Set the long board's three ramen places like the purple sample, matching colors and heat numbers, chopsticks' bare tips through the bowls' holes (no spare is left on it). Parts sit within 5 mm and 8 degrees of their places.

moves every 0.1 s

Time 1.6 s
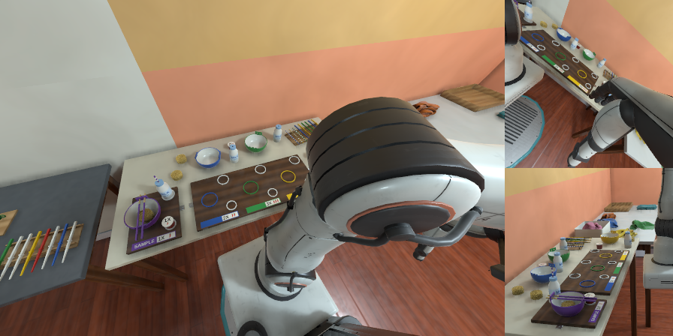C550 R611627294500600499459501591137t521485675i530648677m506649678r482650673l460647646e532531273 E476551

R499500501
hold
Ri501500500m501500500r500485502l500497502
Ri503500500m502500500r501441491l502469509
Ri503500500m503500500r502417458l509424494
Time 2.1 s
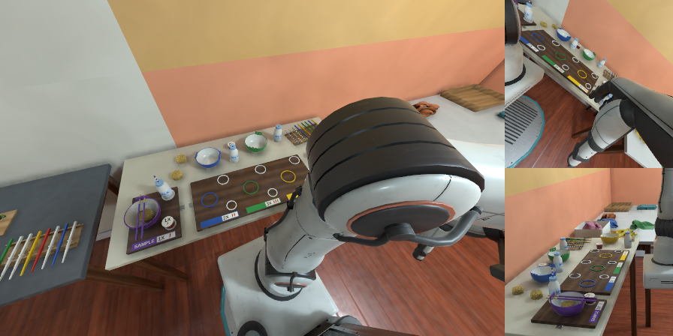C550 R611627294500600499459501591137t521485675i532648677m507649678r483606670l462625654e532531273 E476551

Rr503431425l510415454
Rr502469435l506447436
Rl501487452
Rr501500492l500501479
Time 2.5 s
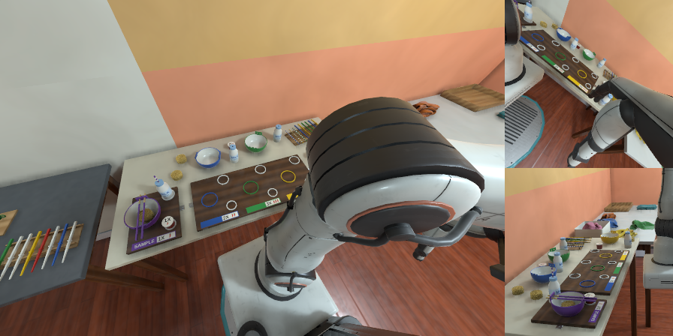C550 R611627294500600500459501591137t521484675i533648677m509649678r485557596l469555591e532531273 E476551

Ri501498501r501501497l501501493
R498497509500499500500t500506501i501491501m500494500l501500496
R497494522500497500500t500511502i500486501m500488500r500500499
R495496538500496500500t500512501i500488500m500488500
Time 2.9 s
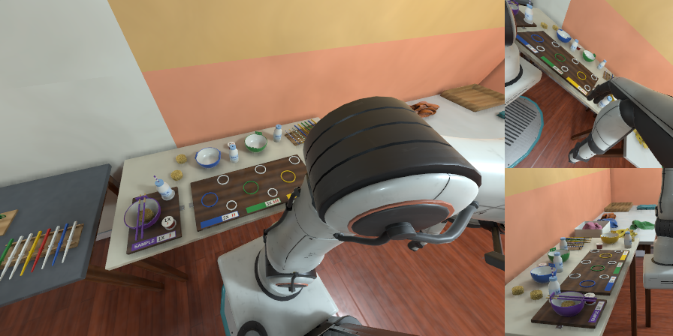C550 R611625301500600499456501590124t522493677i533636678m509640678r486557594l470555585e532531274 E476551

R493500552500495500500t500513500i500490499m500488500
R492504560501494500500t500510500i500489500m500488500
R492506562502493500500t500511500i500488500m500488500
R492508562502493500500t500512500i500487500m500488500
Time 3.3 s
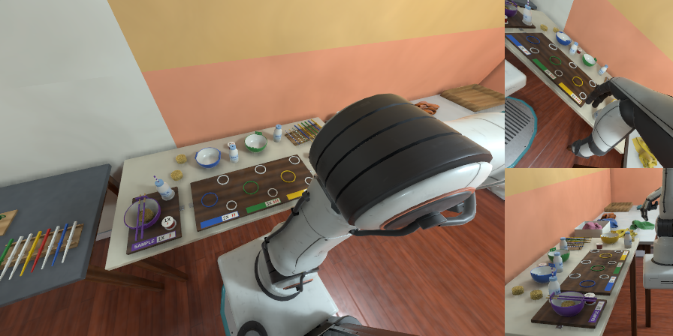C550 R608627327500600498447501585095t522507677i534621678m509625678r486557594l470555585e535531275 E476551

R492509562502494499500t500510500i500490500m500488500
R492510562503494499500t500510500i500495500m500495500
R492510562503493500500t500503500i500497500m500495500
R492511562503493500500t500503500i500499500m500496500
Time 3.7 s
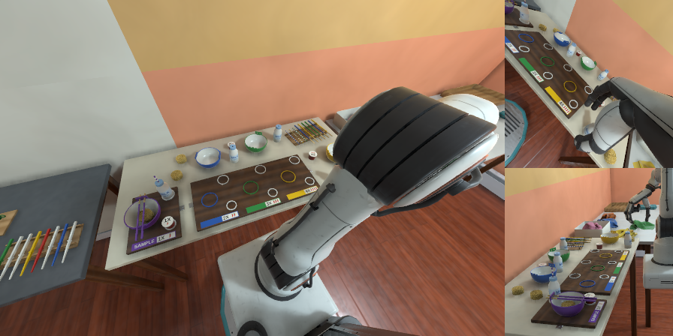C550 R605632354500600499439501579077t522517677i533614678m509616678r486557594l470555585e544533282 E476551

R492512561503494500500t500499500m500499500
R492513561503494500500t500509499i500495499m500496499r500500498l501501498
R492514562503494500500t500502500i500499500m500499500r500501500l500500499
R492516561503494499500t500507500i500497500m500496500r500500499l500500499
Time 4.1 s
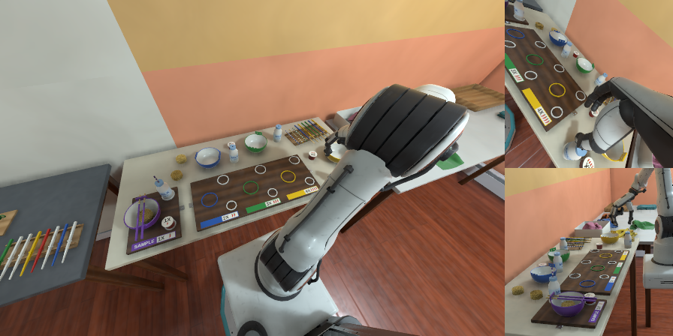C550 R601638381499600499431500573069t522521677i533611678m509612678r486557593l470555584e555538295 E476551

R493517559503494499500t500498500i500503500m500501500r500500501l500500501
R493519558503493500500i500502500
R492521558503493500500
R492525555502494500500
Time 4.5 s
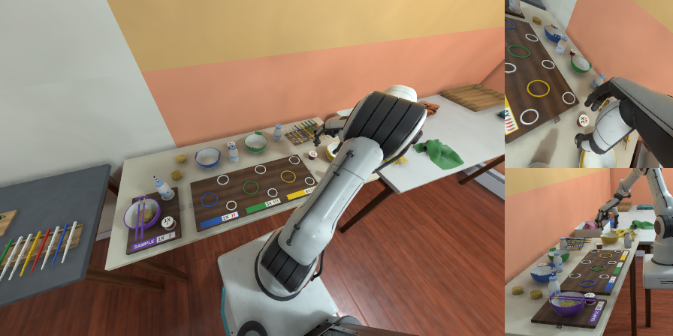C550 R598647407499600500424499565072t521520676i534613678m509613678r486557594l470556585e564548312 E476551

R493529552502494500500
R495531542503495500500
R497530528503496500500
R498524515503497499500
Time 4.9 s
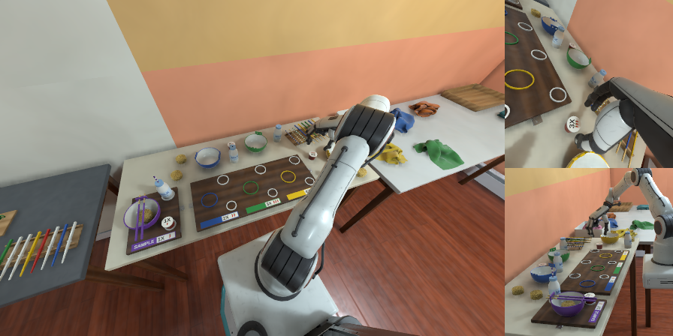C551 R596660423498600500419498559072t521520676i534613678m509613678r486557594l470556585e569563327 E476551

R499516506
R500507500502499500500
hold
hold
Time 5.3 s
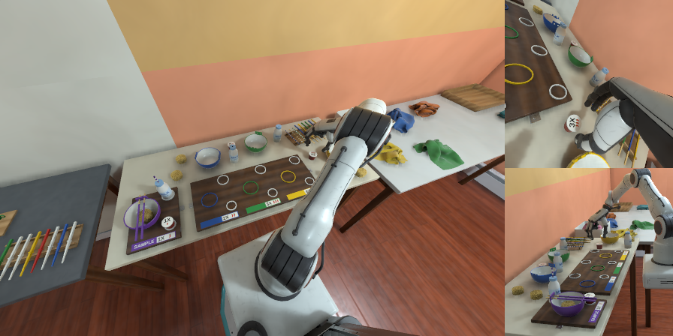C551 R596663424498600502418497558072t521520676i534613678m509613678r486557594l470556585e570566329 E476551

R500499499
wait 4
R499498499
R499498498
hold
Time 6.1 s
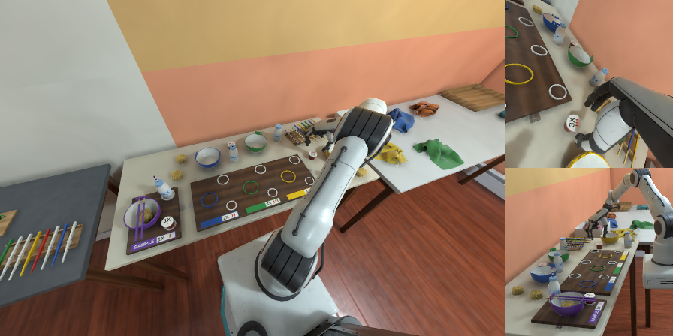C551 R596663424498600502418497558072t521520676i534613678m509613678r486557594l470556585e570565329 E476551

hold
R499500499500501500500t500501500
R498508496500505500500t500505500i500495500m500496500
R496517494500508500500
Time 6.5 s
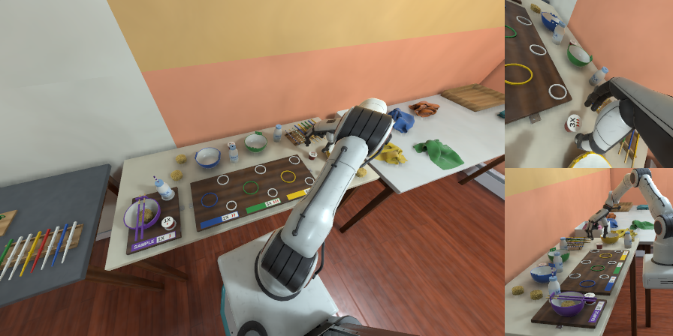C551 R596665423498600502420497561070t522521676i534612678m509612678r486557594l470556585e570564329 E476551

R495523493500509499500t500505500i500495500m500496500
R495524493501509499500t500504500i500495500m500496500
R496521495501506500500m500496500
R499515497t500503500i500495500m500496500
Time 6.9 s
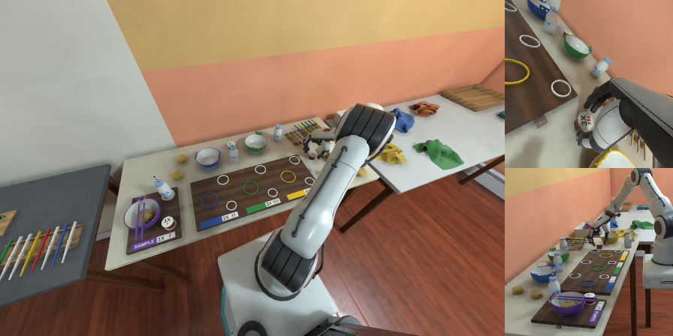C550 R594675421498600502428497570058t522527676i533605678m509607677r486557594l470556585e569563327 E476551

R500507499t500503500i500496500m500496500
Rt500504500i500496500m500496500
R499499499t500504500i500496500m500496500
Rt499504500i500496500m500496500
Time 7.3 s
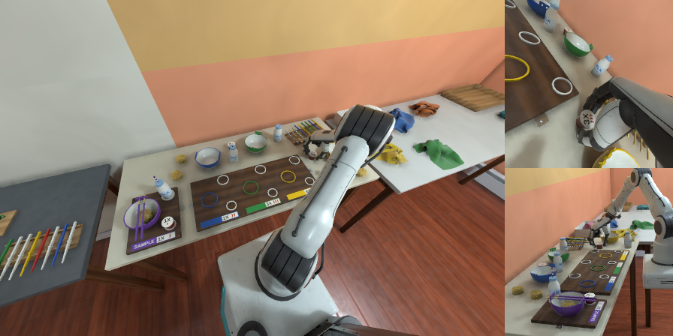C551 R594677421498600503428497570049t522531677i533600678m508602677r486557594l470556585e570563328 E476551

Rt499504500i500496500m500496500
Rt500504500i500496500m500496500
Rt500504500i500496500m501496500
Rt500504500i500496500m501496500
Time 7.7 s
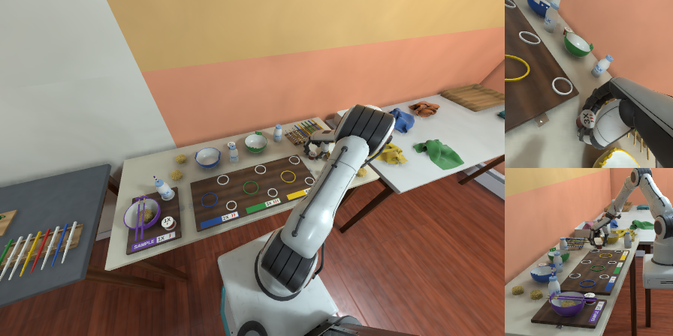C551 R594677421499600503428497570039t521535677i533595678m509596677r486557594l470556585e570563328 E476551

Rt500504500i500496500m500496500
Rt500499500i500501500m500496500
Rt500504499i500499500m499500500r500500499l501500499
Rr500500496l501500496
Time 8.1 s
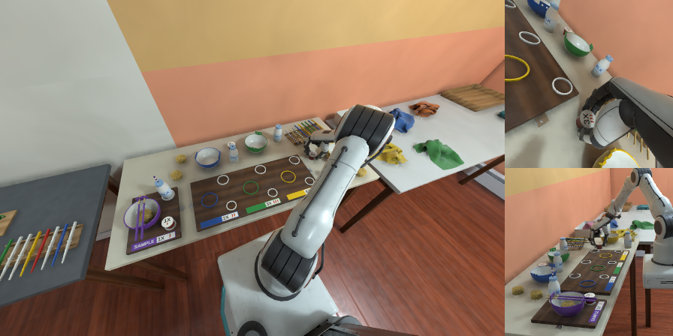C551 R594677421498600503428497570037t521535677i534594678m509594678r486557594l470556585e570563328 E476551

R499496499t501506499i500497500m500500499
R499486499500503500500m500498499r500500496l500500496
R499474499501508499500r500501497l500501497
R499461499502515499500i499497499r500501497
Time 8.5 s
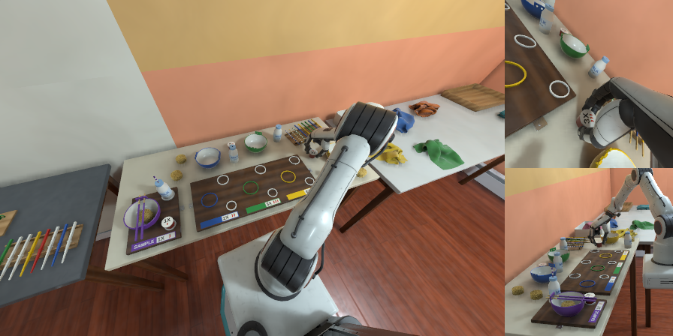C551 R594672421499600503433497574036t521537676i534594679m509595677r486557588l470556580e567559325 E476551

R497453498502520499500r499501498
R496449498502523498500
R494448498502525498500
R492447498503525498500
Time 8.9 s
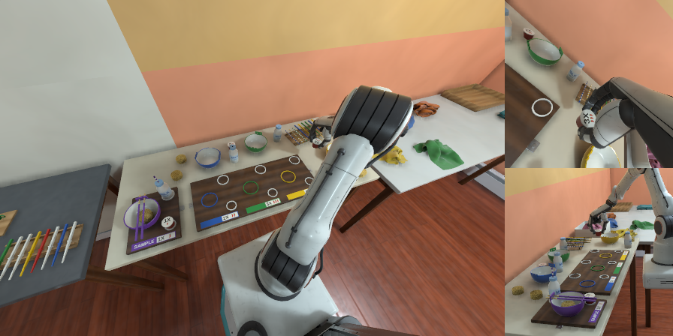C550 R593650421502600506462495592036t521537677i533594678m509594677r486558587l470557579e556544311 E476551

R488449497503524498500
R484454495502523499500
R481460493502520499500
R479468491502518498500t499504499r500501499l501500499
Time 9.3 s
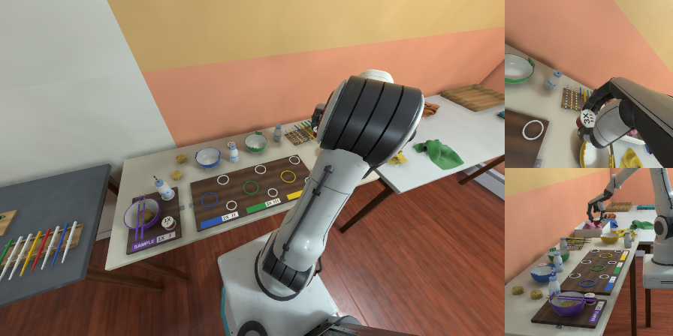C550 R587630419506599509496491600036t521537677i533594678m508594677r486558587l469557579e542535296 E476551

R478478488501516498500
R477485486500514499500
R477491485500513499500
R478495484501512499500
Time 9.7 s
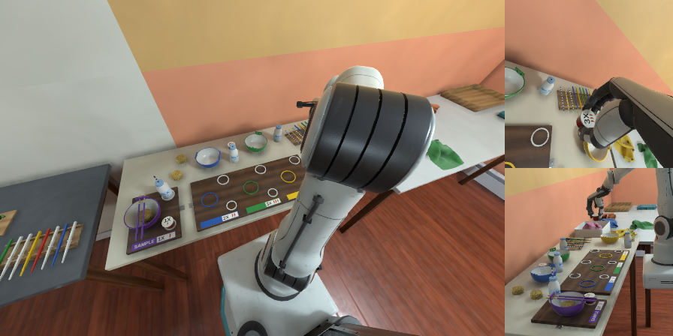C550 R578623414510599510519489597036t520537676i533593678m508594677r486558586l470557578e533532283 E476551

R480499484501511500500
R481501484500511500500
R480504483500512500500
R480505483500512499500
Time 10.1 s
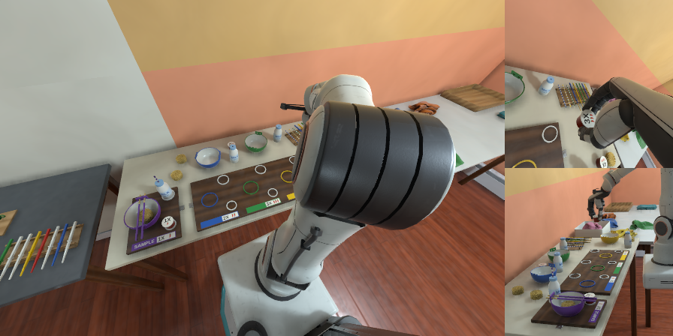C550 R569623406512599510536486592036t520537676i533593678m508594677r486558586l470557578e529531274 E476551

R480507481500513499500
R480509479500514500500
R477511476500516500500
R473515471500520499500
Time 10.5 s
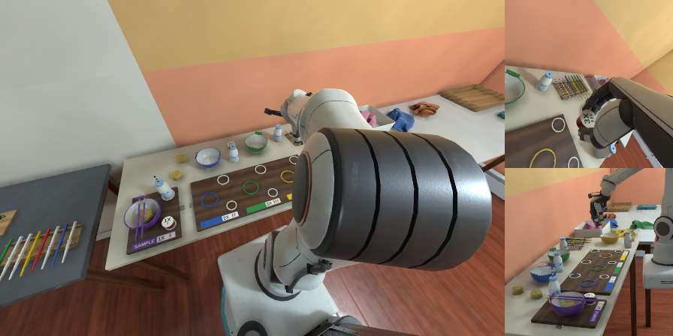C550 R560627397515598509555484582036t520537676i533593678m508594677r486558586l470557578e528531266 E476551

R470520466501524499500
R470523464501525499500
R471524464501526499500t501504500
R472527464500526499500
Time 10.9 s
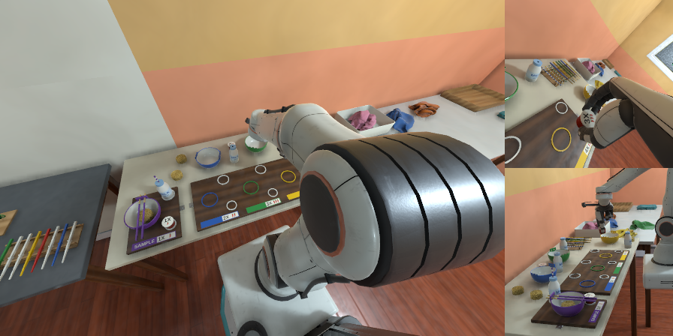C550 R548636383520598508581479555036t520537676i533593678m508594677r486558586l470557578e530531266 E476551

R473530464500526499500
R475532466499525500500
R477534467499525500500
R480537469500526500500
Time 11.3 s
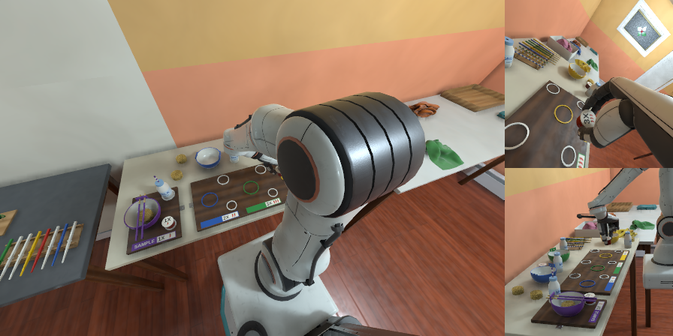C550 R536649368523597504595476521036t521537677i533593678m508594677r486558586l470557578e526531280 E476551

R483540473500526500500
R488538481499522500500
R492534487499518501500
R496523493499512501500
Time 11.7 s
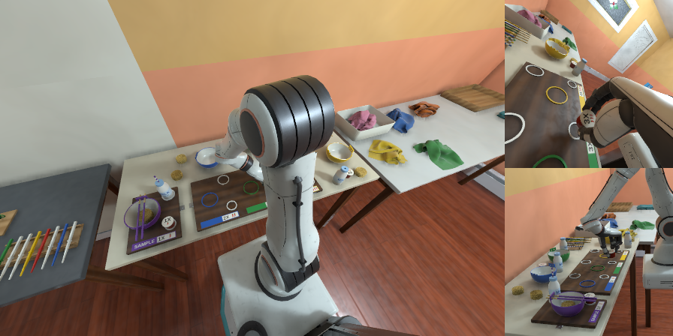C550 R531665359525597498596475488036t521537677i533593678m508594677r486558586l470557578e516536298 E476551

R499513496499507501500
hold
R501501499
hold
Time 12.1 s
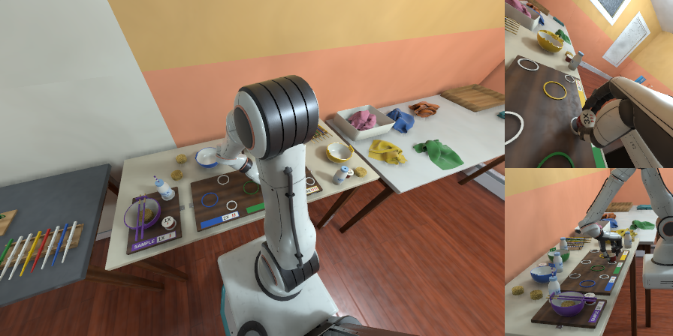C550 R530669358524597496595476482036t521537677i533593678m508594677r486558586l470557578e514537302 E476551

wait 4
R501500500
hold
hold
R500500500
R500504500502499499500
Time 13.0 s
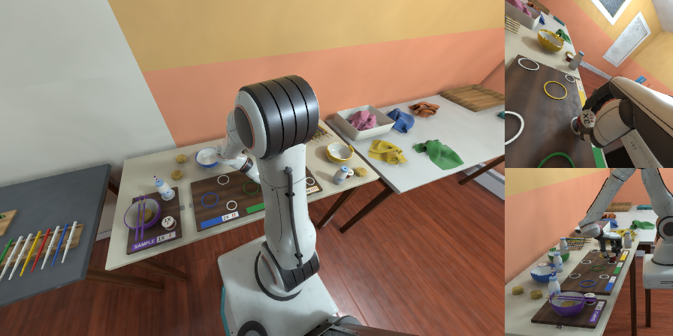C550 R530669359524597496596476483036t521537677i533593678m508594677r486558586l470557578e514537302 E476551

R499507501503499498500
R499507501502499499500
R499505501
R499503500501500501500
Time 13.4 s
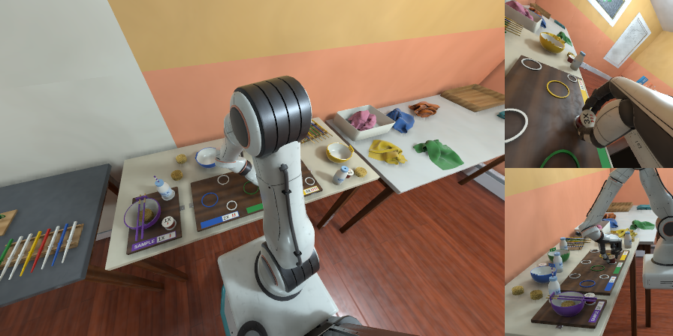C550 R530672359525597499595475483036t521537677i533593678m508594677r486558586l470557578e512538304 E476551

R498501500501500502500
R500500499501500506500
R503500499502500510500
R506501499503500513500
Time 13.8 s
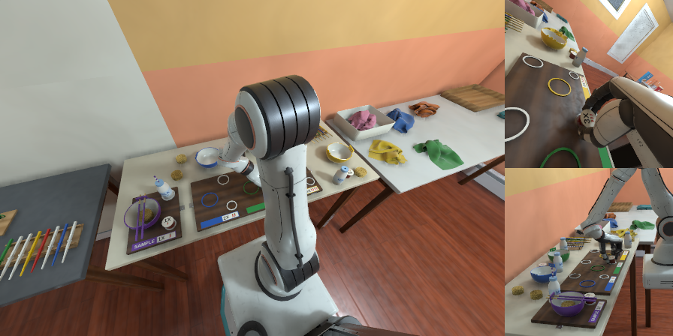C550 R530673359517598501597483483036t521538677i534594678m508595678r486558586l470557578e515536301 E476551

R507501499503500513500
R504500499502500508500
hold
hold
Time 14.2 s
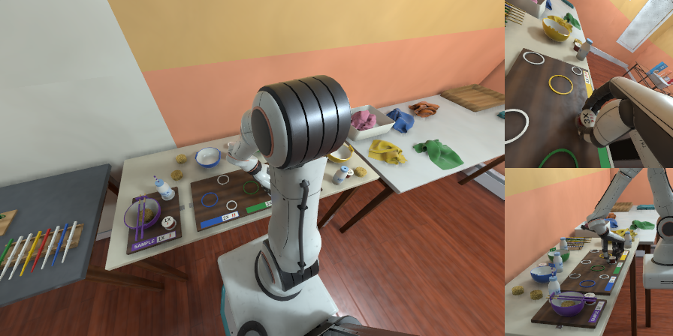C550 R531673359505600504598496483036t521538677i533594678m508595677r486558586l470557578e520534295 E476551

hold
R501500500t501502499m500499500
R501501500t500501500i500499500
Rt500499500i500501500m500501500
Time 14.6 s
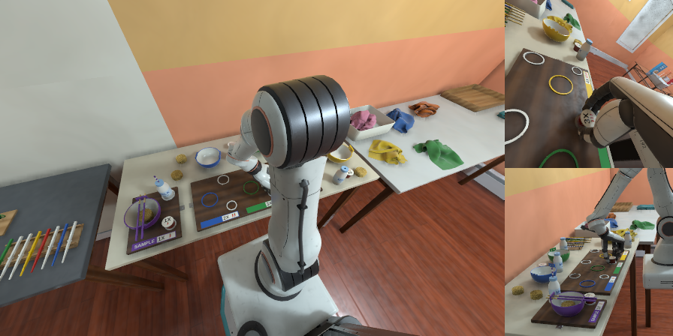C550 R531674359505600504598495483036t521537677i534594678m508595678r486558586l470557578e520534295 E476551

Rt500499500i500502500m500501500
R500500499t500498500i500502500m500502500
Rt500497500i500503500m500503500
Rt500494500i500506500m500506500r500500501l500500501
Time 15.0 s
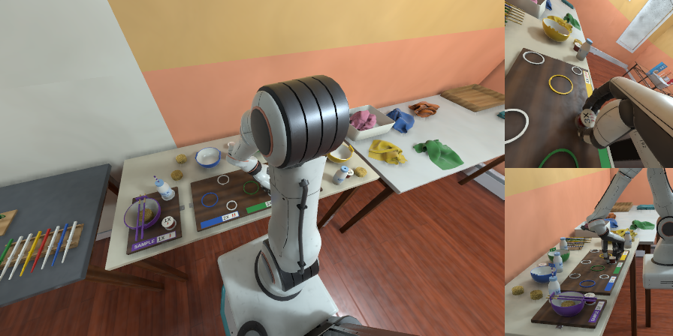C550 R531674359505600504598495483042t520534677i534597678m509598678r486558586l470557578e520534295 E476551

Rt501490500i500511500m500511500r500500503l500499502
Rt501492500m500508500l500500504
Rr500500503l500500502
R501489500499500500500t500499500r500500503l500500502
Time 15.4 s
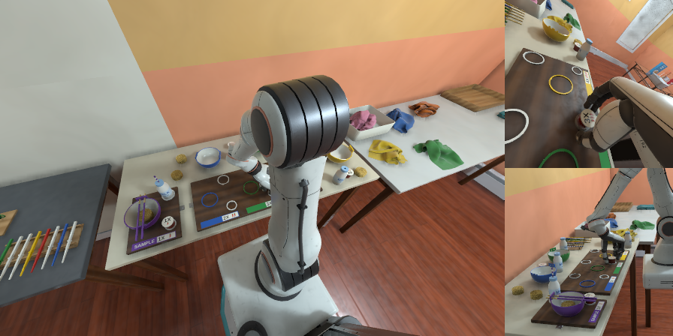C550 R531673359506600504598495483060t521526677i534607678m509607678r486558590l469556581e520534295 E476551

R503474501r500500503l500500502
R516466503500499500500r500500503l501500502
R534466506500498501500r500499502l501500502
R549470509499498501500
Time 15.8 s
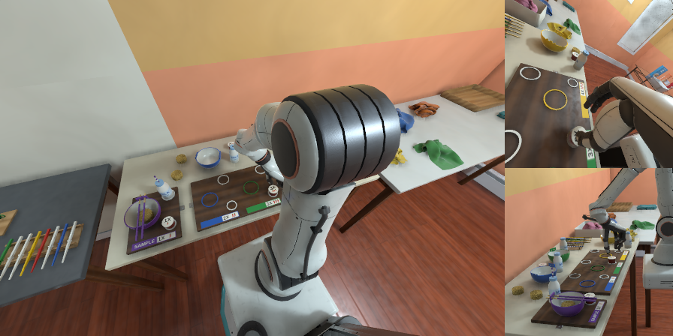C550 R541659361504600503599497485061t521526677i534607678m509607678r486558593l470556584e526532284 E476551

R556476510499498500500r500499501l501499501
R559481511500498499500
R562483511500498498500
R562486512500498498500
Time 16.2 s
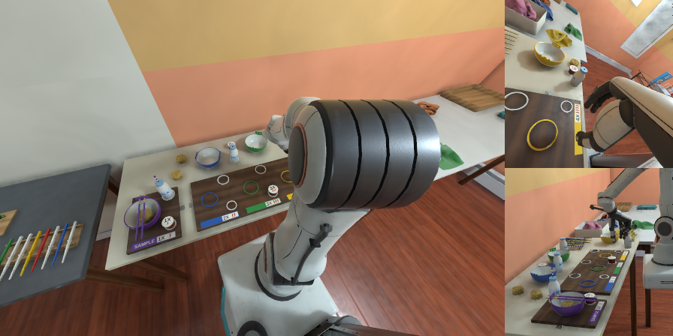C550 R567651366503600502599498488061t521526677i534607678m509607678r486557594l470555584e529531278 E476551

R562488512500497498500
R562490512500497498500
R562491511500498498500
R562493511500498498500
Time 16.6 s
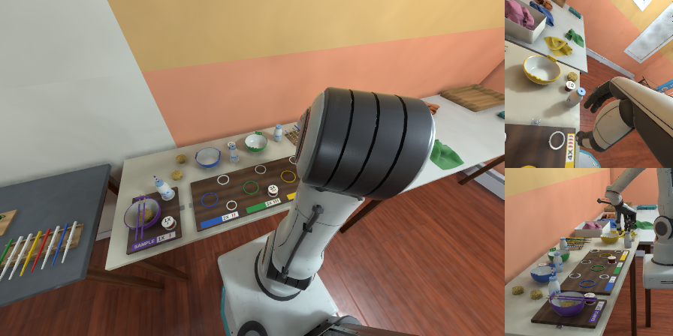C550 R594646371502600501600498493061t521526677i534607678m509607678r486557594l470555584e531531282 E476551

R561495512500498498500
R553498510
R543501508500499497500
R528504505
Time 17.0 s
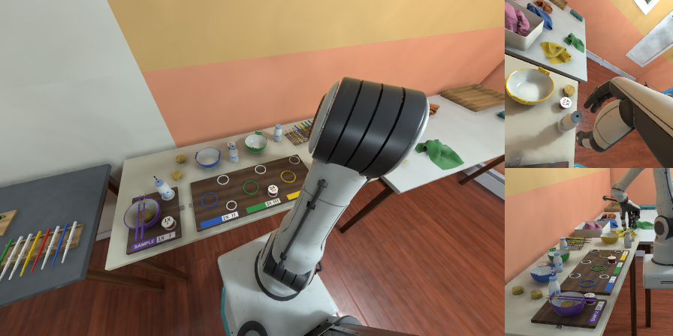C550 R616646375503600500600497495061t521526677i534607678m509607678r486557594l470555584e538533291 E476551

R515506503501499498500
R505505501
hold
hold
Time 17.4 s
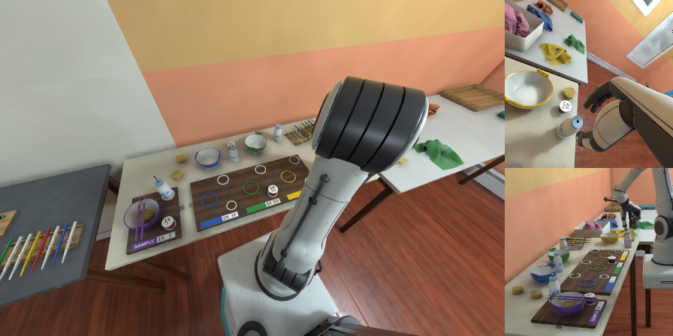C550 R618647375504600500600496496061t521526677i534607678m509607678r486557594l470555584e540534293 E476551

hold
hold
hold
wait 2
R499510504t500505500i500495500m500496500
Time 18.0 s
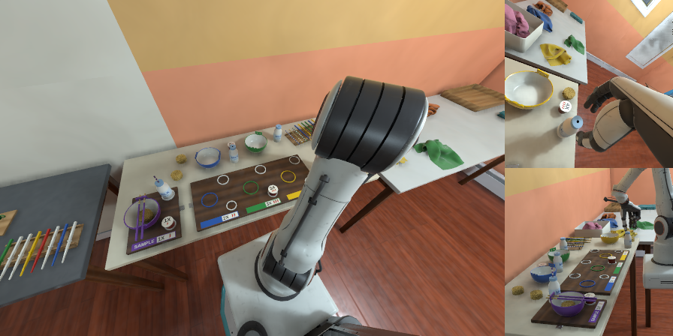C550 R618648376504600501600496496060t521526677i534607678m509607678r486557594l470555584e540534293 E476551

R499520509t500506500i500494500m500495500
R499522507i500494500
R499515502500500500500t500505500i500494500m500495500
R499508499t500504500i500494500m500495500
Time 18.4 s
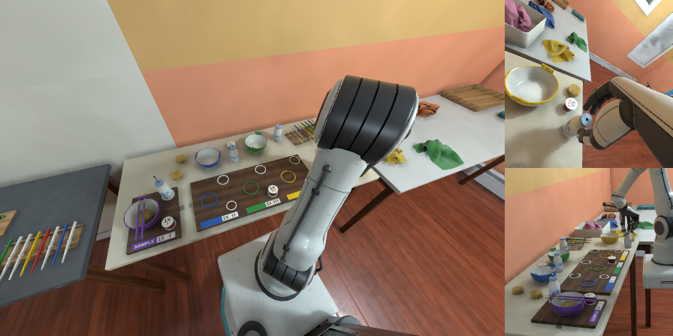C550 R618656378504600500600496496046t521533677i534599678m509600678r486557594l470555584e542536299 E476551

Rt500505500i500493500m500495500
Rt500505500i500493500m500495500
Rt500505500i500493500m500495500
Rt500505499i500493499m500495500
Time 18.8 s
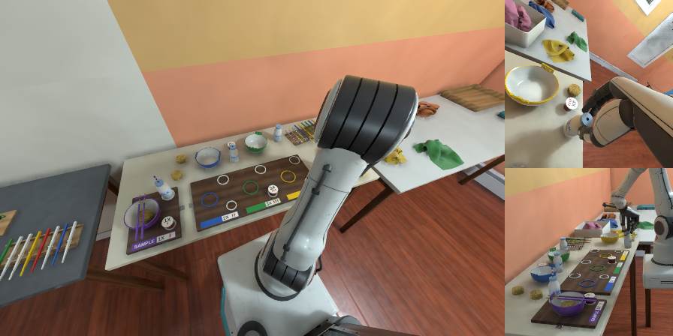C550 R618657378504600500600496496032t521538677i534590678m508594678r486557594l470555584e543536299 E476551

Rt500505499i500493499m500495500
Rt500505500i500494500m500495500
Rt500499500i499500500m500495500
Ri500501500m500495500
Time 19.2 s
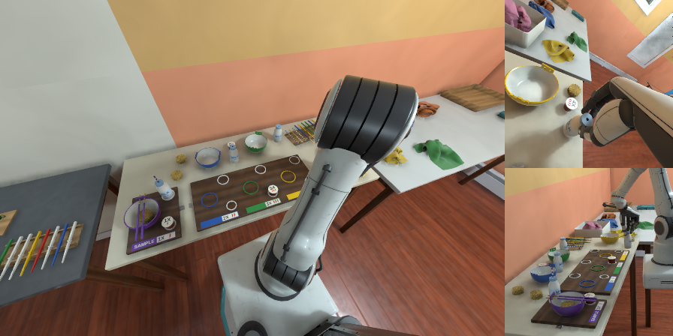C550 R618656378504600500600496496027t521539677i534587678m508588678r486557594l470555584e542536299 E476551

Rt500502499i500497499m501500500
Rt500508499i500494499m500500499r500500499l500500499
Rt500511498i499494499m500499499r500500496l500500496
Rt501508499i499496499l501500496
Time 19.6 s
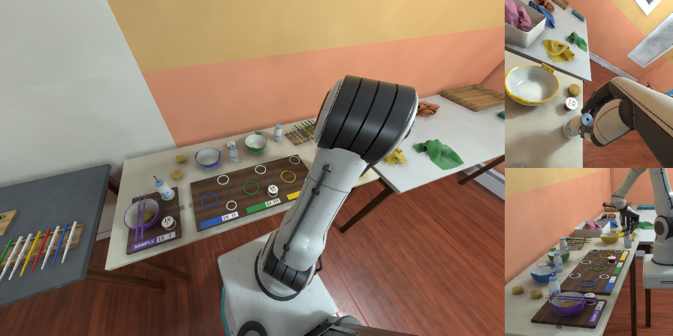C550 R618656378504600500600496496025t520541677i534586678m509589678r486557591l470555582e542536299 E476551

R500499500t502508499i499495499m500497499r500500496l501501496
R499497500r500500496l501501496
R498487501t502509498r500500496
R494476503500499499500i499494498r500501496l500501497
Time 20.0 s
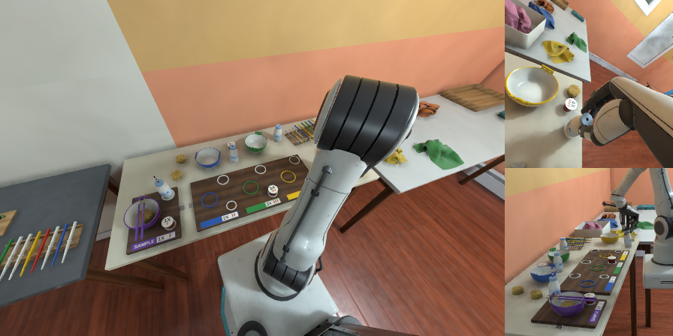C550 R618653378504600500600496496025t521541677i534586679m509588678r486557586l470556577e542536298 E476551

R482471510500498497500t501510498m500496499r500501496l500501497
R470474518500498497500i499493498r500501496l500501497
R461480524500498497500t501511497m500496498r499501496l500501497
R456488526499497496500i498493498r499501497
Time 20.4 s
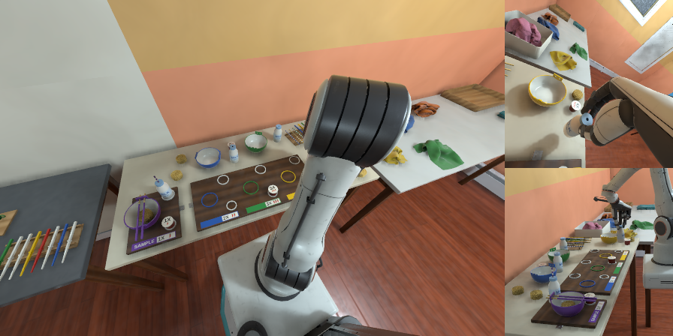C550 R604643387510600501600490499024t521541677i535586679m509588678r486558581l469558574e537534295 E476551

R455494527499497497500t502511497r499502498l500501498
R455497528500497497500
R455499527500497497500
R454501527500497497500r500502499l500501500
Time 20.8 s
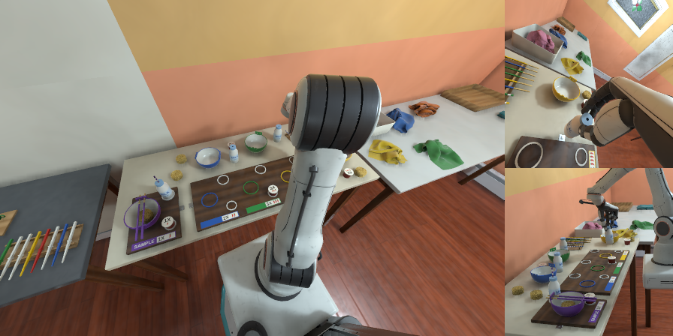C550 R584642399516599501599484503024t521541677i534586679m509588677r486559580l469559572e533536301 E476551

R455504527500497498500
R456506526501497498500
R462508523501498498500
R471509517500498498500
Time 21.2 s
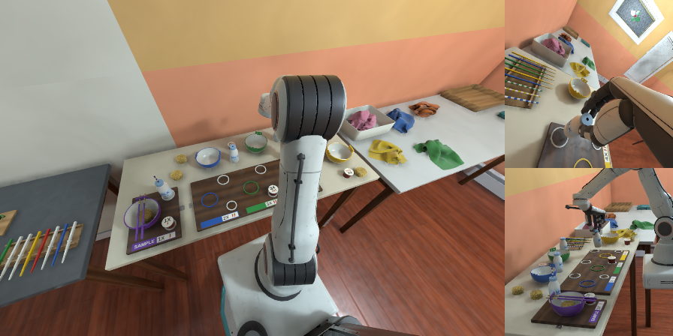C550 R568644409520598502598480506024t521541677i534586679m509588677r486561579l468560572e527539311 E476551

R483509510
R492507504501499500500
R498504501
R500500499
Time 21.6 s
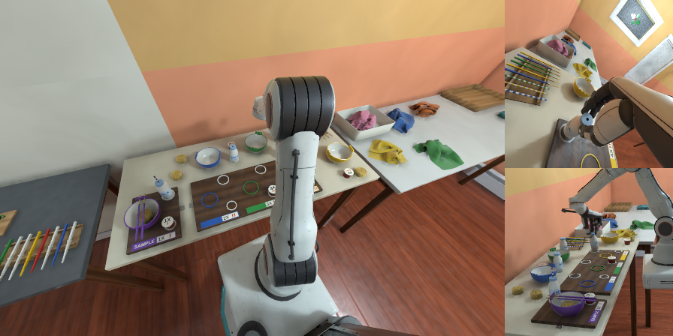C551 R563648413521598502597478507024t521541677i534586679m509588677r486561579l468560572e525541315 E476551

hold
hold
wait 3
R501498499
hold
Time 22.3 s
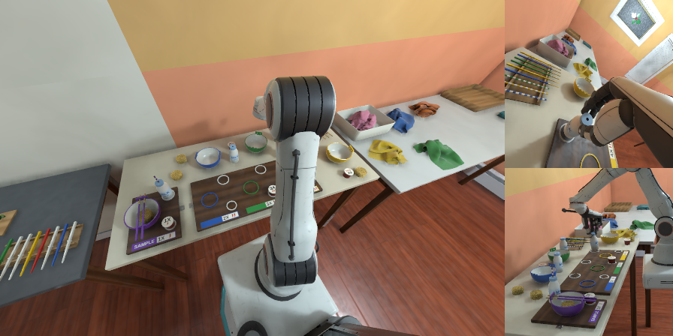C550 R563648412521598502597479507024t521541677i534586679m509588677r486561579l468560572e526541314 E476551

hold
hold
R500503498502502500500
R500507497504503500500
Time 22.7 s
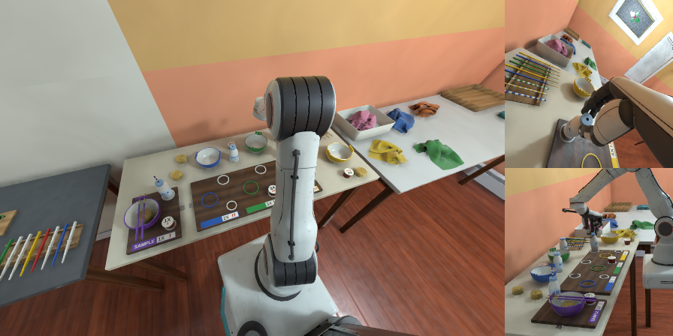C550 R563649412521598504598479505024t521541677i534586679m509588677r486561579l468560572e526541315 E476551

R500507497
R499504498
R498502499500500501500
R499500499500500503500
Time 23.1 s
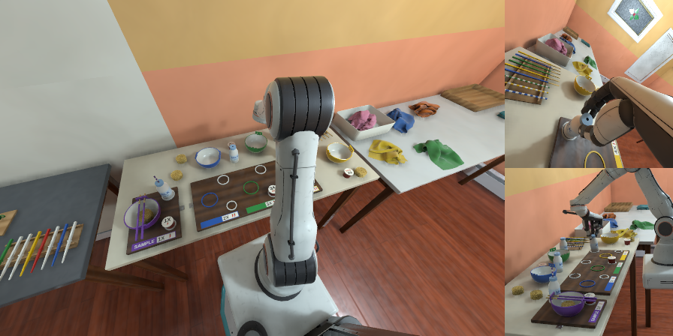C551 R563651412520598505598480504024t521541677i534586679m509588677r486561579l468560572e525542315 E476551

R503499499500500506500
R508499500500500508500
R512500500499500510500
R513500500499500510500
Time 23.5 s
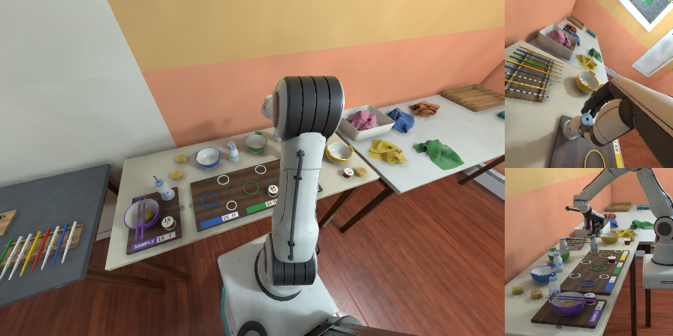C550 R566652412507600504600493504024t521541677i534586679m509588677r486561579l468560572e528541314 E476551

R508499499500500506500
R503499499
hold
hold
Rt501508498i499494498m500498499
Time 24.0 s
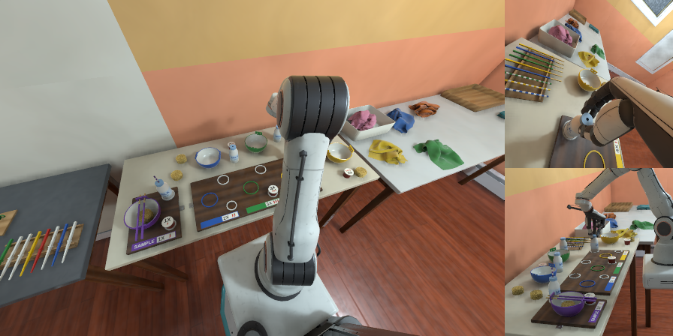C550 R567652412504600504600496504024t521541677i534586679m509588677r486561579l468560572e530540313 E476551

R500500499t500503500i500498500m500499500
Rt500499500i500501500m500501500
Rt500499500i500502500m500501500
Rt500498500i500502500m500502500
Rt500498500i500502500m500503500
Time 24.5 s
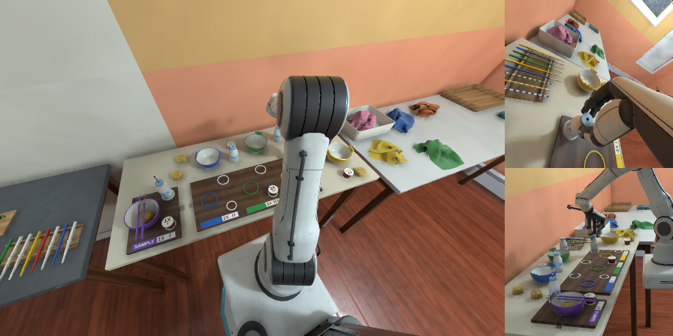C550 R567652412504600504600496504028t521539677i534588679m509590678r486561579l468560572e530540313 E476551

Rt500495500i499506500m500506500r500499502l500499502
Ri500509499l500500504
R500490499i500507499m500504500r500497508l501498505
R499476499t501494499i500508499m500507500r500498506l502497508
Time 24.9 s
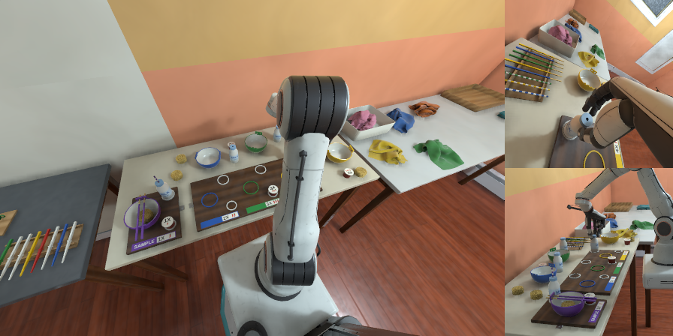C551 R567651412504600504600496504040t521535677i534596678m509596678r486559583l468559576e530540312 E476551

R496468509500498500500t501489500i500511500m500512500l501498505
R490468523499495500500t500491500i500510500r500500503
R485477536498494500500r500500503l500500502
R482489544499493500500t500499500r500500503
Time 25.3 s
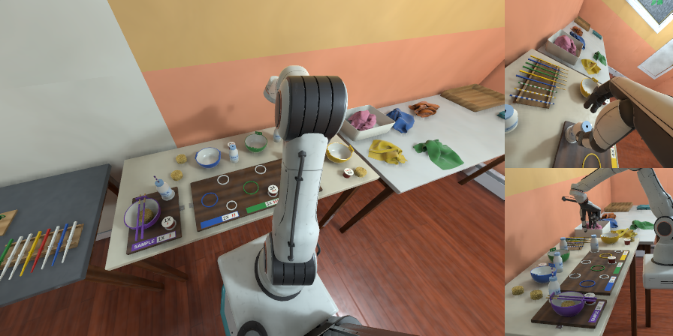C550 R563638422504600503599496510061t521525677i534607678m509607678r486558589l469557581e529541315 E476551

R481499547500493500500r500500503l501500502
R480503547500493500500r500500503l501500502
R480507547500493500500l501499501
R481510547500493500500r500499502l500499501
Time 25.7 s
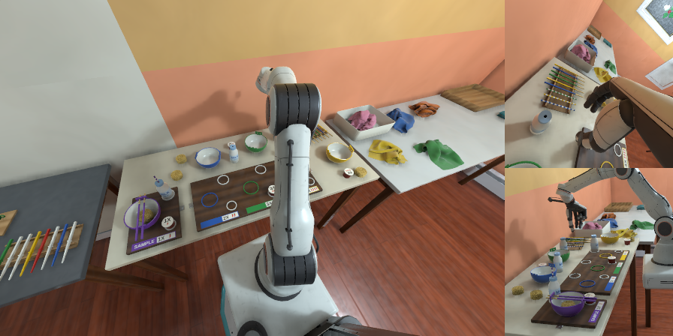C551 R555639442504600501598496520062t521525677i534608678m509608678r486558593l470556584e526552330 E476551

R483513541501494500500
R486515533501495501500
R491513522501496501500
R496510511502497500500
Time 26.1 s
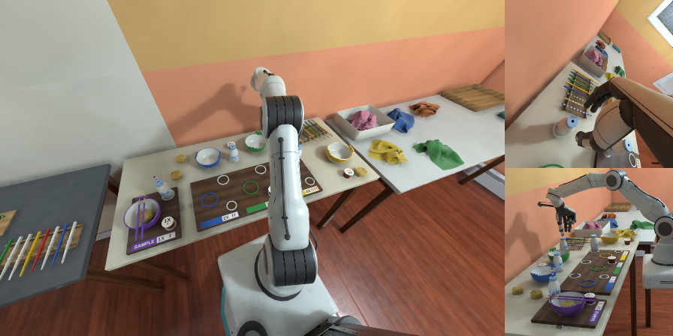C551 R549645457504600500596497528062t521525677i534608678m509608678r486557594l469555584e524564342 E476551

R498506503502498500500
hold
hold
hold
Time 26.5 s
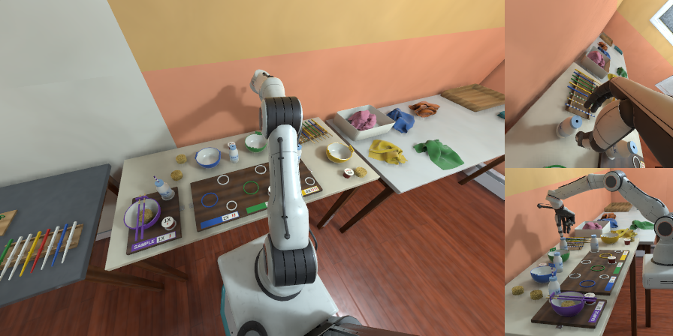C551 R548647458504600501596496529062t521525677i534608678m509608678r486557594l469555584e524564342 E476551

R498509504t500504500i500497500m500497500
R496519509t500505500i500495500m500495500
R497523507500501500500t500505500
R499517502t500505500i500495500m500495500
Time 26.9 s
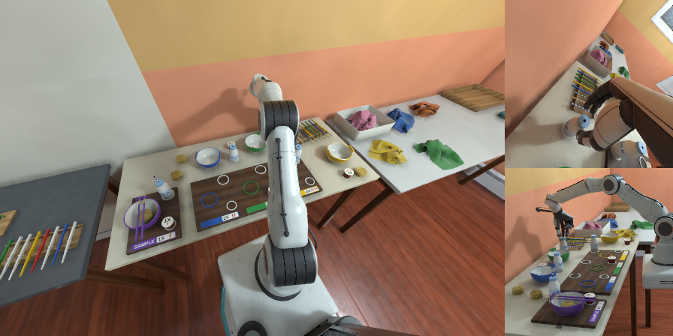C551 R547654461504600501596496529053t521529677i534603678m509603678r486557594l469555584e523569345 E476551

R500508499t500504500i500495500m500495500
Rt500504500
Rt500504500i500495500m500495500
Rt500505500i500495500m500496500
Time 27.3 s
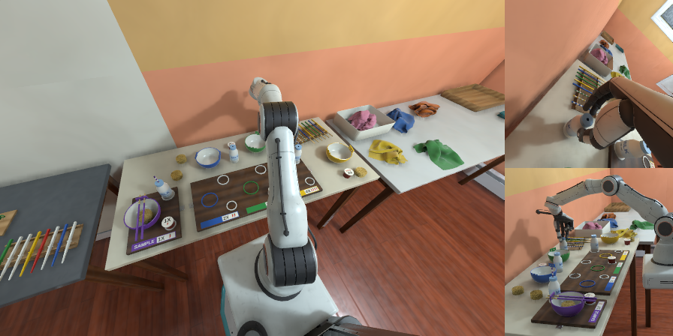C551 R547656461504600501596496528043t522534677i534598678m509598678r486557594l469555584e523570346 E476551

Rt500505500m500496500
Rt500505500i500495500m500496500
Rt500505500i500495500m500496500
Rt499500500i500495500m500495500
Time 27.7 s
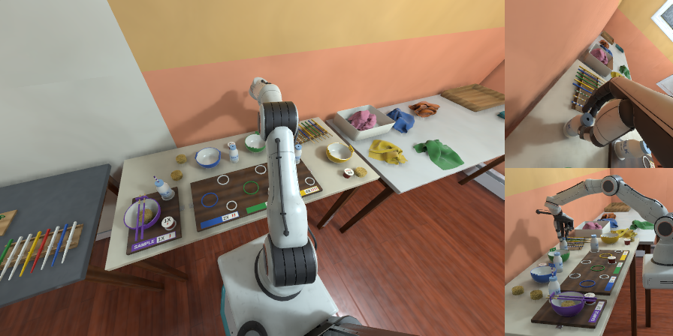C551 R547656461504600501596496529031t522540677i534591678m509592678r486557594l469555584e523570346 E476551

Ri500495500m500495500
Ri500495500m500495500
Ri500495500m500495500
Ri500498500m500499500
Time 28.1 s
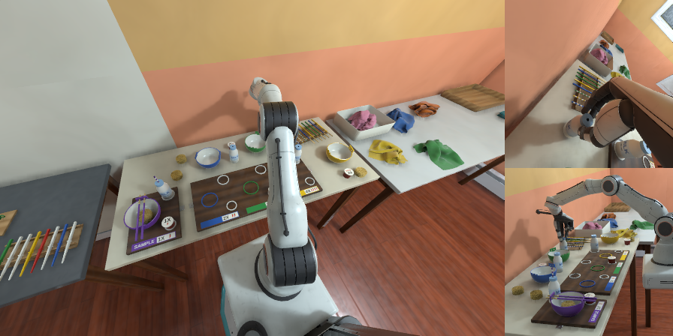C551 R547656461504600502596496529028t521537677i534586678m509587678r486557594l469555584e523570346 E476551

Rt501507498r500500499
R500498499t501512498i499499499m500499499r500501497l501501497
R500496498t501513497i499496498m500496498r500500496l501501496
R500487496r500500496
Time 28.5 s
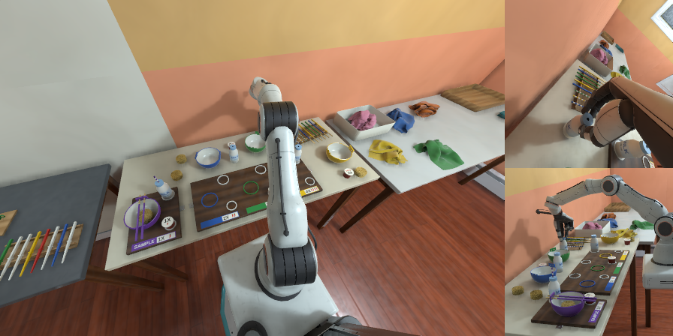C551 R547656461504600501596496529025t521541677i534587678m509588678r486557591l470556582e523569346 E476551

R498477491501500499500i499493498m500493497r500500496l501501496
R493474476501499498500r500500496
R489478460500499498500r500501496l501501497
R486482452501499497500m499495498r500501496l500501497
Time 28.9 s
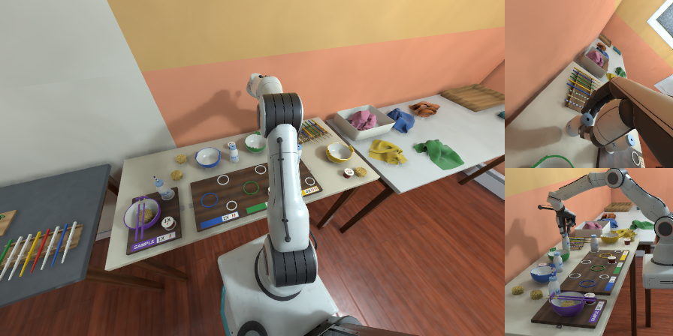C551 R544647452506600503595494529025t521540676i534586678m509587678r486557586l470557578e522558336 E476551

R485486450501500497500
R483491449500500497500i499495499r499501496l500501497
R483493450499499497500
R481495450499499497500r499501497l500501497
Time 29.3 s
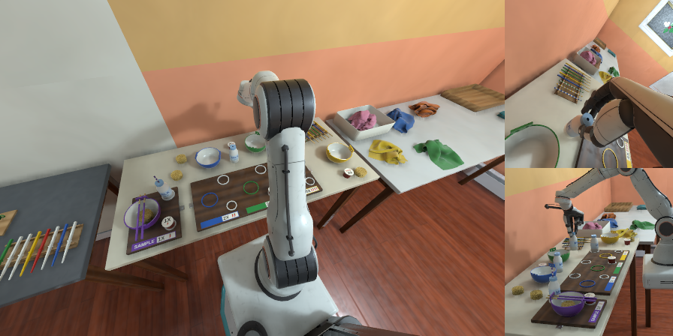C551 R537643430510599505594489531025t521540676i534586678m509587678r486558582l470559574e520544318 E476551

R480496449500500497500
R479498451500500497500r500502498
R477499451499500497500
R473501453499500497500
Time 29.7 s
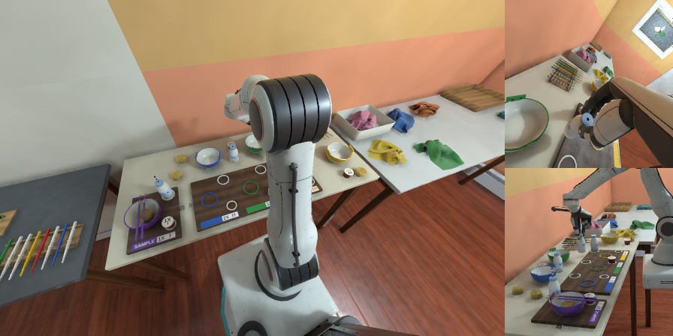C550 R528642409515599507594483531025t521540676i534586678m509587678r486560579l469560572e519537303 E476551

R471504457499500497500
R471508467499499497500
R474511478
R483511490499500499500
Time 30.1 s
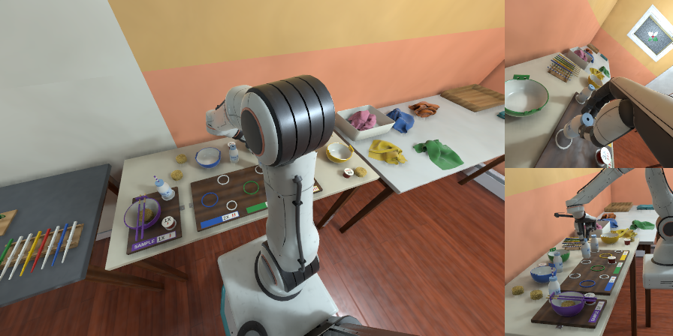C550 R516645395519598508592479532025t521540676i534586678m508587678r486560579l469560572e516535297 E476551

R492510497
hold
hold
hold
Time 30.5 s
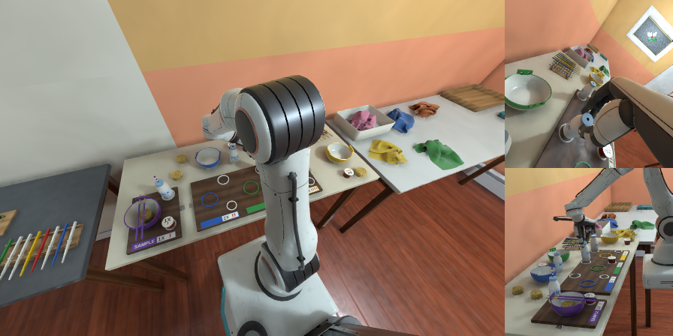C550 R514648394520598508592479532025t521540676i534586678m508587678r486560579l469560572e515536299 E476551

hold
R499504500502501500500
R499508500503501499500
R499508499
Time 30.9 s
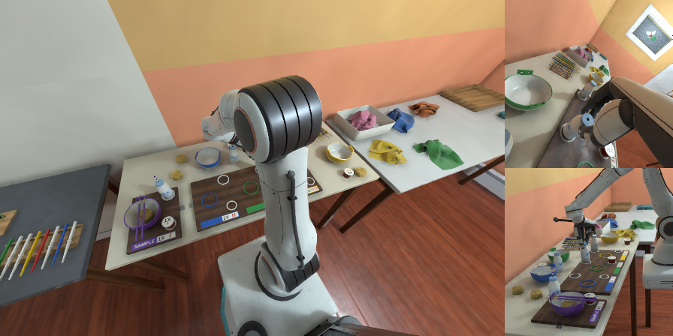C550 R513650394520597510593478531025t521540676i534586678m508587678r486560579l469560572e514536300 E476551

R500505499
R500502499500500501500
R500500499500500503500
R503499500498500505500
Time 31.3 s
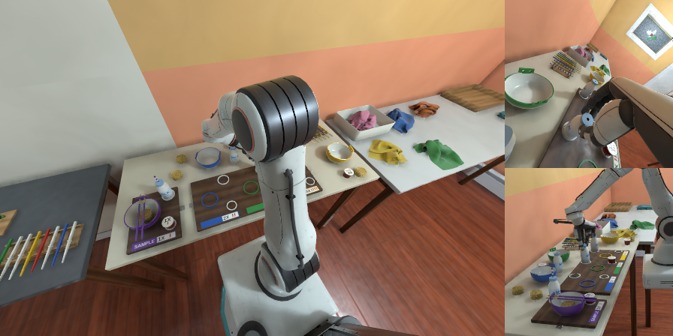C550 R513652394519598510593479531025t521540676i534586678m508587678r486560579l469560572e514537300 E476551

R507499501497500508500
R511500503497500510500
R513500504497500510500
R509499502
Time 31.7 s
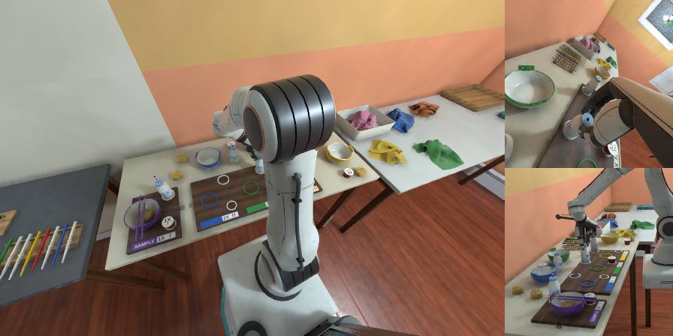C550 R516652396506600505595493532025t521540676i534586678m508587678r486560579l469560572e518535298 E476551

R503498500500500502500
hold
hold
R500500499t500508499m500496499r500501500
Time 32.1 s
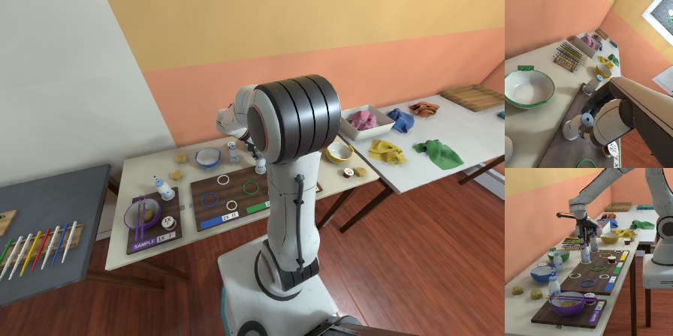C550 R517652396504600505595495532025t521540676i534586678m508587678r486560579l469560572e519535298 E476551

R500501499t500503500i500498500m500499500
Rt500499500i500501500m500501500r500499500
R501500499i500502500m500501500r500499500
Rt500498500i500502500m500502500
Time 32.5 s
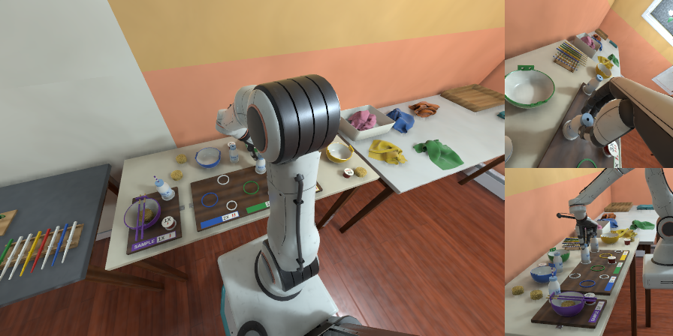C550 R517653396504600505595495532028t521539677i534587678m509588678r486560580l469559572e519535298 E476551

Rt500498500i500503500m500502500
Rt500495500i500507500m500507500r500500502l500499502
Rt501501500i500504500m500502500r500497504
R500489500t501497500i500507500m500506500r500498508l501497507
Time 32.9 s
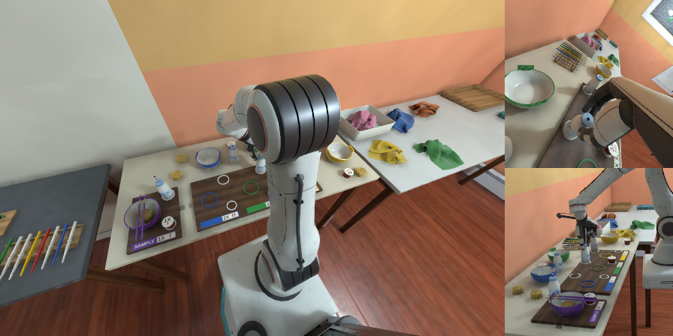C550 R517653396504600505595495532037t521536677i534593679m509594678r486559582l469559574e519535298 E476551

R499474500500499500500t500492500i500510500m500509500r500499506l501498504
R489466505499497500500t500486500i500514500m500514500r500500504l500499503
R476467512499495500500t500491500r500500503l501498504
R464479520499494500500t500497500
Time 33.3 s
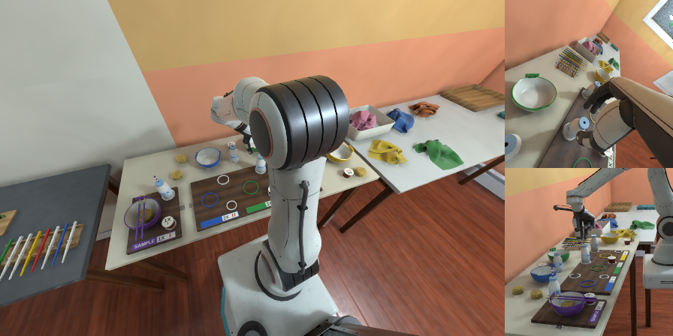C550 R512640398504600504593495535060t521525677i534607679m509606678r486557588l469556579e519534295 E476551

R456493523499494500500r499500503l501499504
R452505525499494500500r499500503
R453510524499494501500r500500503l500500502
R460514521499494501500l500501502
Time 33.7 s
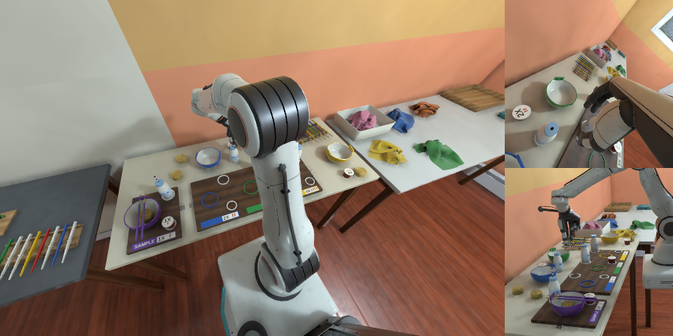C550 R492640409504600503590495543061t521525677i534608679m509607678r486557592l470555583e510539306 E476551

R467517517500494501500
R478516511r500500501
R490512505501498502500
R498506501
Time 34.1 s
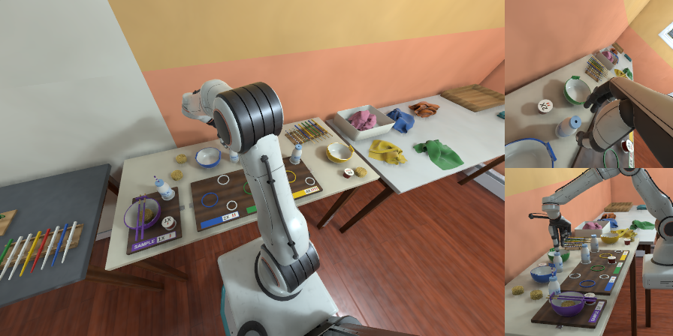C551 R482647414504600502587496548061t521525677i534608679m509607678r486557594l470556585e504544312 E476551

hold
hold
hold
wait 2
R501500500
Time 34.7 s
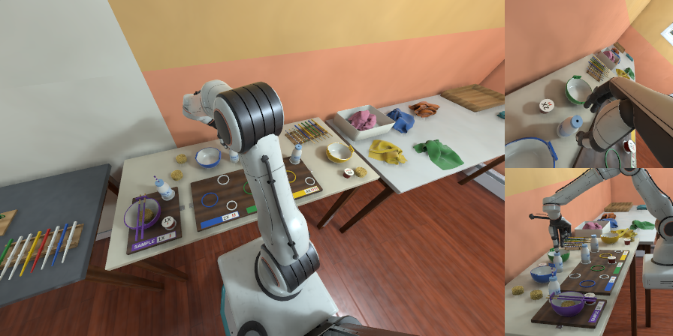C550 R481647414503600503587496549061t521525677i534608679m509607678r486557594l470556585e504544312 E476551

hold
hold
hold
R499508504500504500500t500505500i499494500m500496500
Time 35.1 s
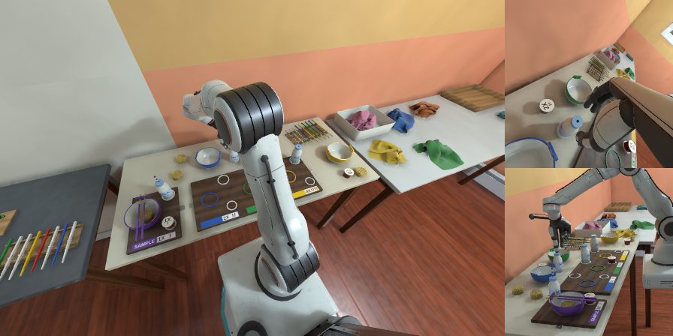C550 R481648415503600503588496548061t521526677i534608679m509607678r486557594l470556585e504544312 E476551

R497517508500508500500t500506500i499493500m500495500
R497521507500506500500i500493500m500495500
R499518503500503500500t500505500i500493500m500495500
R501510499t500504500i500493500m500495500
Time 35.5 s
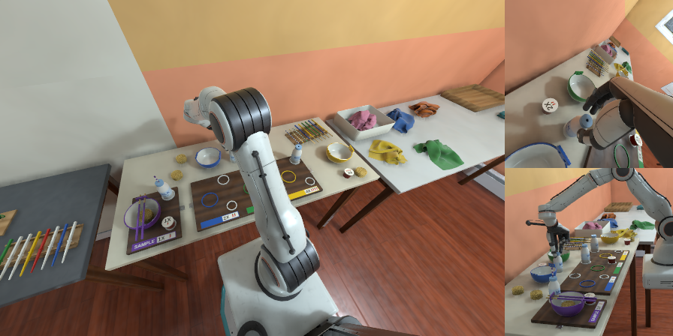C551 R480656417503600502591496541046t521532677i534598679m509600678r486557594l470556585e500549319 E476551

Rt500505500i500493500m500495500
Rt500505500i500493500m500495500
Rt500505500i500493500m500495500
Rt500505500i500493500m500495500
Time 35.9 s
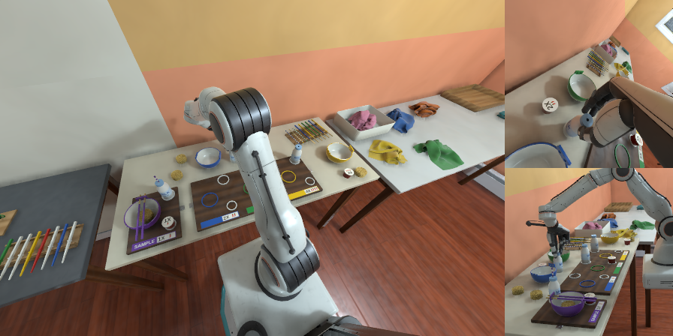C550 R480656417503600502591496541032t521538677i534589679m509594678r486557594l470556585e500549319 E476551

Rt500501500i500493500m500495500
Ri500493500m500495500
Ri500498499m500495500
Rm500495500
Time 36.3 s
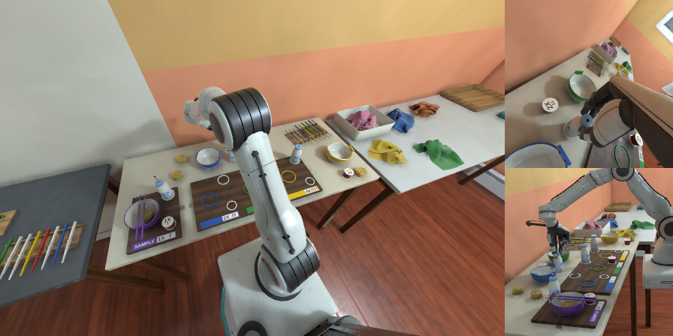C550 R480656417503600502591496541028t521537677i534584679m509588678r486557594l470556585e500549319 E476551

Rm500495500
Rm500498500
Rt500507499i499497499m500499499r500500499l500500499
R501497499t500511498i499495499m500498498r500500496l501500496
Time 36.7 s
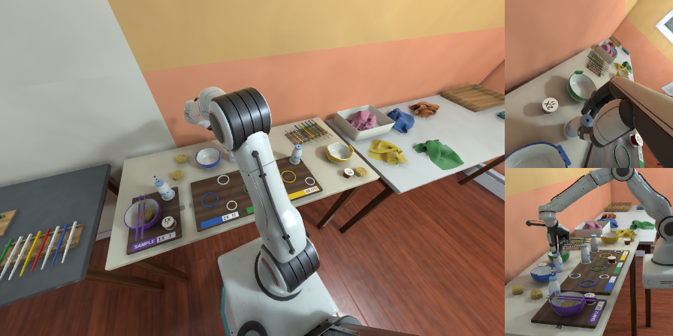C550 R480656417503600502591496541026t521538677i534584678m509586678r486557593l470556584e500549319 E476551

R500486498t500510498i499496499
R498474495501501498500t501509498m500496498r500500496l501501496
R493468481502502497500t501509498i499495499m500495498r500500496l501501496
R487470466502502496500t501510498r500500496
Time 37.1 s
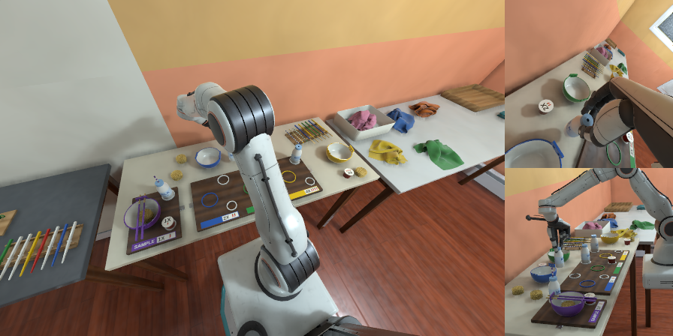C551 R478646411506600504592493539025t521540677i533584678m509587678r486557587l470557579e501546314 E476551

R483479455502502495500i499494498m500494498r500501496l500501497
R481489450501503494500t501511498r499501496l500501497
R480498449501503494500t501511497r499501496l500501497
R480503450501503495500r499501496l500501497
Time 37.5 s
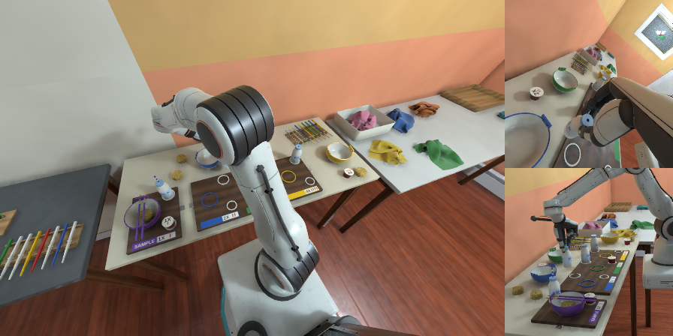C550 R469642390514599507592484535024t521539677i533584678m509586678r486558583l470558575e499542304 E476551

R484508456501503496500
R487512464500502496500r500502498l500501498
R493512478499502497500
R497510490
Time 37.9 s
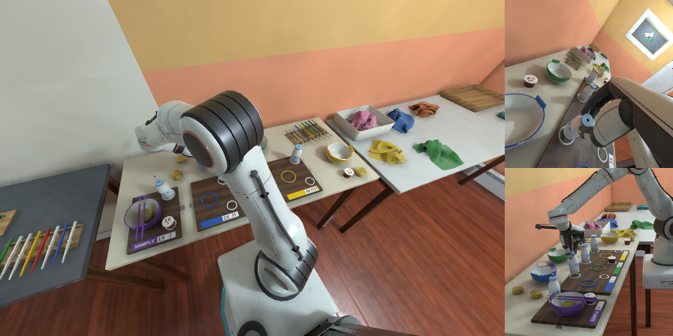C550 R465647378519598508592479532024t521539677i533583678m509586678r486560580l469559573e495542301 E476551

R500505496r499502499
hold
hold
hold
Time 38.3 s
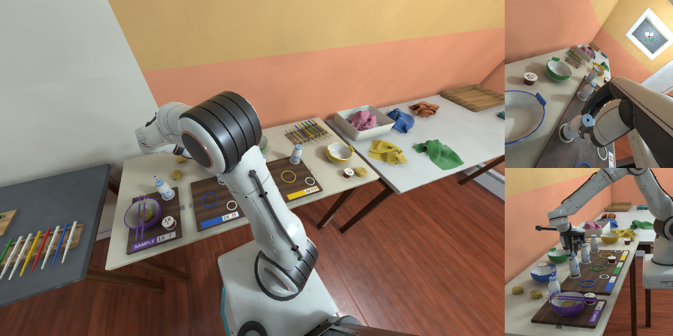C550 R464648377519598507593480532024t521539677i533583678m509586678r485561580l469559572e494543301 E476551

R501499500501503500500
R501499500502507500500
R501499501502508500500
R502500500502507500500
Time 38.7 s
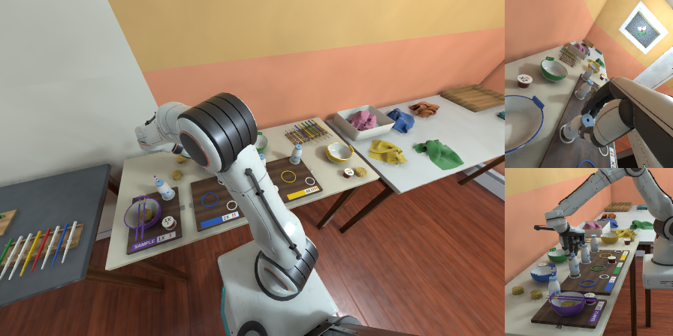C550 R464648377520598508595479523024t521539677i533583678m509586678r485561580l469559572e493544303 E476551

R502503500502504500500
R501506500
R501506499
R501505499500500501500
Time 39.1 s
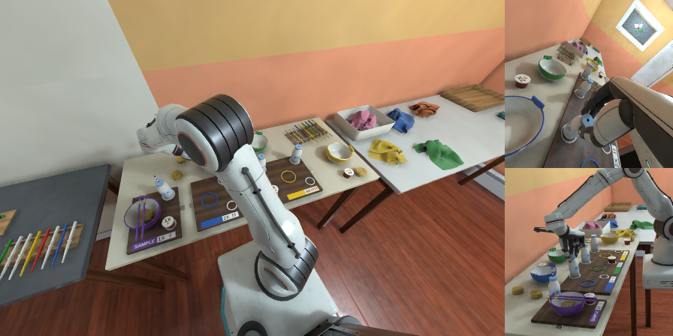C550 R464651378520598509596479520024t521539677i533583678m509586678r485561580l469559572e491546304 E476551

R500502499
R500499499499500502500
R503499500498500505500
R508499502497500508500
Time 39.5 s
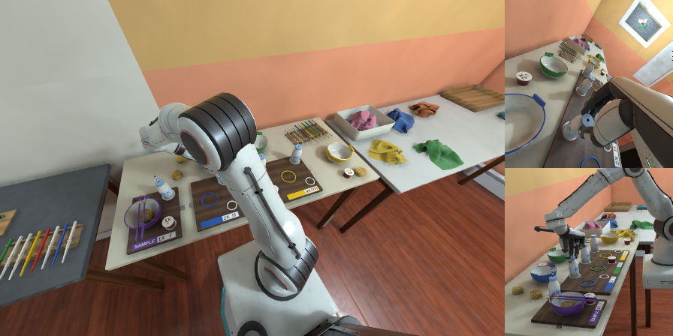C550 R465652378515599507597484520024t521539677i533583678m509586678r485561580l469559572e493545304 E476551

R512500503497500510500
R514500503497500510500
R510499502498500507500
hold
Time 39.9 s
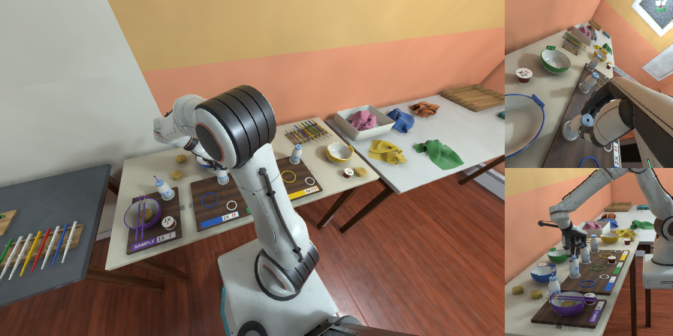C550 R468652379503600503598497521024t521540677i533584678m509586678r485561580l469559572e500541302 E476551

hold
hold
R501500499t502508498i500496499m500496498
R501501499t501503500i500499500m500499500
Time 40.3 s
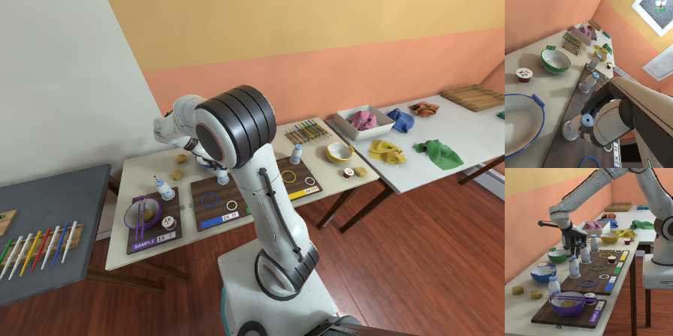C550 R468653379503600503598496521025t521539677i534584678m509586678r485561580l469559572e500541302 E476551

Rt500499500i500501500m500501500
Rt500499500i499501500m500501500
Rt500498500i500502500m500502500
Rt500498500i500502500m500502500
Rt500495500i500508500m500507500r500499502l500499502
Rt500492500i500514500m500511500r500500505l500500504
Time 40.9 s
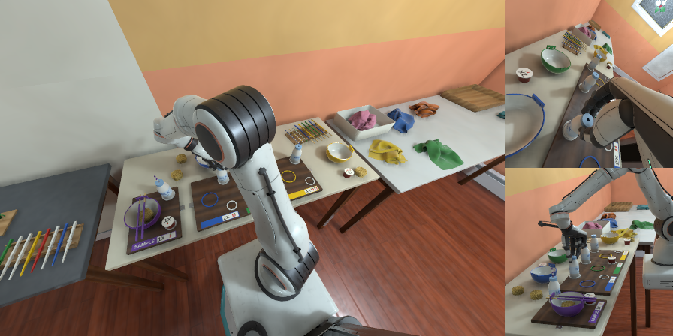C550 R468653379503600503598496521033t521536677i534588678m509591678r485561580l469559573e500541302 E476551

R502493500t500499500i500507500m500505500r500498505l501497507
R502480500t500496500i500507500m500506500r500497509l501499504
R502473508500497500500t501492500i500509500m500509500r500498507l502497505
R504475524499492500500t500486500i500515500m500515500r500499507l501499505
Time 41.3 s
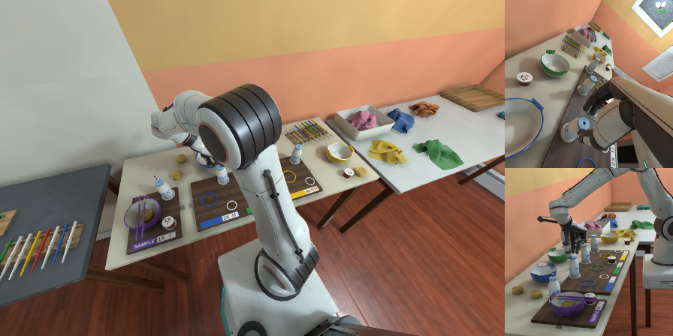C550 R468646380503600503597496523051t521529677i534601678m509601678r486557590l469557579e502540300 E476551

R507485540499489500500i500512500m500512500r500500503l501498504
R509499551500487500500t500495500r500500502l500500503
R509511555500486500500
R509517555501486500500i500501500r500500501
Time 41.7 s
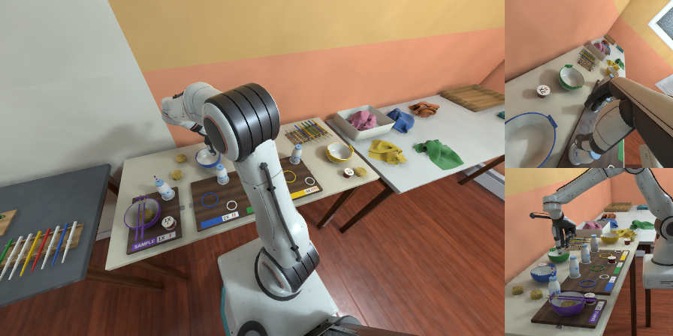C550 R471644401503600502591496541073t521519677i534612678m509613678r486557593l469555584e501543308 E476551

R509519554501486501500t500501500
R509521553501486501500
R508523551502486501500l501500500
R507525549502487501500
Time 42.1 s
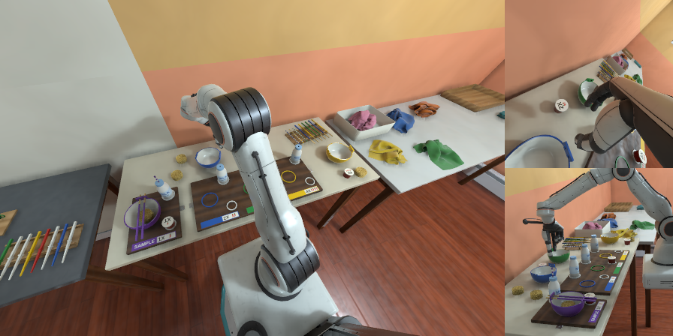C551 R475653424503600501580497559072t521520677i534613678m509613678r486557594l469556585e500550320 E476551

R507524543502488501500
R506521532502490500500
R504516520503493500500
R502512510502496501500
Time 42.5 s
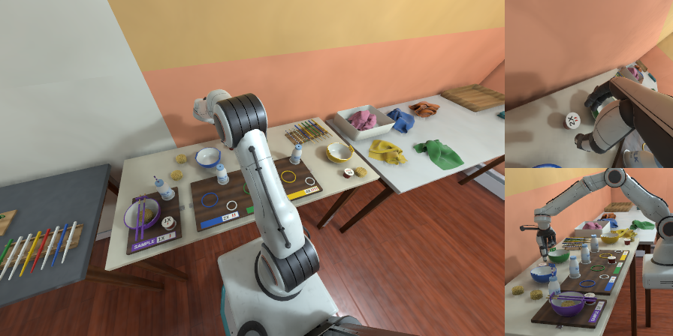C551 R477663439503600502571497571072t521520677i534613678m509613678r486557594l470556584e500557328 E476551

R501507504502498501500
hold
R500500499
hold
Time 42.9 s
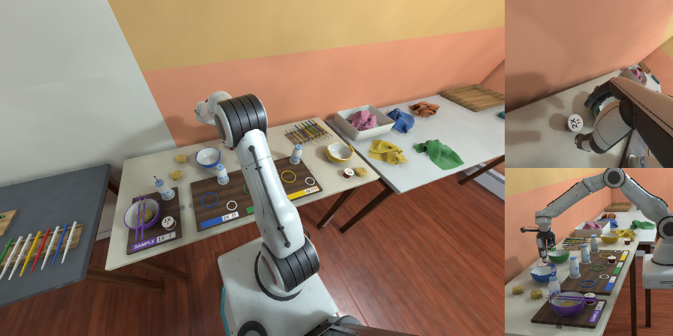C551 R477665440502600503569496572072t521520677i534613678m509613678r486557594l470556584e500557329 E476551

hold
R498508502t500505500i500495500m500494500
R495517504
R495522504500499500500t500505500i500495500m500494500
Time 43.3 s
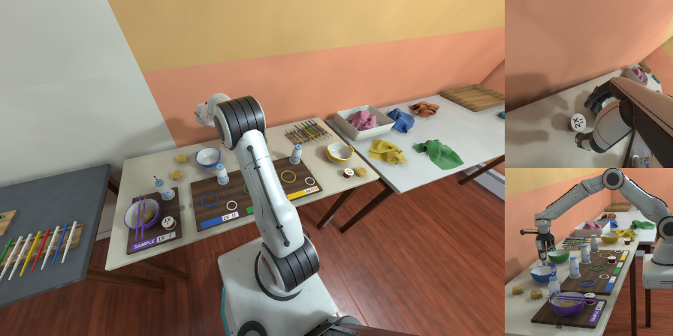C551 R476669441502600503569496572064t521523677i534609678m509608678r486557594l470556584e498560331 E476551

R497520503t500504500i500494500m500494500
R499515501t500504500i500494500m500494500
R500511500t500504500i500494500m500494500
R501505499t500505500i500494500m500494500
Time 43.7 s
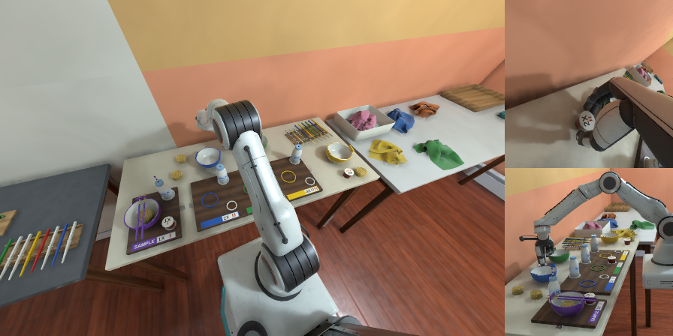C551 R474676443502600503569496573053t521528677i534602678m509601678r486557594l470556584e497563334 E476551

Rt500505500i500494500m500494500
Rt500505500i500494500m500494500
Rt500505500i500494500m500494500
Rt500505500i500494500m500494500
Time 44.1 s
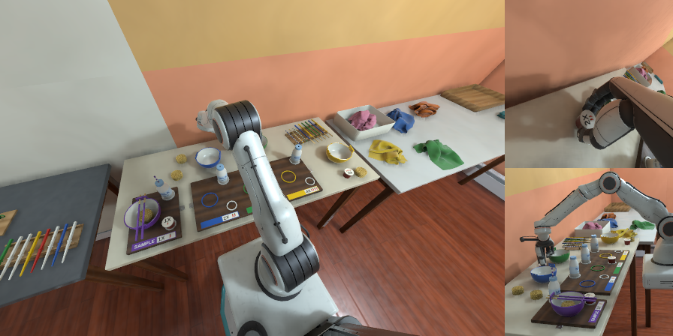C551 R475677442502600503569496573039t521534677i534594678m509594678r486557594l470556584e497563334 E476551

Rt500506500i500494500m500494500
Rt500502499i500498499m500498499
Rt500506499i500498499m500498499r500500498l500500498
Rr500500496l500500496
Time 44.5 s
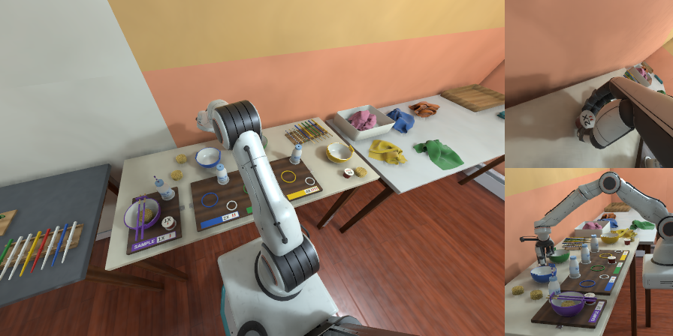C551 R475677442502600503569496572036t521534677i534592678m509591678r486557594l470556584e497564334 E476551

Rt500506499m500498499r500500496
R500497499r500500496l501501497
R500487498500502500500
R501474495500505501500r500501497l501501498
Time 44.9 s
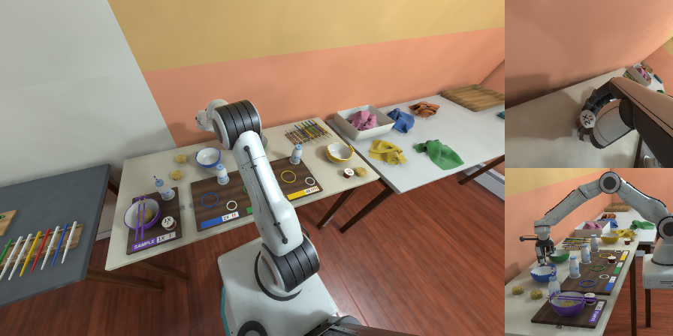C551 R475675442502600503570496572036t521535677i534592678m509592678r486557589l470556580e497563333 E476551

R502464485501508501500
R503460473502512501500
R503462463502514501500
R503467457501515501500
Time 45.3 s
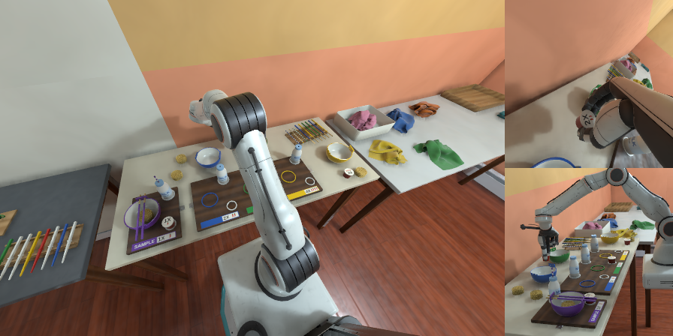C551 R475659432501600506581496559035t521535677i534592678m509592678r486558587l470557578e499553324 E476551

R504472453501515501500
R504475451501514501500
R505478449500515501500
R505480449500515500500
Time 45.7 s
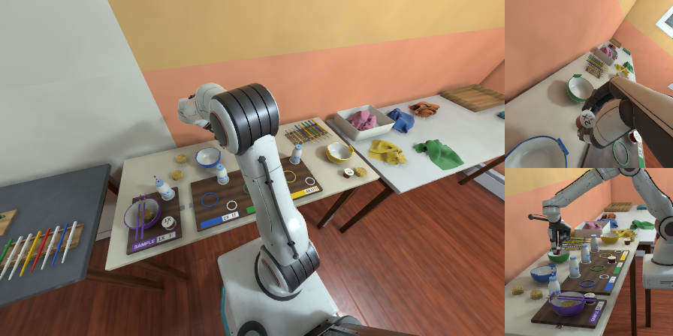C550 R477648411499600510592497539035t521535677i534592678m509592678r486558587l470557578e503543310 E476551

R504483448500515500500
R504484447501515500500
R505487447501515500500
R505489446500515500500
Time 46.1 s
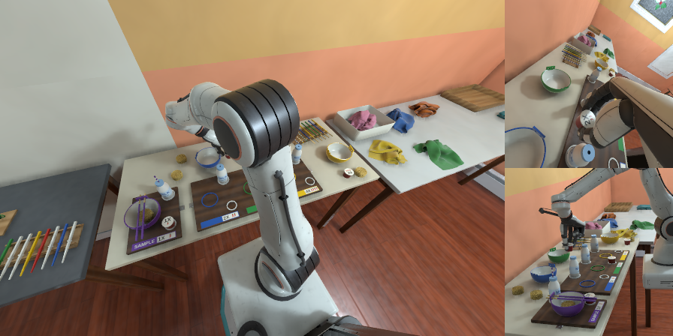C550 R478641389501599514598497518035t521535677i534592678m509592678r486558587l470557578e508537298 E476551

R504493445500515500500
R504497445501515500500
R505502445501515500500
R505508446500515500500
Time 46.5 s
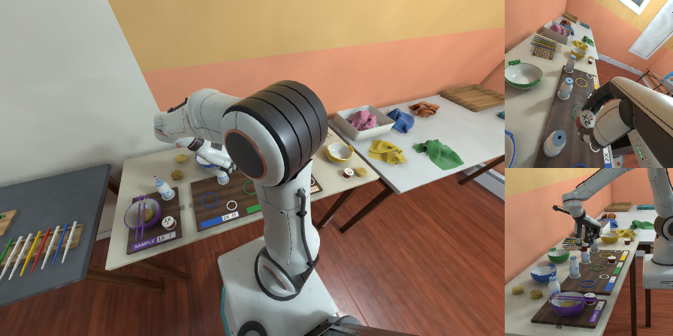C550 R480640365503599517600498495035t521535677i534592678m509592678r486558587l470557578e513534288 E476551

R504517450500515499500
R503526454501515499500
R503537463501515499500t501505499r500501499
R503544472500515500500
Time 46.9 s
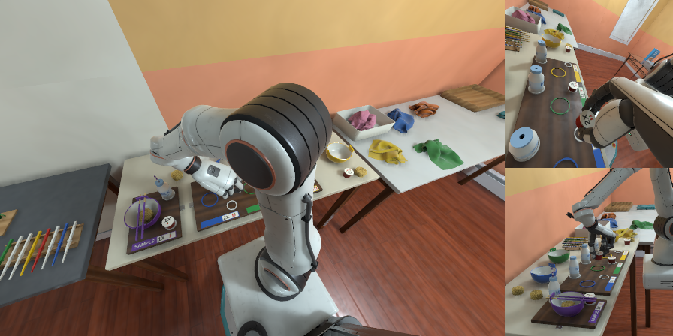C550 R481651346508598519596497473035t521535677i534592678m509592678r486558587l470557578e511534287 E476551

R502543483500513500500
R501537491500510500500
R501526496499507501500
R501514499499504501500
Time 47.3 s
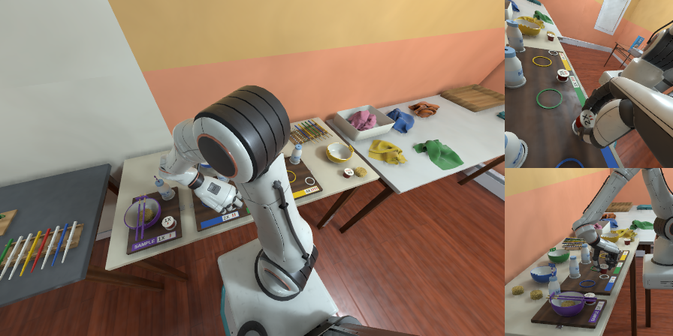C550 R482667341512598519591497458035t522535677i534592678m509592678r486559586l470557578e503537293 E476551

R501505500
hold
R501500499500500501500
hold
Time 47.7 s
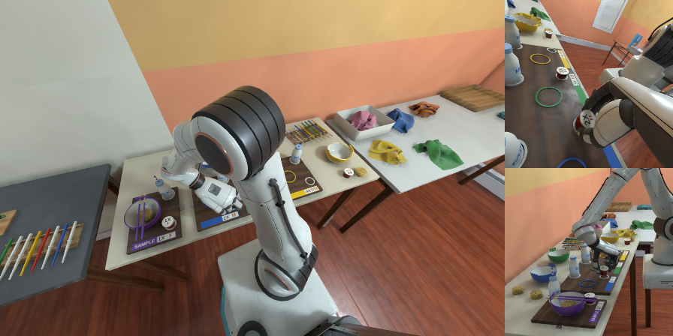C550 R481669341511598518590498456035t522535677i534592678m509592678r486559586l470557578e502538294 E476551

hold
R501499500
hold
R500503500499499497500
R500507500499498495500
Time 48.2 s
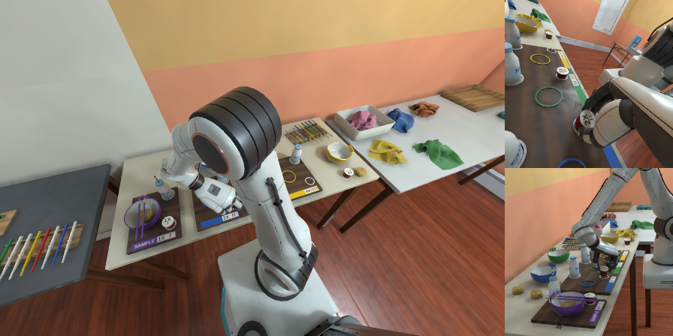C550 R481670340514598517590495457035t522535677i534592678m509592678r486559586l470557578e501538295 E476551

R499508500499498497500
R500506500
R501503498
R501500498498500501500
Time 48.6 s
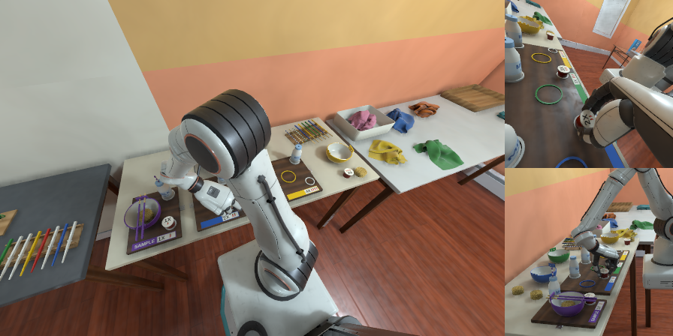C550 R481673340515597516591493459035t522535677i534592678m509592678r486559586l470557578e497540297 E476551

R501499500494500503500
R502500503491500505500
R503501505489500506500
R504502505489500506500
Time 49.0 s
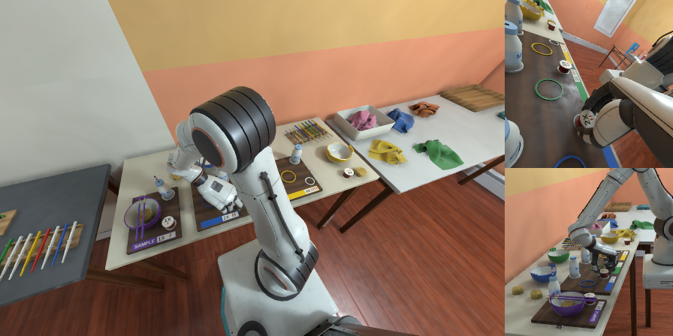C550 R481673341508600502591494460035t522535677i534592678m509592678r486559586l470557578e499540299 E476551

R503501503
hold
R501499499500500500500
hold
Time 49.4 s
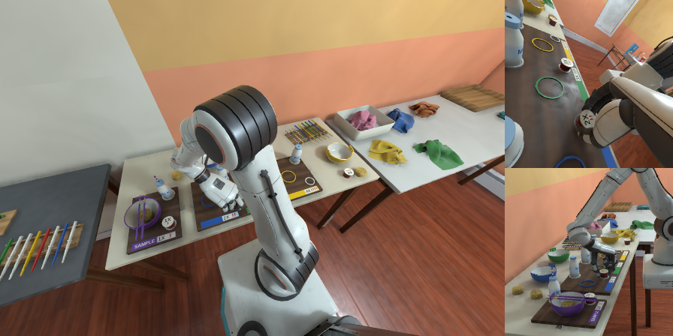C550 R482673341506600499591494460035t522535677i534592678m509592678r486559586l470557578e500540300 E476551

hold
R500500500t501504499
R500501500t500501500i500499500m500499500
Rt500499500i500501500m500501500
Rt500499500i500502500m500502500
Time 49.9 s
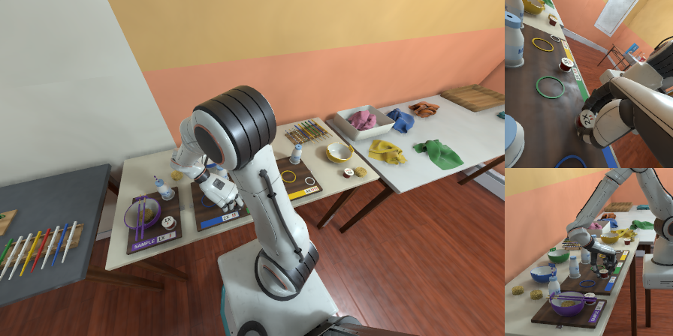C550 R481674341506600499591494460037t522535677i534593678m509592678r486559586l470557578e500541301 E476551

Rt500498500i500502500m500502500
Rt500497500i500503500m500503500
Rt500495500i500507500m500507500r500500501l500500501
Rt500491500i500512500m500512500r500500503l500499502
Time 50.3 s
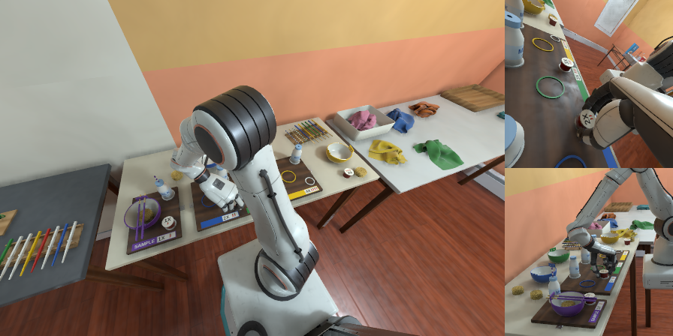C550 R481674341506600499591494460044t522531677i534597678m509597678r486559586l470557579e500541301 E476551

Rm500511500
Rt500503500i499500500m500500499r500500503l500500502
R502489500t500501500i499501500m500501500r500500503l500500502
R502474500t500495500i500507500m500507500l500500502
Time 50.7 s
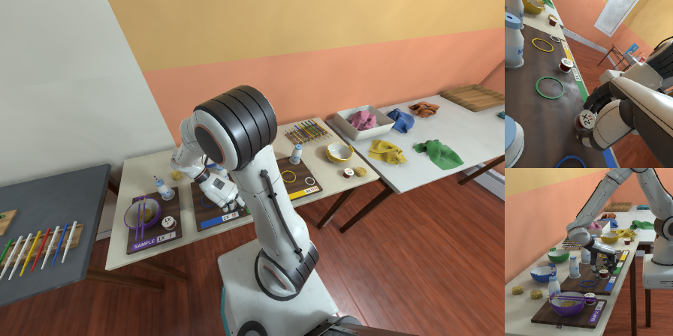C550 R482672341506600499591494460054t522529677i534604678m509604678r486558590l469556581e501540300 E476551

R506460505t499491500i500510500m500510500r499499502l500500502
R512452511r500499502l501500502
R521452518r500499502
R529456526l501499501
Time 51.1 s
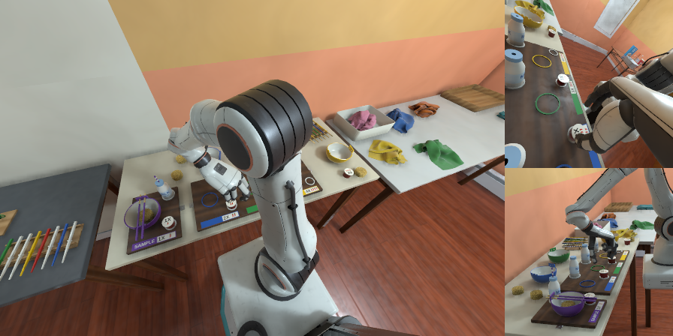C550 R487652346505600499591495460072t521520677i534613678m509613678r486557593l470556584e511535293 E476551

R537463532500498499500
R543469536500494499500
R547475537500485499500
R548481536501475498500
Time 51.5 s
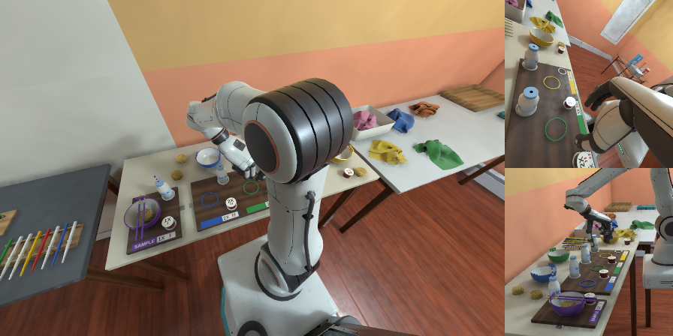C550 R504638360505600498595495471073t521520677i534613678m509614678r486557594l470555584e519533288 E476551

R550484535502469498500
R552487535502466499500
R554490534502465499500
R555493532502466499500
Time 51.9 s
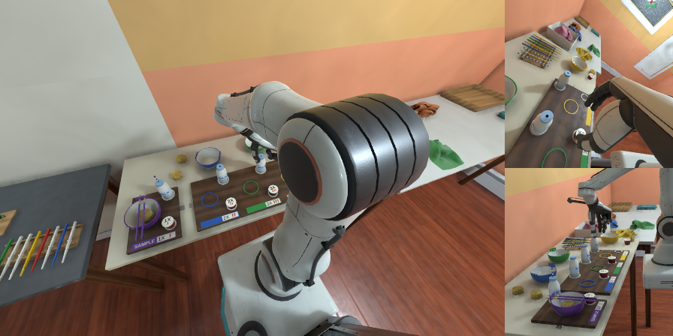C550 R527633376504600501598495520073t521520677i534613678m509614678r486557594l470555584e528531276 E476551

R553495529502467499500
R553497528502468499500
R551499525502470499500
R548500522503472499500
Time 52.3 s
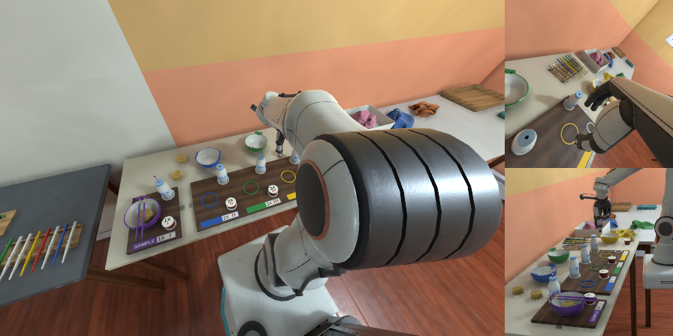C550 R549632388503600502577497564073t521520677i534613678m509614678r486557594l470555584e529531267 E476551

R542501517503476499500
R536501513503480498500
R531501511503483498500
R527501508502486499500
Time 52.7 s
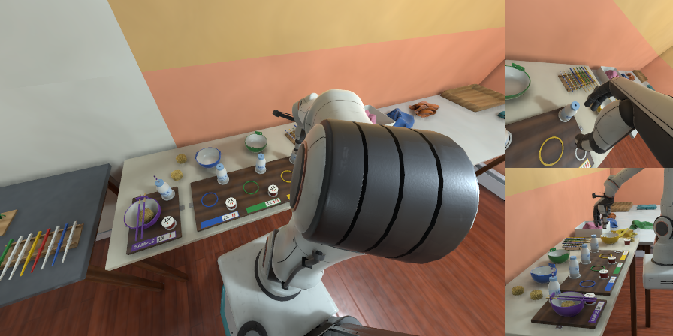C550 R565633395502600503552496585073t521520677i534613678m509614678r486557594l470555584e528531269 E476551

R525500507502488499500
R523501507502489499500
R522502506501490500500
R521503505501490500500
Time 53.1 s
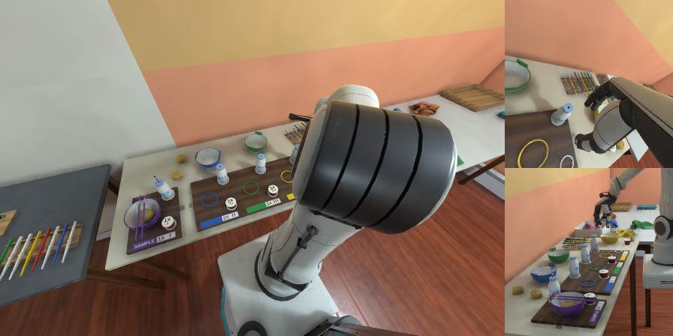C550 R575634398502600504536495593073t521520677i534613678m509614678r486557594l470555584e530531275 E476551

R521503504501489500500
R522503504500488499500
R524504505500487499500
R526505505501486500500
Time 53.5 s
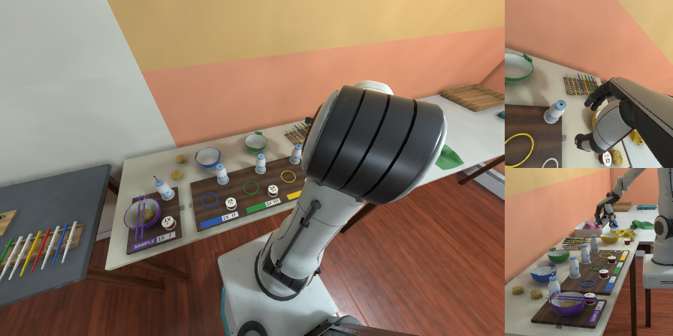C550 R584636400501600504518496598073t521520677i534613678m509614678r486557594l470555584e535532283 E476551

R530506504501484500500
R533507503500482500500
R537509502500479500500
R543513500500476500500
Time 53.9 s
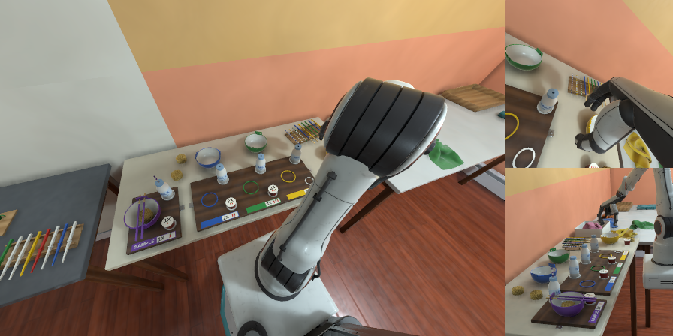C550 R599639402500600504489496599073t521520677i534613678m509614678r486557594l470555584e547535294 E476551

R549516497500473500500
R550519493500471500500
R548521490500471499500
R544525486500472499500
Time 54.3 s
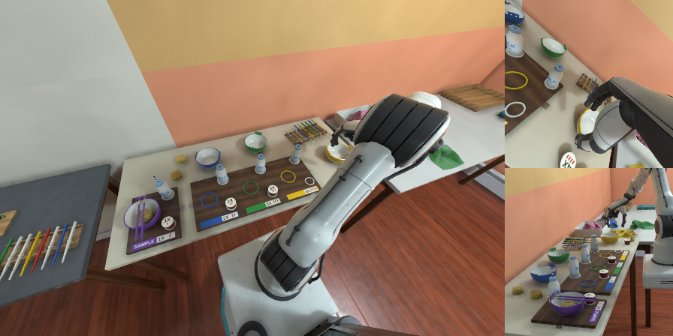C550 R620647399499600504449496586073t521520677i534613678m509614678r486557594l470555584e569549308 E476551

R541529482499471500500
R533531481499473500500
R523531484499477499500
R513526489499483499500
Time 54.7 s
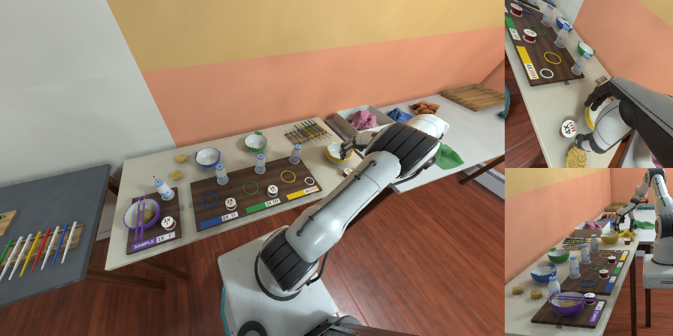C550 R635660392498600503419496559073t521519677i534613678m509614678r486557594l470555584e587568316 E476551

R505517494499489499500
R501509498499494499500
R499503499
hold
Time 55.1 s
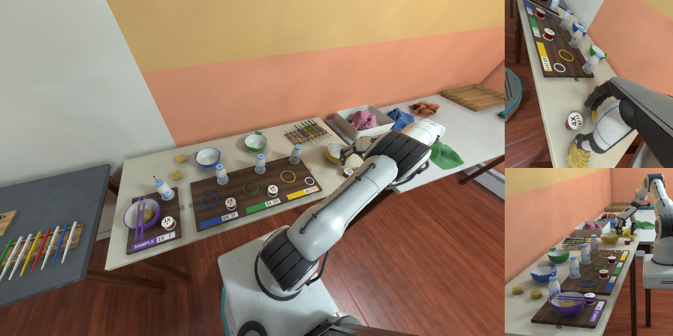C550 R637665390498600503413497549073t521519677i534613678m509614678r486557594l470555584e590574318 E476551

hold
hold
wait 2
R497499500
hold
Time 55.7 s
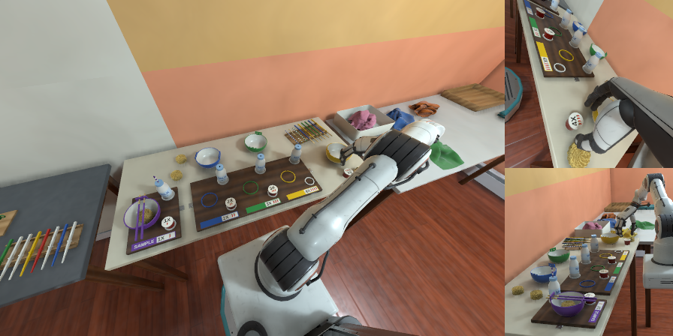C550 R636665390498600502413497550073t521519677i534613678m509614678r486557594l470555584e590574318 E476551

hold
hold
R496508496500501500500t500506500i500495500m500495500
R494517494
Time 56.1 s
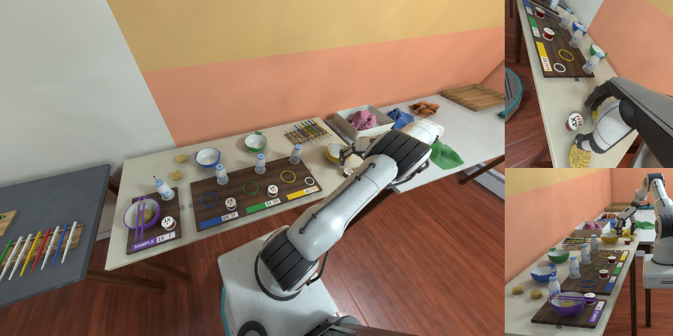C550 R636667390498600502413497550071t521521677i534612678m509613678r486557594l470555584e589573318 E476551

R494520494500501500500i500494500m500495500
R495519495500502500500t500504500i500494500m500495500
R497516497t500504500i500494500m500495500
R499511499t500504500i500494500m500495500
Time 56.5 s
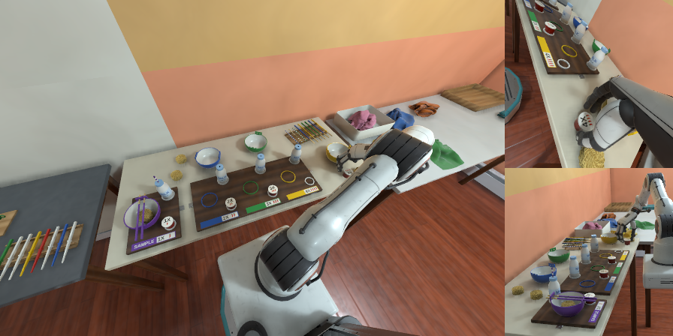C550 R634676388498600502415497552057t521527677i534604678m509605678r486557594l470555584e590574318 E476551

R500505499t500505500i500494500m500495500
R499501499t500505500i500493500m500495500
Rt500505500i500493500m500495500
Rt500505500i500493500m500495500
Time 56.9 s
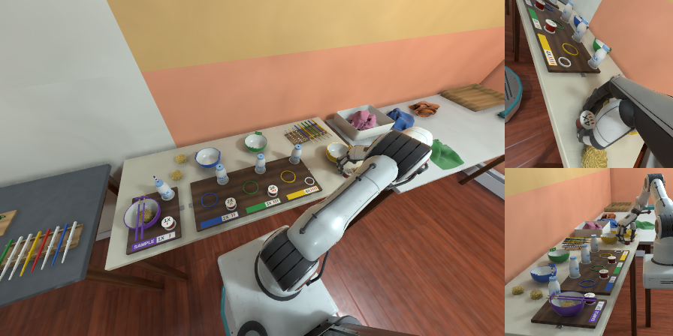C550 R634677388498600502414497552044t521533677i534596678m509599678r486557594l470555584e590574318 E476551

Rt500506500i500493500m500495500
Rt500506500i500493500m500495500
Rt500501499i500499499m500495500
Rm500495500
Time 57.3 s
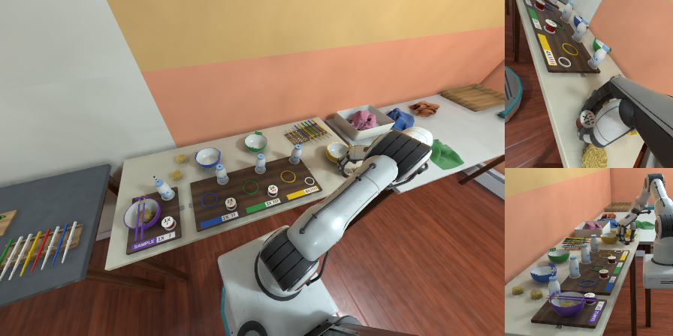C550 R634677388498600502414497552036t521535677i534591679m509593678r486557594l470555584e590574318 E476551

Rt501507498i499494498m500499499r500500499
Rt501509499r500501496l500501497
R500497500r500500496l501500496
R500486500500504500500r500500496l501501496
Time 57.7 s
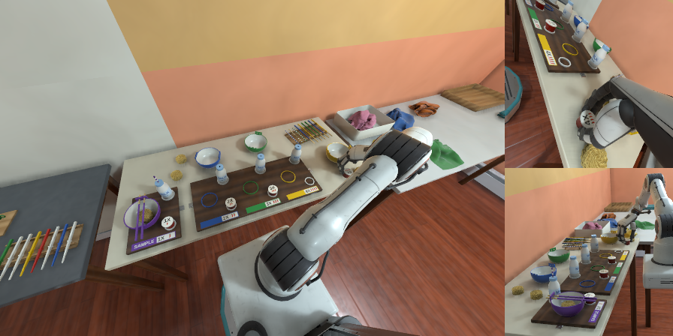C550 R634677388498600502414497552035t521536677i534591678m509593678r486557590l470556582e590574318 E476551

R499472500500509500500r500501496l500501497
R499458500499518501500
R499450500498527501500
R499445502499531501500
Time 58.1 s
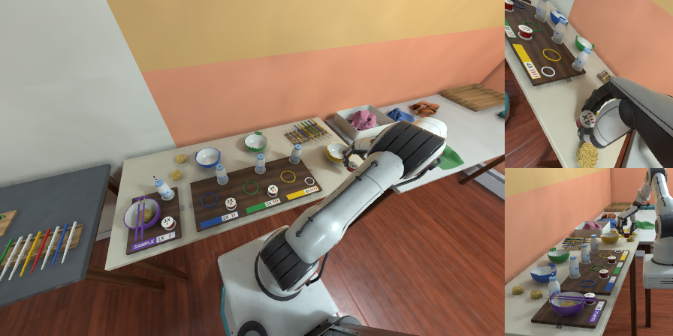C550 R634661388497600501431498573035t521536677i534591678m509593678r486558587l469557579e583562311 E476551

R497444504499531502500
R496445505499531502500
R495445506500531502500
R493445506500531501500
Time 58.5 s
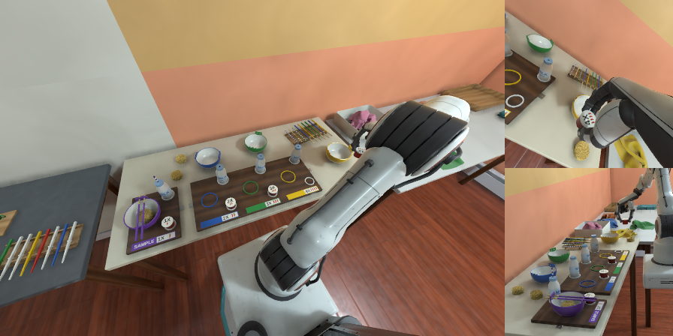C550 R633637391494600502473497596035t521536677i534591678m509593678r486558587l469557579e569546302 E476551

R489447507500531501500
R483451507500529502500
R479456506500528501500
R472467502501526501500
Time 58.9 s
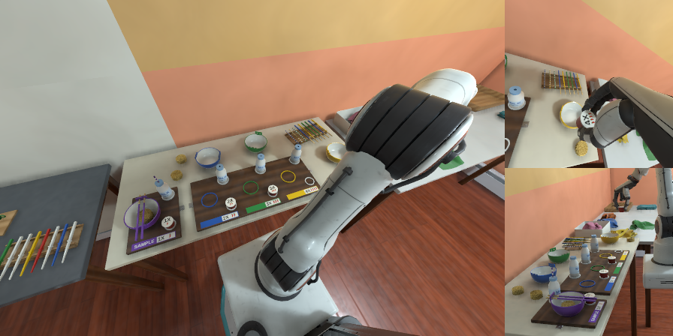C550 R627617393493600504514497599035t521536677i534591678m509593678r486558587l469557579e552536292 E476551

R465478498501524501500
R463490493500522501500
R464499490500521501500
R467507488500520501500
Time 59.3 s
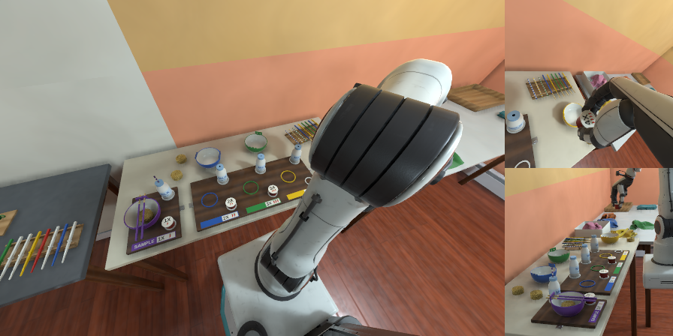C550 R611610392493599509552496585035t521536677i534591678m509594678r486558587l469557579e535531280 E476551

R471511488500519501500
R473514488500518501500
R476517488500517501500
R478519489500517501500
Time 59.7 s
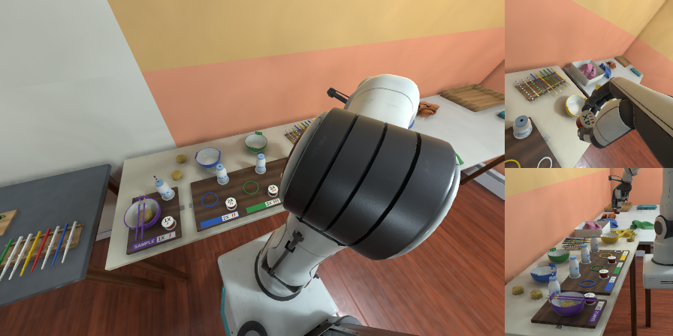C550 R600616387495599513574495567035t521536677i534591678m509594678r486558587l469557579e526531270 E476551

R479521489500518502500
R481522489500518502500
R482524489500518501500
R482527490500519501500
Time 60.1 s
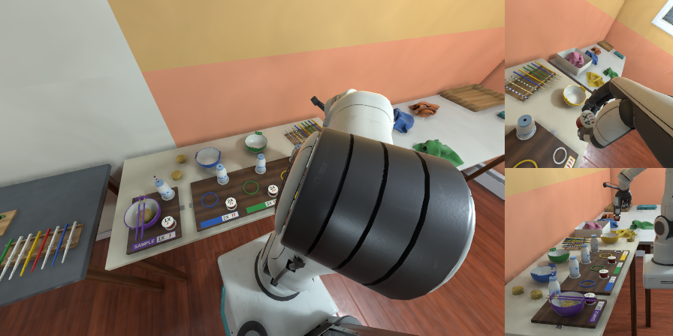C550 R592626382497599516590496544035t521536677i534591678m509594678r486558587l469557579e525531265 E476551

R482530490500520501500
R484535489501523501500
R484541489501526501500
R485546490501528500500
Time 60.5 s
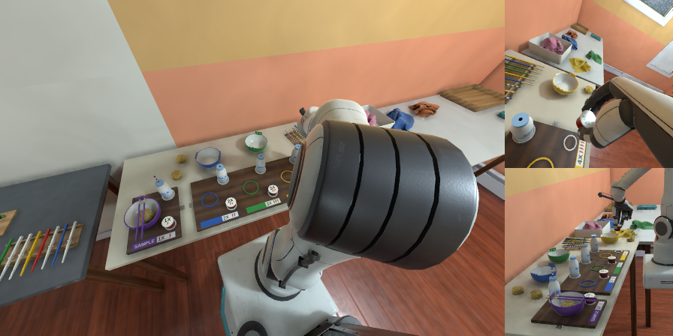C550 R585641378502598519599496511035t521536677i534591678m509594678r486558587l469557579e528531270 E476551

R488550492501530500500i500495499m499498499l501500499
R491551494501530500500
R494546497501526500500
R496535498501520501500
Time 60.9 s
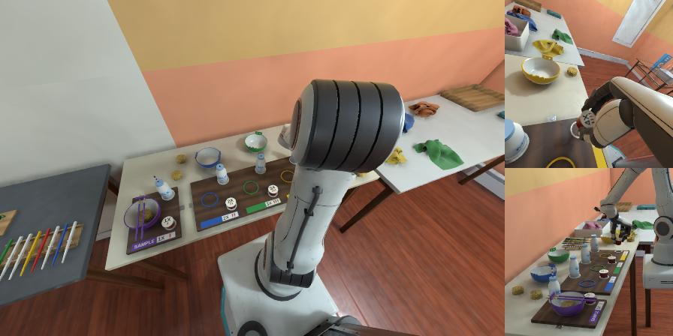C550 R581662375511598519595496468035t521536677i535591678m508593677r486558586l470557578e531533293 E476551

R499521498501513501500
R500510499500506500500
hold
R499500500500500501500
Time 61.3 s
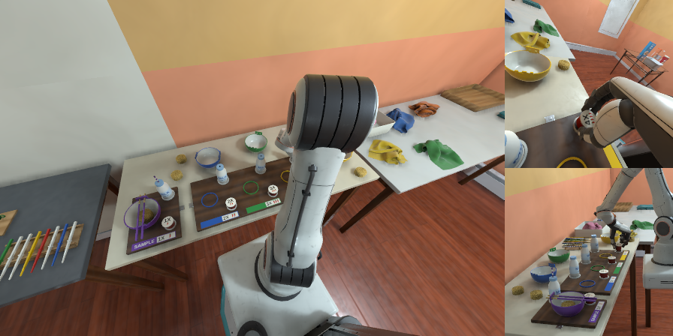C550 R581669375513597518590496456035t521536677i535591678m508593677r486558586l470557578e532536302 E476551

hold
R500499499
hold
hold
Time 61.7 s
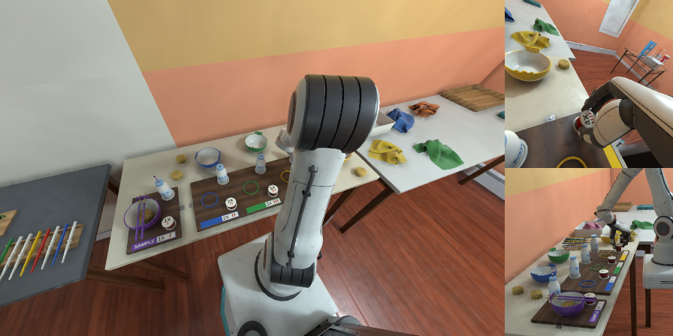C550 R581669375512598518590497456035t521536677i535591678m508593677r486558586l470557578e532536301 E476551

hold
hold
R501499500
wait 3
R500504499502500498500
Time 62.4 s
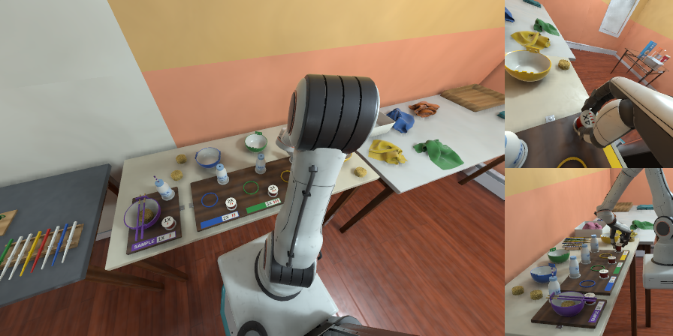C550 R581669375512598518590497456035t521536677i535591678m508593677r486558586l470557578e532536301 E476551

R500507500503499496500
R499507500502499497500
R499505499
R499503497
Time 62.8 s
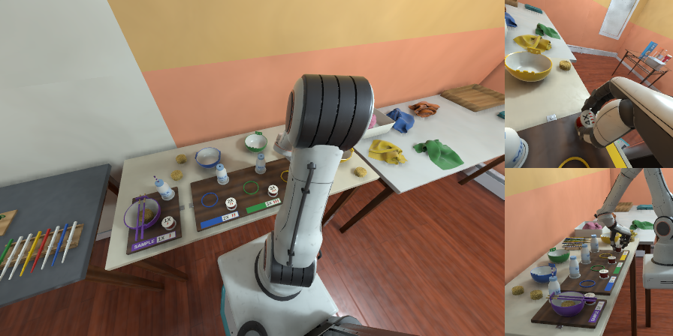C550 R581672375516596521590495457035t521536677i535591678m508593677r486558586l470557578e532536303 E476551

R499501497498500501500
R500500499494500503500
R502501502491500505500
R503502505489500506500
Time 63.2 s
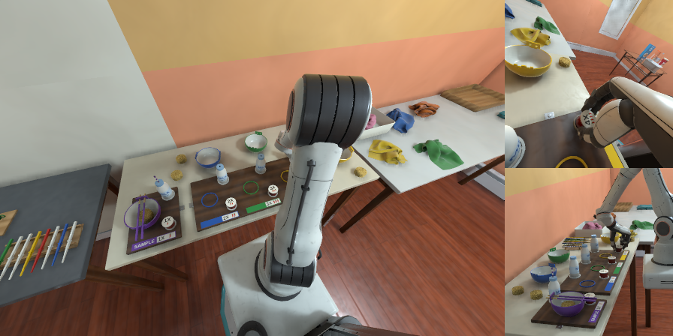C550 R581672375512598513590495457035t521536677i535591678m508593677r486558586l470557578e533537306 E476551

R502502506489500505500
R501501504493499503500
hold
hold
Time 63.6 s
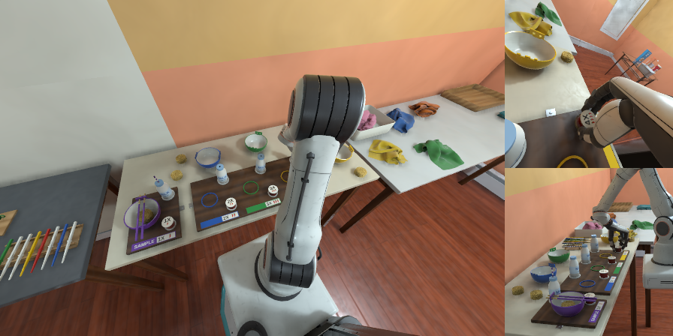C550 R581673376507600502591495459035t521536677i535591678m508593677r486558586l470557578e534539311 E476551

R500500499t500505499i499496499
Rt500502500i500499500m500499500
Rt500499500i500501500m500501500
R500500499t500499500i500501500m500502500
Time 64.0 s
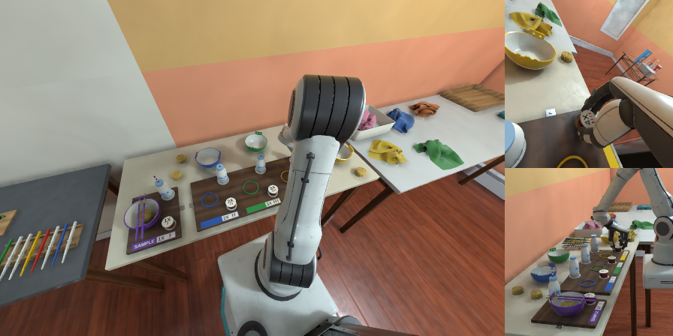C550 R581673376507600503591495459037t521535677i535592679m508594677r486558586l470557578e534539311 E476551

Rt500498500i500502500m500502500
Rt500498500i500503500m500503500
Rt500495500i500507500m500506500r500500501l500500501
Rt500491499i499513499m500511500r500500503l500499502
Ri499512499
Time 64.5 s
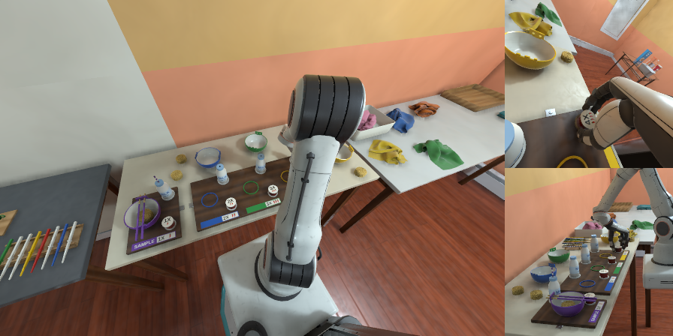C550 R581673376507600503591495459050t521530677i535600678m508601677r486558588l470557579e534539311 E476551

Rt501496500r499500503l500500502
R500494500r499500503l500500502
R500485499l500500502
R500478499r500500503l500500502
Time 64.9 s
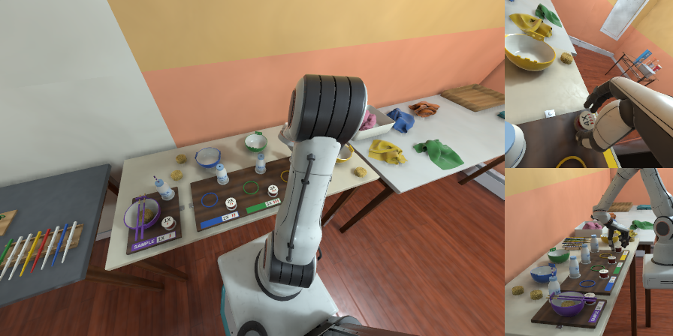C550 R581670376507600503591495459061t522525677i534607678m508607678r486558591l469556582e534538308 E476551

R500476499r500499502l501500502
R500482500r500499502
R500491500l501499501
hold
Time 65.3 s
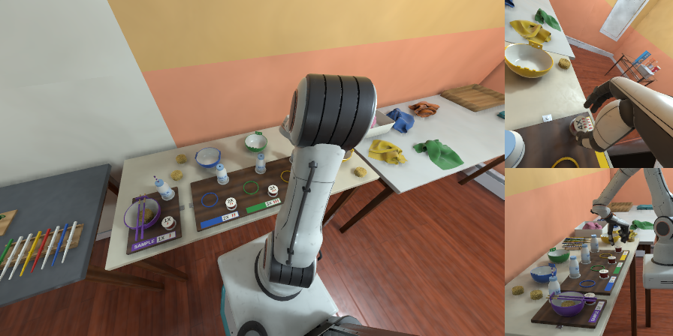C550 R581663376507600503591495459060t522525677i534607678m508607678r486557594l470556584e533537304 E476551

R500500499l500500501
hold
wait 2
Rt499491501i500513499m501506500r500500501
Rt497465499i499536494m500519499r499504521l501498509
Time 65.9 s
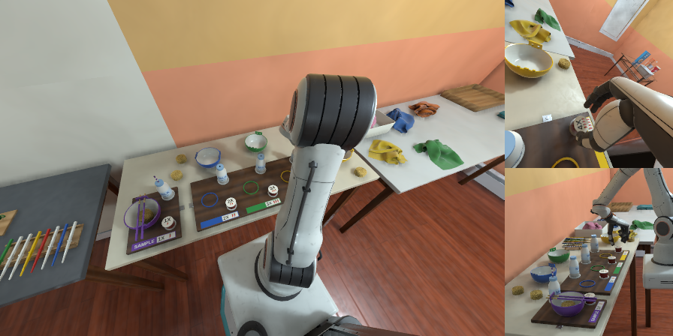C550 R581663376507600503591495459064t521524677i534610678m509608678r486557594l469556585e533537304 E476551

Rt499442488i497559481m499553487r496537556l499509540
Rt498439476i496559473m497561479r492592558l492558562
Rt500461478m497550476r496613527l486615528
Rt501479483i499518487r501585494l487609488
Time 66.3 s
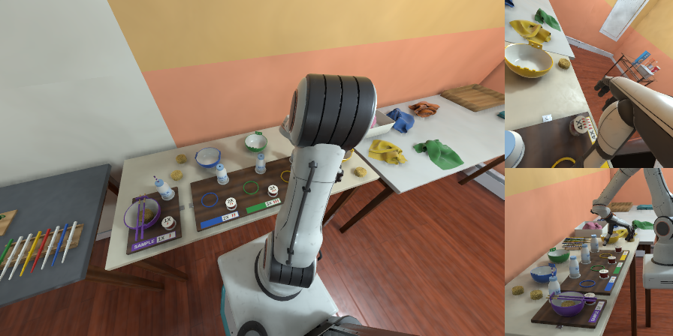C550 R581663376507600503591495459137t518458659i530679652m506673658r479643660l462616650e533537304 E476551

Rt503490490m499513490l493563466
Rr502516491l499518481
Rt501499498l500505493
R501498501t500502501i500497503m500497503r500500502l501500501
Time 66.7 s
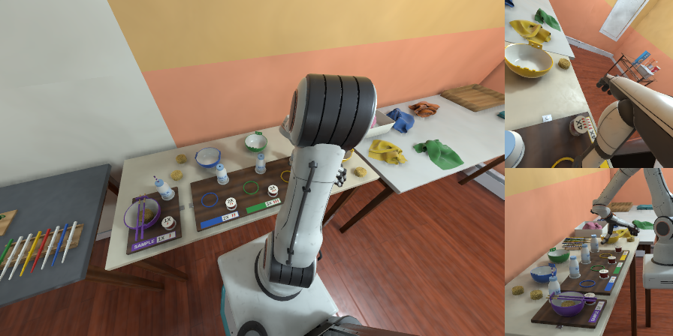C550 R581663376507600503591495459137t522448649i530684648m505685648r482685644l455679616e533537304 E476551

R509492506500496500500t500509506i500491509m500491510r500491509l503494508
R519485513500490501500t500511511i500488512m500488512r500488512l504491512
R531484522500486501500t500512511i500488512m500488512r500489511l503491510
R540486529499483501500t500505505i500500499m500500499r500496504
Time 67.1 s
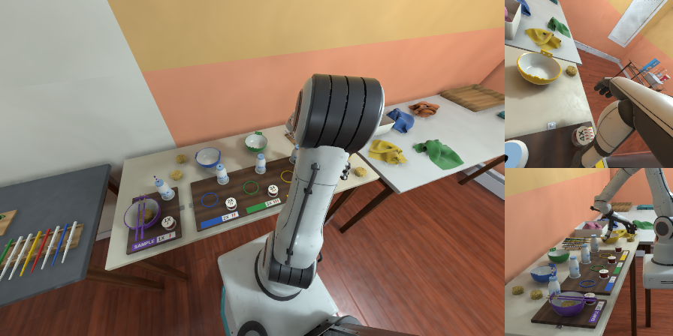C550 R589658382505600503596496471137t521459660i530673660m505673661r482673656l459670627e535536303 E476551

R546489534499481501500t500503501i500498500m500498500r500496503l501496504
R548490535500480501500t500500501i500497503m500497503l500499502
R548492535500480500500t500502501i500497503m500496504l500499502
R548494536500480499500t500502501i500497503m500497503
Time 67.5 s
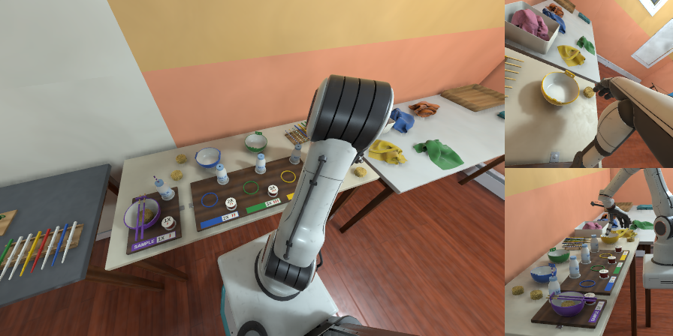C550 R610654397502600501600498501137t522462662i530670662m505670664r482670659l459667630e543539308 E476551

R547496535501481499500t500502501
R544498533501482500500t500499499
R536501527501485500500t500496498
R527505519501489499500t500499500
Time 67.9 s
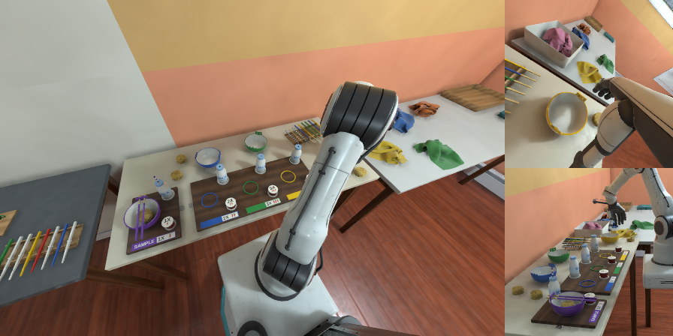C550 R628654411500600499596501528137t522461661i530669663m505669664r482670659l459667631e553546316 E476551

R516506511502493498500t500502502i500498501m500499501
R507505505502496498500t500506504i500496502m500497501
R502503501t500501500i500501500m500501500
Rt500500499i500502499m500501499
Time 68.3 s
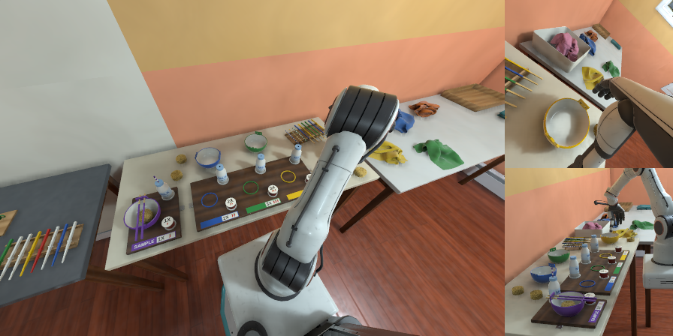C550 R633656414501600500593499536137t522465664i530666664m505667665r482670659l459667631e556548318 E476551

hold
hold
hold
hold
R498499499
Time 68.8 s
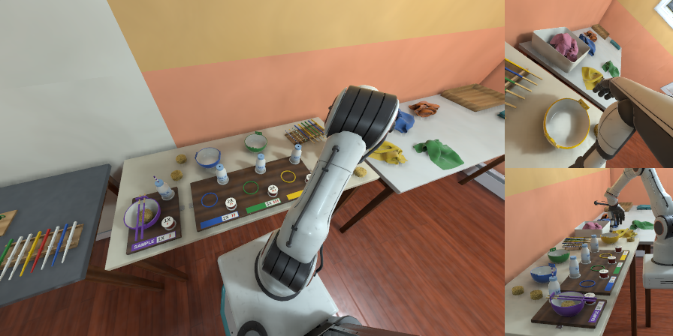C550 R633656414501600500593499535137t521464663i530669663m505669664r482670659l459667631e556548318 E476551

hold
hold
hold
R495509509t500503501i500498502m500498502r500498502l501498502
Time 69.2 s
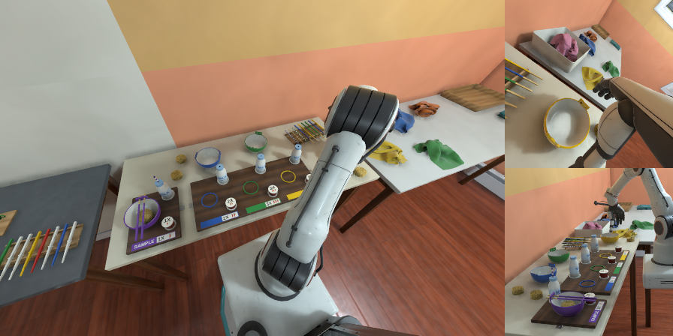C550 R633656414501600500593499535137t521464663i530669663m505669664r482670659l459667631e556548318 E476551

R491519518t500507505i500492507m500493507r500493506l501493506
R491525518t501512508i500488509m500489509r500489509l501489509
R493524514i500487509m500488509r500488508l500488509
R496521507t500505503i500486508m500487508r500487508l500489508
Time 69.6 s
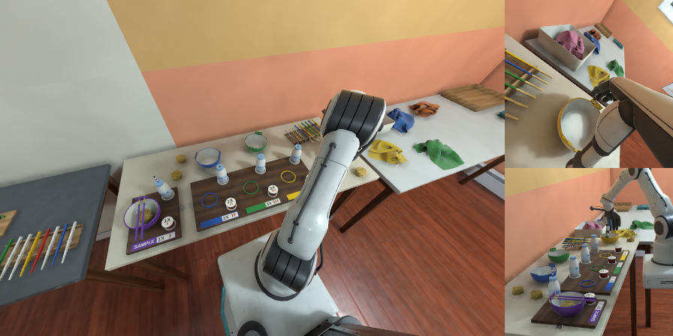C551 R630666422501600500594499535137t522475670i530658672m506658673r482659668l460656640e557554325 E476551

R498517501t500500499i500487506m500487505r500487505l500490507
R499509498t500502501i500486503m500486502r500488503l500490506
Rt500507504i500488501m500487500r500489501l500491505
Rt500511506i500504499m500488500r500488500l500494503
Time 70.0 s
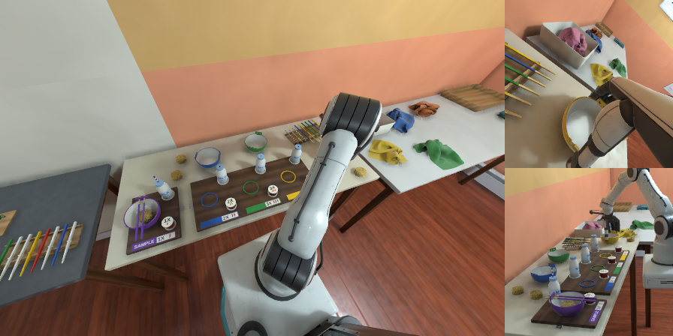C551 R630671422501600500594499535137t521478672i530639678m506641678r482643673l460642648e558556327 E476551

Rt500512504m500488500r500488500
Rt500504501i500496500m500499500r500494500l500497502
Rt500509502i500487501m500498500r500499500l500495502
R500500500500500500500t499516505i500488501m501496500
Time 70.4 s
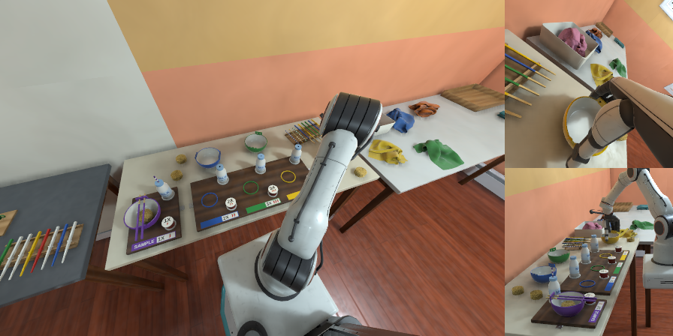C550 R630671422501600500593499535137t522478672i530639678m505640678r482634673l460637651e558556327 E476551

Rt499518505i499495500m501495500r500499500
Rt499516505m501494501r500498500
Ri499494501m500493500r500497500
Rt499509502r500496500l499505498
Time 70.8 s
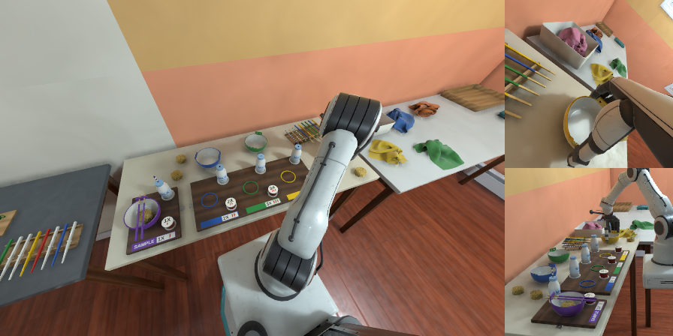C551 R630671423501600500594499535133t522485675i530639678m506640678r482635672l461630654e558556327 E476551

R499498498
R499496499
R500488499
R500479499
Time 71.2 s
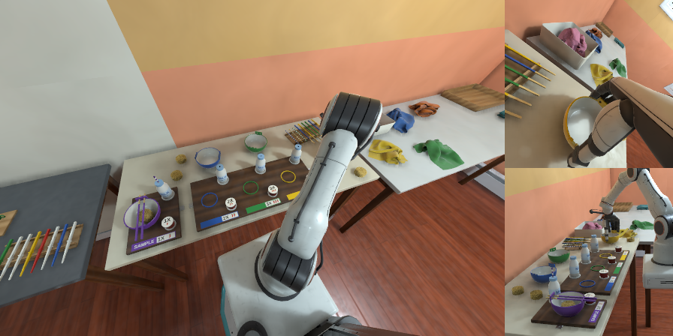C551 R630669422501600500593499535133t521484675i530638678m505639677r482634672l461631653e557555326 E476551

R500471499
R499466499
R499467499
R499474499
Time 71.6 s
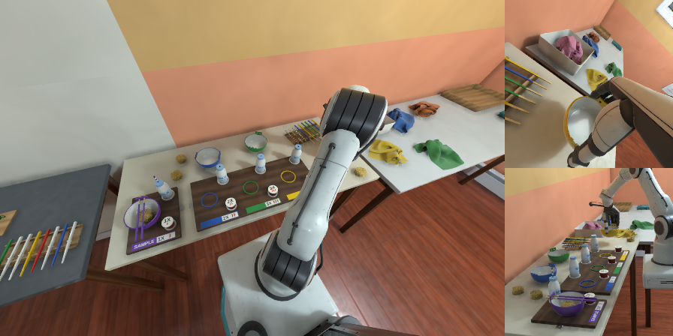C550 R630656422501600501594499535133t521484675i530638678m505639677r482634672l461631653e555551322 E476551

R500486499
hold
R499499499
hold
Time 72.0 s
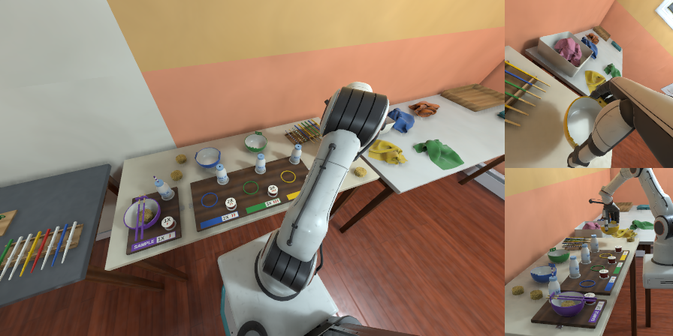C551 R630653422501600500594499535133t521484675i530638678m505639677r482634672l461631653e555550321 E476551

B500501500
B499507498
B497519495
B494533493
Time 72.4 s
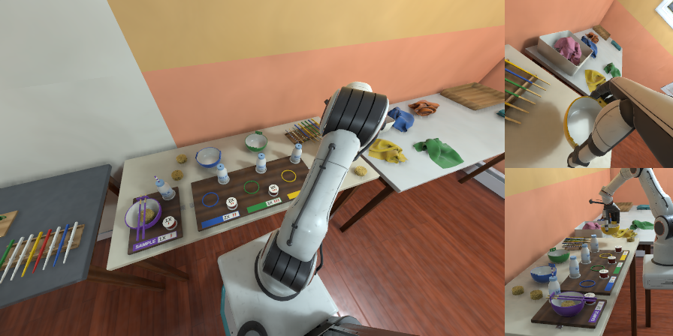C551 R629654422501600500594499535133t521484675i530638678m505639677r482634672l461632653e554550321 E476551

B493545491
B492552488
Rt498509502m501494501 B491558486
B491558487
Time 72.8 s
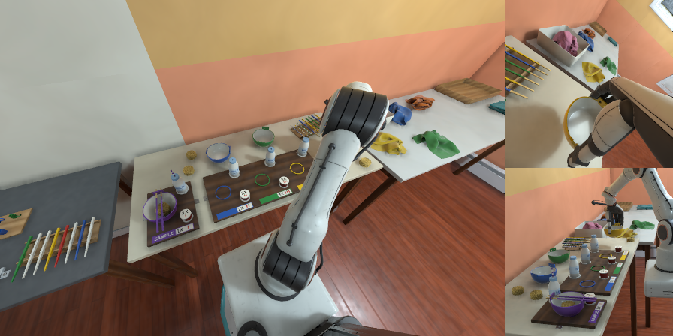C551 R629653422501600500594499535133t521484675i530638678m505639678r482634672l461632653e555550321 E476551

B491556487
B492551488
B493544490
B495533492
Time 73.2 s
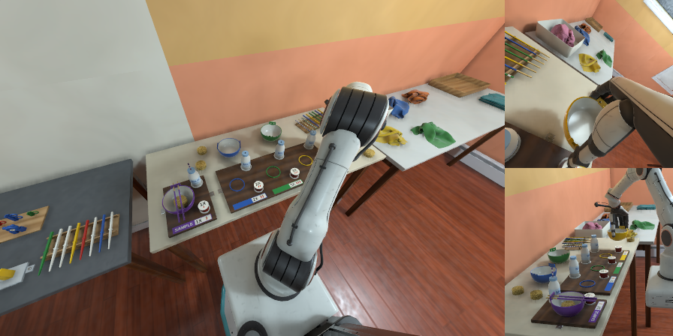C550 R630653422501600501594499535133t520484674i530637678m506638678r482633672l461631653e555550322 E476551

B497519495
hold
hold
R501500500
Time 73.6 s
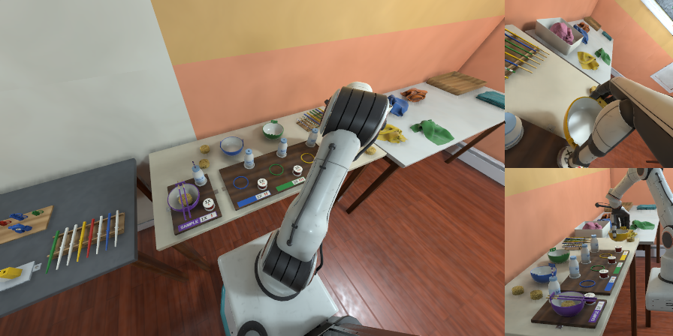C551 R630653422501600501594499535133t520484674i530637678m506638678r482633672l461632653e555550321 E476551

hold
Rt500509503r501498501
hold
hold
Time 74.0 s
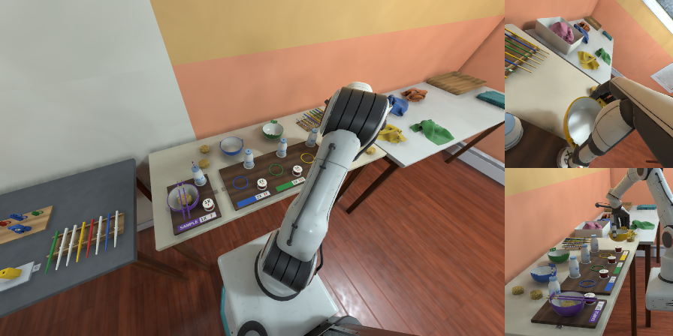C551 R630653422501600500594499535134t521482674i530637678m506638678r482633673l461631653e555550321 E476551

R493488498500491500500
R486478497499482499500
R478470495499476499500
R471471494498472499500
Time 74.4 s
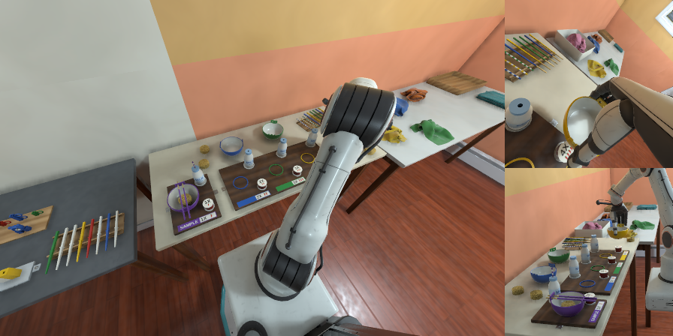C551 R624646421502600499583499556135t521482674i530637678m506638678r483633673l461632653e552545315 E476551

R470474494499472499500
R469477494499473500500
R469480493499474500500
R468482494500474500500
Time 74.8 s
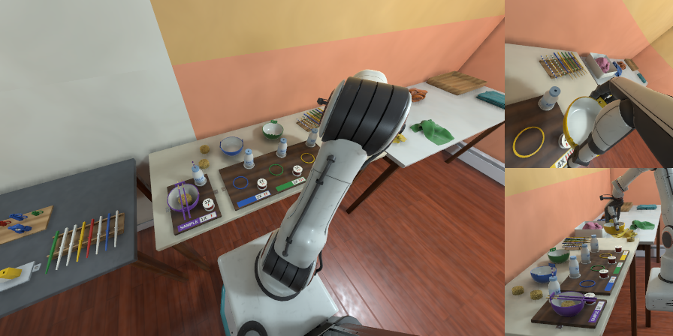C550 R611636419506600498553499585135t521482674i530637678m506638678r483633673l461632653e546539305 E476551

R465487493500474500500
R463492493499474500500
R464502493499474500500
R468512494500474500500
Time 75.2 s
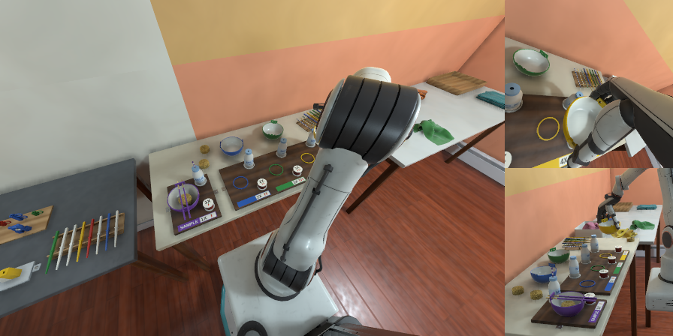C550 R596634417509600499515499599135t521482674i530637678m506638678r483633673l461632653e543536299 E476551

R474521494500474500500t501511503m500495500r500499500
R481527495500475500500
R486532496500474500500
R490537497500473500500
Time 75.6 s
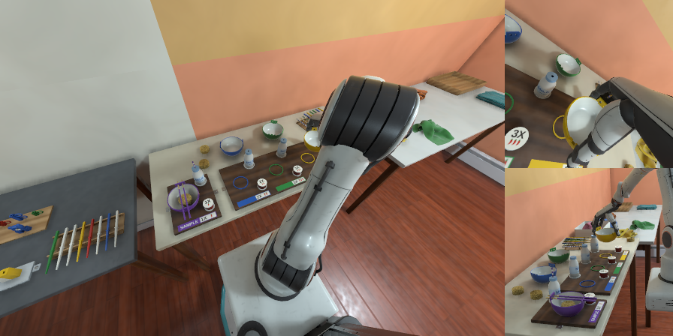C550 R587645415511599503475500597134t522483675i530638678m506639678r482634673l461632653e546538302 E476551

R493537498501473500500
R496533498501476500500t499510502
R498527498501481500500
R499518498500488500500
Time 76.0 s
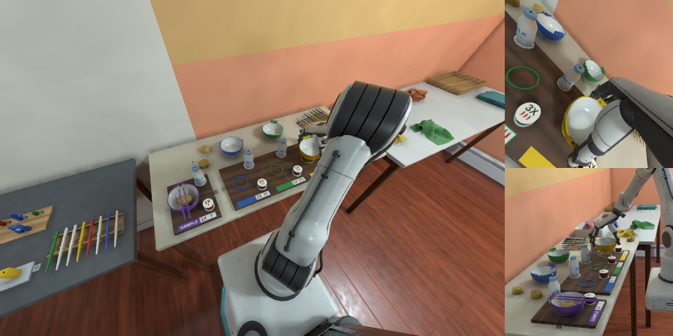C551 R585660415511599508442500581133t522484675i530637678m505639678r482634673l461632653e553544311 E476551

R499509499500493500500
R499503499
hold
hold
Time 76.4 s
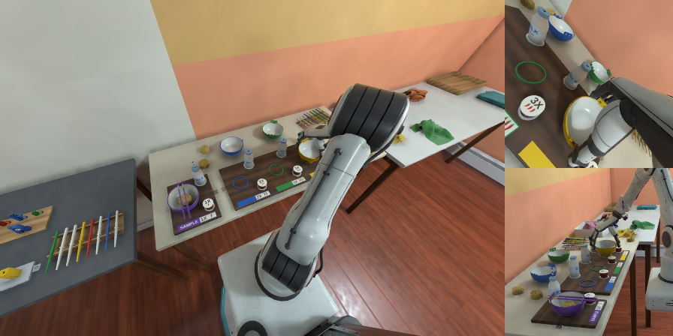C550 R585663415511599508437500577133t522484674i530637678m505639678r482634673l461632653e555545313 E476551

R499499499
R498504499501500500500t498508502i499494501r501498500
R496508499502499499500
R496508498
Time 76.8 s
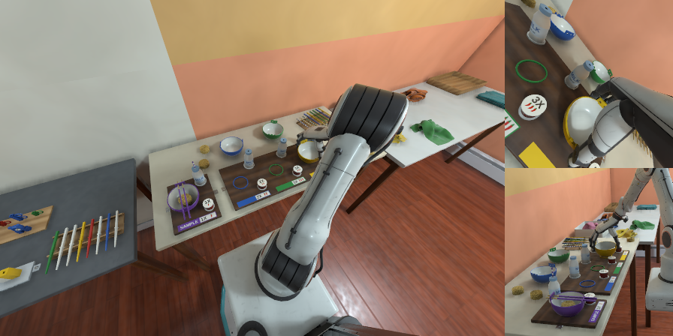C550 R584666415511599510436499577133t521484674i530637678m506638678r483633673l461632653e555545314 E476551

R497505499
R498502498
R498500497499500501500
R499499498498500503500
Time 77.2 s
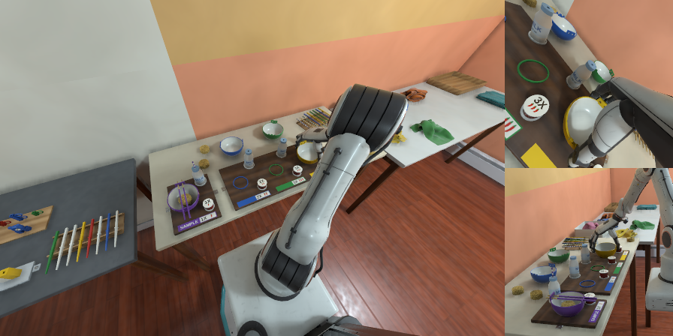C550 R583667414510599509436499577133t521484674i530637678m505638678r483633673l461632653e555546314 E476551

R501500501497500505500
R503501503496500506500
R504501502495500506500
R502500501
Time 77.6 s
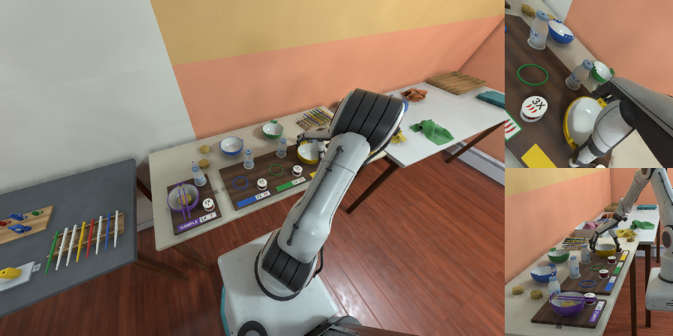C551 R584668415502600503436499577133t521484674i530637678m505638678r483633673l461632653e559550318 E476551

hold
hold
hold
R500500499500500500500t500507502i500496501m500496500r500499500l500502499
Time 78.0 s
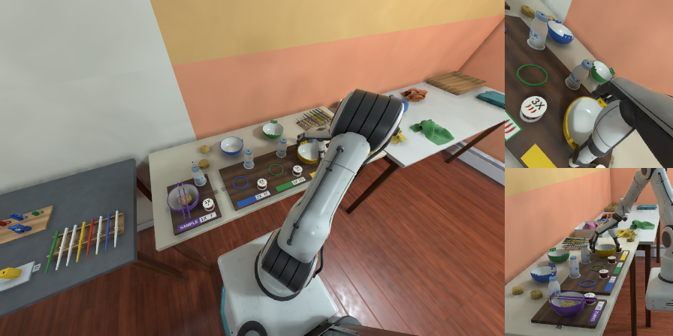C550 R584668415502600503436499577133t521484674i530637678m505638678r483633673l461632653e560550318 E476551

Rt500502501i500499500m500499500l500501500
Rt500499500i500501500m500501500r500501500
Ri500501500r500502500
R499500499t500499500i500502500m500502500r500502500l500502499
Rt500499500i500502500m500503500r500503500l500503499
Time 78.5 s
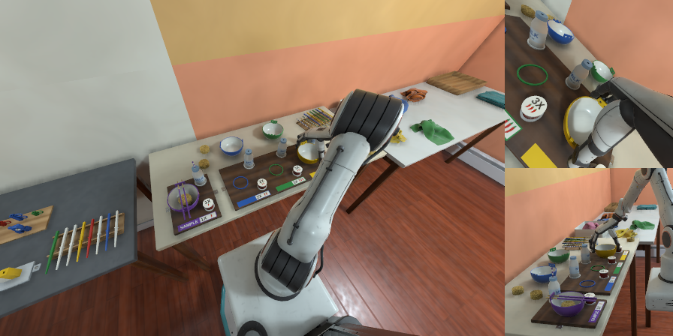C550 R584668415502600502436499577137t521480674i530639678m505640678r483635673l461633653e560550319 E476551

Rt500498499i500507500m500507500r500507500l500506497
Rt501496497i500512497m500512498r500515498l499513494
R499493499t501500499i500507498m500507499r500512499l499513494
R499480499t500496498i500509496m500508497r500513496l500512493
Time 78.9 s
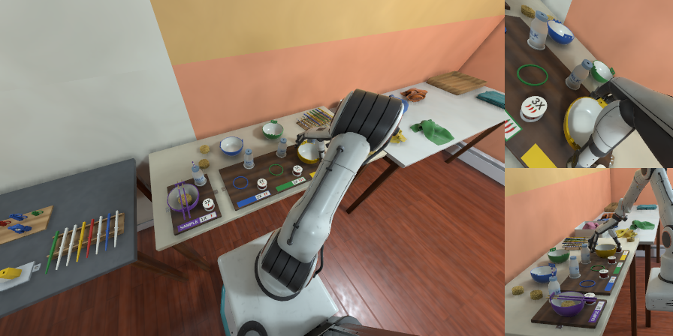C551 R584667415502600502436499577137t521477672i530646678m505651677r482649672l460646647e559550318 E476551

R496468504500502500500t500493496i500515492m500511494r500513494l501509494
R490465515500507500500t502487492i500519489m500513491r500513492l501513491
R481468528500511500500t499488493i500515490m500512491r500508493l499517487
R472478539499513500500t498494495i500510492m500509493r500509493l498513489
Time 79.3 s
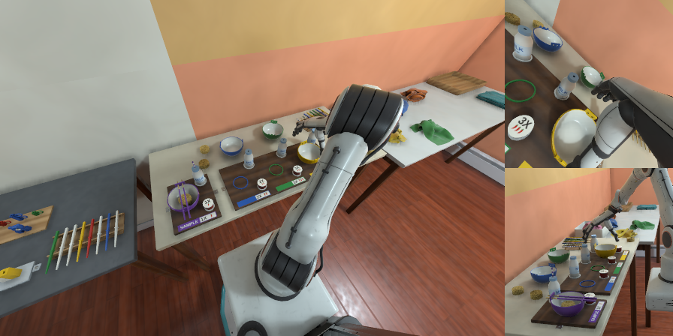C550 R580653422502600502444499583137t522465665i530664668m505664668r482663664l461659637e554546316 E476551

R466487547499514500500t499498498l499506495
R465494550500515500500l499503497
R465497551501515500500l499503497
R466500550502514500500
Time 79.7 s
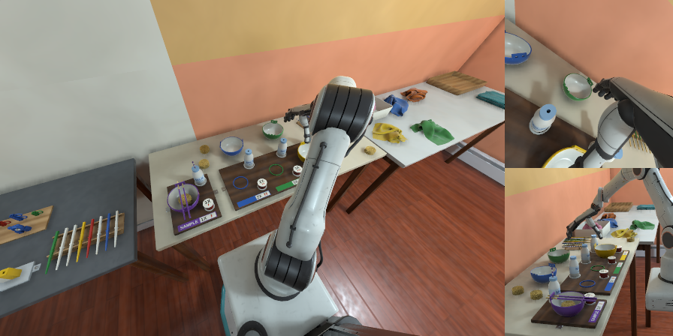C551 R565650443501600499464501593137t521464663i530669663m505669664r482670659l460664633e548550324 E476551

R465502551502514500500
R466505549502514500500
R469507544502513500500
R475509535502510499500
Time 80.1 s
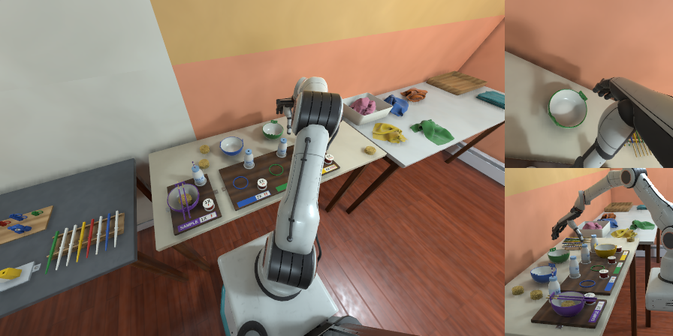C551 R551652464500600499485501599137t521464663i530669663m505670664r482670659l461663634e542559336 E476551

R483510523502507499500
R491509512503504500500
R497506504502502500500
hold
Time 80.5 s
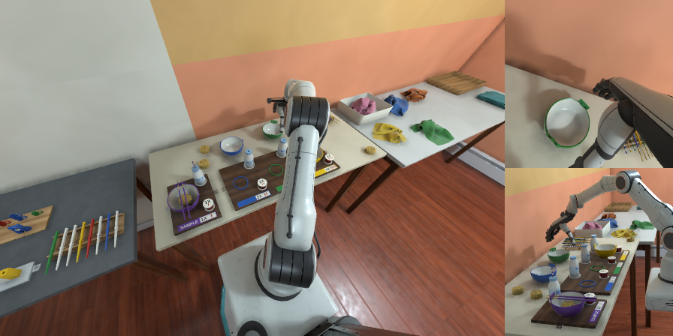C551 R546656471500600500493500600137t521464663i530669663m505670664r482670659l461663634e539563341 E476551

hold
R500500499
hold
hold
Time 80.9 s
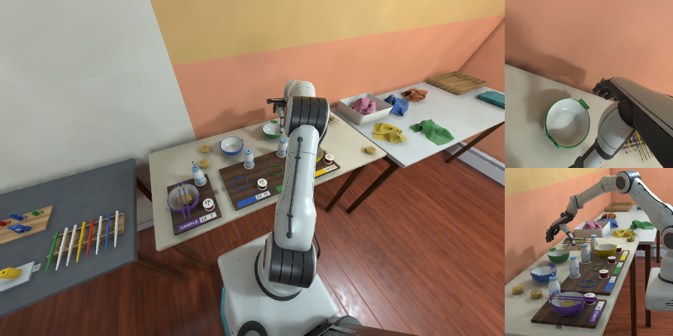C551 R546656472500600500493500600137t521464663i530669663m505670664r482670659l461663634e539564341 E476551

hold
hold
hold
R500498499
R501498498
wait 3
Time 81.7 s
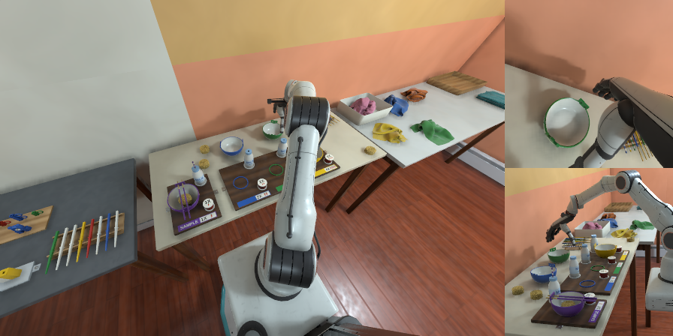C551 R547656472500600500493500600137t521464663i530669663m505670664r482670659l461663634e540563340 E476551

R489509498t500505502i500494504m500495504r500495504l500494505
R479519498t500511506i500488508m500489508r500489508l500488509
R478525497t500512507i500488509m500488509r500488509l500487510
R485524498i500489508m500488508r500488508l499490507
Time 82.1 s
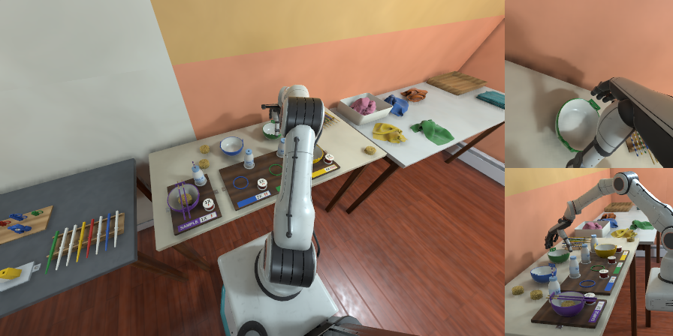C551 R540665471501600500493500600137t521474669i530658672m505658673r482659668l461649645e537564342 E476551

R492521498i500488506m500488506r500488506l499491505
R497517498t500502501i500486505m500488504r500487504l500491505
R500509499t500506504i500487503m500488502r500488502l500491504
Rt500509505i500493502m500490501r500489500l500491504
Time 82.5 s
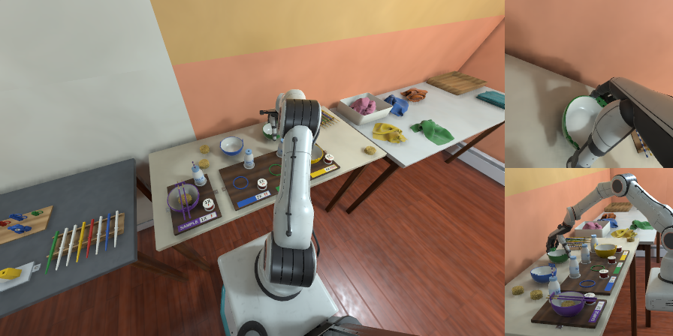C551 R538671471500600500493500600137t521479673i530642678m505643678r483642673l461636651e536567344 E476551

Rt500511504i500499500m500488500r500488500l500492503
Rt500502500m500488500r500488500l500493503
Rt500506502i500495501m500499500r500499500l500506498
Rt500511503i500494501m501500500r500503500
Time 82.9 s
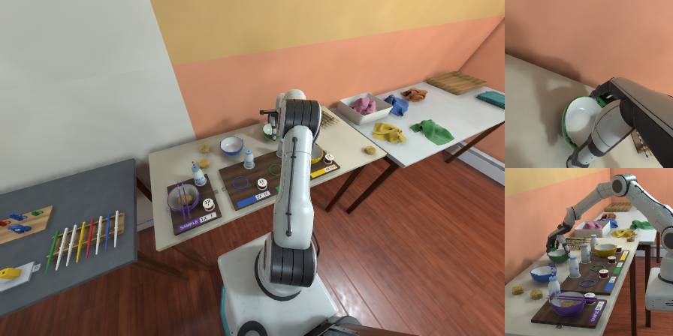C551 R538671471500600500493500600137t521480674i530641678m505639678r482634673l461633653e536567344 E476551

Rt499518505i500492501m501500500r500505500
Rt500516504i499493501m500497500r500499500
Rt499515504i499489501m500491500r500498500l500499501
Rt500514504i499488502m500490501l500497502
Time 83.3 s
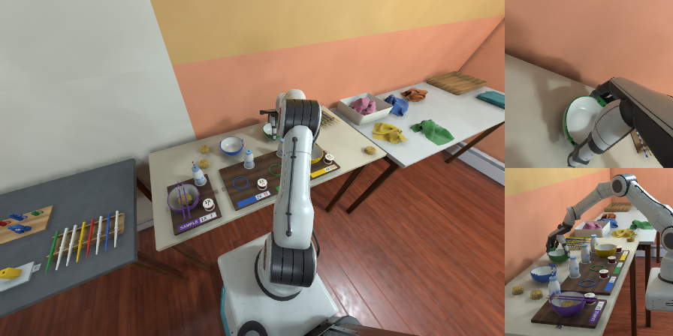C551 R538671471500600500493500600135t521484675i530640678m505640677r482636673l460636651e536567344 E476551

R500497498
R500487498501499500500
R500474497501497499500i499490501m500492500
R500460492500495499500
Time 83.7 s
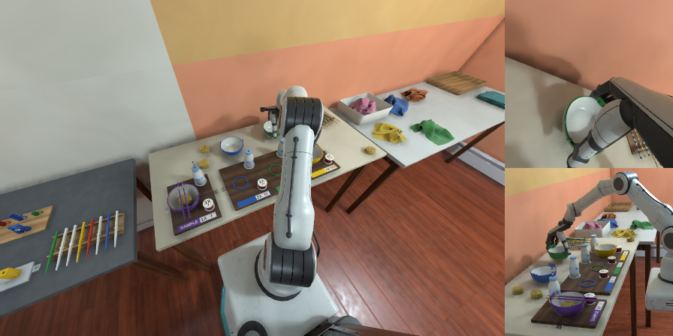C551 R538664470501600501490499599136t521482675i530639678m505640678r482635673l460633652e536564342 E476551

R499454484500494499500
R499454475500493499500
R498458467500492499500
R499463461500492498500
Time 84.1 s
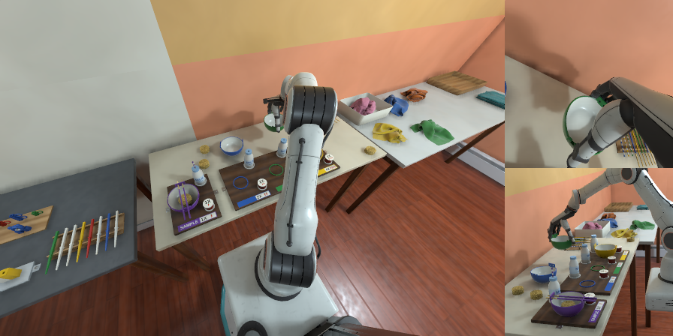C551 R538645459503600503479498598136t521482675i530639677m505640678r482635673l460633652e536552330 E476551

R499467456499492498500
R499472453499492499500t498517505
R499476451499492499500
R499481449499492499500
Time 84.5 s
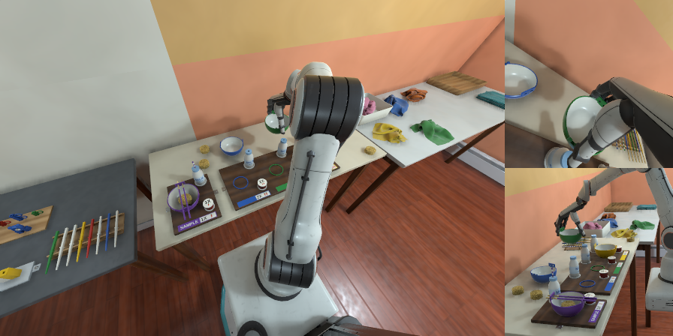C551 R538634439506600505467498594136t521482674i530639677m505640678r482635673l460633652e535540312 E476551

R499485448498492499500
R499490447498492499500
R499496447499492499500
R499504447499492499500
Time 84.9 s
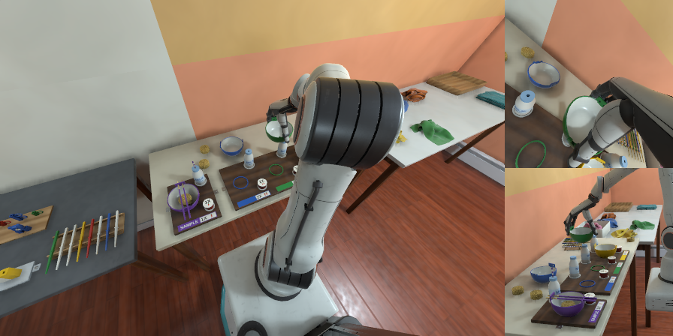C550 R537631416508600506456498590136t520483675i530639677m505640678r482635673l460633652e533533293 E476551

R499512448498492498500
R499523454498492498500
R499533460499492499500
R500542470499492499500
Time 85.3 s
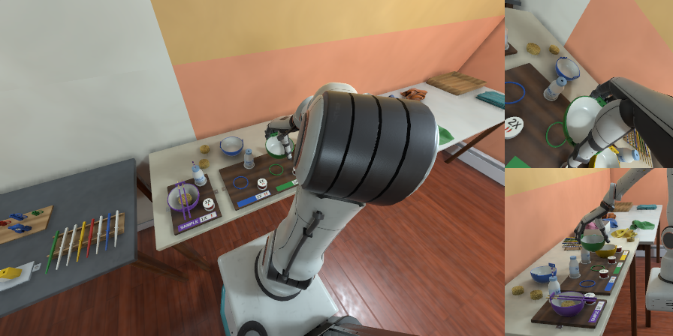C550 R537643398509599508445498584136t520483675i530639677m505640678r482635673l460633652e531531280 E476551

R500546479499492499500
R500543488499493499500
R500537493500495499500
R500524497500497499500
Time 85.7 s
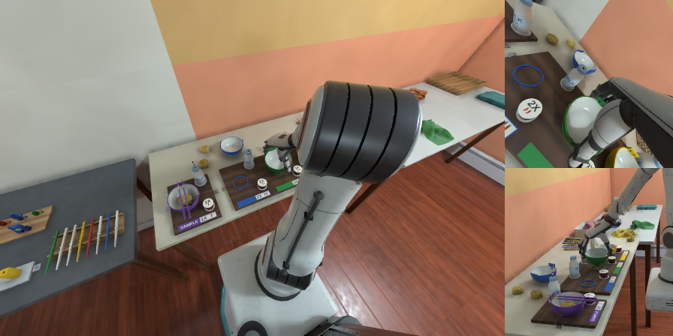C550 R537661393510599509437500578136t520483675i530639677m505640678r482635673l460633652e533532287 E476551

R500513497500498500500
R500504499t500516504i500490502
hold
hold
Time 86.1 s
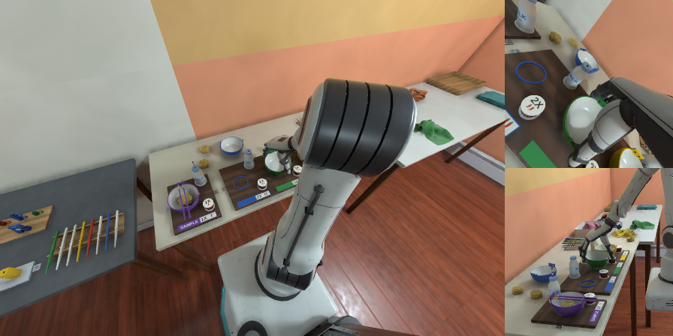C550 R537663393510599509436499577135t521484675i530639678m505640678r482635673l460633652e534533290 E476551

hold
hold
hold
R500499500
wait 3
R499504500
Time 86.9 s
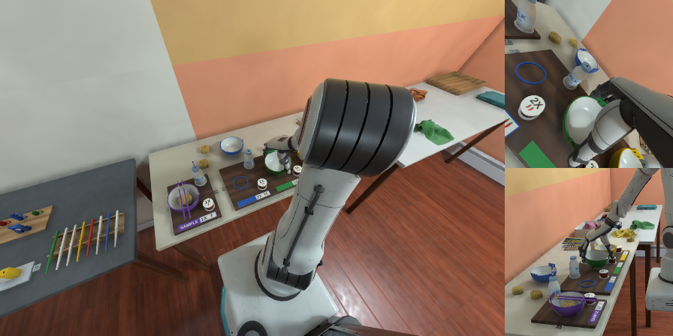C550 R537663394510599509436499577134t521484675i530639678m505640678r482635673l460633652e534533290 E476551

R498509500500500499500
R498509499
R498505499
R498502498
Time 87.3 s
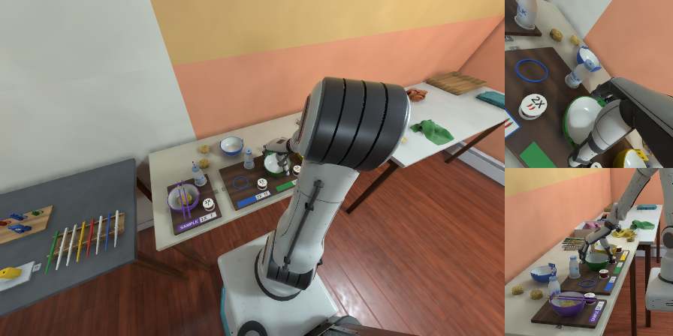C550 R536667394511599509436500577134t521484675i530639678m505640678r482635673l460633652e534533292 E476551

R498501498500500501500
R499500499498500503500
R502501501496500505500
R504501503495500506500
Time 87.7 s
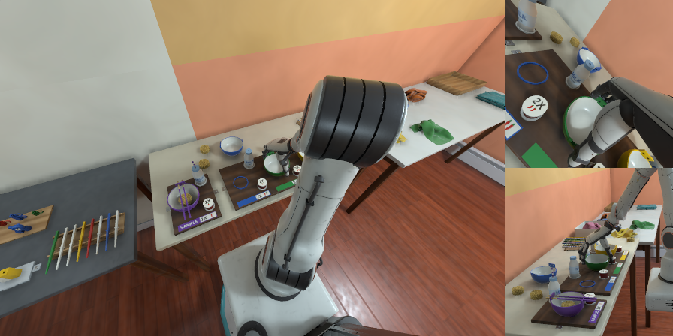C550 R536667394505600505436500577134t521484675i530639678m505640678r482635673l460633652e535534295 E476551

R504501503495500506500
hold
R501500500
hold
hold
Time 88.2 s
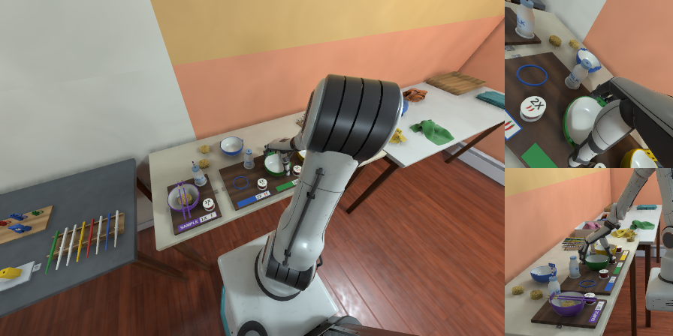C550 R537668394502600501436500577134t521484675i530639678m505640678r482635673l460633652e537535298 E476551

R500501499t500507502i499495501m501496500
Rt499500500i500499500m500499500r500499500
Rt500499499i500501500m500501500r500501500l500501500
Rt500499499i500502500m500502500r500502500l500502500
Rt500498499i500502500m500502500r500503500l500502499
Rt500497498i500503500m500503500r500504500l500502499
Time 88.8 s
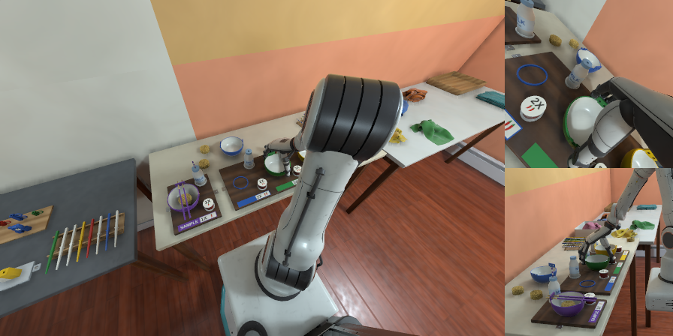C550 R537668394502600501436500577137t521481674i530642677m505642678r482637673l461634652e537535298 E476551

Rt500491495i500511498m500512498r500513500l500509496
Ri500514495m500514496r500519496
R500492500t501498499i499506498m500506499r500511498l500510495
R500479500t501497498i499506496m500506497r500509496l500513492
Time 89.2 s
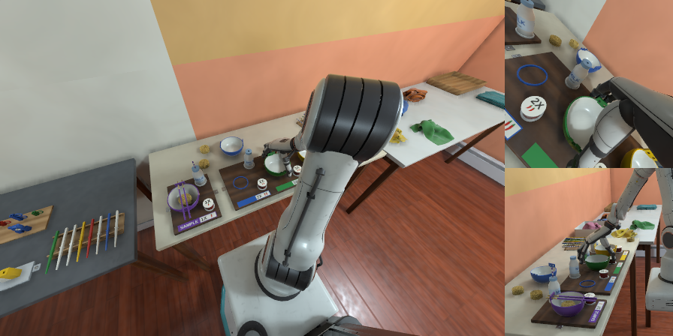C550 R537667394501600501436500577137t521473669i530654674m505655675r482654670l461642649e537535298 E476551

R496466502t501492495i500509494m501509494r500510494l499518488
R490458505t499485492i500511491m501512491r500515489l499521484
R481460512500504500500t499490494i500511492m500511492
R471466519499509501500t500496497m500507495
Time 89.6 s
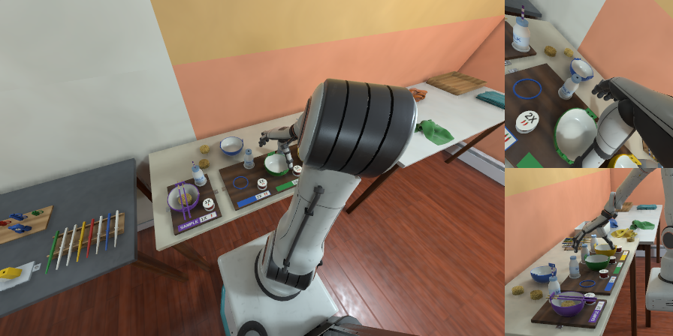C550 R532651397502600502438500579137t521461663i530665666m506666666r482668660l461663634e533532289 E476551

R467476520499514501500t500502500
R471484518500517500500t500503501l499502498
R475489516501518500500
R477492515501517500500
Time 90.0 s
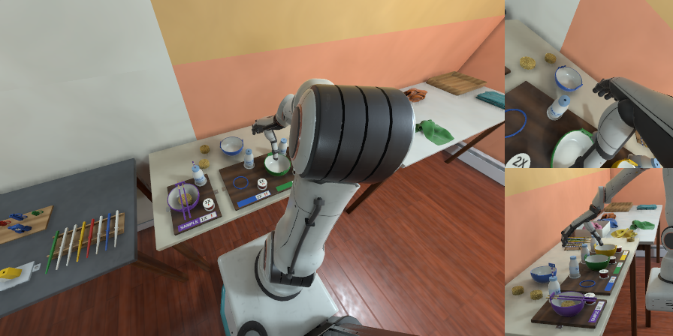C550 R520643405502600500459501591137t521464663i530668664m506669664r482670659l460663634e530532286 E476551

R478494513501515500500
R480496512501513501500
R481497511501513501500
R482498511501513500500
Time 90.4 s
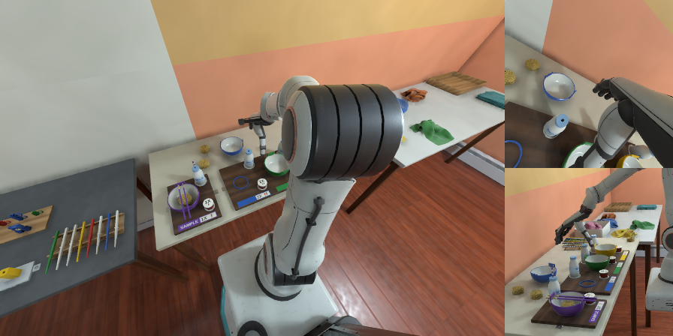C550 R511641411501600500481501598137t521464663i530668664m506669664r482670659l460663634e528532287 E476551

R482498511501512500500
R481498512501513500500
R480500512501514500500
R478502513500515500500
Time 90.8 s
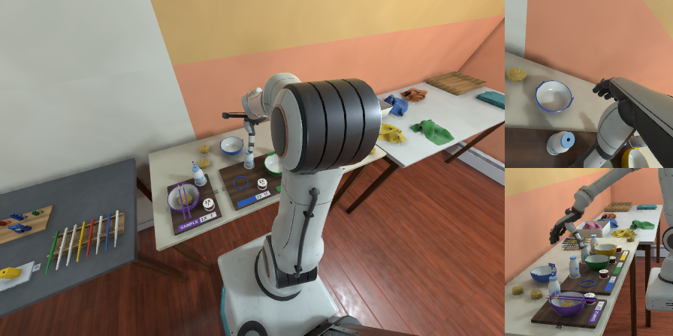C550 R502640417501600500501500600137t521464663i530668664m506669664r482670659l460663634e525533292 E476551

R475503515500517500500
R473505518501520500500
R467513521501525500500
R464522523501529500500
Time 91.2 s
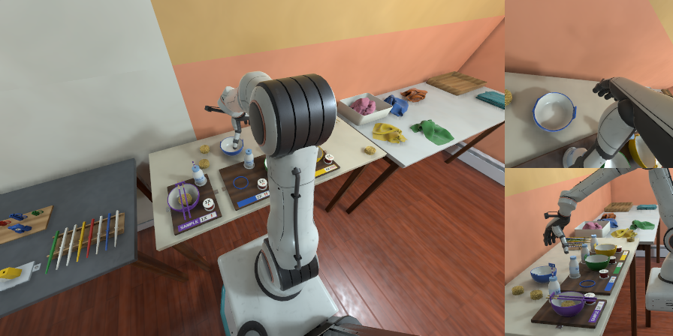C550 R490643425500600500533500594137t521464663i530668664m506669664r482670659l460663634e517537304 E476551

R471528518501527499500
R483529510500522499500
R493522504500515500500
R498513501501508501500
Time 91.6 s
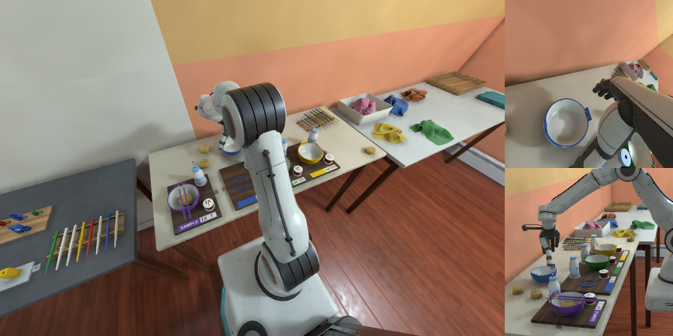C551 R481655430501600500563499577137t521464663i530668664m506669664r482670659l460663634e506547318 E476551

R501505499
R501501499500500500500
hold
hold
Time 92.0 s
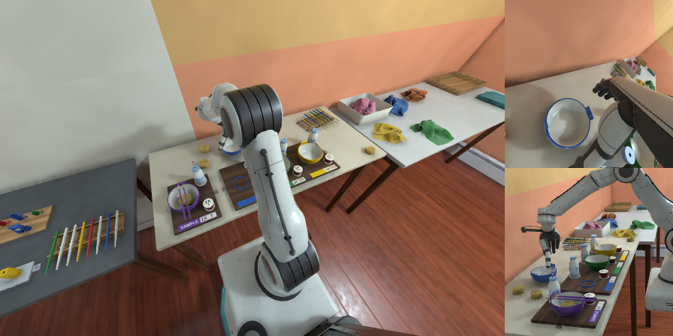C551 R481656431500600501565499576137t521464663i530668664m506669664r482670659l460663634e506548319 E476551

hold
hold
hold
R502499499
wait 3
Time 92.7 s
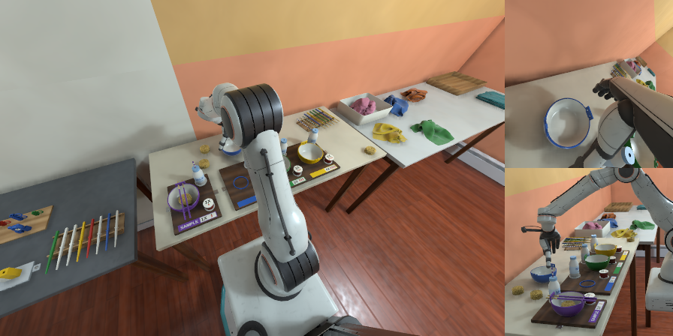C551 R481656431500600501565499576137t521464663i530668664m506669664r482670659l460663634e506548319 E476551

R493509506t500505503i500495504m500495504r500495504l500494505
R486520512t500511506i500489508m500489508r500489508l500488509
R485526512t501511507i500487509m500488509r500488509l500487510
R489524509i500487508m500488508r500488508l500490507
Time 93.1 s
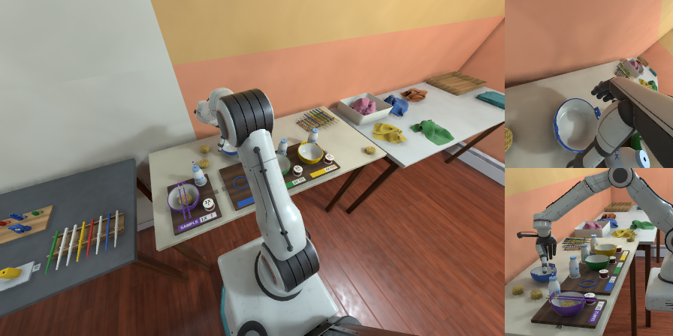C551 R476664435501600500565499576137t521473669i530659671m506660672r482660666l461650644e502553325 E476551

R495521504t500503502i500488507m500488506r500488506l500491505
R499516501i500488505m500487504r500488504l500491505
R501509499t500506503i500489503m500488502r500489502l500491504
Rt500510505i500492501m500490501r500490501l500491504
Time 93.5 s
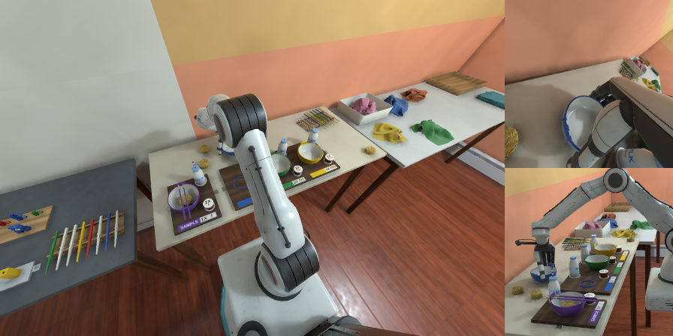C551 R475671436501600501565499576137t521478672i530643678m506644678r482645673l461638651e500557328 E476551

Rt500511505i500501500m500488500r500488500l500492503
Rt500512503i500503500m500488500r500488500l500493503
Rt500503501i500498500m500501500r500497500l500505498
Rt500507502i500493501m500499500
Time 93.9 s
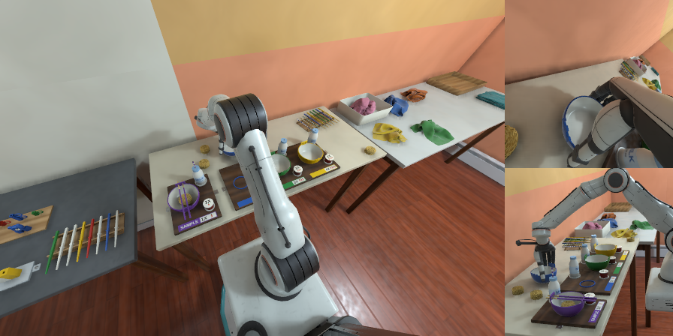C551 R475671436500600501565499576136t522484675i530643678m506638678r482634673l461630654e500557328 E476551

Rt499512503i500493501m500498500
Rt500514503m500496500r500498500
Rm500495500
Rt500511503i500495501
R501497499t499510503r500497500
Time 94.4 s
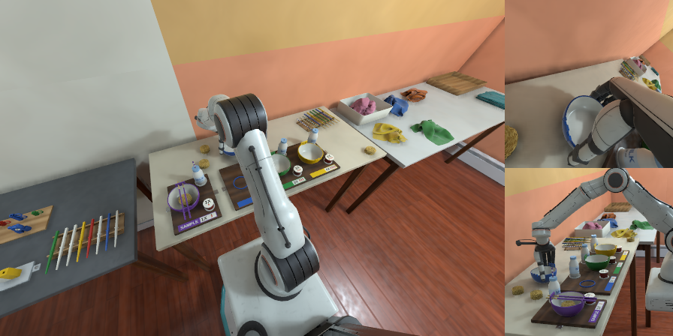C551 R475671436500600501565499576133t522486675i530640678m506639678r482635673l461636651e500557328 E476551

R501486499500497500500
R501474497501492501500
R503461489501483501500r500499500
R507455479501476501500
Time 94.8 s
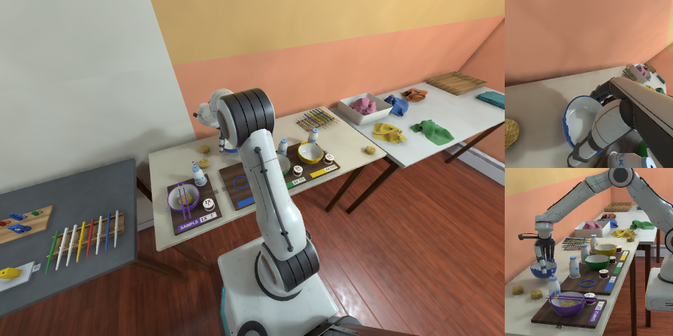C551 R475662434500600502554499584134t521484675i530640678m506639678r482635673l461636651e504550321 E476551

R509455471501472502500
R510461466500472502500
R510468465500475502500
R510473466499477502500
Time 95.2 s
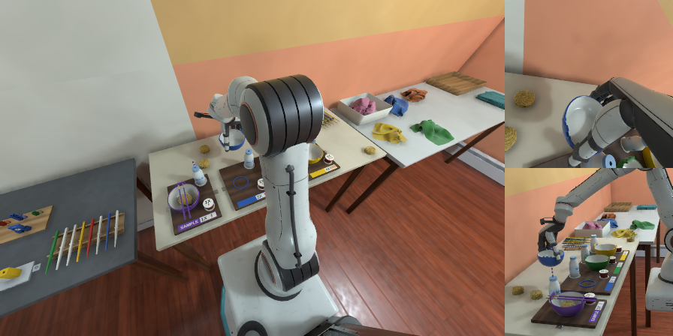C550 R479645421497600503516498599134t521484675i530640678m506640678r482635672l461636651e517536301 E476551

R510478468499479502500
R509482471499482502500
R508486473499484502500
R508488473498484501500
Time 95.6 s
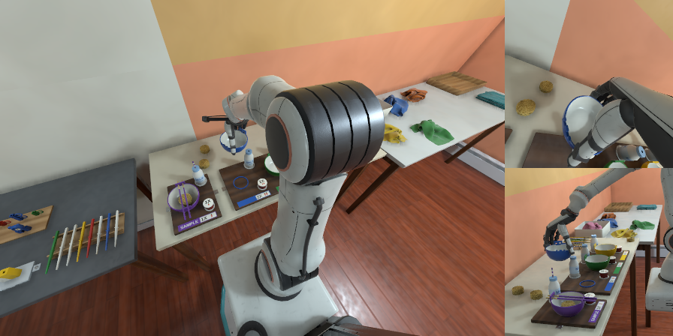C550 R482637407495600501486498599134t521484675i530640678m506640678r482635672l461636651e525532286 E476551

R508489472498484501500
R508491471498484502500
R508493470498484502500
R508497469498483502500t498511503m501495501
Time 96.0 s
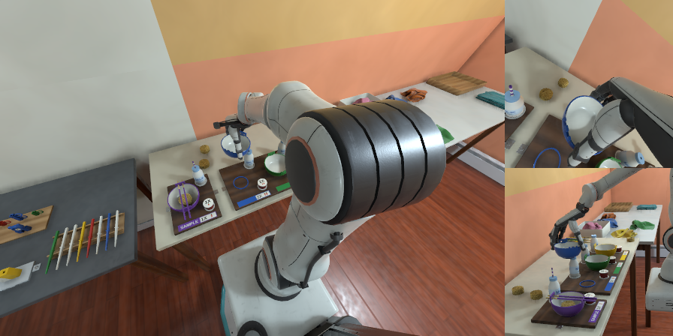C550 R486634395494600499462499592134t521484675i530640678m506640678r482635672l461636651e529531274 E476551

R508501468498481501500
R509509468498480501500
R508518469498479502500
R507527472497478502500
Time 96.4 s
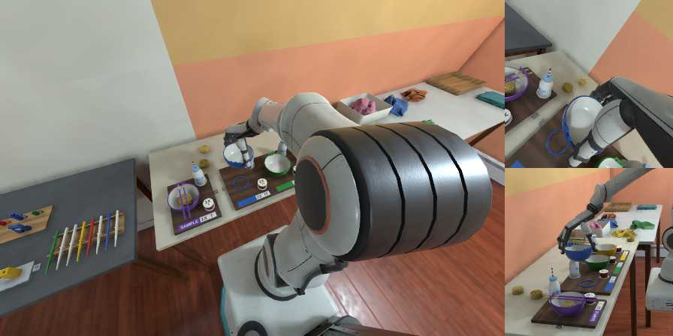C550 R489638381494600497436499576135t520484675i530640678m506640678r482635672l461636651e529531269 E476551

R505536478497476502500
R504542485497475502500
R502542491497477501500
R501536496497480501500
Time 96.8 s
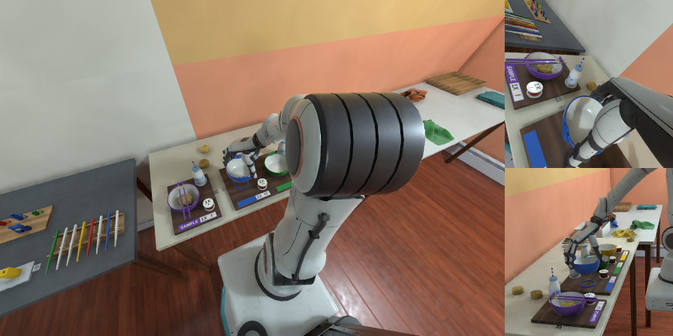C550 R491655373495600492412499548135t520484675i530640678m506640678r482635672l461636651e529532284 E476551

R501526498498486501500t500511503i499495501
R501514499499493501500
R500504499
R500500499500500500500
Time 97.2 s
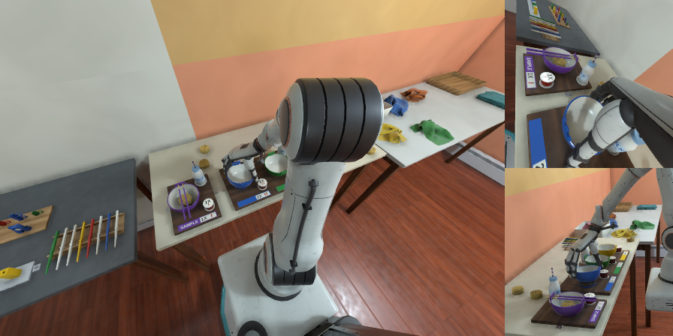C550 R491663373495599490406499535134t521484675i530640678m506640678r482635672l461636651e529534294 E476551

hold
hold
R500499500
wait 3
R499504500
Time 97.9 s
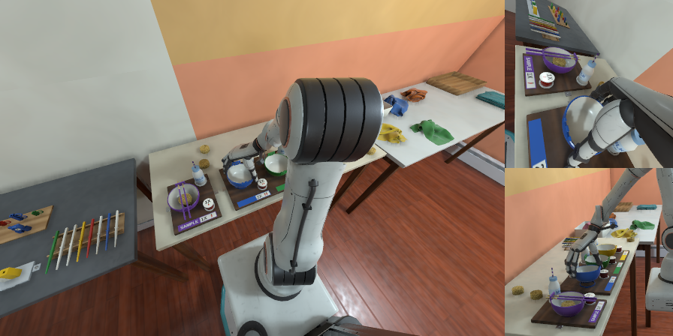C550 R491663373496599489406500535134t521484675i530640678m506640678r482635672l461636651e529533294 E476551

R499508500
R499509500t501510503m500495500
R500506500500499500500
R501502501
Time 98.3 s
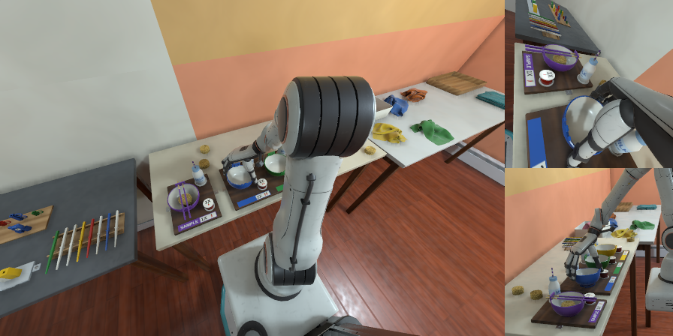C550 R490667373496599489406500535135t522484675i530640678m506639678r482635672l461636651e528534298 E476551

R501500502501500499500
R501500500504501499500
R500501497506500498500
R499502495507500497500t498510503
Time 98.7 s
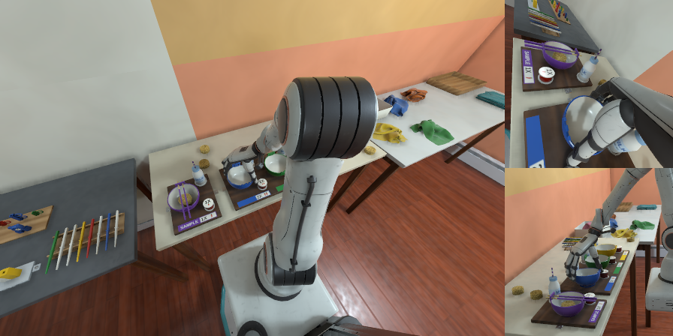C550 R491667374498600494406500535135t522484675i530640678m506639678r482635672l461636651e528534296 E476551

R498502494507500497500
R499501496
R500500499502500500500
hold
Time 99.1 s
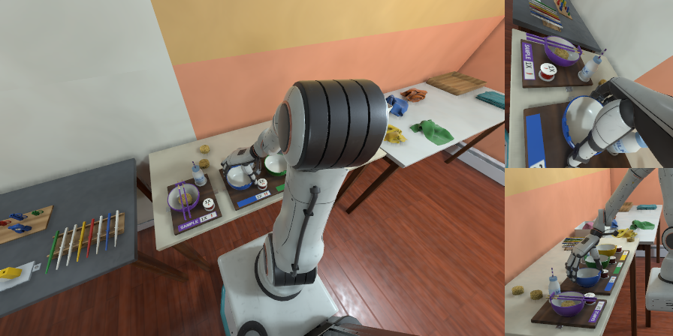C550 R490668373500600501406500535134t521484675i530640678m506639678r482635672l461636651e528533291 E476551

R501500499
hold
Rt499508502i500497500m500496500
R500501500t500502501i500499500m500499500r500499500
Rt500499500i500501500m500501500r500501500
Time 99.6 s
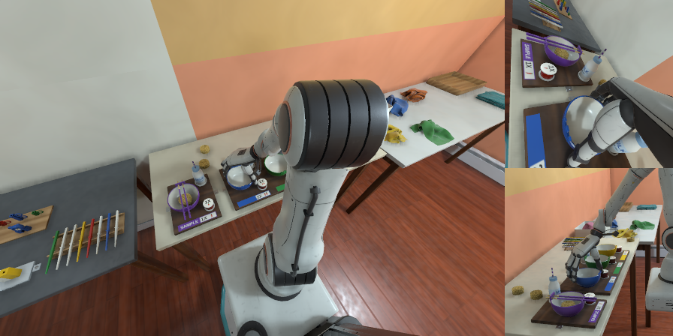C550 R490668373500600501406500535136t521483675i530640678m506639678r482635672l461636651e528533291 E476551

Rt500499499i500502500m500502500r500502500l500501499
Rt500499499i500502500m500502500r500503500l500502499
Rt500497499i500500501m500503500r500503500l500503498
Rt500496497i500505499m500507500r500507500l499509496
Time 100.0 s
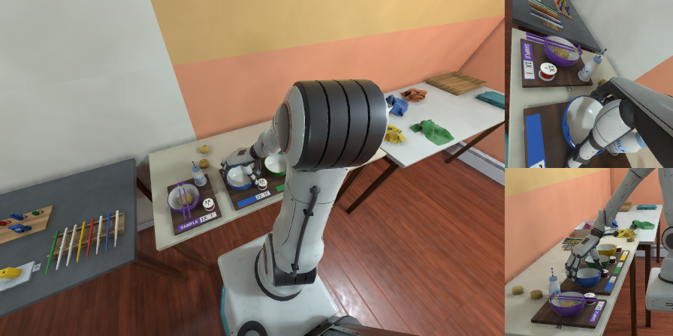C550 R490668373500600501406500535137t521480674i530643678m506643678r482638672l462635652e528533292 E476551

Rt500489493i500514494m500514496r500513499l498517491
R501500499t500493495i500515493r500517496l499516491
R501494499t500499499i500508496
R501485500t500505503l500504497
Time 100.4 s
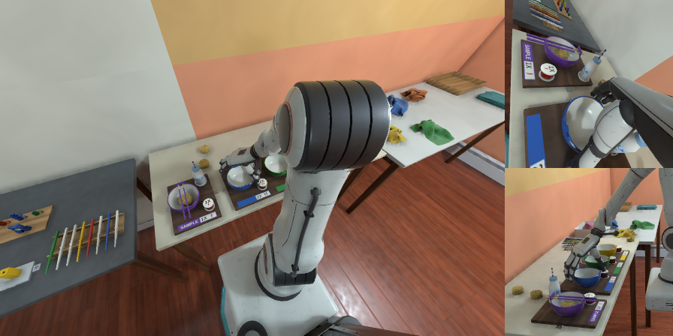C550 R490667372500600501406500535137t521474669i530657672m506656674r482656669l461650644e528533291 E476551

R500476500i500498501l499504497
R500471499l499505497
R500470499
R500473500499500500500
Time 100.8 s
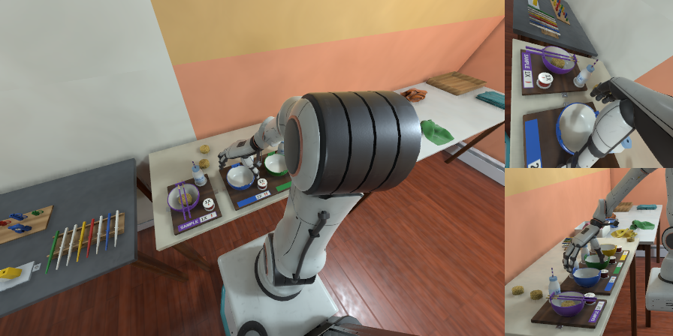C550 R490654372500600501406499535137t521477671i530655673m506656674r482657669l460653642e528531282 E476551

R500481500l500501499
hold
hold
Rl499504498
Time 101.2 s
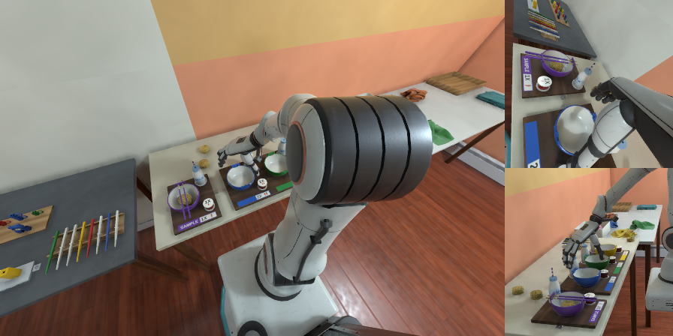C550 R490651372500600501406500535137t521477671i530655673m506656674r482657669l461650644e529531279 E476551

hold
Rl499502498
hold
R500499500
hold
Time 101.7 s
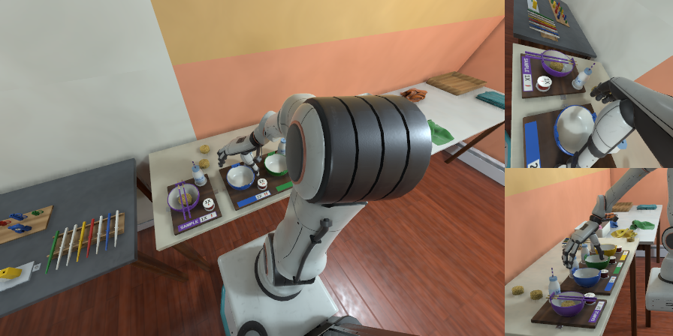C550 R490651372500600501406500535137t521477671i530655673m506656674r482657669l460653641e529531279 E476551

R500500500
hold
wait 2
Rt500501501i499499501m500490501r500498501
Rt500503502i496497502m500454495r500469503l501489506
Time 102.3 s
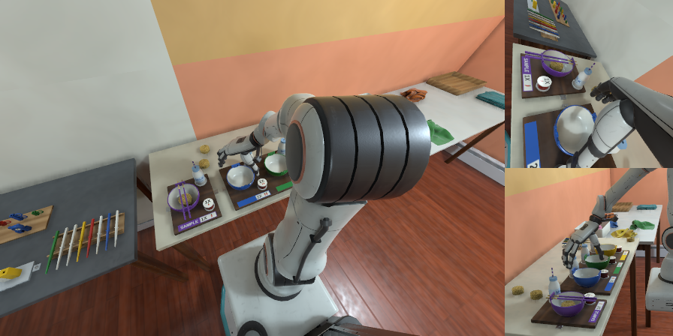C550 R490651372500600501406500535137t521477671i530655673m506654674r482656669l460653641e529531280 E476551

Rt500506503i493495503m501422468r501424485l504448511
Rt500507503i493494502m503424437r503408441l509410484
Rt500504502r503440428l509419443
Rr502480447l504461439
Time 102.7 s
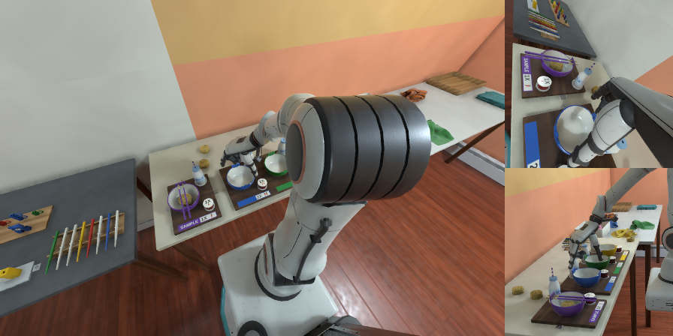C550 R490651372500600501406500535102t521484675i522649676m508564618r485558616l468561624e529531279 E476551

Rm500497490l502495462
Rm500499493r501500493l500501488
Rl501499496
Rl501500498
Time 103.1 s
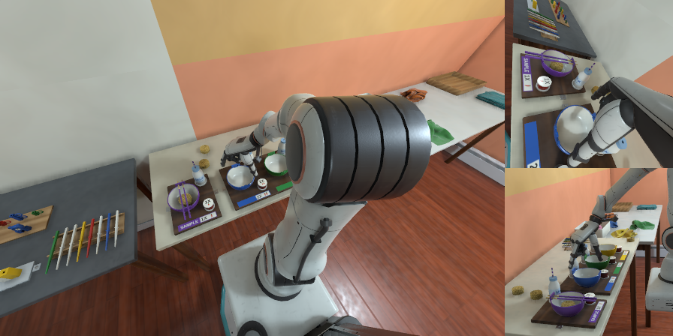C550 R490651372500600501406500535100t521484675i521649676m508562606r486557594l469555586e529531279 E476551

hold
R499499501t500502501i500490502
R491495506500498500500t500508501i500485502
R480490514500496500500t500513502i500483502
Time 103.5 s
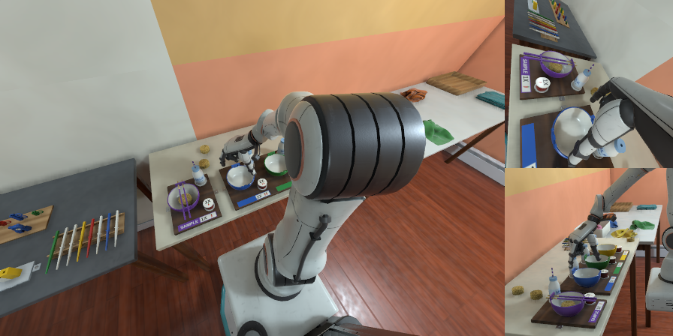C550 R487650374500600500406500533090t521488676i521636678m508562606r486557594l470556585e528531281 E476551

R467493524500493501500t500514501i500486500
R457500531501492501500i500488500
R452505534501492501500i500496500
R450507534501492502500t500503498i500495500
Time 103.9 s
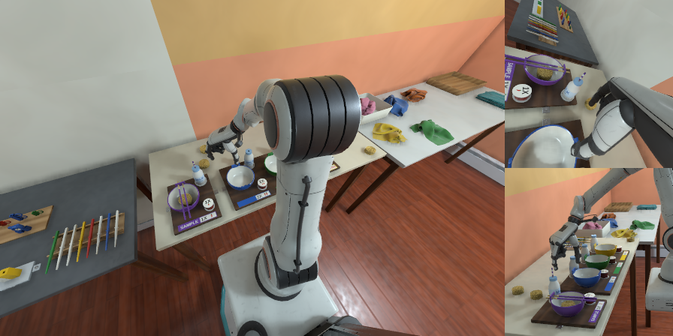C550 R468650388500600500402500522071t521501677i521624678m508562606r486557594l470556585e524534297 E476551

R451511534501491502500t500509500
R452513534501491502500t500512500
R453517534502492503500t500504500i500496500m500500499l500500499
R456521531502493503500i500499500m501500500
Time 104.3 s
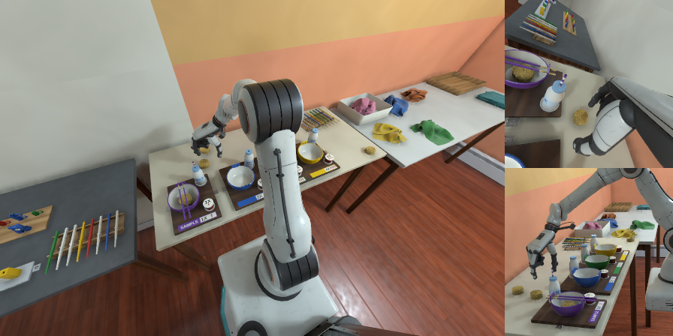C550 R447657403499600500400499508059t521510677i521619678m508562605r486557594l470556585e514544317 E476551

R466523524502493502500t500499500
R477523516502495502500t500503500i500502500
R489518508502497503500i500501500m499500500
R497511503
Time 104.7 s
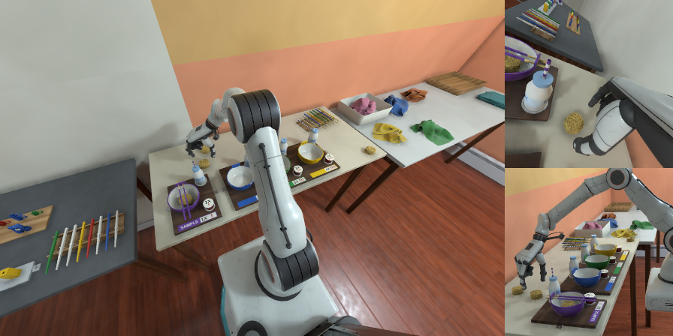C551 R438666409498600500400498501058t521512677i521620678m509562606r486557593l470556584e507555329 E476551

R501504501501500501500
hold
hold
hold
hold
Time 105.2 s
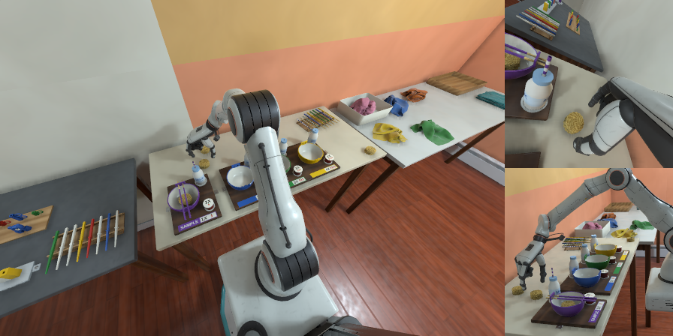C551 R438667409497600501400497501057t521512677i521620678m508562606r486557593l470556584e507555330 E476551

hold
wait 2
R501511494t500505500i500495500
R500522489
R500525491t500505500i500495500
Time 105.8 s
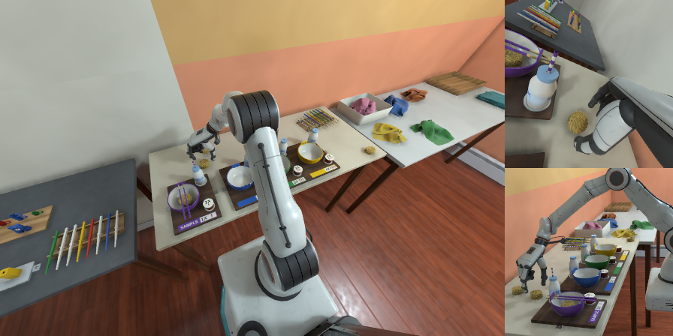C551 R437672407497600501400497501052t521516677i521616678m508562606r486557593l470556584e506556330 E476551

R501518496t500504500i500495500
R501509498t500504500i500495500
R501503499t500504500i500495500
Rt500504500i500495500
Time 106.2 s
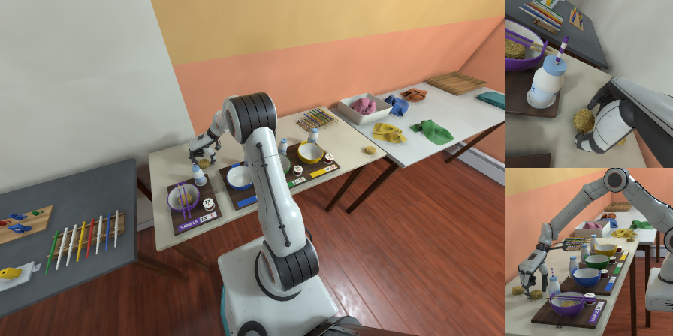C551 R437677406497600501400497501045t521520677i521610678m508562606r486557593l470556584e506557332 E476551

Rt500504500i500495500
Rt500504500i500495500
Rt500505500i500495500
Rt500505500i500495500
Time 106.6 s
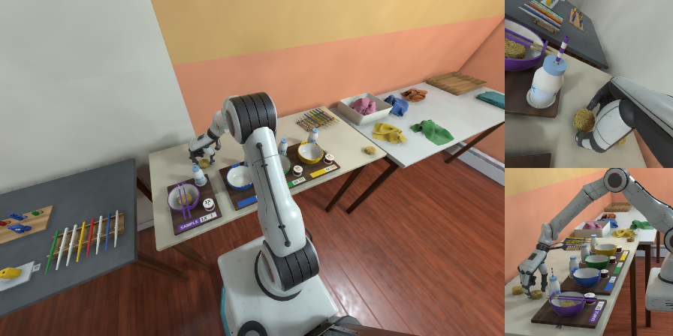C551 R437677407497600501400497501037t521525677i522605678m508561605r486557593l470556584e506557332 E476551

Rt500505500i500495500
Rt500501500i499500500
Rt500504499i500496499m500500499r500500499l500500499
Rt500505499i500495499m501500496r500500496l501500496
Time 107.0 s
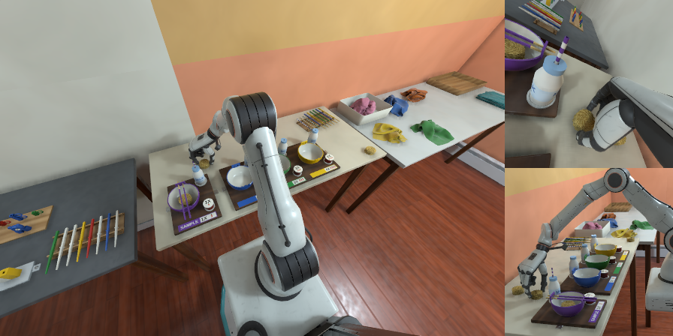C551 R437677407497600501400497501034t521528677i522603678m508561605r486557593l470556584e506557332 E476551

Ri500494499m501500495r500500496
Rm500500495r500500496l501501496
R501498499m500500495r500500496l500501496
R501496499m500500496r500501496
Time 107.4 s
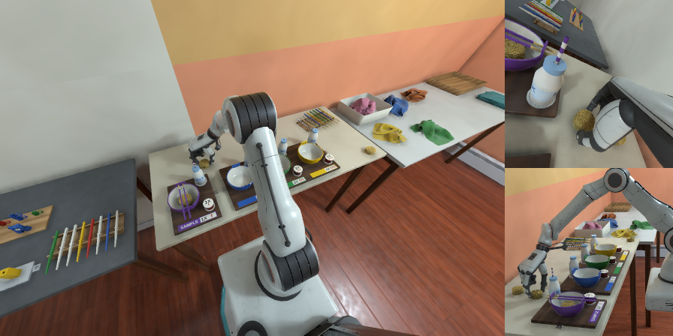C551 R437677406497600501400497501032t521528676i521602678m509561599r486557588l470557579e506557331 E476551

R502487499m500501496l500501497
R504477497m500501497r499502498
R513468492
R523465486
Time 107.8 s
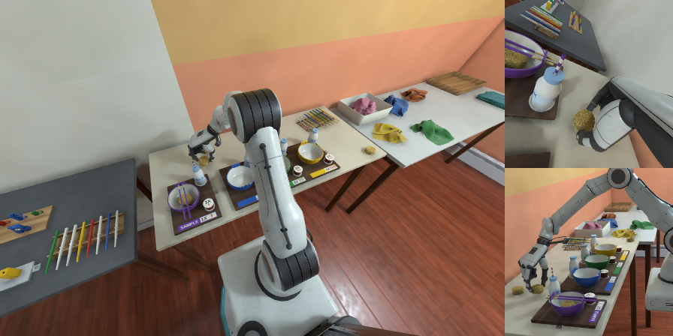C551 R440668405497600501400497501033t521528676i521602678m509563594r486558585l469558576e508552327 E476551

R532466481
R536471477
R539476476499499500500
R540479475
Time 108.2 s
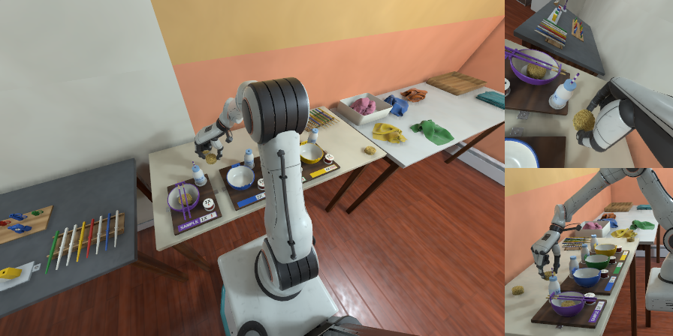C550 R455655396496600502400496501033t521528676i521602678m509563594r486559584l469558576e517542314 E476551

R541482475
R542484474
R543488473
R544493473
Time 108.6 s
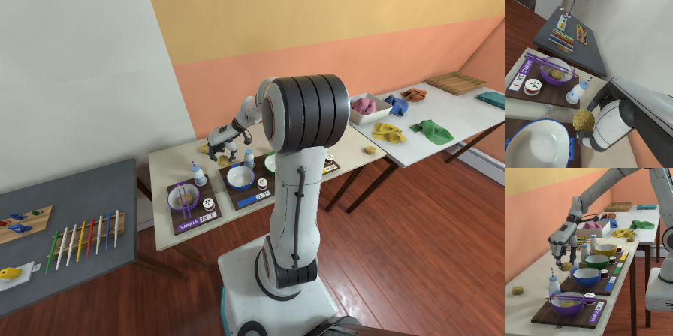C550 R473649385496600502400496501033t521528676i521602678m509562594r486559584l469558576e524535300 E476551

R543501474
R540510475
R529519481
R518524489
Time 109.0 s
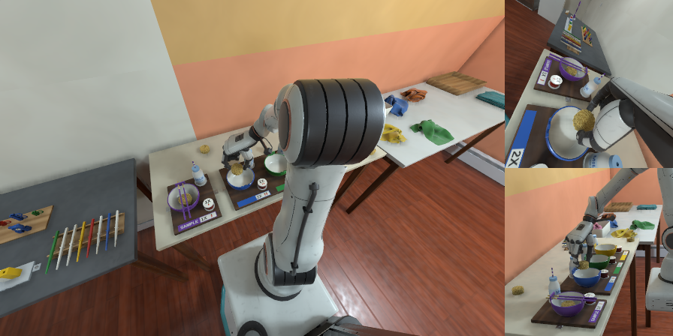C550 R489652375496600502400496501033t521528676i521602678m509562594r486559584l469558576e528533293 E476551

R509521495
R503513498
R501506499
hold
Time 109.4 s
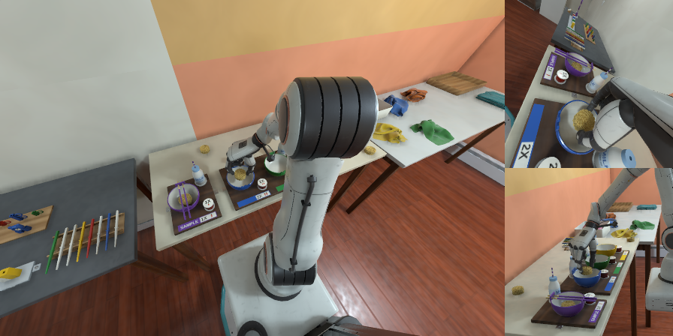C550 R491659374497600501400497500033t521528676i521602678m509562594r486559584l469558576e529534297 E476551

hold
hold
R500507499
R501516499499500499500
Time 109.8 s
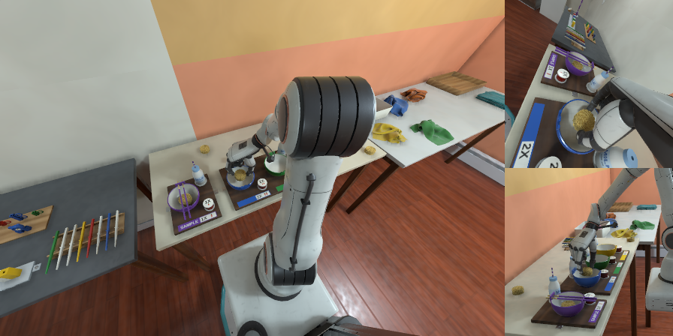C550 R491662374497600501400497500033t521528676i521602678m509562594r486559584l469558576e528534297 E476551

R501520499
R501519500
R500515499
R500511499
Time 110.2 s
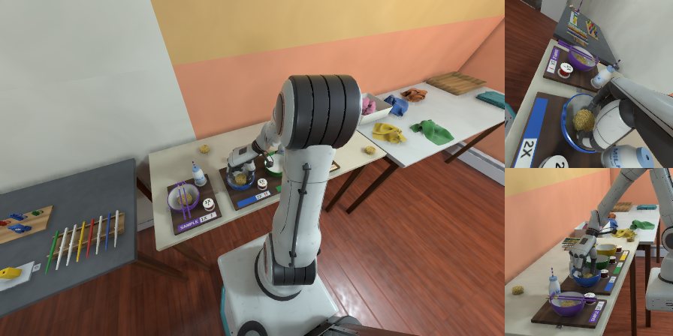C550 R491669373498600500400498500033t521528676i521602678m509562594r486559584l469558576e528536303 E476551

R501505499
hold
hold
hold
R500500500i501497500r500501499
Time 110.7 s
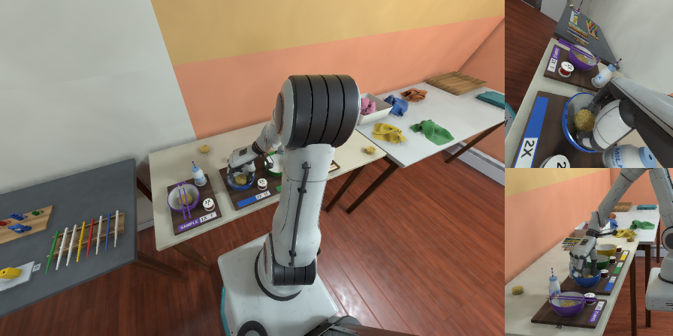C550 R491670374498600500400498500033t521528676i521602678m509562594r486559584l469558576e528537304 E476551

Rt500501500i500499500r500500499
Rt500499500i500501500r500499500
Rt500498500i500501500r500500501
Rt500498500i500502500
Rt500497500i500502500
Rt500496500i500503500
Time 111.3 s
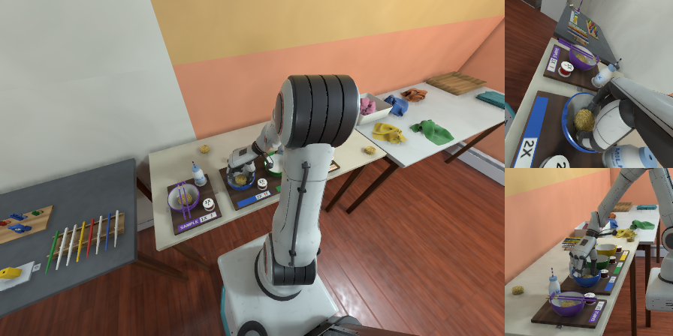C550 R491671374498600500400498500036t521527676i521605678m509562594r486559585l469558576e528537304 E476551

Rt500495500
R500490499
R500476499t500496500
R500466500i500501500m500500501l500500501
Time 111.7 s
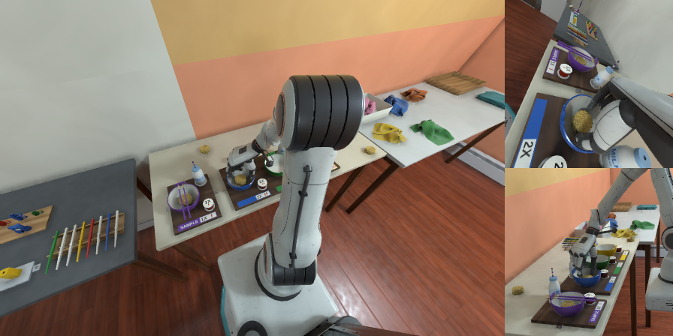C550 R491666373498600500400498500042t521522676i521607678m509562594r486559585l469558576e528535301 E476551

R498463503t500501500i500502500m500499505r500500503l500498503
R487470514t500503500m500499508r500499506l501497504
R473478530m500500508r500499507l501498504
R464489540m500500505r500498504l501499503
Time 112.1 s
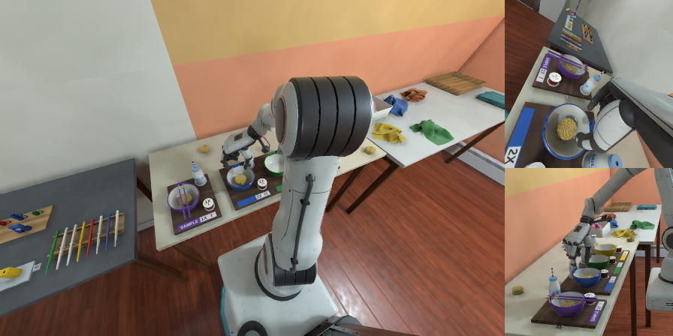C550 R485652381498600500400498500041t521523676i521609678m509561602r486558590l470555580e527535299 E476551

R460497545500500501500m500500503r500500503l501500503
R459502546r500500502
R460505545l500501502
R459508545
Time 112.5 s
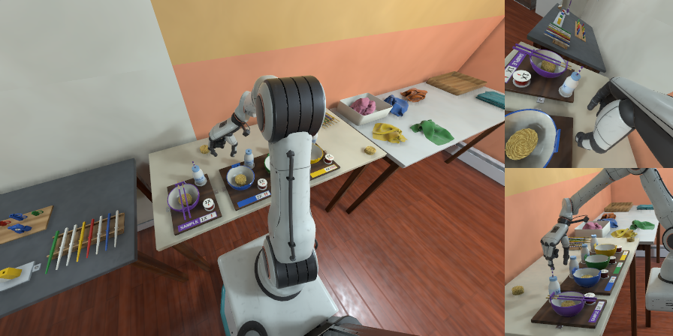C550 R467652400498600499400498500040t521524676i521609678m509561605r486557594l470555583e520543316 E476551

R460510545m500500501l500501501
R460511545
R460512545
R461513544
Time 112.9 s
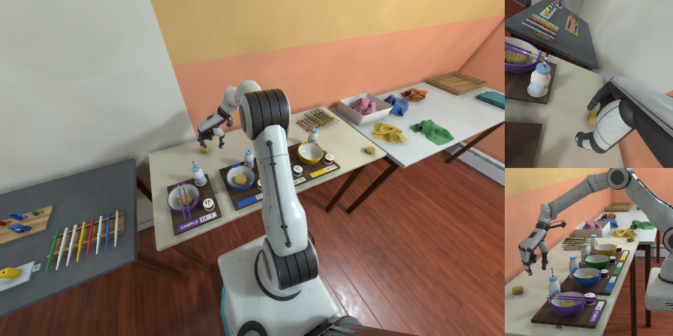C551 R450657420498600498400498500040t521524676i521609678m509561606r486557594l470556584e512558334 E476551

R463515542503501501500
R468515535
R475515527
R485513517
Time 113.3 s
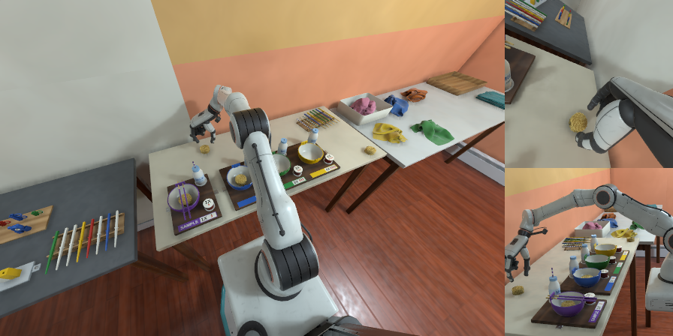C551 R436663436499600499400499501040t521524676i521609678m509561606r486557594l470556584e504577346 E476551

R493510509502500502500
R498505504
hold
hold
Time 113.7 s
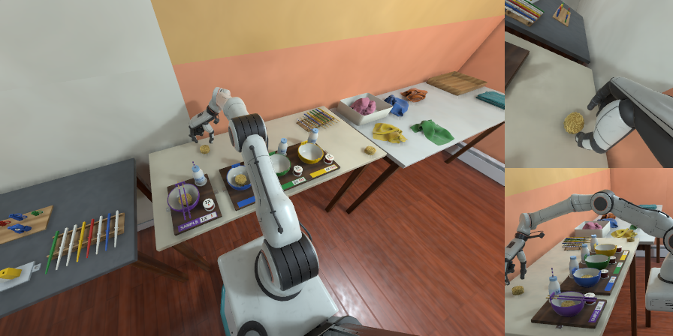C551 R433666438497600500400497501040t521524676i521609678m509561606r486557594l470556584e503581348 E476551

Rt500499500i500501500
Rt500494500i500506500
Rt500489500i500511500
hold
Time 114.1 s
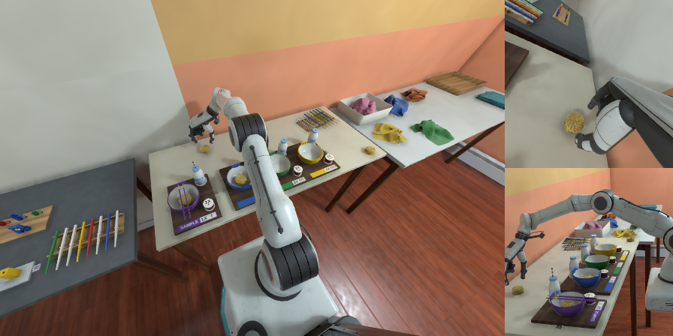C551 R433666439497600501400497501049t521518676i521615678m509561606r486557594l470556584e503581348 E476551

hold
hold
hold
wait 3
R500512494t500508500i500496500
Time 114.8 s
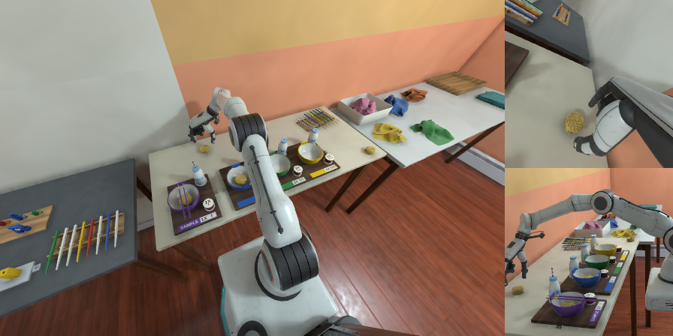C551 R433667439497600501400497501056t521513676i521620678m509561606r486557594l470556584e503581348 E476551

R499523489t500509500i500495500
R499525491i500495500
R500518496t500504500i500495500
R501510499t500503500i500495500
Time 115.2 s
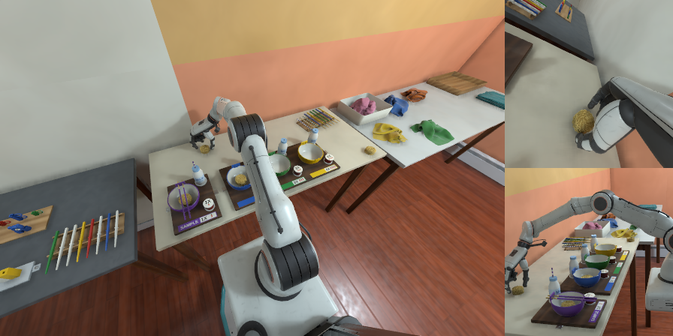C551 R433677436497600501400497501044t521522676i521613678m509561606r486557594l470556584e502581348 E476551

Rt500503500i500495500
Rt500503500i500495500
Rt500504500i500495500
Rt500504500i500495500
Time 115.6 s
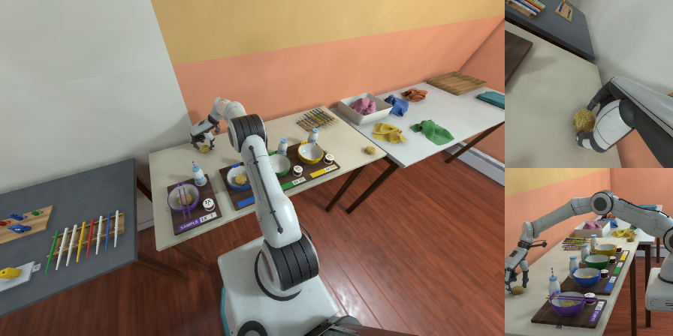C551 R433677436497600501400497501037t521526676i521607678m509561606r486557594l470556584e502582348 E476551

Rt500504500i500495500
Rt500504500i500495500
Rt501500500i500499500
Rt501504499i501496499m500500498r500500498l500500499
Rt501505499i501495499m500499495r500500496l501500496
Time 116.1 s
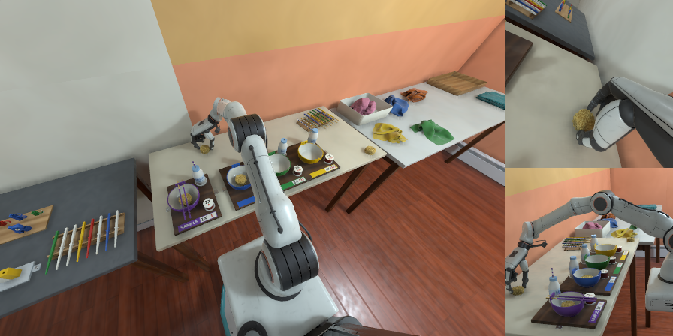C551 R433677436497600501400497501034t522528677i522604678m509561605r486557593l470556584e502582348 E476551

Ri500495499r500500496
R501498499t500505500m500500495r500500496l501501496
R501496499m500500496r500500496l500501497
R501486499m500500496r500500496l500501497
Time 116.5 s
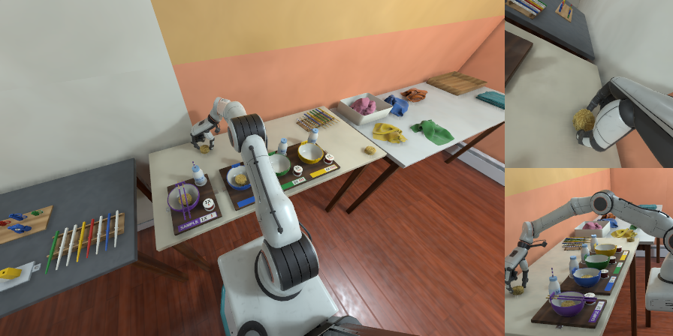C551 R433676436497600501400497501032t521529677i521603678m509561599r486557588l470557579e502581348 E476551

R503475498m500501497r500501497l500501497
R510463495
R519459492m500502498r499502498
R528460489
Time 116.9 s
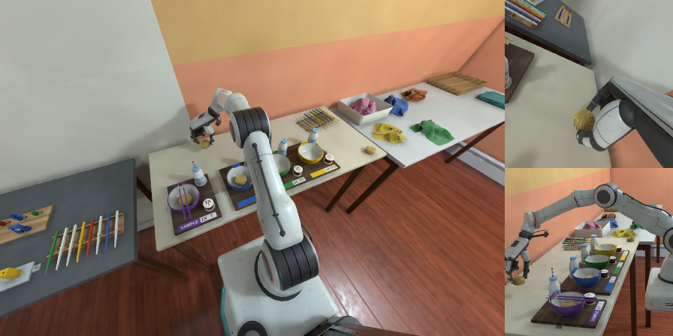C551 R437662434497600502400497501032t521529677i521603678m509562595r486558585l470558576e505572344 E476551

R535465486
R540470484
R543474483
R545478482
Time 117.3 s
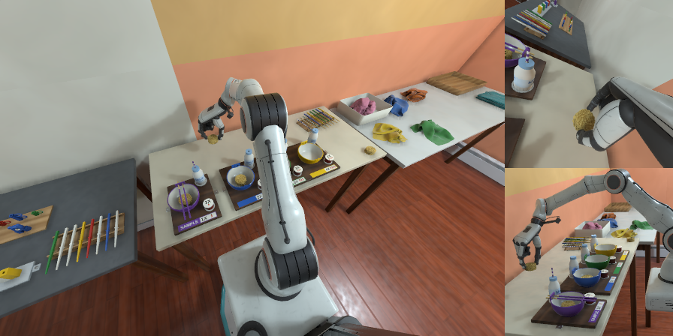C551 R454649428496600502400496501033t521529677i521603678m509563594r486559584l469558576e514558335 E476551

R546481482
R548484481
R548486481
R547488480
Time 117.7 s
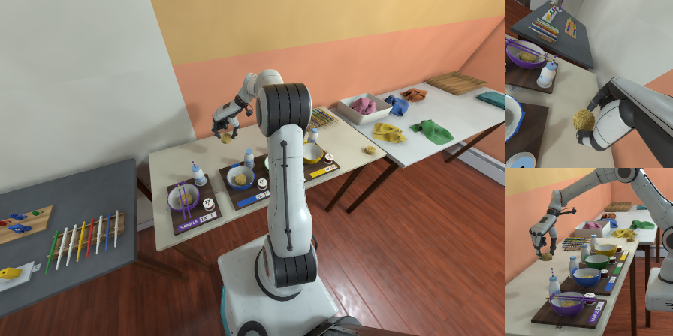C551 R472643421496600502400496501033t521529677i521603678m509563594r486559584l469558576e523549326 E476551

R548489481
R549491481
R549493480
R550496480
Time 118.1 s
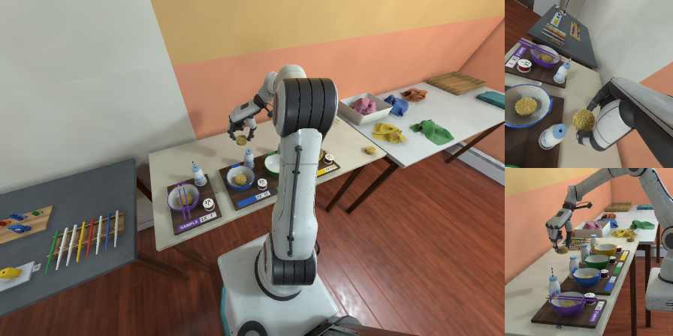C551 R495638411496600502400496501033t521529677i521603678m509563594r486559584l469558576e530543318 E476551

R549498480
R549501480
R548504480
R548508481t499504499i501495500
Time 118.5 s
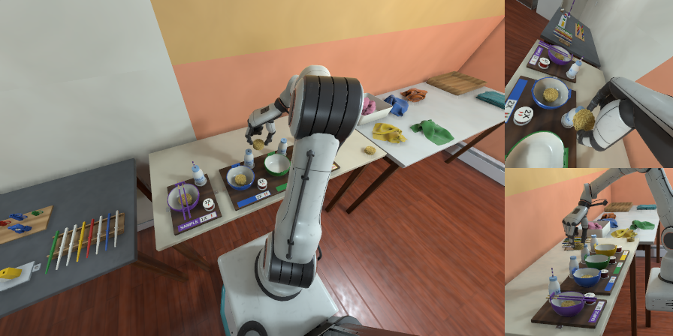C550 R516639403496600502400496501033t521529677i521603678m509563594r486559584l469558576e536540312 E476551

R547514482
R543522483
R537530485
R525533489
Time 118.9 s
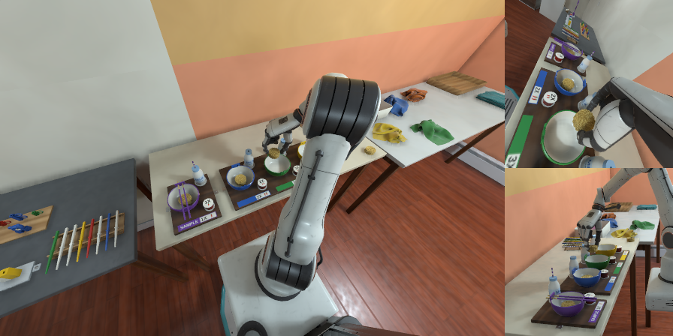C550 R535648396496600501400496501033t520529676i522603678m509563594r486559584l469558576e542541312 E476551

R514532494
R506523497
R502513498
R500505499
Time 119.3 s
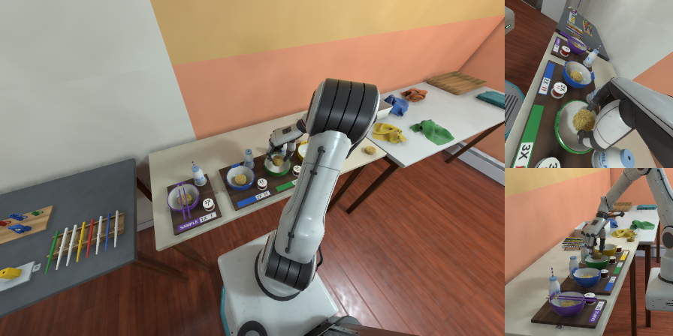C551 R539659395497600500400497501033t520529676i522603678m509563594r486559584l469558576e544544316 E476551

R500501499
hold
hold
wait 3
R499499499t501505499i500496499
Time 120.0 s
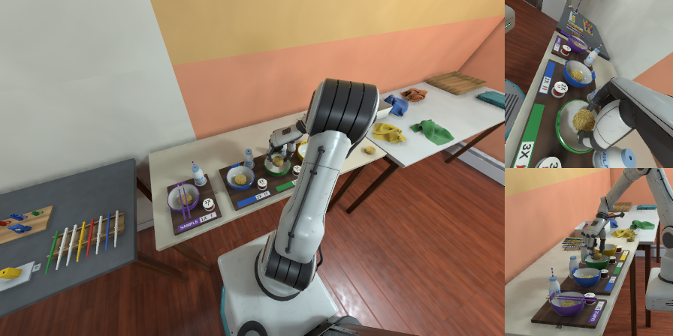C550 R539659395497600501400497501033t520529676i522603678m509563594r486559584l469558576e544544316 E476551

hold
R499500499
hold
hold
hold
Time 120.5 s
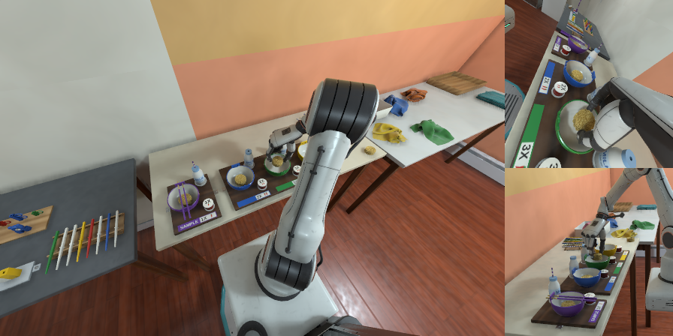C550 R539659395497600501400497501033t521529676i521603678m509563594r486559584l469558576e544544316 E476551

R500507499
R500515498501500499500
R500520499
R499519499
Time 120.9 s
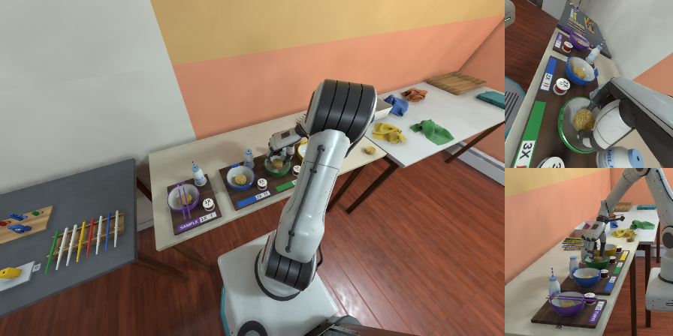C550 R539665395498600501400498501033t521529676i521603678m509563594r486559584l469558576e545545318 E476551

R500516499500500500500
R500510499
R500504499
hold
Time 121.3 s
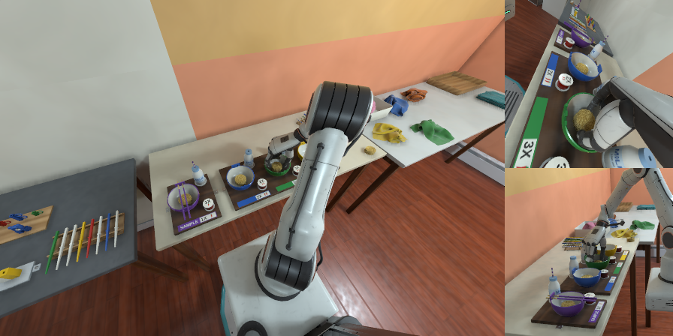C551 R539670395498600501400498501033t521529676i521603678m509563594r486559584l469558576e546547321 E476551

hold
R500499499t501503500i501497500
R500500499t500501500i500499500
Rt500499500i500501500
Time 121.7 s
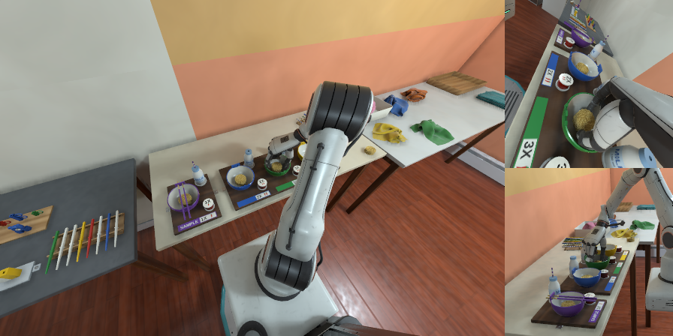C550 R539670395498600501400498501034t521529676i521603678m509563594r486559584l469558576e546547321 E476551

Rt500499500i500501500
Rt500498500i500502500
Rt500497500i500502500
Rt500496500i500503500
Rt500496500
R500494499
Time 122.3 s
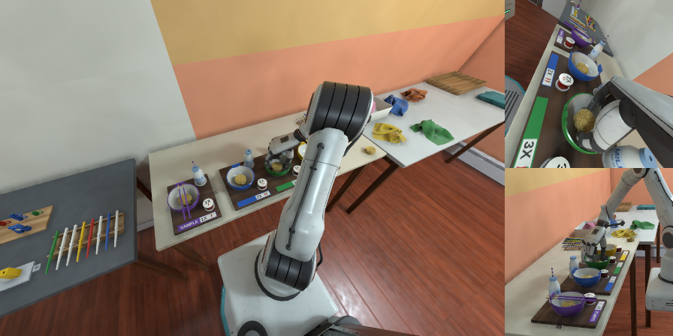C550 R539671395498600501400498501039t521525676i521607678m509563594r486559584l469558576e546547321 E476551

R500483499t500497500i500501500
R500473499
R500467500t500501500i500501500m500499505r500500503l500498503
R500463499m500499507l501497504
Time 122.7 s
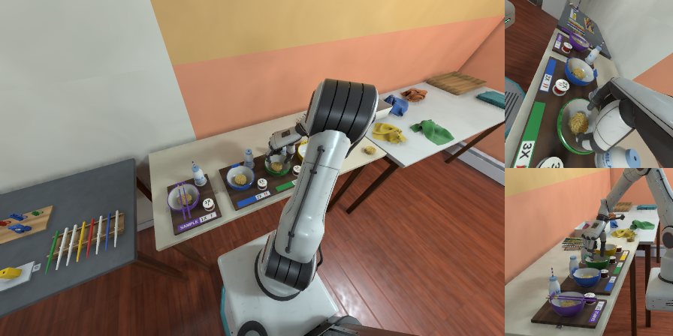C550 R539660395498600502400498501042t521523676i521608678m509563596r486559585l469557577e544543316 E476551

R499460499i500501500m500499508l501498504
R499460499m500500506r500500503l501499503
R499465499
R500476499r500500503l501500503
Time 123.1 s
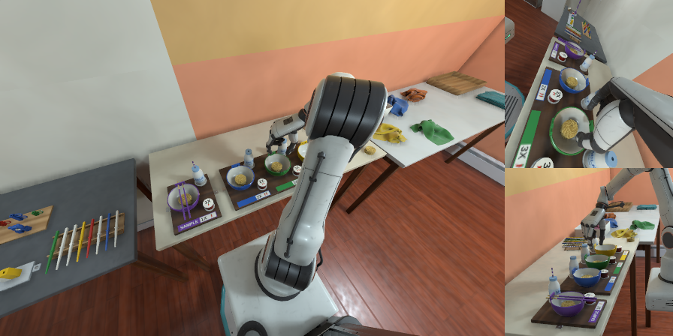C550 R539644394498600502400498501040t521524676i521609678m509562604r486559589l470555581e542540309 E476551

R500488500r500500503
hold
Rm500500501r500499502l500501502
hold
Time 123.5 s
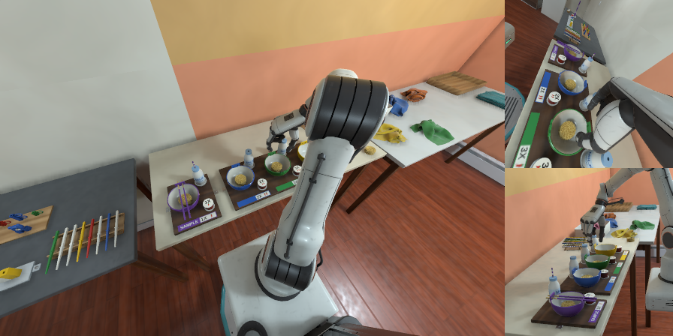C550 R539641394498600501400498501040t521524676i521609678m509562605r486558592l470555584e541539309 E476551

Rr500499501
Rr500499501
B500497500
B500492500
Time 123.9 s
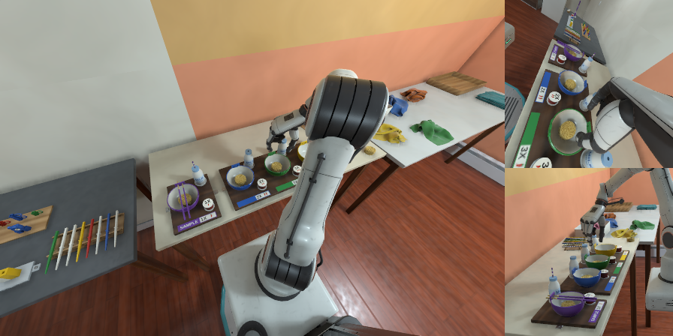C550 R539641394498600501400498501040t521524676i521609678m509562606r486557594l470556585e542539309 E476551

B500485500
B500478500
B500472500
B500466500
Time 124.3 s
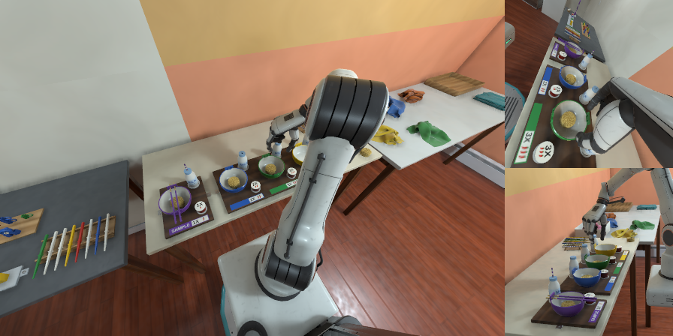C550 R539641394498600501400498501040t521524676i521609678m509562606r486557594l470556585e542539309 E476551

B500461500
B500456500
B500451500
B500447500
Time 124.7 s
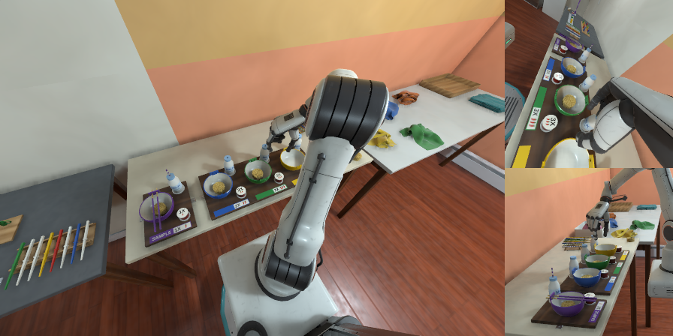C550 R539641394498600501400498501040t521524676i521609678m509562606r486557594l470556585e539539307 E476551

B500442500
B500438501
B500436501
B500434500
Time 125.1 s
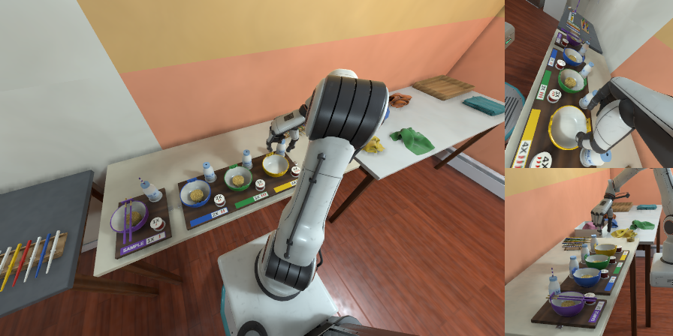C550 R539641394498600501400498501040t521524676i521609678m509562606r486557594l470556585e538539307 E476551

B500431500
B500430500
B500428500
B500428500
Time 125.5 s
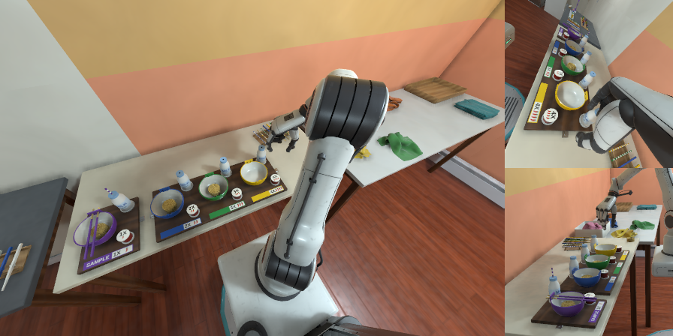C550 R539641394498600501400498501040t521524676i521609678m509562606r486557594l470556585e538539307 E476551

B500428500
B500429500
B500430500
B500433500
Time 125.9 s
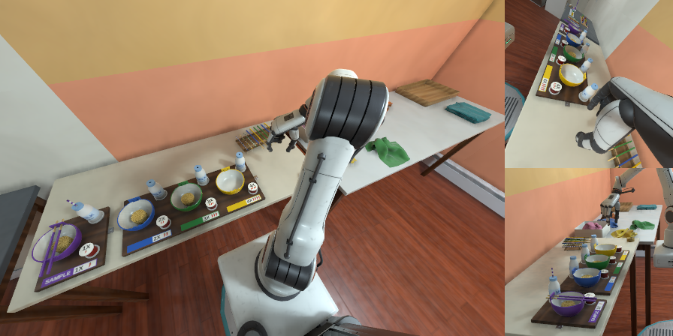C550 R539641394498600501400498501040t521524676i521609678m509562606r486557594l470556585e538539307 E476551

B500435500
B500439500
B500442501
B500446501
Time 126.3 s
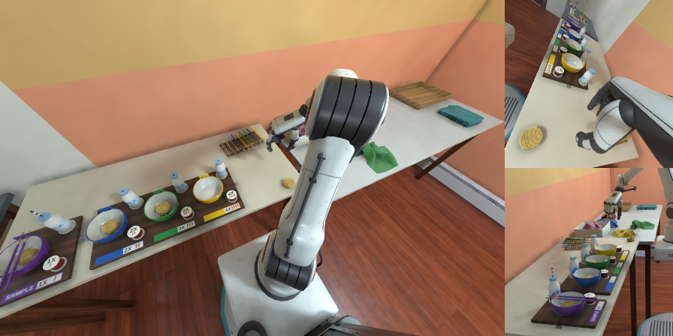C550 R539641394498600501400498501040t521524676i521609678m509562606r486557594l470556585e539539307 E476551

B500450500
B500455500
B500461500
B500467500
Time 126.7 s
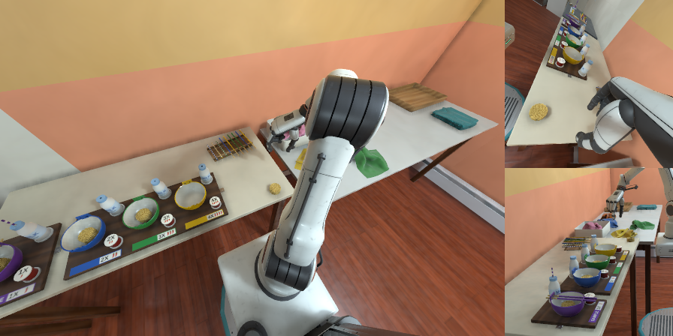C551 R538641394498600501400498501040t521524676i521609678m509562606r486557594l470556585e540539308 E476551

B500473500
B500479500
B500485500
B500491500
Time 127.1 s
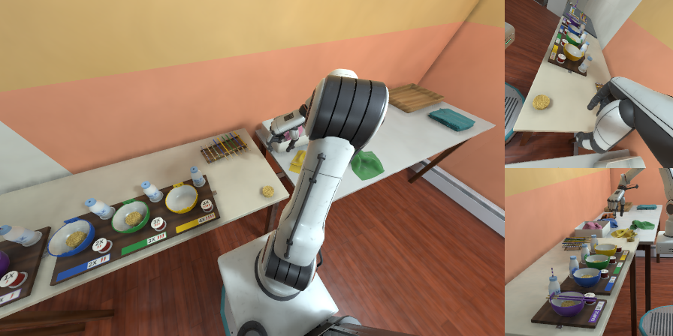C551 R538641394498600501400498501040t521524676i521609678m509562606r486557594l470556585e541539308 E476551

hold
hold
hold
E512500
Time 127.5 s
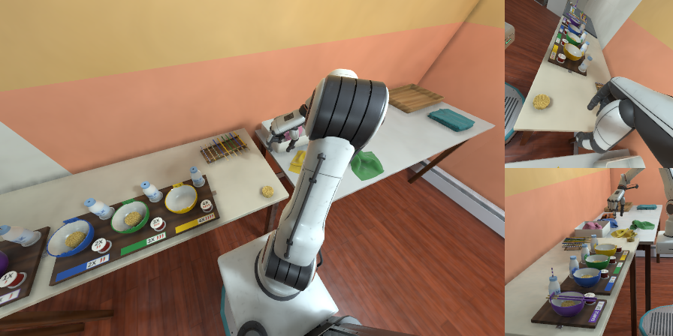C550 R539641394498600501400498501040t521524676i521609678m509562606r486557594l470556585e542539309 E476551

E538500
E568500
E586500
E582500
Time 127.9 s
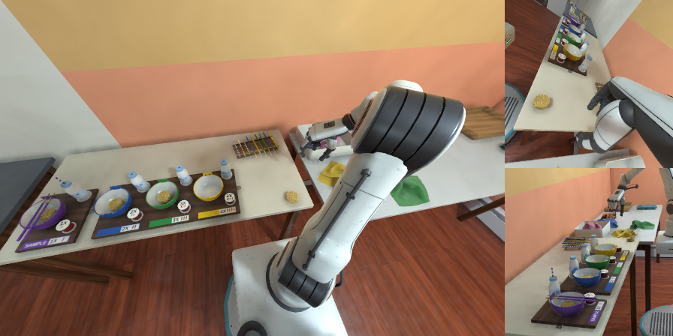C550 R583641379499600502404498529040t521524676i521609678m509562606r486557594l470556585e562539296 E492551

E556500
hold
hold
hold
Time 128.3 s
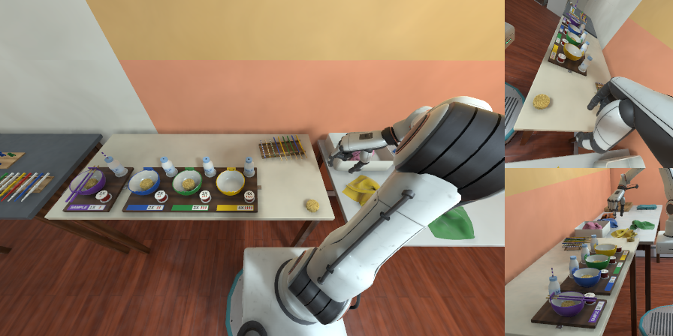C550 R603641366499600502409498542040t521524676i521609678m509562606r486557594l470556585e571539287 E500551

hold
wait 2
R491499492t500498500i500502500
R482501484t500492500i500507500
R475509478t500489500i500511500
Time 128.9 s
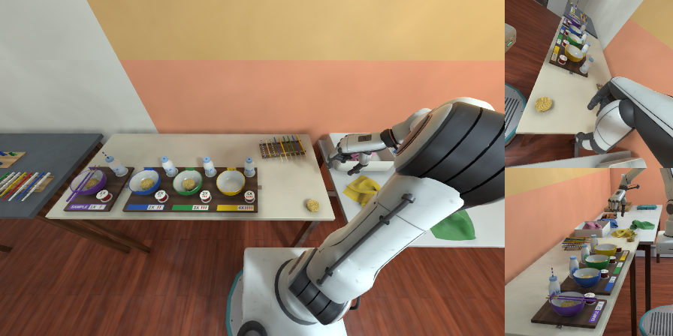C550 R600641363499600502409498542044t521522676i521612678m509562606r486557594l470556585e568538284 E500551

R472519475
R470526474500500501500
R471528474i500501500
R473530476
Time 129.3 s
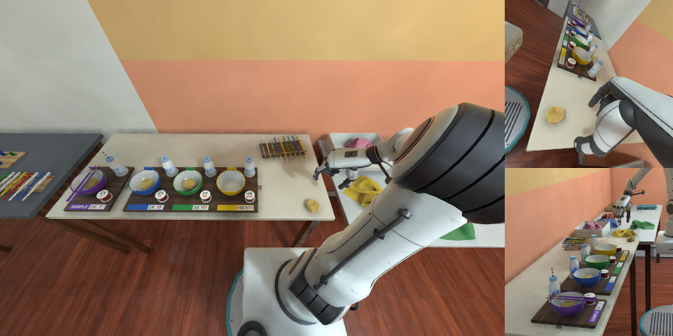C550 R588652352499600502409498542057t521513676i521620678m509562606r486557594l470556585e561534278 E500551

R475529478
R480526482
R486522487
R492516493
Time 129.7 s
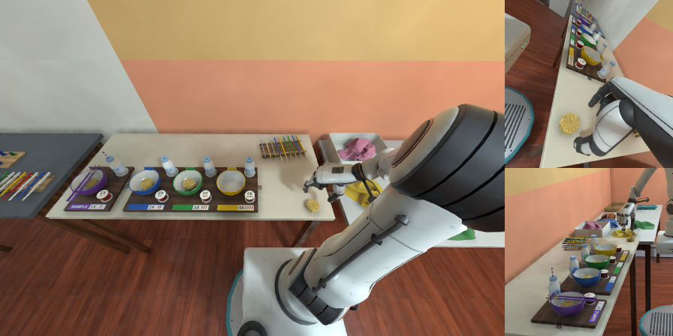C550 R579664345498600502409498542057t521513676i521620678m509562606r486557594l470556585e560534276 E500551

R496510496
R499504499
hold
hold
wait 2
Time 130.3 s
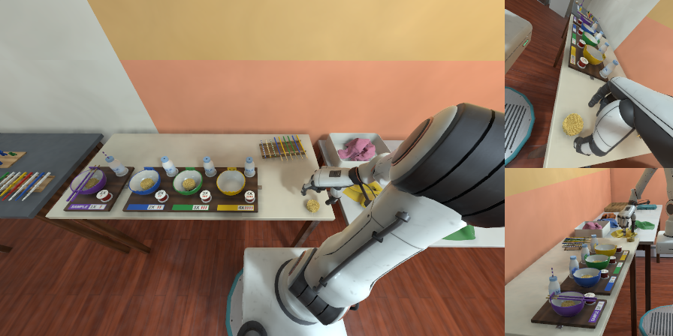C550 R578667344498600502409497542057t521513676i521620678m509562606r486557594l470556585e561534277 E500551

hold
R501500500
hold
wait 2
R498511494t500506500i500495500
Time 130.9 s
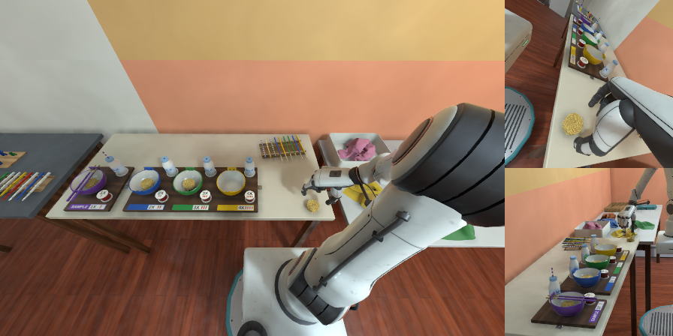C550 R578667344498600502409497542057t521513676i521620678m509562606r486557594l470556585e561534278 E500551

R497523489
R498525491t500506500i500495500
R500519496t500504500i500495500
R500511498t500504500i500495500
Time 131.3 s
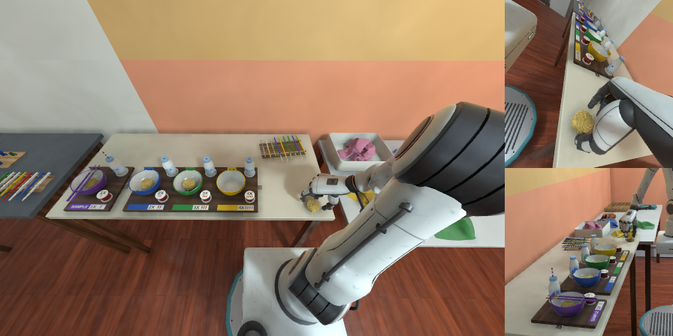C550 R577677341498600502409497542047t521519676i521614678m509562606r486557594l470556585e565536281 E500551

Rt500504500i500495500
R499499500t500504500i500495500
Rt500504500i500495500
Rt500504500i500494500
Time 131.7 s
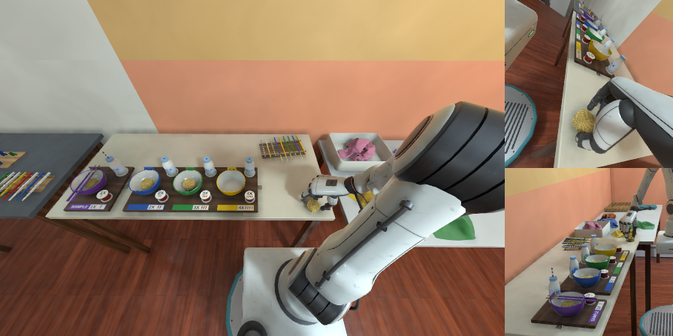C550 R577678341498600502409497542039t521524676i521607678m509562606r486557594l470556585e566536282 E500551

Rt500504500i500494500
Rt500504500i500494500
Rt500504501i500499500
Rt500503500i500496499m500500499r500500499l500500499
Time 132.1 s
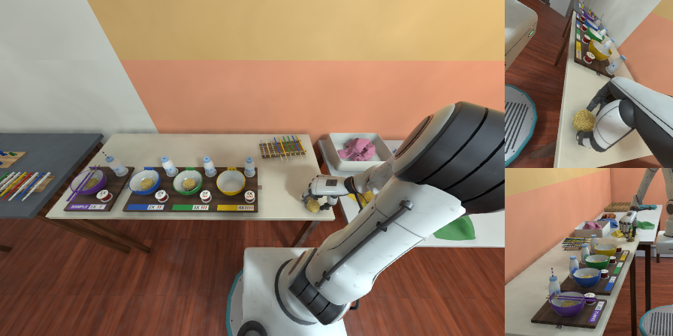C550 R577678341498600502409497542034t521528677i521603678m509562606r486557594l470556585e566536282 E500551

Rt501504499i501495499m500500495r500500496l501500496
hold
Rt501506499i501493499m500500495r500500496l501501496
R500498499i500494499m500500495r500500496l501501496
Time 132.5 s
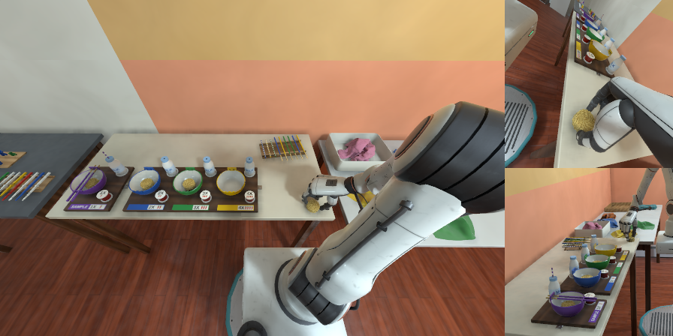C550 R577678341498600502409497542033t521528676i522602678m509562600r486557589l470556580e565536282 E500551

R499487500r500501496
R495475501m500500496r500501497l500501497
R482468504
R469467508r499502498l500501498
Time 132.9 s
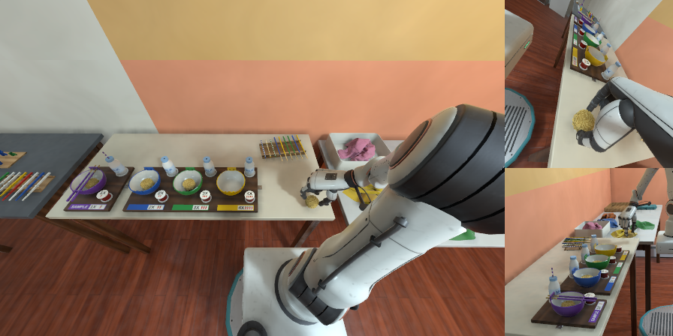C550 R572667342498600502409498542033t521528676i521601678m509562595r486558585l470558577e559534276 E500551

R459472511
R453479512
R450486512
R449489513
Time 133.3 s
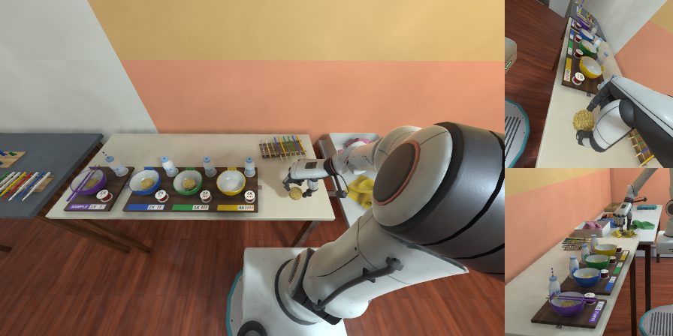C550 R551658348499600501409499542033t521528676i521601678m509562595r486559584l469558576e548531266 E500551

R450492513
R449493514
R448494514
R449495513
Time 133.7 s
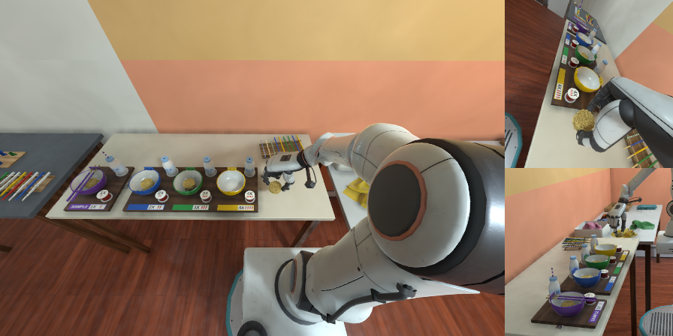C550 R529655354499600501409499542033t521528676i521601678m509562595r486559584l469558576e545531263 E500551

R449497513
R448498514
R449499514
R449500514
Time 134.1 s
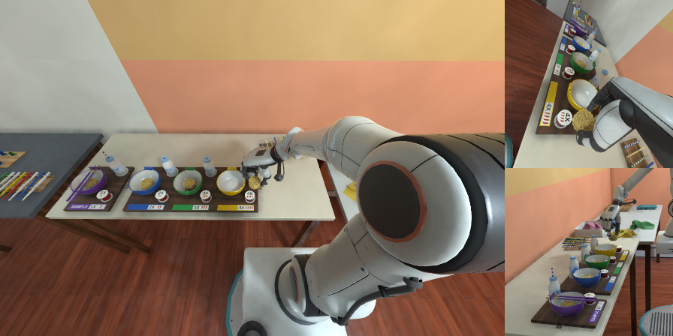C550 R505655360499600501409499542033t521528676i521601678m509562595r486559584l469558576e545531266 E500551

R449502514
R450503513501501502500
R456505511
R464506509t499505499m500501499
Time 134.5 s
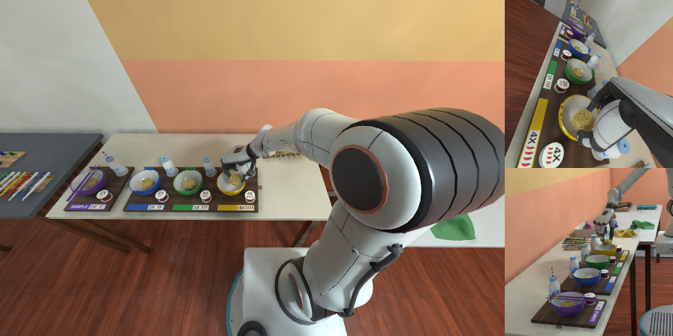C550 R484657365499600501409498542033t521528676i521601678m509562595r486559584l469558576e541532274 E500551

R478507506
R490507503
R497504502
hold
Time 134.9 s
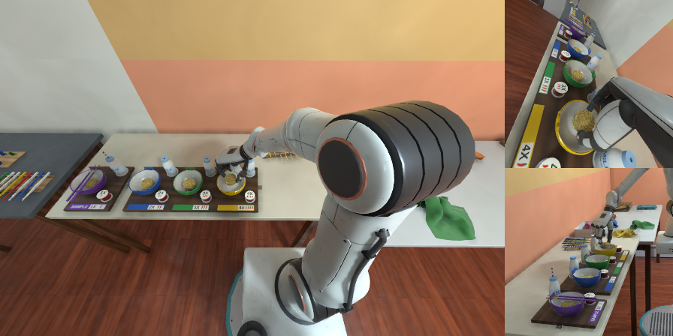C550 R480659367498600502409497542033t520528676i521601678m509563594r486559584l469558576e539533279 E500551

hold
hold
hold
hold
R502499500
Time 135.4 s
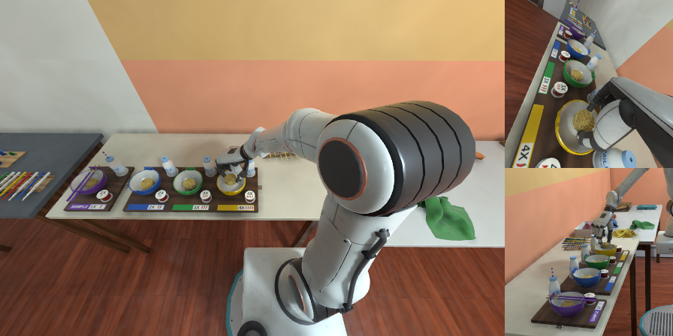C550 R480659367497600502410497542033t520528676i521601678m509563594r486559584l469558576e539533279 E500551

hold
hold
hold
R501507499
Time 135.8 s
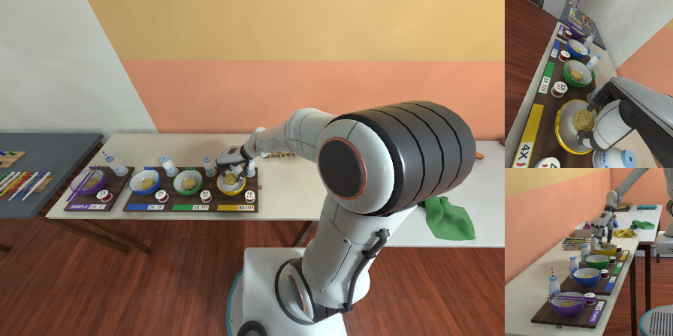C550 R480659367497600502410496542033t520528676i521601678m509563594r486559584l469558576e539533279 E500551

R501515498
R501520499
R501520499
R501515499
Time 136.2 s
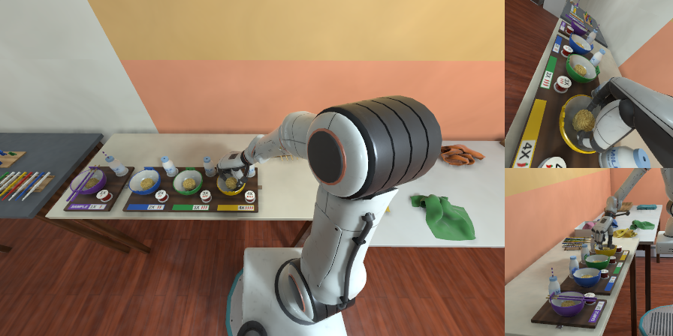C550 R480668367497600502409497542033t520528676i521601678m509563594r486559584l469558576e537535284 E500551

R501510499
R501504499
hold
hold
hold
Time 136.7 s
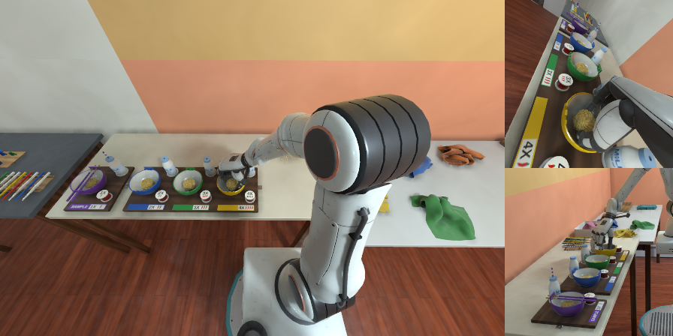C550 R480670367497600502409496542033t520528676i521601678m509563594r486559584l469558576e537535286 E500551

hold
Rt500503500i500497500
R501500499t501500500i500499500
Rt500499500i500501500
R501498500t500498500i500502500
R501488500t500498500i500503500
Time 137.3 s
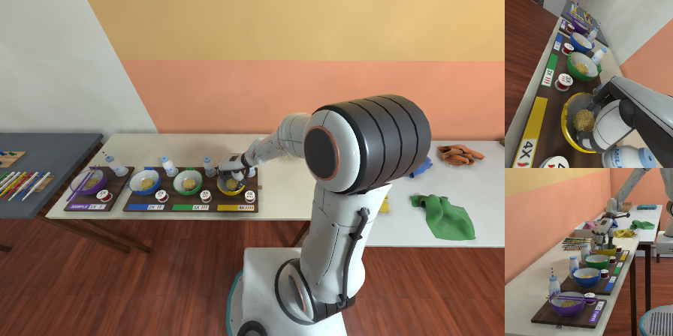C550 R480670367497600502410497542036t521526676i521604678m509563594r486559584l469558576e537535286 E500551

R501476499t500497500i500503500
R501471499t500497500i500504500m500500501r500500501l500500501
R501473499t500499500i500504500m500499506r500500503l500499502
R501484499m500499508
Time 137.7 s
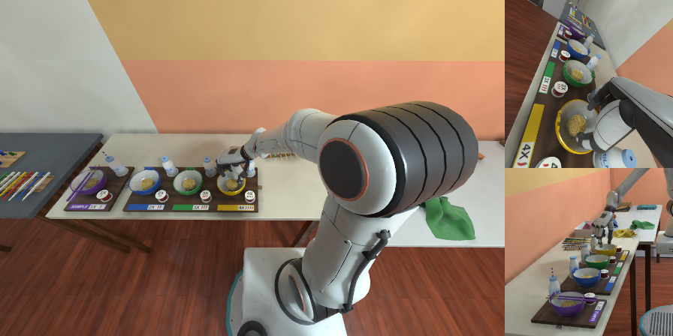C550 R480658367497600503410496542040t521524676i521608678m509562598r486559586l469558577e539533278 E500551

Rm500499508r500500503l500499502
Rm500500505r500500503l500500502
Rm500500503r500500503l501500502
R501497500500501500500t500503500i500497500m500500502r500498506l501498506
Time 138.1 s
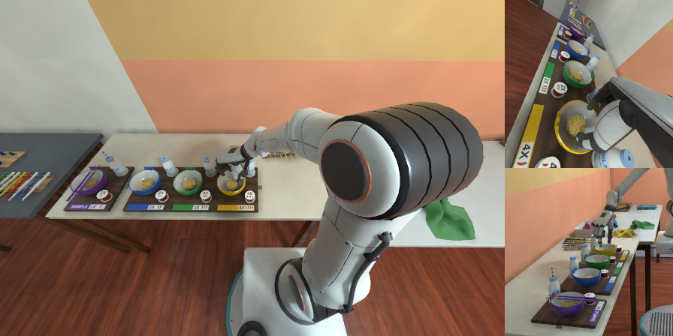C550 R480658366497600502410497543040t521524676i521609678m509562605r486559590l469557580e539533278 E500551

R502484501500507500500t500509500i500491500
R504469502500515501500t501512500i500488500r500499503
R509461505500520501500t500511500i500487500
R514461509500521500500t500510500i500487500
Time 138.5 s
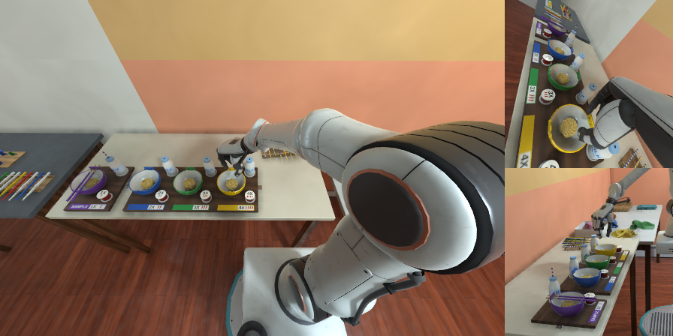C550 R483645369496600502422496563021t521537676i521595678m509562605r486557594l469555585e542531268 E500551

R523465516501523499500t500509500i501487500
R532472523501525499500t501509501i501494500
R538479528501526500500t501509500i501493499
R540488531500526500500t500501499i500495499m499500500l501501499
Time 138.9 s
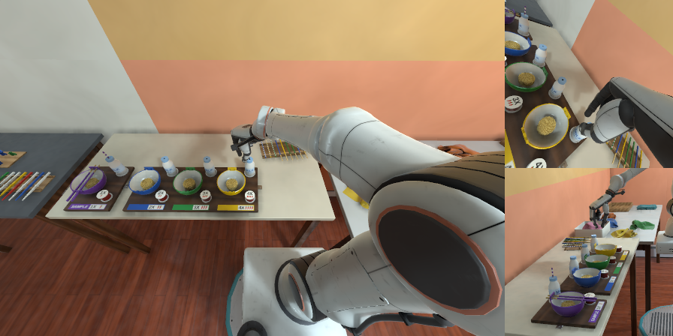C550 R497634379497600504451495587004t522548677i522584678m509562605r486557594l469555585e545531259 E500551

R541496531500525499500t500501500i500497500l501500500
R540501530501524498500t500501500
R538504528501524498500t500507499i500496499m500500498r500500498l500500499
R538507527501523498500t500502500i500499500m501500500r500500501l500501500
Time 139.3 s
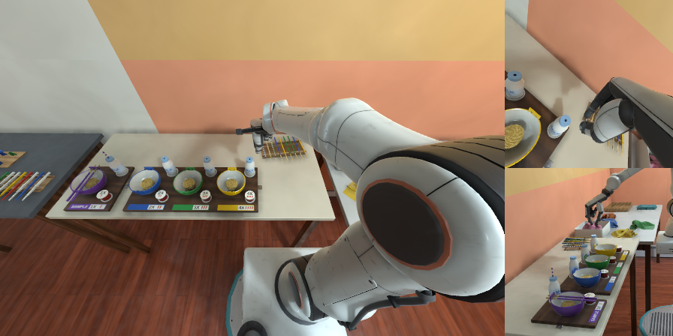C550 R513634392498600505487495599000t522551676i523580678m509562604r486557593l470555584e544531263 E500551

R537509527501523498500t500502499i501498499r499500500
R538511528501524498500t500499501i500502501m500500501r500500501l500500501
R540513530501525498500t500502500i500498500r500500499
R542515531501527498500t500506498i500494498m500500496r500501496l501500497
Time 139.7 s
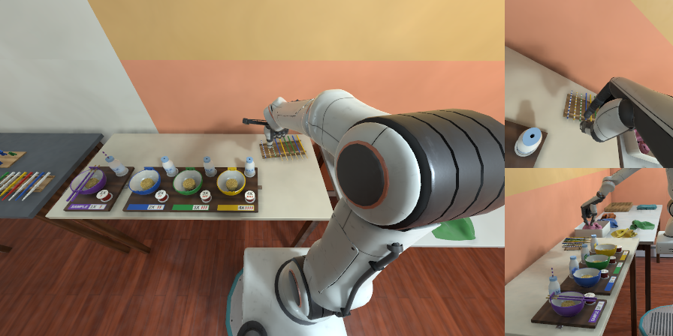C550 R530639405500600505524495597000t522551676i523580678m509562605r486557593l469556585e542532274 E500551

R546518533501530497500t499500500i500501500m500500501r500500501l501500500
R548520535501531497500m500500501r500500501
R549522537501532497500t500496502
R549523537501533497500
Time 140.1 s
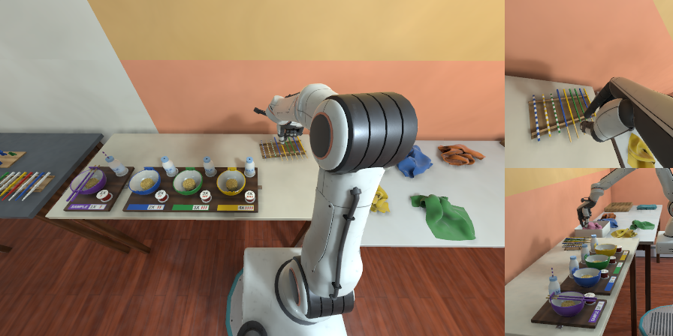C550 R551647421503600505566494575000t521551677i523581678m509562605r486557594l470556585e541538294 E500551

R548525536501533497500
R546525533501531497500
R542525530501528498500
R540524528501527498500
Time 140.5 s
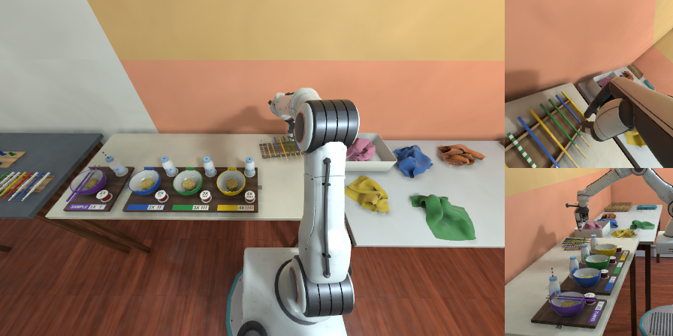C551 R570657435506600503592493539000t521550677i523582678m509562605r486557594l470556585e542553318 E500551

R536524526500525498500
R530524522500522498500
R520520514500515498500
R511514506500509499500
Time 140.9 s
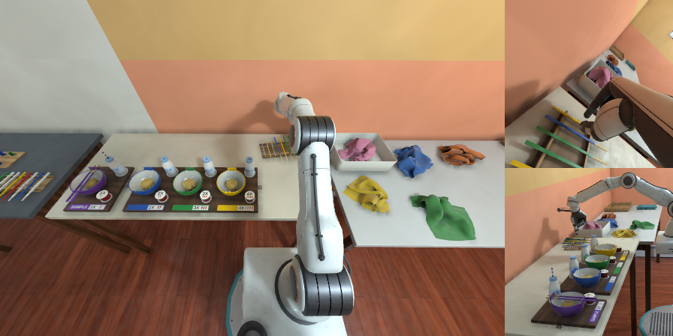C551 R581666444508600501599492511000t521550677i523582678m509562605r486557594l470556585e544573335 E500551

R505507502501505499500
hold
hold
hold
hold
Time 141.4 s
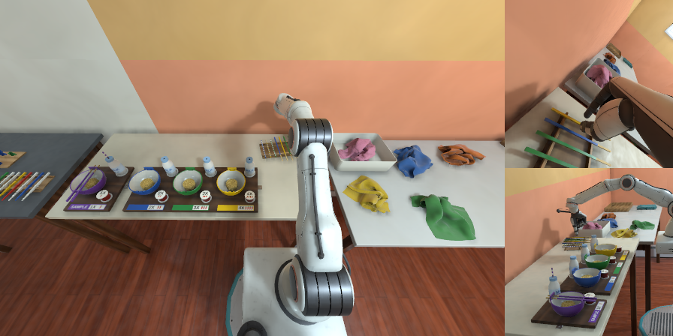C551 R582668444509600502599491508000t521550677i523582678m509562605r486557594l470556585e545576337 E500551

R501499499
R501501500
R501509506
R500517510
R500519507
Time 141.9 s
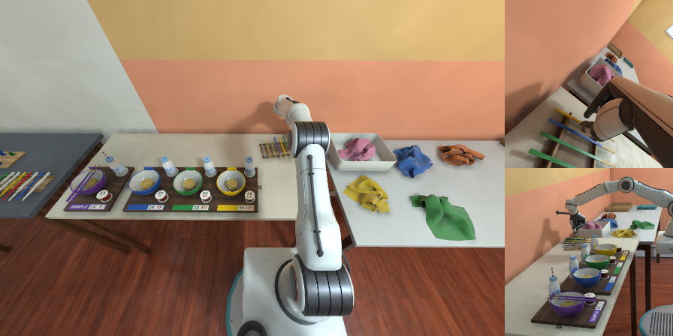C551 R582672447508600501599491508000t521550677i523582678m509562605r486557594l470556585e545581339 E500551

R500514503
R501507500
hold
hold
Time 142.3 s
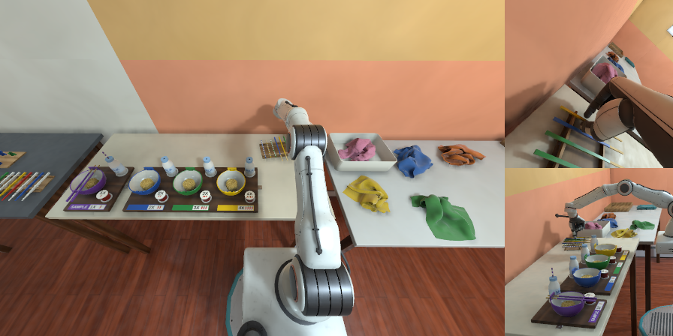C551 R582676448509600502599491508000t521550677i523582678m509562605r486557594l470556585e545584341 E500551

hold
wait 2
R499499498
hold
hold
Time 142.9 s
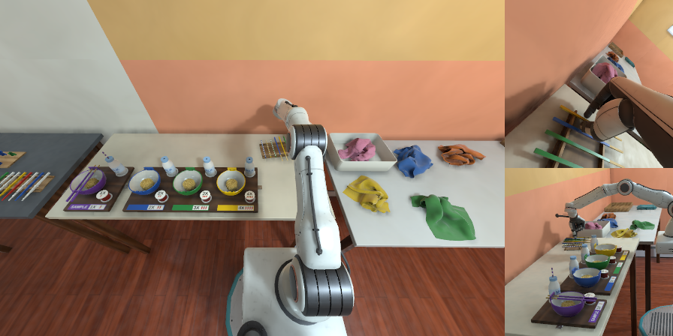C551 R582676448509600502599491508000t521550677i523582678m509562605r486557594l470556585e545584340 E500551

hold
Rt500505499i500497500
R500500499t500507499i500496500
Rt500506500i500495500
Rt500501500
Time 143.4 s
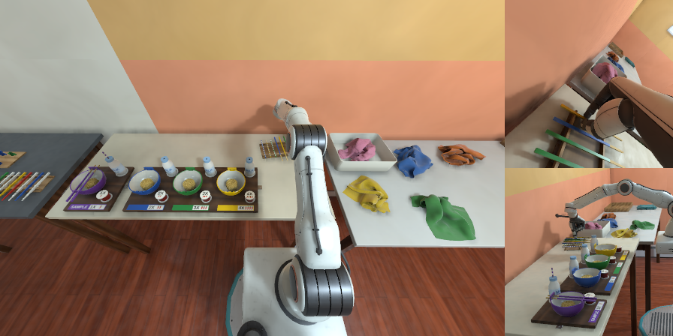C551 R582676448509600502599491508000t521555677i523579679m509562605r486557594l470556585e545584340 E500551

Rt500502499i500496498m500500499r500500499l500500499
Rt501504498i501495498m500500496r500500496l500500496
R501498498t501506498i501495498m500499495l501500496
R500488497m500500495r500500496l501501496
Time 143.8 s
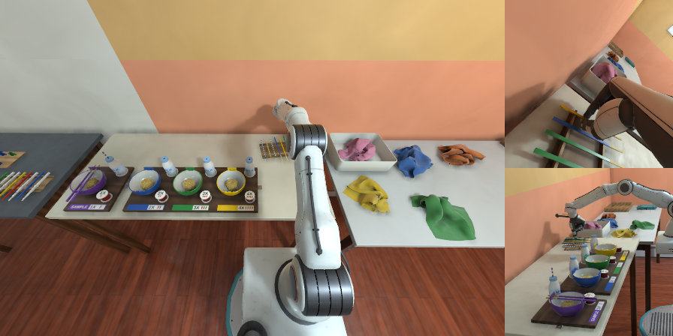C551 R582676447509600501599491508000t522555676i523578678m509561601r486557590l470556581e545584340 E500551

R497475495t500505499m500500495r500500496l501501496
R487466486m500500496r500501496
R477465474m500500496r500501497l500501497
R469465465
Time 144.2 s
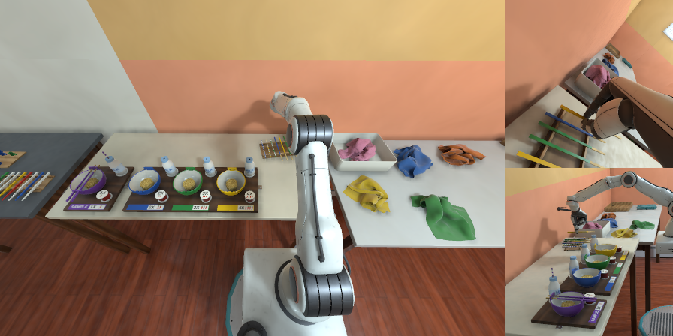C551 R575662440508600503599491508000t521555677i523578678m509562596r486558585l470557577e542572334 E500551

R464467459499499500500m500501498r499502498
R464471458499493500500
R466474460499487500500
R468476462499480501500
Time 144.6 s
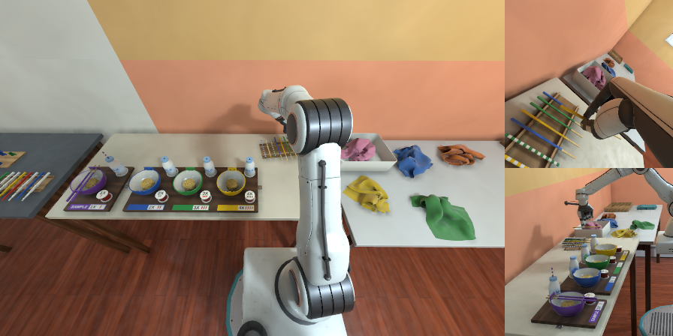C551 R559649422509600504597491522000t521555677i523578678m509563594r486559584l469558576e537552316 E500551

R470479465500475501500
R470481464501472501500
R469481462501470502500
R468481461500468502500
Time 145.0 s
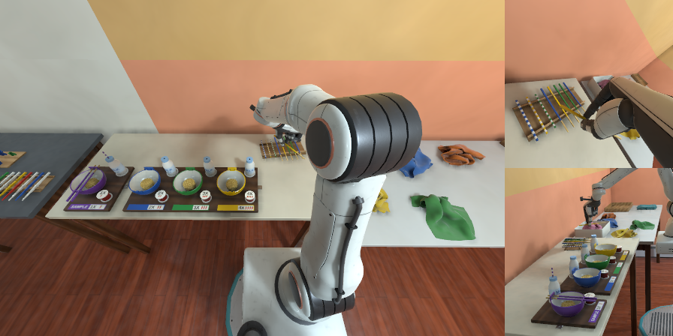C551 R545641407505599509578490562000t521555677i523578678m509563594r486559584l469558576e538537290 E500551

R466481460500467502500
R465481459500466503500
R466482460500466503500
R469484464500469503500
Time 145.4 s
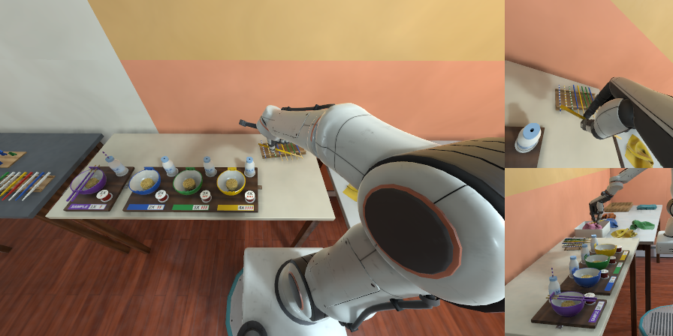C550 R529634390499599511538490592000t521555677i523578678m509563594r486559584l469558576e544531263 E500551

R472486468500472503500
R475488472499476503500
R477490475499479503500
R478492477499479503500
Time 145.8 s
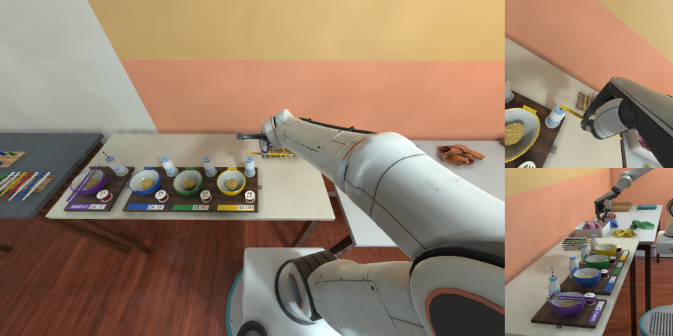C550 R518630377494599509503491600000t521555677i523578678m509563594r486559584l469558576e548532246 E500551

R479493478499480502500
R479493478499480502500
R478494477499480503500
R477495477498479503500
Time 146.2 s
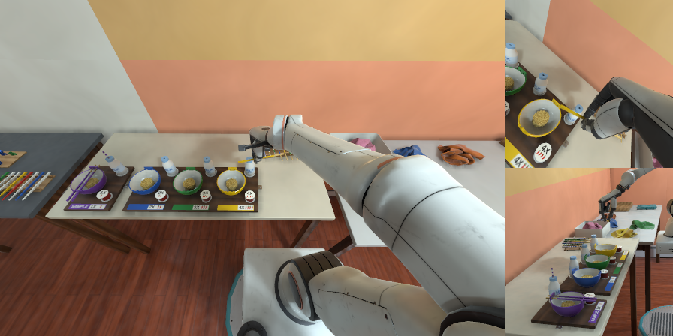C550 R508628367491599506473491596000t521555677i523578678m509563594r486559584l469558576e550534238 E500551

R474496474498477503500
R471496472498475503500
R468499469498472503500
R464505467498469503500
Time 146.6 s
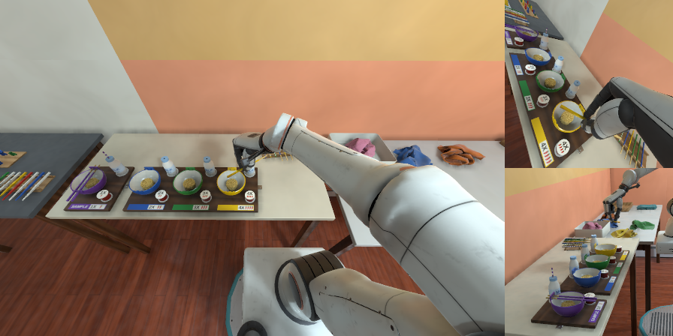C550 R495628353489599501438492578000t521555677i523578678m509563594r486559584l469558576e551535235 E500551

R463513467497467503500
R464525470497465503500
R468534476497466503500t501505498
R478540487496468503500
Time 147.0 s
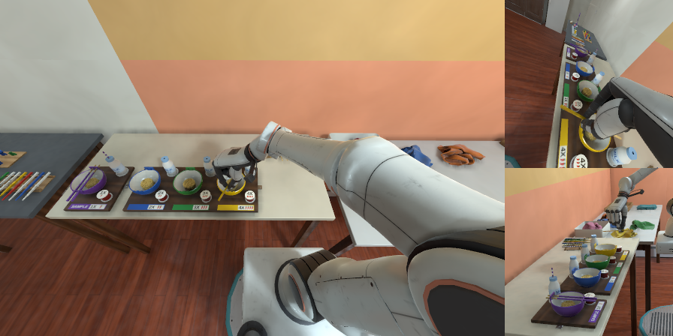C550 R481640341490599492408494538000t521556676i523578678m509563594r486559584l469558576e548532248 E500551

R487543496496470503500
R492540503498476502500
R496531508500485502500
R499520510501492502500
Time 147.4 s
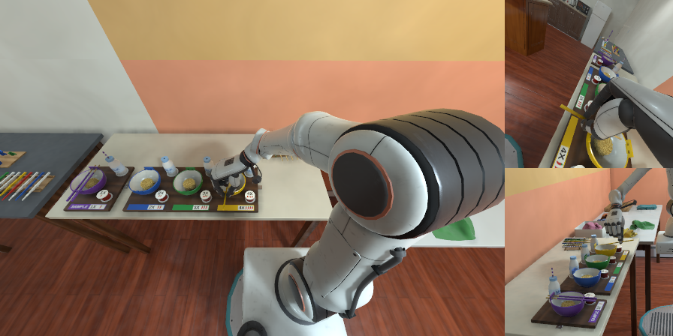C550 R478656342492599488401493508000t522555676i523578678m509563594r486559584l469558576e541532273 E500551

R501510509502497501500
R501504506
hold
hold
hold
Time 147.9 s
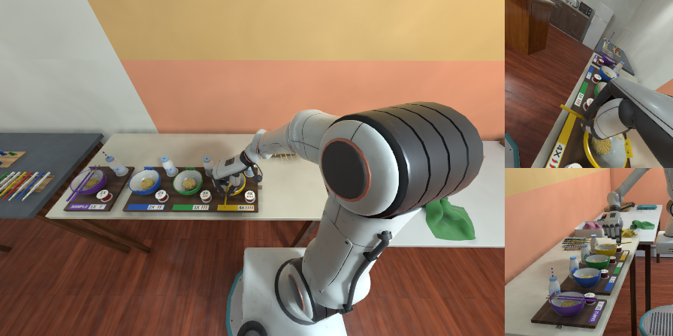C550 R478657344492599489400493506000t522555676i523578678m509563594r486559584l469558576e540533278 E500551

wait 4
R502500500
hold
hold
hold
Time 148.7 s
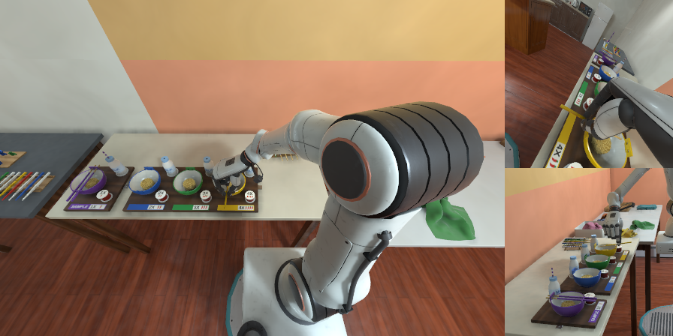C550 R478658345492599489400492506000t522555676i523578678m509563594r486559584l469558576e540533278 E500551

R501499505501501500500
R501499509501502500500
R501500509501502500500
R501501508
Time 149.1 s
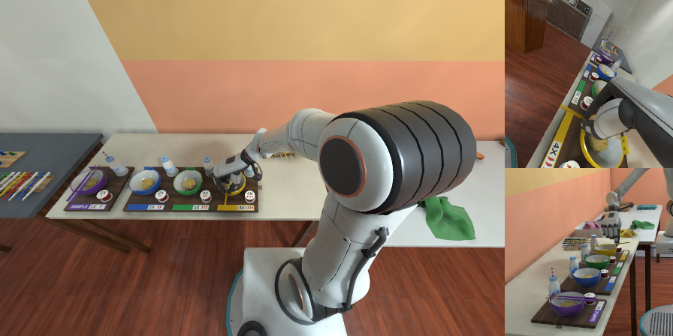C550 R478658348492599490401493508000t522555676i523578678m509563594r486559584l469558576e539533279 E500551

R501500507
R501499506
hold
hold
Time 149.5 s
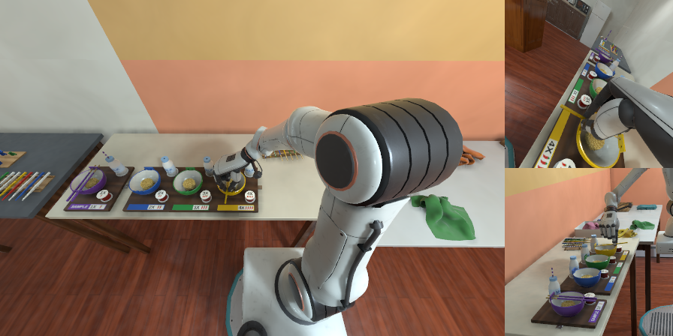C550 R478658350492599491401493508000t522555676i523578678m509563594r486559584l469558576e539534281 E500551

hold
hold
hold
R501504507504500500500
R501508514507500500500
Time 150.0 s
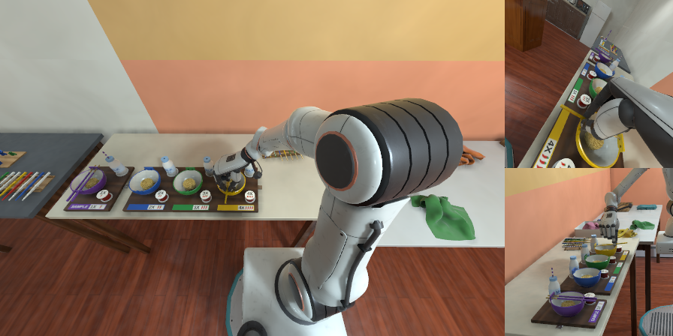C550 R478659352492599493401492508000t522555676i523578678m509563594r486559584l469558576e539534282 E500551

R501508511507500500500
R501505504505500500500
R501502500503500500500
hold
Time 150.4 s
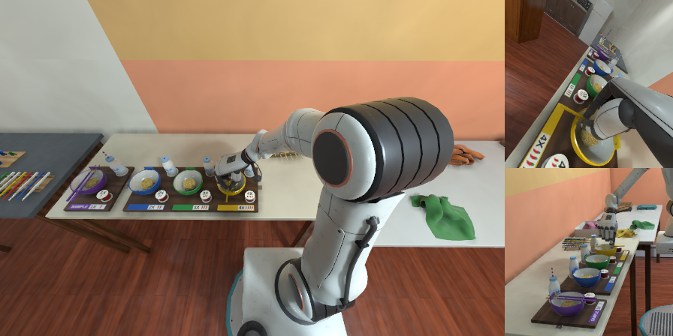C550 R478662355492600500401492507000t522555676i523578678m509563594r486559584l469558576e539534283 E500551

hold
Rt501504499i500497499
R501500499t500501500i500499500
Rt500499500i500501500
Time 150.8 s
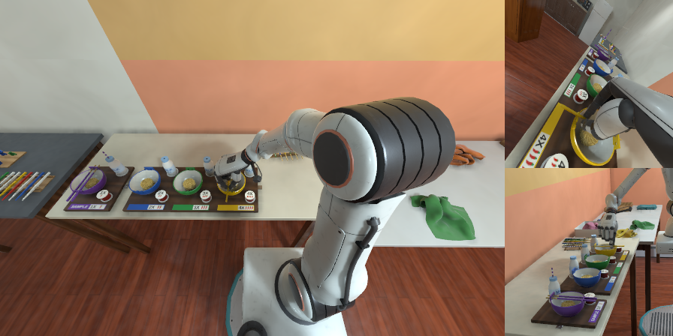C550 R478662355492600501401492507000t522555676i523578678m509563594r486559584l469558576e539534282 E500551

Rt500499500i500501500
Rt500498500i500502500
hold
hold
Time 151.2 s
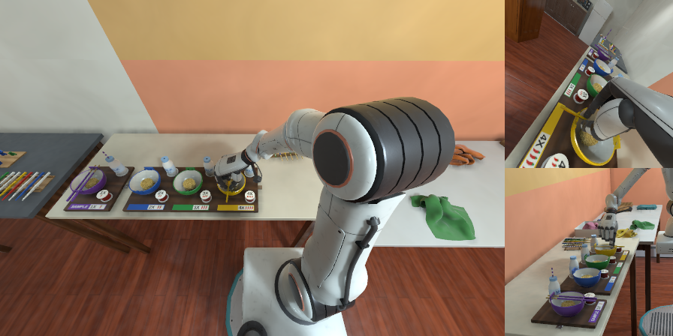C550 R478662355492600500401492507000t521553676i523580678m509563594r486559584l469558576e539534283 E500551

R501486499500501500500m500500503r500500503l500499502
R502472500500503500500t500499500r500497504
R505460502500512500500i499501500m500500503r500497505l500499502
R510456506500522500500m500500503r500498505l501500502
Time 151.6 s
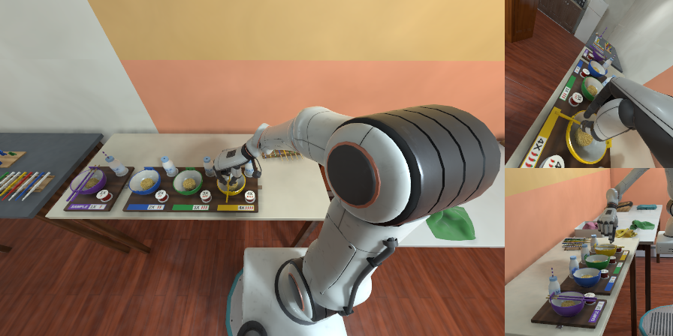C550 R479651356492600501402492516000t521552676i523581678m509563597r486557588l469557578e541532273 E500551

R520454515500528500500m500500503r500500503l501500502
R530457525500532500500m500500503r500500503l501500502
R537466533500533499500m499500503r500501502l500500502
R541476537501533499500m499500503r500501502l500500502
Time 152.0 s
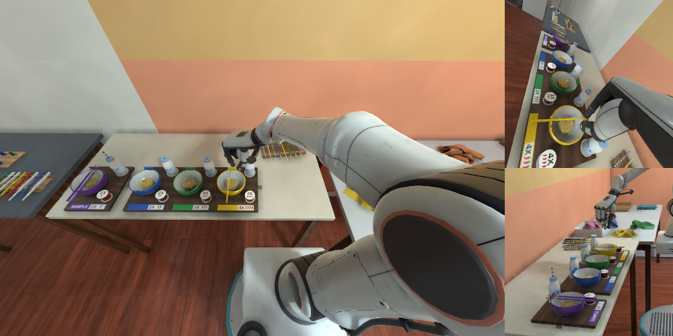C550 R491633366493600504420492559000t521552676i523581678m509563601r486556592l469556581e546531256 E500551

R543486539501532499500m500500503r500501502l500500502
R543492538501530499500l501500502
R539496535501528498500m500499502
R535499532501526498500l501499501
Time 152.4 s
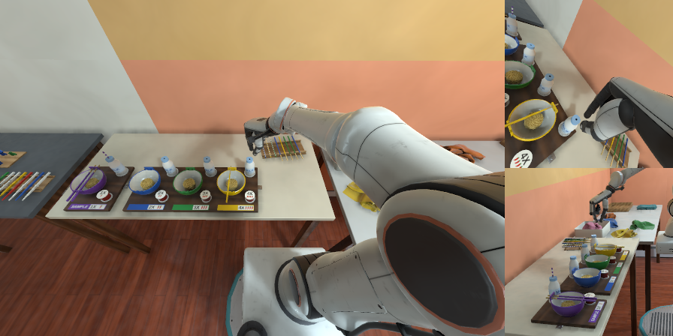C550 R509628383495600507455492589000t521552676i523581678m509562604r486557594l470556583e545531256 E500551

R532501529501523498500
R531503528501522498500l500499501
R530504527501521498500
R529506526501521498500
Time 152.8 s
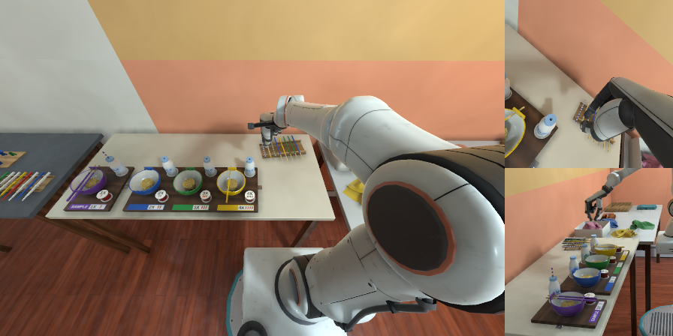C550 R522629395497600508488492599000t521552676i523581678m509562605r486557594l469555584e544531263 E500551

R530506527501522498500
R532507527500522498500
R533509529500523498500
R537512533500526498500
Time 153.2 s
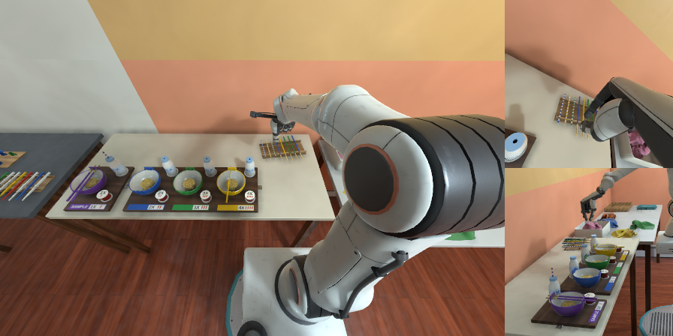C550 R536632407500600508522492597000t521552676i523581678m509562605r486557594l469555584e543532274 E500551

R542516537500531498500
R544519540500533497500
R544522540501534497500
R542526538501533497500
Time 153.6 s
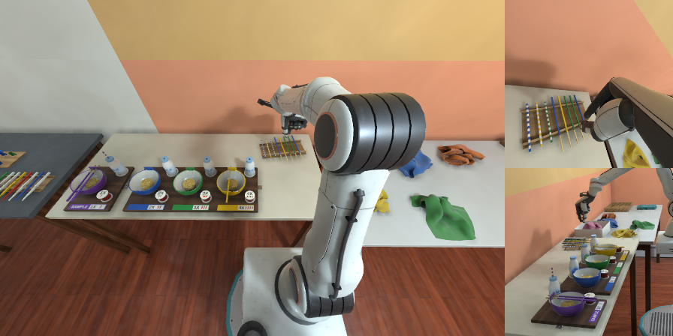C551 R554639425504600507565493576000t521552676i523581678m509562605r486557594l469555584e542539297 E500551

R538529535500531498500
R534532530500530498500
R529536525500528498500
R523538521500526498500
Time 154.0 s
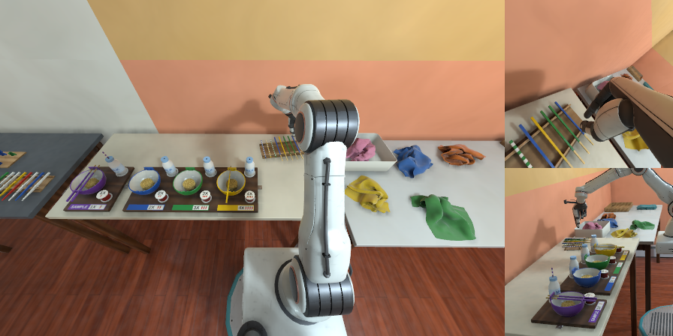C551 R569652438506600504592493539000t521552676i523581678m509562605r486557594l469555584e542556321 E500551

R517537514500523498500
R511536508500519498500
R505526503500513499500
R502515500500507499500
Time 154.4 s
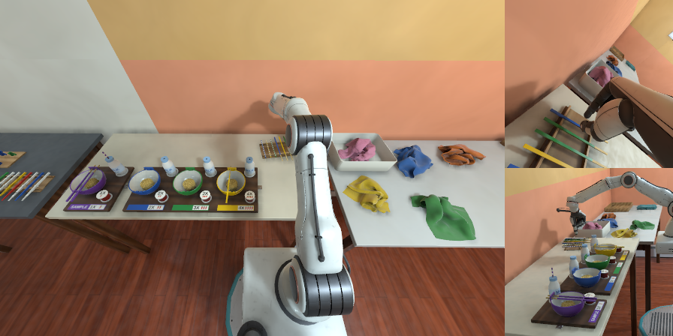C551 R575666443508600502599492511000t521552676i523581678m509562605r486557594l469555585e542573335 E500551

R500506499500503499500
hold
hold
R501499499
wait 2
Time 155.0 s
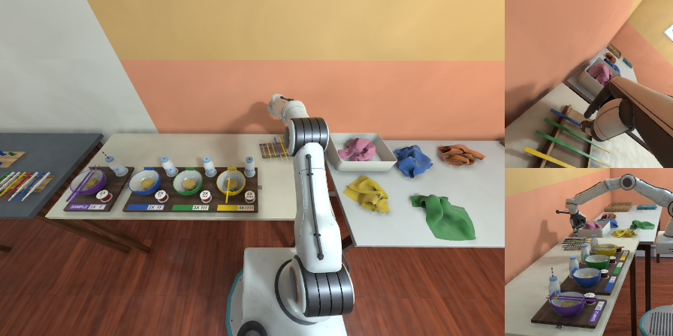C551 R575668443509600502599491508000t521552676i523581678m509562605r486557594l469555585e541575336 E500551

R500508505500499501500
R500517511500498501500
R500520509
R500515503
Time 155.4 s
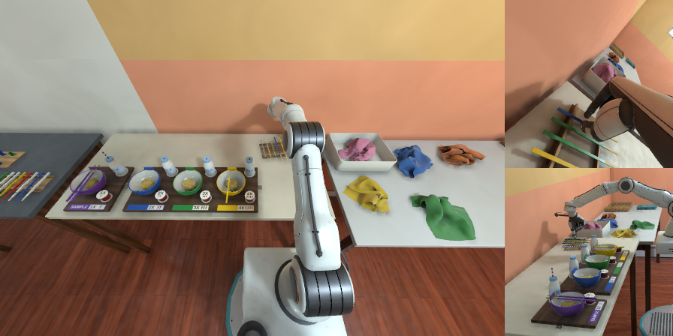C551 R574674446508600501599492510000t521552676i523581678m509562605r486557594l469555585e542581339 E500551

R500507499
hold
R500499499
hold
Rt500502500i500497500
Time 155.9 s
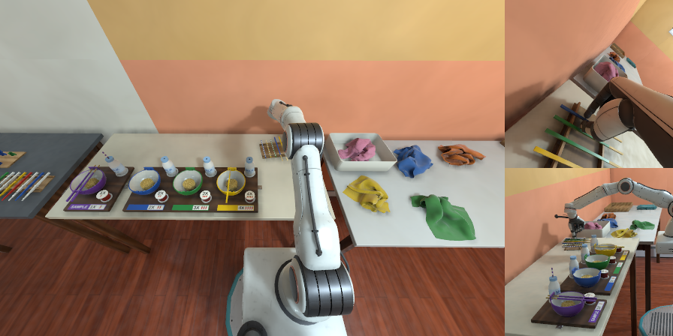C551 R574676447508600502599492510000t521552676i523581678m509562605r486557594l469555585e542582339 E500551

R501500499t500504500i501495500
Rt500504500i501495500
Rt500504500i501494500
Rt500502499i500496498m500500499r500500499l501500499
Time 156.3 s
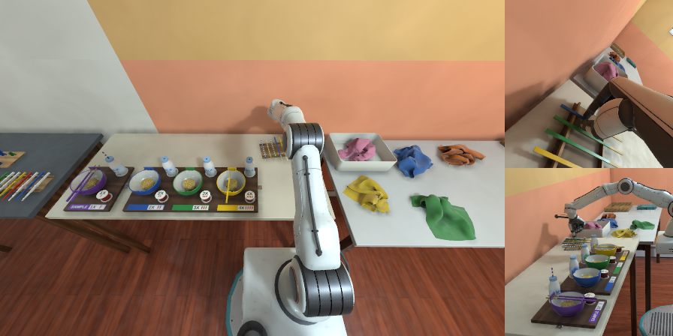C551 R575676447508600502599492510000t521554677i523578679m509562605r486557594l469555585e542582339 E500551

Rt501504498i501494497m500500496r500500496l501501497
R500500499i501496497m500500495l501501496
Rt501508499i501494499m500500495r500500496l501501496
Rm500500495r500500496l501501497
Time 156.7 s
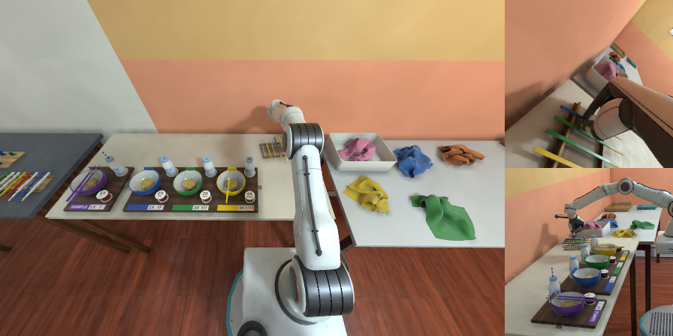C551 R574676447508600502599492510000t521555676i523577678m509562600r486557590l470556580e542582339 E500551

Rt501506499i501493499m500500496r500500496l500501497
R500499500i501492498m500501496r500501496l500501497
R500493499
R499482498
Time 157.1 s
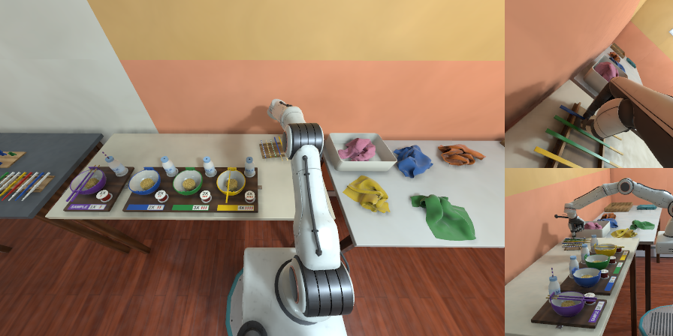C551 R574675447508600501599492510000t521555677i523577679m509563595r486558585l470558577e542582339 E500551

R491471493i501493498r499502498
R476466485
R462467478
R452471472
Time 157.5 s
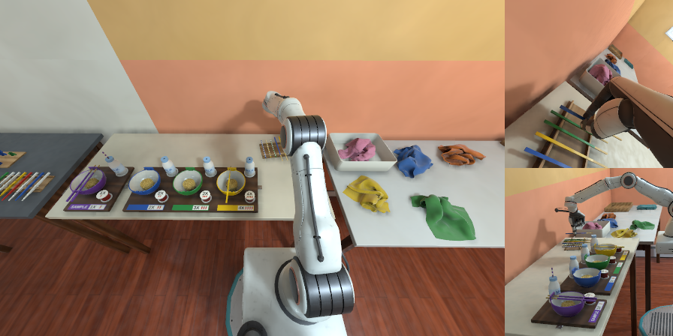C551 R565662441508600502599492510000t521555677i523577679m509563595r485559584l469558576e538571333 E500551

R448475470
R446478469
R445480468499496500500
R445482467499489500500
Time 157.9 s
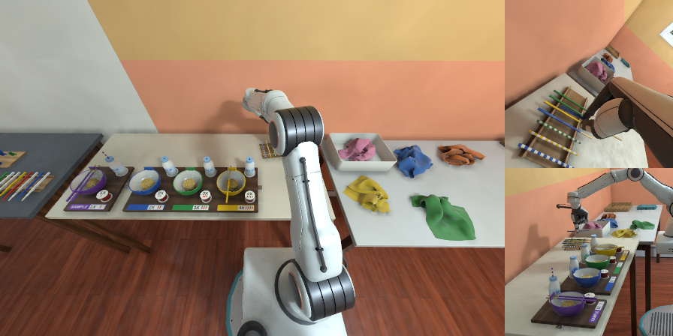C551 R541652428508600503599491513000t521554677i523577679m509563595r485560584l469558576e529559322 E500551

R445483467500482501500
R445485466500476501500
R445485467500473501500
R445486467500472501500
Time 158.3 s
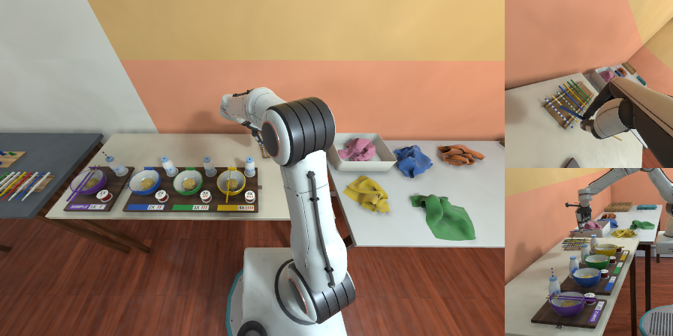C551 R517646415507600507589490545000t521554677i523577679m509563595r485560584l469558576e525546304 E500551

R445487467500471502500
R446488467501472503500
R445488467501472503500
R445488467500471502500
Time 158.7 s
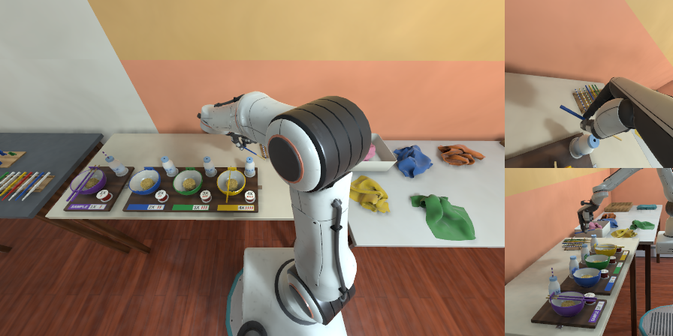C550 R491641401502599511562490578000t521554677i523577679m509563595r485560584l469558576e526538288 E500551

R446489469500472502500
R445490469500472503500
R445490468499471503500
R445490468499471503500
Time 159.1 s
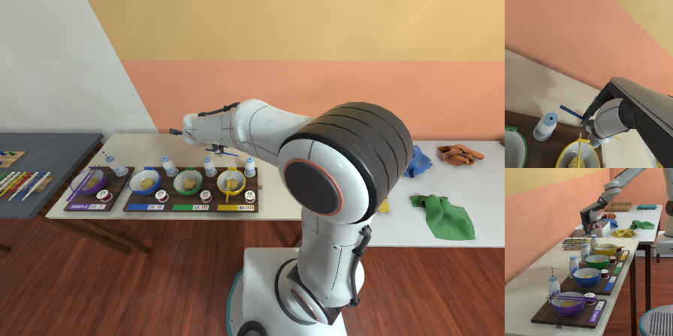C550 R466637387497599511523490597000t521554677i523577679m509563595r485560584l469558576e529534277 E500551

R445492469499471504500
R444493470499471504500
R444494470499471503500
R443494470499471503500
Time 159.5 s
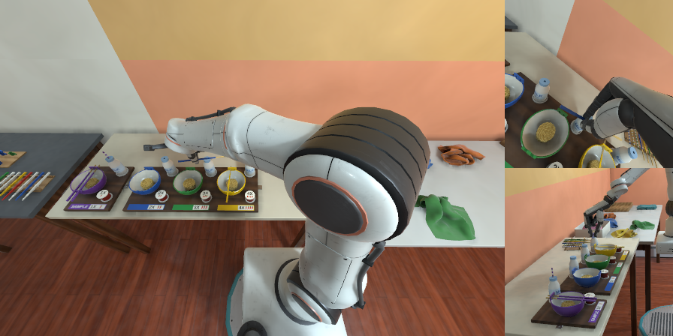C550 R441634373492599507480491598000t521554677i523577679m509563595r485560584l469558576e529533274 E500551

R445495472499473503500
R448496474498474504500
R450498475498475504500
R453499477499476503500
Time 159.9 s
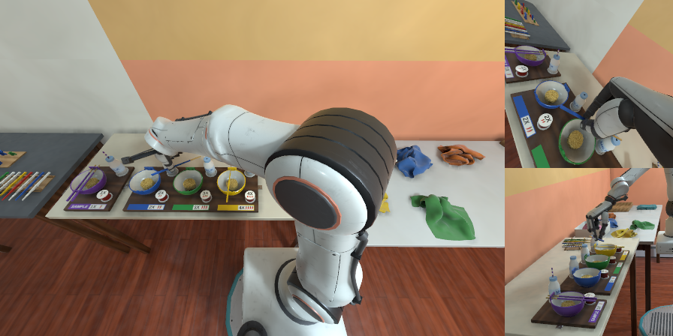C550 R418633361488599501444492582000t521554677i523577679m509563595r485560584l469558576e524535276 E500551

R454501477499477503500
R454503478498477503500
R454505479498478503500
R452509479498477503500
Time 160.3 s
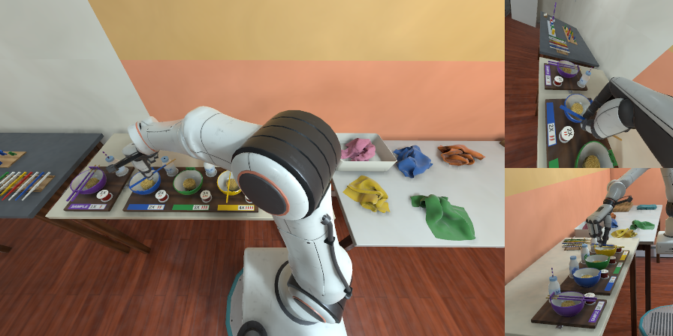C550 R398635350488599496419493558000t521554677i523577679m509563595r485560584l469558576e514539282 E500551

R450515479498475502500
R452523481497474502500
R459533487497475503500
R470538495498478503500
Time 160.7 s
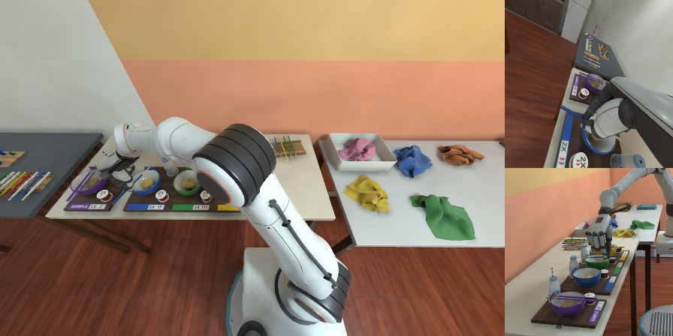C550 R378645342492599489403494524000t521554677i523577679m509563595r485560584l469558576e498552292 E500551

R485533505500485503500
R496523510501492503500
R500513510501497502500
R501506507
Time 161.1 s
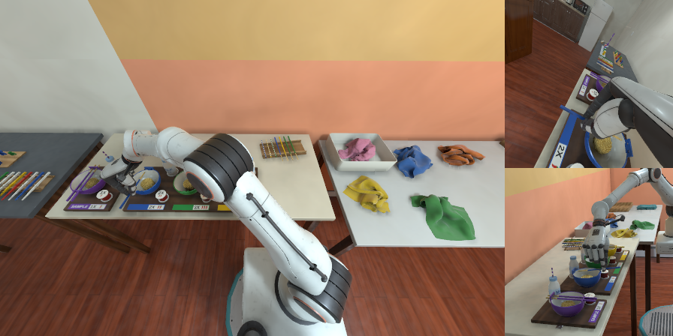C550 R373656344492599489401493508000t521554677i523577679m509563595r485560584l469558576e491561298 E500551

R501502504
R501500501
hold
hold
hold
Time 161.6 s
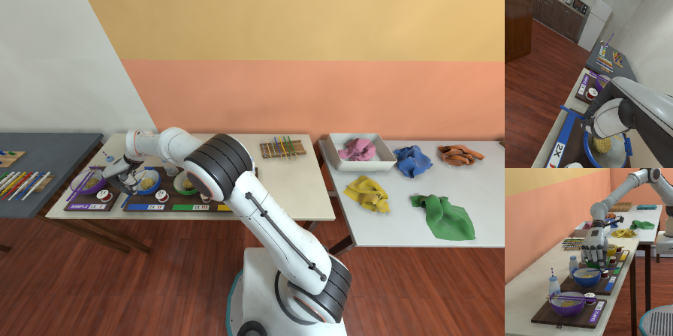C550 R373657346491599489401492508000t521554677i523577679m509563595r485560584l469558576e491561299 E500551

R500499505501501500500
R500499509
R500499510
R500499508
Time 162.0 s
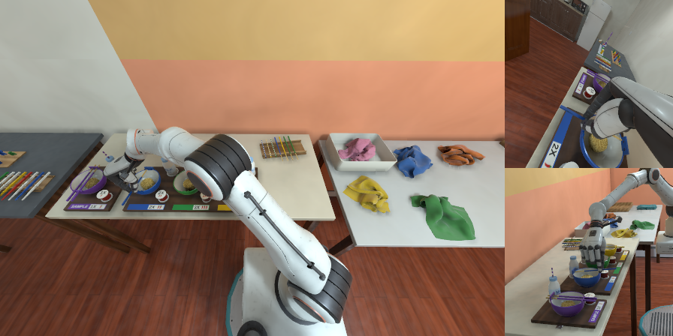C550 R373657349491599490401492509000t521554677i523577679m509563595r485560584l469558576e491563300 E500551

R501500506
R502500505
hold
hold
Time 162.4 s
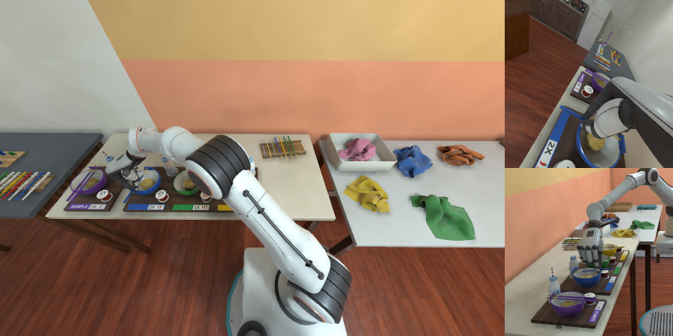C550 R373657351492599489401492509000t521554677i523577679m509563595r485560584l469558576e490564302 E500551

hold
hold
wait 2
R501503507504500500500
R501507514507500500500
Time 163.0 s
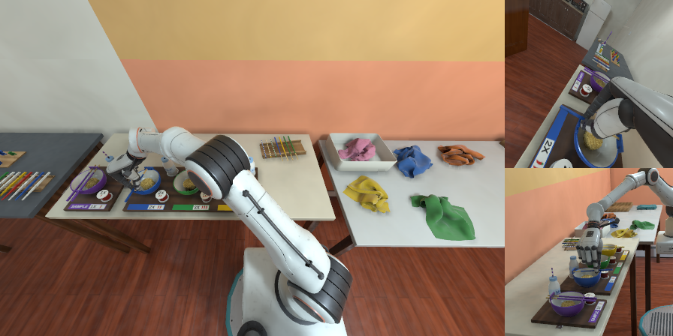C550 R373658354492599493401492509000t521554677i523577679m509563595r485560584l469558576e490564302 E500551

R501507511507500500500
R502505504505500500500
R502502499503500500500
hold
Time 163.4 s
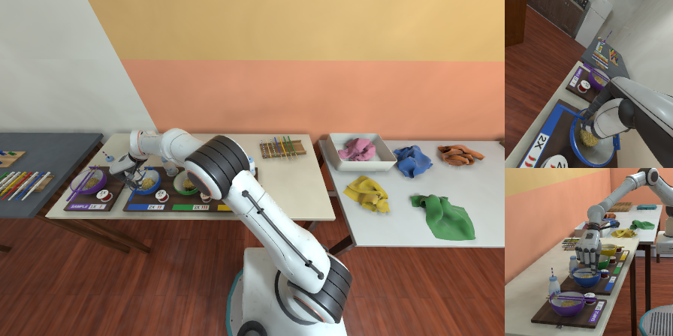C550 R373661356492600499401492508000t521554677i523577679m509563595r485560584l469558576e490565302 E500551

hold
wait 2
R501499499t501503499i501497499
Rt500499500i500499500
R501500499i500501500
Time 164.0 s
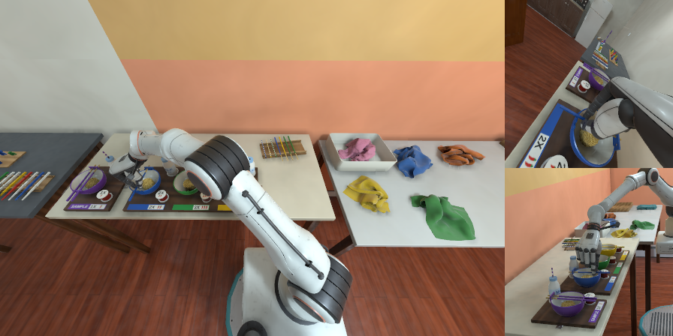C550 R373661356492600499401492508000t521554677i523577679m509563595r485560584l469558576e490564301 E500551

Rt500499500i500502500
Rt500498500i499503500
Rt500498499i499506500
Rt500497499i498511499m500499504r500499503l500499502
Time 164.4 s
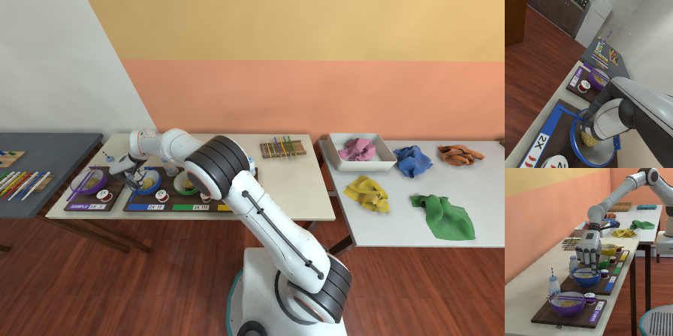C550 R373661356492600499401492508000t521550677i523575679m509563595r485560584l469558576e490564302 E500551

Ri498513498m500499507r500498506l500498505
Rt501500500i499507498m500500503r500498507l501498506
R501495499t500502500i500501500m500500503r500499506l501499505
R502484500t500503500i500497501m500500503r500500503
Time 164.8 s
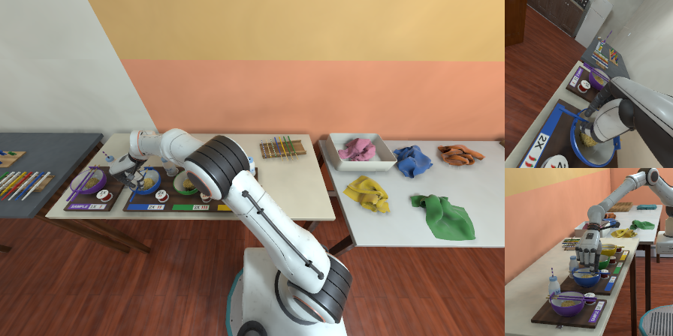C550 R373661356492600499401492508003t521549677i522585678m509562600r486557591l470555583e490564301 E500551

R503471500500503500500m500499505r500500502l501500502
R508461502499511500500m500500503
R516458505498519500500m500500502
R529458511498525501500
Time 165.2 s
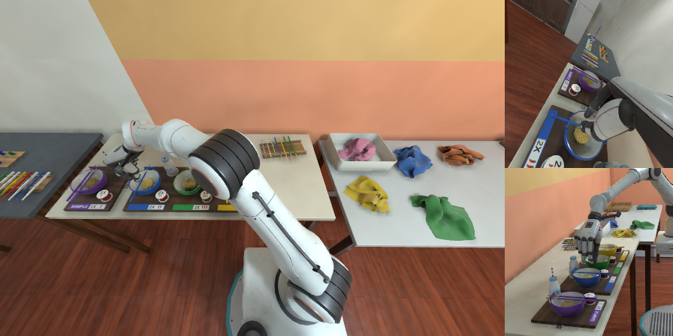C550 R377645358491600499403492525000t521551677i522582678m509562605r486557593l470555585e496556297 E500551

R542464517497528501500
R551474521497529501500
R556484523498528500500
R555493522498527500500
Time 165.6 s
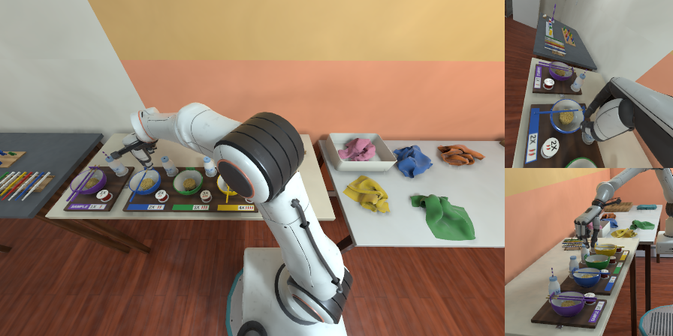C550 R397634366487599498423491563000t521551677i522582678m509562605r486557593l470555585e510543289 E500551

R555497523498527500500
R554500522498526500500
R555502522499527500500
R554505522499527501500
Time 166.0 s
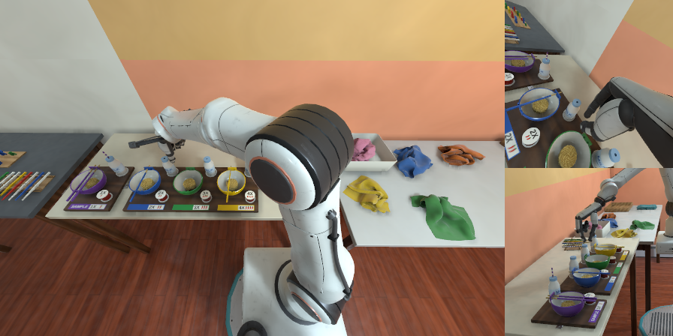C550 R420634377483599501455492589000t521551677i522582678m509562605r486557593l470555585e521538283 E500551

R555507523499527501500
R557509523499528501500
R558510523500529501500
R558511523500529501500
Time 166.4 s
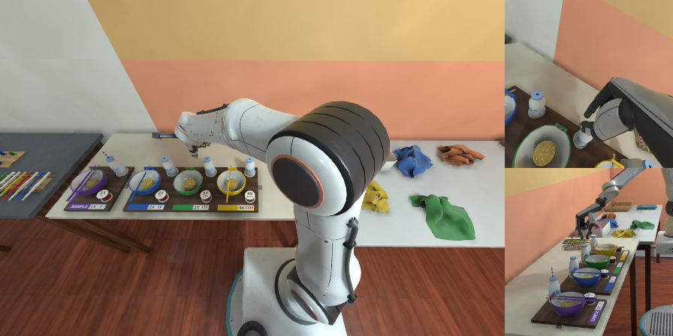C550 R444637387480598506496493600000t521551677i522582678m509562605r486557593l470555585e526536281 E500551

R557512524501529501500
R557514523501530501500
R557515523501530501500
R556515523501529501500
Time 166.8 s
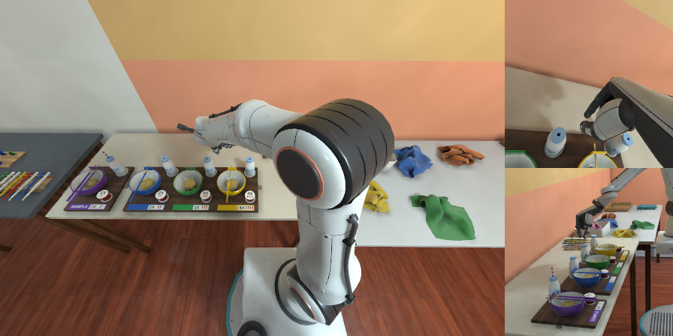C550 R468643398480597516539493592000t521551677i522582678m509562605r486557593l470555585e527536283 E500551

R556516522501529501500
R555517522502530501500
R556518522503530501500
R555520522503529500500
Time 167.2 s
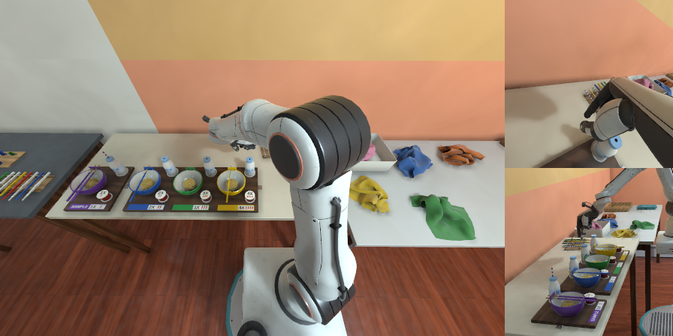C550 R492650409485596525575494566000t521551677i522582678m509562605r486557593l470555585e526539292 E500551

R553521522502529500500
R552523521502530500500
R550524520503529500500
R541524516503524500500
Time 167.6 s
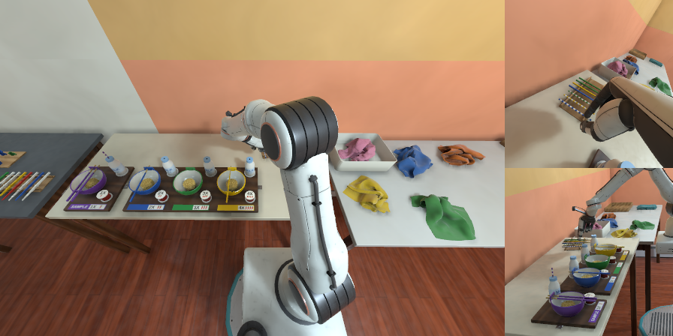C551 R515659419496594533596495528000t521551677i522582678m509562605r486557593l470555585e524547305 E500551

R530523511502519500500
R518518506502513499500
R509512502501508499500
R504505500
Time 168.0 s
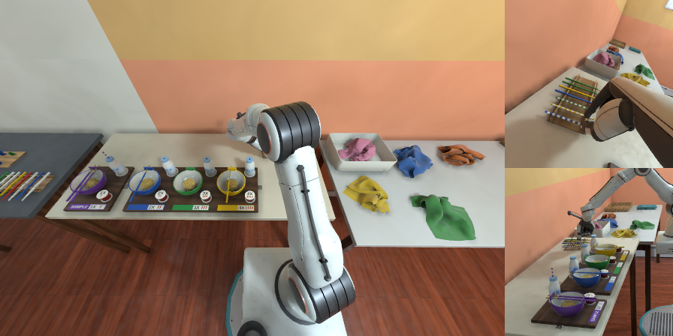C551 R524667423502594535600495507000t521551677i522582678m509562605r486557593l470555585e523553314 E500551

hold
hold
hold
Rt500498500i500501500
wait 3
R500509504
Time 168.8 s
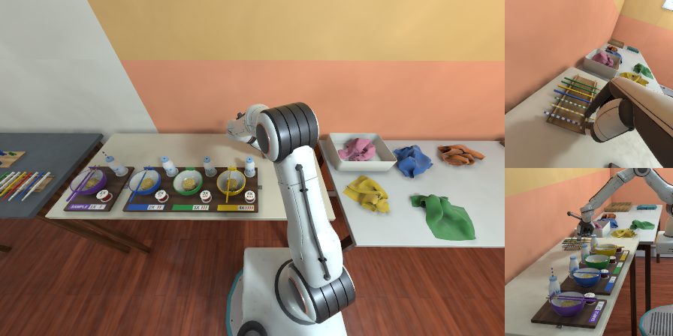C551 R524668423503594535600494507002t521549677i523583678m509562605r486557593l470555585e522554315 E500551

R500518508
R500520506500501500500
R500514502
R500507499
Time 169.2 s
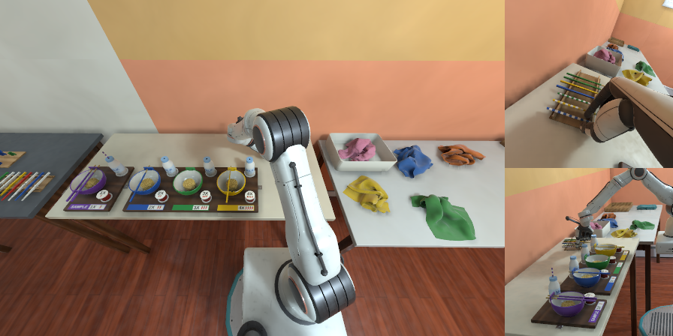C551 R524676426504594535600494506002t521549677i523583678m509562605r486557593l470555585e521559319 E500551

R501502499
hold
hold
Rt500505500i500495500
R501500499
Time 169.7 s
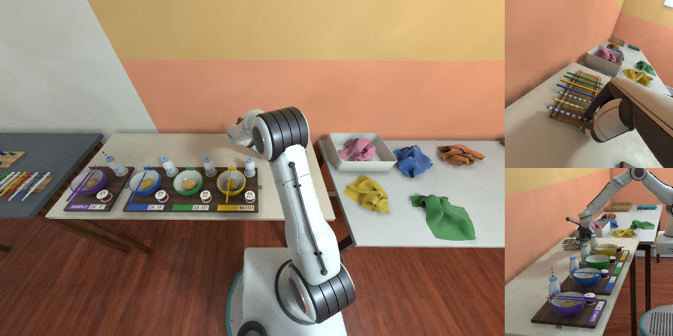C551 R524676426503594535600494506000t521550677i523582678m509562605r486557593l470555585e521559320 E500551

Rt500505500i500495500
Rt500505500i501495500
Rt500502499i500498499
Rt500502499i500497499m500500497r500500498l500501498
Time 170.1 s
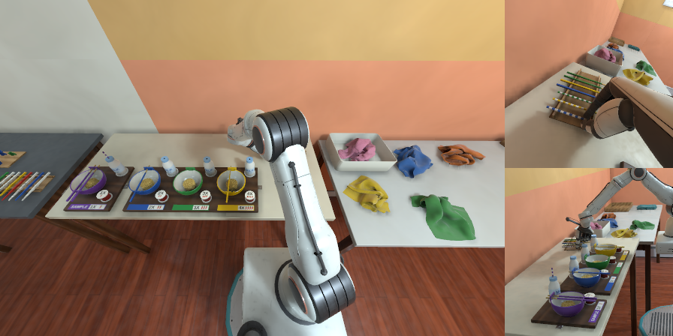C551 R524677426503594535600494506000t521554677i523578679m509562605r486557593l470555585e521559320 E500551

Rm500500496r500500496l500501497
Rt501504499i501496499m500500496r500500496l501500496
R501497499m500500496r500501497l501500497
R500487499499498500500
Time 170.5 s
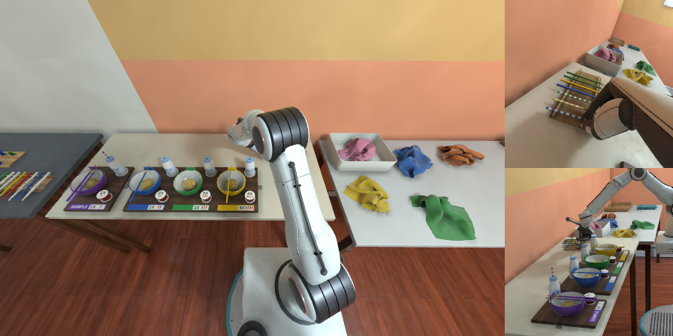C551 R524676426503594535600494506000t522554677i523577678m509562600r486557589l470556580e521559320 E500551

R497475498498494500500
R485466496493486500500
R471462494488479499500
R459460493486474497500
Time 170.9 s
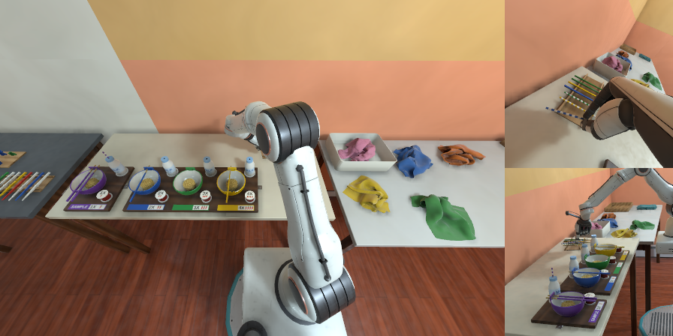C551 R517663424498597525596495526000t522555677i523577678m509562599r486558589l470556580e522552313 E500551

R451463491485471496500
R447465490485470494500
R445466490486470493500
R443469489487471492500
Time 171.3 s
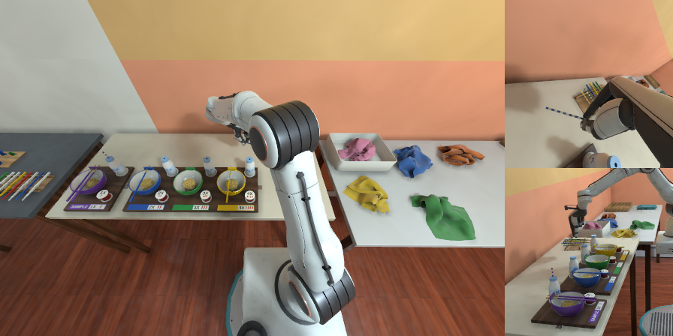C551 R494648419502600503575497566000t522555677i523577678m509562599r486558589l470556580e519549307 E500551

R442470488488470490500
R441472487489469488500
R441473487491470488500
R440474486492470487500
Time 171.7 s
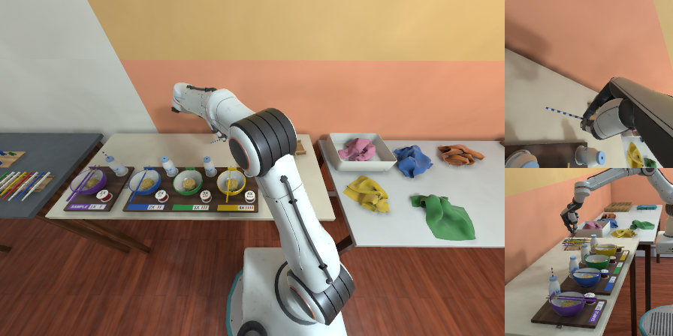C551 R469635413523597491538499593000t522555677i523577678m509562599r486558589l470556580e509553306 E500551

R440475485494470486500
R439475484496470486500
R440476483498471485500
R441478483500471485500
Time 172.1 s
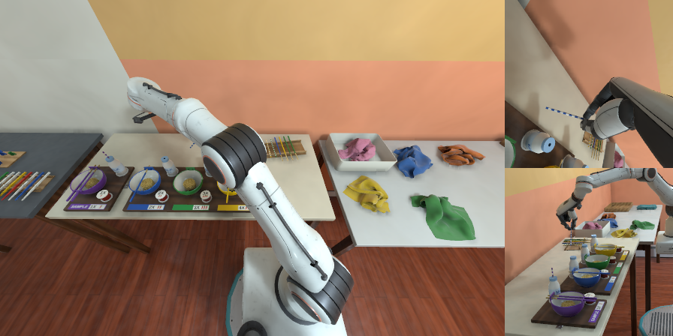C551 R443624407548588501494503600000t522555677i523577678m509562599r486558589l470556580e496561304 E500551

R439480482501470485500
R439482481504470485500
R439484480506469486500
R441490481507470487500
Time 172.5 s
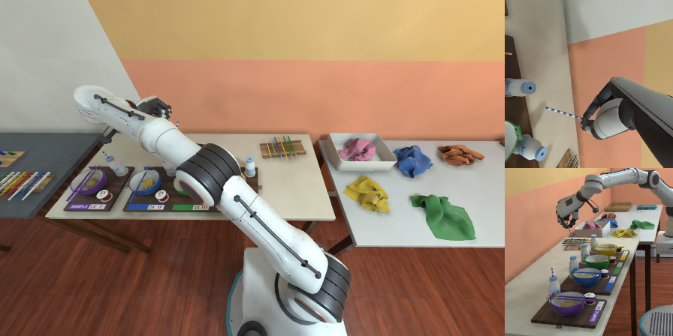C550 R416615400561574529451506587000t522555677i523577678m509562599r486558589l470556580e484569299 E500551

R447498483507473489500
R464511488506480492500
R482520494505486496500
R496518499503493499500
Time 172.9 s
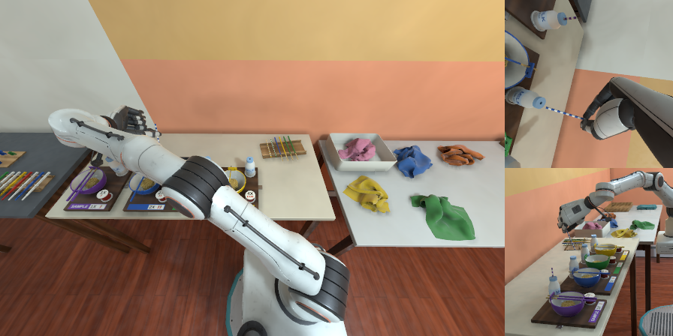C550 R399618396558561554428508569000t522555677i523577678m509562599r486558589l470556580e480570294 E500551

R501511501
hold
hold
hold
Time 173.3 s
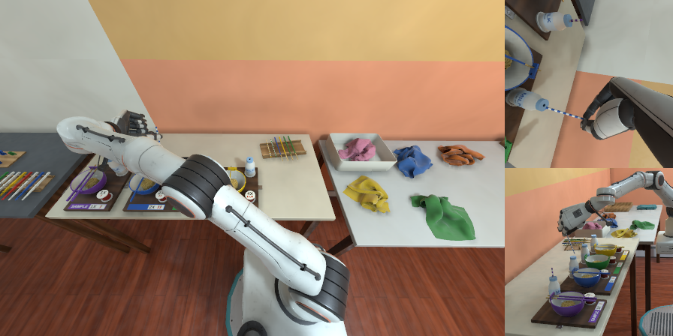C550 R399621396557560556426507567000t522555677i523577678m509562599r486558589l470556580e481569294 E500551

hold
hold
R501505500502500501500
R501510501503500502500
R501509502
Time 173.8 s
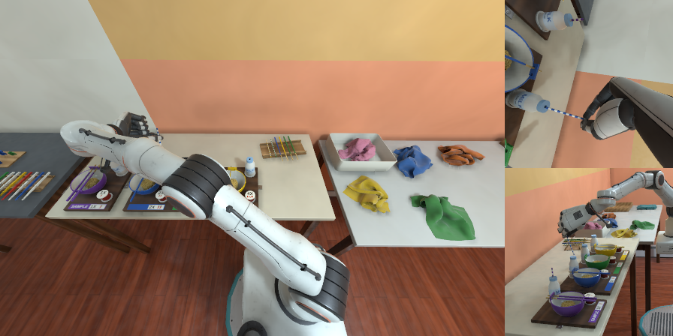C550 R399623397556560557426504567000t522555677i523577678m509562599r486558589l470556580e481569293 E500551

R502504502
R502502502
R502501501501500500500
R500500494506501498500
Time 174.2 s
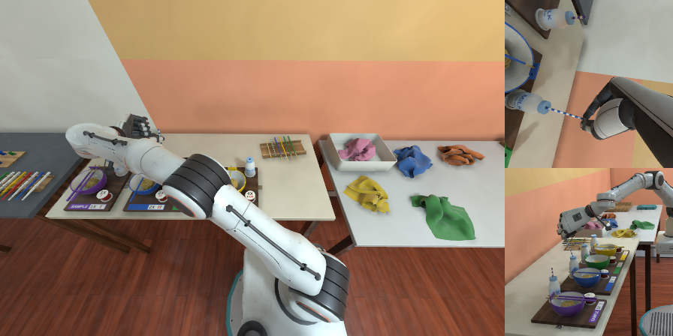C550 R399625398556560558426504567000t522555677i523577678m509562599r486558589l470556580e481569294 E500551

R498500487512500496500
R496501483515500496500
R497501482516500496500
R497502482515500495500
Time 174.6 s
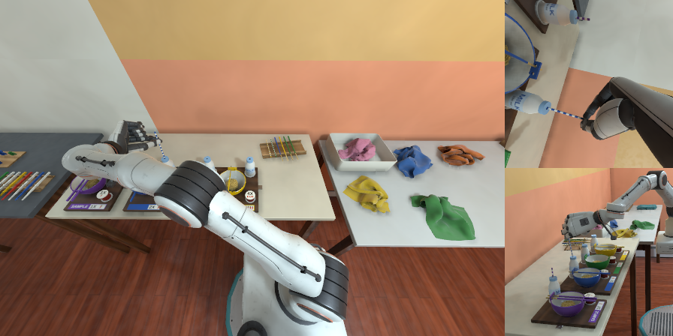C550 R397625393558544568427493568000t522555677i523577678m509562599r486558589l470556580e479569289 E500551

R497503484514500495500
R498502490509501497500
hold
hold
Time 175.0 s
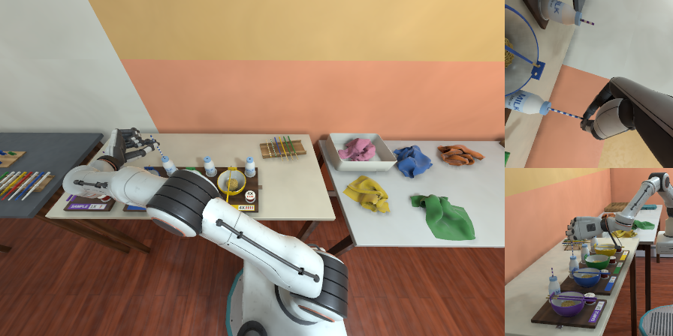C550 R396625389560532573426487567000t522555677i523577678m509562599r486558589l470556580e476572286 E500551

R502500500500500499500
hold
hold
R501510499
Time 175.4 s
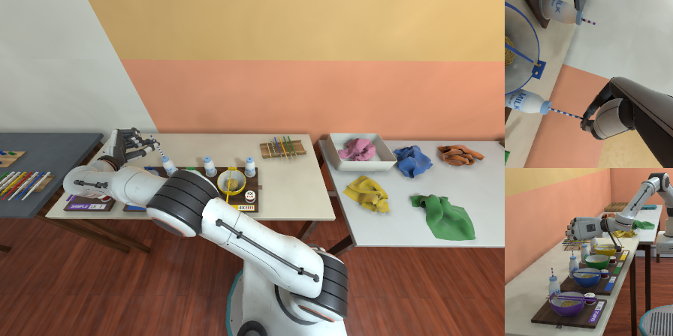C550 R396625389561532573426488567000t522555677i523577678m509562599r486558589l470556580e476572286 E500551

R501522499
R501528499
R501527500
R502528499
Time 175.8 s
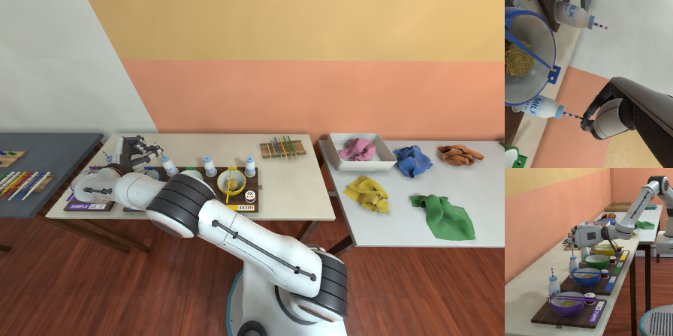C550 R396636389561532573426488567000t522555677i523577678m509562599r486558589l470556580e473576287 E500551

R502528499
R501523499
R501515500
R501507499
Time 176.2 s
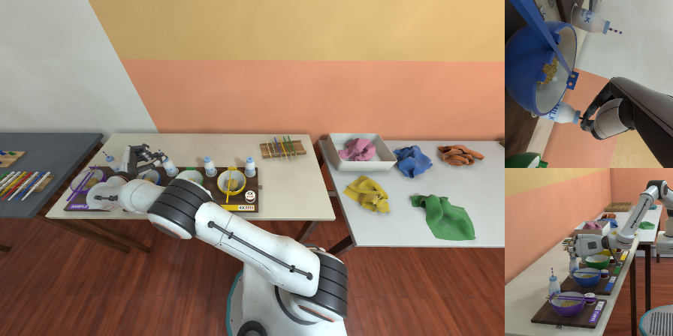C550 R396647389561532573426488567000t522555677i523577678m509562599r486558589l470556580e471581288 E500551

hold
R501499499
hold
Rt500502499i500497499r500500499
Rt500501500i500499500
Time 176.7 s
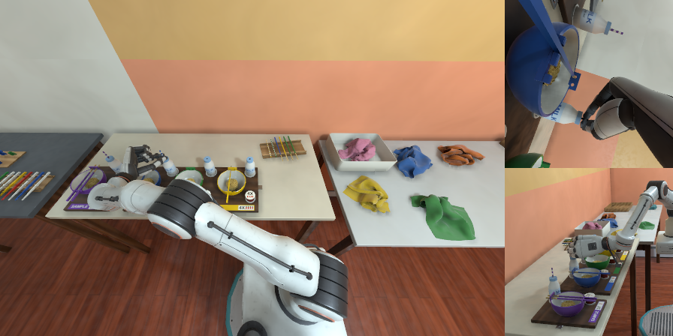C550 R396648389561532573426488567000t522555676i523577678m509562599r486558588l470556580e471581288 E500551

R501500500t500499500i500501500r500500501
Rt500499500i500501500r500500501
Rt500498500i500502500
Rt500497500i500503500
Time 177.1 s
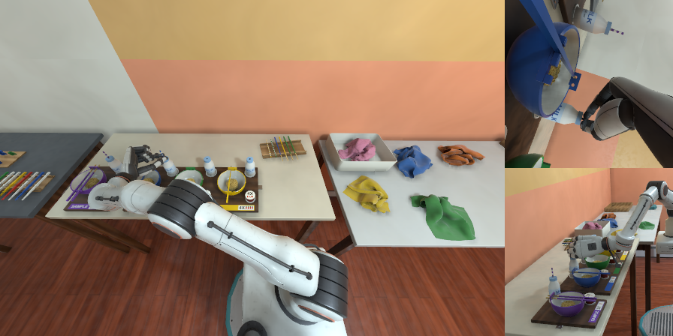C550 R396648389561532573426488567000t521553677i523579679m509562599r486558589l470556580e470582288 E500551

Ri500503500
Rt500499500i499503500m500500503r500500502l500500502
R501498498r500500503
R496494492m500500503l500500502
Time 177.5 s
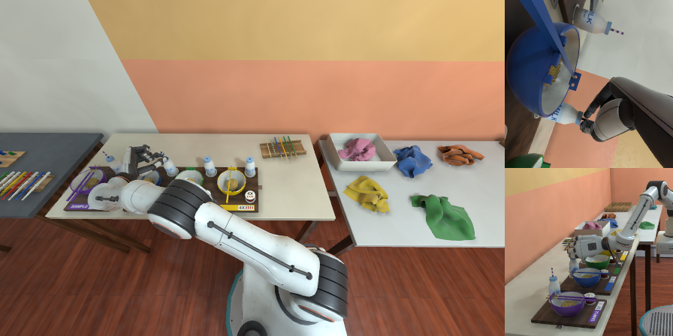C550 R396648389561532573426488567000t521551677i523582678m509562601r486558591l470556581e471582288 E500551

R489487485m500500503r500500503l500500502
R490473486m500500503r500499502l500500502
R497459492m500500503
R507447498l501500501
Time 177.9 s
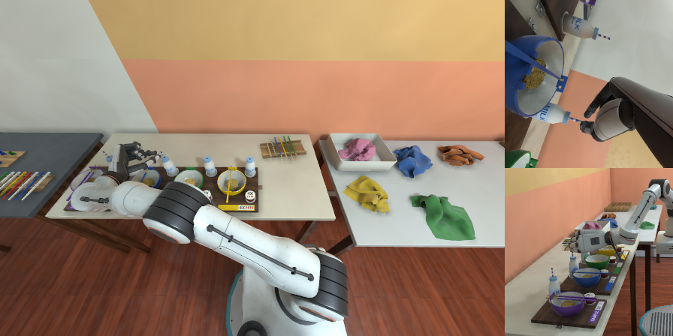C550 R392637384561532573426488566000t521551677i522582679m509562605r486557593l469556584e471578285 E500551

R514442500
R526445504499501501500
R538453508498503502500
R548467513495511506500
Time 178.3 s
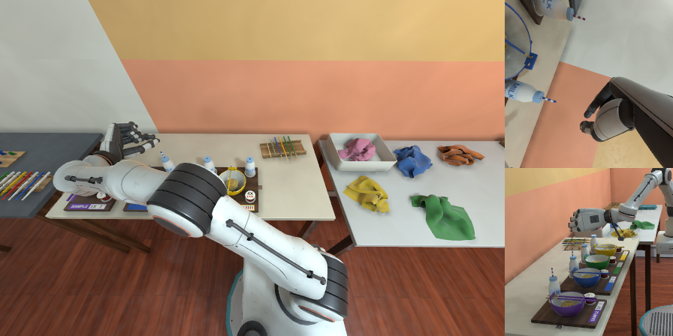C550 R403614386561534572427488568000t521551677i522582679m509562606r486557593l470556584e483562284 E500551

R554479518491520511500
R558492521489526514500
R560501522490528516500
R560508522492528517500
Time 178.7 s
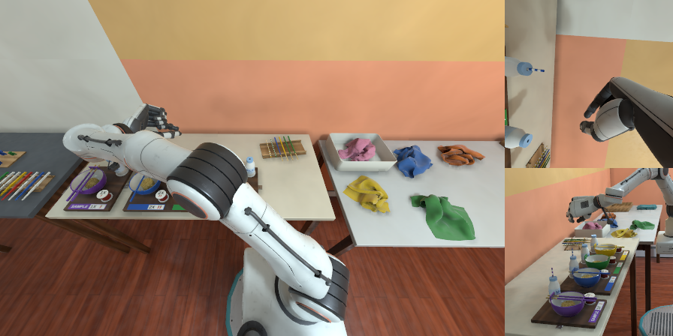C550 R428611393571556543457487589000t521551677i522582679m509562606r486557593l470556584e490557289 E500551

R559513522493528518500
R559517521495528519500
R560519520498527519500
R560520519500527518500
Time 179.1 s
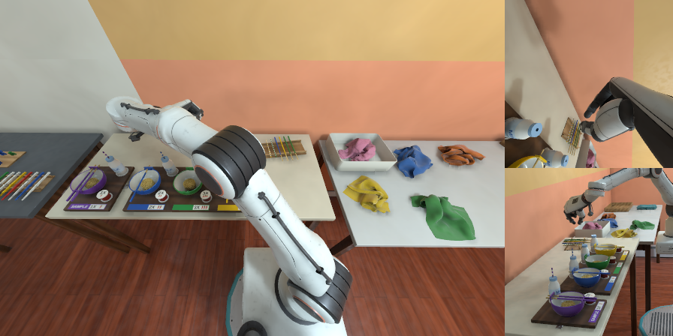C551 R453619400562578510499488599000t521551677i522582679m509562606r486557593l470556584e498554297 E500551

R560522519502527518500
R558524518504527518500
R558525517506527518500
R557526516508526517500
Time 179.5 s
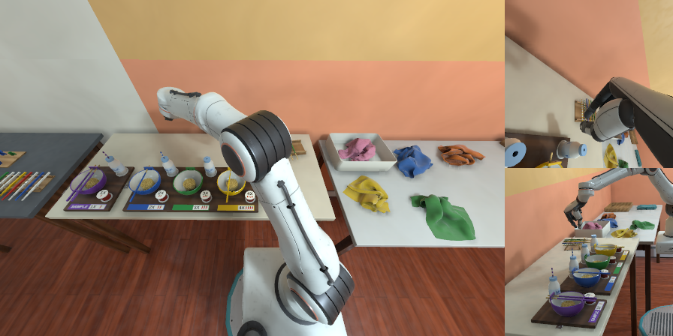C551 R478631408537593493543490590000t521551677i522582679m509562606r486557593l470556584e509551303 E500551

R557526514510526516500
R556527513511526515500
R555529513513526513500
R554531512515526511500
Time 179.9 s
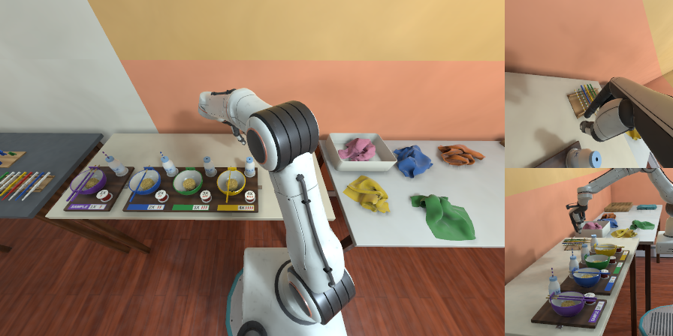C551 R501645415511599500576492564000t521551677i522582679m509562606r486557593l470556584e519548306 E500551

R553531511516526510500
R552532511517526509500
R549533510517525507500
R540530508515522504500
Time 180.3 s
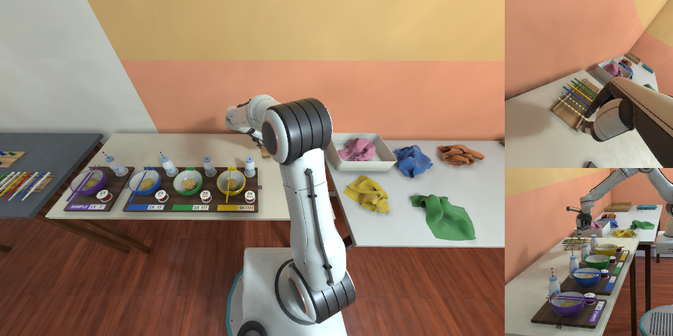C551 R522659422500598522596494528000t521551677i522582679m509562606r486557593l470556584e525549310 E500551

R531525506512518502500
R519517503509512501500
R509511501505507500500
R503504500502503499500
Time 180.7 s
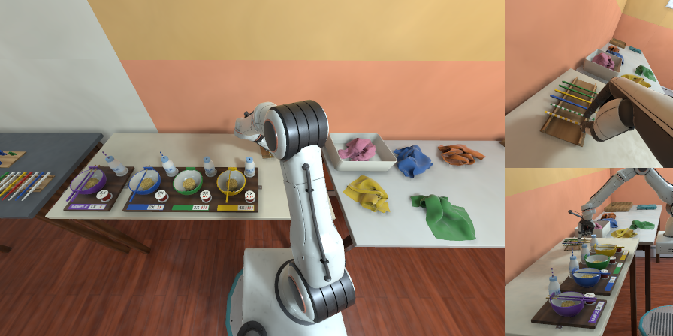C551 R532668424502594535600495507000t521551677i522582679m509562606r486557593l470556584e526553314 E500551

R501501500
hold
hold
hold
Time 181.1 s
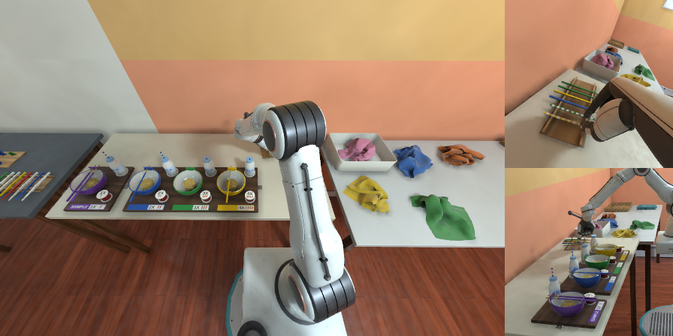C551 R532668425503593535600494507000t521551677i522582679m509562606r486557593l470556584e526553315 E500551

R499508503
R499518507
R499520506
R500514502
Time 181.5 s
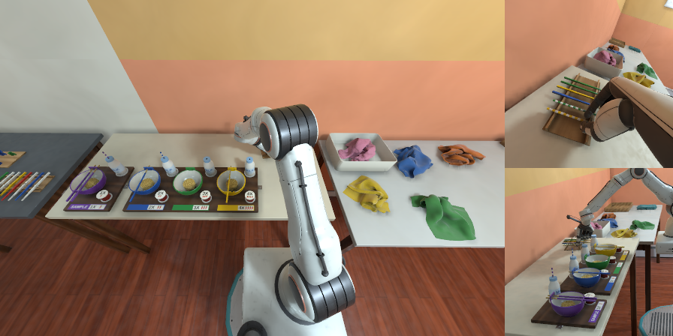C551 R531675427503594535600494507000t521551677i522582679m509562606r486557593l470556584e524557319 E500551

R501507498
R501501498
hold
hold
Rt500503500i501496500
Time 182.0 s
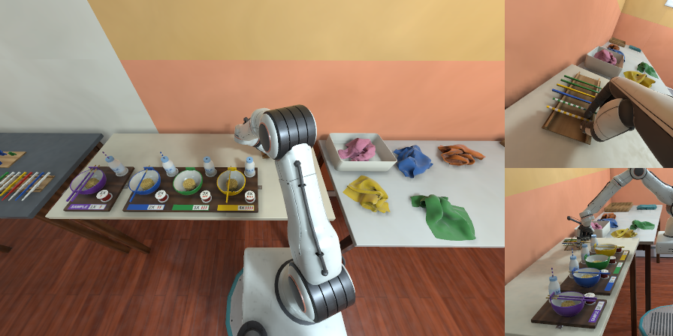C551 R531676427503594535600494507000t521551677i522582679m509562606r486557593l470556584e524558320 E500551

R501500500t500505500i501494500
Rt500505500i501494500
Rt500505500i501494500
Rt500503499i500496498m500500499
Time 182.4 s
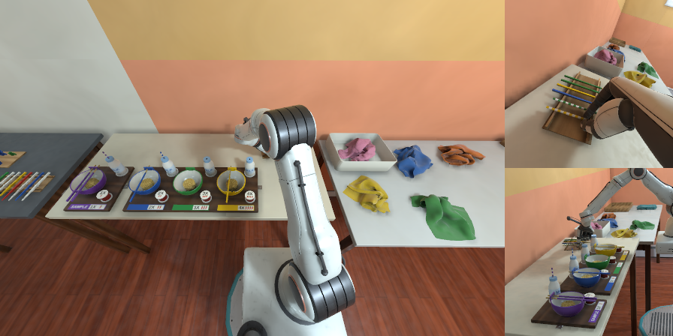C551 R531677427503594535600494507000t521555677i523578679m509562606r486557593l470556584e524558320 E500551

Ri500496498m500500496r500501497l500500498
R501498499r500500496l500500497
R500489499499499499500m500500496r500500496l500500496
R500478498498497498500m500500497r499501497
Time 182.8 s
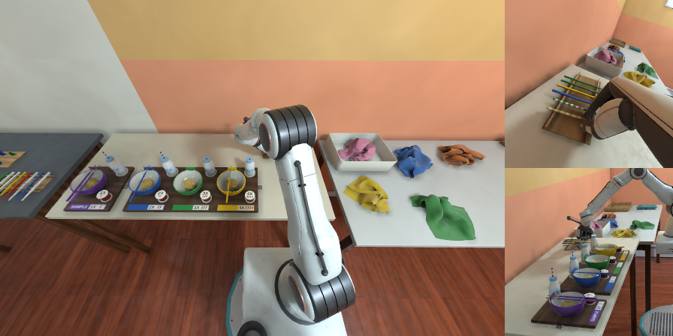C551 R531675427504594535599493508000t521555677i523577678m509562601r486557590l470556581e524558319 E500551

R497468497493490493500
R494463494487483488500
R489459490484479485500
R486456486482477483500
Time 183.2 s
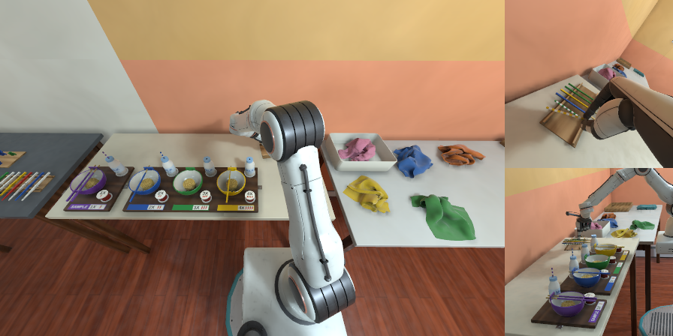C551 R529660423513597520593481532000t521555677i523577678m509562599r486558588l469556580e524552313 E500551

R484456484481476482500
R483456482481475482500
R482459480481475483500
R481460478481475483500
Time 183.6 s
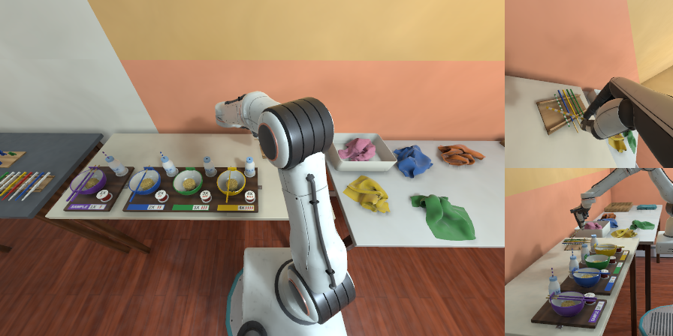C551 R522640415536593501567473569000t521555677i523577678m509562599r486558588l469556580e523546303 E500551

R480461477482476483500
R480461476481476482500
R480464474481476482500
R479467472481476483500
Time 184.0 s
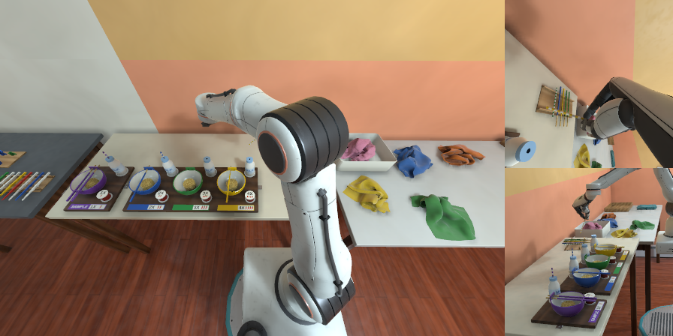C551 R514623404561579495529484594000t521555677i523577678m509562599r486558588l469556580e523541293 E500551

R479477471482477484500
R481489472483479486500
R489505482488486490500
R497516492493492494500
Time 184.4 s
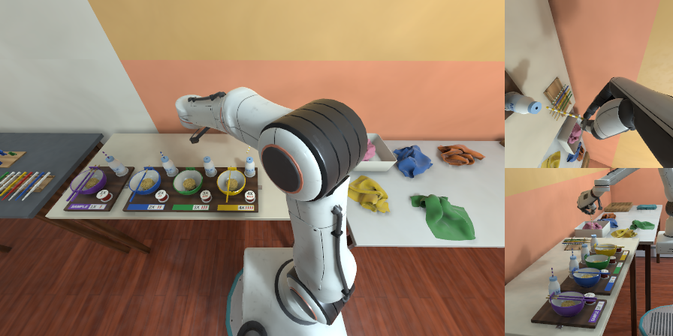C550 R507617394578563500498503600000t521554677i523577678m509562599r486558588l469556580e523538286 E500551

R502517499496497498500
R502511500
R501504500500500501500
R501500499
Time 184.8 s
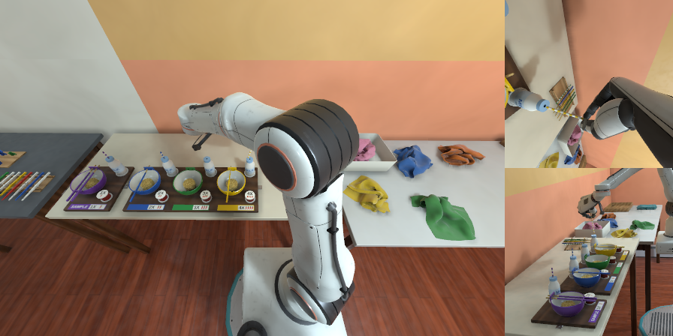C550 R507622394580561500495507600000t521554677i523577678m509562599r486558588l469556580e522539287 E500551

hold
hold
hold
R502504500502500499500
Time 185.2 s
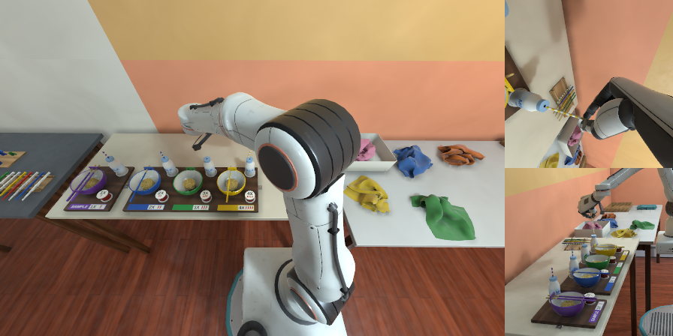C550 R507622394579561500495506600000t521554677i523577678m509562599r486558588l469556580e522538287 E500551

R503508500503501499500
R504507500
R504504500
R504502501
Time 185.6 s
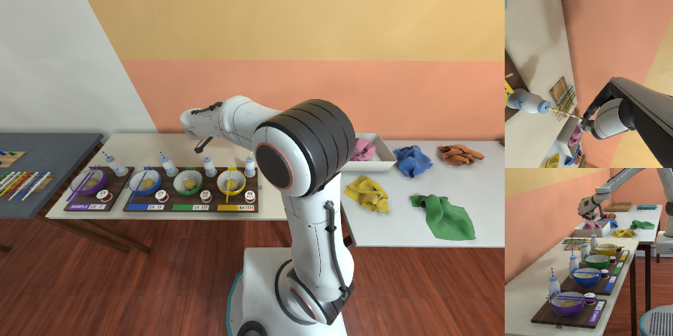C550 R508625394580560501496504600000t521554677i523577678m509562599r486558588l469556580e522539288 E500551

R503502500501500499500
R497501496503500494500
R490500493506500489500
R486500492507500487500
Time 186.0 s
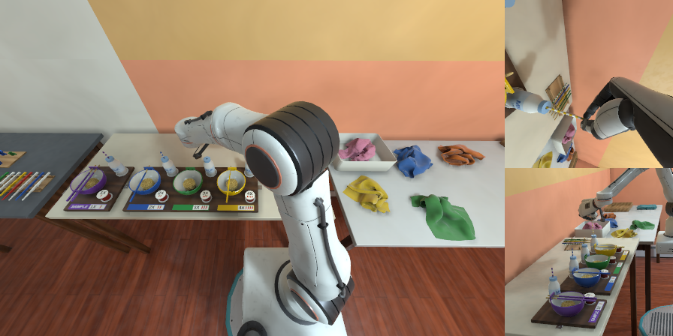C550 R506625393586551504496498600000t521554677i523577678m509562599r486558588l469556580e518541290 E500551

R486501491507500486500
R486503491507500486500
R487504491507500487500
R492502494505500492500
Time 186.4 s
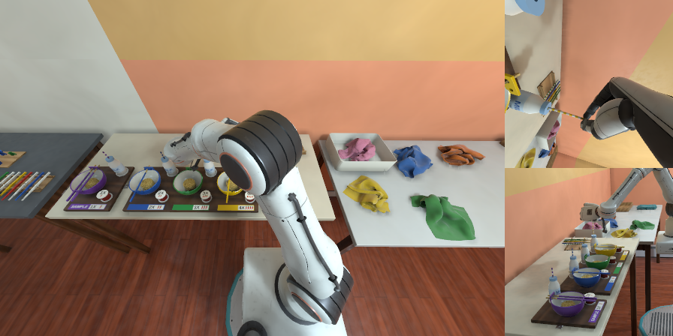C550 R500626390594534509495489599000t521554677i523577678m509562599r486558588l469556580e509546293 E500551

hold
hold
R502500499499500499500
R501500499
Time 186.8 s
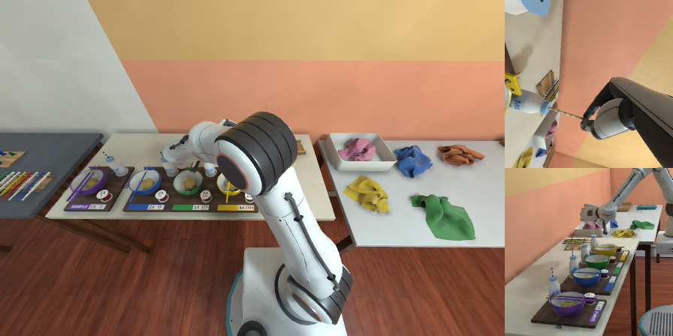C550 R500626390594532509495489599000t521554677i523577678m509562599r486558588l469556580e507547294 E500551

hold
R501500499
R501510499
R501521499
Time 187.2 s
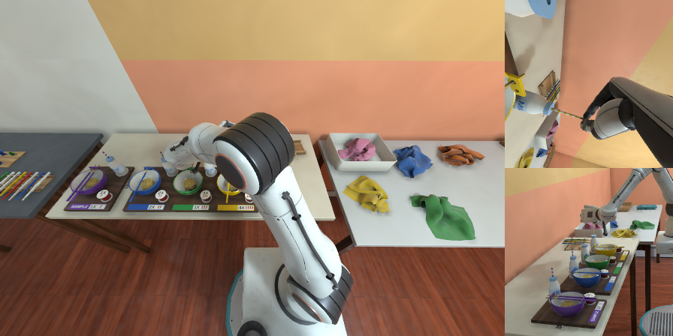C550 R500629390594533509495489599000t521554677i523577678m509562599r486558588l469556580e507548294 E500551

R501527500
R501528499
R502528499
R501527499
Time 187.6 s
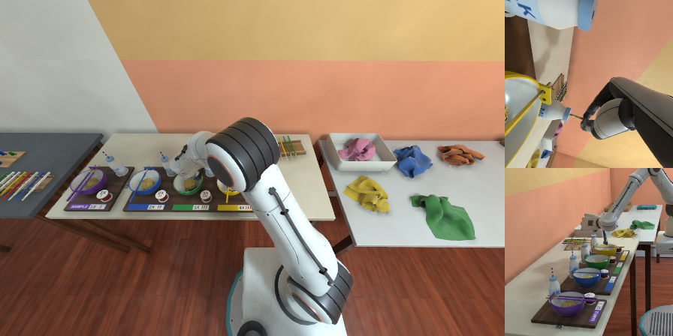C550 R500642390594532509495489599000t521554677i523577678m509562599r486558588l469556580e502552298 E500551

R501523499
R501516499
R501507499
hold
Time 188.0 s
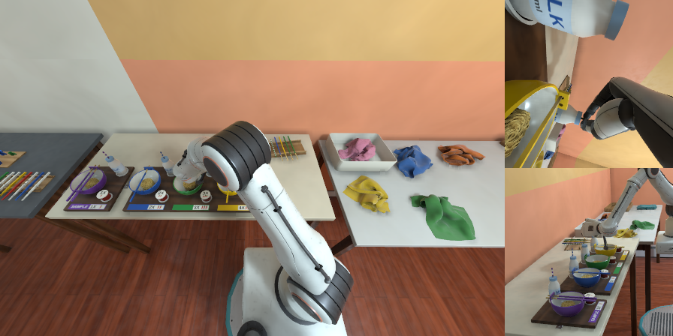C550 R500648390594532509494489599000t521554677i523577678m509562599r486558588l469556580e499556301 E500551

R501499499
hold
Ri500498499m500500499r500500499
R501499499t500501500i500499500
R501500499t500499500i500501500m500500501r500500501
Rt500498500i500501500m500500501r500500501
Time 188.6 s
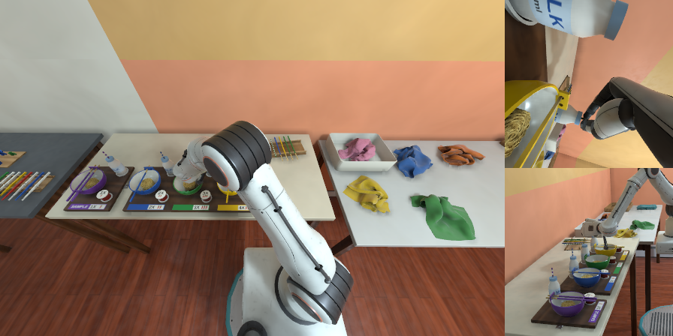C550 R500648390594532509494489599000t521554677i523578679m509562599r486558588l469556580e499556301 E500551

Rt500498500i500502500
Rt500497500i500503500
Rt500497500i499504500l500500501
Rt500498500m500500503r500500503l500500502
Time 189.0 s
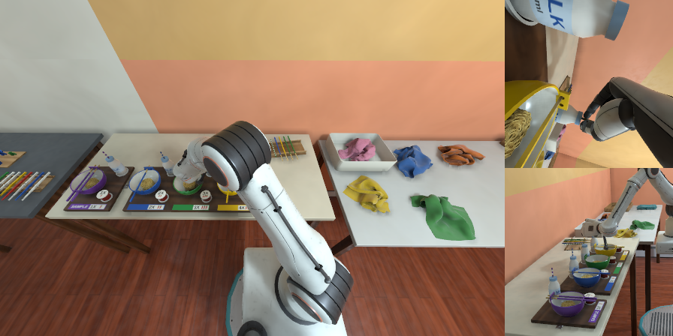C550 R500649390594532509494489599000t521551677i523581678m509562600r486558589l469556580e499556301 E500551

Rl500500502
R493494499m500500503r500500503l501500502
R482487498m500500503r500500503l501500502
R482474497l501500502
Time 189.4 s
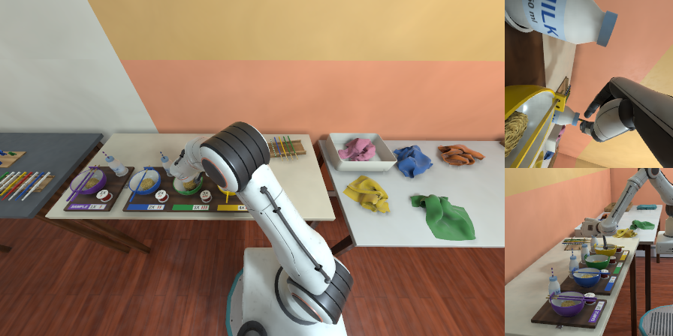C550 R496646390594532509494489599001t521550677i522583679m509562604r486558592l470556583e498556300 E500551

R491460498
R499447501501501501500
R502439504503503503500
R510440511508508510500
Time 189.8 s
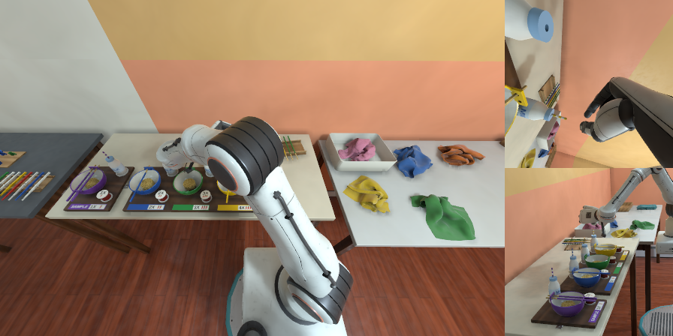C550 R494625390594534508496487599001t521550677i522583679m509562605r486558594l470556584e504549295 E500551

R520446520515515518500
R533472528519520522500l500500501
R542504532521521524500
R544527531522521523500
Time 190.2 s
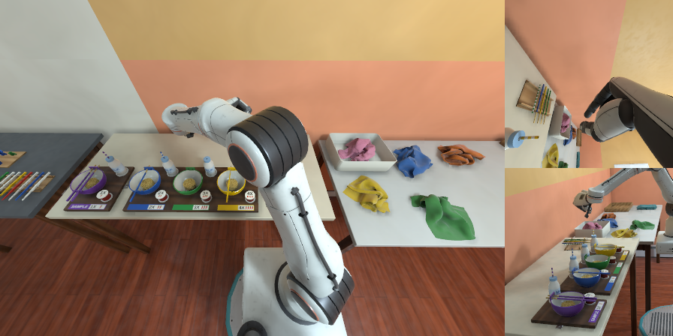C550 R506614401578563497530466589001t521550677i522583679m509562605r486558594l469556585e512546298 E500551

R542537527521521523500
R539542524522520524500
R538545522522520524500
R536547519522520524500
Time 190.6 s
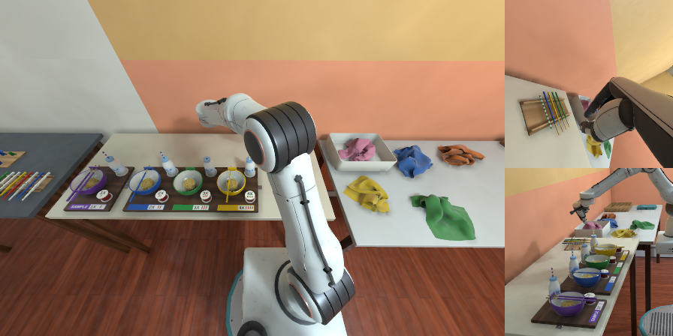C551 R521633413550587501568460561001t521550677i522583679m509562605r486558594l469556585e518549306 E500551

R536549518522521525500
R534550516521520525500
R533551515521520524500
R527545511519518521500
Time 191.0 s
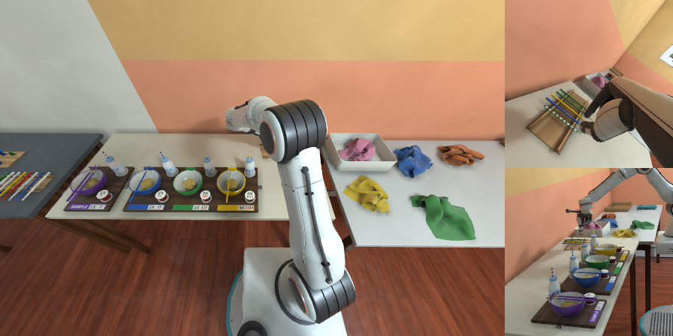C551 R534655422518596520594477525001t521550677i522583679m509562605r486558594l469556585e525551312 E500551

R521537507515514517500
R513526503510509512500
R507516501506506507500
R503507499503503503500
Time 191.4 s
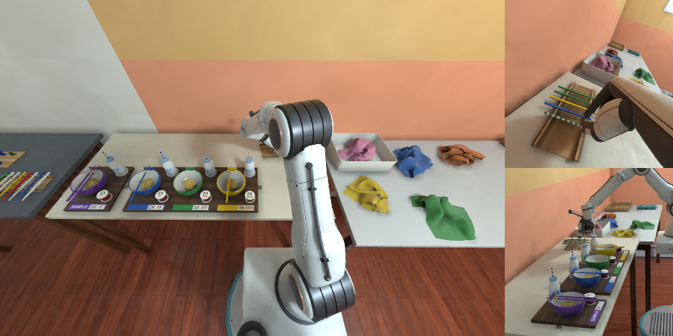C551 R539667426504594535600493507001t521550677i522583679m509562605r486558594l469556585e528553315 E500551

hold
hold
R499509503
R498519507
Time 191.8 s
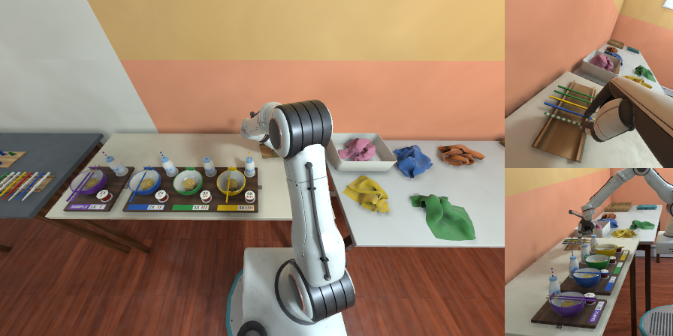C550 R539669426503593535600494506001t521550677i522583679m509562605r486558594l469556585e528554316 E500551

R499521506
R501515501
R501507499
hold
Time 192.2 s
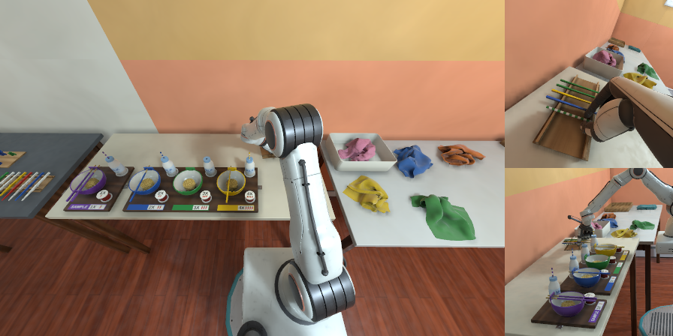C551 R539677428504594535600494506001t521550677i522583679m509562605r486558594l469556585e527558320 E500551

hold
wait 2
Rt500504500i500496500
R501500499t500506500i501494500
Ri501493500
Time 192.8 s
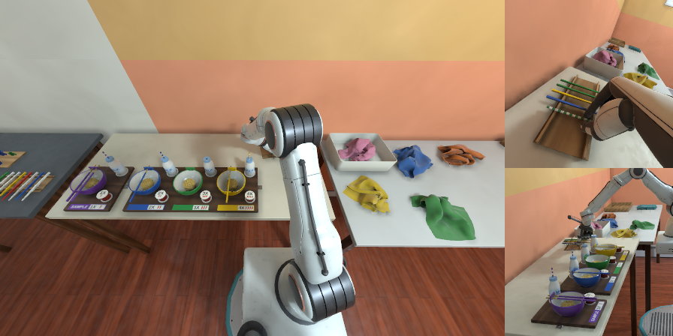C551 R539677428504593535600494506000t521553677i523580679m509562605r486558594l469556585e527558320 E500551

Rt500505500i501494500
Rt501503499i501496499l501500499
Ri501496498m500500497r500500497l501500497
R500497499m500500496r500500496l501500496
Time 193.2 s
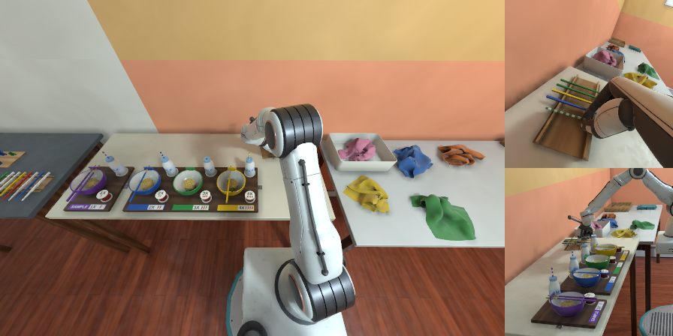C551 R539677428504594535600494506000t521555677i523577679m509562604r486558593l470556584e527558320 E500551

R500487499499499500500t500503499m500500496r500500496
R498476499497496500500i500497499m500500496r500501497l500501497
R490465496491489500500
R479459493486483499500
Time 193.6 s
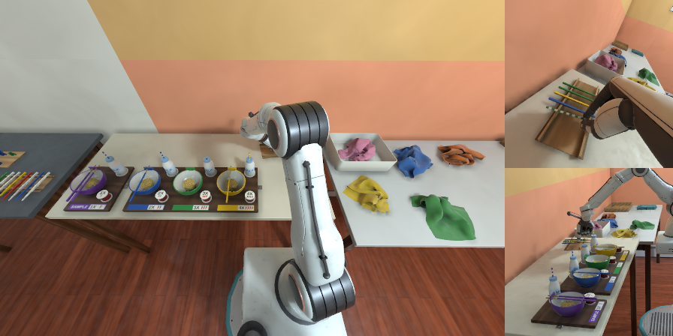C551 R537668427501596529599494514000t521555677i523577678m509562599r486558588l470557580e528553316 E500551

R468455490483478498500
R460457487481476496500
R454458485480474494500
R452461484480474492500
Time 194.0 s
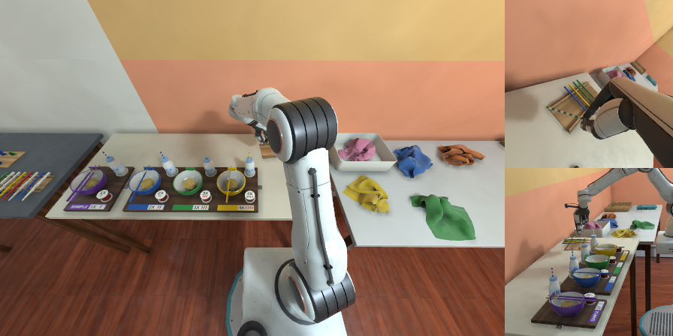C551 R520649420503600502587497549000t521555677i523577678m509562599r486558588l469557579e526548309 E500551

R450463483482475490500
R449465482483475489500
R448467481484475488500
R447468481485475486500
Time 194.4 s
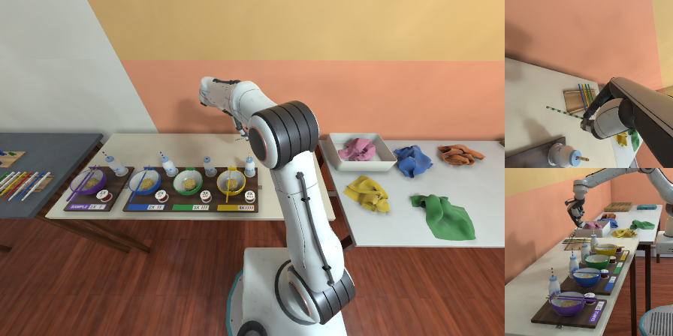C551 R499633412524595481562500578000t521555677i523577678m509562599r486558588l469557579e518550307 E500551

R446470479487475485500
R444471478488475483500
R444473476490475482500
R444477475492475482500
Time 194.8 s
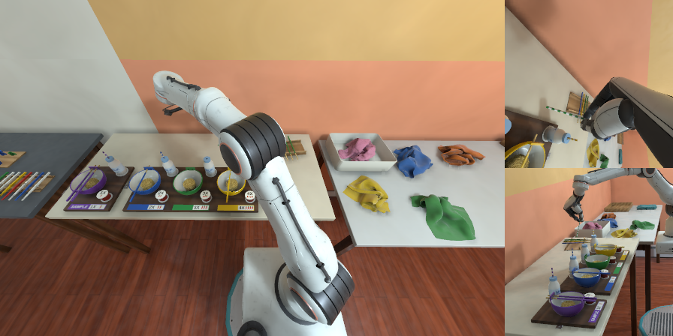C551 R476620402554582480529504596000t521555677i523577678m509562599r486558588l469557579e505555305 E500551

R444484475494476482500
R449494476496478482500
R466510483498484486500
R484520491499490492500
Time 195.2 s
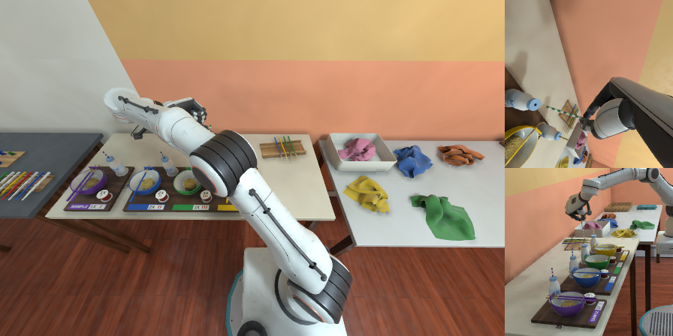C550 R456616394577564497499506600000t521555677i523577678m509562599r486558588l470557579e493561301 E500551

R497519497499495497500
R501511499
R502504499
R501501499
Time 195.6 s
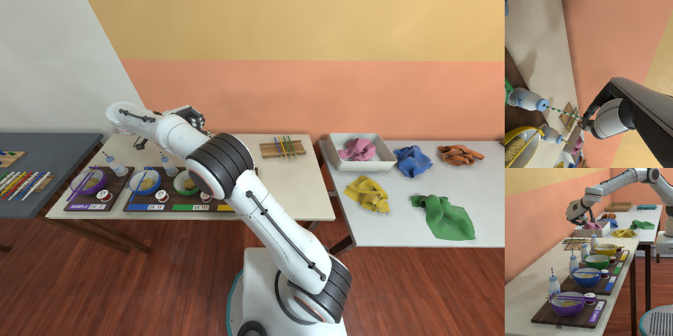C550 R455622394579561500495507600000t521555677i523577678m509562599r486558588l470557579e492562300 E500551

hold
hold
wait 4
R502498498
hold
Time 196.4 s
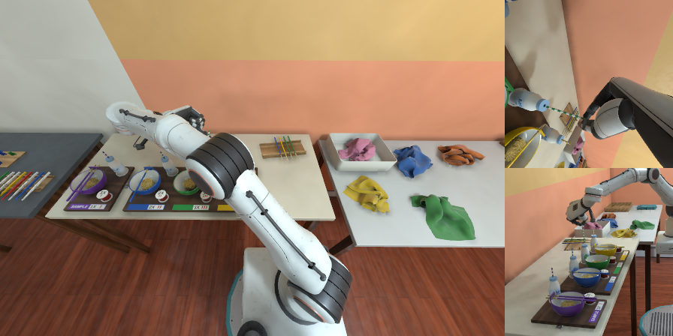C550 R455622394579561500495507600000t521555677i523577678m509562599r486558588l470557579e492561300 E500551

hold
hold
R502504500501501499500
R503509500502501498500t501504499r500500499
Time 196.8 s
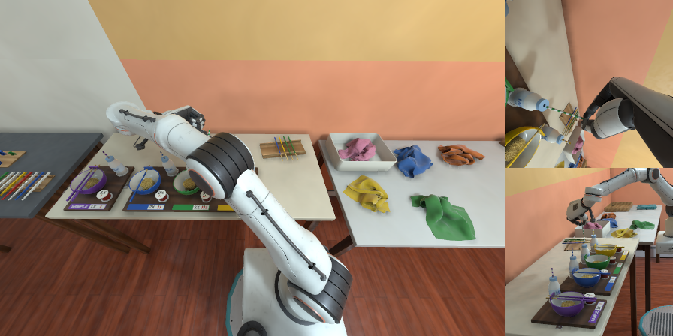C550 R455622394579561500495506600000t521555677i523577678m509562599r486558588l470557579e491562300 E500551

R504508500
R504504500
R504501501501500500500
R503501500501500499500
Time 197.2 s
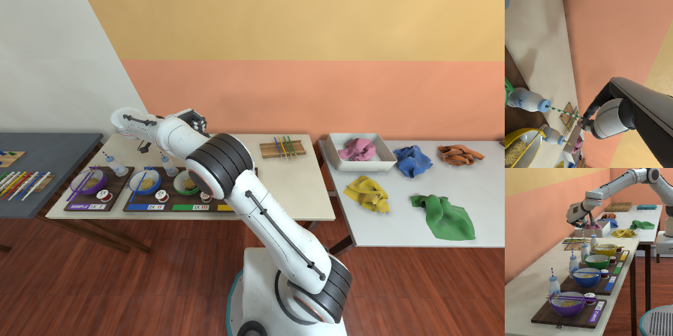C550 R457625394580560500496505600000t521555677i523577679m509562599r486558588l470557579e491562301 E500551

R497501496503500495500
R490500493506500490500
R486501491508500486500
R486501490508500485500
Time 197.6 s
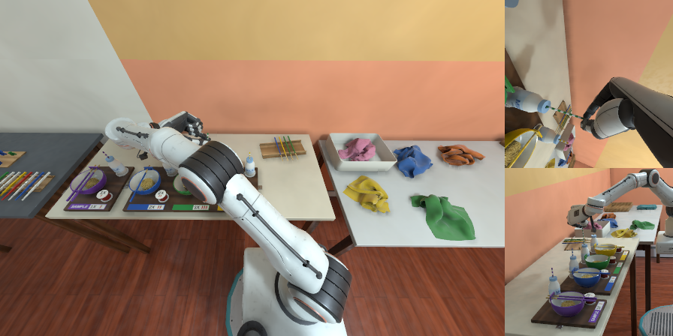C550 R453625393587549504496498600000t521555677i523577679m509562599r486558588l470557579e486568300 E500551

R486503490507500486500
R487503491507500487500
R493502494504500491500
hold
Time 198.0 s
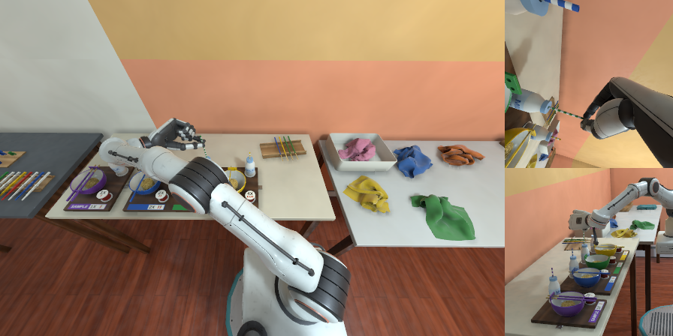C550 R448626390594533508495489599000t521555677i523577679m509562599r486558588l470557579e478578300 E500551

hold
R501499499
hold
hold
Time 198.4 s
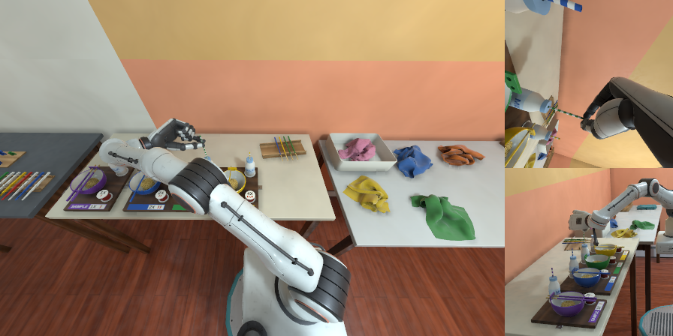C550 R448626390594532508495490599000t521555677i523577679m509562599r486558588l470557579e478579300 E500551

R501510499
R501522499
R501528499
R502528499
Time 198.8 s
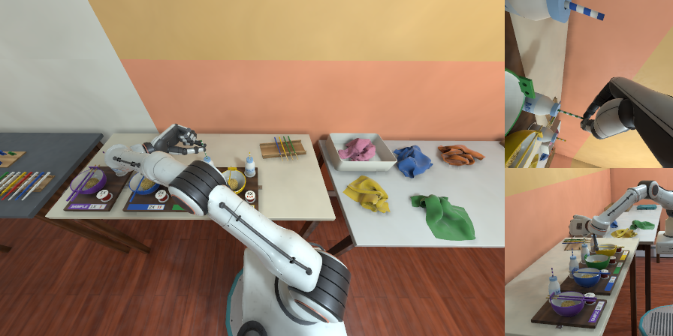C550 R448634390594532508495490599000t521555677i523577679m509562599r486558588l470557579e476582301 E500551

R502529499
R501527499
R501522499
R501515498
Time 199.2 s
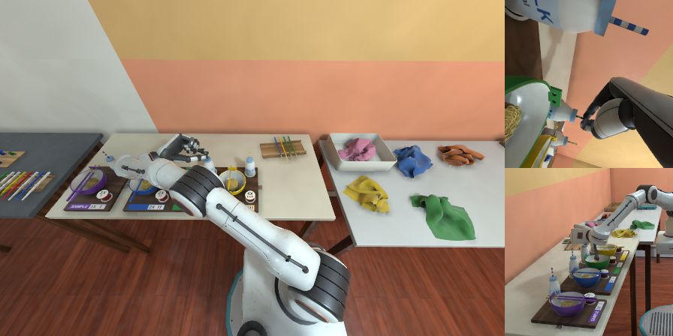C550 R448646390594532508495489599000t521555677i523577679m509562599r486558588l470557579e474587302 E500551

R501508498
R501501499
hold
hold
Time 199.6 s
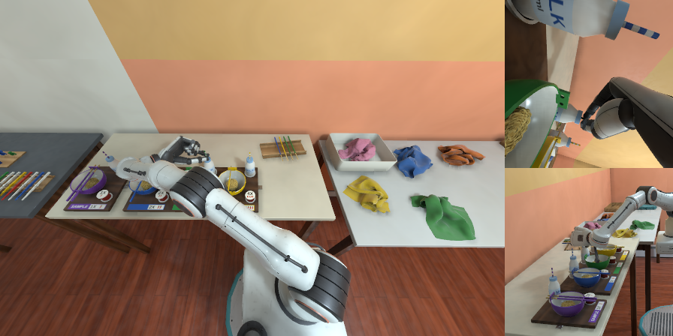C550 R448648390594532508495490599000t521555677i523577679m509562599r486558588l470557579e474588302 E500551

R501499499t500502499i500499499
R501500499t501500500i500499500
Rt500499500i500501500
Rt500498500i500501500
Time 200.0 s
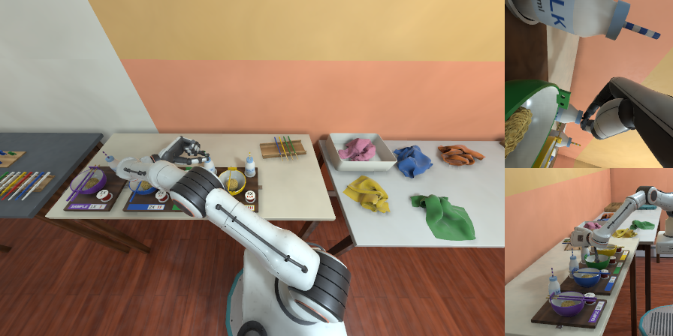C550 R448648390594532508495490599000t522554677i523578679m509562599r486558588l470557579e474588302 E500551

Rt500497500i500502500
Rt500497500i500503500
Rt500497500i499504500m500500501r500500501l500500501
Rt500499500m500500503r500500503l500500502
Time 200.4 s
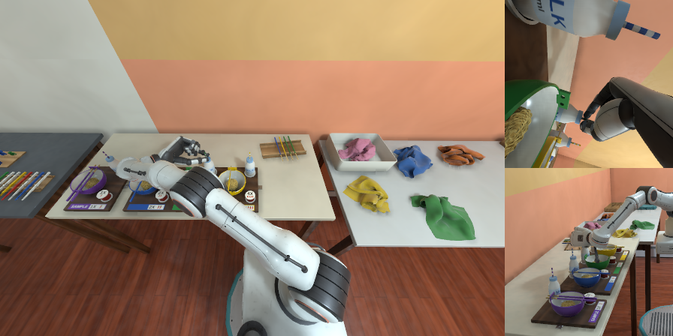C550 R448648390594532508495490599000t521551677i523581678m509562599r486558588l469557579e474588302 E500551

R496496499l501499504
R486490498m500500503r500500503
R482479497m499500503r500500503l500500502
R489465498m499500503r500499502l500500502
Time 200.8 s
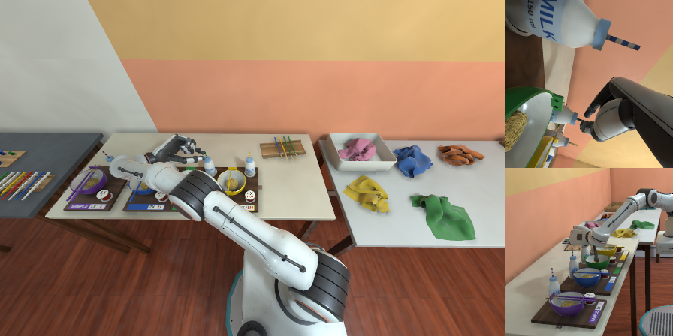C550 R443644389594532508495490599001t521551677i522583679m509562603r486558592l470556583e472592302 E500551

R500451501r500499502
R507442504i500499500m500500502
R515441508500502502500m500500501
R527447514500506506500
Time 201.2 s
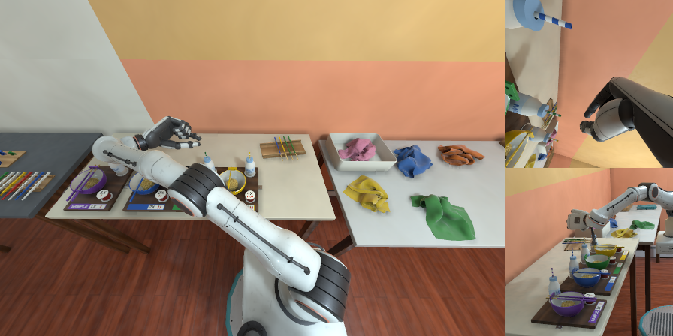C550 R445621391594534507496490599000t521551677i522582679m509562605r486557594l470556585e476583301 E500551

R540459521501511510500
R552477527502516515500
R558494530503519518500
R559506529504520519500
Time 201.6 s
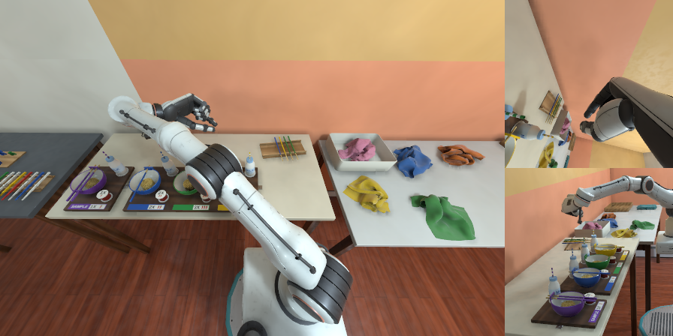C550 R465611402584554488521489597000t521551677i522582679m509562605r486557594l470556585e487575309 E500551

R556514526506520519500
R556520525508520518500
R556523524510519517500
R555526523511519517500
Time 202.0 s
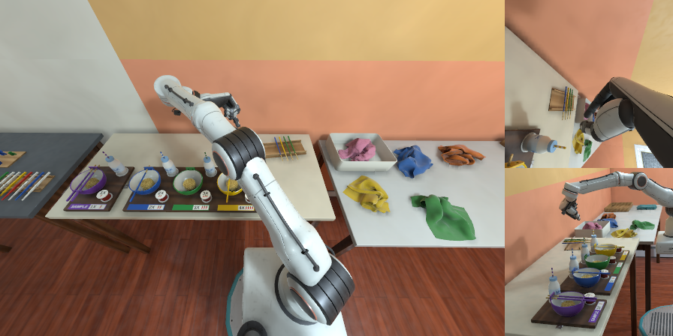C551 R489621412559576473552490585000t521551677i522582679m509562605r486557594l470556585e500570318 E500551

R554528522513520517500
R552530521514520515500
R551531519515519514500
R551532519517519513500
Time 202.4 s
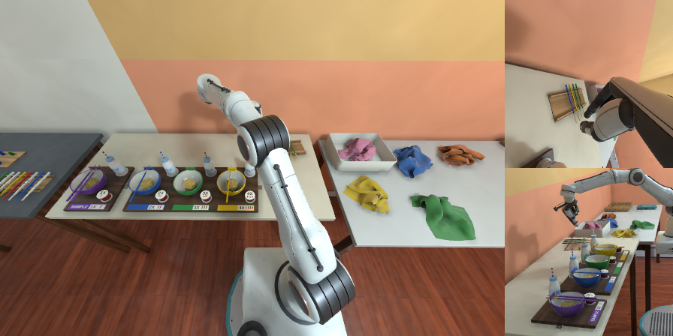C551 R510636422531592476577491563000t521551677i522582679m509562605r486557594l470556585e514565322 E500551

R550533517518519511500
R548535517518520510500
R547537516519520509500
R545537515519519507500
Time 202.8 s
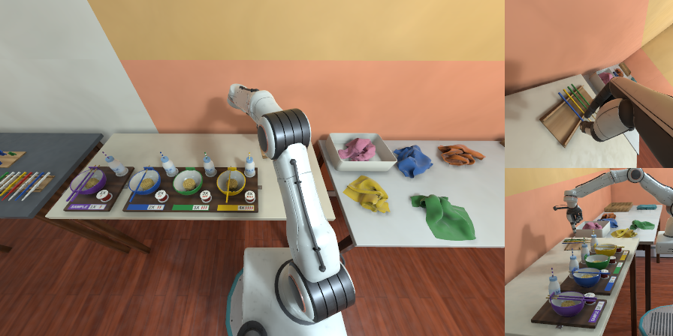C551 R530652432510599495594492534000t521551677i522582679m509562605r486557594l470556585e525562324 E500551

R540535513518517505500
R531531510515514503500
R521524506511510501500
R511515503507507500500
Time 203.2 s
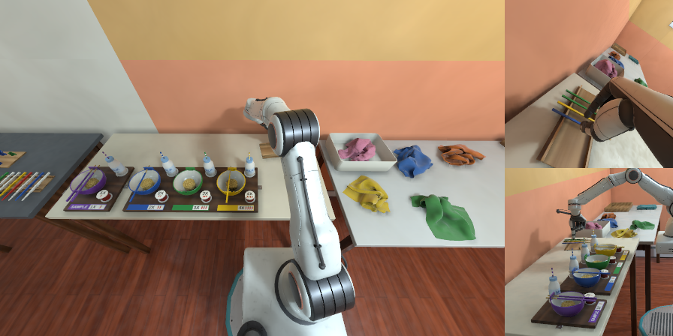C551 R544665438505599515599493510000t521551677i522582679m509562605r486557594l470556585e530564327 E500551

R504507500504503499500
R501503499502501499500
R500500499
hold
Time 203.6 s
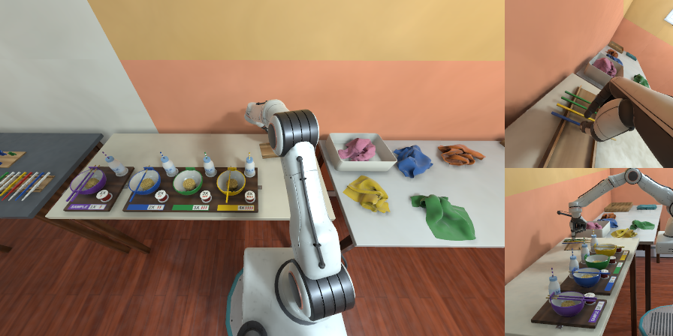C551 R545667439506598519599492507000t521551677i522582679m509562605r486557594l470556585e530565328 E500551

hold
hold
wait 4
R499509506
R498518512
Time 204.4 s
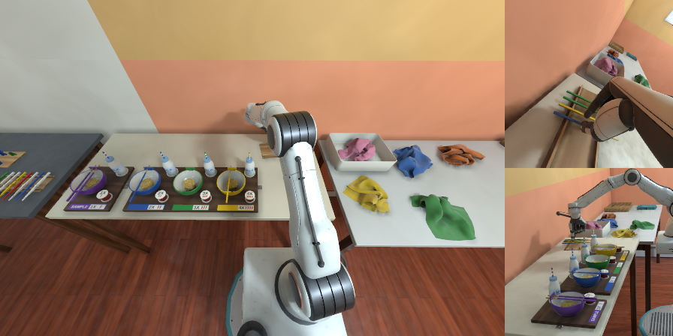C551 R545670441506598519599492507000t521551677i522582679m509562605r486557594l470556585e529567329 E500551

R499521509
R500515503
R500507500
hold
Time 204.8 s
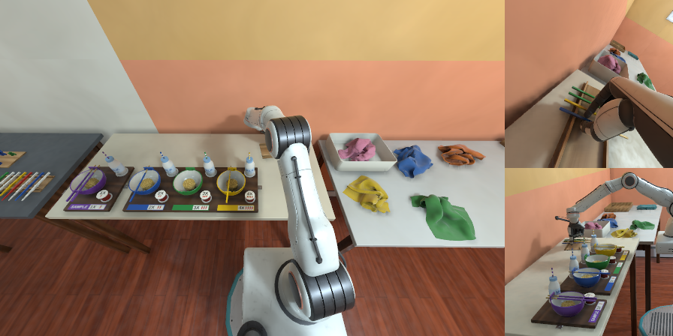C551 R544676443506598519599492507000t521551677i522582679m509562605r486557594l470556585e529572332 E500551

R501499499
hold
Rt500503500i501496500
R501500499t500505500i501494500
Rt500505500i501493500
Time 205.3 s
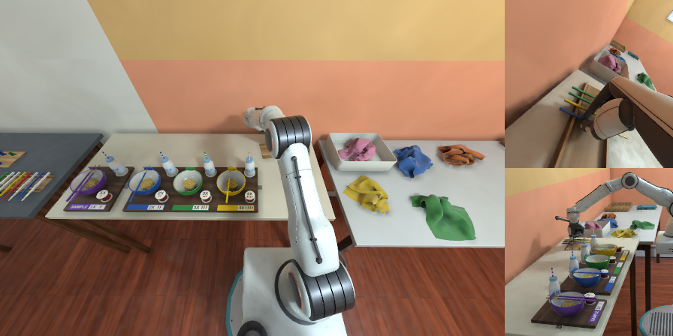C551 R544676443506598519599492507000t521554677i523578679m509562605r486557594l470556585e529572332 E500551

R500500499500499500500t500505500i500494500
Rt500503499i500496498m500500499r500500499
Rt500505498i501493497m500500496r500500496l501500496
Ri501495497m500500495
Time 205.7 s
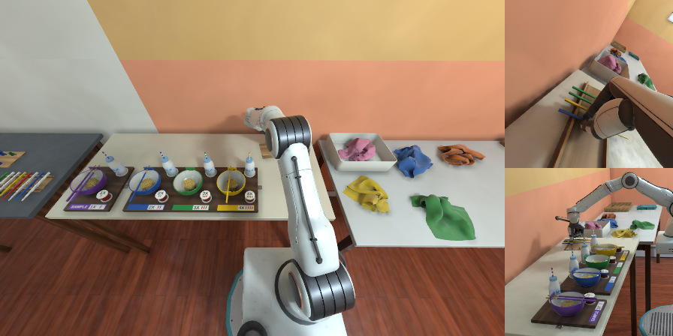C551 R544676443506598519599492508000t521552677i523574678m509562603r486557591l470556582e529572332 E500551

R501498499t501507498i501498499m500500495r500500496
R501488499500499500500m500500495r500500496l500501496
R499475497500496500500t501506498i501496498m501500496r500500496
R491463492501489501500i500495498m501500496r499501497l500501497
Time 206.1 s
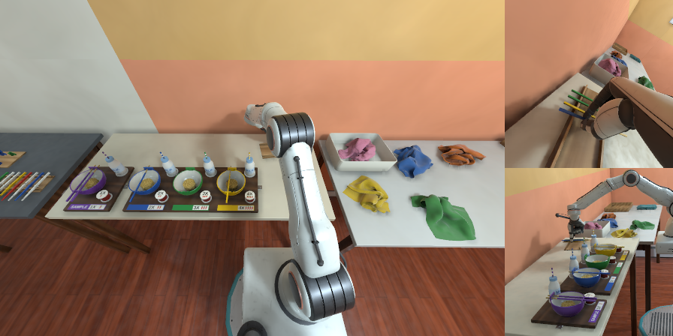C551 R543669442505598519599492513000t521555676i524577679m509562597r486557586l470557578e529569330 E500551

R481459485501483501500
R470457478501479500500t501504499m500501498r499502498l500501498
R462462473501477501500
R457466469501476501500
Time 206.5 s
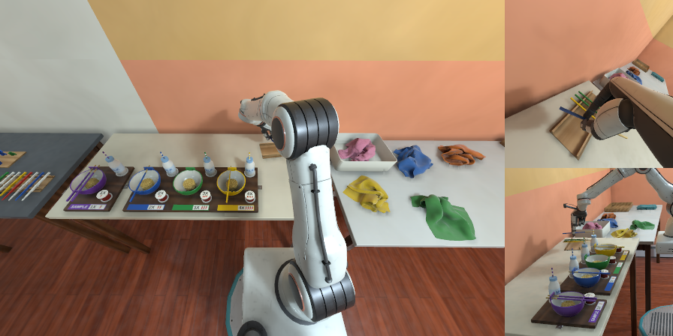C551 R529652432498598522589492544000t521555676i523577679m509563594r486558584l469558576e530550313 E500551

R455470467501476501500
R453473467501476502500
R453476468500476502500
R451478467500476502500
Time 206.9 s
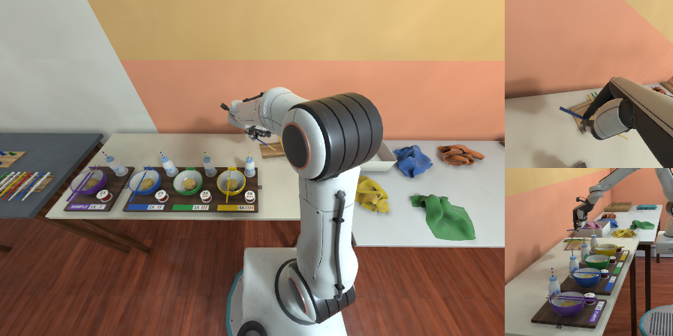C550 R507641418490597521567491574000t521555676i523577679m509563594r486559584l469558576e531539294 E500551

R451479467500476502500
R451480467500475502500
R451482467499475503500
R450483467499476503500
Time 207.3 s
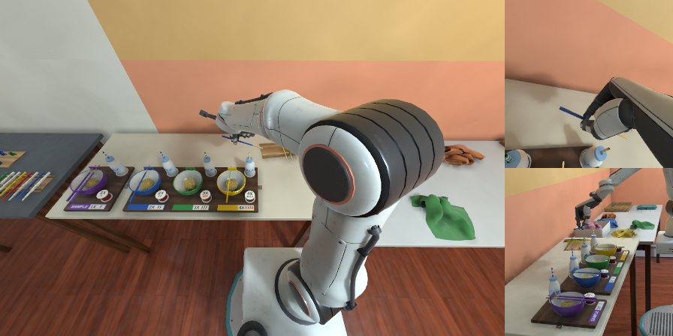C550 R484633403481597516536492593000t521555676i523577679m509563594r486559584l469558576e534534279 E500551

R450484468500476503500
R448485467499475503500
R448486467499475503500
R448487468499475503500
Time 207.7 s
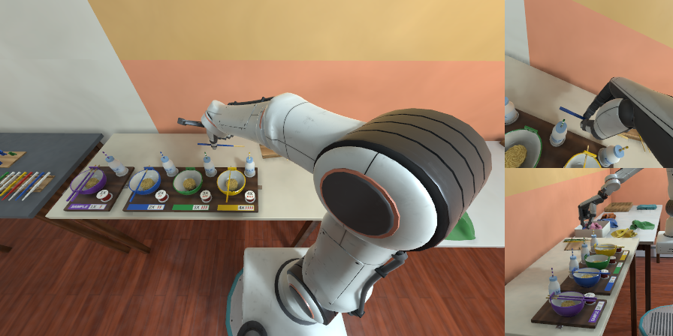C550 R461627388475597508500492600000t521555676i523577679m509563594r486559584l469558576e537532272 E500551

R448488468499475503500
R447490468499475503500
R447492468498476503500
R446493468498476503500
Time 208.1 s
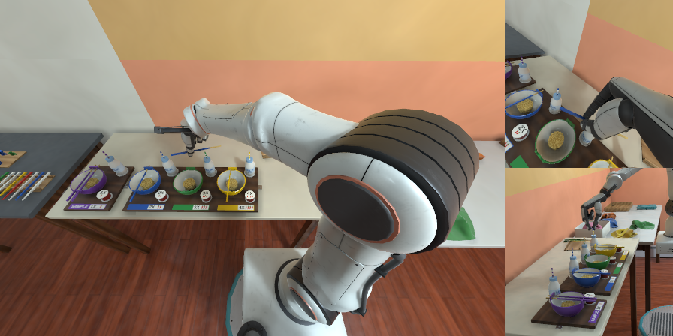C550 R437623373473596497464493593000t521555676i523577679m509563594r486559584l469558576e535532272 E500551

R446495468498475503500
R446497469498475503500
R444499468498475503500
R444503468497476503500
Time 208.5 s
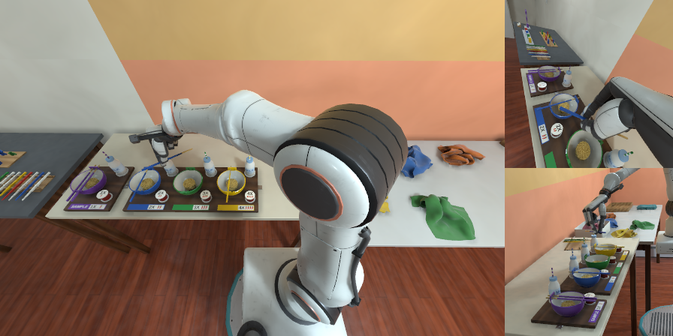C550 R414623359476596486432494573000t521555676i523577679m509563594r486559584l469558576e527534277 E500551

R444507469497476503500
R445513471497475503500
R447520473497476503500
R451531477497476503500
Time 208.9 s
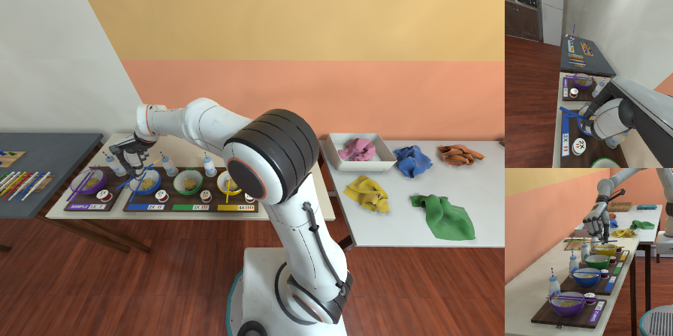C550 R390630346483595475410495543000t521555676i523577679m509563594r486559584l469558576e512542288 E500551

R457541482498476503500
R469548490497477503500
R482549498497480503500
R492539506499487503500
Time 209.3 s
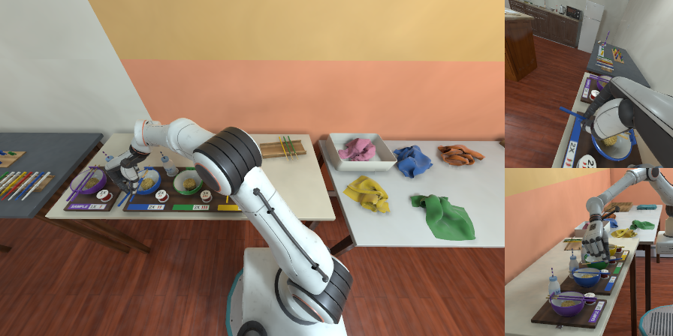C551 R379651342492595469401495512000t521555676i523577679m509563594r486559584l469558576e496559300 E500551

R497526510501494502500
R500513510502498501500
R501507507
hold
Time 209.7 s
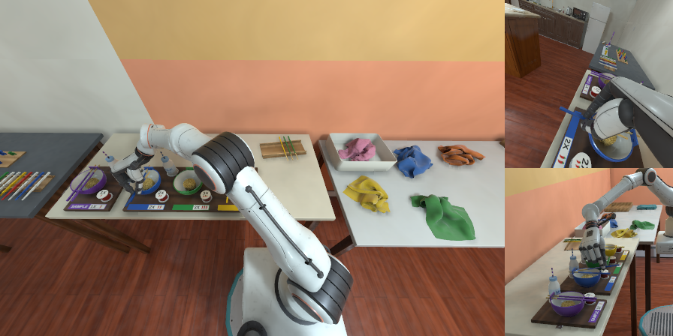C550 R379656346492595470400494508000t521555676i523577679m509563594r486559584l469558576e492565305 E500551

hold
hold
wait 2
R501499504501500500500
R501500509502500500500
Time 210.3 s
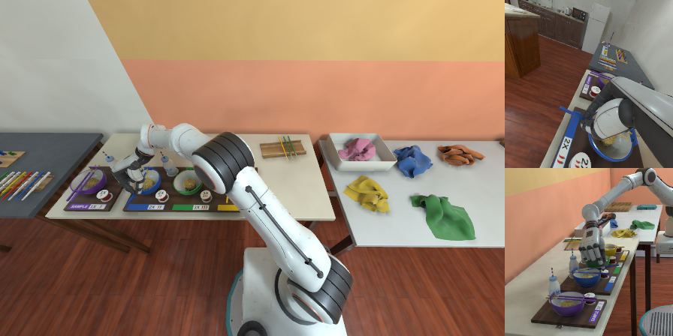C550 R379657347492595471401494508000t521555676i523577679m509563594r486559584l469558576e492565305 E500551

R501500510
R501500507
R501499506
R501499505
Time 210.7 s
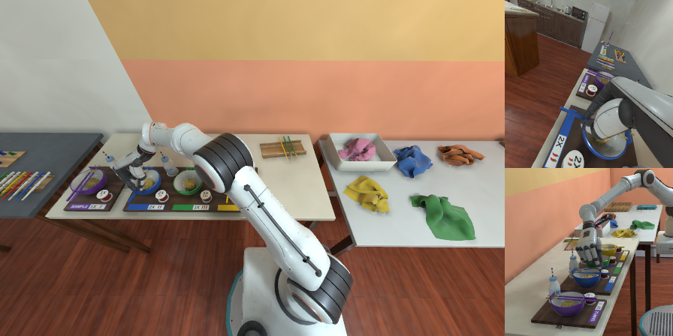C550 R378657351492596472401494508000t521555676i523577679m509563594r486559584l469558576e492567307 E500551

hold
hold
hold
hold
hold
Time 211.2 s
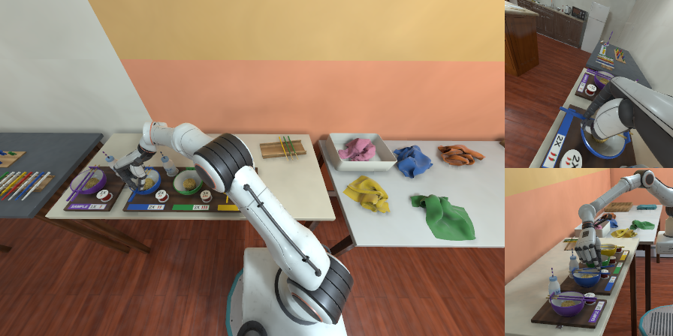C550 R379657352492596472401494508000t521555676i523577679m509563594r486559584l469558576e491568307 E500551

R502499501501500505500
R503500502501500510500
R506502503501501514500
R506503504501502516500
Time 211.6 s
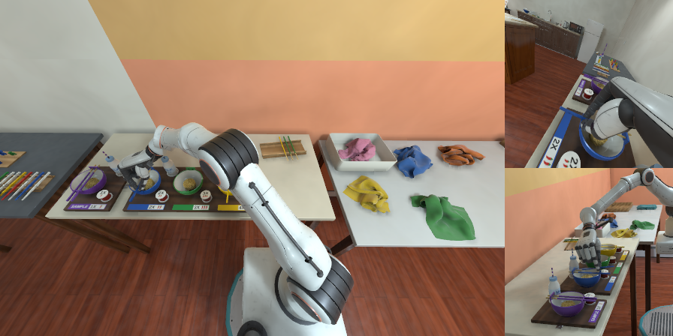C550 R379658353476593474403478508000t521555676i523577679m509563594r486559584l469558576e494565308 E500551

R506503505502503517500
R506504504503503517500
R506505504503502517500
R505506503503501517500
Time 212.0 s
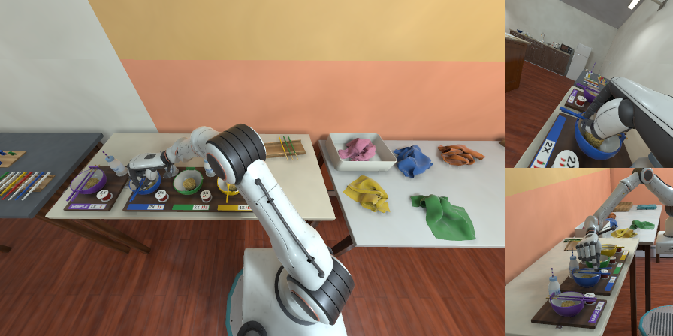C550 R379659355452585479412453510000t521555677i523577679m509563594r486559584l469558576e498563309 E500551

R505506502503501516500t500505498i501494498
R504505501503501516500
R503504500502501513500
R503504499502500510500
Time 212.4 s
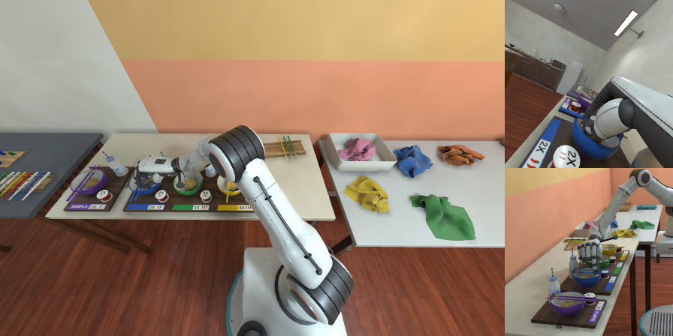C550 R380661357435574483424435509000t521554676i523577678m509563594r486559584l469558576e498566313 E500551

R502502498501500506500
hold
hold
hold
hold
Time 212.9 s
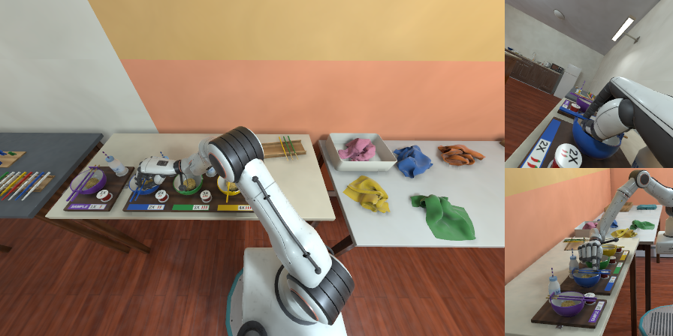C550 R380662356432572484426433508000t521554676i523577678m509563594r486559584l469558576e497568314 E500551

hold
hold
R502498498500499500500
hold
hold
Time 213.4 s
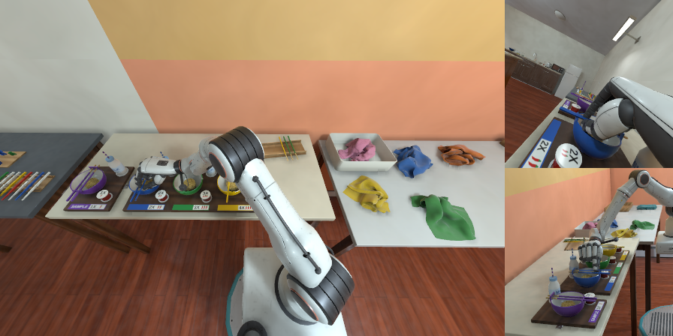C550 R380661356433572483426433508000t521555676i523577678m509563594r486559584l469558576e498568314 E500551

hold
R500499499t500502499i500497499
R500500499t501500500i500501500
R500499499t500499500
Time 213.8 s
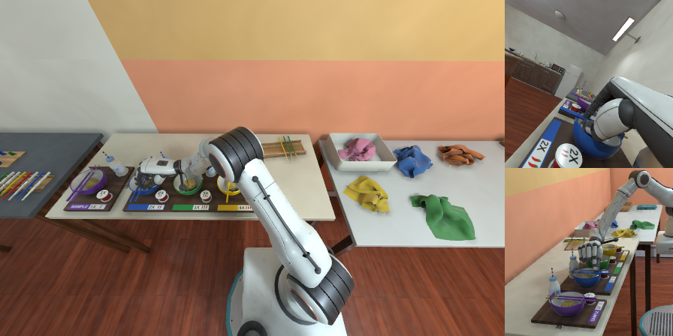C550 R380662356433572483426433508000t521554676i523578679m509563594r486559584l469558576e497568314 E500551

R500497499t500498500i500502500
R500497499t500497500i500502500
hold
R501498499t500499500i499502500m500500501r500500501l500500501
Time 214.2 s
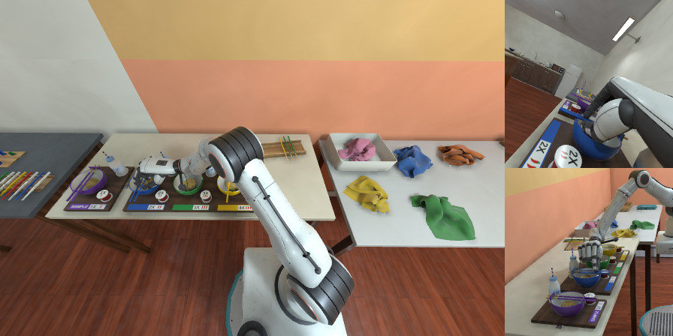C550 R379661356433572483426433508000t521552676i523580678m509563594r486559584l469558576e497568314 E500551

hold
hold
R507488501i500501500
R513476502499500500500
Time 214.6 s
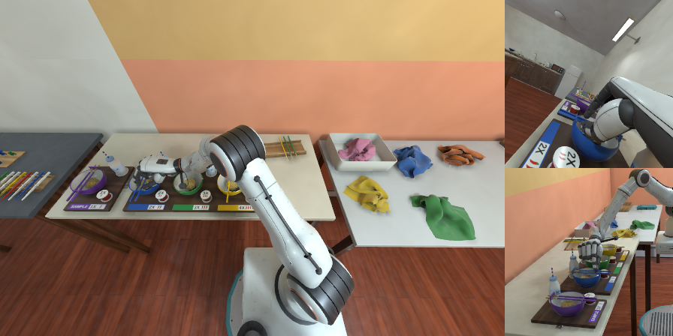C551 R381658357433572483426433508000t521551676i523580678m509563595r486559585l469558577e499567313 E500551

R513462503493497497500i500501500m500500503r500500503l500499502
R510454503487494493500r500498504l500500502
R514446506484493490500m499500503r500498505l500500502
R523444507482493488500t500500501m499500503r500498504l501500502
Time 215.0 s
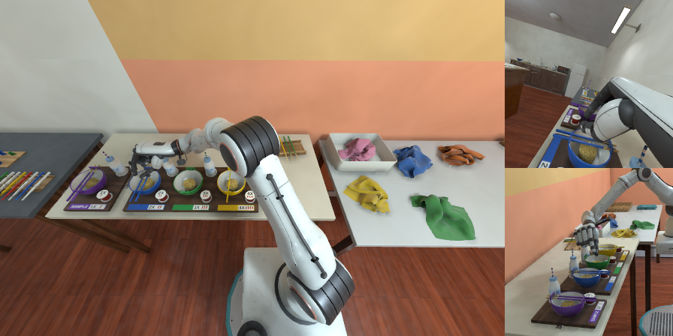C550 R388638357443574464418444514000t521551676i523581678m509563599r486556590l468558579e505560311 E500551

R534447509481495486500m500500503r500500503l501500502
R542456510482496484500m500500503r500500503l500500502
R549466512483497482500m500500503r500501502l500500502
R554476514483498480500m500500503
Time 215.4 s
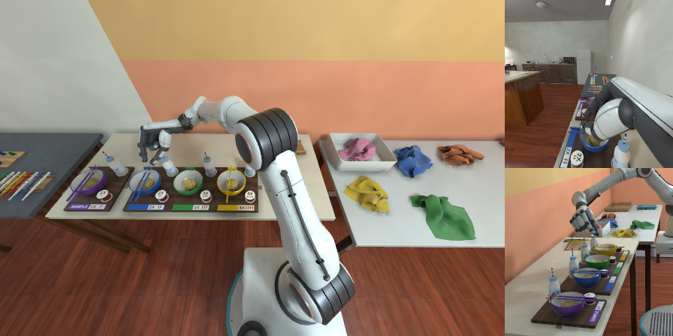C550 R408621362464573442407471522000t521551677i523581678m509563603r486557593l469558582e513555311 E500551

R557485516483500479500l501499501
R559492518484502477500m500499502l501499501
R559499519485504476500
R559503520486505475500l500499501
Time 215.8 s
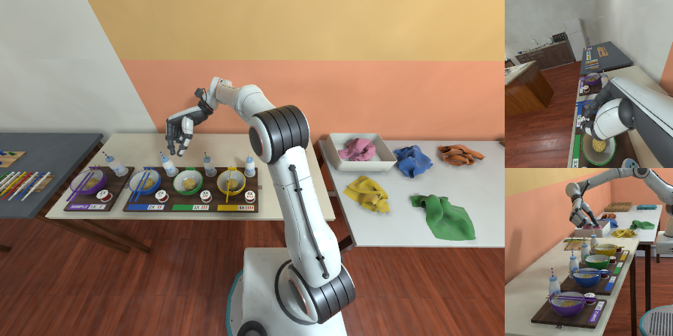C551 R434618369484566427406511531000t521551677i523581678m509562605r486557593l469557583e519556316 E500551

R559507521487507474500l500499501
R558510522489509473500
R558513523491510472500l501499501
R556514523492512473500l501500501
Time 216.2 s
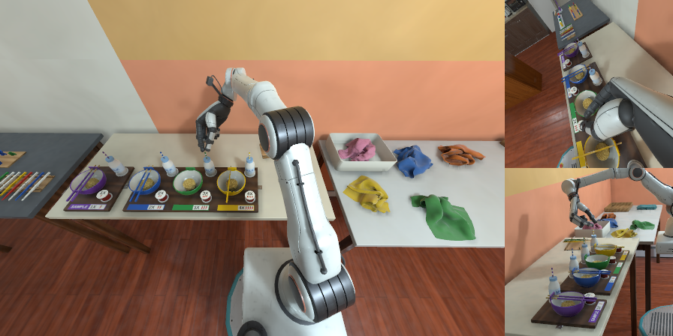C551 R460623379495558419425551541000t521551677i523581678m509562605r486557593l470555584e524560322 E500551

R556517524494514472500
R555517524495515472500
R553518524497517473500
R552518524499518473500
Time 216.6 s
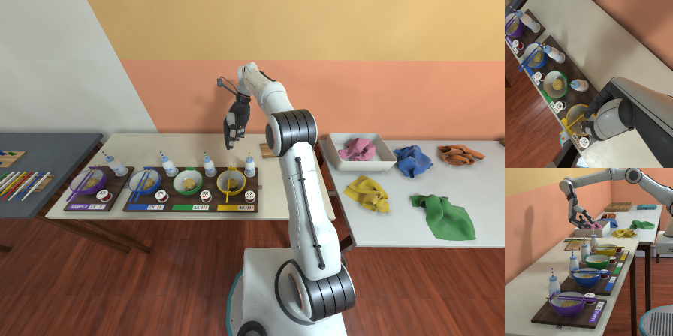C551 R484630390494554416465578553000t521551677i523581678m509562605r486557593l470556585e528564327 E500551

R551518524501519473500
R549519525502519474500
R547519525504519475500
R545519524506520476500
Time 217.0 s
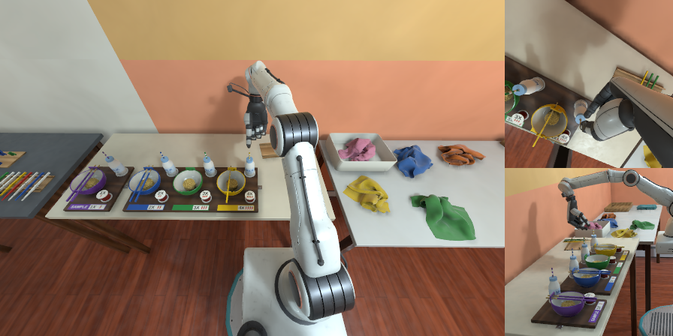C551 R504638402489560421514580559000t521551677i523581678m509562605r486557593l470556585e531568330 E500551

R544518524507521476500
R542518524508521477500
R541519525510521477500
R539519524511521478500
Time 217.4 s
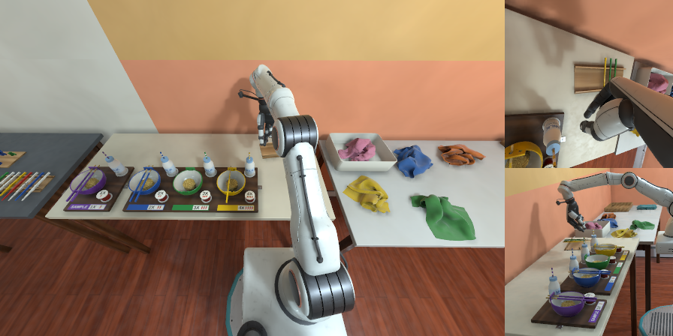C551 R523647414487574434559559555000t521551677i523581678m509562605r486557593l470556585e533572333 E500551

R537519524513521479500
R536519524514521479500
R535519525515521480500
R533521525516521480500
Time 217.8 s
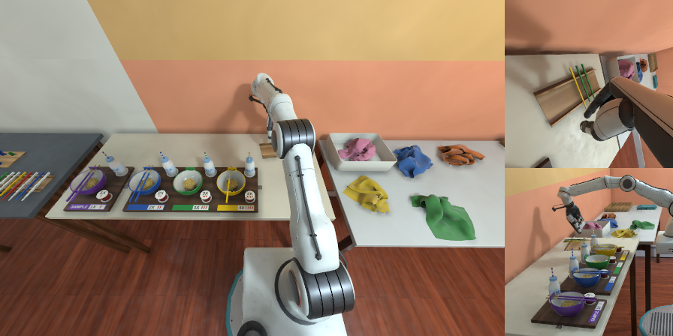C551 R539656427492589456588527539000t521551677i523581678m509562605r486557593l470556585e533577336 E500551

R530521524517520481500
R527521523518519482500
R522519519515515485500
R515517514512511488500
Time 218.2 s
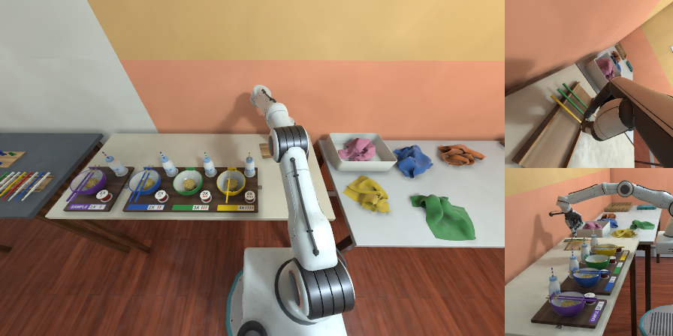C551 R550664438506598479599498516000t521551677i523581678m509562605r486557593l470556585e532585340 E500551

R509513508508507492500
R504508503505504495500
R502504501
hold
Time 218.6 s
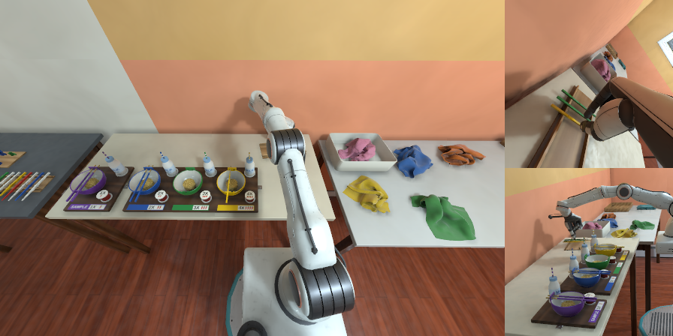C551 R552667440511598485599491510000t521551677i523581678m509562605r486557593l470556585e531589341 E500551

R501500499500500500500
hold
hold
R499508505
R498517511
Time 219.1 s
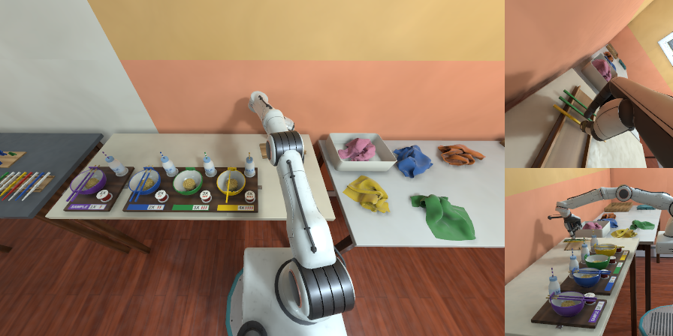C551 R552670442511598484599491510000t521551677i523581678m509562605r486557593l470556585e531591342 E500551

R499521508500501500500
R500517503
R501508500
hold
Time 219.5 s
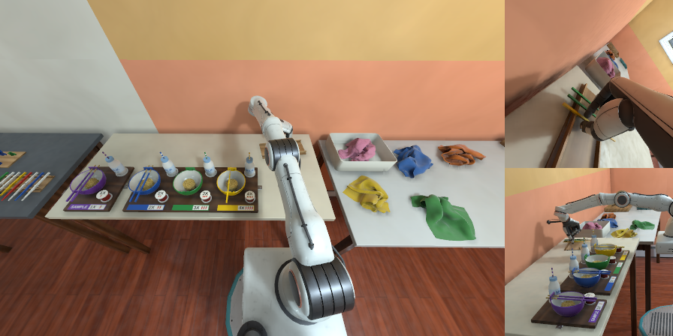C551 R552676444511598484599491509000t521551677i523581678m509562605r486557593l470556585e530601345 E500551

hold
hold
R501500499t500504500i500497500
Rt500506500i500495500
R500500498t500506500i500495500
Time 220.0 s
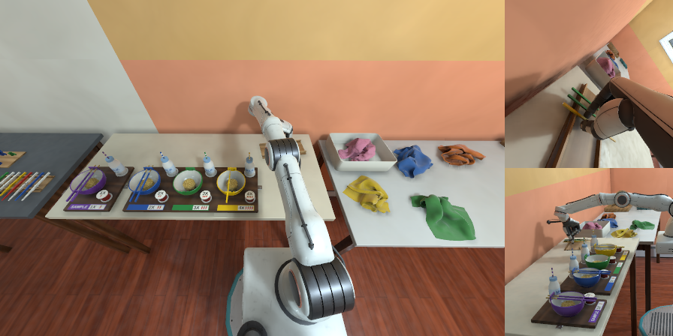C551 R552676444511598485599491509000t521554677i523579679m509562605r486557593l470556585e530601345 E500551

Rt500501500i500496500
Rt501504498i501495498m500500499r500500499l500500499
R501500499t501505497i501494497m500500495r500500496l500500496
R501498499t501508498i501493498l501500496
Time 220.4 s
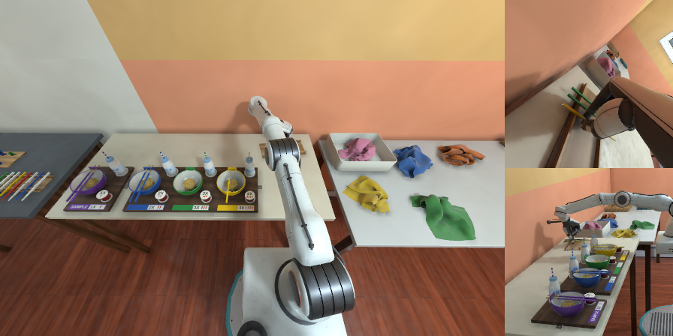C551 R552676444511598485599491509000t521555677i523578678m509562604r486557592l470556583e530601345 E500551

R501488499500498500500m500500495r500500496l501501496
R500476498500495500500m500500496r500500496l501501496
R498470495501490500500m500500496r500501496
R497470493501486501500m500500496r500501497l500501497
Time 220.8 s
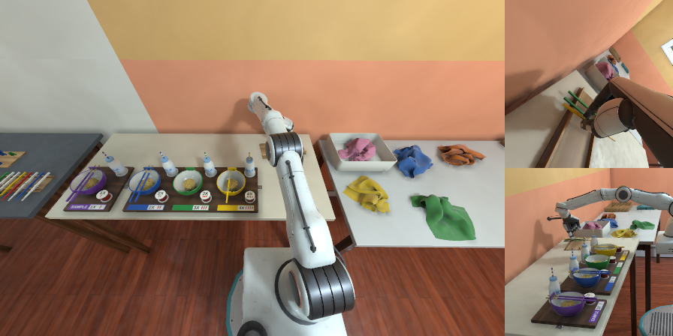C551 R551668443512598486598490517000t521556677i523578679m509562597r486557587l470557578e530590341 E500551

R496470491501483501500
R494471488501482500500r499502498
R490471482502481501500
R488471479502480501500
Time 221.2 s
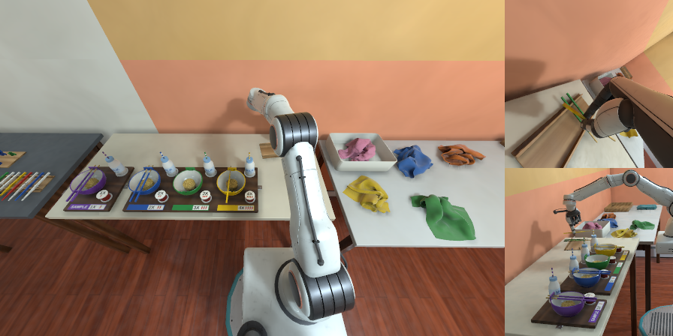C551 R548656438515598491589490544000t521556677i523578679m509562595r486559584l469558576e531565328 E500551

R487471475501479501500
R484474471501478501500
R482477466501477501500
R480479463501475502500
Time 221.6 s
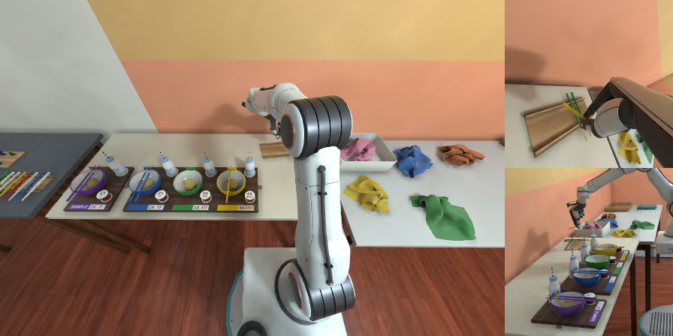C551 R541645427517599498569490572000t521556677i523578679m509562595r486559584l469558576e534546307 E500551

R478481459500473502500
R476482456500471502500
R474484452500469502500
R473486451500468503500
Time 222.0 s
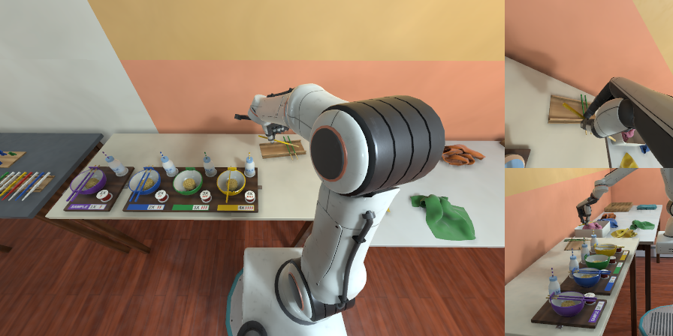C550 R530637409515599507531489594000t521556677i523578679m509562595r486559584l469558576e539534281 E500551

R475490455499471503500
R478493460498474503500
R481495465498478503500
R484496470499481503500
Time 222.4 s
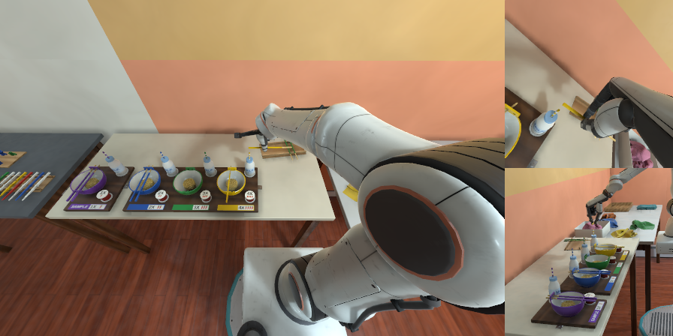C550 R519634391509599511491490599000t521556677i523578679m509562595r486559584l469558576e545531260 E500551

R485497473498482502500
R485498476498483502500
R485499476498484502500
R486500476498484502500
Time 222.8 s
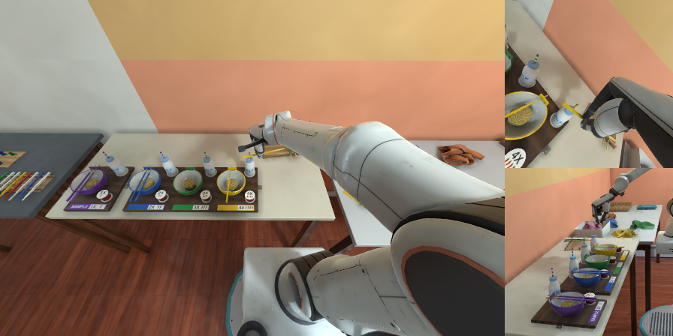C550 R512633379505599512466490594000t521556677i523578679m509562595r486559584l469558576e547531251 E500551

R485500475498483502500
R483500473498481503500
R481501470497480503500
R478502468497477502500
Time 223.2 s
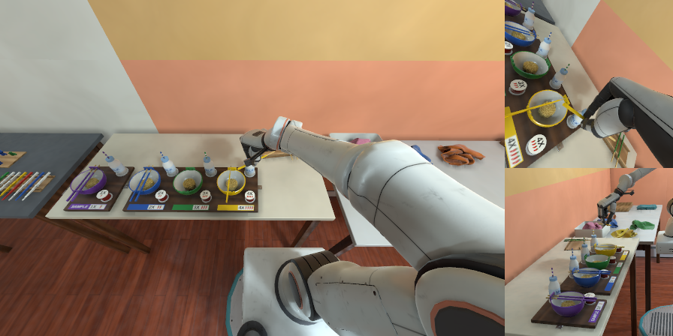C550 R505634367501599512442491581000t521556677i523578679m509562595r486559584l469558576e548532244 E500551

R474504463497473502500
R472508459497471503500
R470515457497468503500
R469522458496466502500
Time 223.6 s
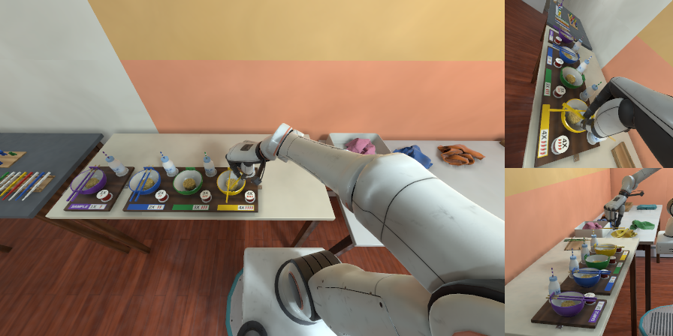C550 R493638350496599509413492549000t521556677i523578679m509562595r485559584l469558576e549533242 E500551

R473533468496466502500
R480539483496470502500
R489533499497480502500
R496523509499490502500
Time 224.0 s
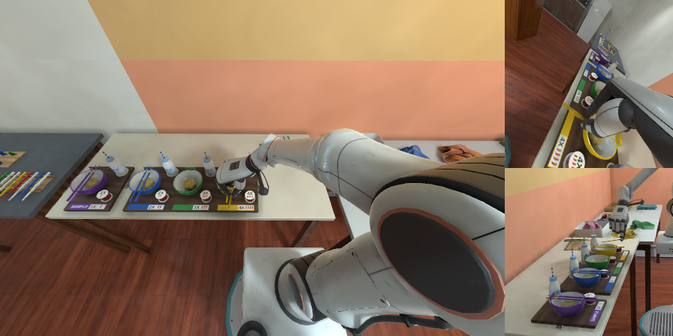C550 R484653341494600504401493509000t521556677i523578679m509562595r485559584l469558576e545531260 E500551

R500513510501496502500
R501507507
R501501503501500501500
R500499501
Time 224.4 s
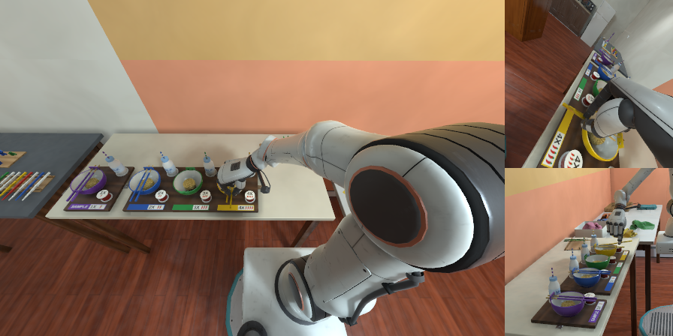C550 R483657344492600505400492505000t521556677i523578679m509562595r485559584l469558576e543531267 E500551

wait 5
R501500500
hold
hold
hold
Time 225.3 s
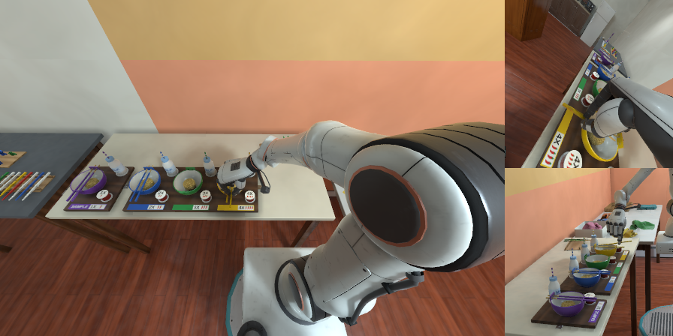C550 R483657344492600505400491505000t521556677i523578679m509562595r485559584l469558576e543531268 E500551

R500500505
R500500510501500499500
R501500511
R501499508
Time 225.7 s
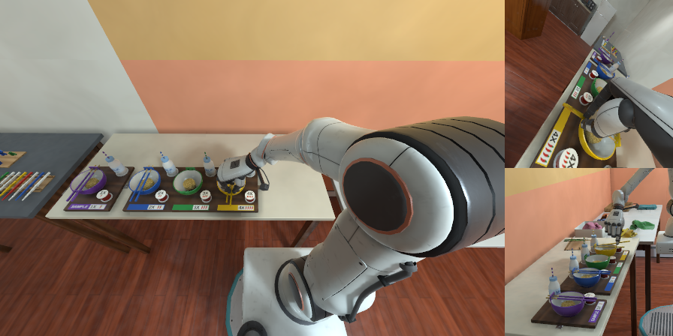C550 R483657348493600506400492505000t521556677i523578679m509562595r485559584l469558576e542532270 E500551

R501500507
R501500505
R500500503
hold
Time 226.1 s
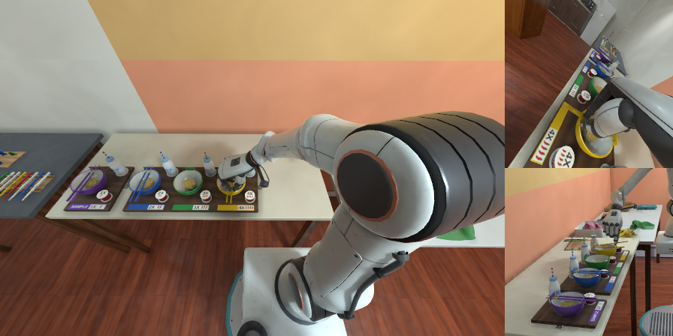C550 R483657350493600506400492505000t521556677i523578679m509562595r485559584l469558576e542532273 E500551

hold
R501499499
hold
hold
R501498492
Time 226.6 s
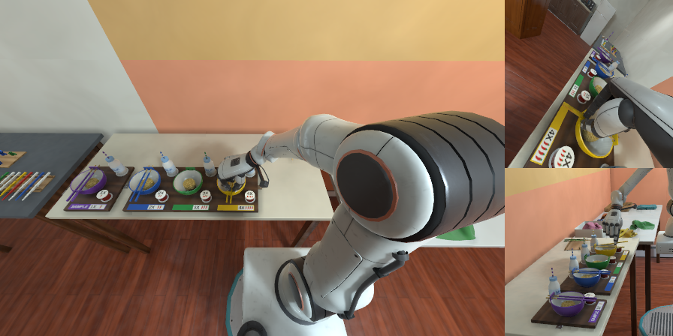C550 R483657350493600506400492505000t521556677i523578679m509562595r485559584l469558576e542532272 E500551

R501496486
R501493486
R501493491
R501495496
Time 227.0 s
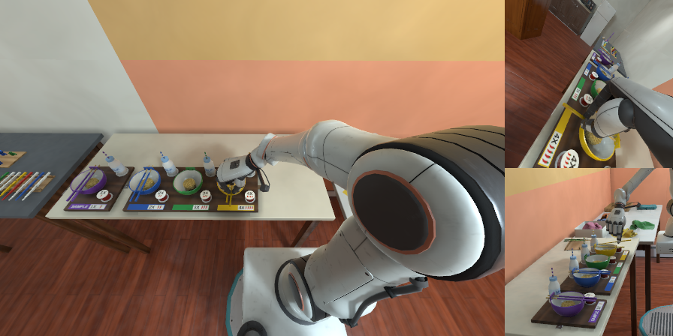C550 R483655345493600506400492505000t521556677i523578679m509562595r485559584l469558576e543531266 E500551

hold
hold
hold
R501499500
hold
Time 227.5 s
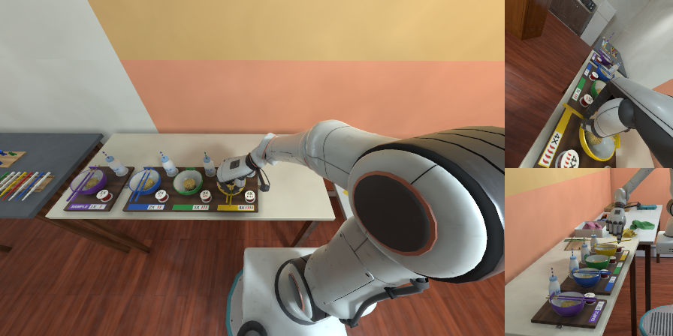C550 R483655345493600506400492505000t521556677i523578679m509562595r485559584l469558576e543531266 E500551

Re501505495
Re502509493
Re502510492
R501498500e502510492
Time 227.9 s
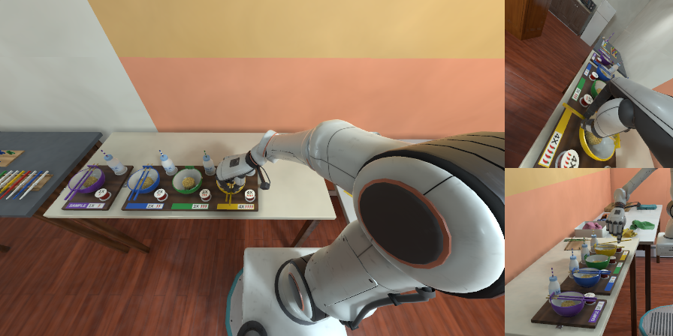C550 R483652345493600506400492505000t521556677i523578679m509562595r485559584l469558576e544531264 E500551

Re502512492
R500498500e502513491
Re502515491
Re503517490
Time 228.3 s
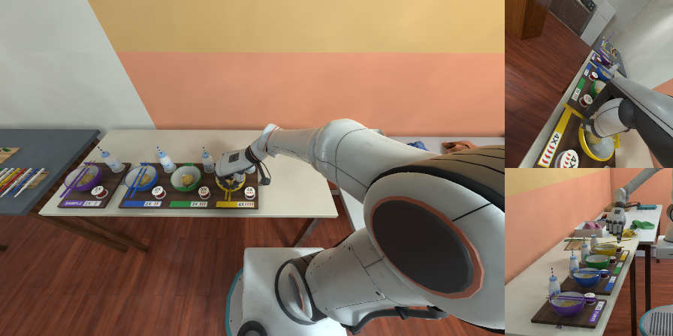C550 R483645345493600506400492505000t521556677i523578679m509562595r485559584l469558576e545531260 E500551

Re503518490
Re503520490
Re503521490
Re502521491
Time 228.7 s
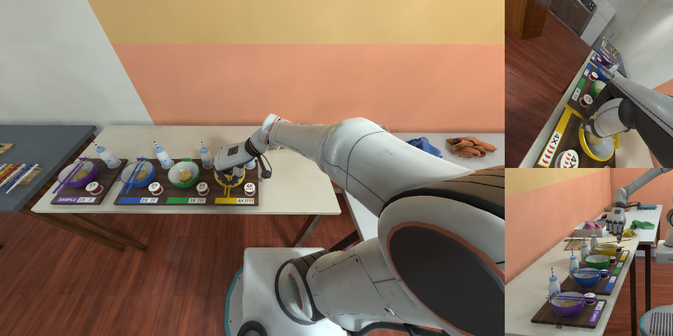C550 R483637345493600506400492505000t521556677i523578679m509562595r485559584l469558576e546531255 E500551

Re502521492
R500499500e502521493
Re502521493
Re502521493
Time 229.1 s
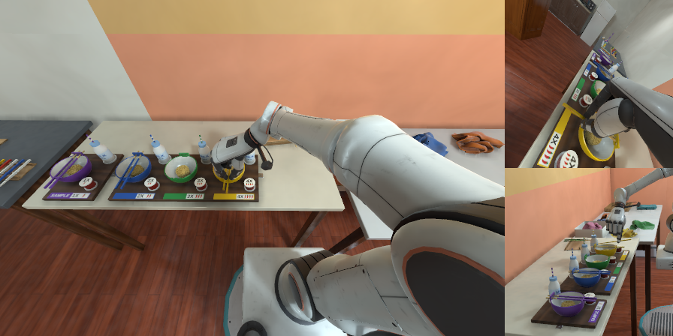C550 R483628345493600506400493505000t521556677i523578679m509562595r485559584l469558576e547531252 E500551

R501500500e501521494
Re501521495
R500500500500500501500e501521495
Re501521496
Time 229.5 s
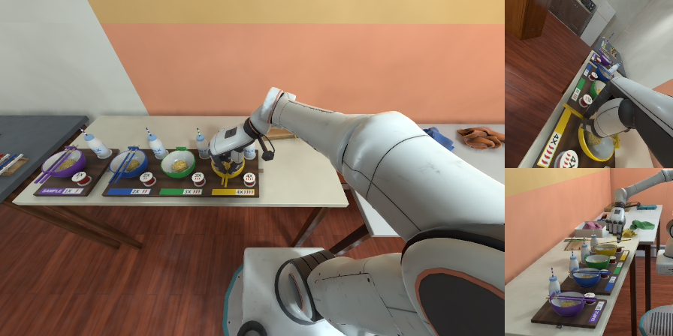C550 R483619345492600506400492505000t521556677i523578679m509562595r485559584l469558576e548532249 E500551

Re501521497
Re501521497
R501500500e501520497
Re501520498
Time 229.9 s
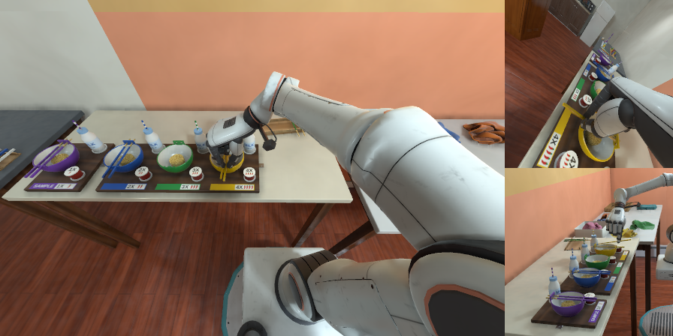C550 R483610345492599506400492506000t521556677i523578679m509562595r485559584l469558576e548532247 E500551

Re500520499
Re500516499
Re500512500
Re500510501
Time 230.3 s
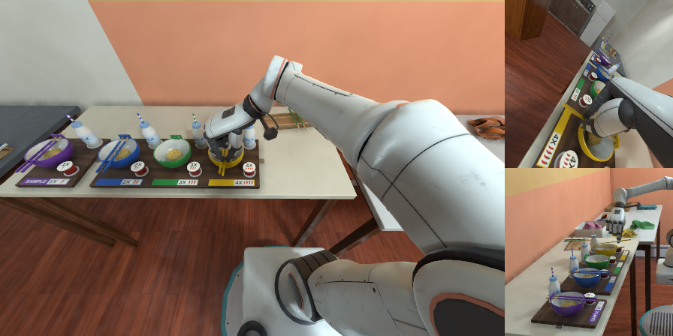C550 R483603345492600506400492506000t521556677i523578679m509562595r485559584l469558576e548532246 E500551

hold
Re500506501
R501501500
hold
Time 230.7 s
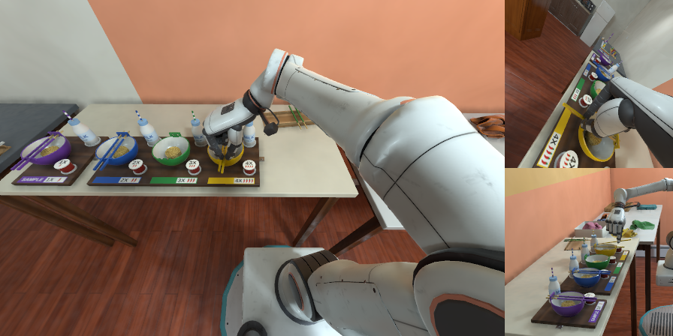C550 R483600345492600506400492506000t521556677i523578679m509562595r485559584l469558576e549532246 E500551

hold
hold
R501502501498499500500
R501504503496497500500
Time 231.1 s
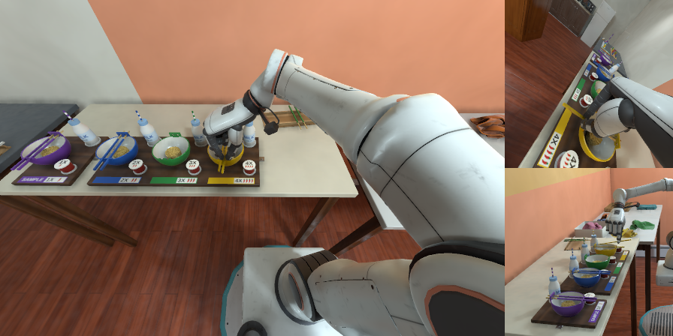C550 R483601345492600504400492504000t521556677i523578679m509562595r485559584l469558576e548532247 E500551

R501506505496497500500
R501505505497498500500
R501503505498499500500
R500501506
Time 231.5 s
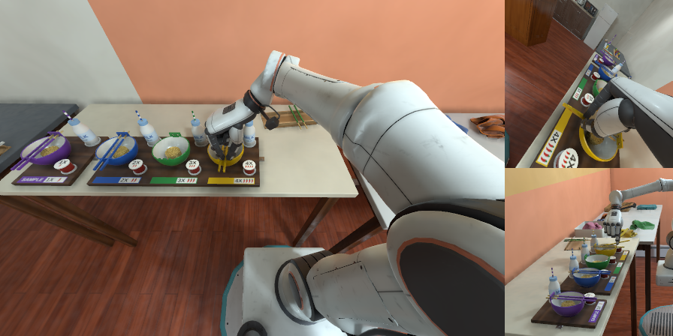C550 R484603347492600499400492502000t521556677i523578679m509562595r485559584l469558576e546531253 E500551

R500500506
R501500506
hold
hold
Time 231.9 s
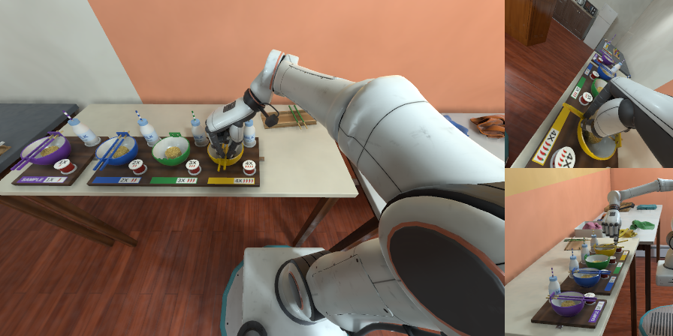C550 R484603349492600499400492502000t521556677i523578679m509562595r485559584l469558576e546531255 E500551

hold
hold
hold
R500500502
R500500503
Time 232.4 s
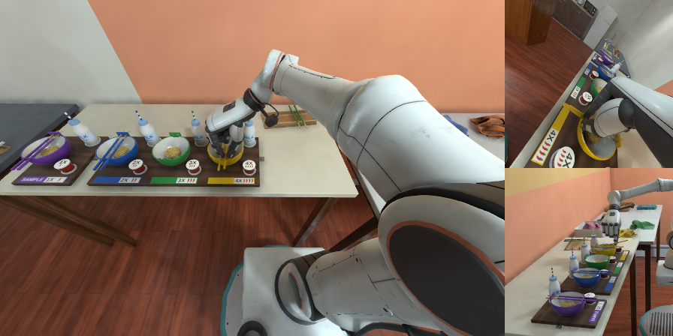C550 R483603350492600500400492502000t521556677i523578679m509562595r485559584l469558576e546531256 E500551

R501500503
hold
hold
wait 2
R501499493
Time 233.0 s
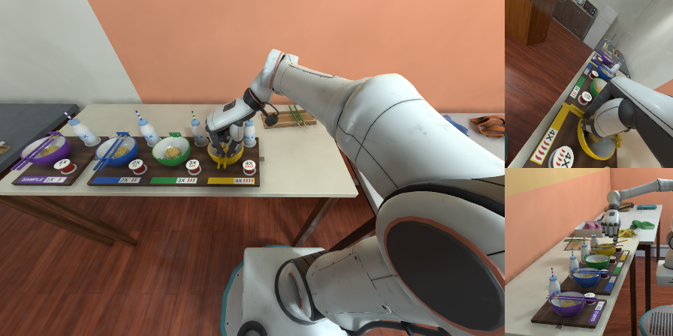C550 R483603351492600500400492502000t521556677i523578679m509562595r485559584l469558576e546531256 E500551

R501498487
R501497485
R501498487
R500498492
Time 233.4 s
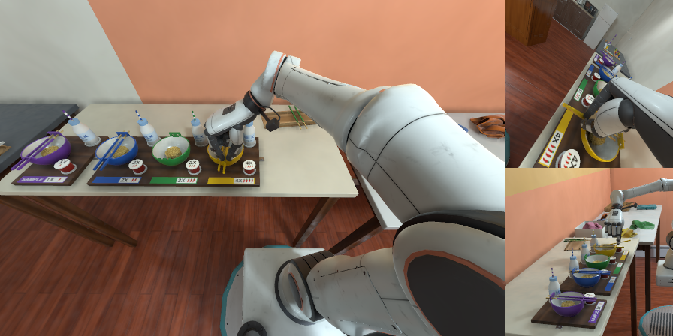C550 R484602345492600500400492502000t521556677i523578679m509562595r485559584l469558576e547531251 E500551

hold
hold
hold
hold
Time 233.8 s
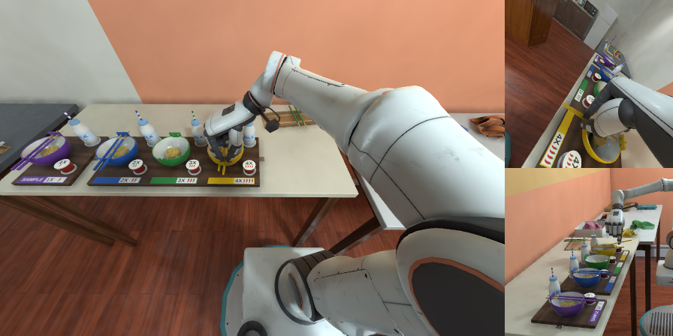C550 R483602344492600500400492502000t521556677i523578679m509562595r485559584l469558576e547531250 E500551

R502499503501501500500
R502498506503503500500
R502498508504503500500
R502499508503502500500
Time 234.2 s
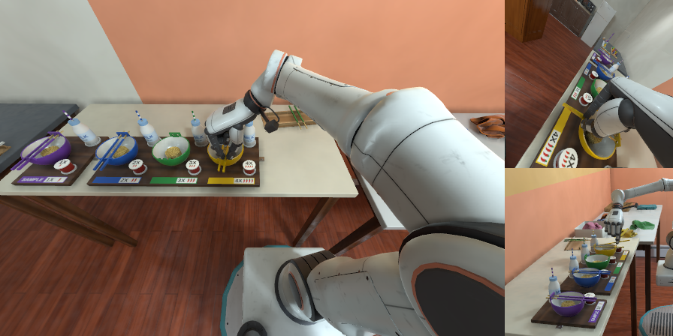C550 R484602348493600504400492505000t521556677i523578679m509562595r485559584l469558576e547532250 E500551

R501500508
R501500507
R501500504
hold
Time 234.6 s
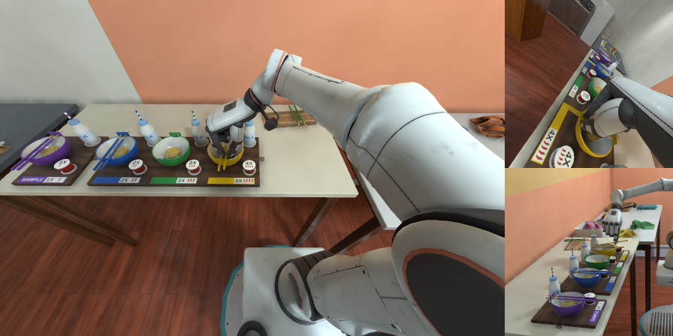C550 R484602350493600504400492506000t521556677i523578679m509562595r485559584l469558576e547531251 E500551

hold
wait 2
R502500501501501505500
R503501503501502510500
R505502503501502513500
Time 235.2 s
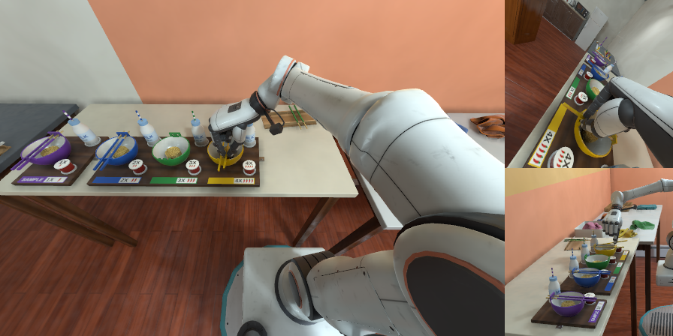C550 R484602351483598506402482507000t521556677i523578679m509562595r485559584l469558576e547531250 E500551

R505503504501502516500
R506504505502502517500
R506505505503502517500
R505506504503502517500
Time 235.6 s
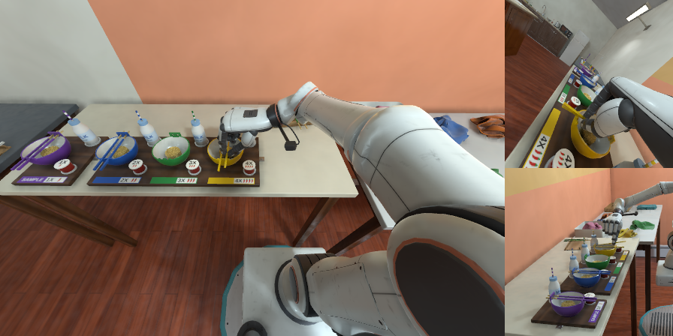C550 R485604353458590510410457508000t521556677i523578679m509562595r485559584l469558576e545531250 E500551

R504507504502501516500
R504507503502501515500
R503508502503501515500
R502508500503501513500
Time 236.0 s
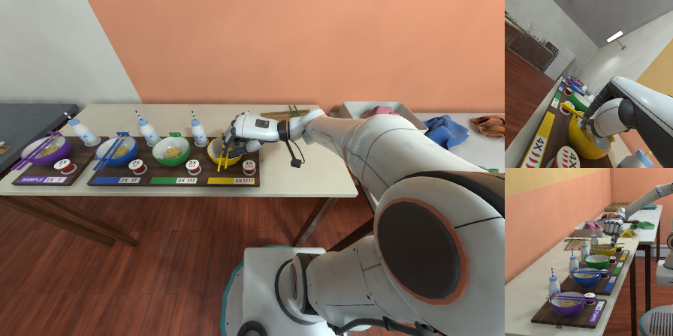C550 R485606355438577515423437507000t521556677i523578679m509562595r485559584l469558576e545531256 E500551

R501507499502501509500
R501504499501500505500
hold
hold
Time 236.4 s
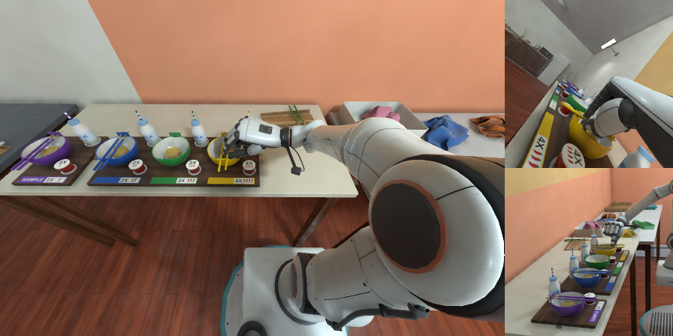C550 R485607355434573516427432506000t521556677i523578679m509562595r485559584l469558576e545531259 E500551

hold
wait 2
R500500499
hold
hold
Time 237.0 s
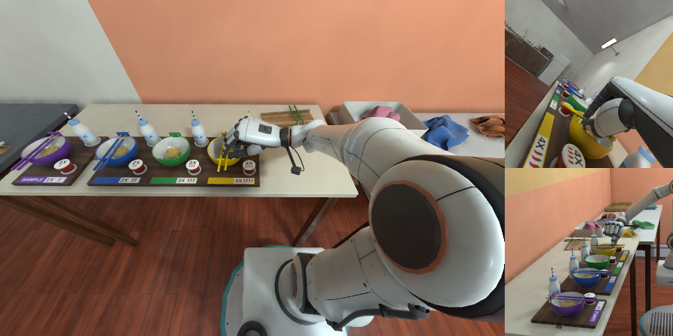C550 R485608354434573516427432506000t521556677i523578679m509562595r485559584l469558576e545531259 E500551

hold
R500501500t501503499i501496499
Rt501500500i500499500
R499499499t500499500i500501500
R499498499t500498500i500501500
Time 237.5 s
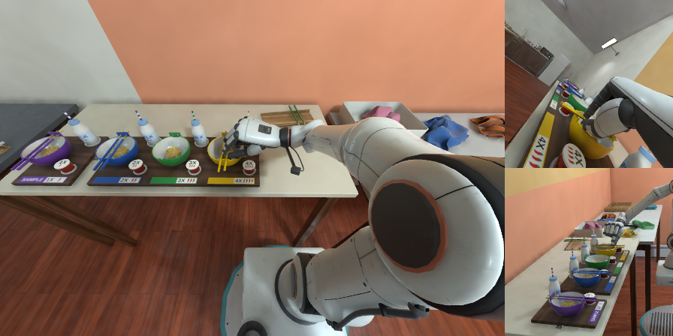C550 R484608354434573516427432506000t521555677i523579680m509562595r485559584l469558576e545531259 E500551

R500498500t500498500i500502500
Rt500497500i499503500
Rt500495500i499504499m500500503r500500503l500499502
Ri500502499m500498505l501497504
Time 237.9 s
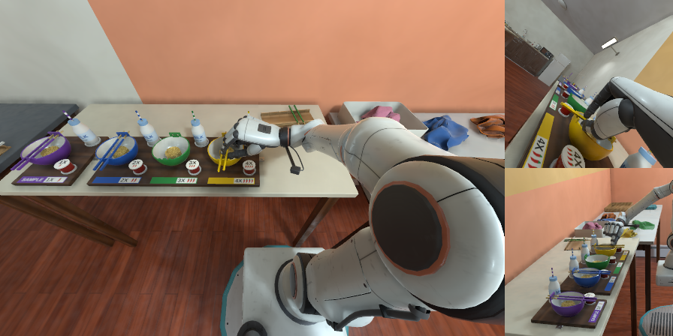C550 R484607355434573516427432506000t521553677i522581679m509562596r486559585l469557577e545531259 E500551

Rm500498506l501498504
Rt501497500m500499505r500500503l501498504
Rr500500503l501500503
R501498499m500501503r500500503
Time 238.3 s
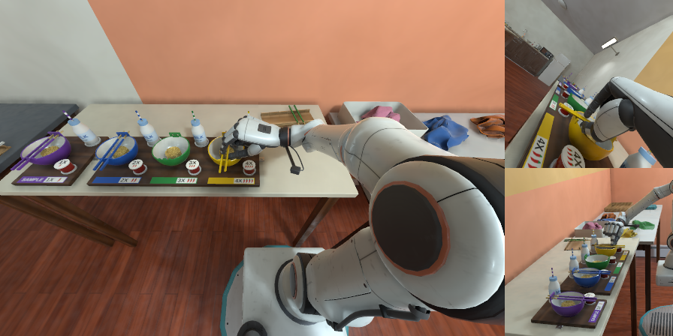C550 R484607355434573516427432506000t521550677i523582678m509560602r486559589l470555582e545531259 E500551

R507489498500501500500t501499500i500499500r500500503l501500502
R515479499499503499500m500501502l500500502
R523472508498513497500t501501500r500499502
R528470520497524495500t500502500l500501501
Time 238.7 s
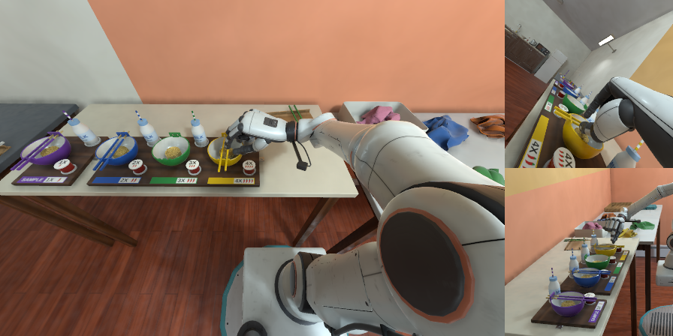C550 R490600356437575520426434514001t522549677i523581678m509562605r486559592l470555584e543531251 E500551

R533470529495530494500t499502500r500499501
R536471536494534494500r500499501
R535473538494534494500
R533475537495533495500
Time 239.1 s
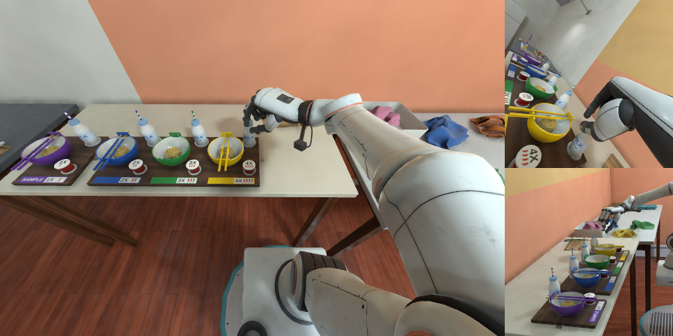C550 R506588372457582537437443553000t521551677i523581678m509562605r486557594l470555585e540535235 E500551

R531478535496530496500
R527481531496526497500
R523485528497523497500
R520487525497521498500
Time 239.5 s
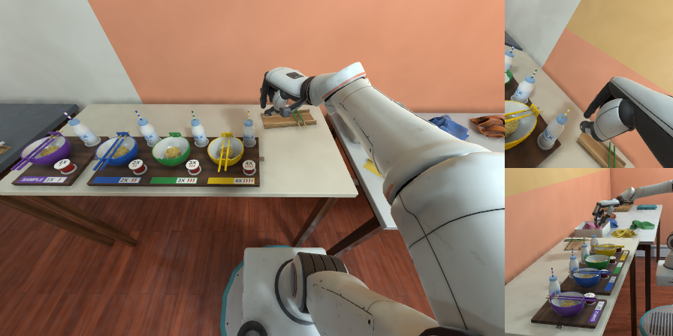C550 R519580386477587543461451578000t521551677i523581678m509562605r486557594l470556585e542535233 E500551

R519488523497519499500
R518489522498518499500
R516492522498516499500
R516492522498516499500
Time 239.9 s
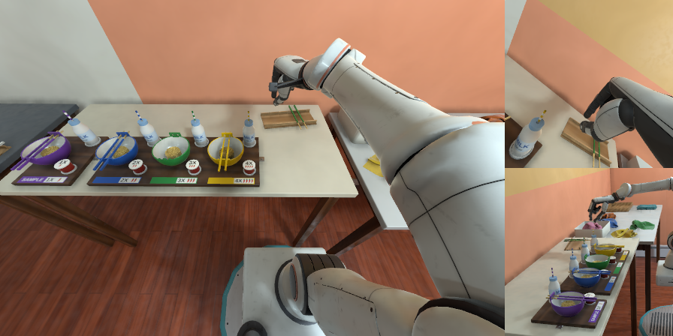C550 R528576396488590542484456588000t521551677i523581678m509562605r486557594l470556585e544534238 E500551

R517493522497516499500
R518494523497516500500
R520495525497518501500
R521495527496519501500
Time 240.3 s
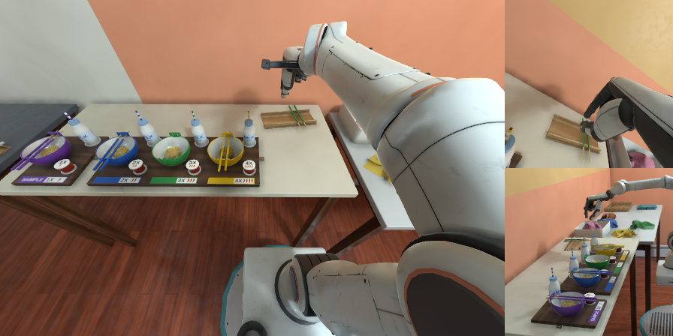C550 R537573406497592539508461592000t521551677i523581678m509562605r486557594l470556585e545532247 E500551

R526497532496523501500
R532501539495527502500
R533506541495528503500
R532513541496529504500
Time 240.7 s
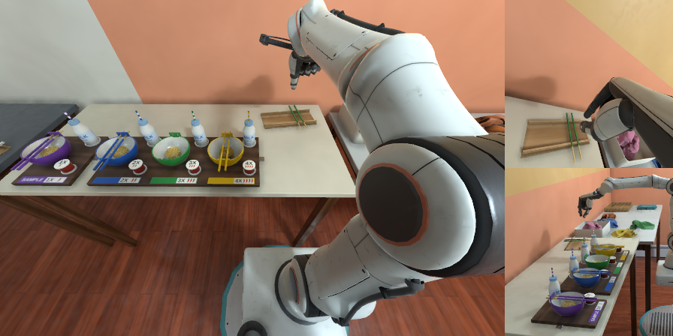C550 R550573421505595531544470585000t521551677i523581678m509562605r486557594l470556585e544531269 E500551

R531520539496530504500
R528532535496531505500
R525543530497532505500
R519552523498534506500
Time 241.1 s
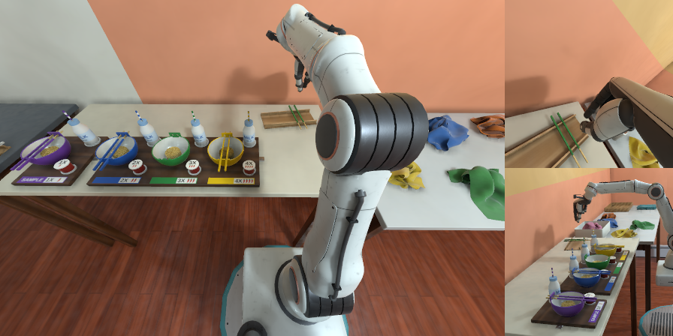C551 R563586436507597522580481557000t521551677i523581678m509562605r486557594l470556585e542539296 E500551

R513558516499534506500
R508555509500530505500
R504545504500524504500
R501530501500516503500
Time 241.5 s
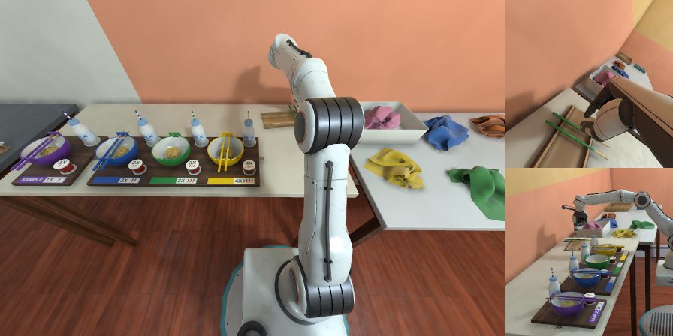C551 R567608441506598519598490516000t521551677i523581678m509562605r486557594l470556585e540551315 E500551

R500518500500509502500
R500507499500504501500
hold
hold
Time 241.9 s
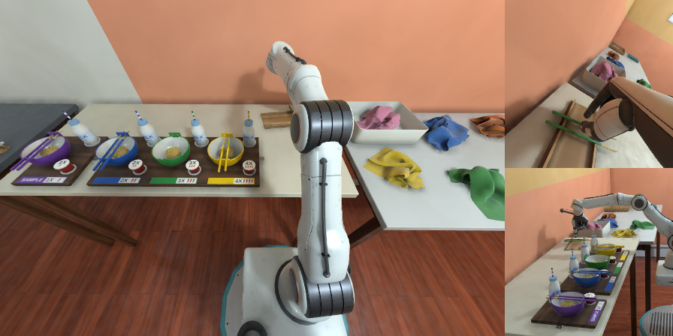C551 R567613441506598519599492508000t521551677i523581678m509562605r486557594l470556585e540554319 E500551

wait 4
R501498499
hold
hold
hold
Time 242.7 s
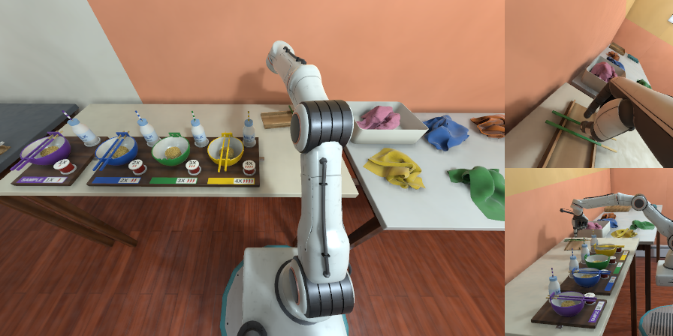C551 R567613441506598519599492508000t521551677i523581678m509562605r486557594l470556585e540554319 E500551

R501508506
R501517512
R501521510
R501515503
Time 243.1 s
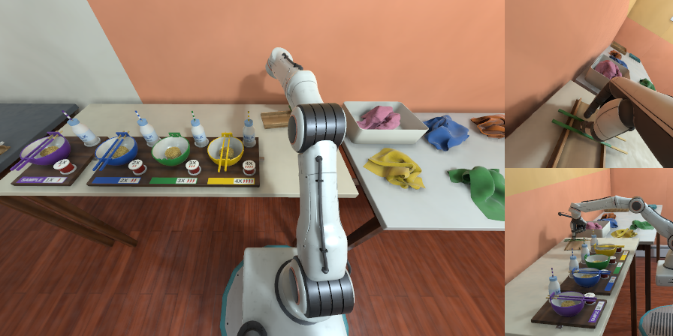C551 R567620445506598518599492508000t521551677i523581678m509562605r486557594l470556585e540558323 E500551

R501507499
hold
hold
hold
R500500499t500503500i500497500
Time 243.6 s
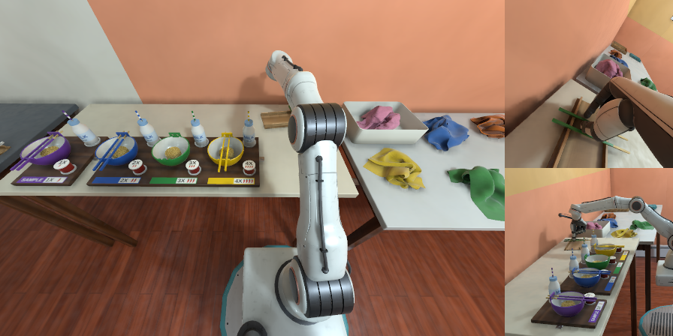C551 R567621445506598518599492508000t521551677i523581678m509562605r486557594l470556585e540558323 E500551

Rt500505500i500495500
R501500499t500505500i500494500
Rt500505500i501494500
R500500499500501500500t501503499i501496499
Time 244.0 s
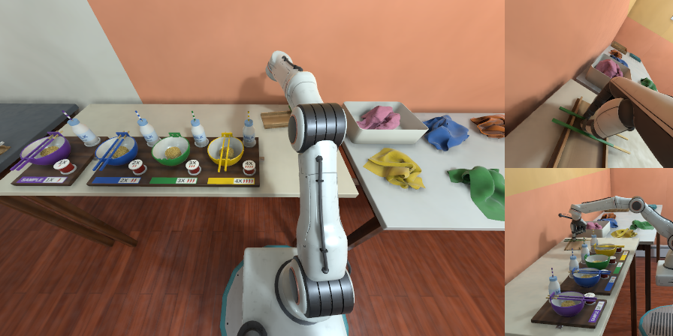C551 R567622445506598519599492508000t521555677i523578680m509562605r486557594l470556585e540558323 E500551

R500500499t501505498i501494497m500500496r500500496l501501496
hold
R500497499m500500495r500500496
R499487499500498500500m500500495r500500496l500500497
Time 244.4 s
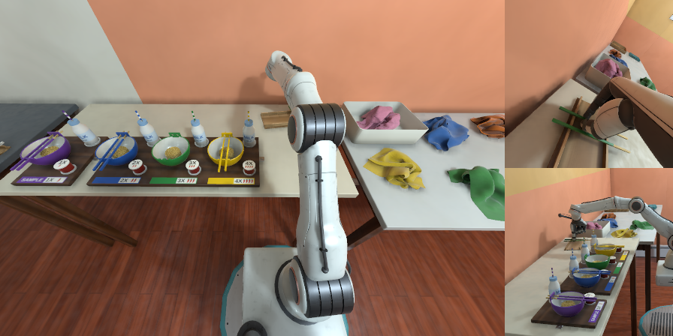C551 R567621445506598518599492507000t522555677i523577678m509562600r486557589l470556581e540558323 E500551

R496476498501495500500
R483470493501488500500m500500496r500501496l500501497
R468469488501480500500
R456470482501475501500
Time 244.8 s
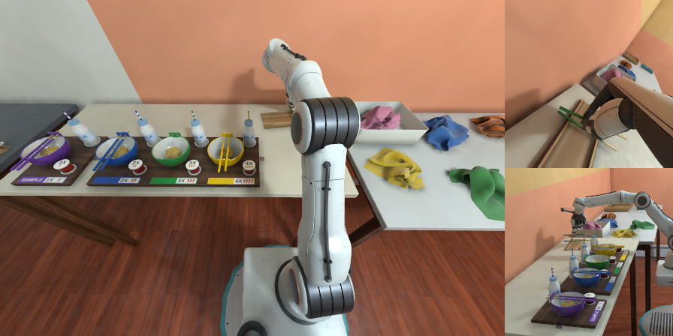C551 R557609442502598520595492530000t522555677i523577678m509562595r486558585l469557577e539550314 E500551

R451473477501474501500m500501498r500502498l501500498
R448476474502472501500
R448478473501472502500
R449479471501472502500
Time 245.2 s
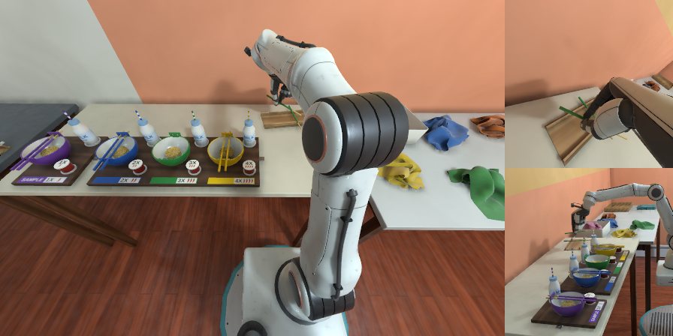C551 R534599431493598521575491566000t522555677i523577678m509563594r486560584l470557576e538538294 E500551

R449480470501472503500
R449481468500472503500
R450483468500472503500
R450484466500471503500
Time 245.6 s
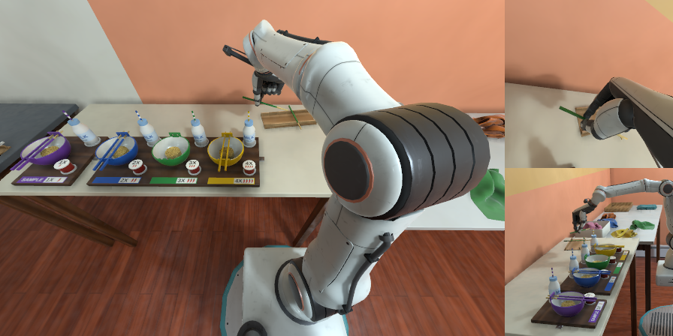C550 R510591417483597516541492591000t522555677i523577678m509563594r486560584l470557576e540533277 E500551

R451484464500471503500
R452485464500472503500
R453487464499472503500
R453488463499472503500
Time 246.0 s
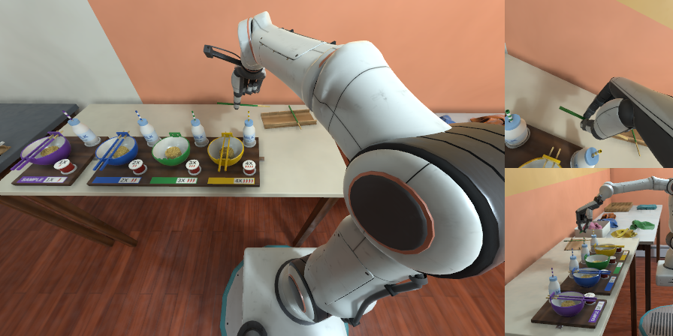C550 R489585401477597507499492600000t522555677i523577678m509563594r486560584l470557576e542531267 E500551

R453488462499472503500
R453489460498472504500
R453491459498471504500
R454493459498471503500
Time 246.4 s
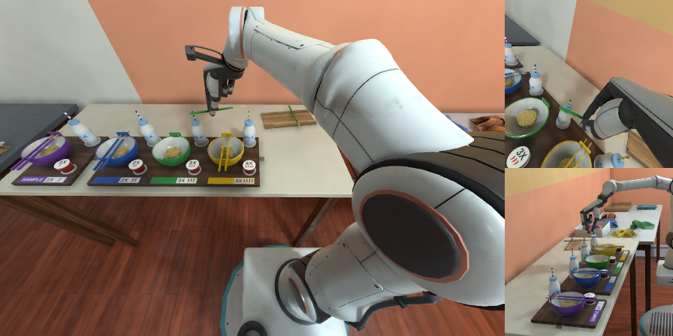C550 R468582383475597496458493590000t522555677i523577678m509563594r486560584l470557576e543531264 E500551

R455494458498472503500
R454496457497471503500
R455498456497471502500
R456503456497472502500
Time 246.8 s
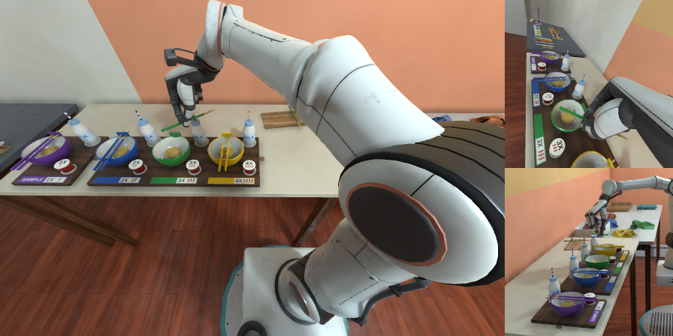C550 R448581363478596484424494565000t522555677i523577678m509563594r486560583l470557576e541531267 E500551

R456506454497472503500
R458514455497472502500
R461522459497472502500
R470534470497473502500
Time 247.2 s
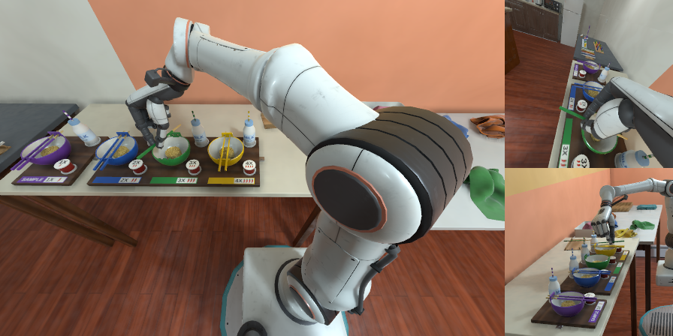C550 R431588345487596474404494528000t522555677i523577678m509563594r486560583l470557576e535533274 E500551

R479540482497476501500
R489536496498484501500
R496525507500492501500
R501513510501497501500
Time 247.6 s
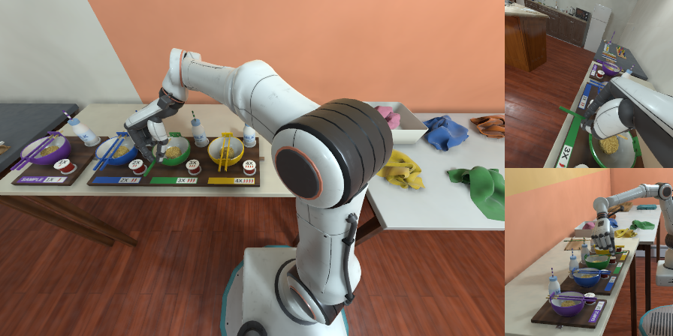C550 R426602344493596472400495507000t522555677i523577678m509563594r486560584l470557576e527536283 E500551

R501506507
R501502502
R501501500
hold
R501499500501500500500
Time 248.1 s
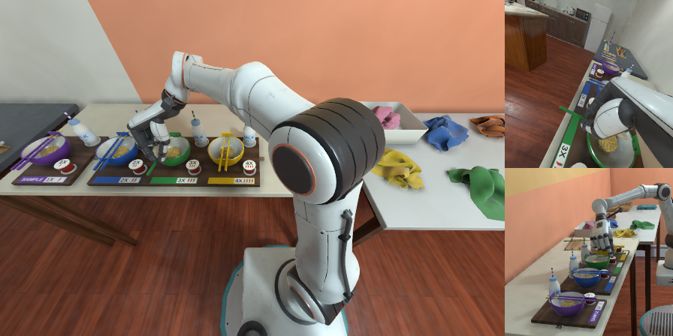C550 R426603345492596472400494507000t522555677i523577678m509563594r486560583l470557576e527536285 E500551

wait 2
R501499499
hold
R501499500
R501499504
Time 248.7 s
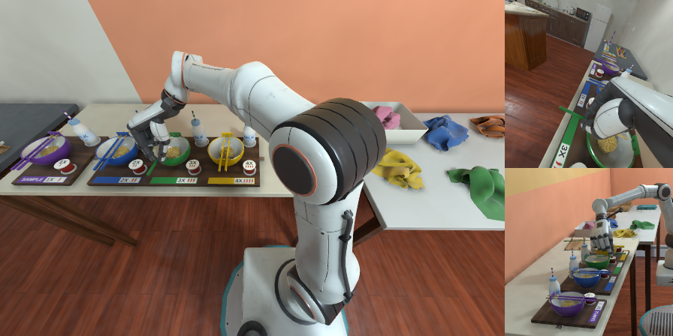C550 R426603345493596472400494507000t522555677i523577678m509563594r486560583l470557576e527536284 E500551

R501499509501499501500
R501499509
R501499507501500500500
R501500506
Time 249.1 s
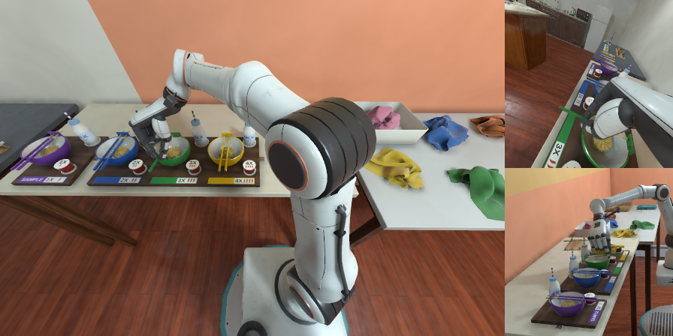C550 R426603349492596473400494506000t522555677i523577678m509563594r486560583l470557576e525537287 E500551

R501500505
R501500503
hold
hold
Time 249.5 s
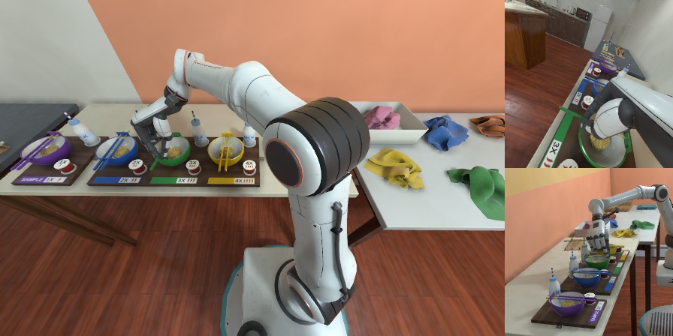C550 R426604351492596474400494506000t522555677i523577678m509563594r486560583l470557576e525538288 E500551

hold
hold
R501503507504500500500
R501507514507500500500
R501507511507500500500
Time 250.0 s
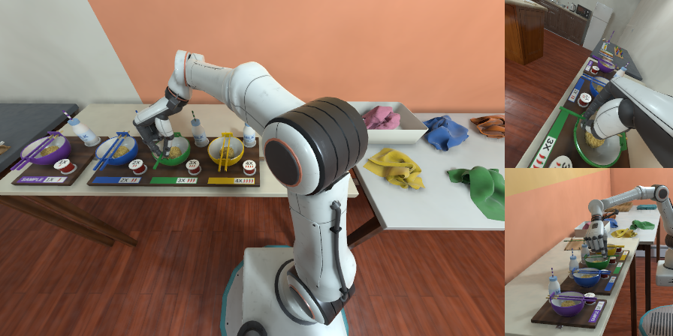C550 R426606355493598480400494506000t522555677i523577678m509563594r486560583l470557576e525538288 E500551

R501504504505500501500
R501501499503500501500
hold
hold
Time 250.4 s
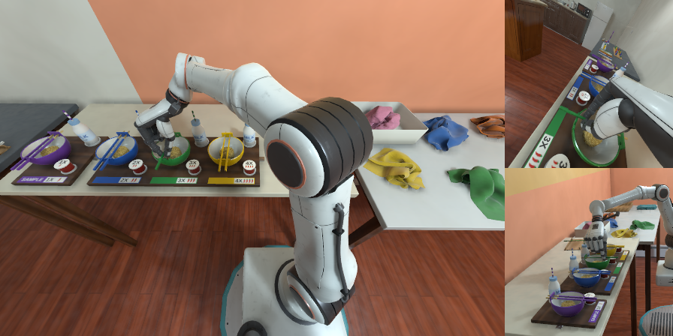C550 R426607356492598483400493506000t522555677i523577678m509563594r486560583l470557576e525538287 E500551

hold
Rt500502499i500498499
R501500499t501500500i500499500
Rt500499500i500501500
Rt500498500i500502500
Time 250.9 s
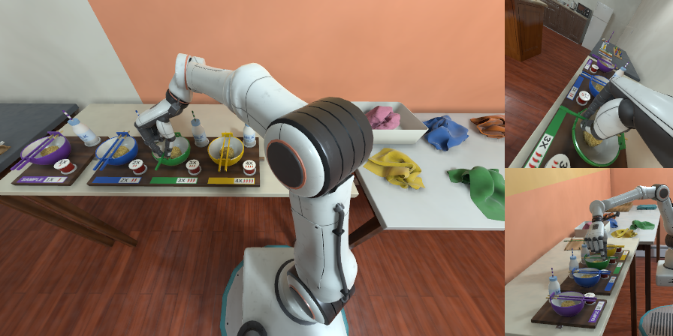C550 R426607356492598483400493506000t522553677i523578678m509563594r486560583l470557576e525538287 E500551

Rt500498500i500502500
Rt500498500i500502500
Rt500499500i499502500m500500503r500499502l500499502
Rm500499507r500499503l500499505
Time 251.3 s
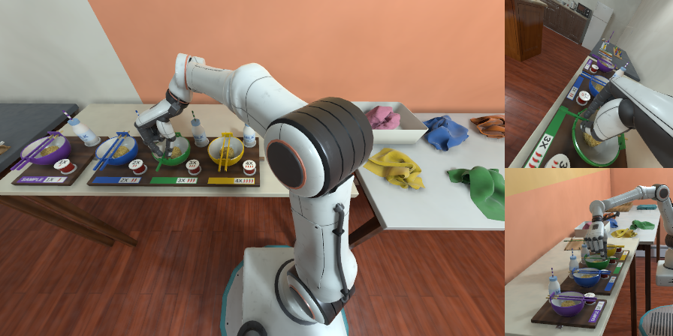C550 R426607356492598483400493506000t521552677i523580678m509563596r486559585l470557577e525538287 E500551

R501491501m500499507l500499505
R502478502500501500500i500501500m499499507r500500503l500499505
R510468506500507500500m499500503r499500503l501499503
R521465512500517500500m500500503l501500503
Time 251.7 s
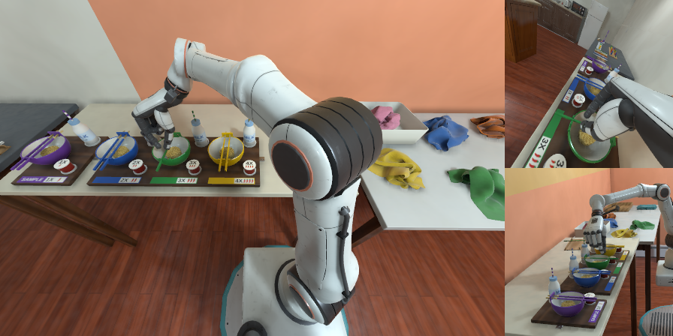C550 R429597358491598484401493514000t521552676i523582678m509562603r486558589l470555583e527537286 E500551

R534468520500525500500m500500502r500500503
R545475526500529500500r500500503
R552481530501531499500l500500501
R553487531501531499500r500499502
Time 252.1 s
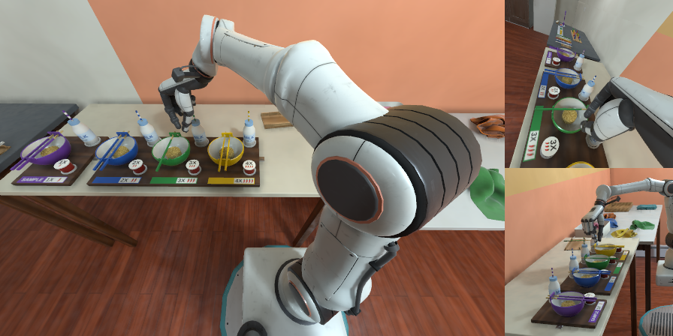C550 R448587370484598489417493556000t521552676i523582678m509562605r486558592l470556584e537533274 E500551

R554490531501531499500
R555493531501531499500r500499502
R555495532501531499500
R555497532501531498500
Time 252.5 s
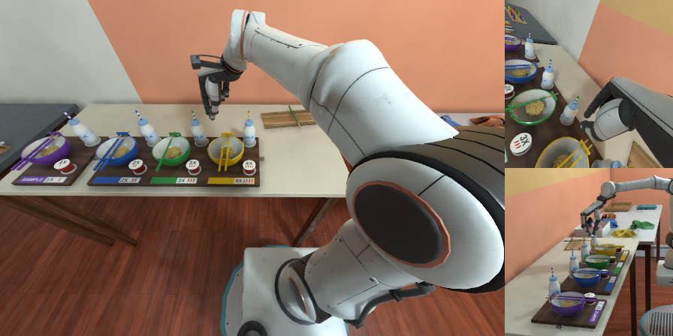C550 R471584385480598497452492587000t521552676i523582678m509562605r486557594l470556585e543531265 E500551

R555498532501531498500
R554499531501531498500
R553500531500531498500
R554502532500532498500
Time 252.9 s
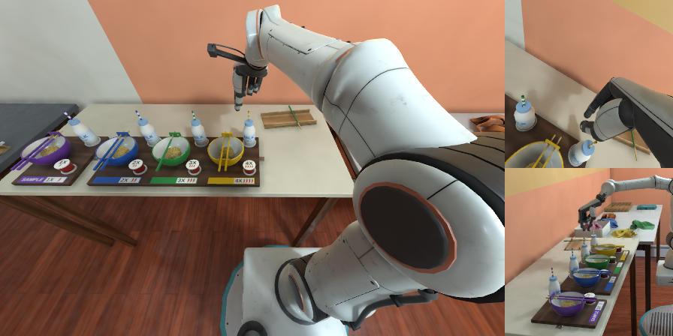C550 R495584399480598506498493600000t521552676i523582678m509562605r486557594l470556585e544531264 E500551

R554504533501532497500
R553505533501531497500
R552506532500531498500
R553509532500532498500
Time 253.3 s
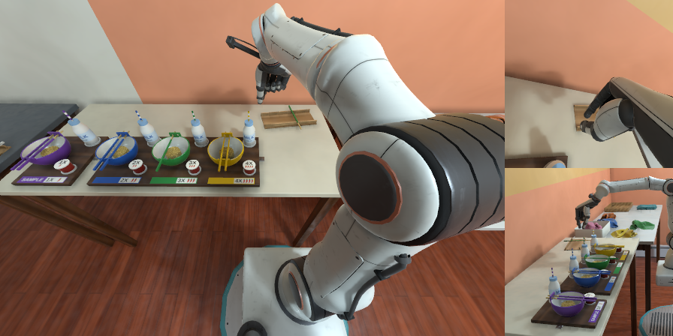C550 R519586414485598514544494590000t521552676i523582678m509562605r486557594l470556585e542532272 E500551

R552511532500532497500
R552513532500531497500
R551517532500532498500
R550521531500532498500
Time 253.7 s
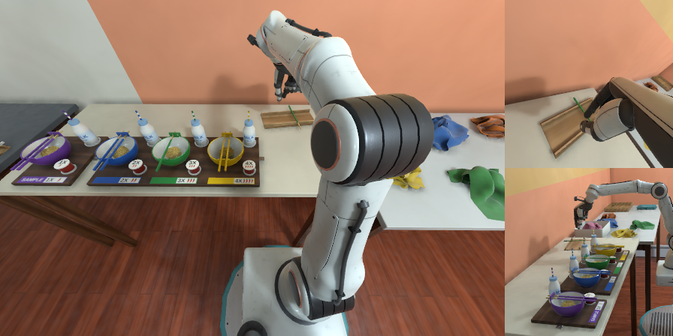C550 R542592428494598519581494559000t521552676i523582678m509562605r486557594l470556585e540536289 E500551

R546527530500531498500
R542534527500530498500
R532538520500527498500
R520537512500523499500
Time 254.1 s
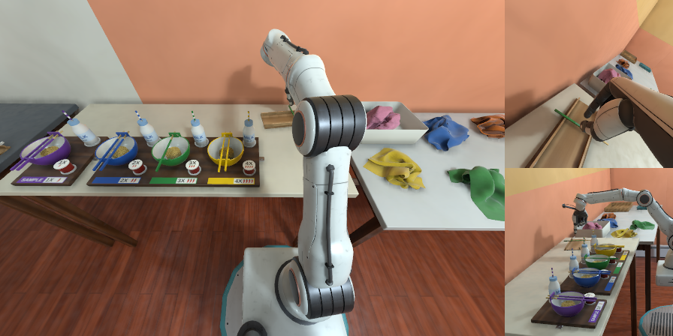C551 R558606439503598520598493520000t521552676i523582678m509562605r486557594l470556585e538547310 E500551

R510528506500516499500
R504518502499509498500
R501509500499504499500
hold
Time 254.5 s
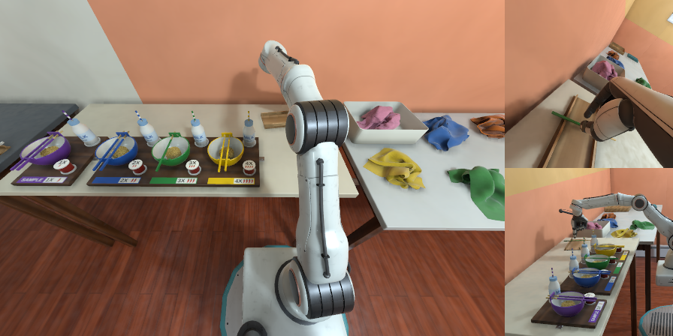C551 R560613440506598519599493507000t521552676i523582678m509562605r486557594l470556585e537554318 E500551

hold
R500500499t500499500
Rt500498500i500501500
hold
hold
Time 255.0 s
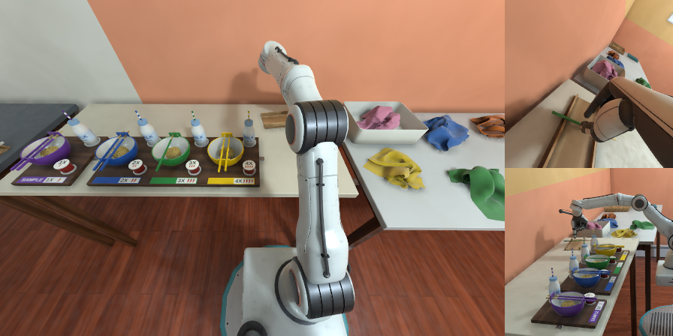C551 R560613440506598518599493508001t521550676i523582678m509562605r486557594l470556585e537554318 E500551

hold
R500508506
R499517511
R499520509
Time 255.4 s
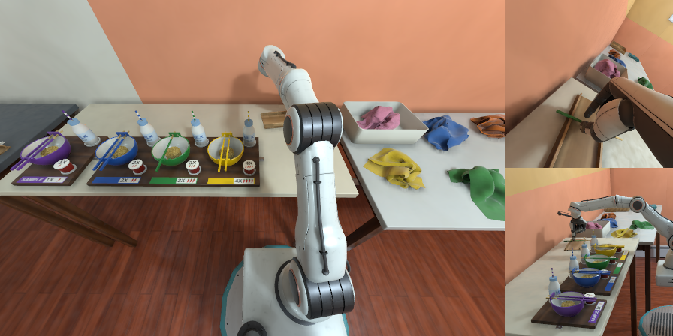C551 R559618443506598518599493508001t521550677i523582678m509562605r486557594l470556585e537557321 E500551

R500515503
R500507500
R500502499
hold
R501499499
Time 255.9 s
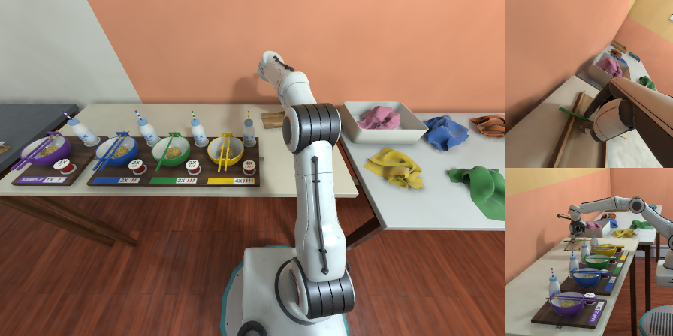C551 R559621444506598518599493508001t521550677i523582678m509562605r486557594l470556585e537558322 E500551

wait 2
Rt500505500i500495500
R500500499
Rt500505500i501494500
Rt500504500i501494500
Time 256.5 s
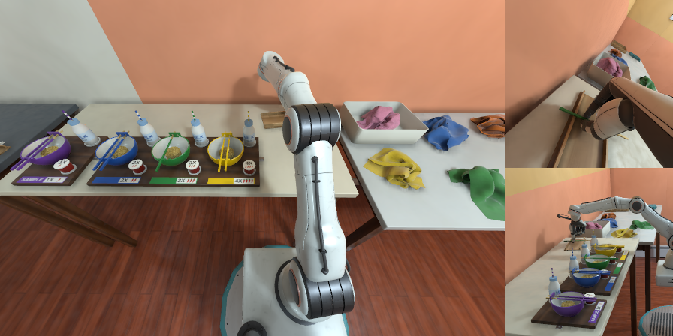C551 R559622444506598518599493508000t521554677i523578679m509562605r486557594l470556585e537558322 E500551

Rt500502499i500497499r500500499
Rt500504498i500495497m500500496r500500496l501500497
Ri501495497
Rt501509498i501494498m500500495r500500496l501501496
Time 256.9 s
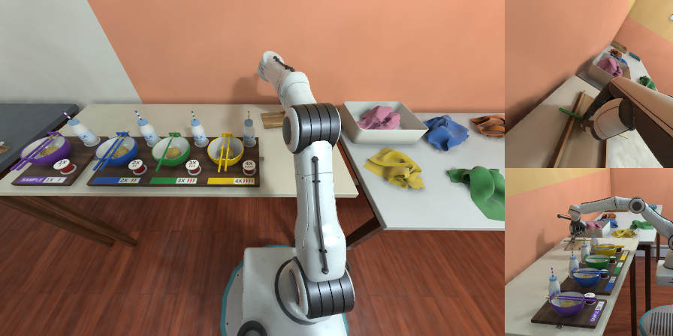C551 R559622444506598518599493508000t521554676i523577678m509562602r486557591l470556582e537558322 E500551

R501497499m500500495r500500496l501501496
R500487499501498500500t501507499i501492498r500500496
R496476497501495500500m500500496r500501496l500501497
R482469492501487500500
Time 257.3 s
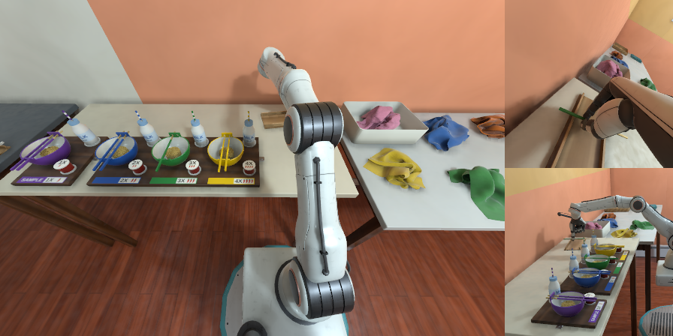C551 R558617444505598519599493511000t521555677i523577679m509562597r486557586l470557578e537555320 E500551

R468468487501479500500m500501497r500502498l500501498
R457468481501474501500
R451471476502471501500
R450474472502470501500
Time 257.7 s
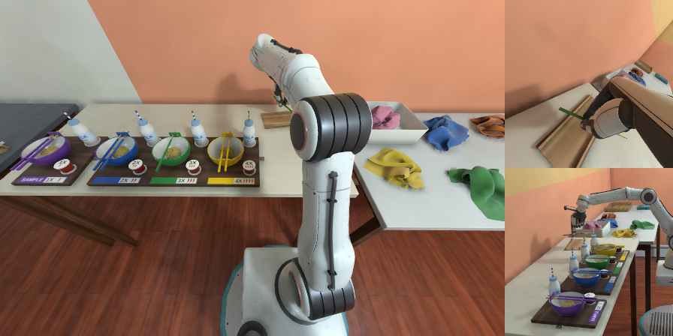C551 R541604436498598521588492547000t521555677i523577679m509563594r486559584l470558576e536542302 E500551

R448476470501470502500
R449477469501470503500
R450479467501470503500
R451480465501470503500
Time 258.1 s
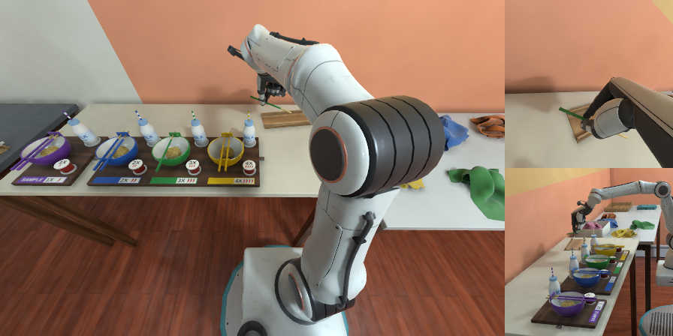C550 R517594423487597519558492581000t521555677i523577679m509563594r486559584l470558576e539534282 E500551

R451482464500470503500
R452483463500470503500
R452483462500469504500
R454484461499469504500
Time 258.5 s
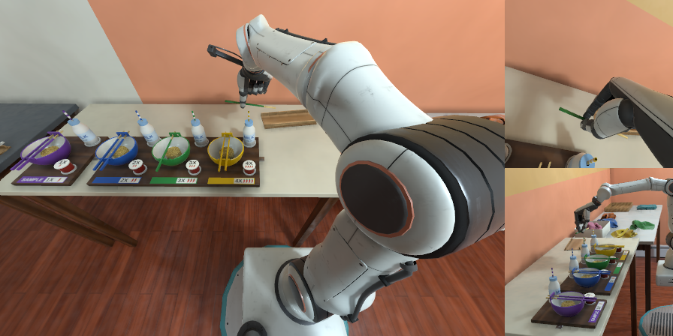C550 R495587407478597512516492598000t521555677i523577679m509563594r486559584l470558576e542531269 E500551

R455486461499470503500
R453487459499470504500
R453488458498469504500
R455490457498469503500
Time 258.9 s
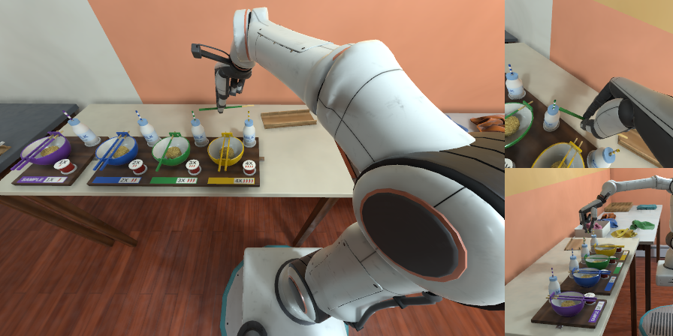C550 R474582388474597500471493596000t521555677i523577679m509563594r486559584l470558576e543531263 E500551

R455492455498469503500
R455494453497469503500
R456496454497469503500
R457500453497469503500
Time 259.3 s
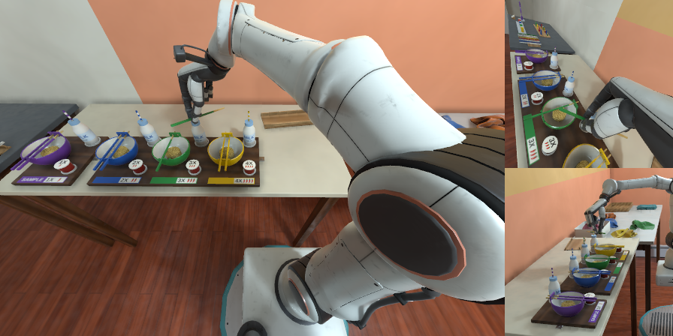C550 R455580368476596486431494573000t521555677i523577679m509563594r486559584l470558576e542531265 E500551

R458505452497470503500
R459513452496470503500
R462522455496470502500
R469533467496471501500
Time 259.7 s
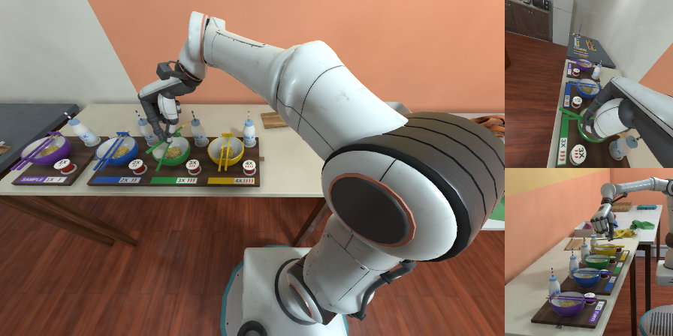C550 R437586347484595474407494535000t521555677i523577679m509563594r486559584l470558576e537532271 E500551

R479540480497474501500
R489537495498482502500
R497525506500491502500
R500514509501496501500
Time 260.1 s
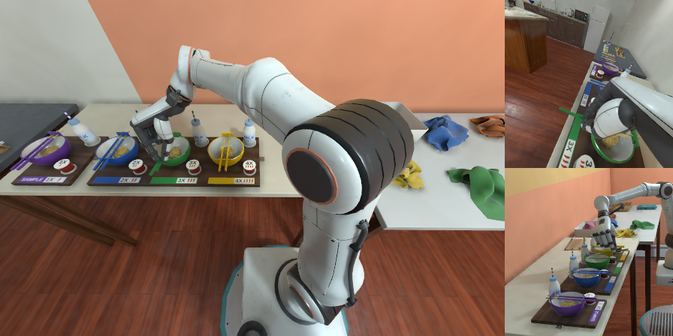C550 R432600343492595470400494508000t521555677i523577679m509563594r486559584l470558576e530535282 E500551

R501507507
hold
hold
hold
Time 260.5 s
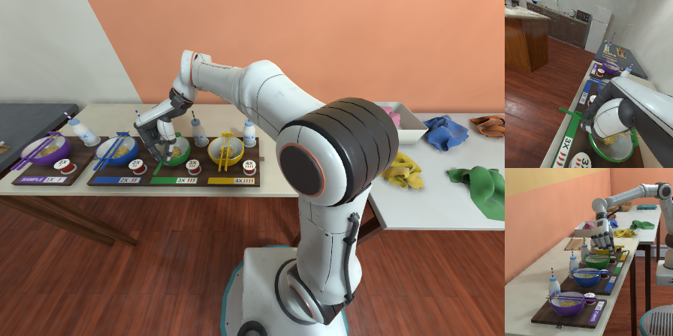C550 R431602345492595470400494507000t521555677i523577679m509563594r486559584l470558576e529536283 E500551

hold
hold
R500499505501501500500
R500500510501502500500
R501500510
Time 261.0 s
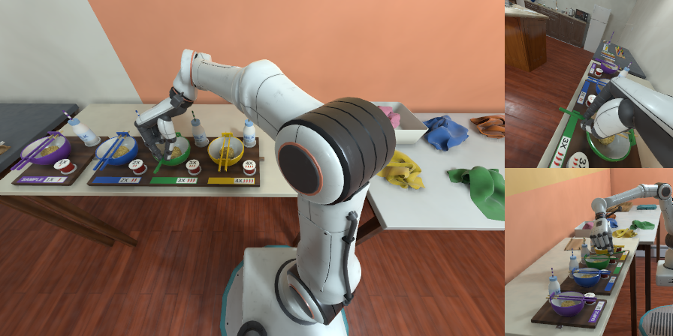C550 R431602348492595471401494508000t521555677i523577679m509563594r486559584l470558576e528536284 E500551

R501500508
R501500506
R501500505
R501499503501500500500
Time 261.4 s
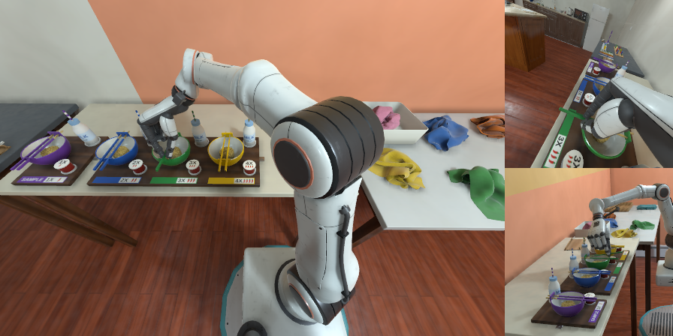C550 R431603351492595471401494508000t521555677i523577679m509563594r486559584l470558576e527537287 E500551

hold
hold
hold
hold
R502500501500501505500
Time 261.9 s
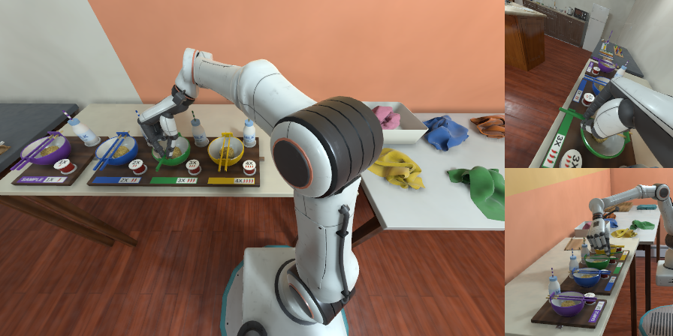C550 R431603351492596472401494508000t521555677i523577679m509563594r486559584l470558576e527537287 E500551

R503501502501502510500
R505501503501502513500
R506502504501502516500
R506504505502502517500
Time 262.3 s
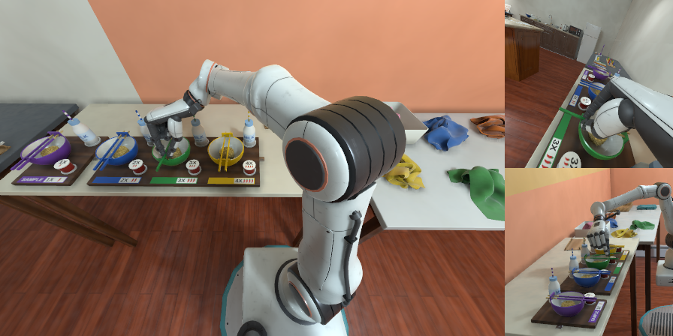C550 R432604353473593473404475510000t521555677i523577679m509563594r486559584l470558576e531535284 E500551

R506504504502502517500
R505505503503502517500
R505505504503502516500
R505505503503501516500
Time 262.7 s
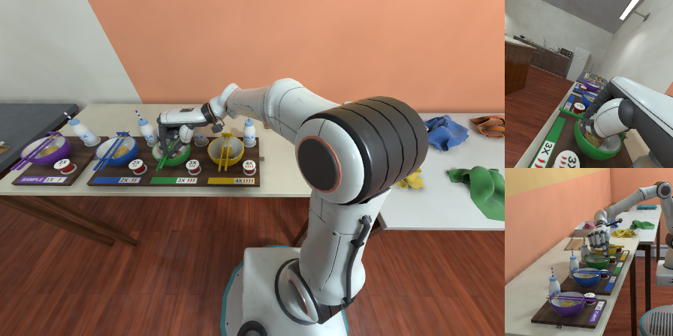C550 R432605355450584478414451511000t521555677i523577679m509563594r486559584l470558576e534535283 E500551

R505506501503501515500t502507498r499501499
R504505500503501513500
R503503499502500509500
R502502499501500505500
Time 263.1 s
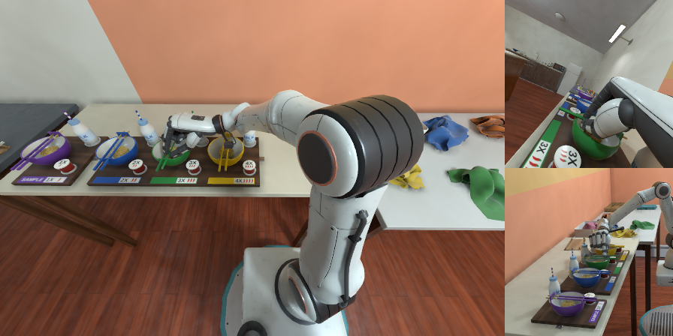C550 R432607356434573483425434509000t522555677i523577679m509563594r486560584l469558576e535535285 E500551

hold
R501499499499499500500
hold
hold
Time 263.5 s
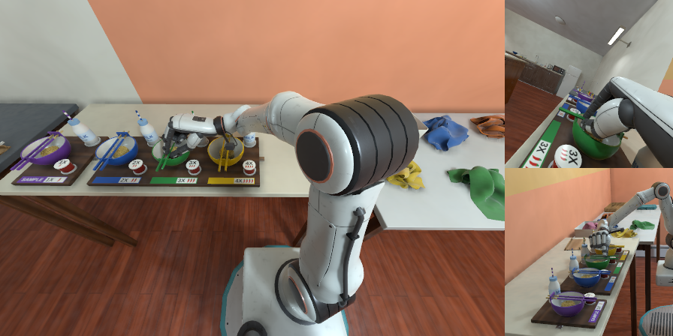C550 R432607356433572482426433509000t522555677i523577679m509563594r486560584l469558576e534536286 E500551

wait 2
R501500499t501503499i501496499
Rt501500500i500499500
R500499499t500499500i500501500
R499497499t500498500i500501500
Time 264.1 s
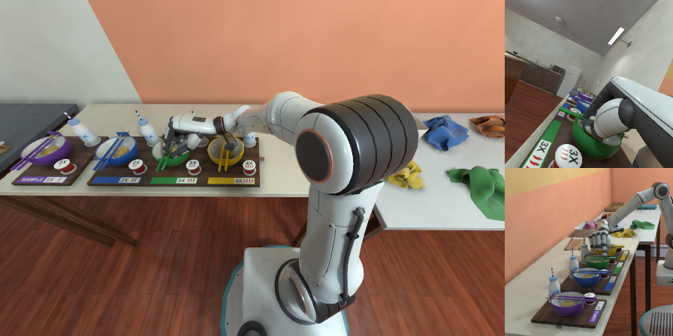C550 R432607356433572482426434509000t522554677i523578679m509563594r486560584l469558576e534536286 E500551

Rt500498500i500502500
Rt500497500i499503500
Rt500497500i499504500
Rt500499499i499504499m500500503r500498504l500499502
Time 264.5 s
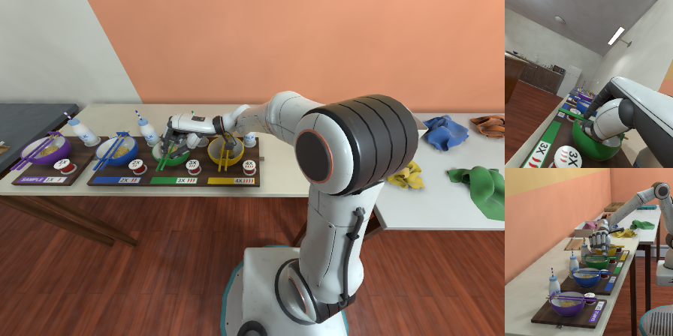C550 R432607356433572482426434509000t521550677i523580679m509563594r486560584l469558576e534536286 E500551

Ri500502499r500497505l499500504
Rt500501500m500500503l500500504
R504494500t500496500i499505500m500500503r500500503l501500502
R511485501500501499500t500491500i499510500m500500503r500500503l501500502
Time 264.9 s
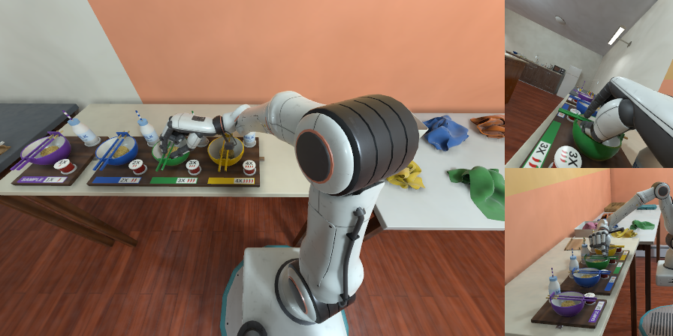C550 R432606356433572482426434509001t521550677i523582678m509563598r486557589l469558580e535535286 E500551

R515477501500505495500t500486500i499515500m500500503r500500503l500500502
R513473500499512487500m500500503r500500503
R511474498498517481500m500500503r500500503l500499502
R510474497498518481500
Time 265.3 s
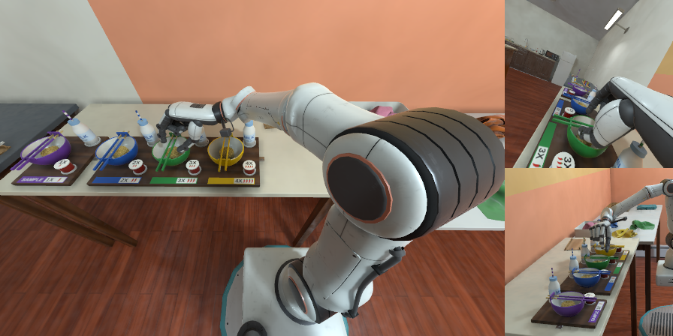C550 R438597357444582489418448523022t521537677i522597678m509563602r486557593l469557582e540532271 E500551

R510476498499518482500t500499500m500499502l501499501
R509478498499517483500l501499501
R508478498499515484500m500499502
R507480498499514484500l501499501
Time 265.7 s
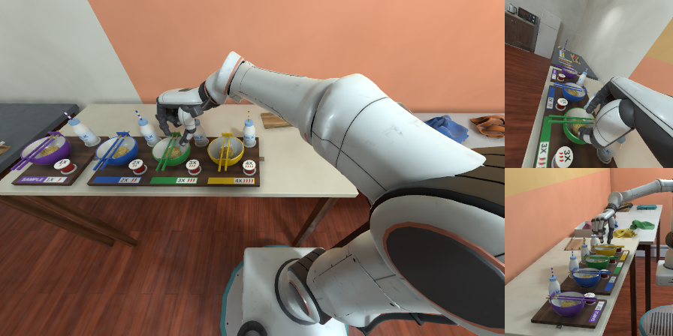C550 R443588357466594498416470546022t521536677i522597678m509562605r486557594l470556584e546531258 E500551

R507480499500514484500
R507481499500514485500
R507482499499514485500
R507483499499514485500
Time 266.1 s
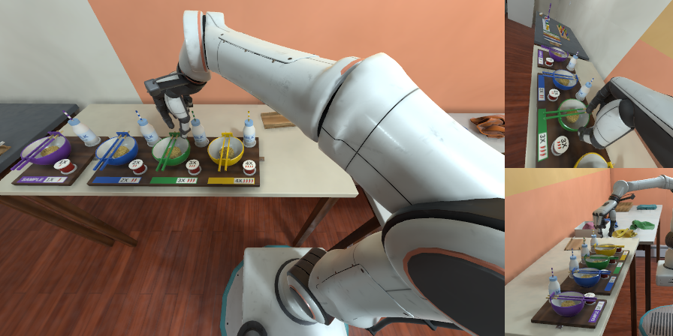C550 R448580357487599501424489564022t521536677i522597678m509562605r486557594l470555585e547531257 E500551

R506487499499510488500
R504492499499506492500
R502496500
hold
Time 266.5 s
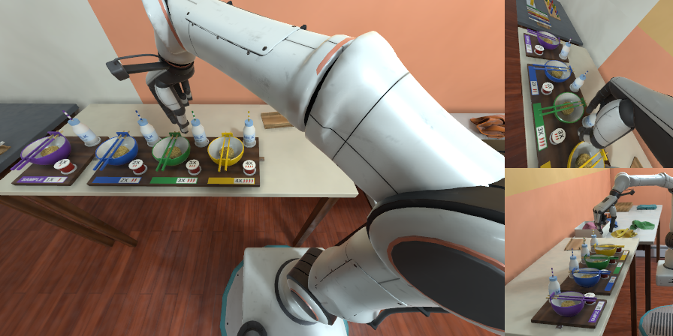C550 R450576357499600501432499573022t521536677i522597678m509562605r486557594l470555585e545531260 E500551

R501500499500500499500
hold
hold
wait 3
R502500500
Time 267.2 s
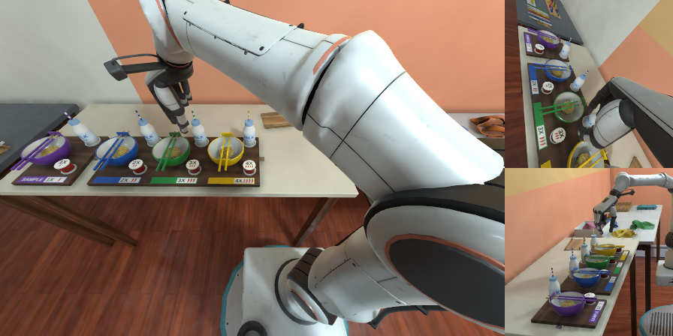C550 R450576356500600501432499573022t521536677i522597678m509562605r486557594l470555585e544531260 E500551

hold
R502499500
hold
hold
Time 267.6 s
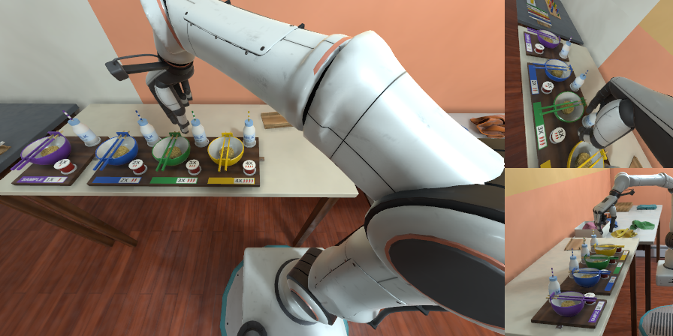C550 R450577357500600501432499573022t521536677i522597678m509562605r486557594l470555585e544531260 E500551

hold
hold
hold
hold
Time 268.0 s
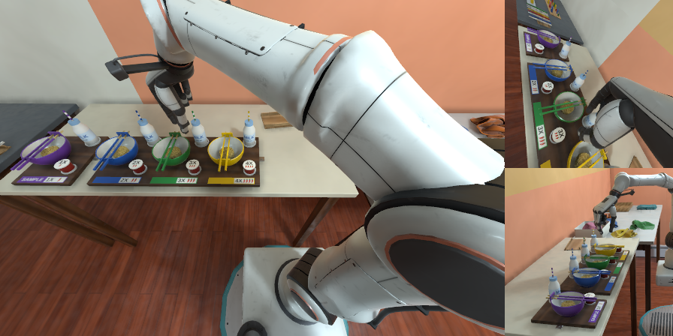C550 R450577357500600501432499573022t521536677i522597678m509562605r486557594l470555585e544531260 E500551

done
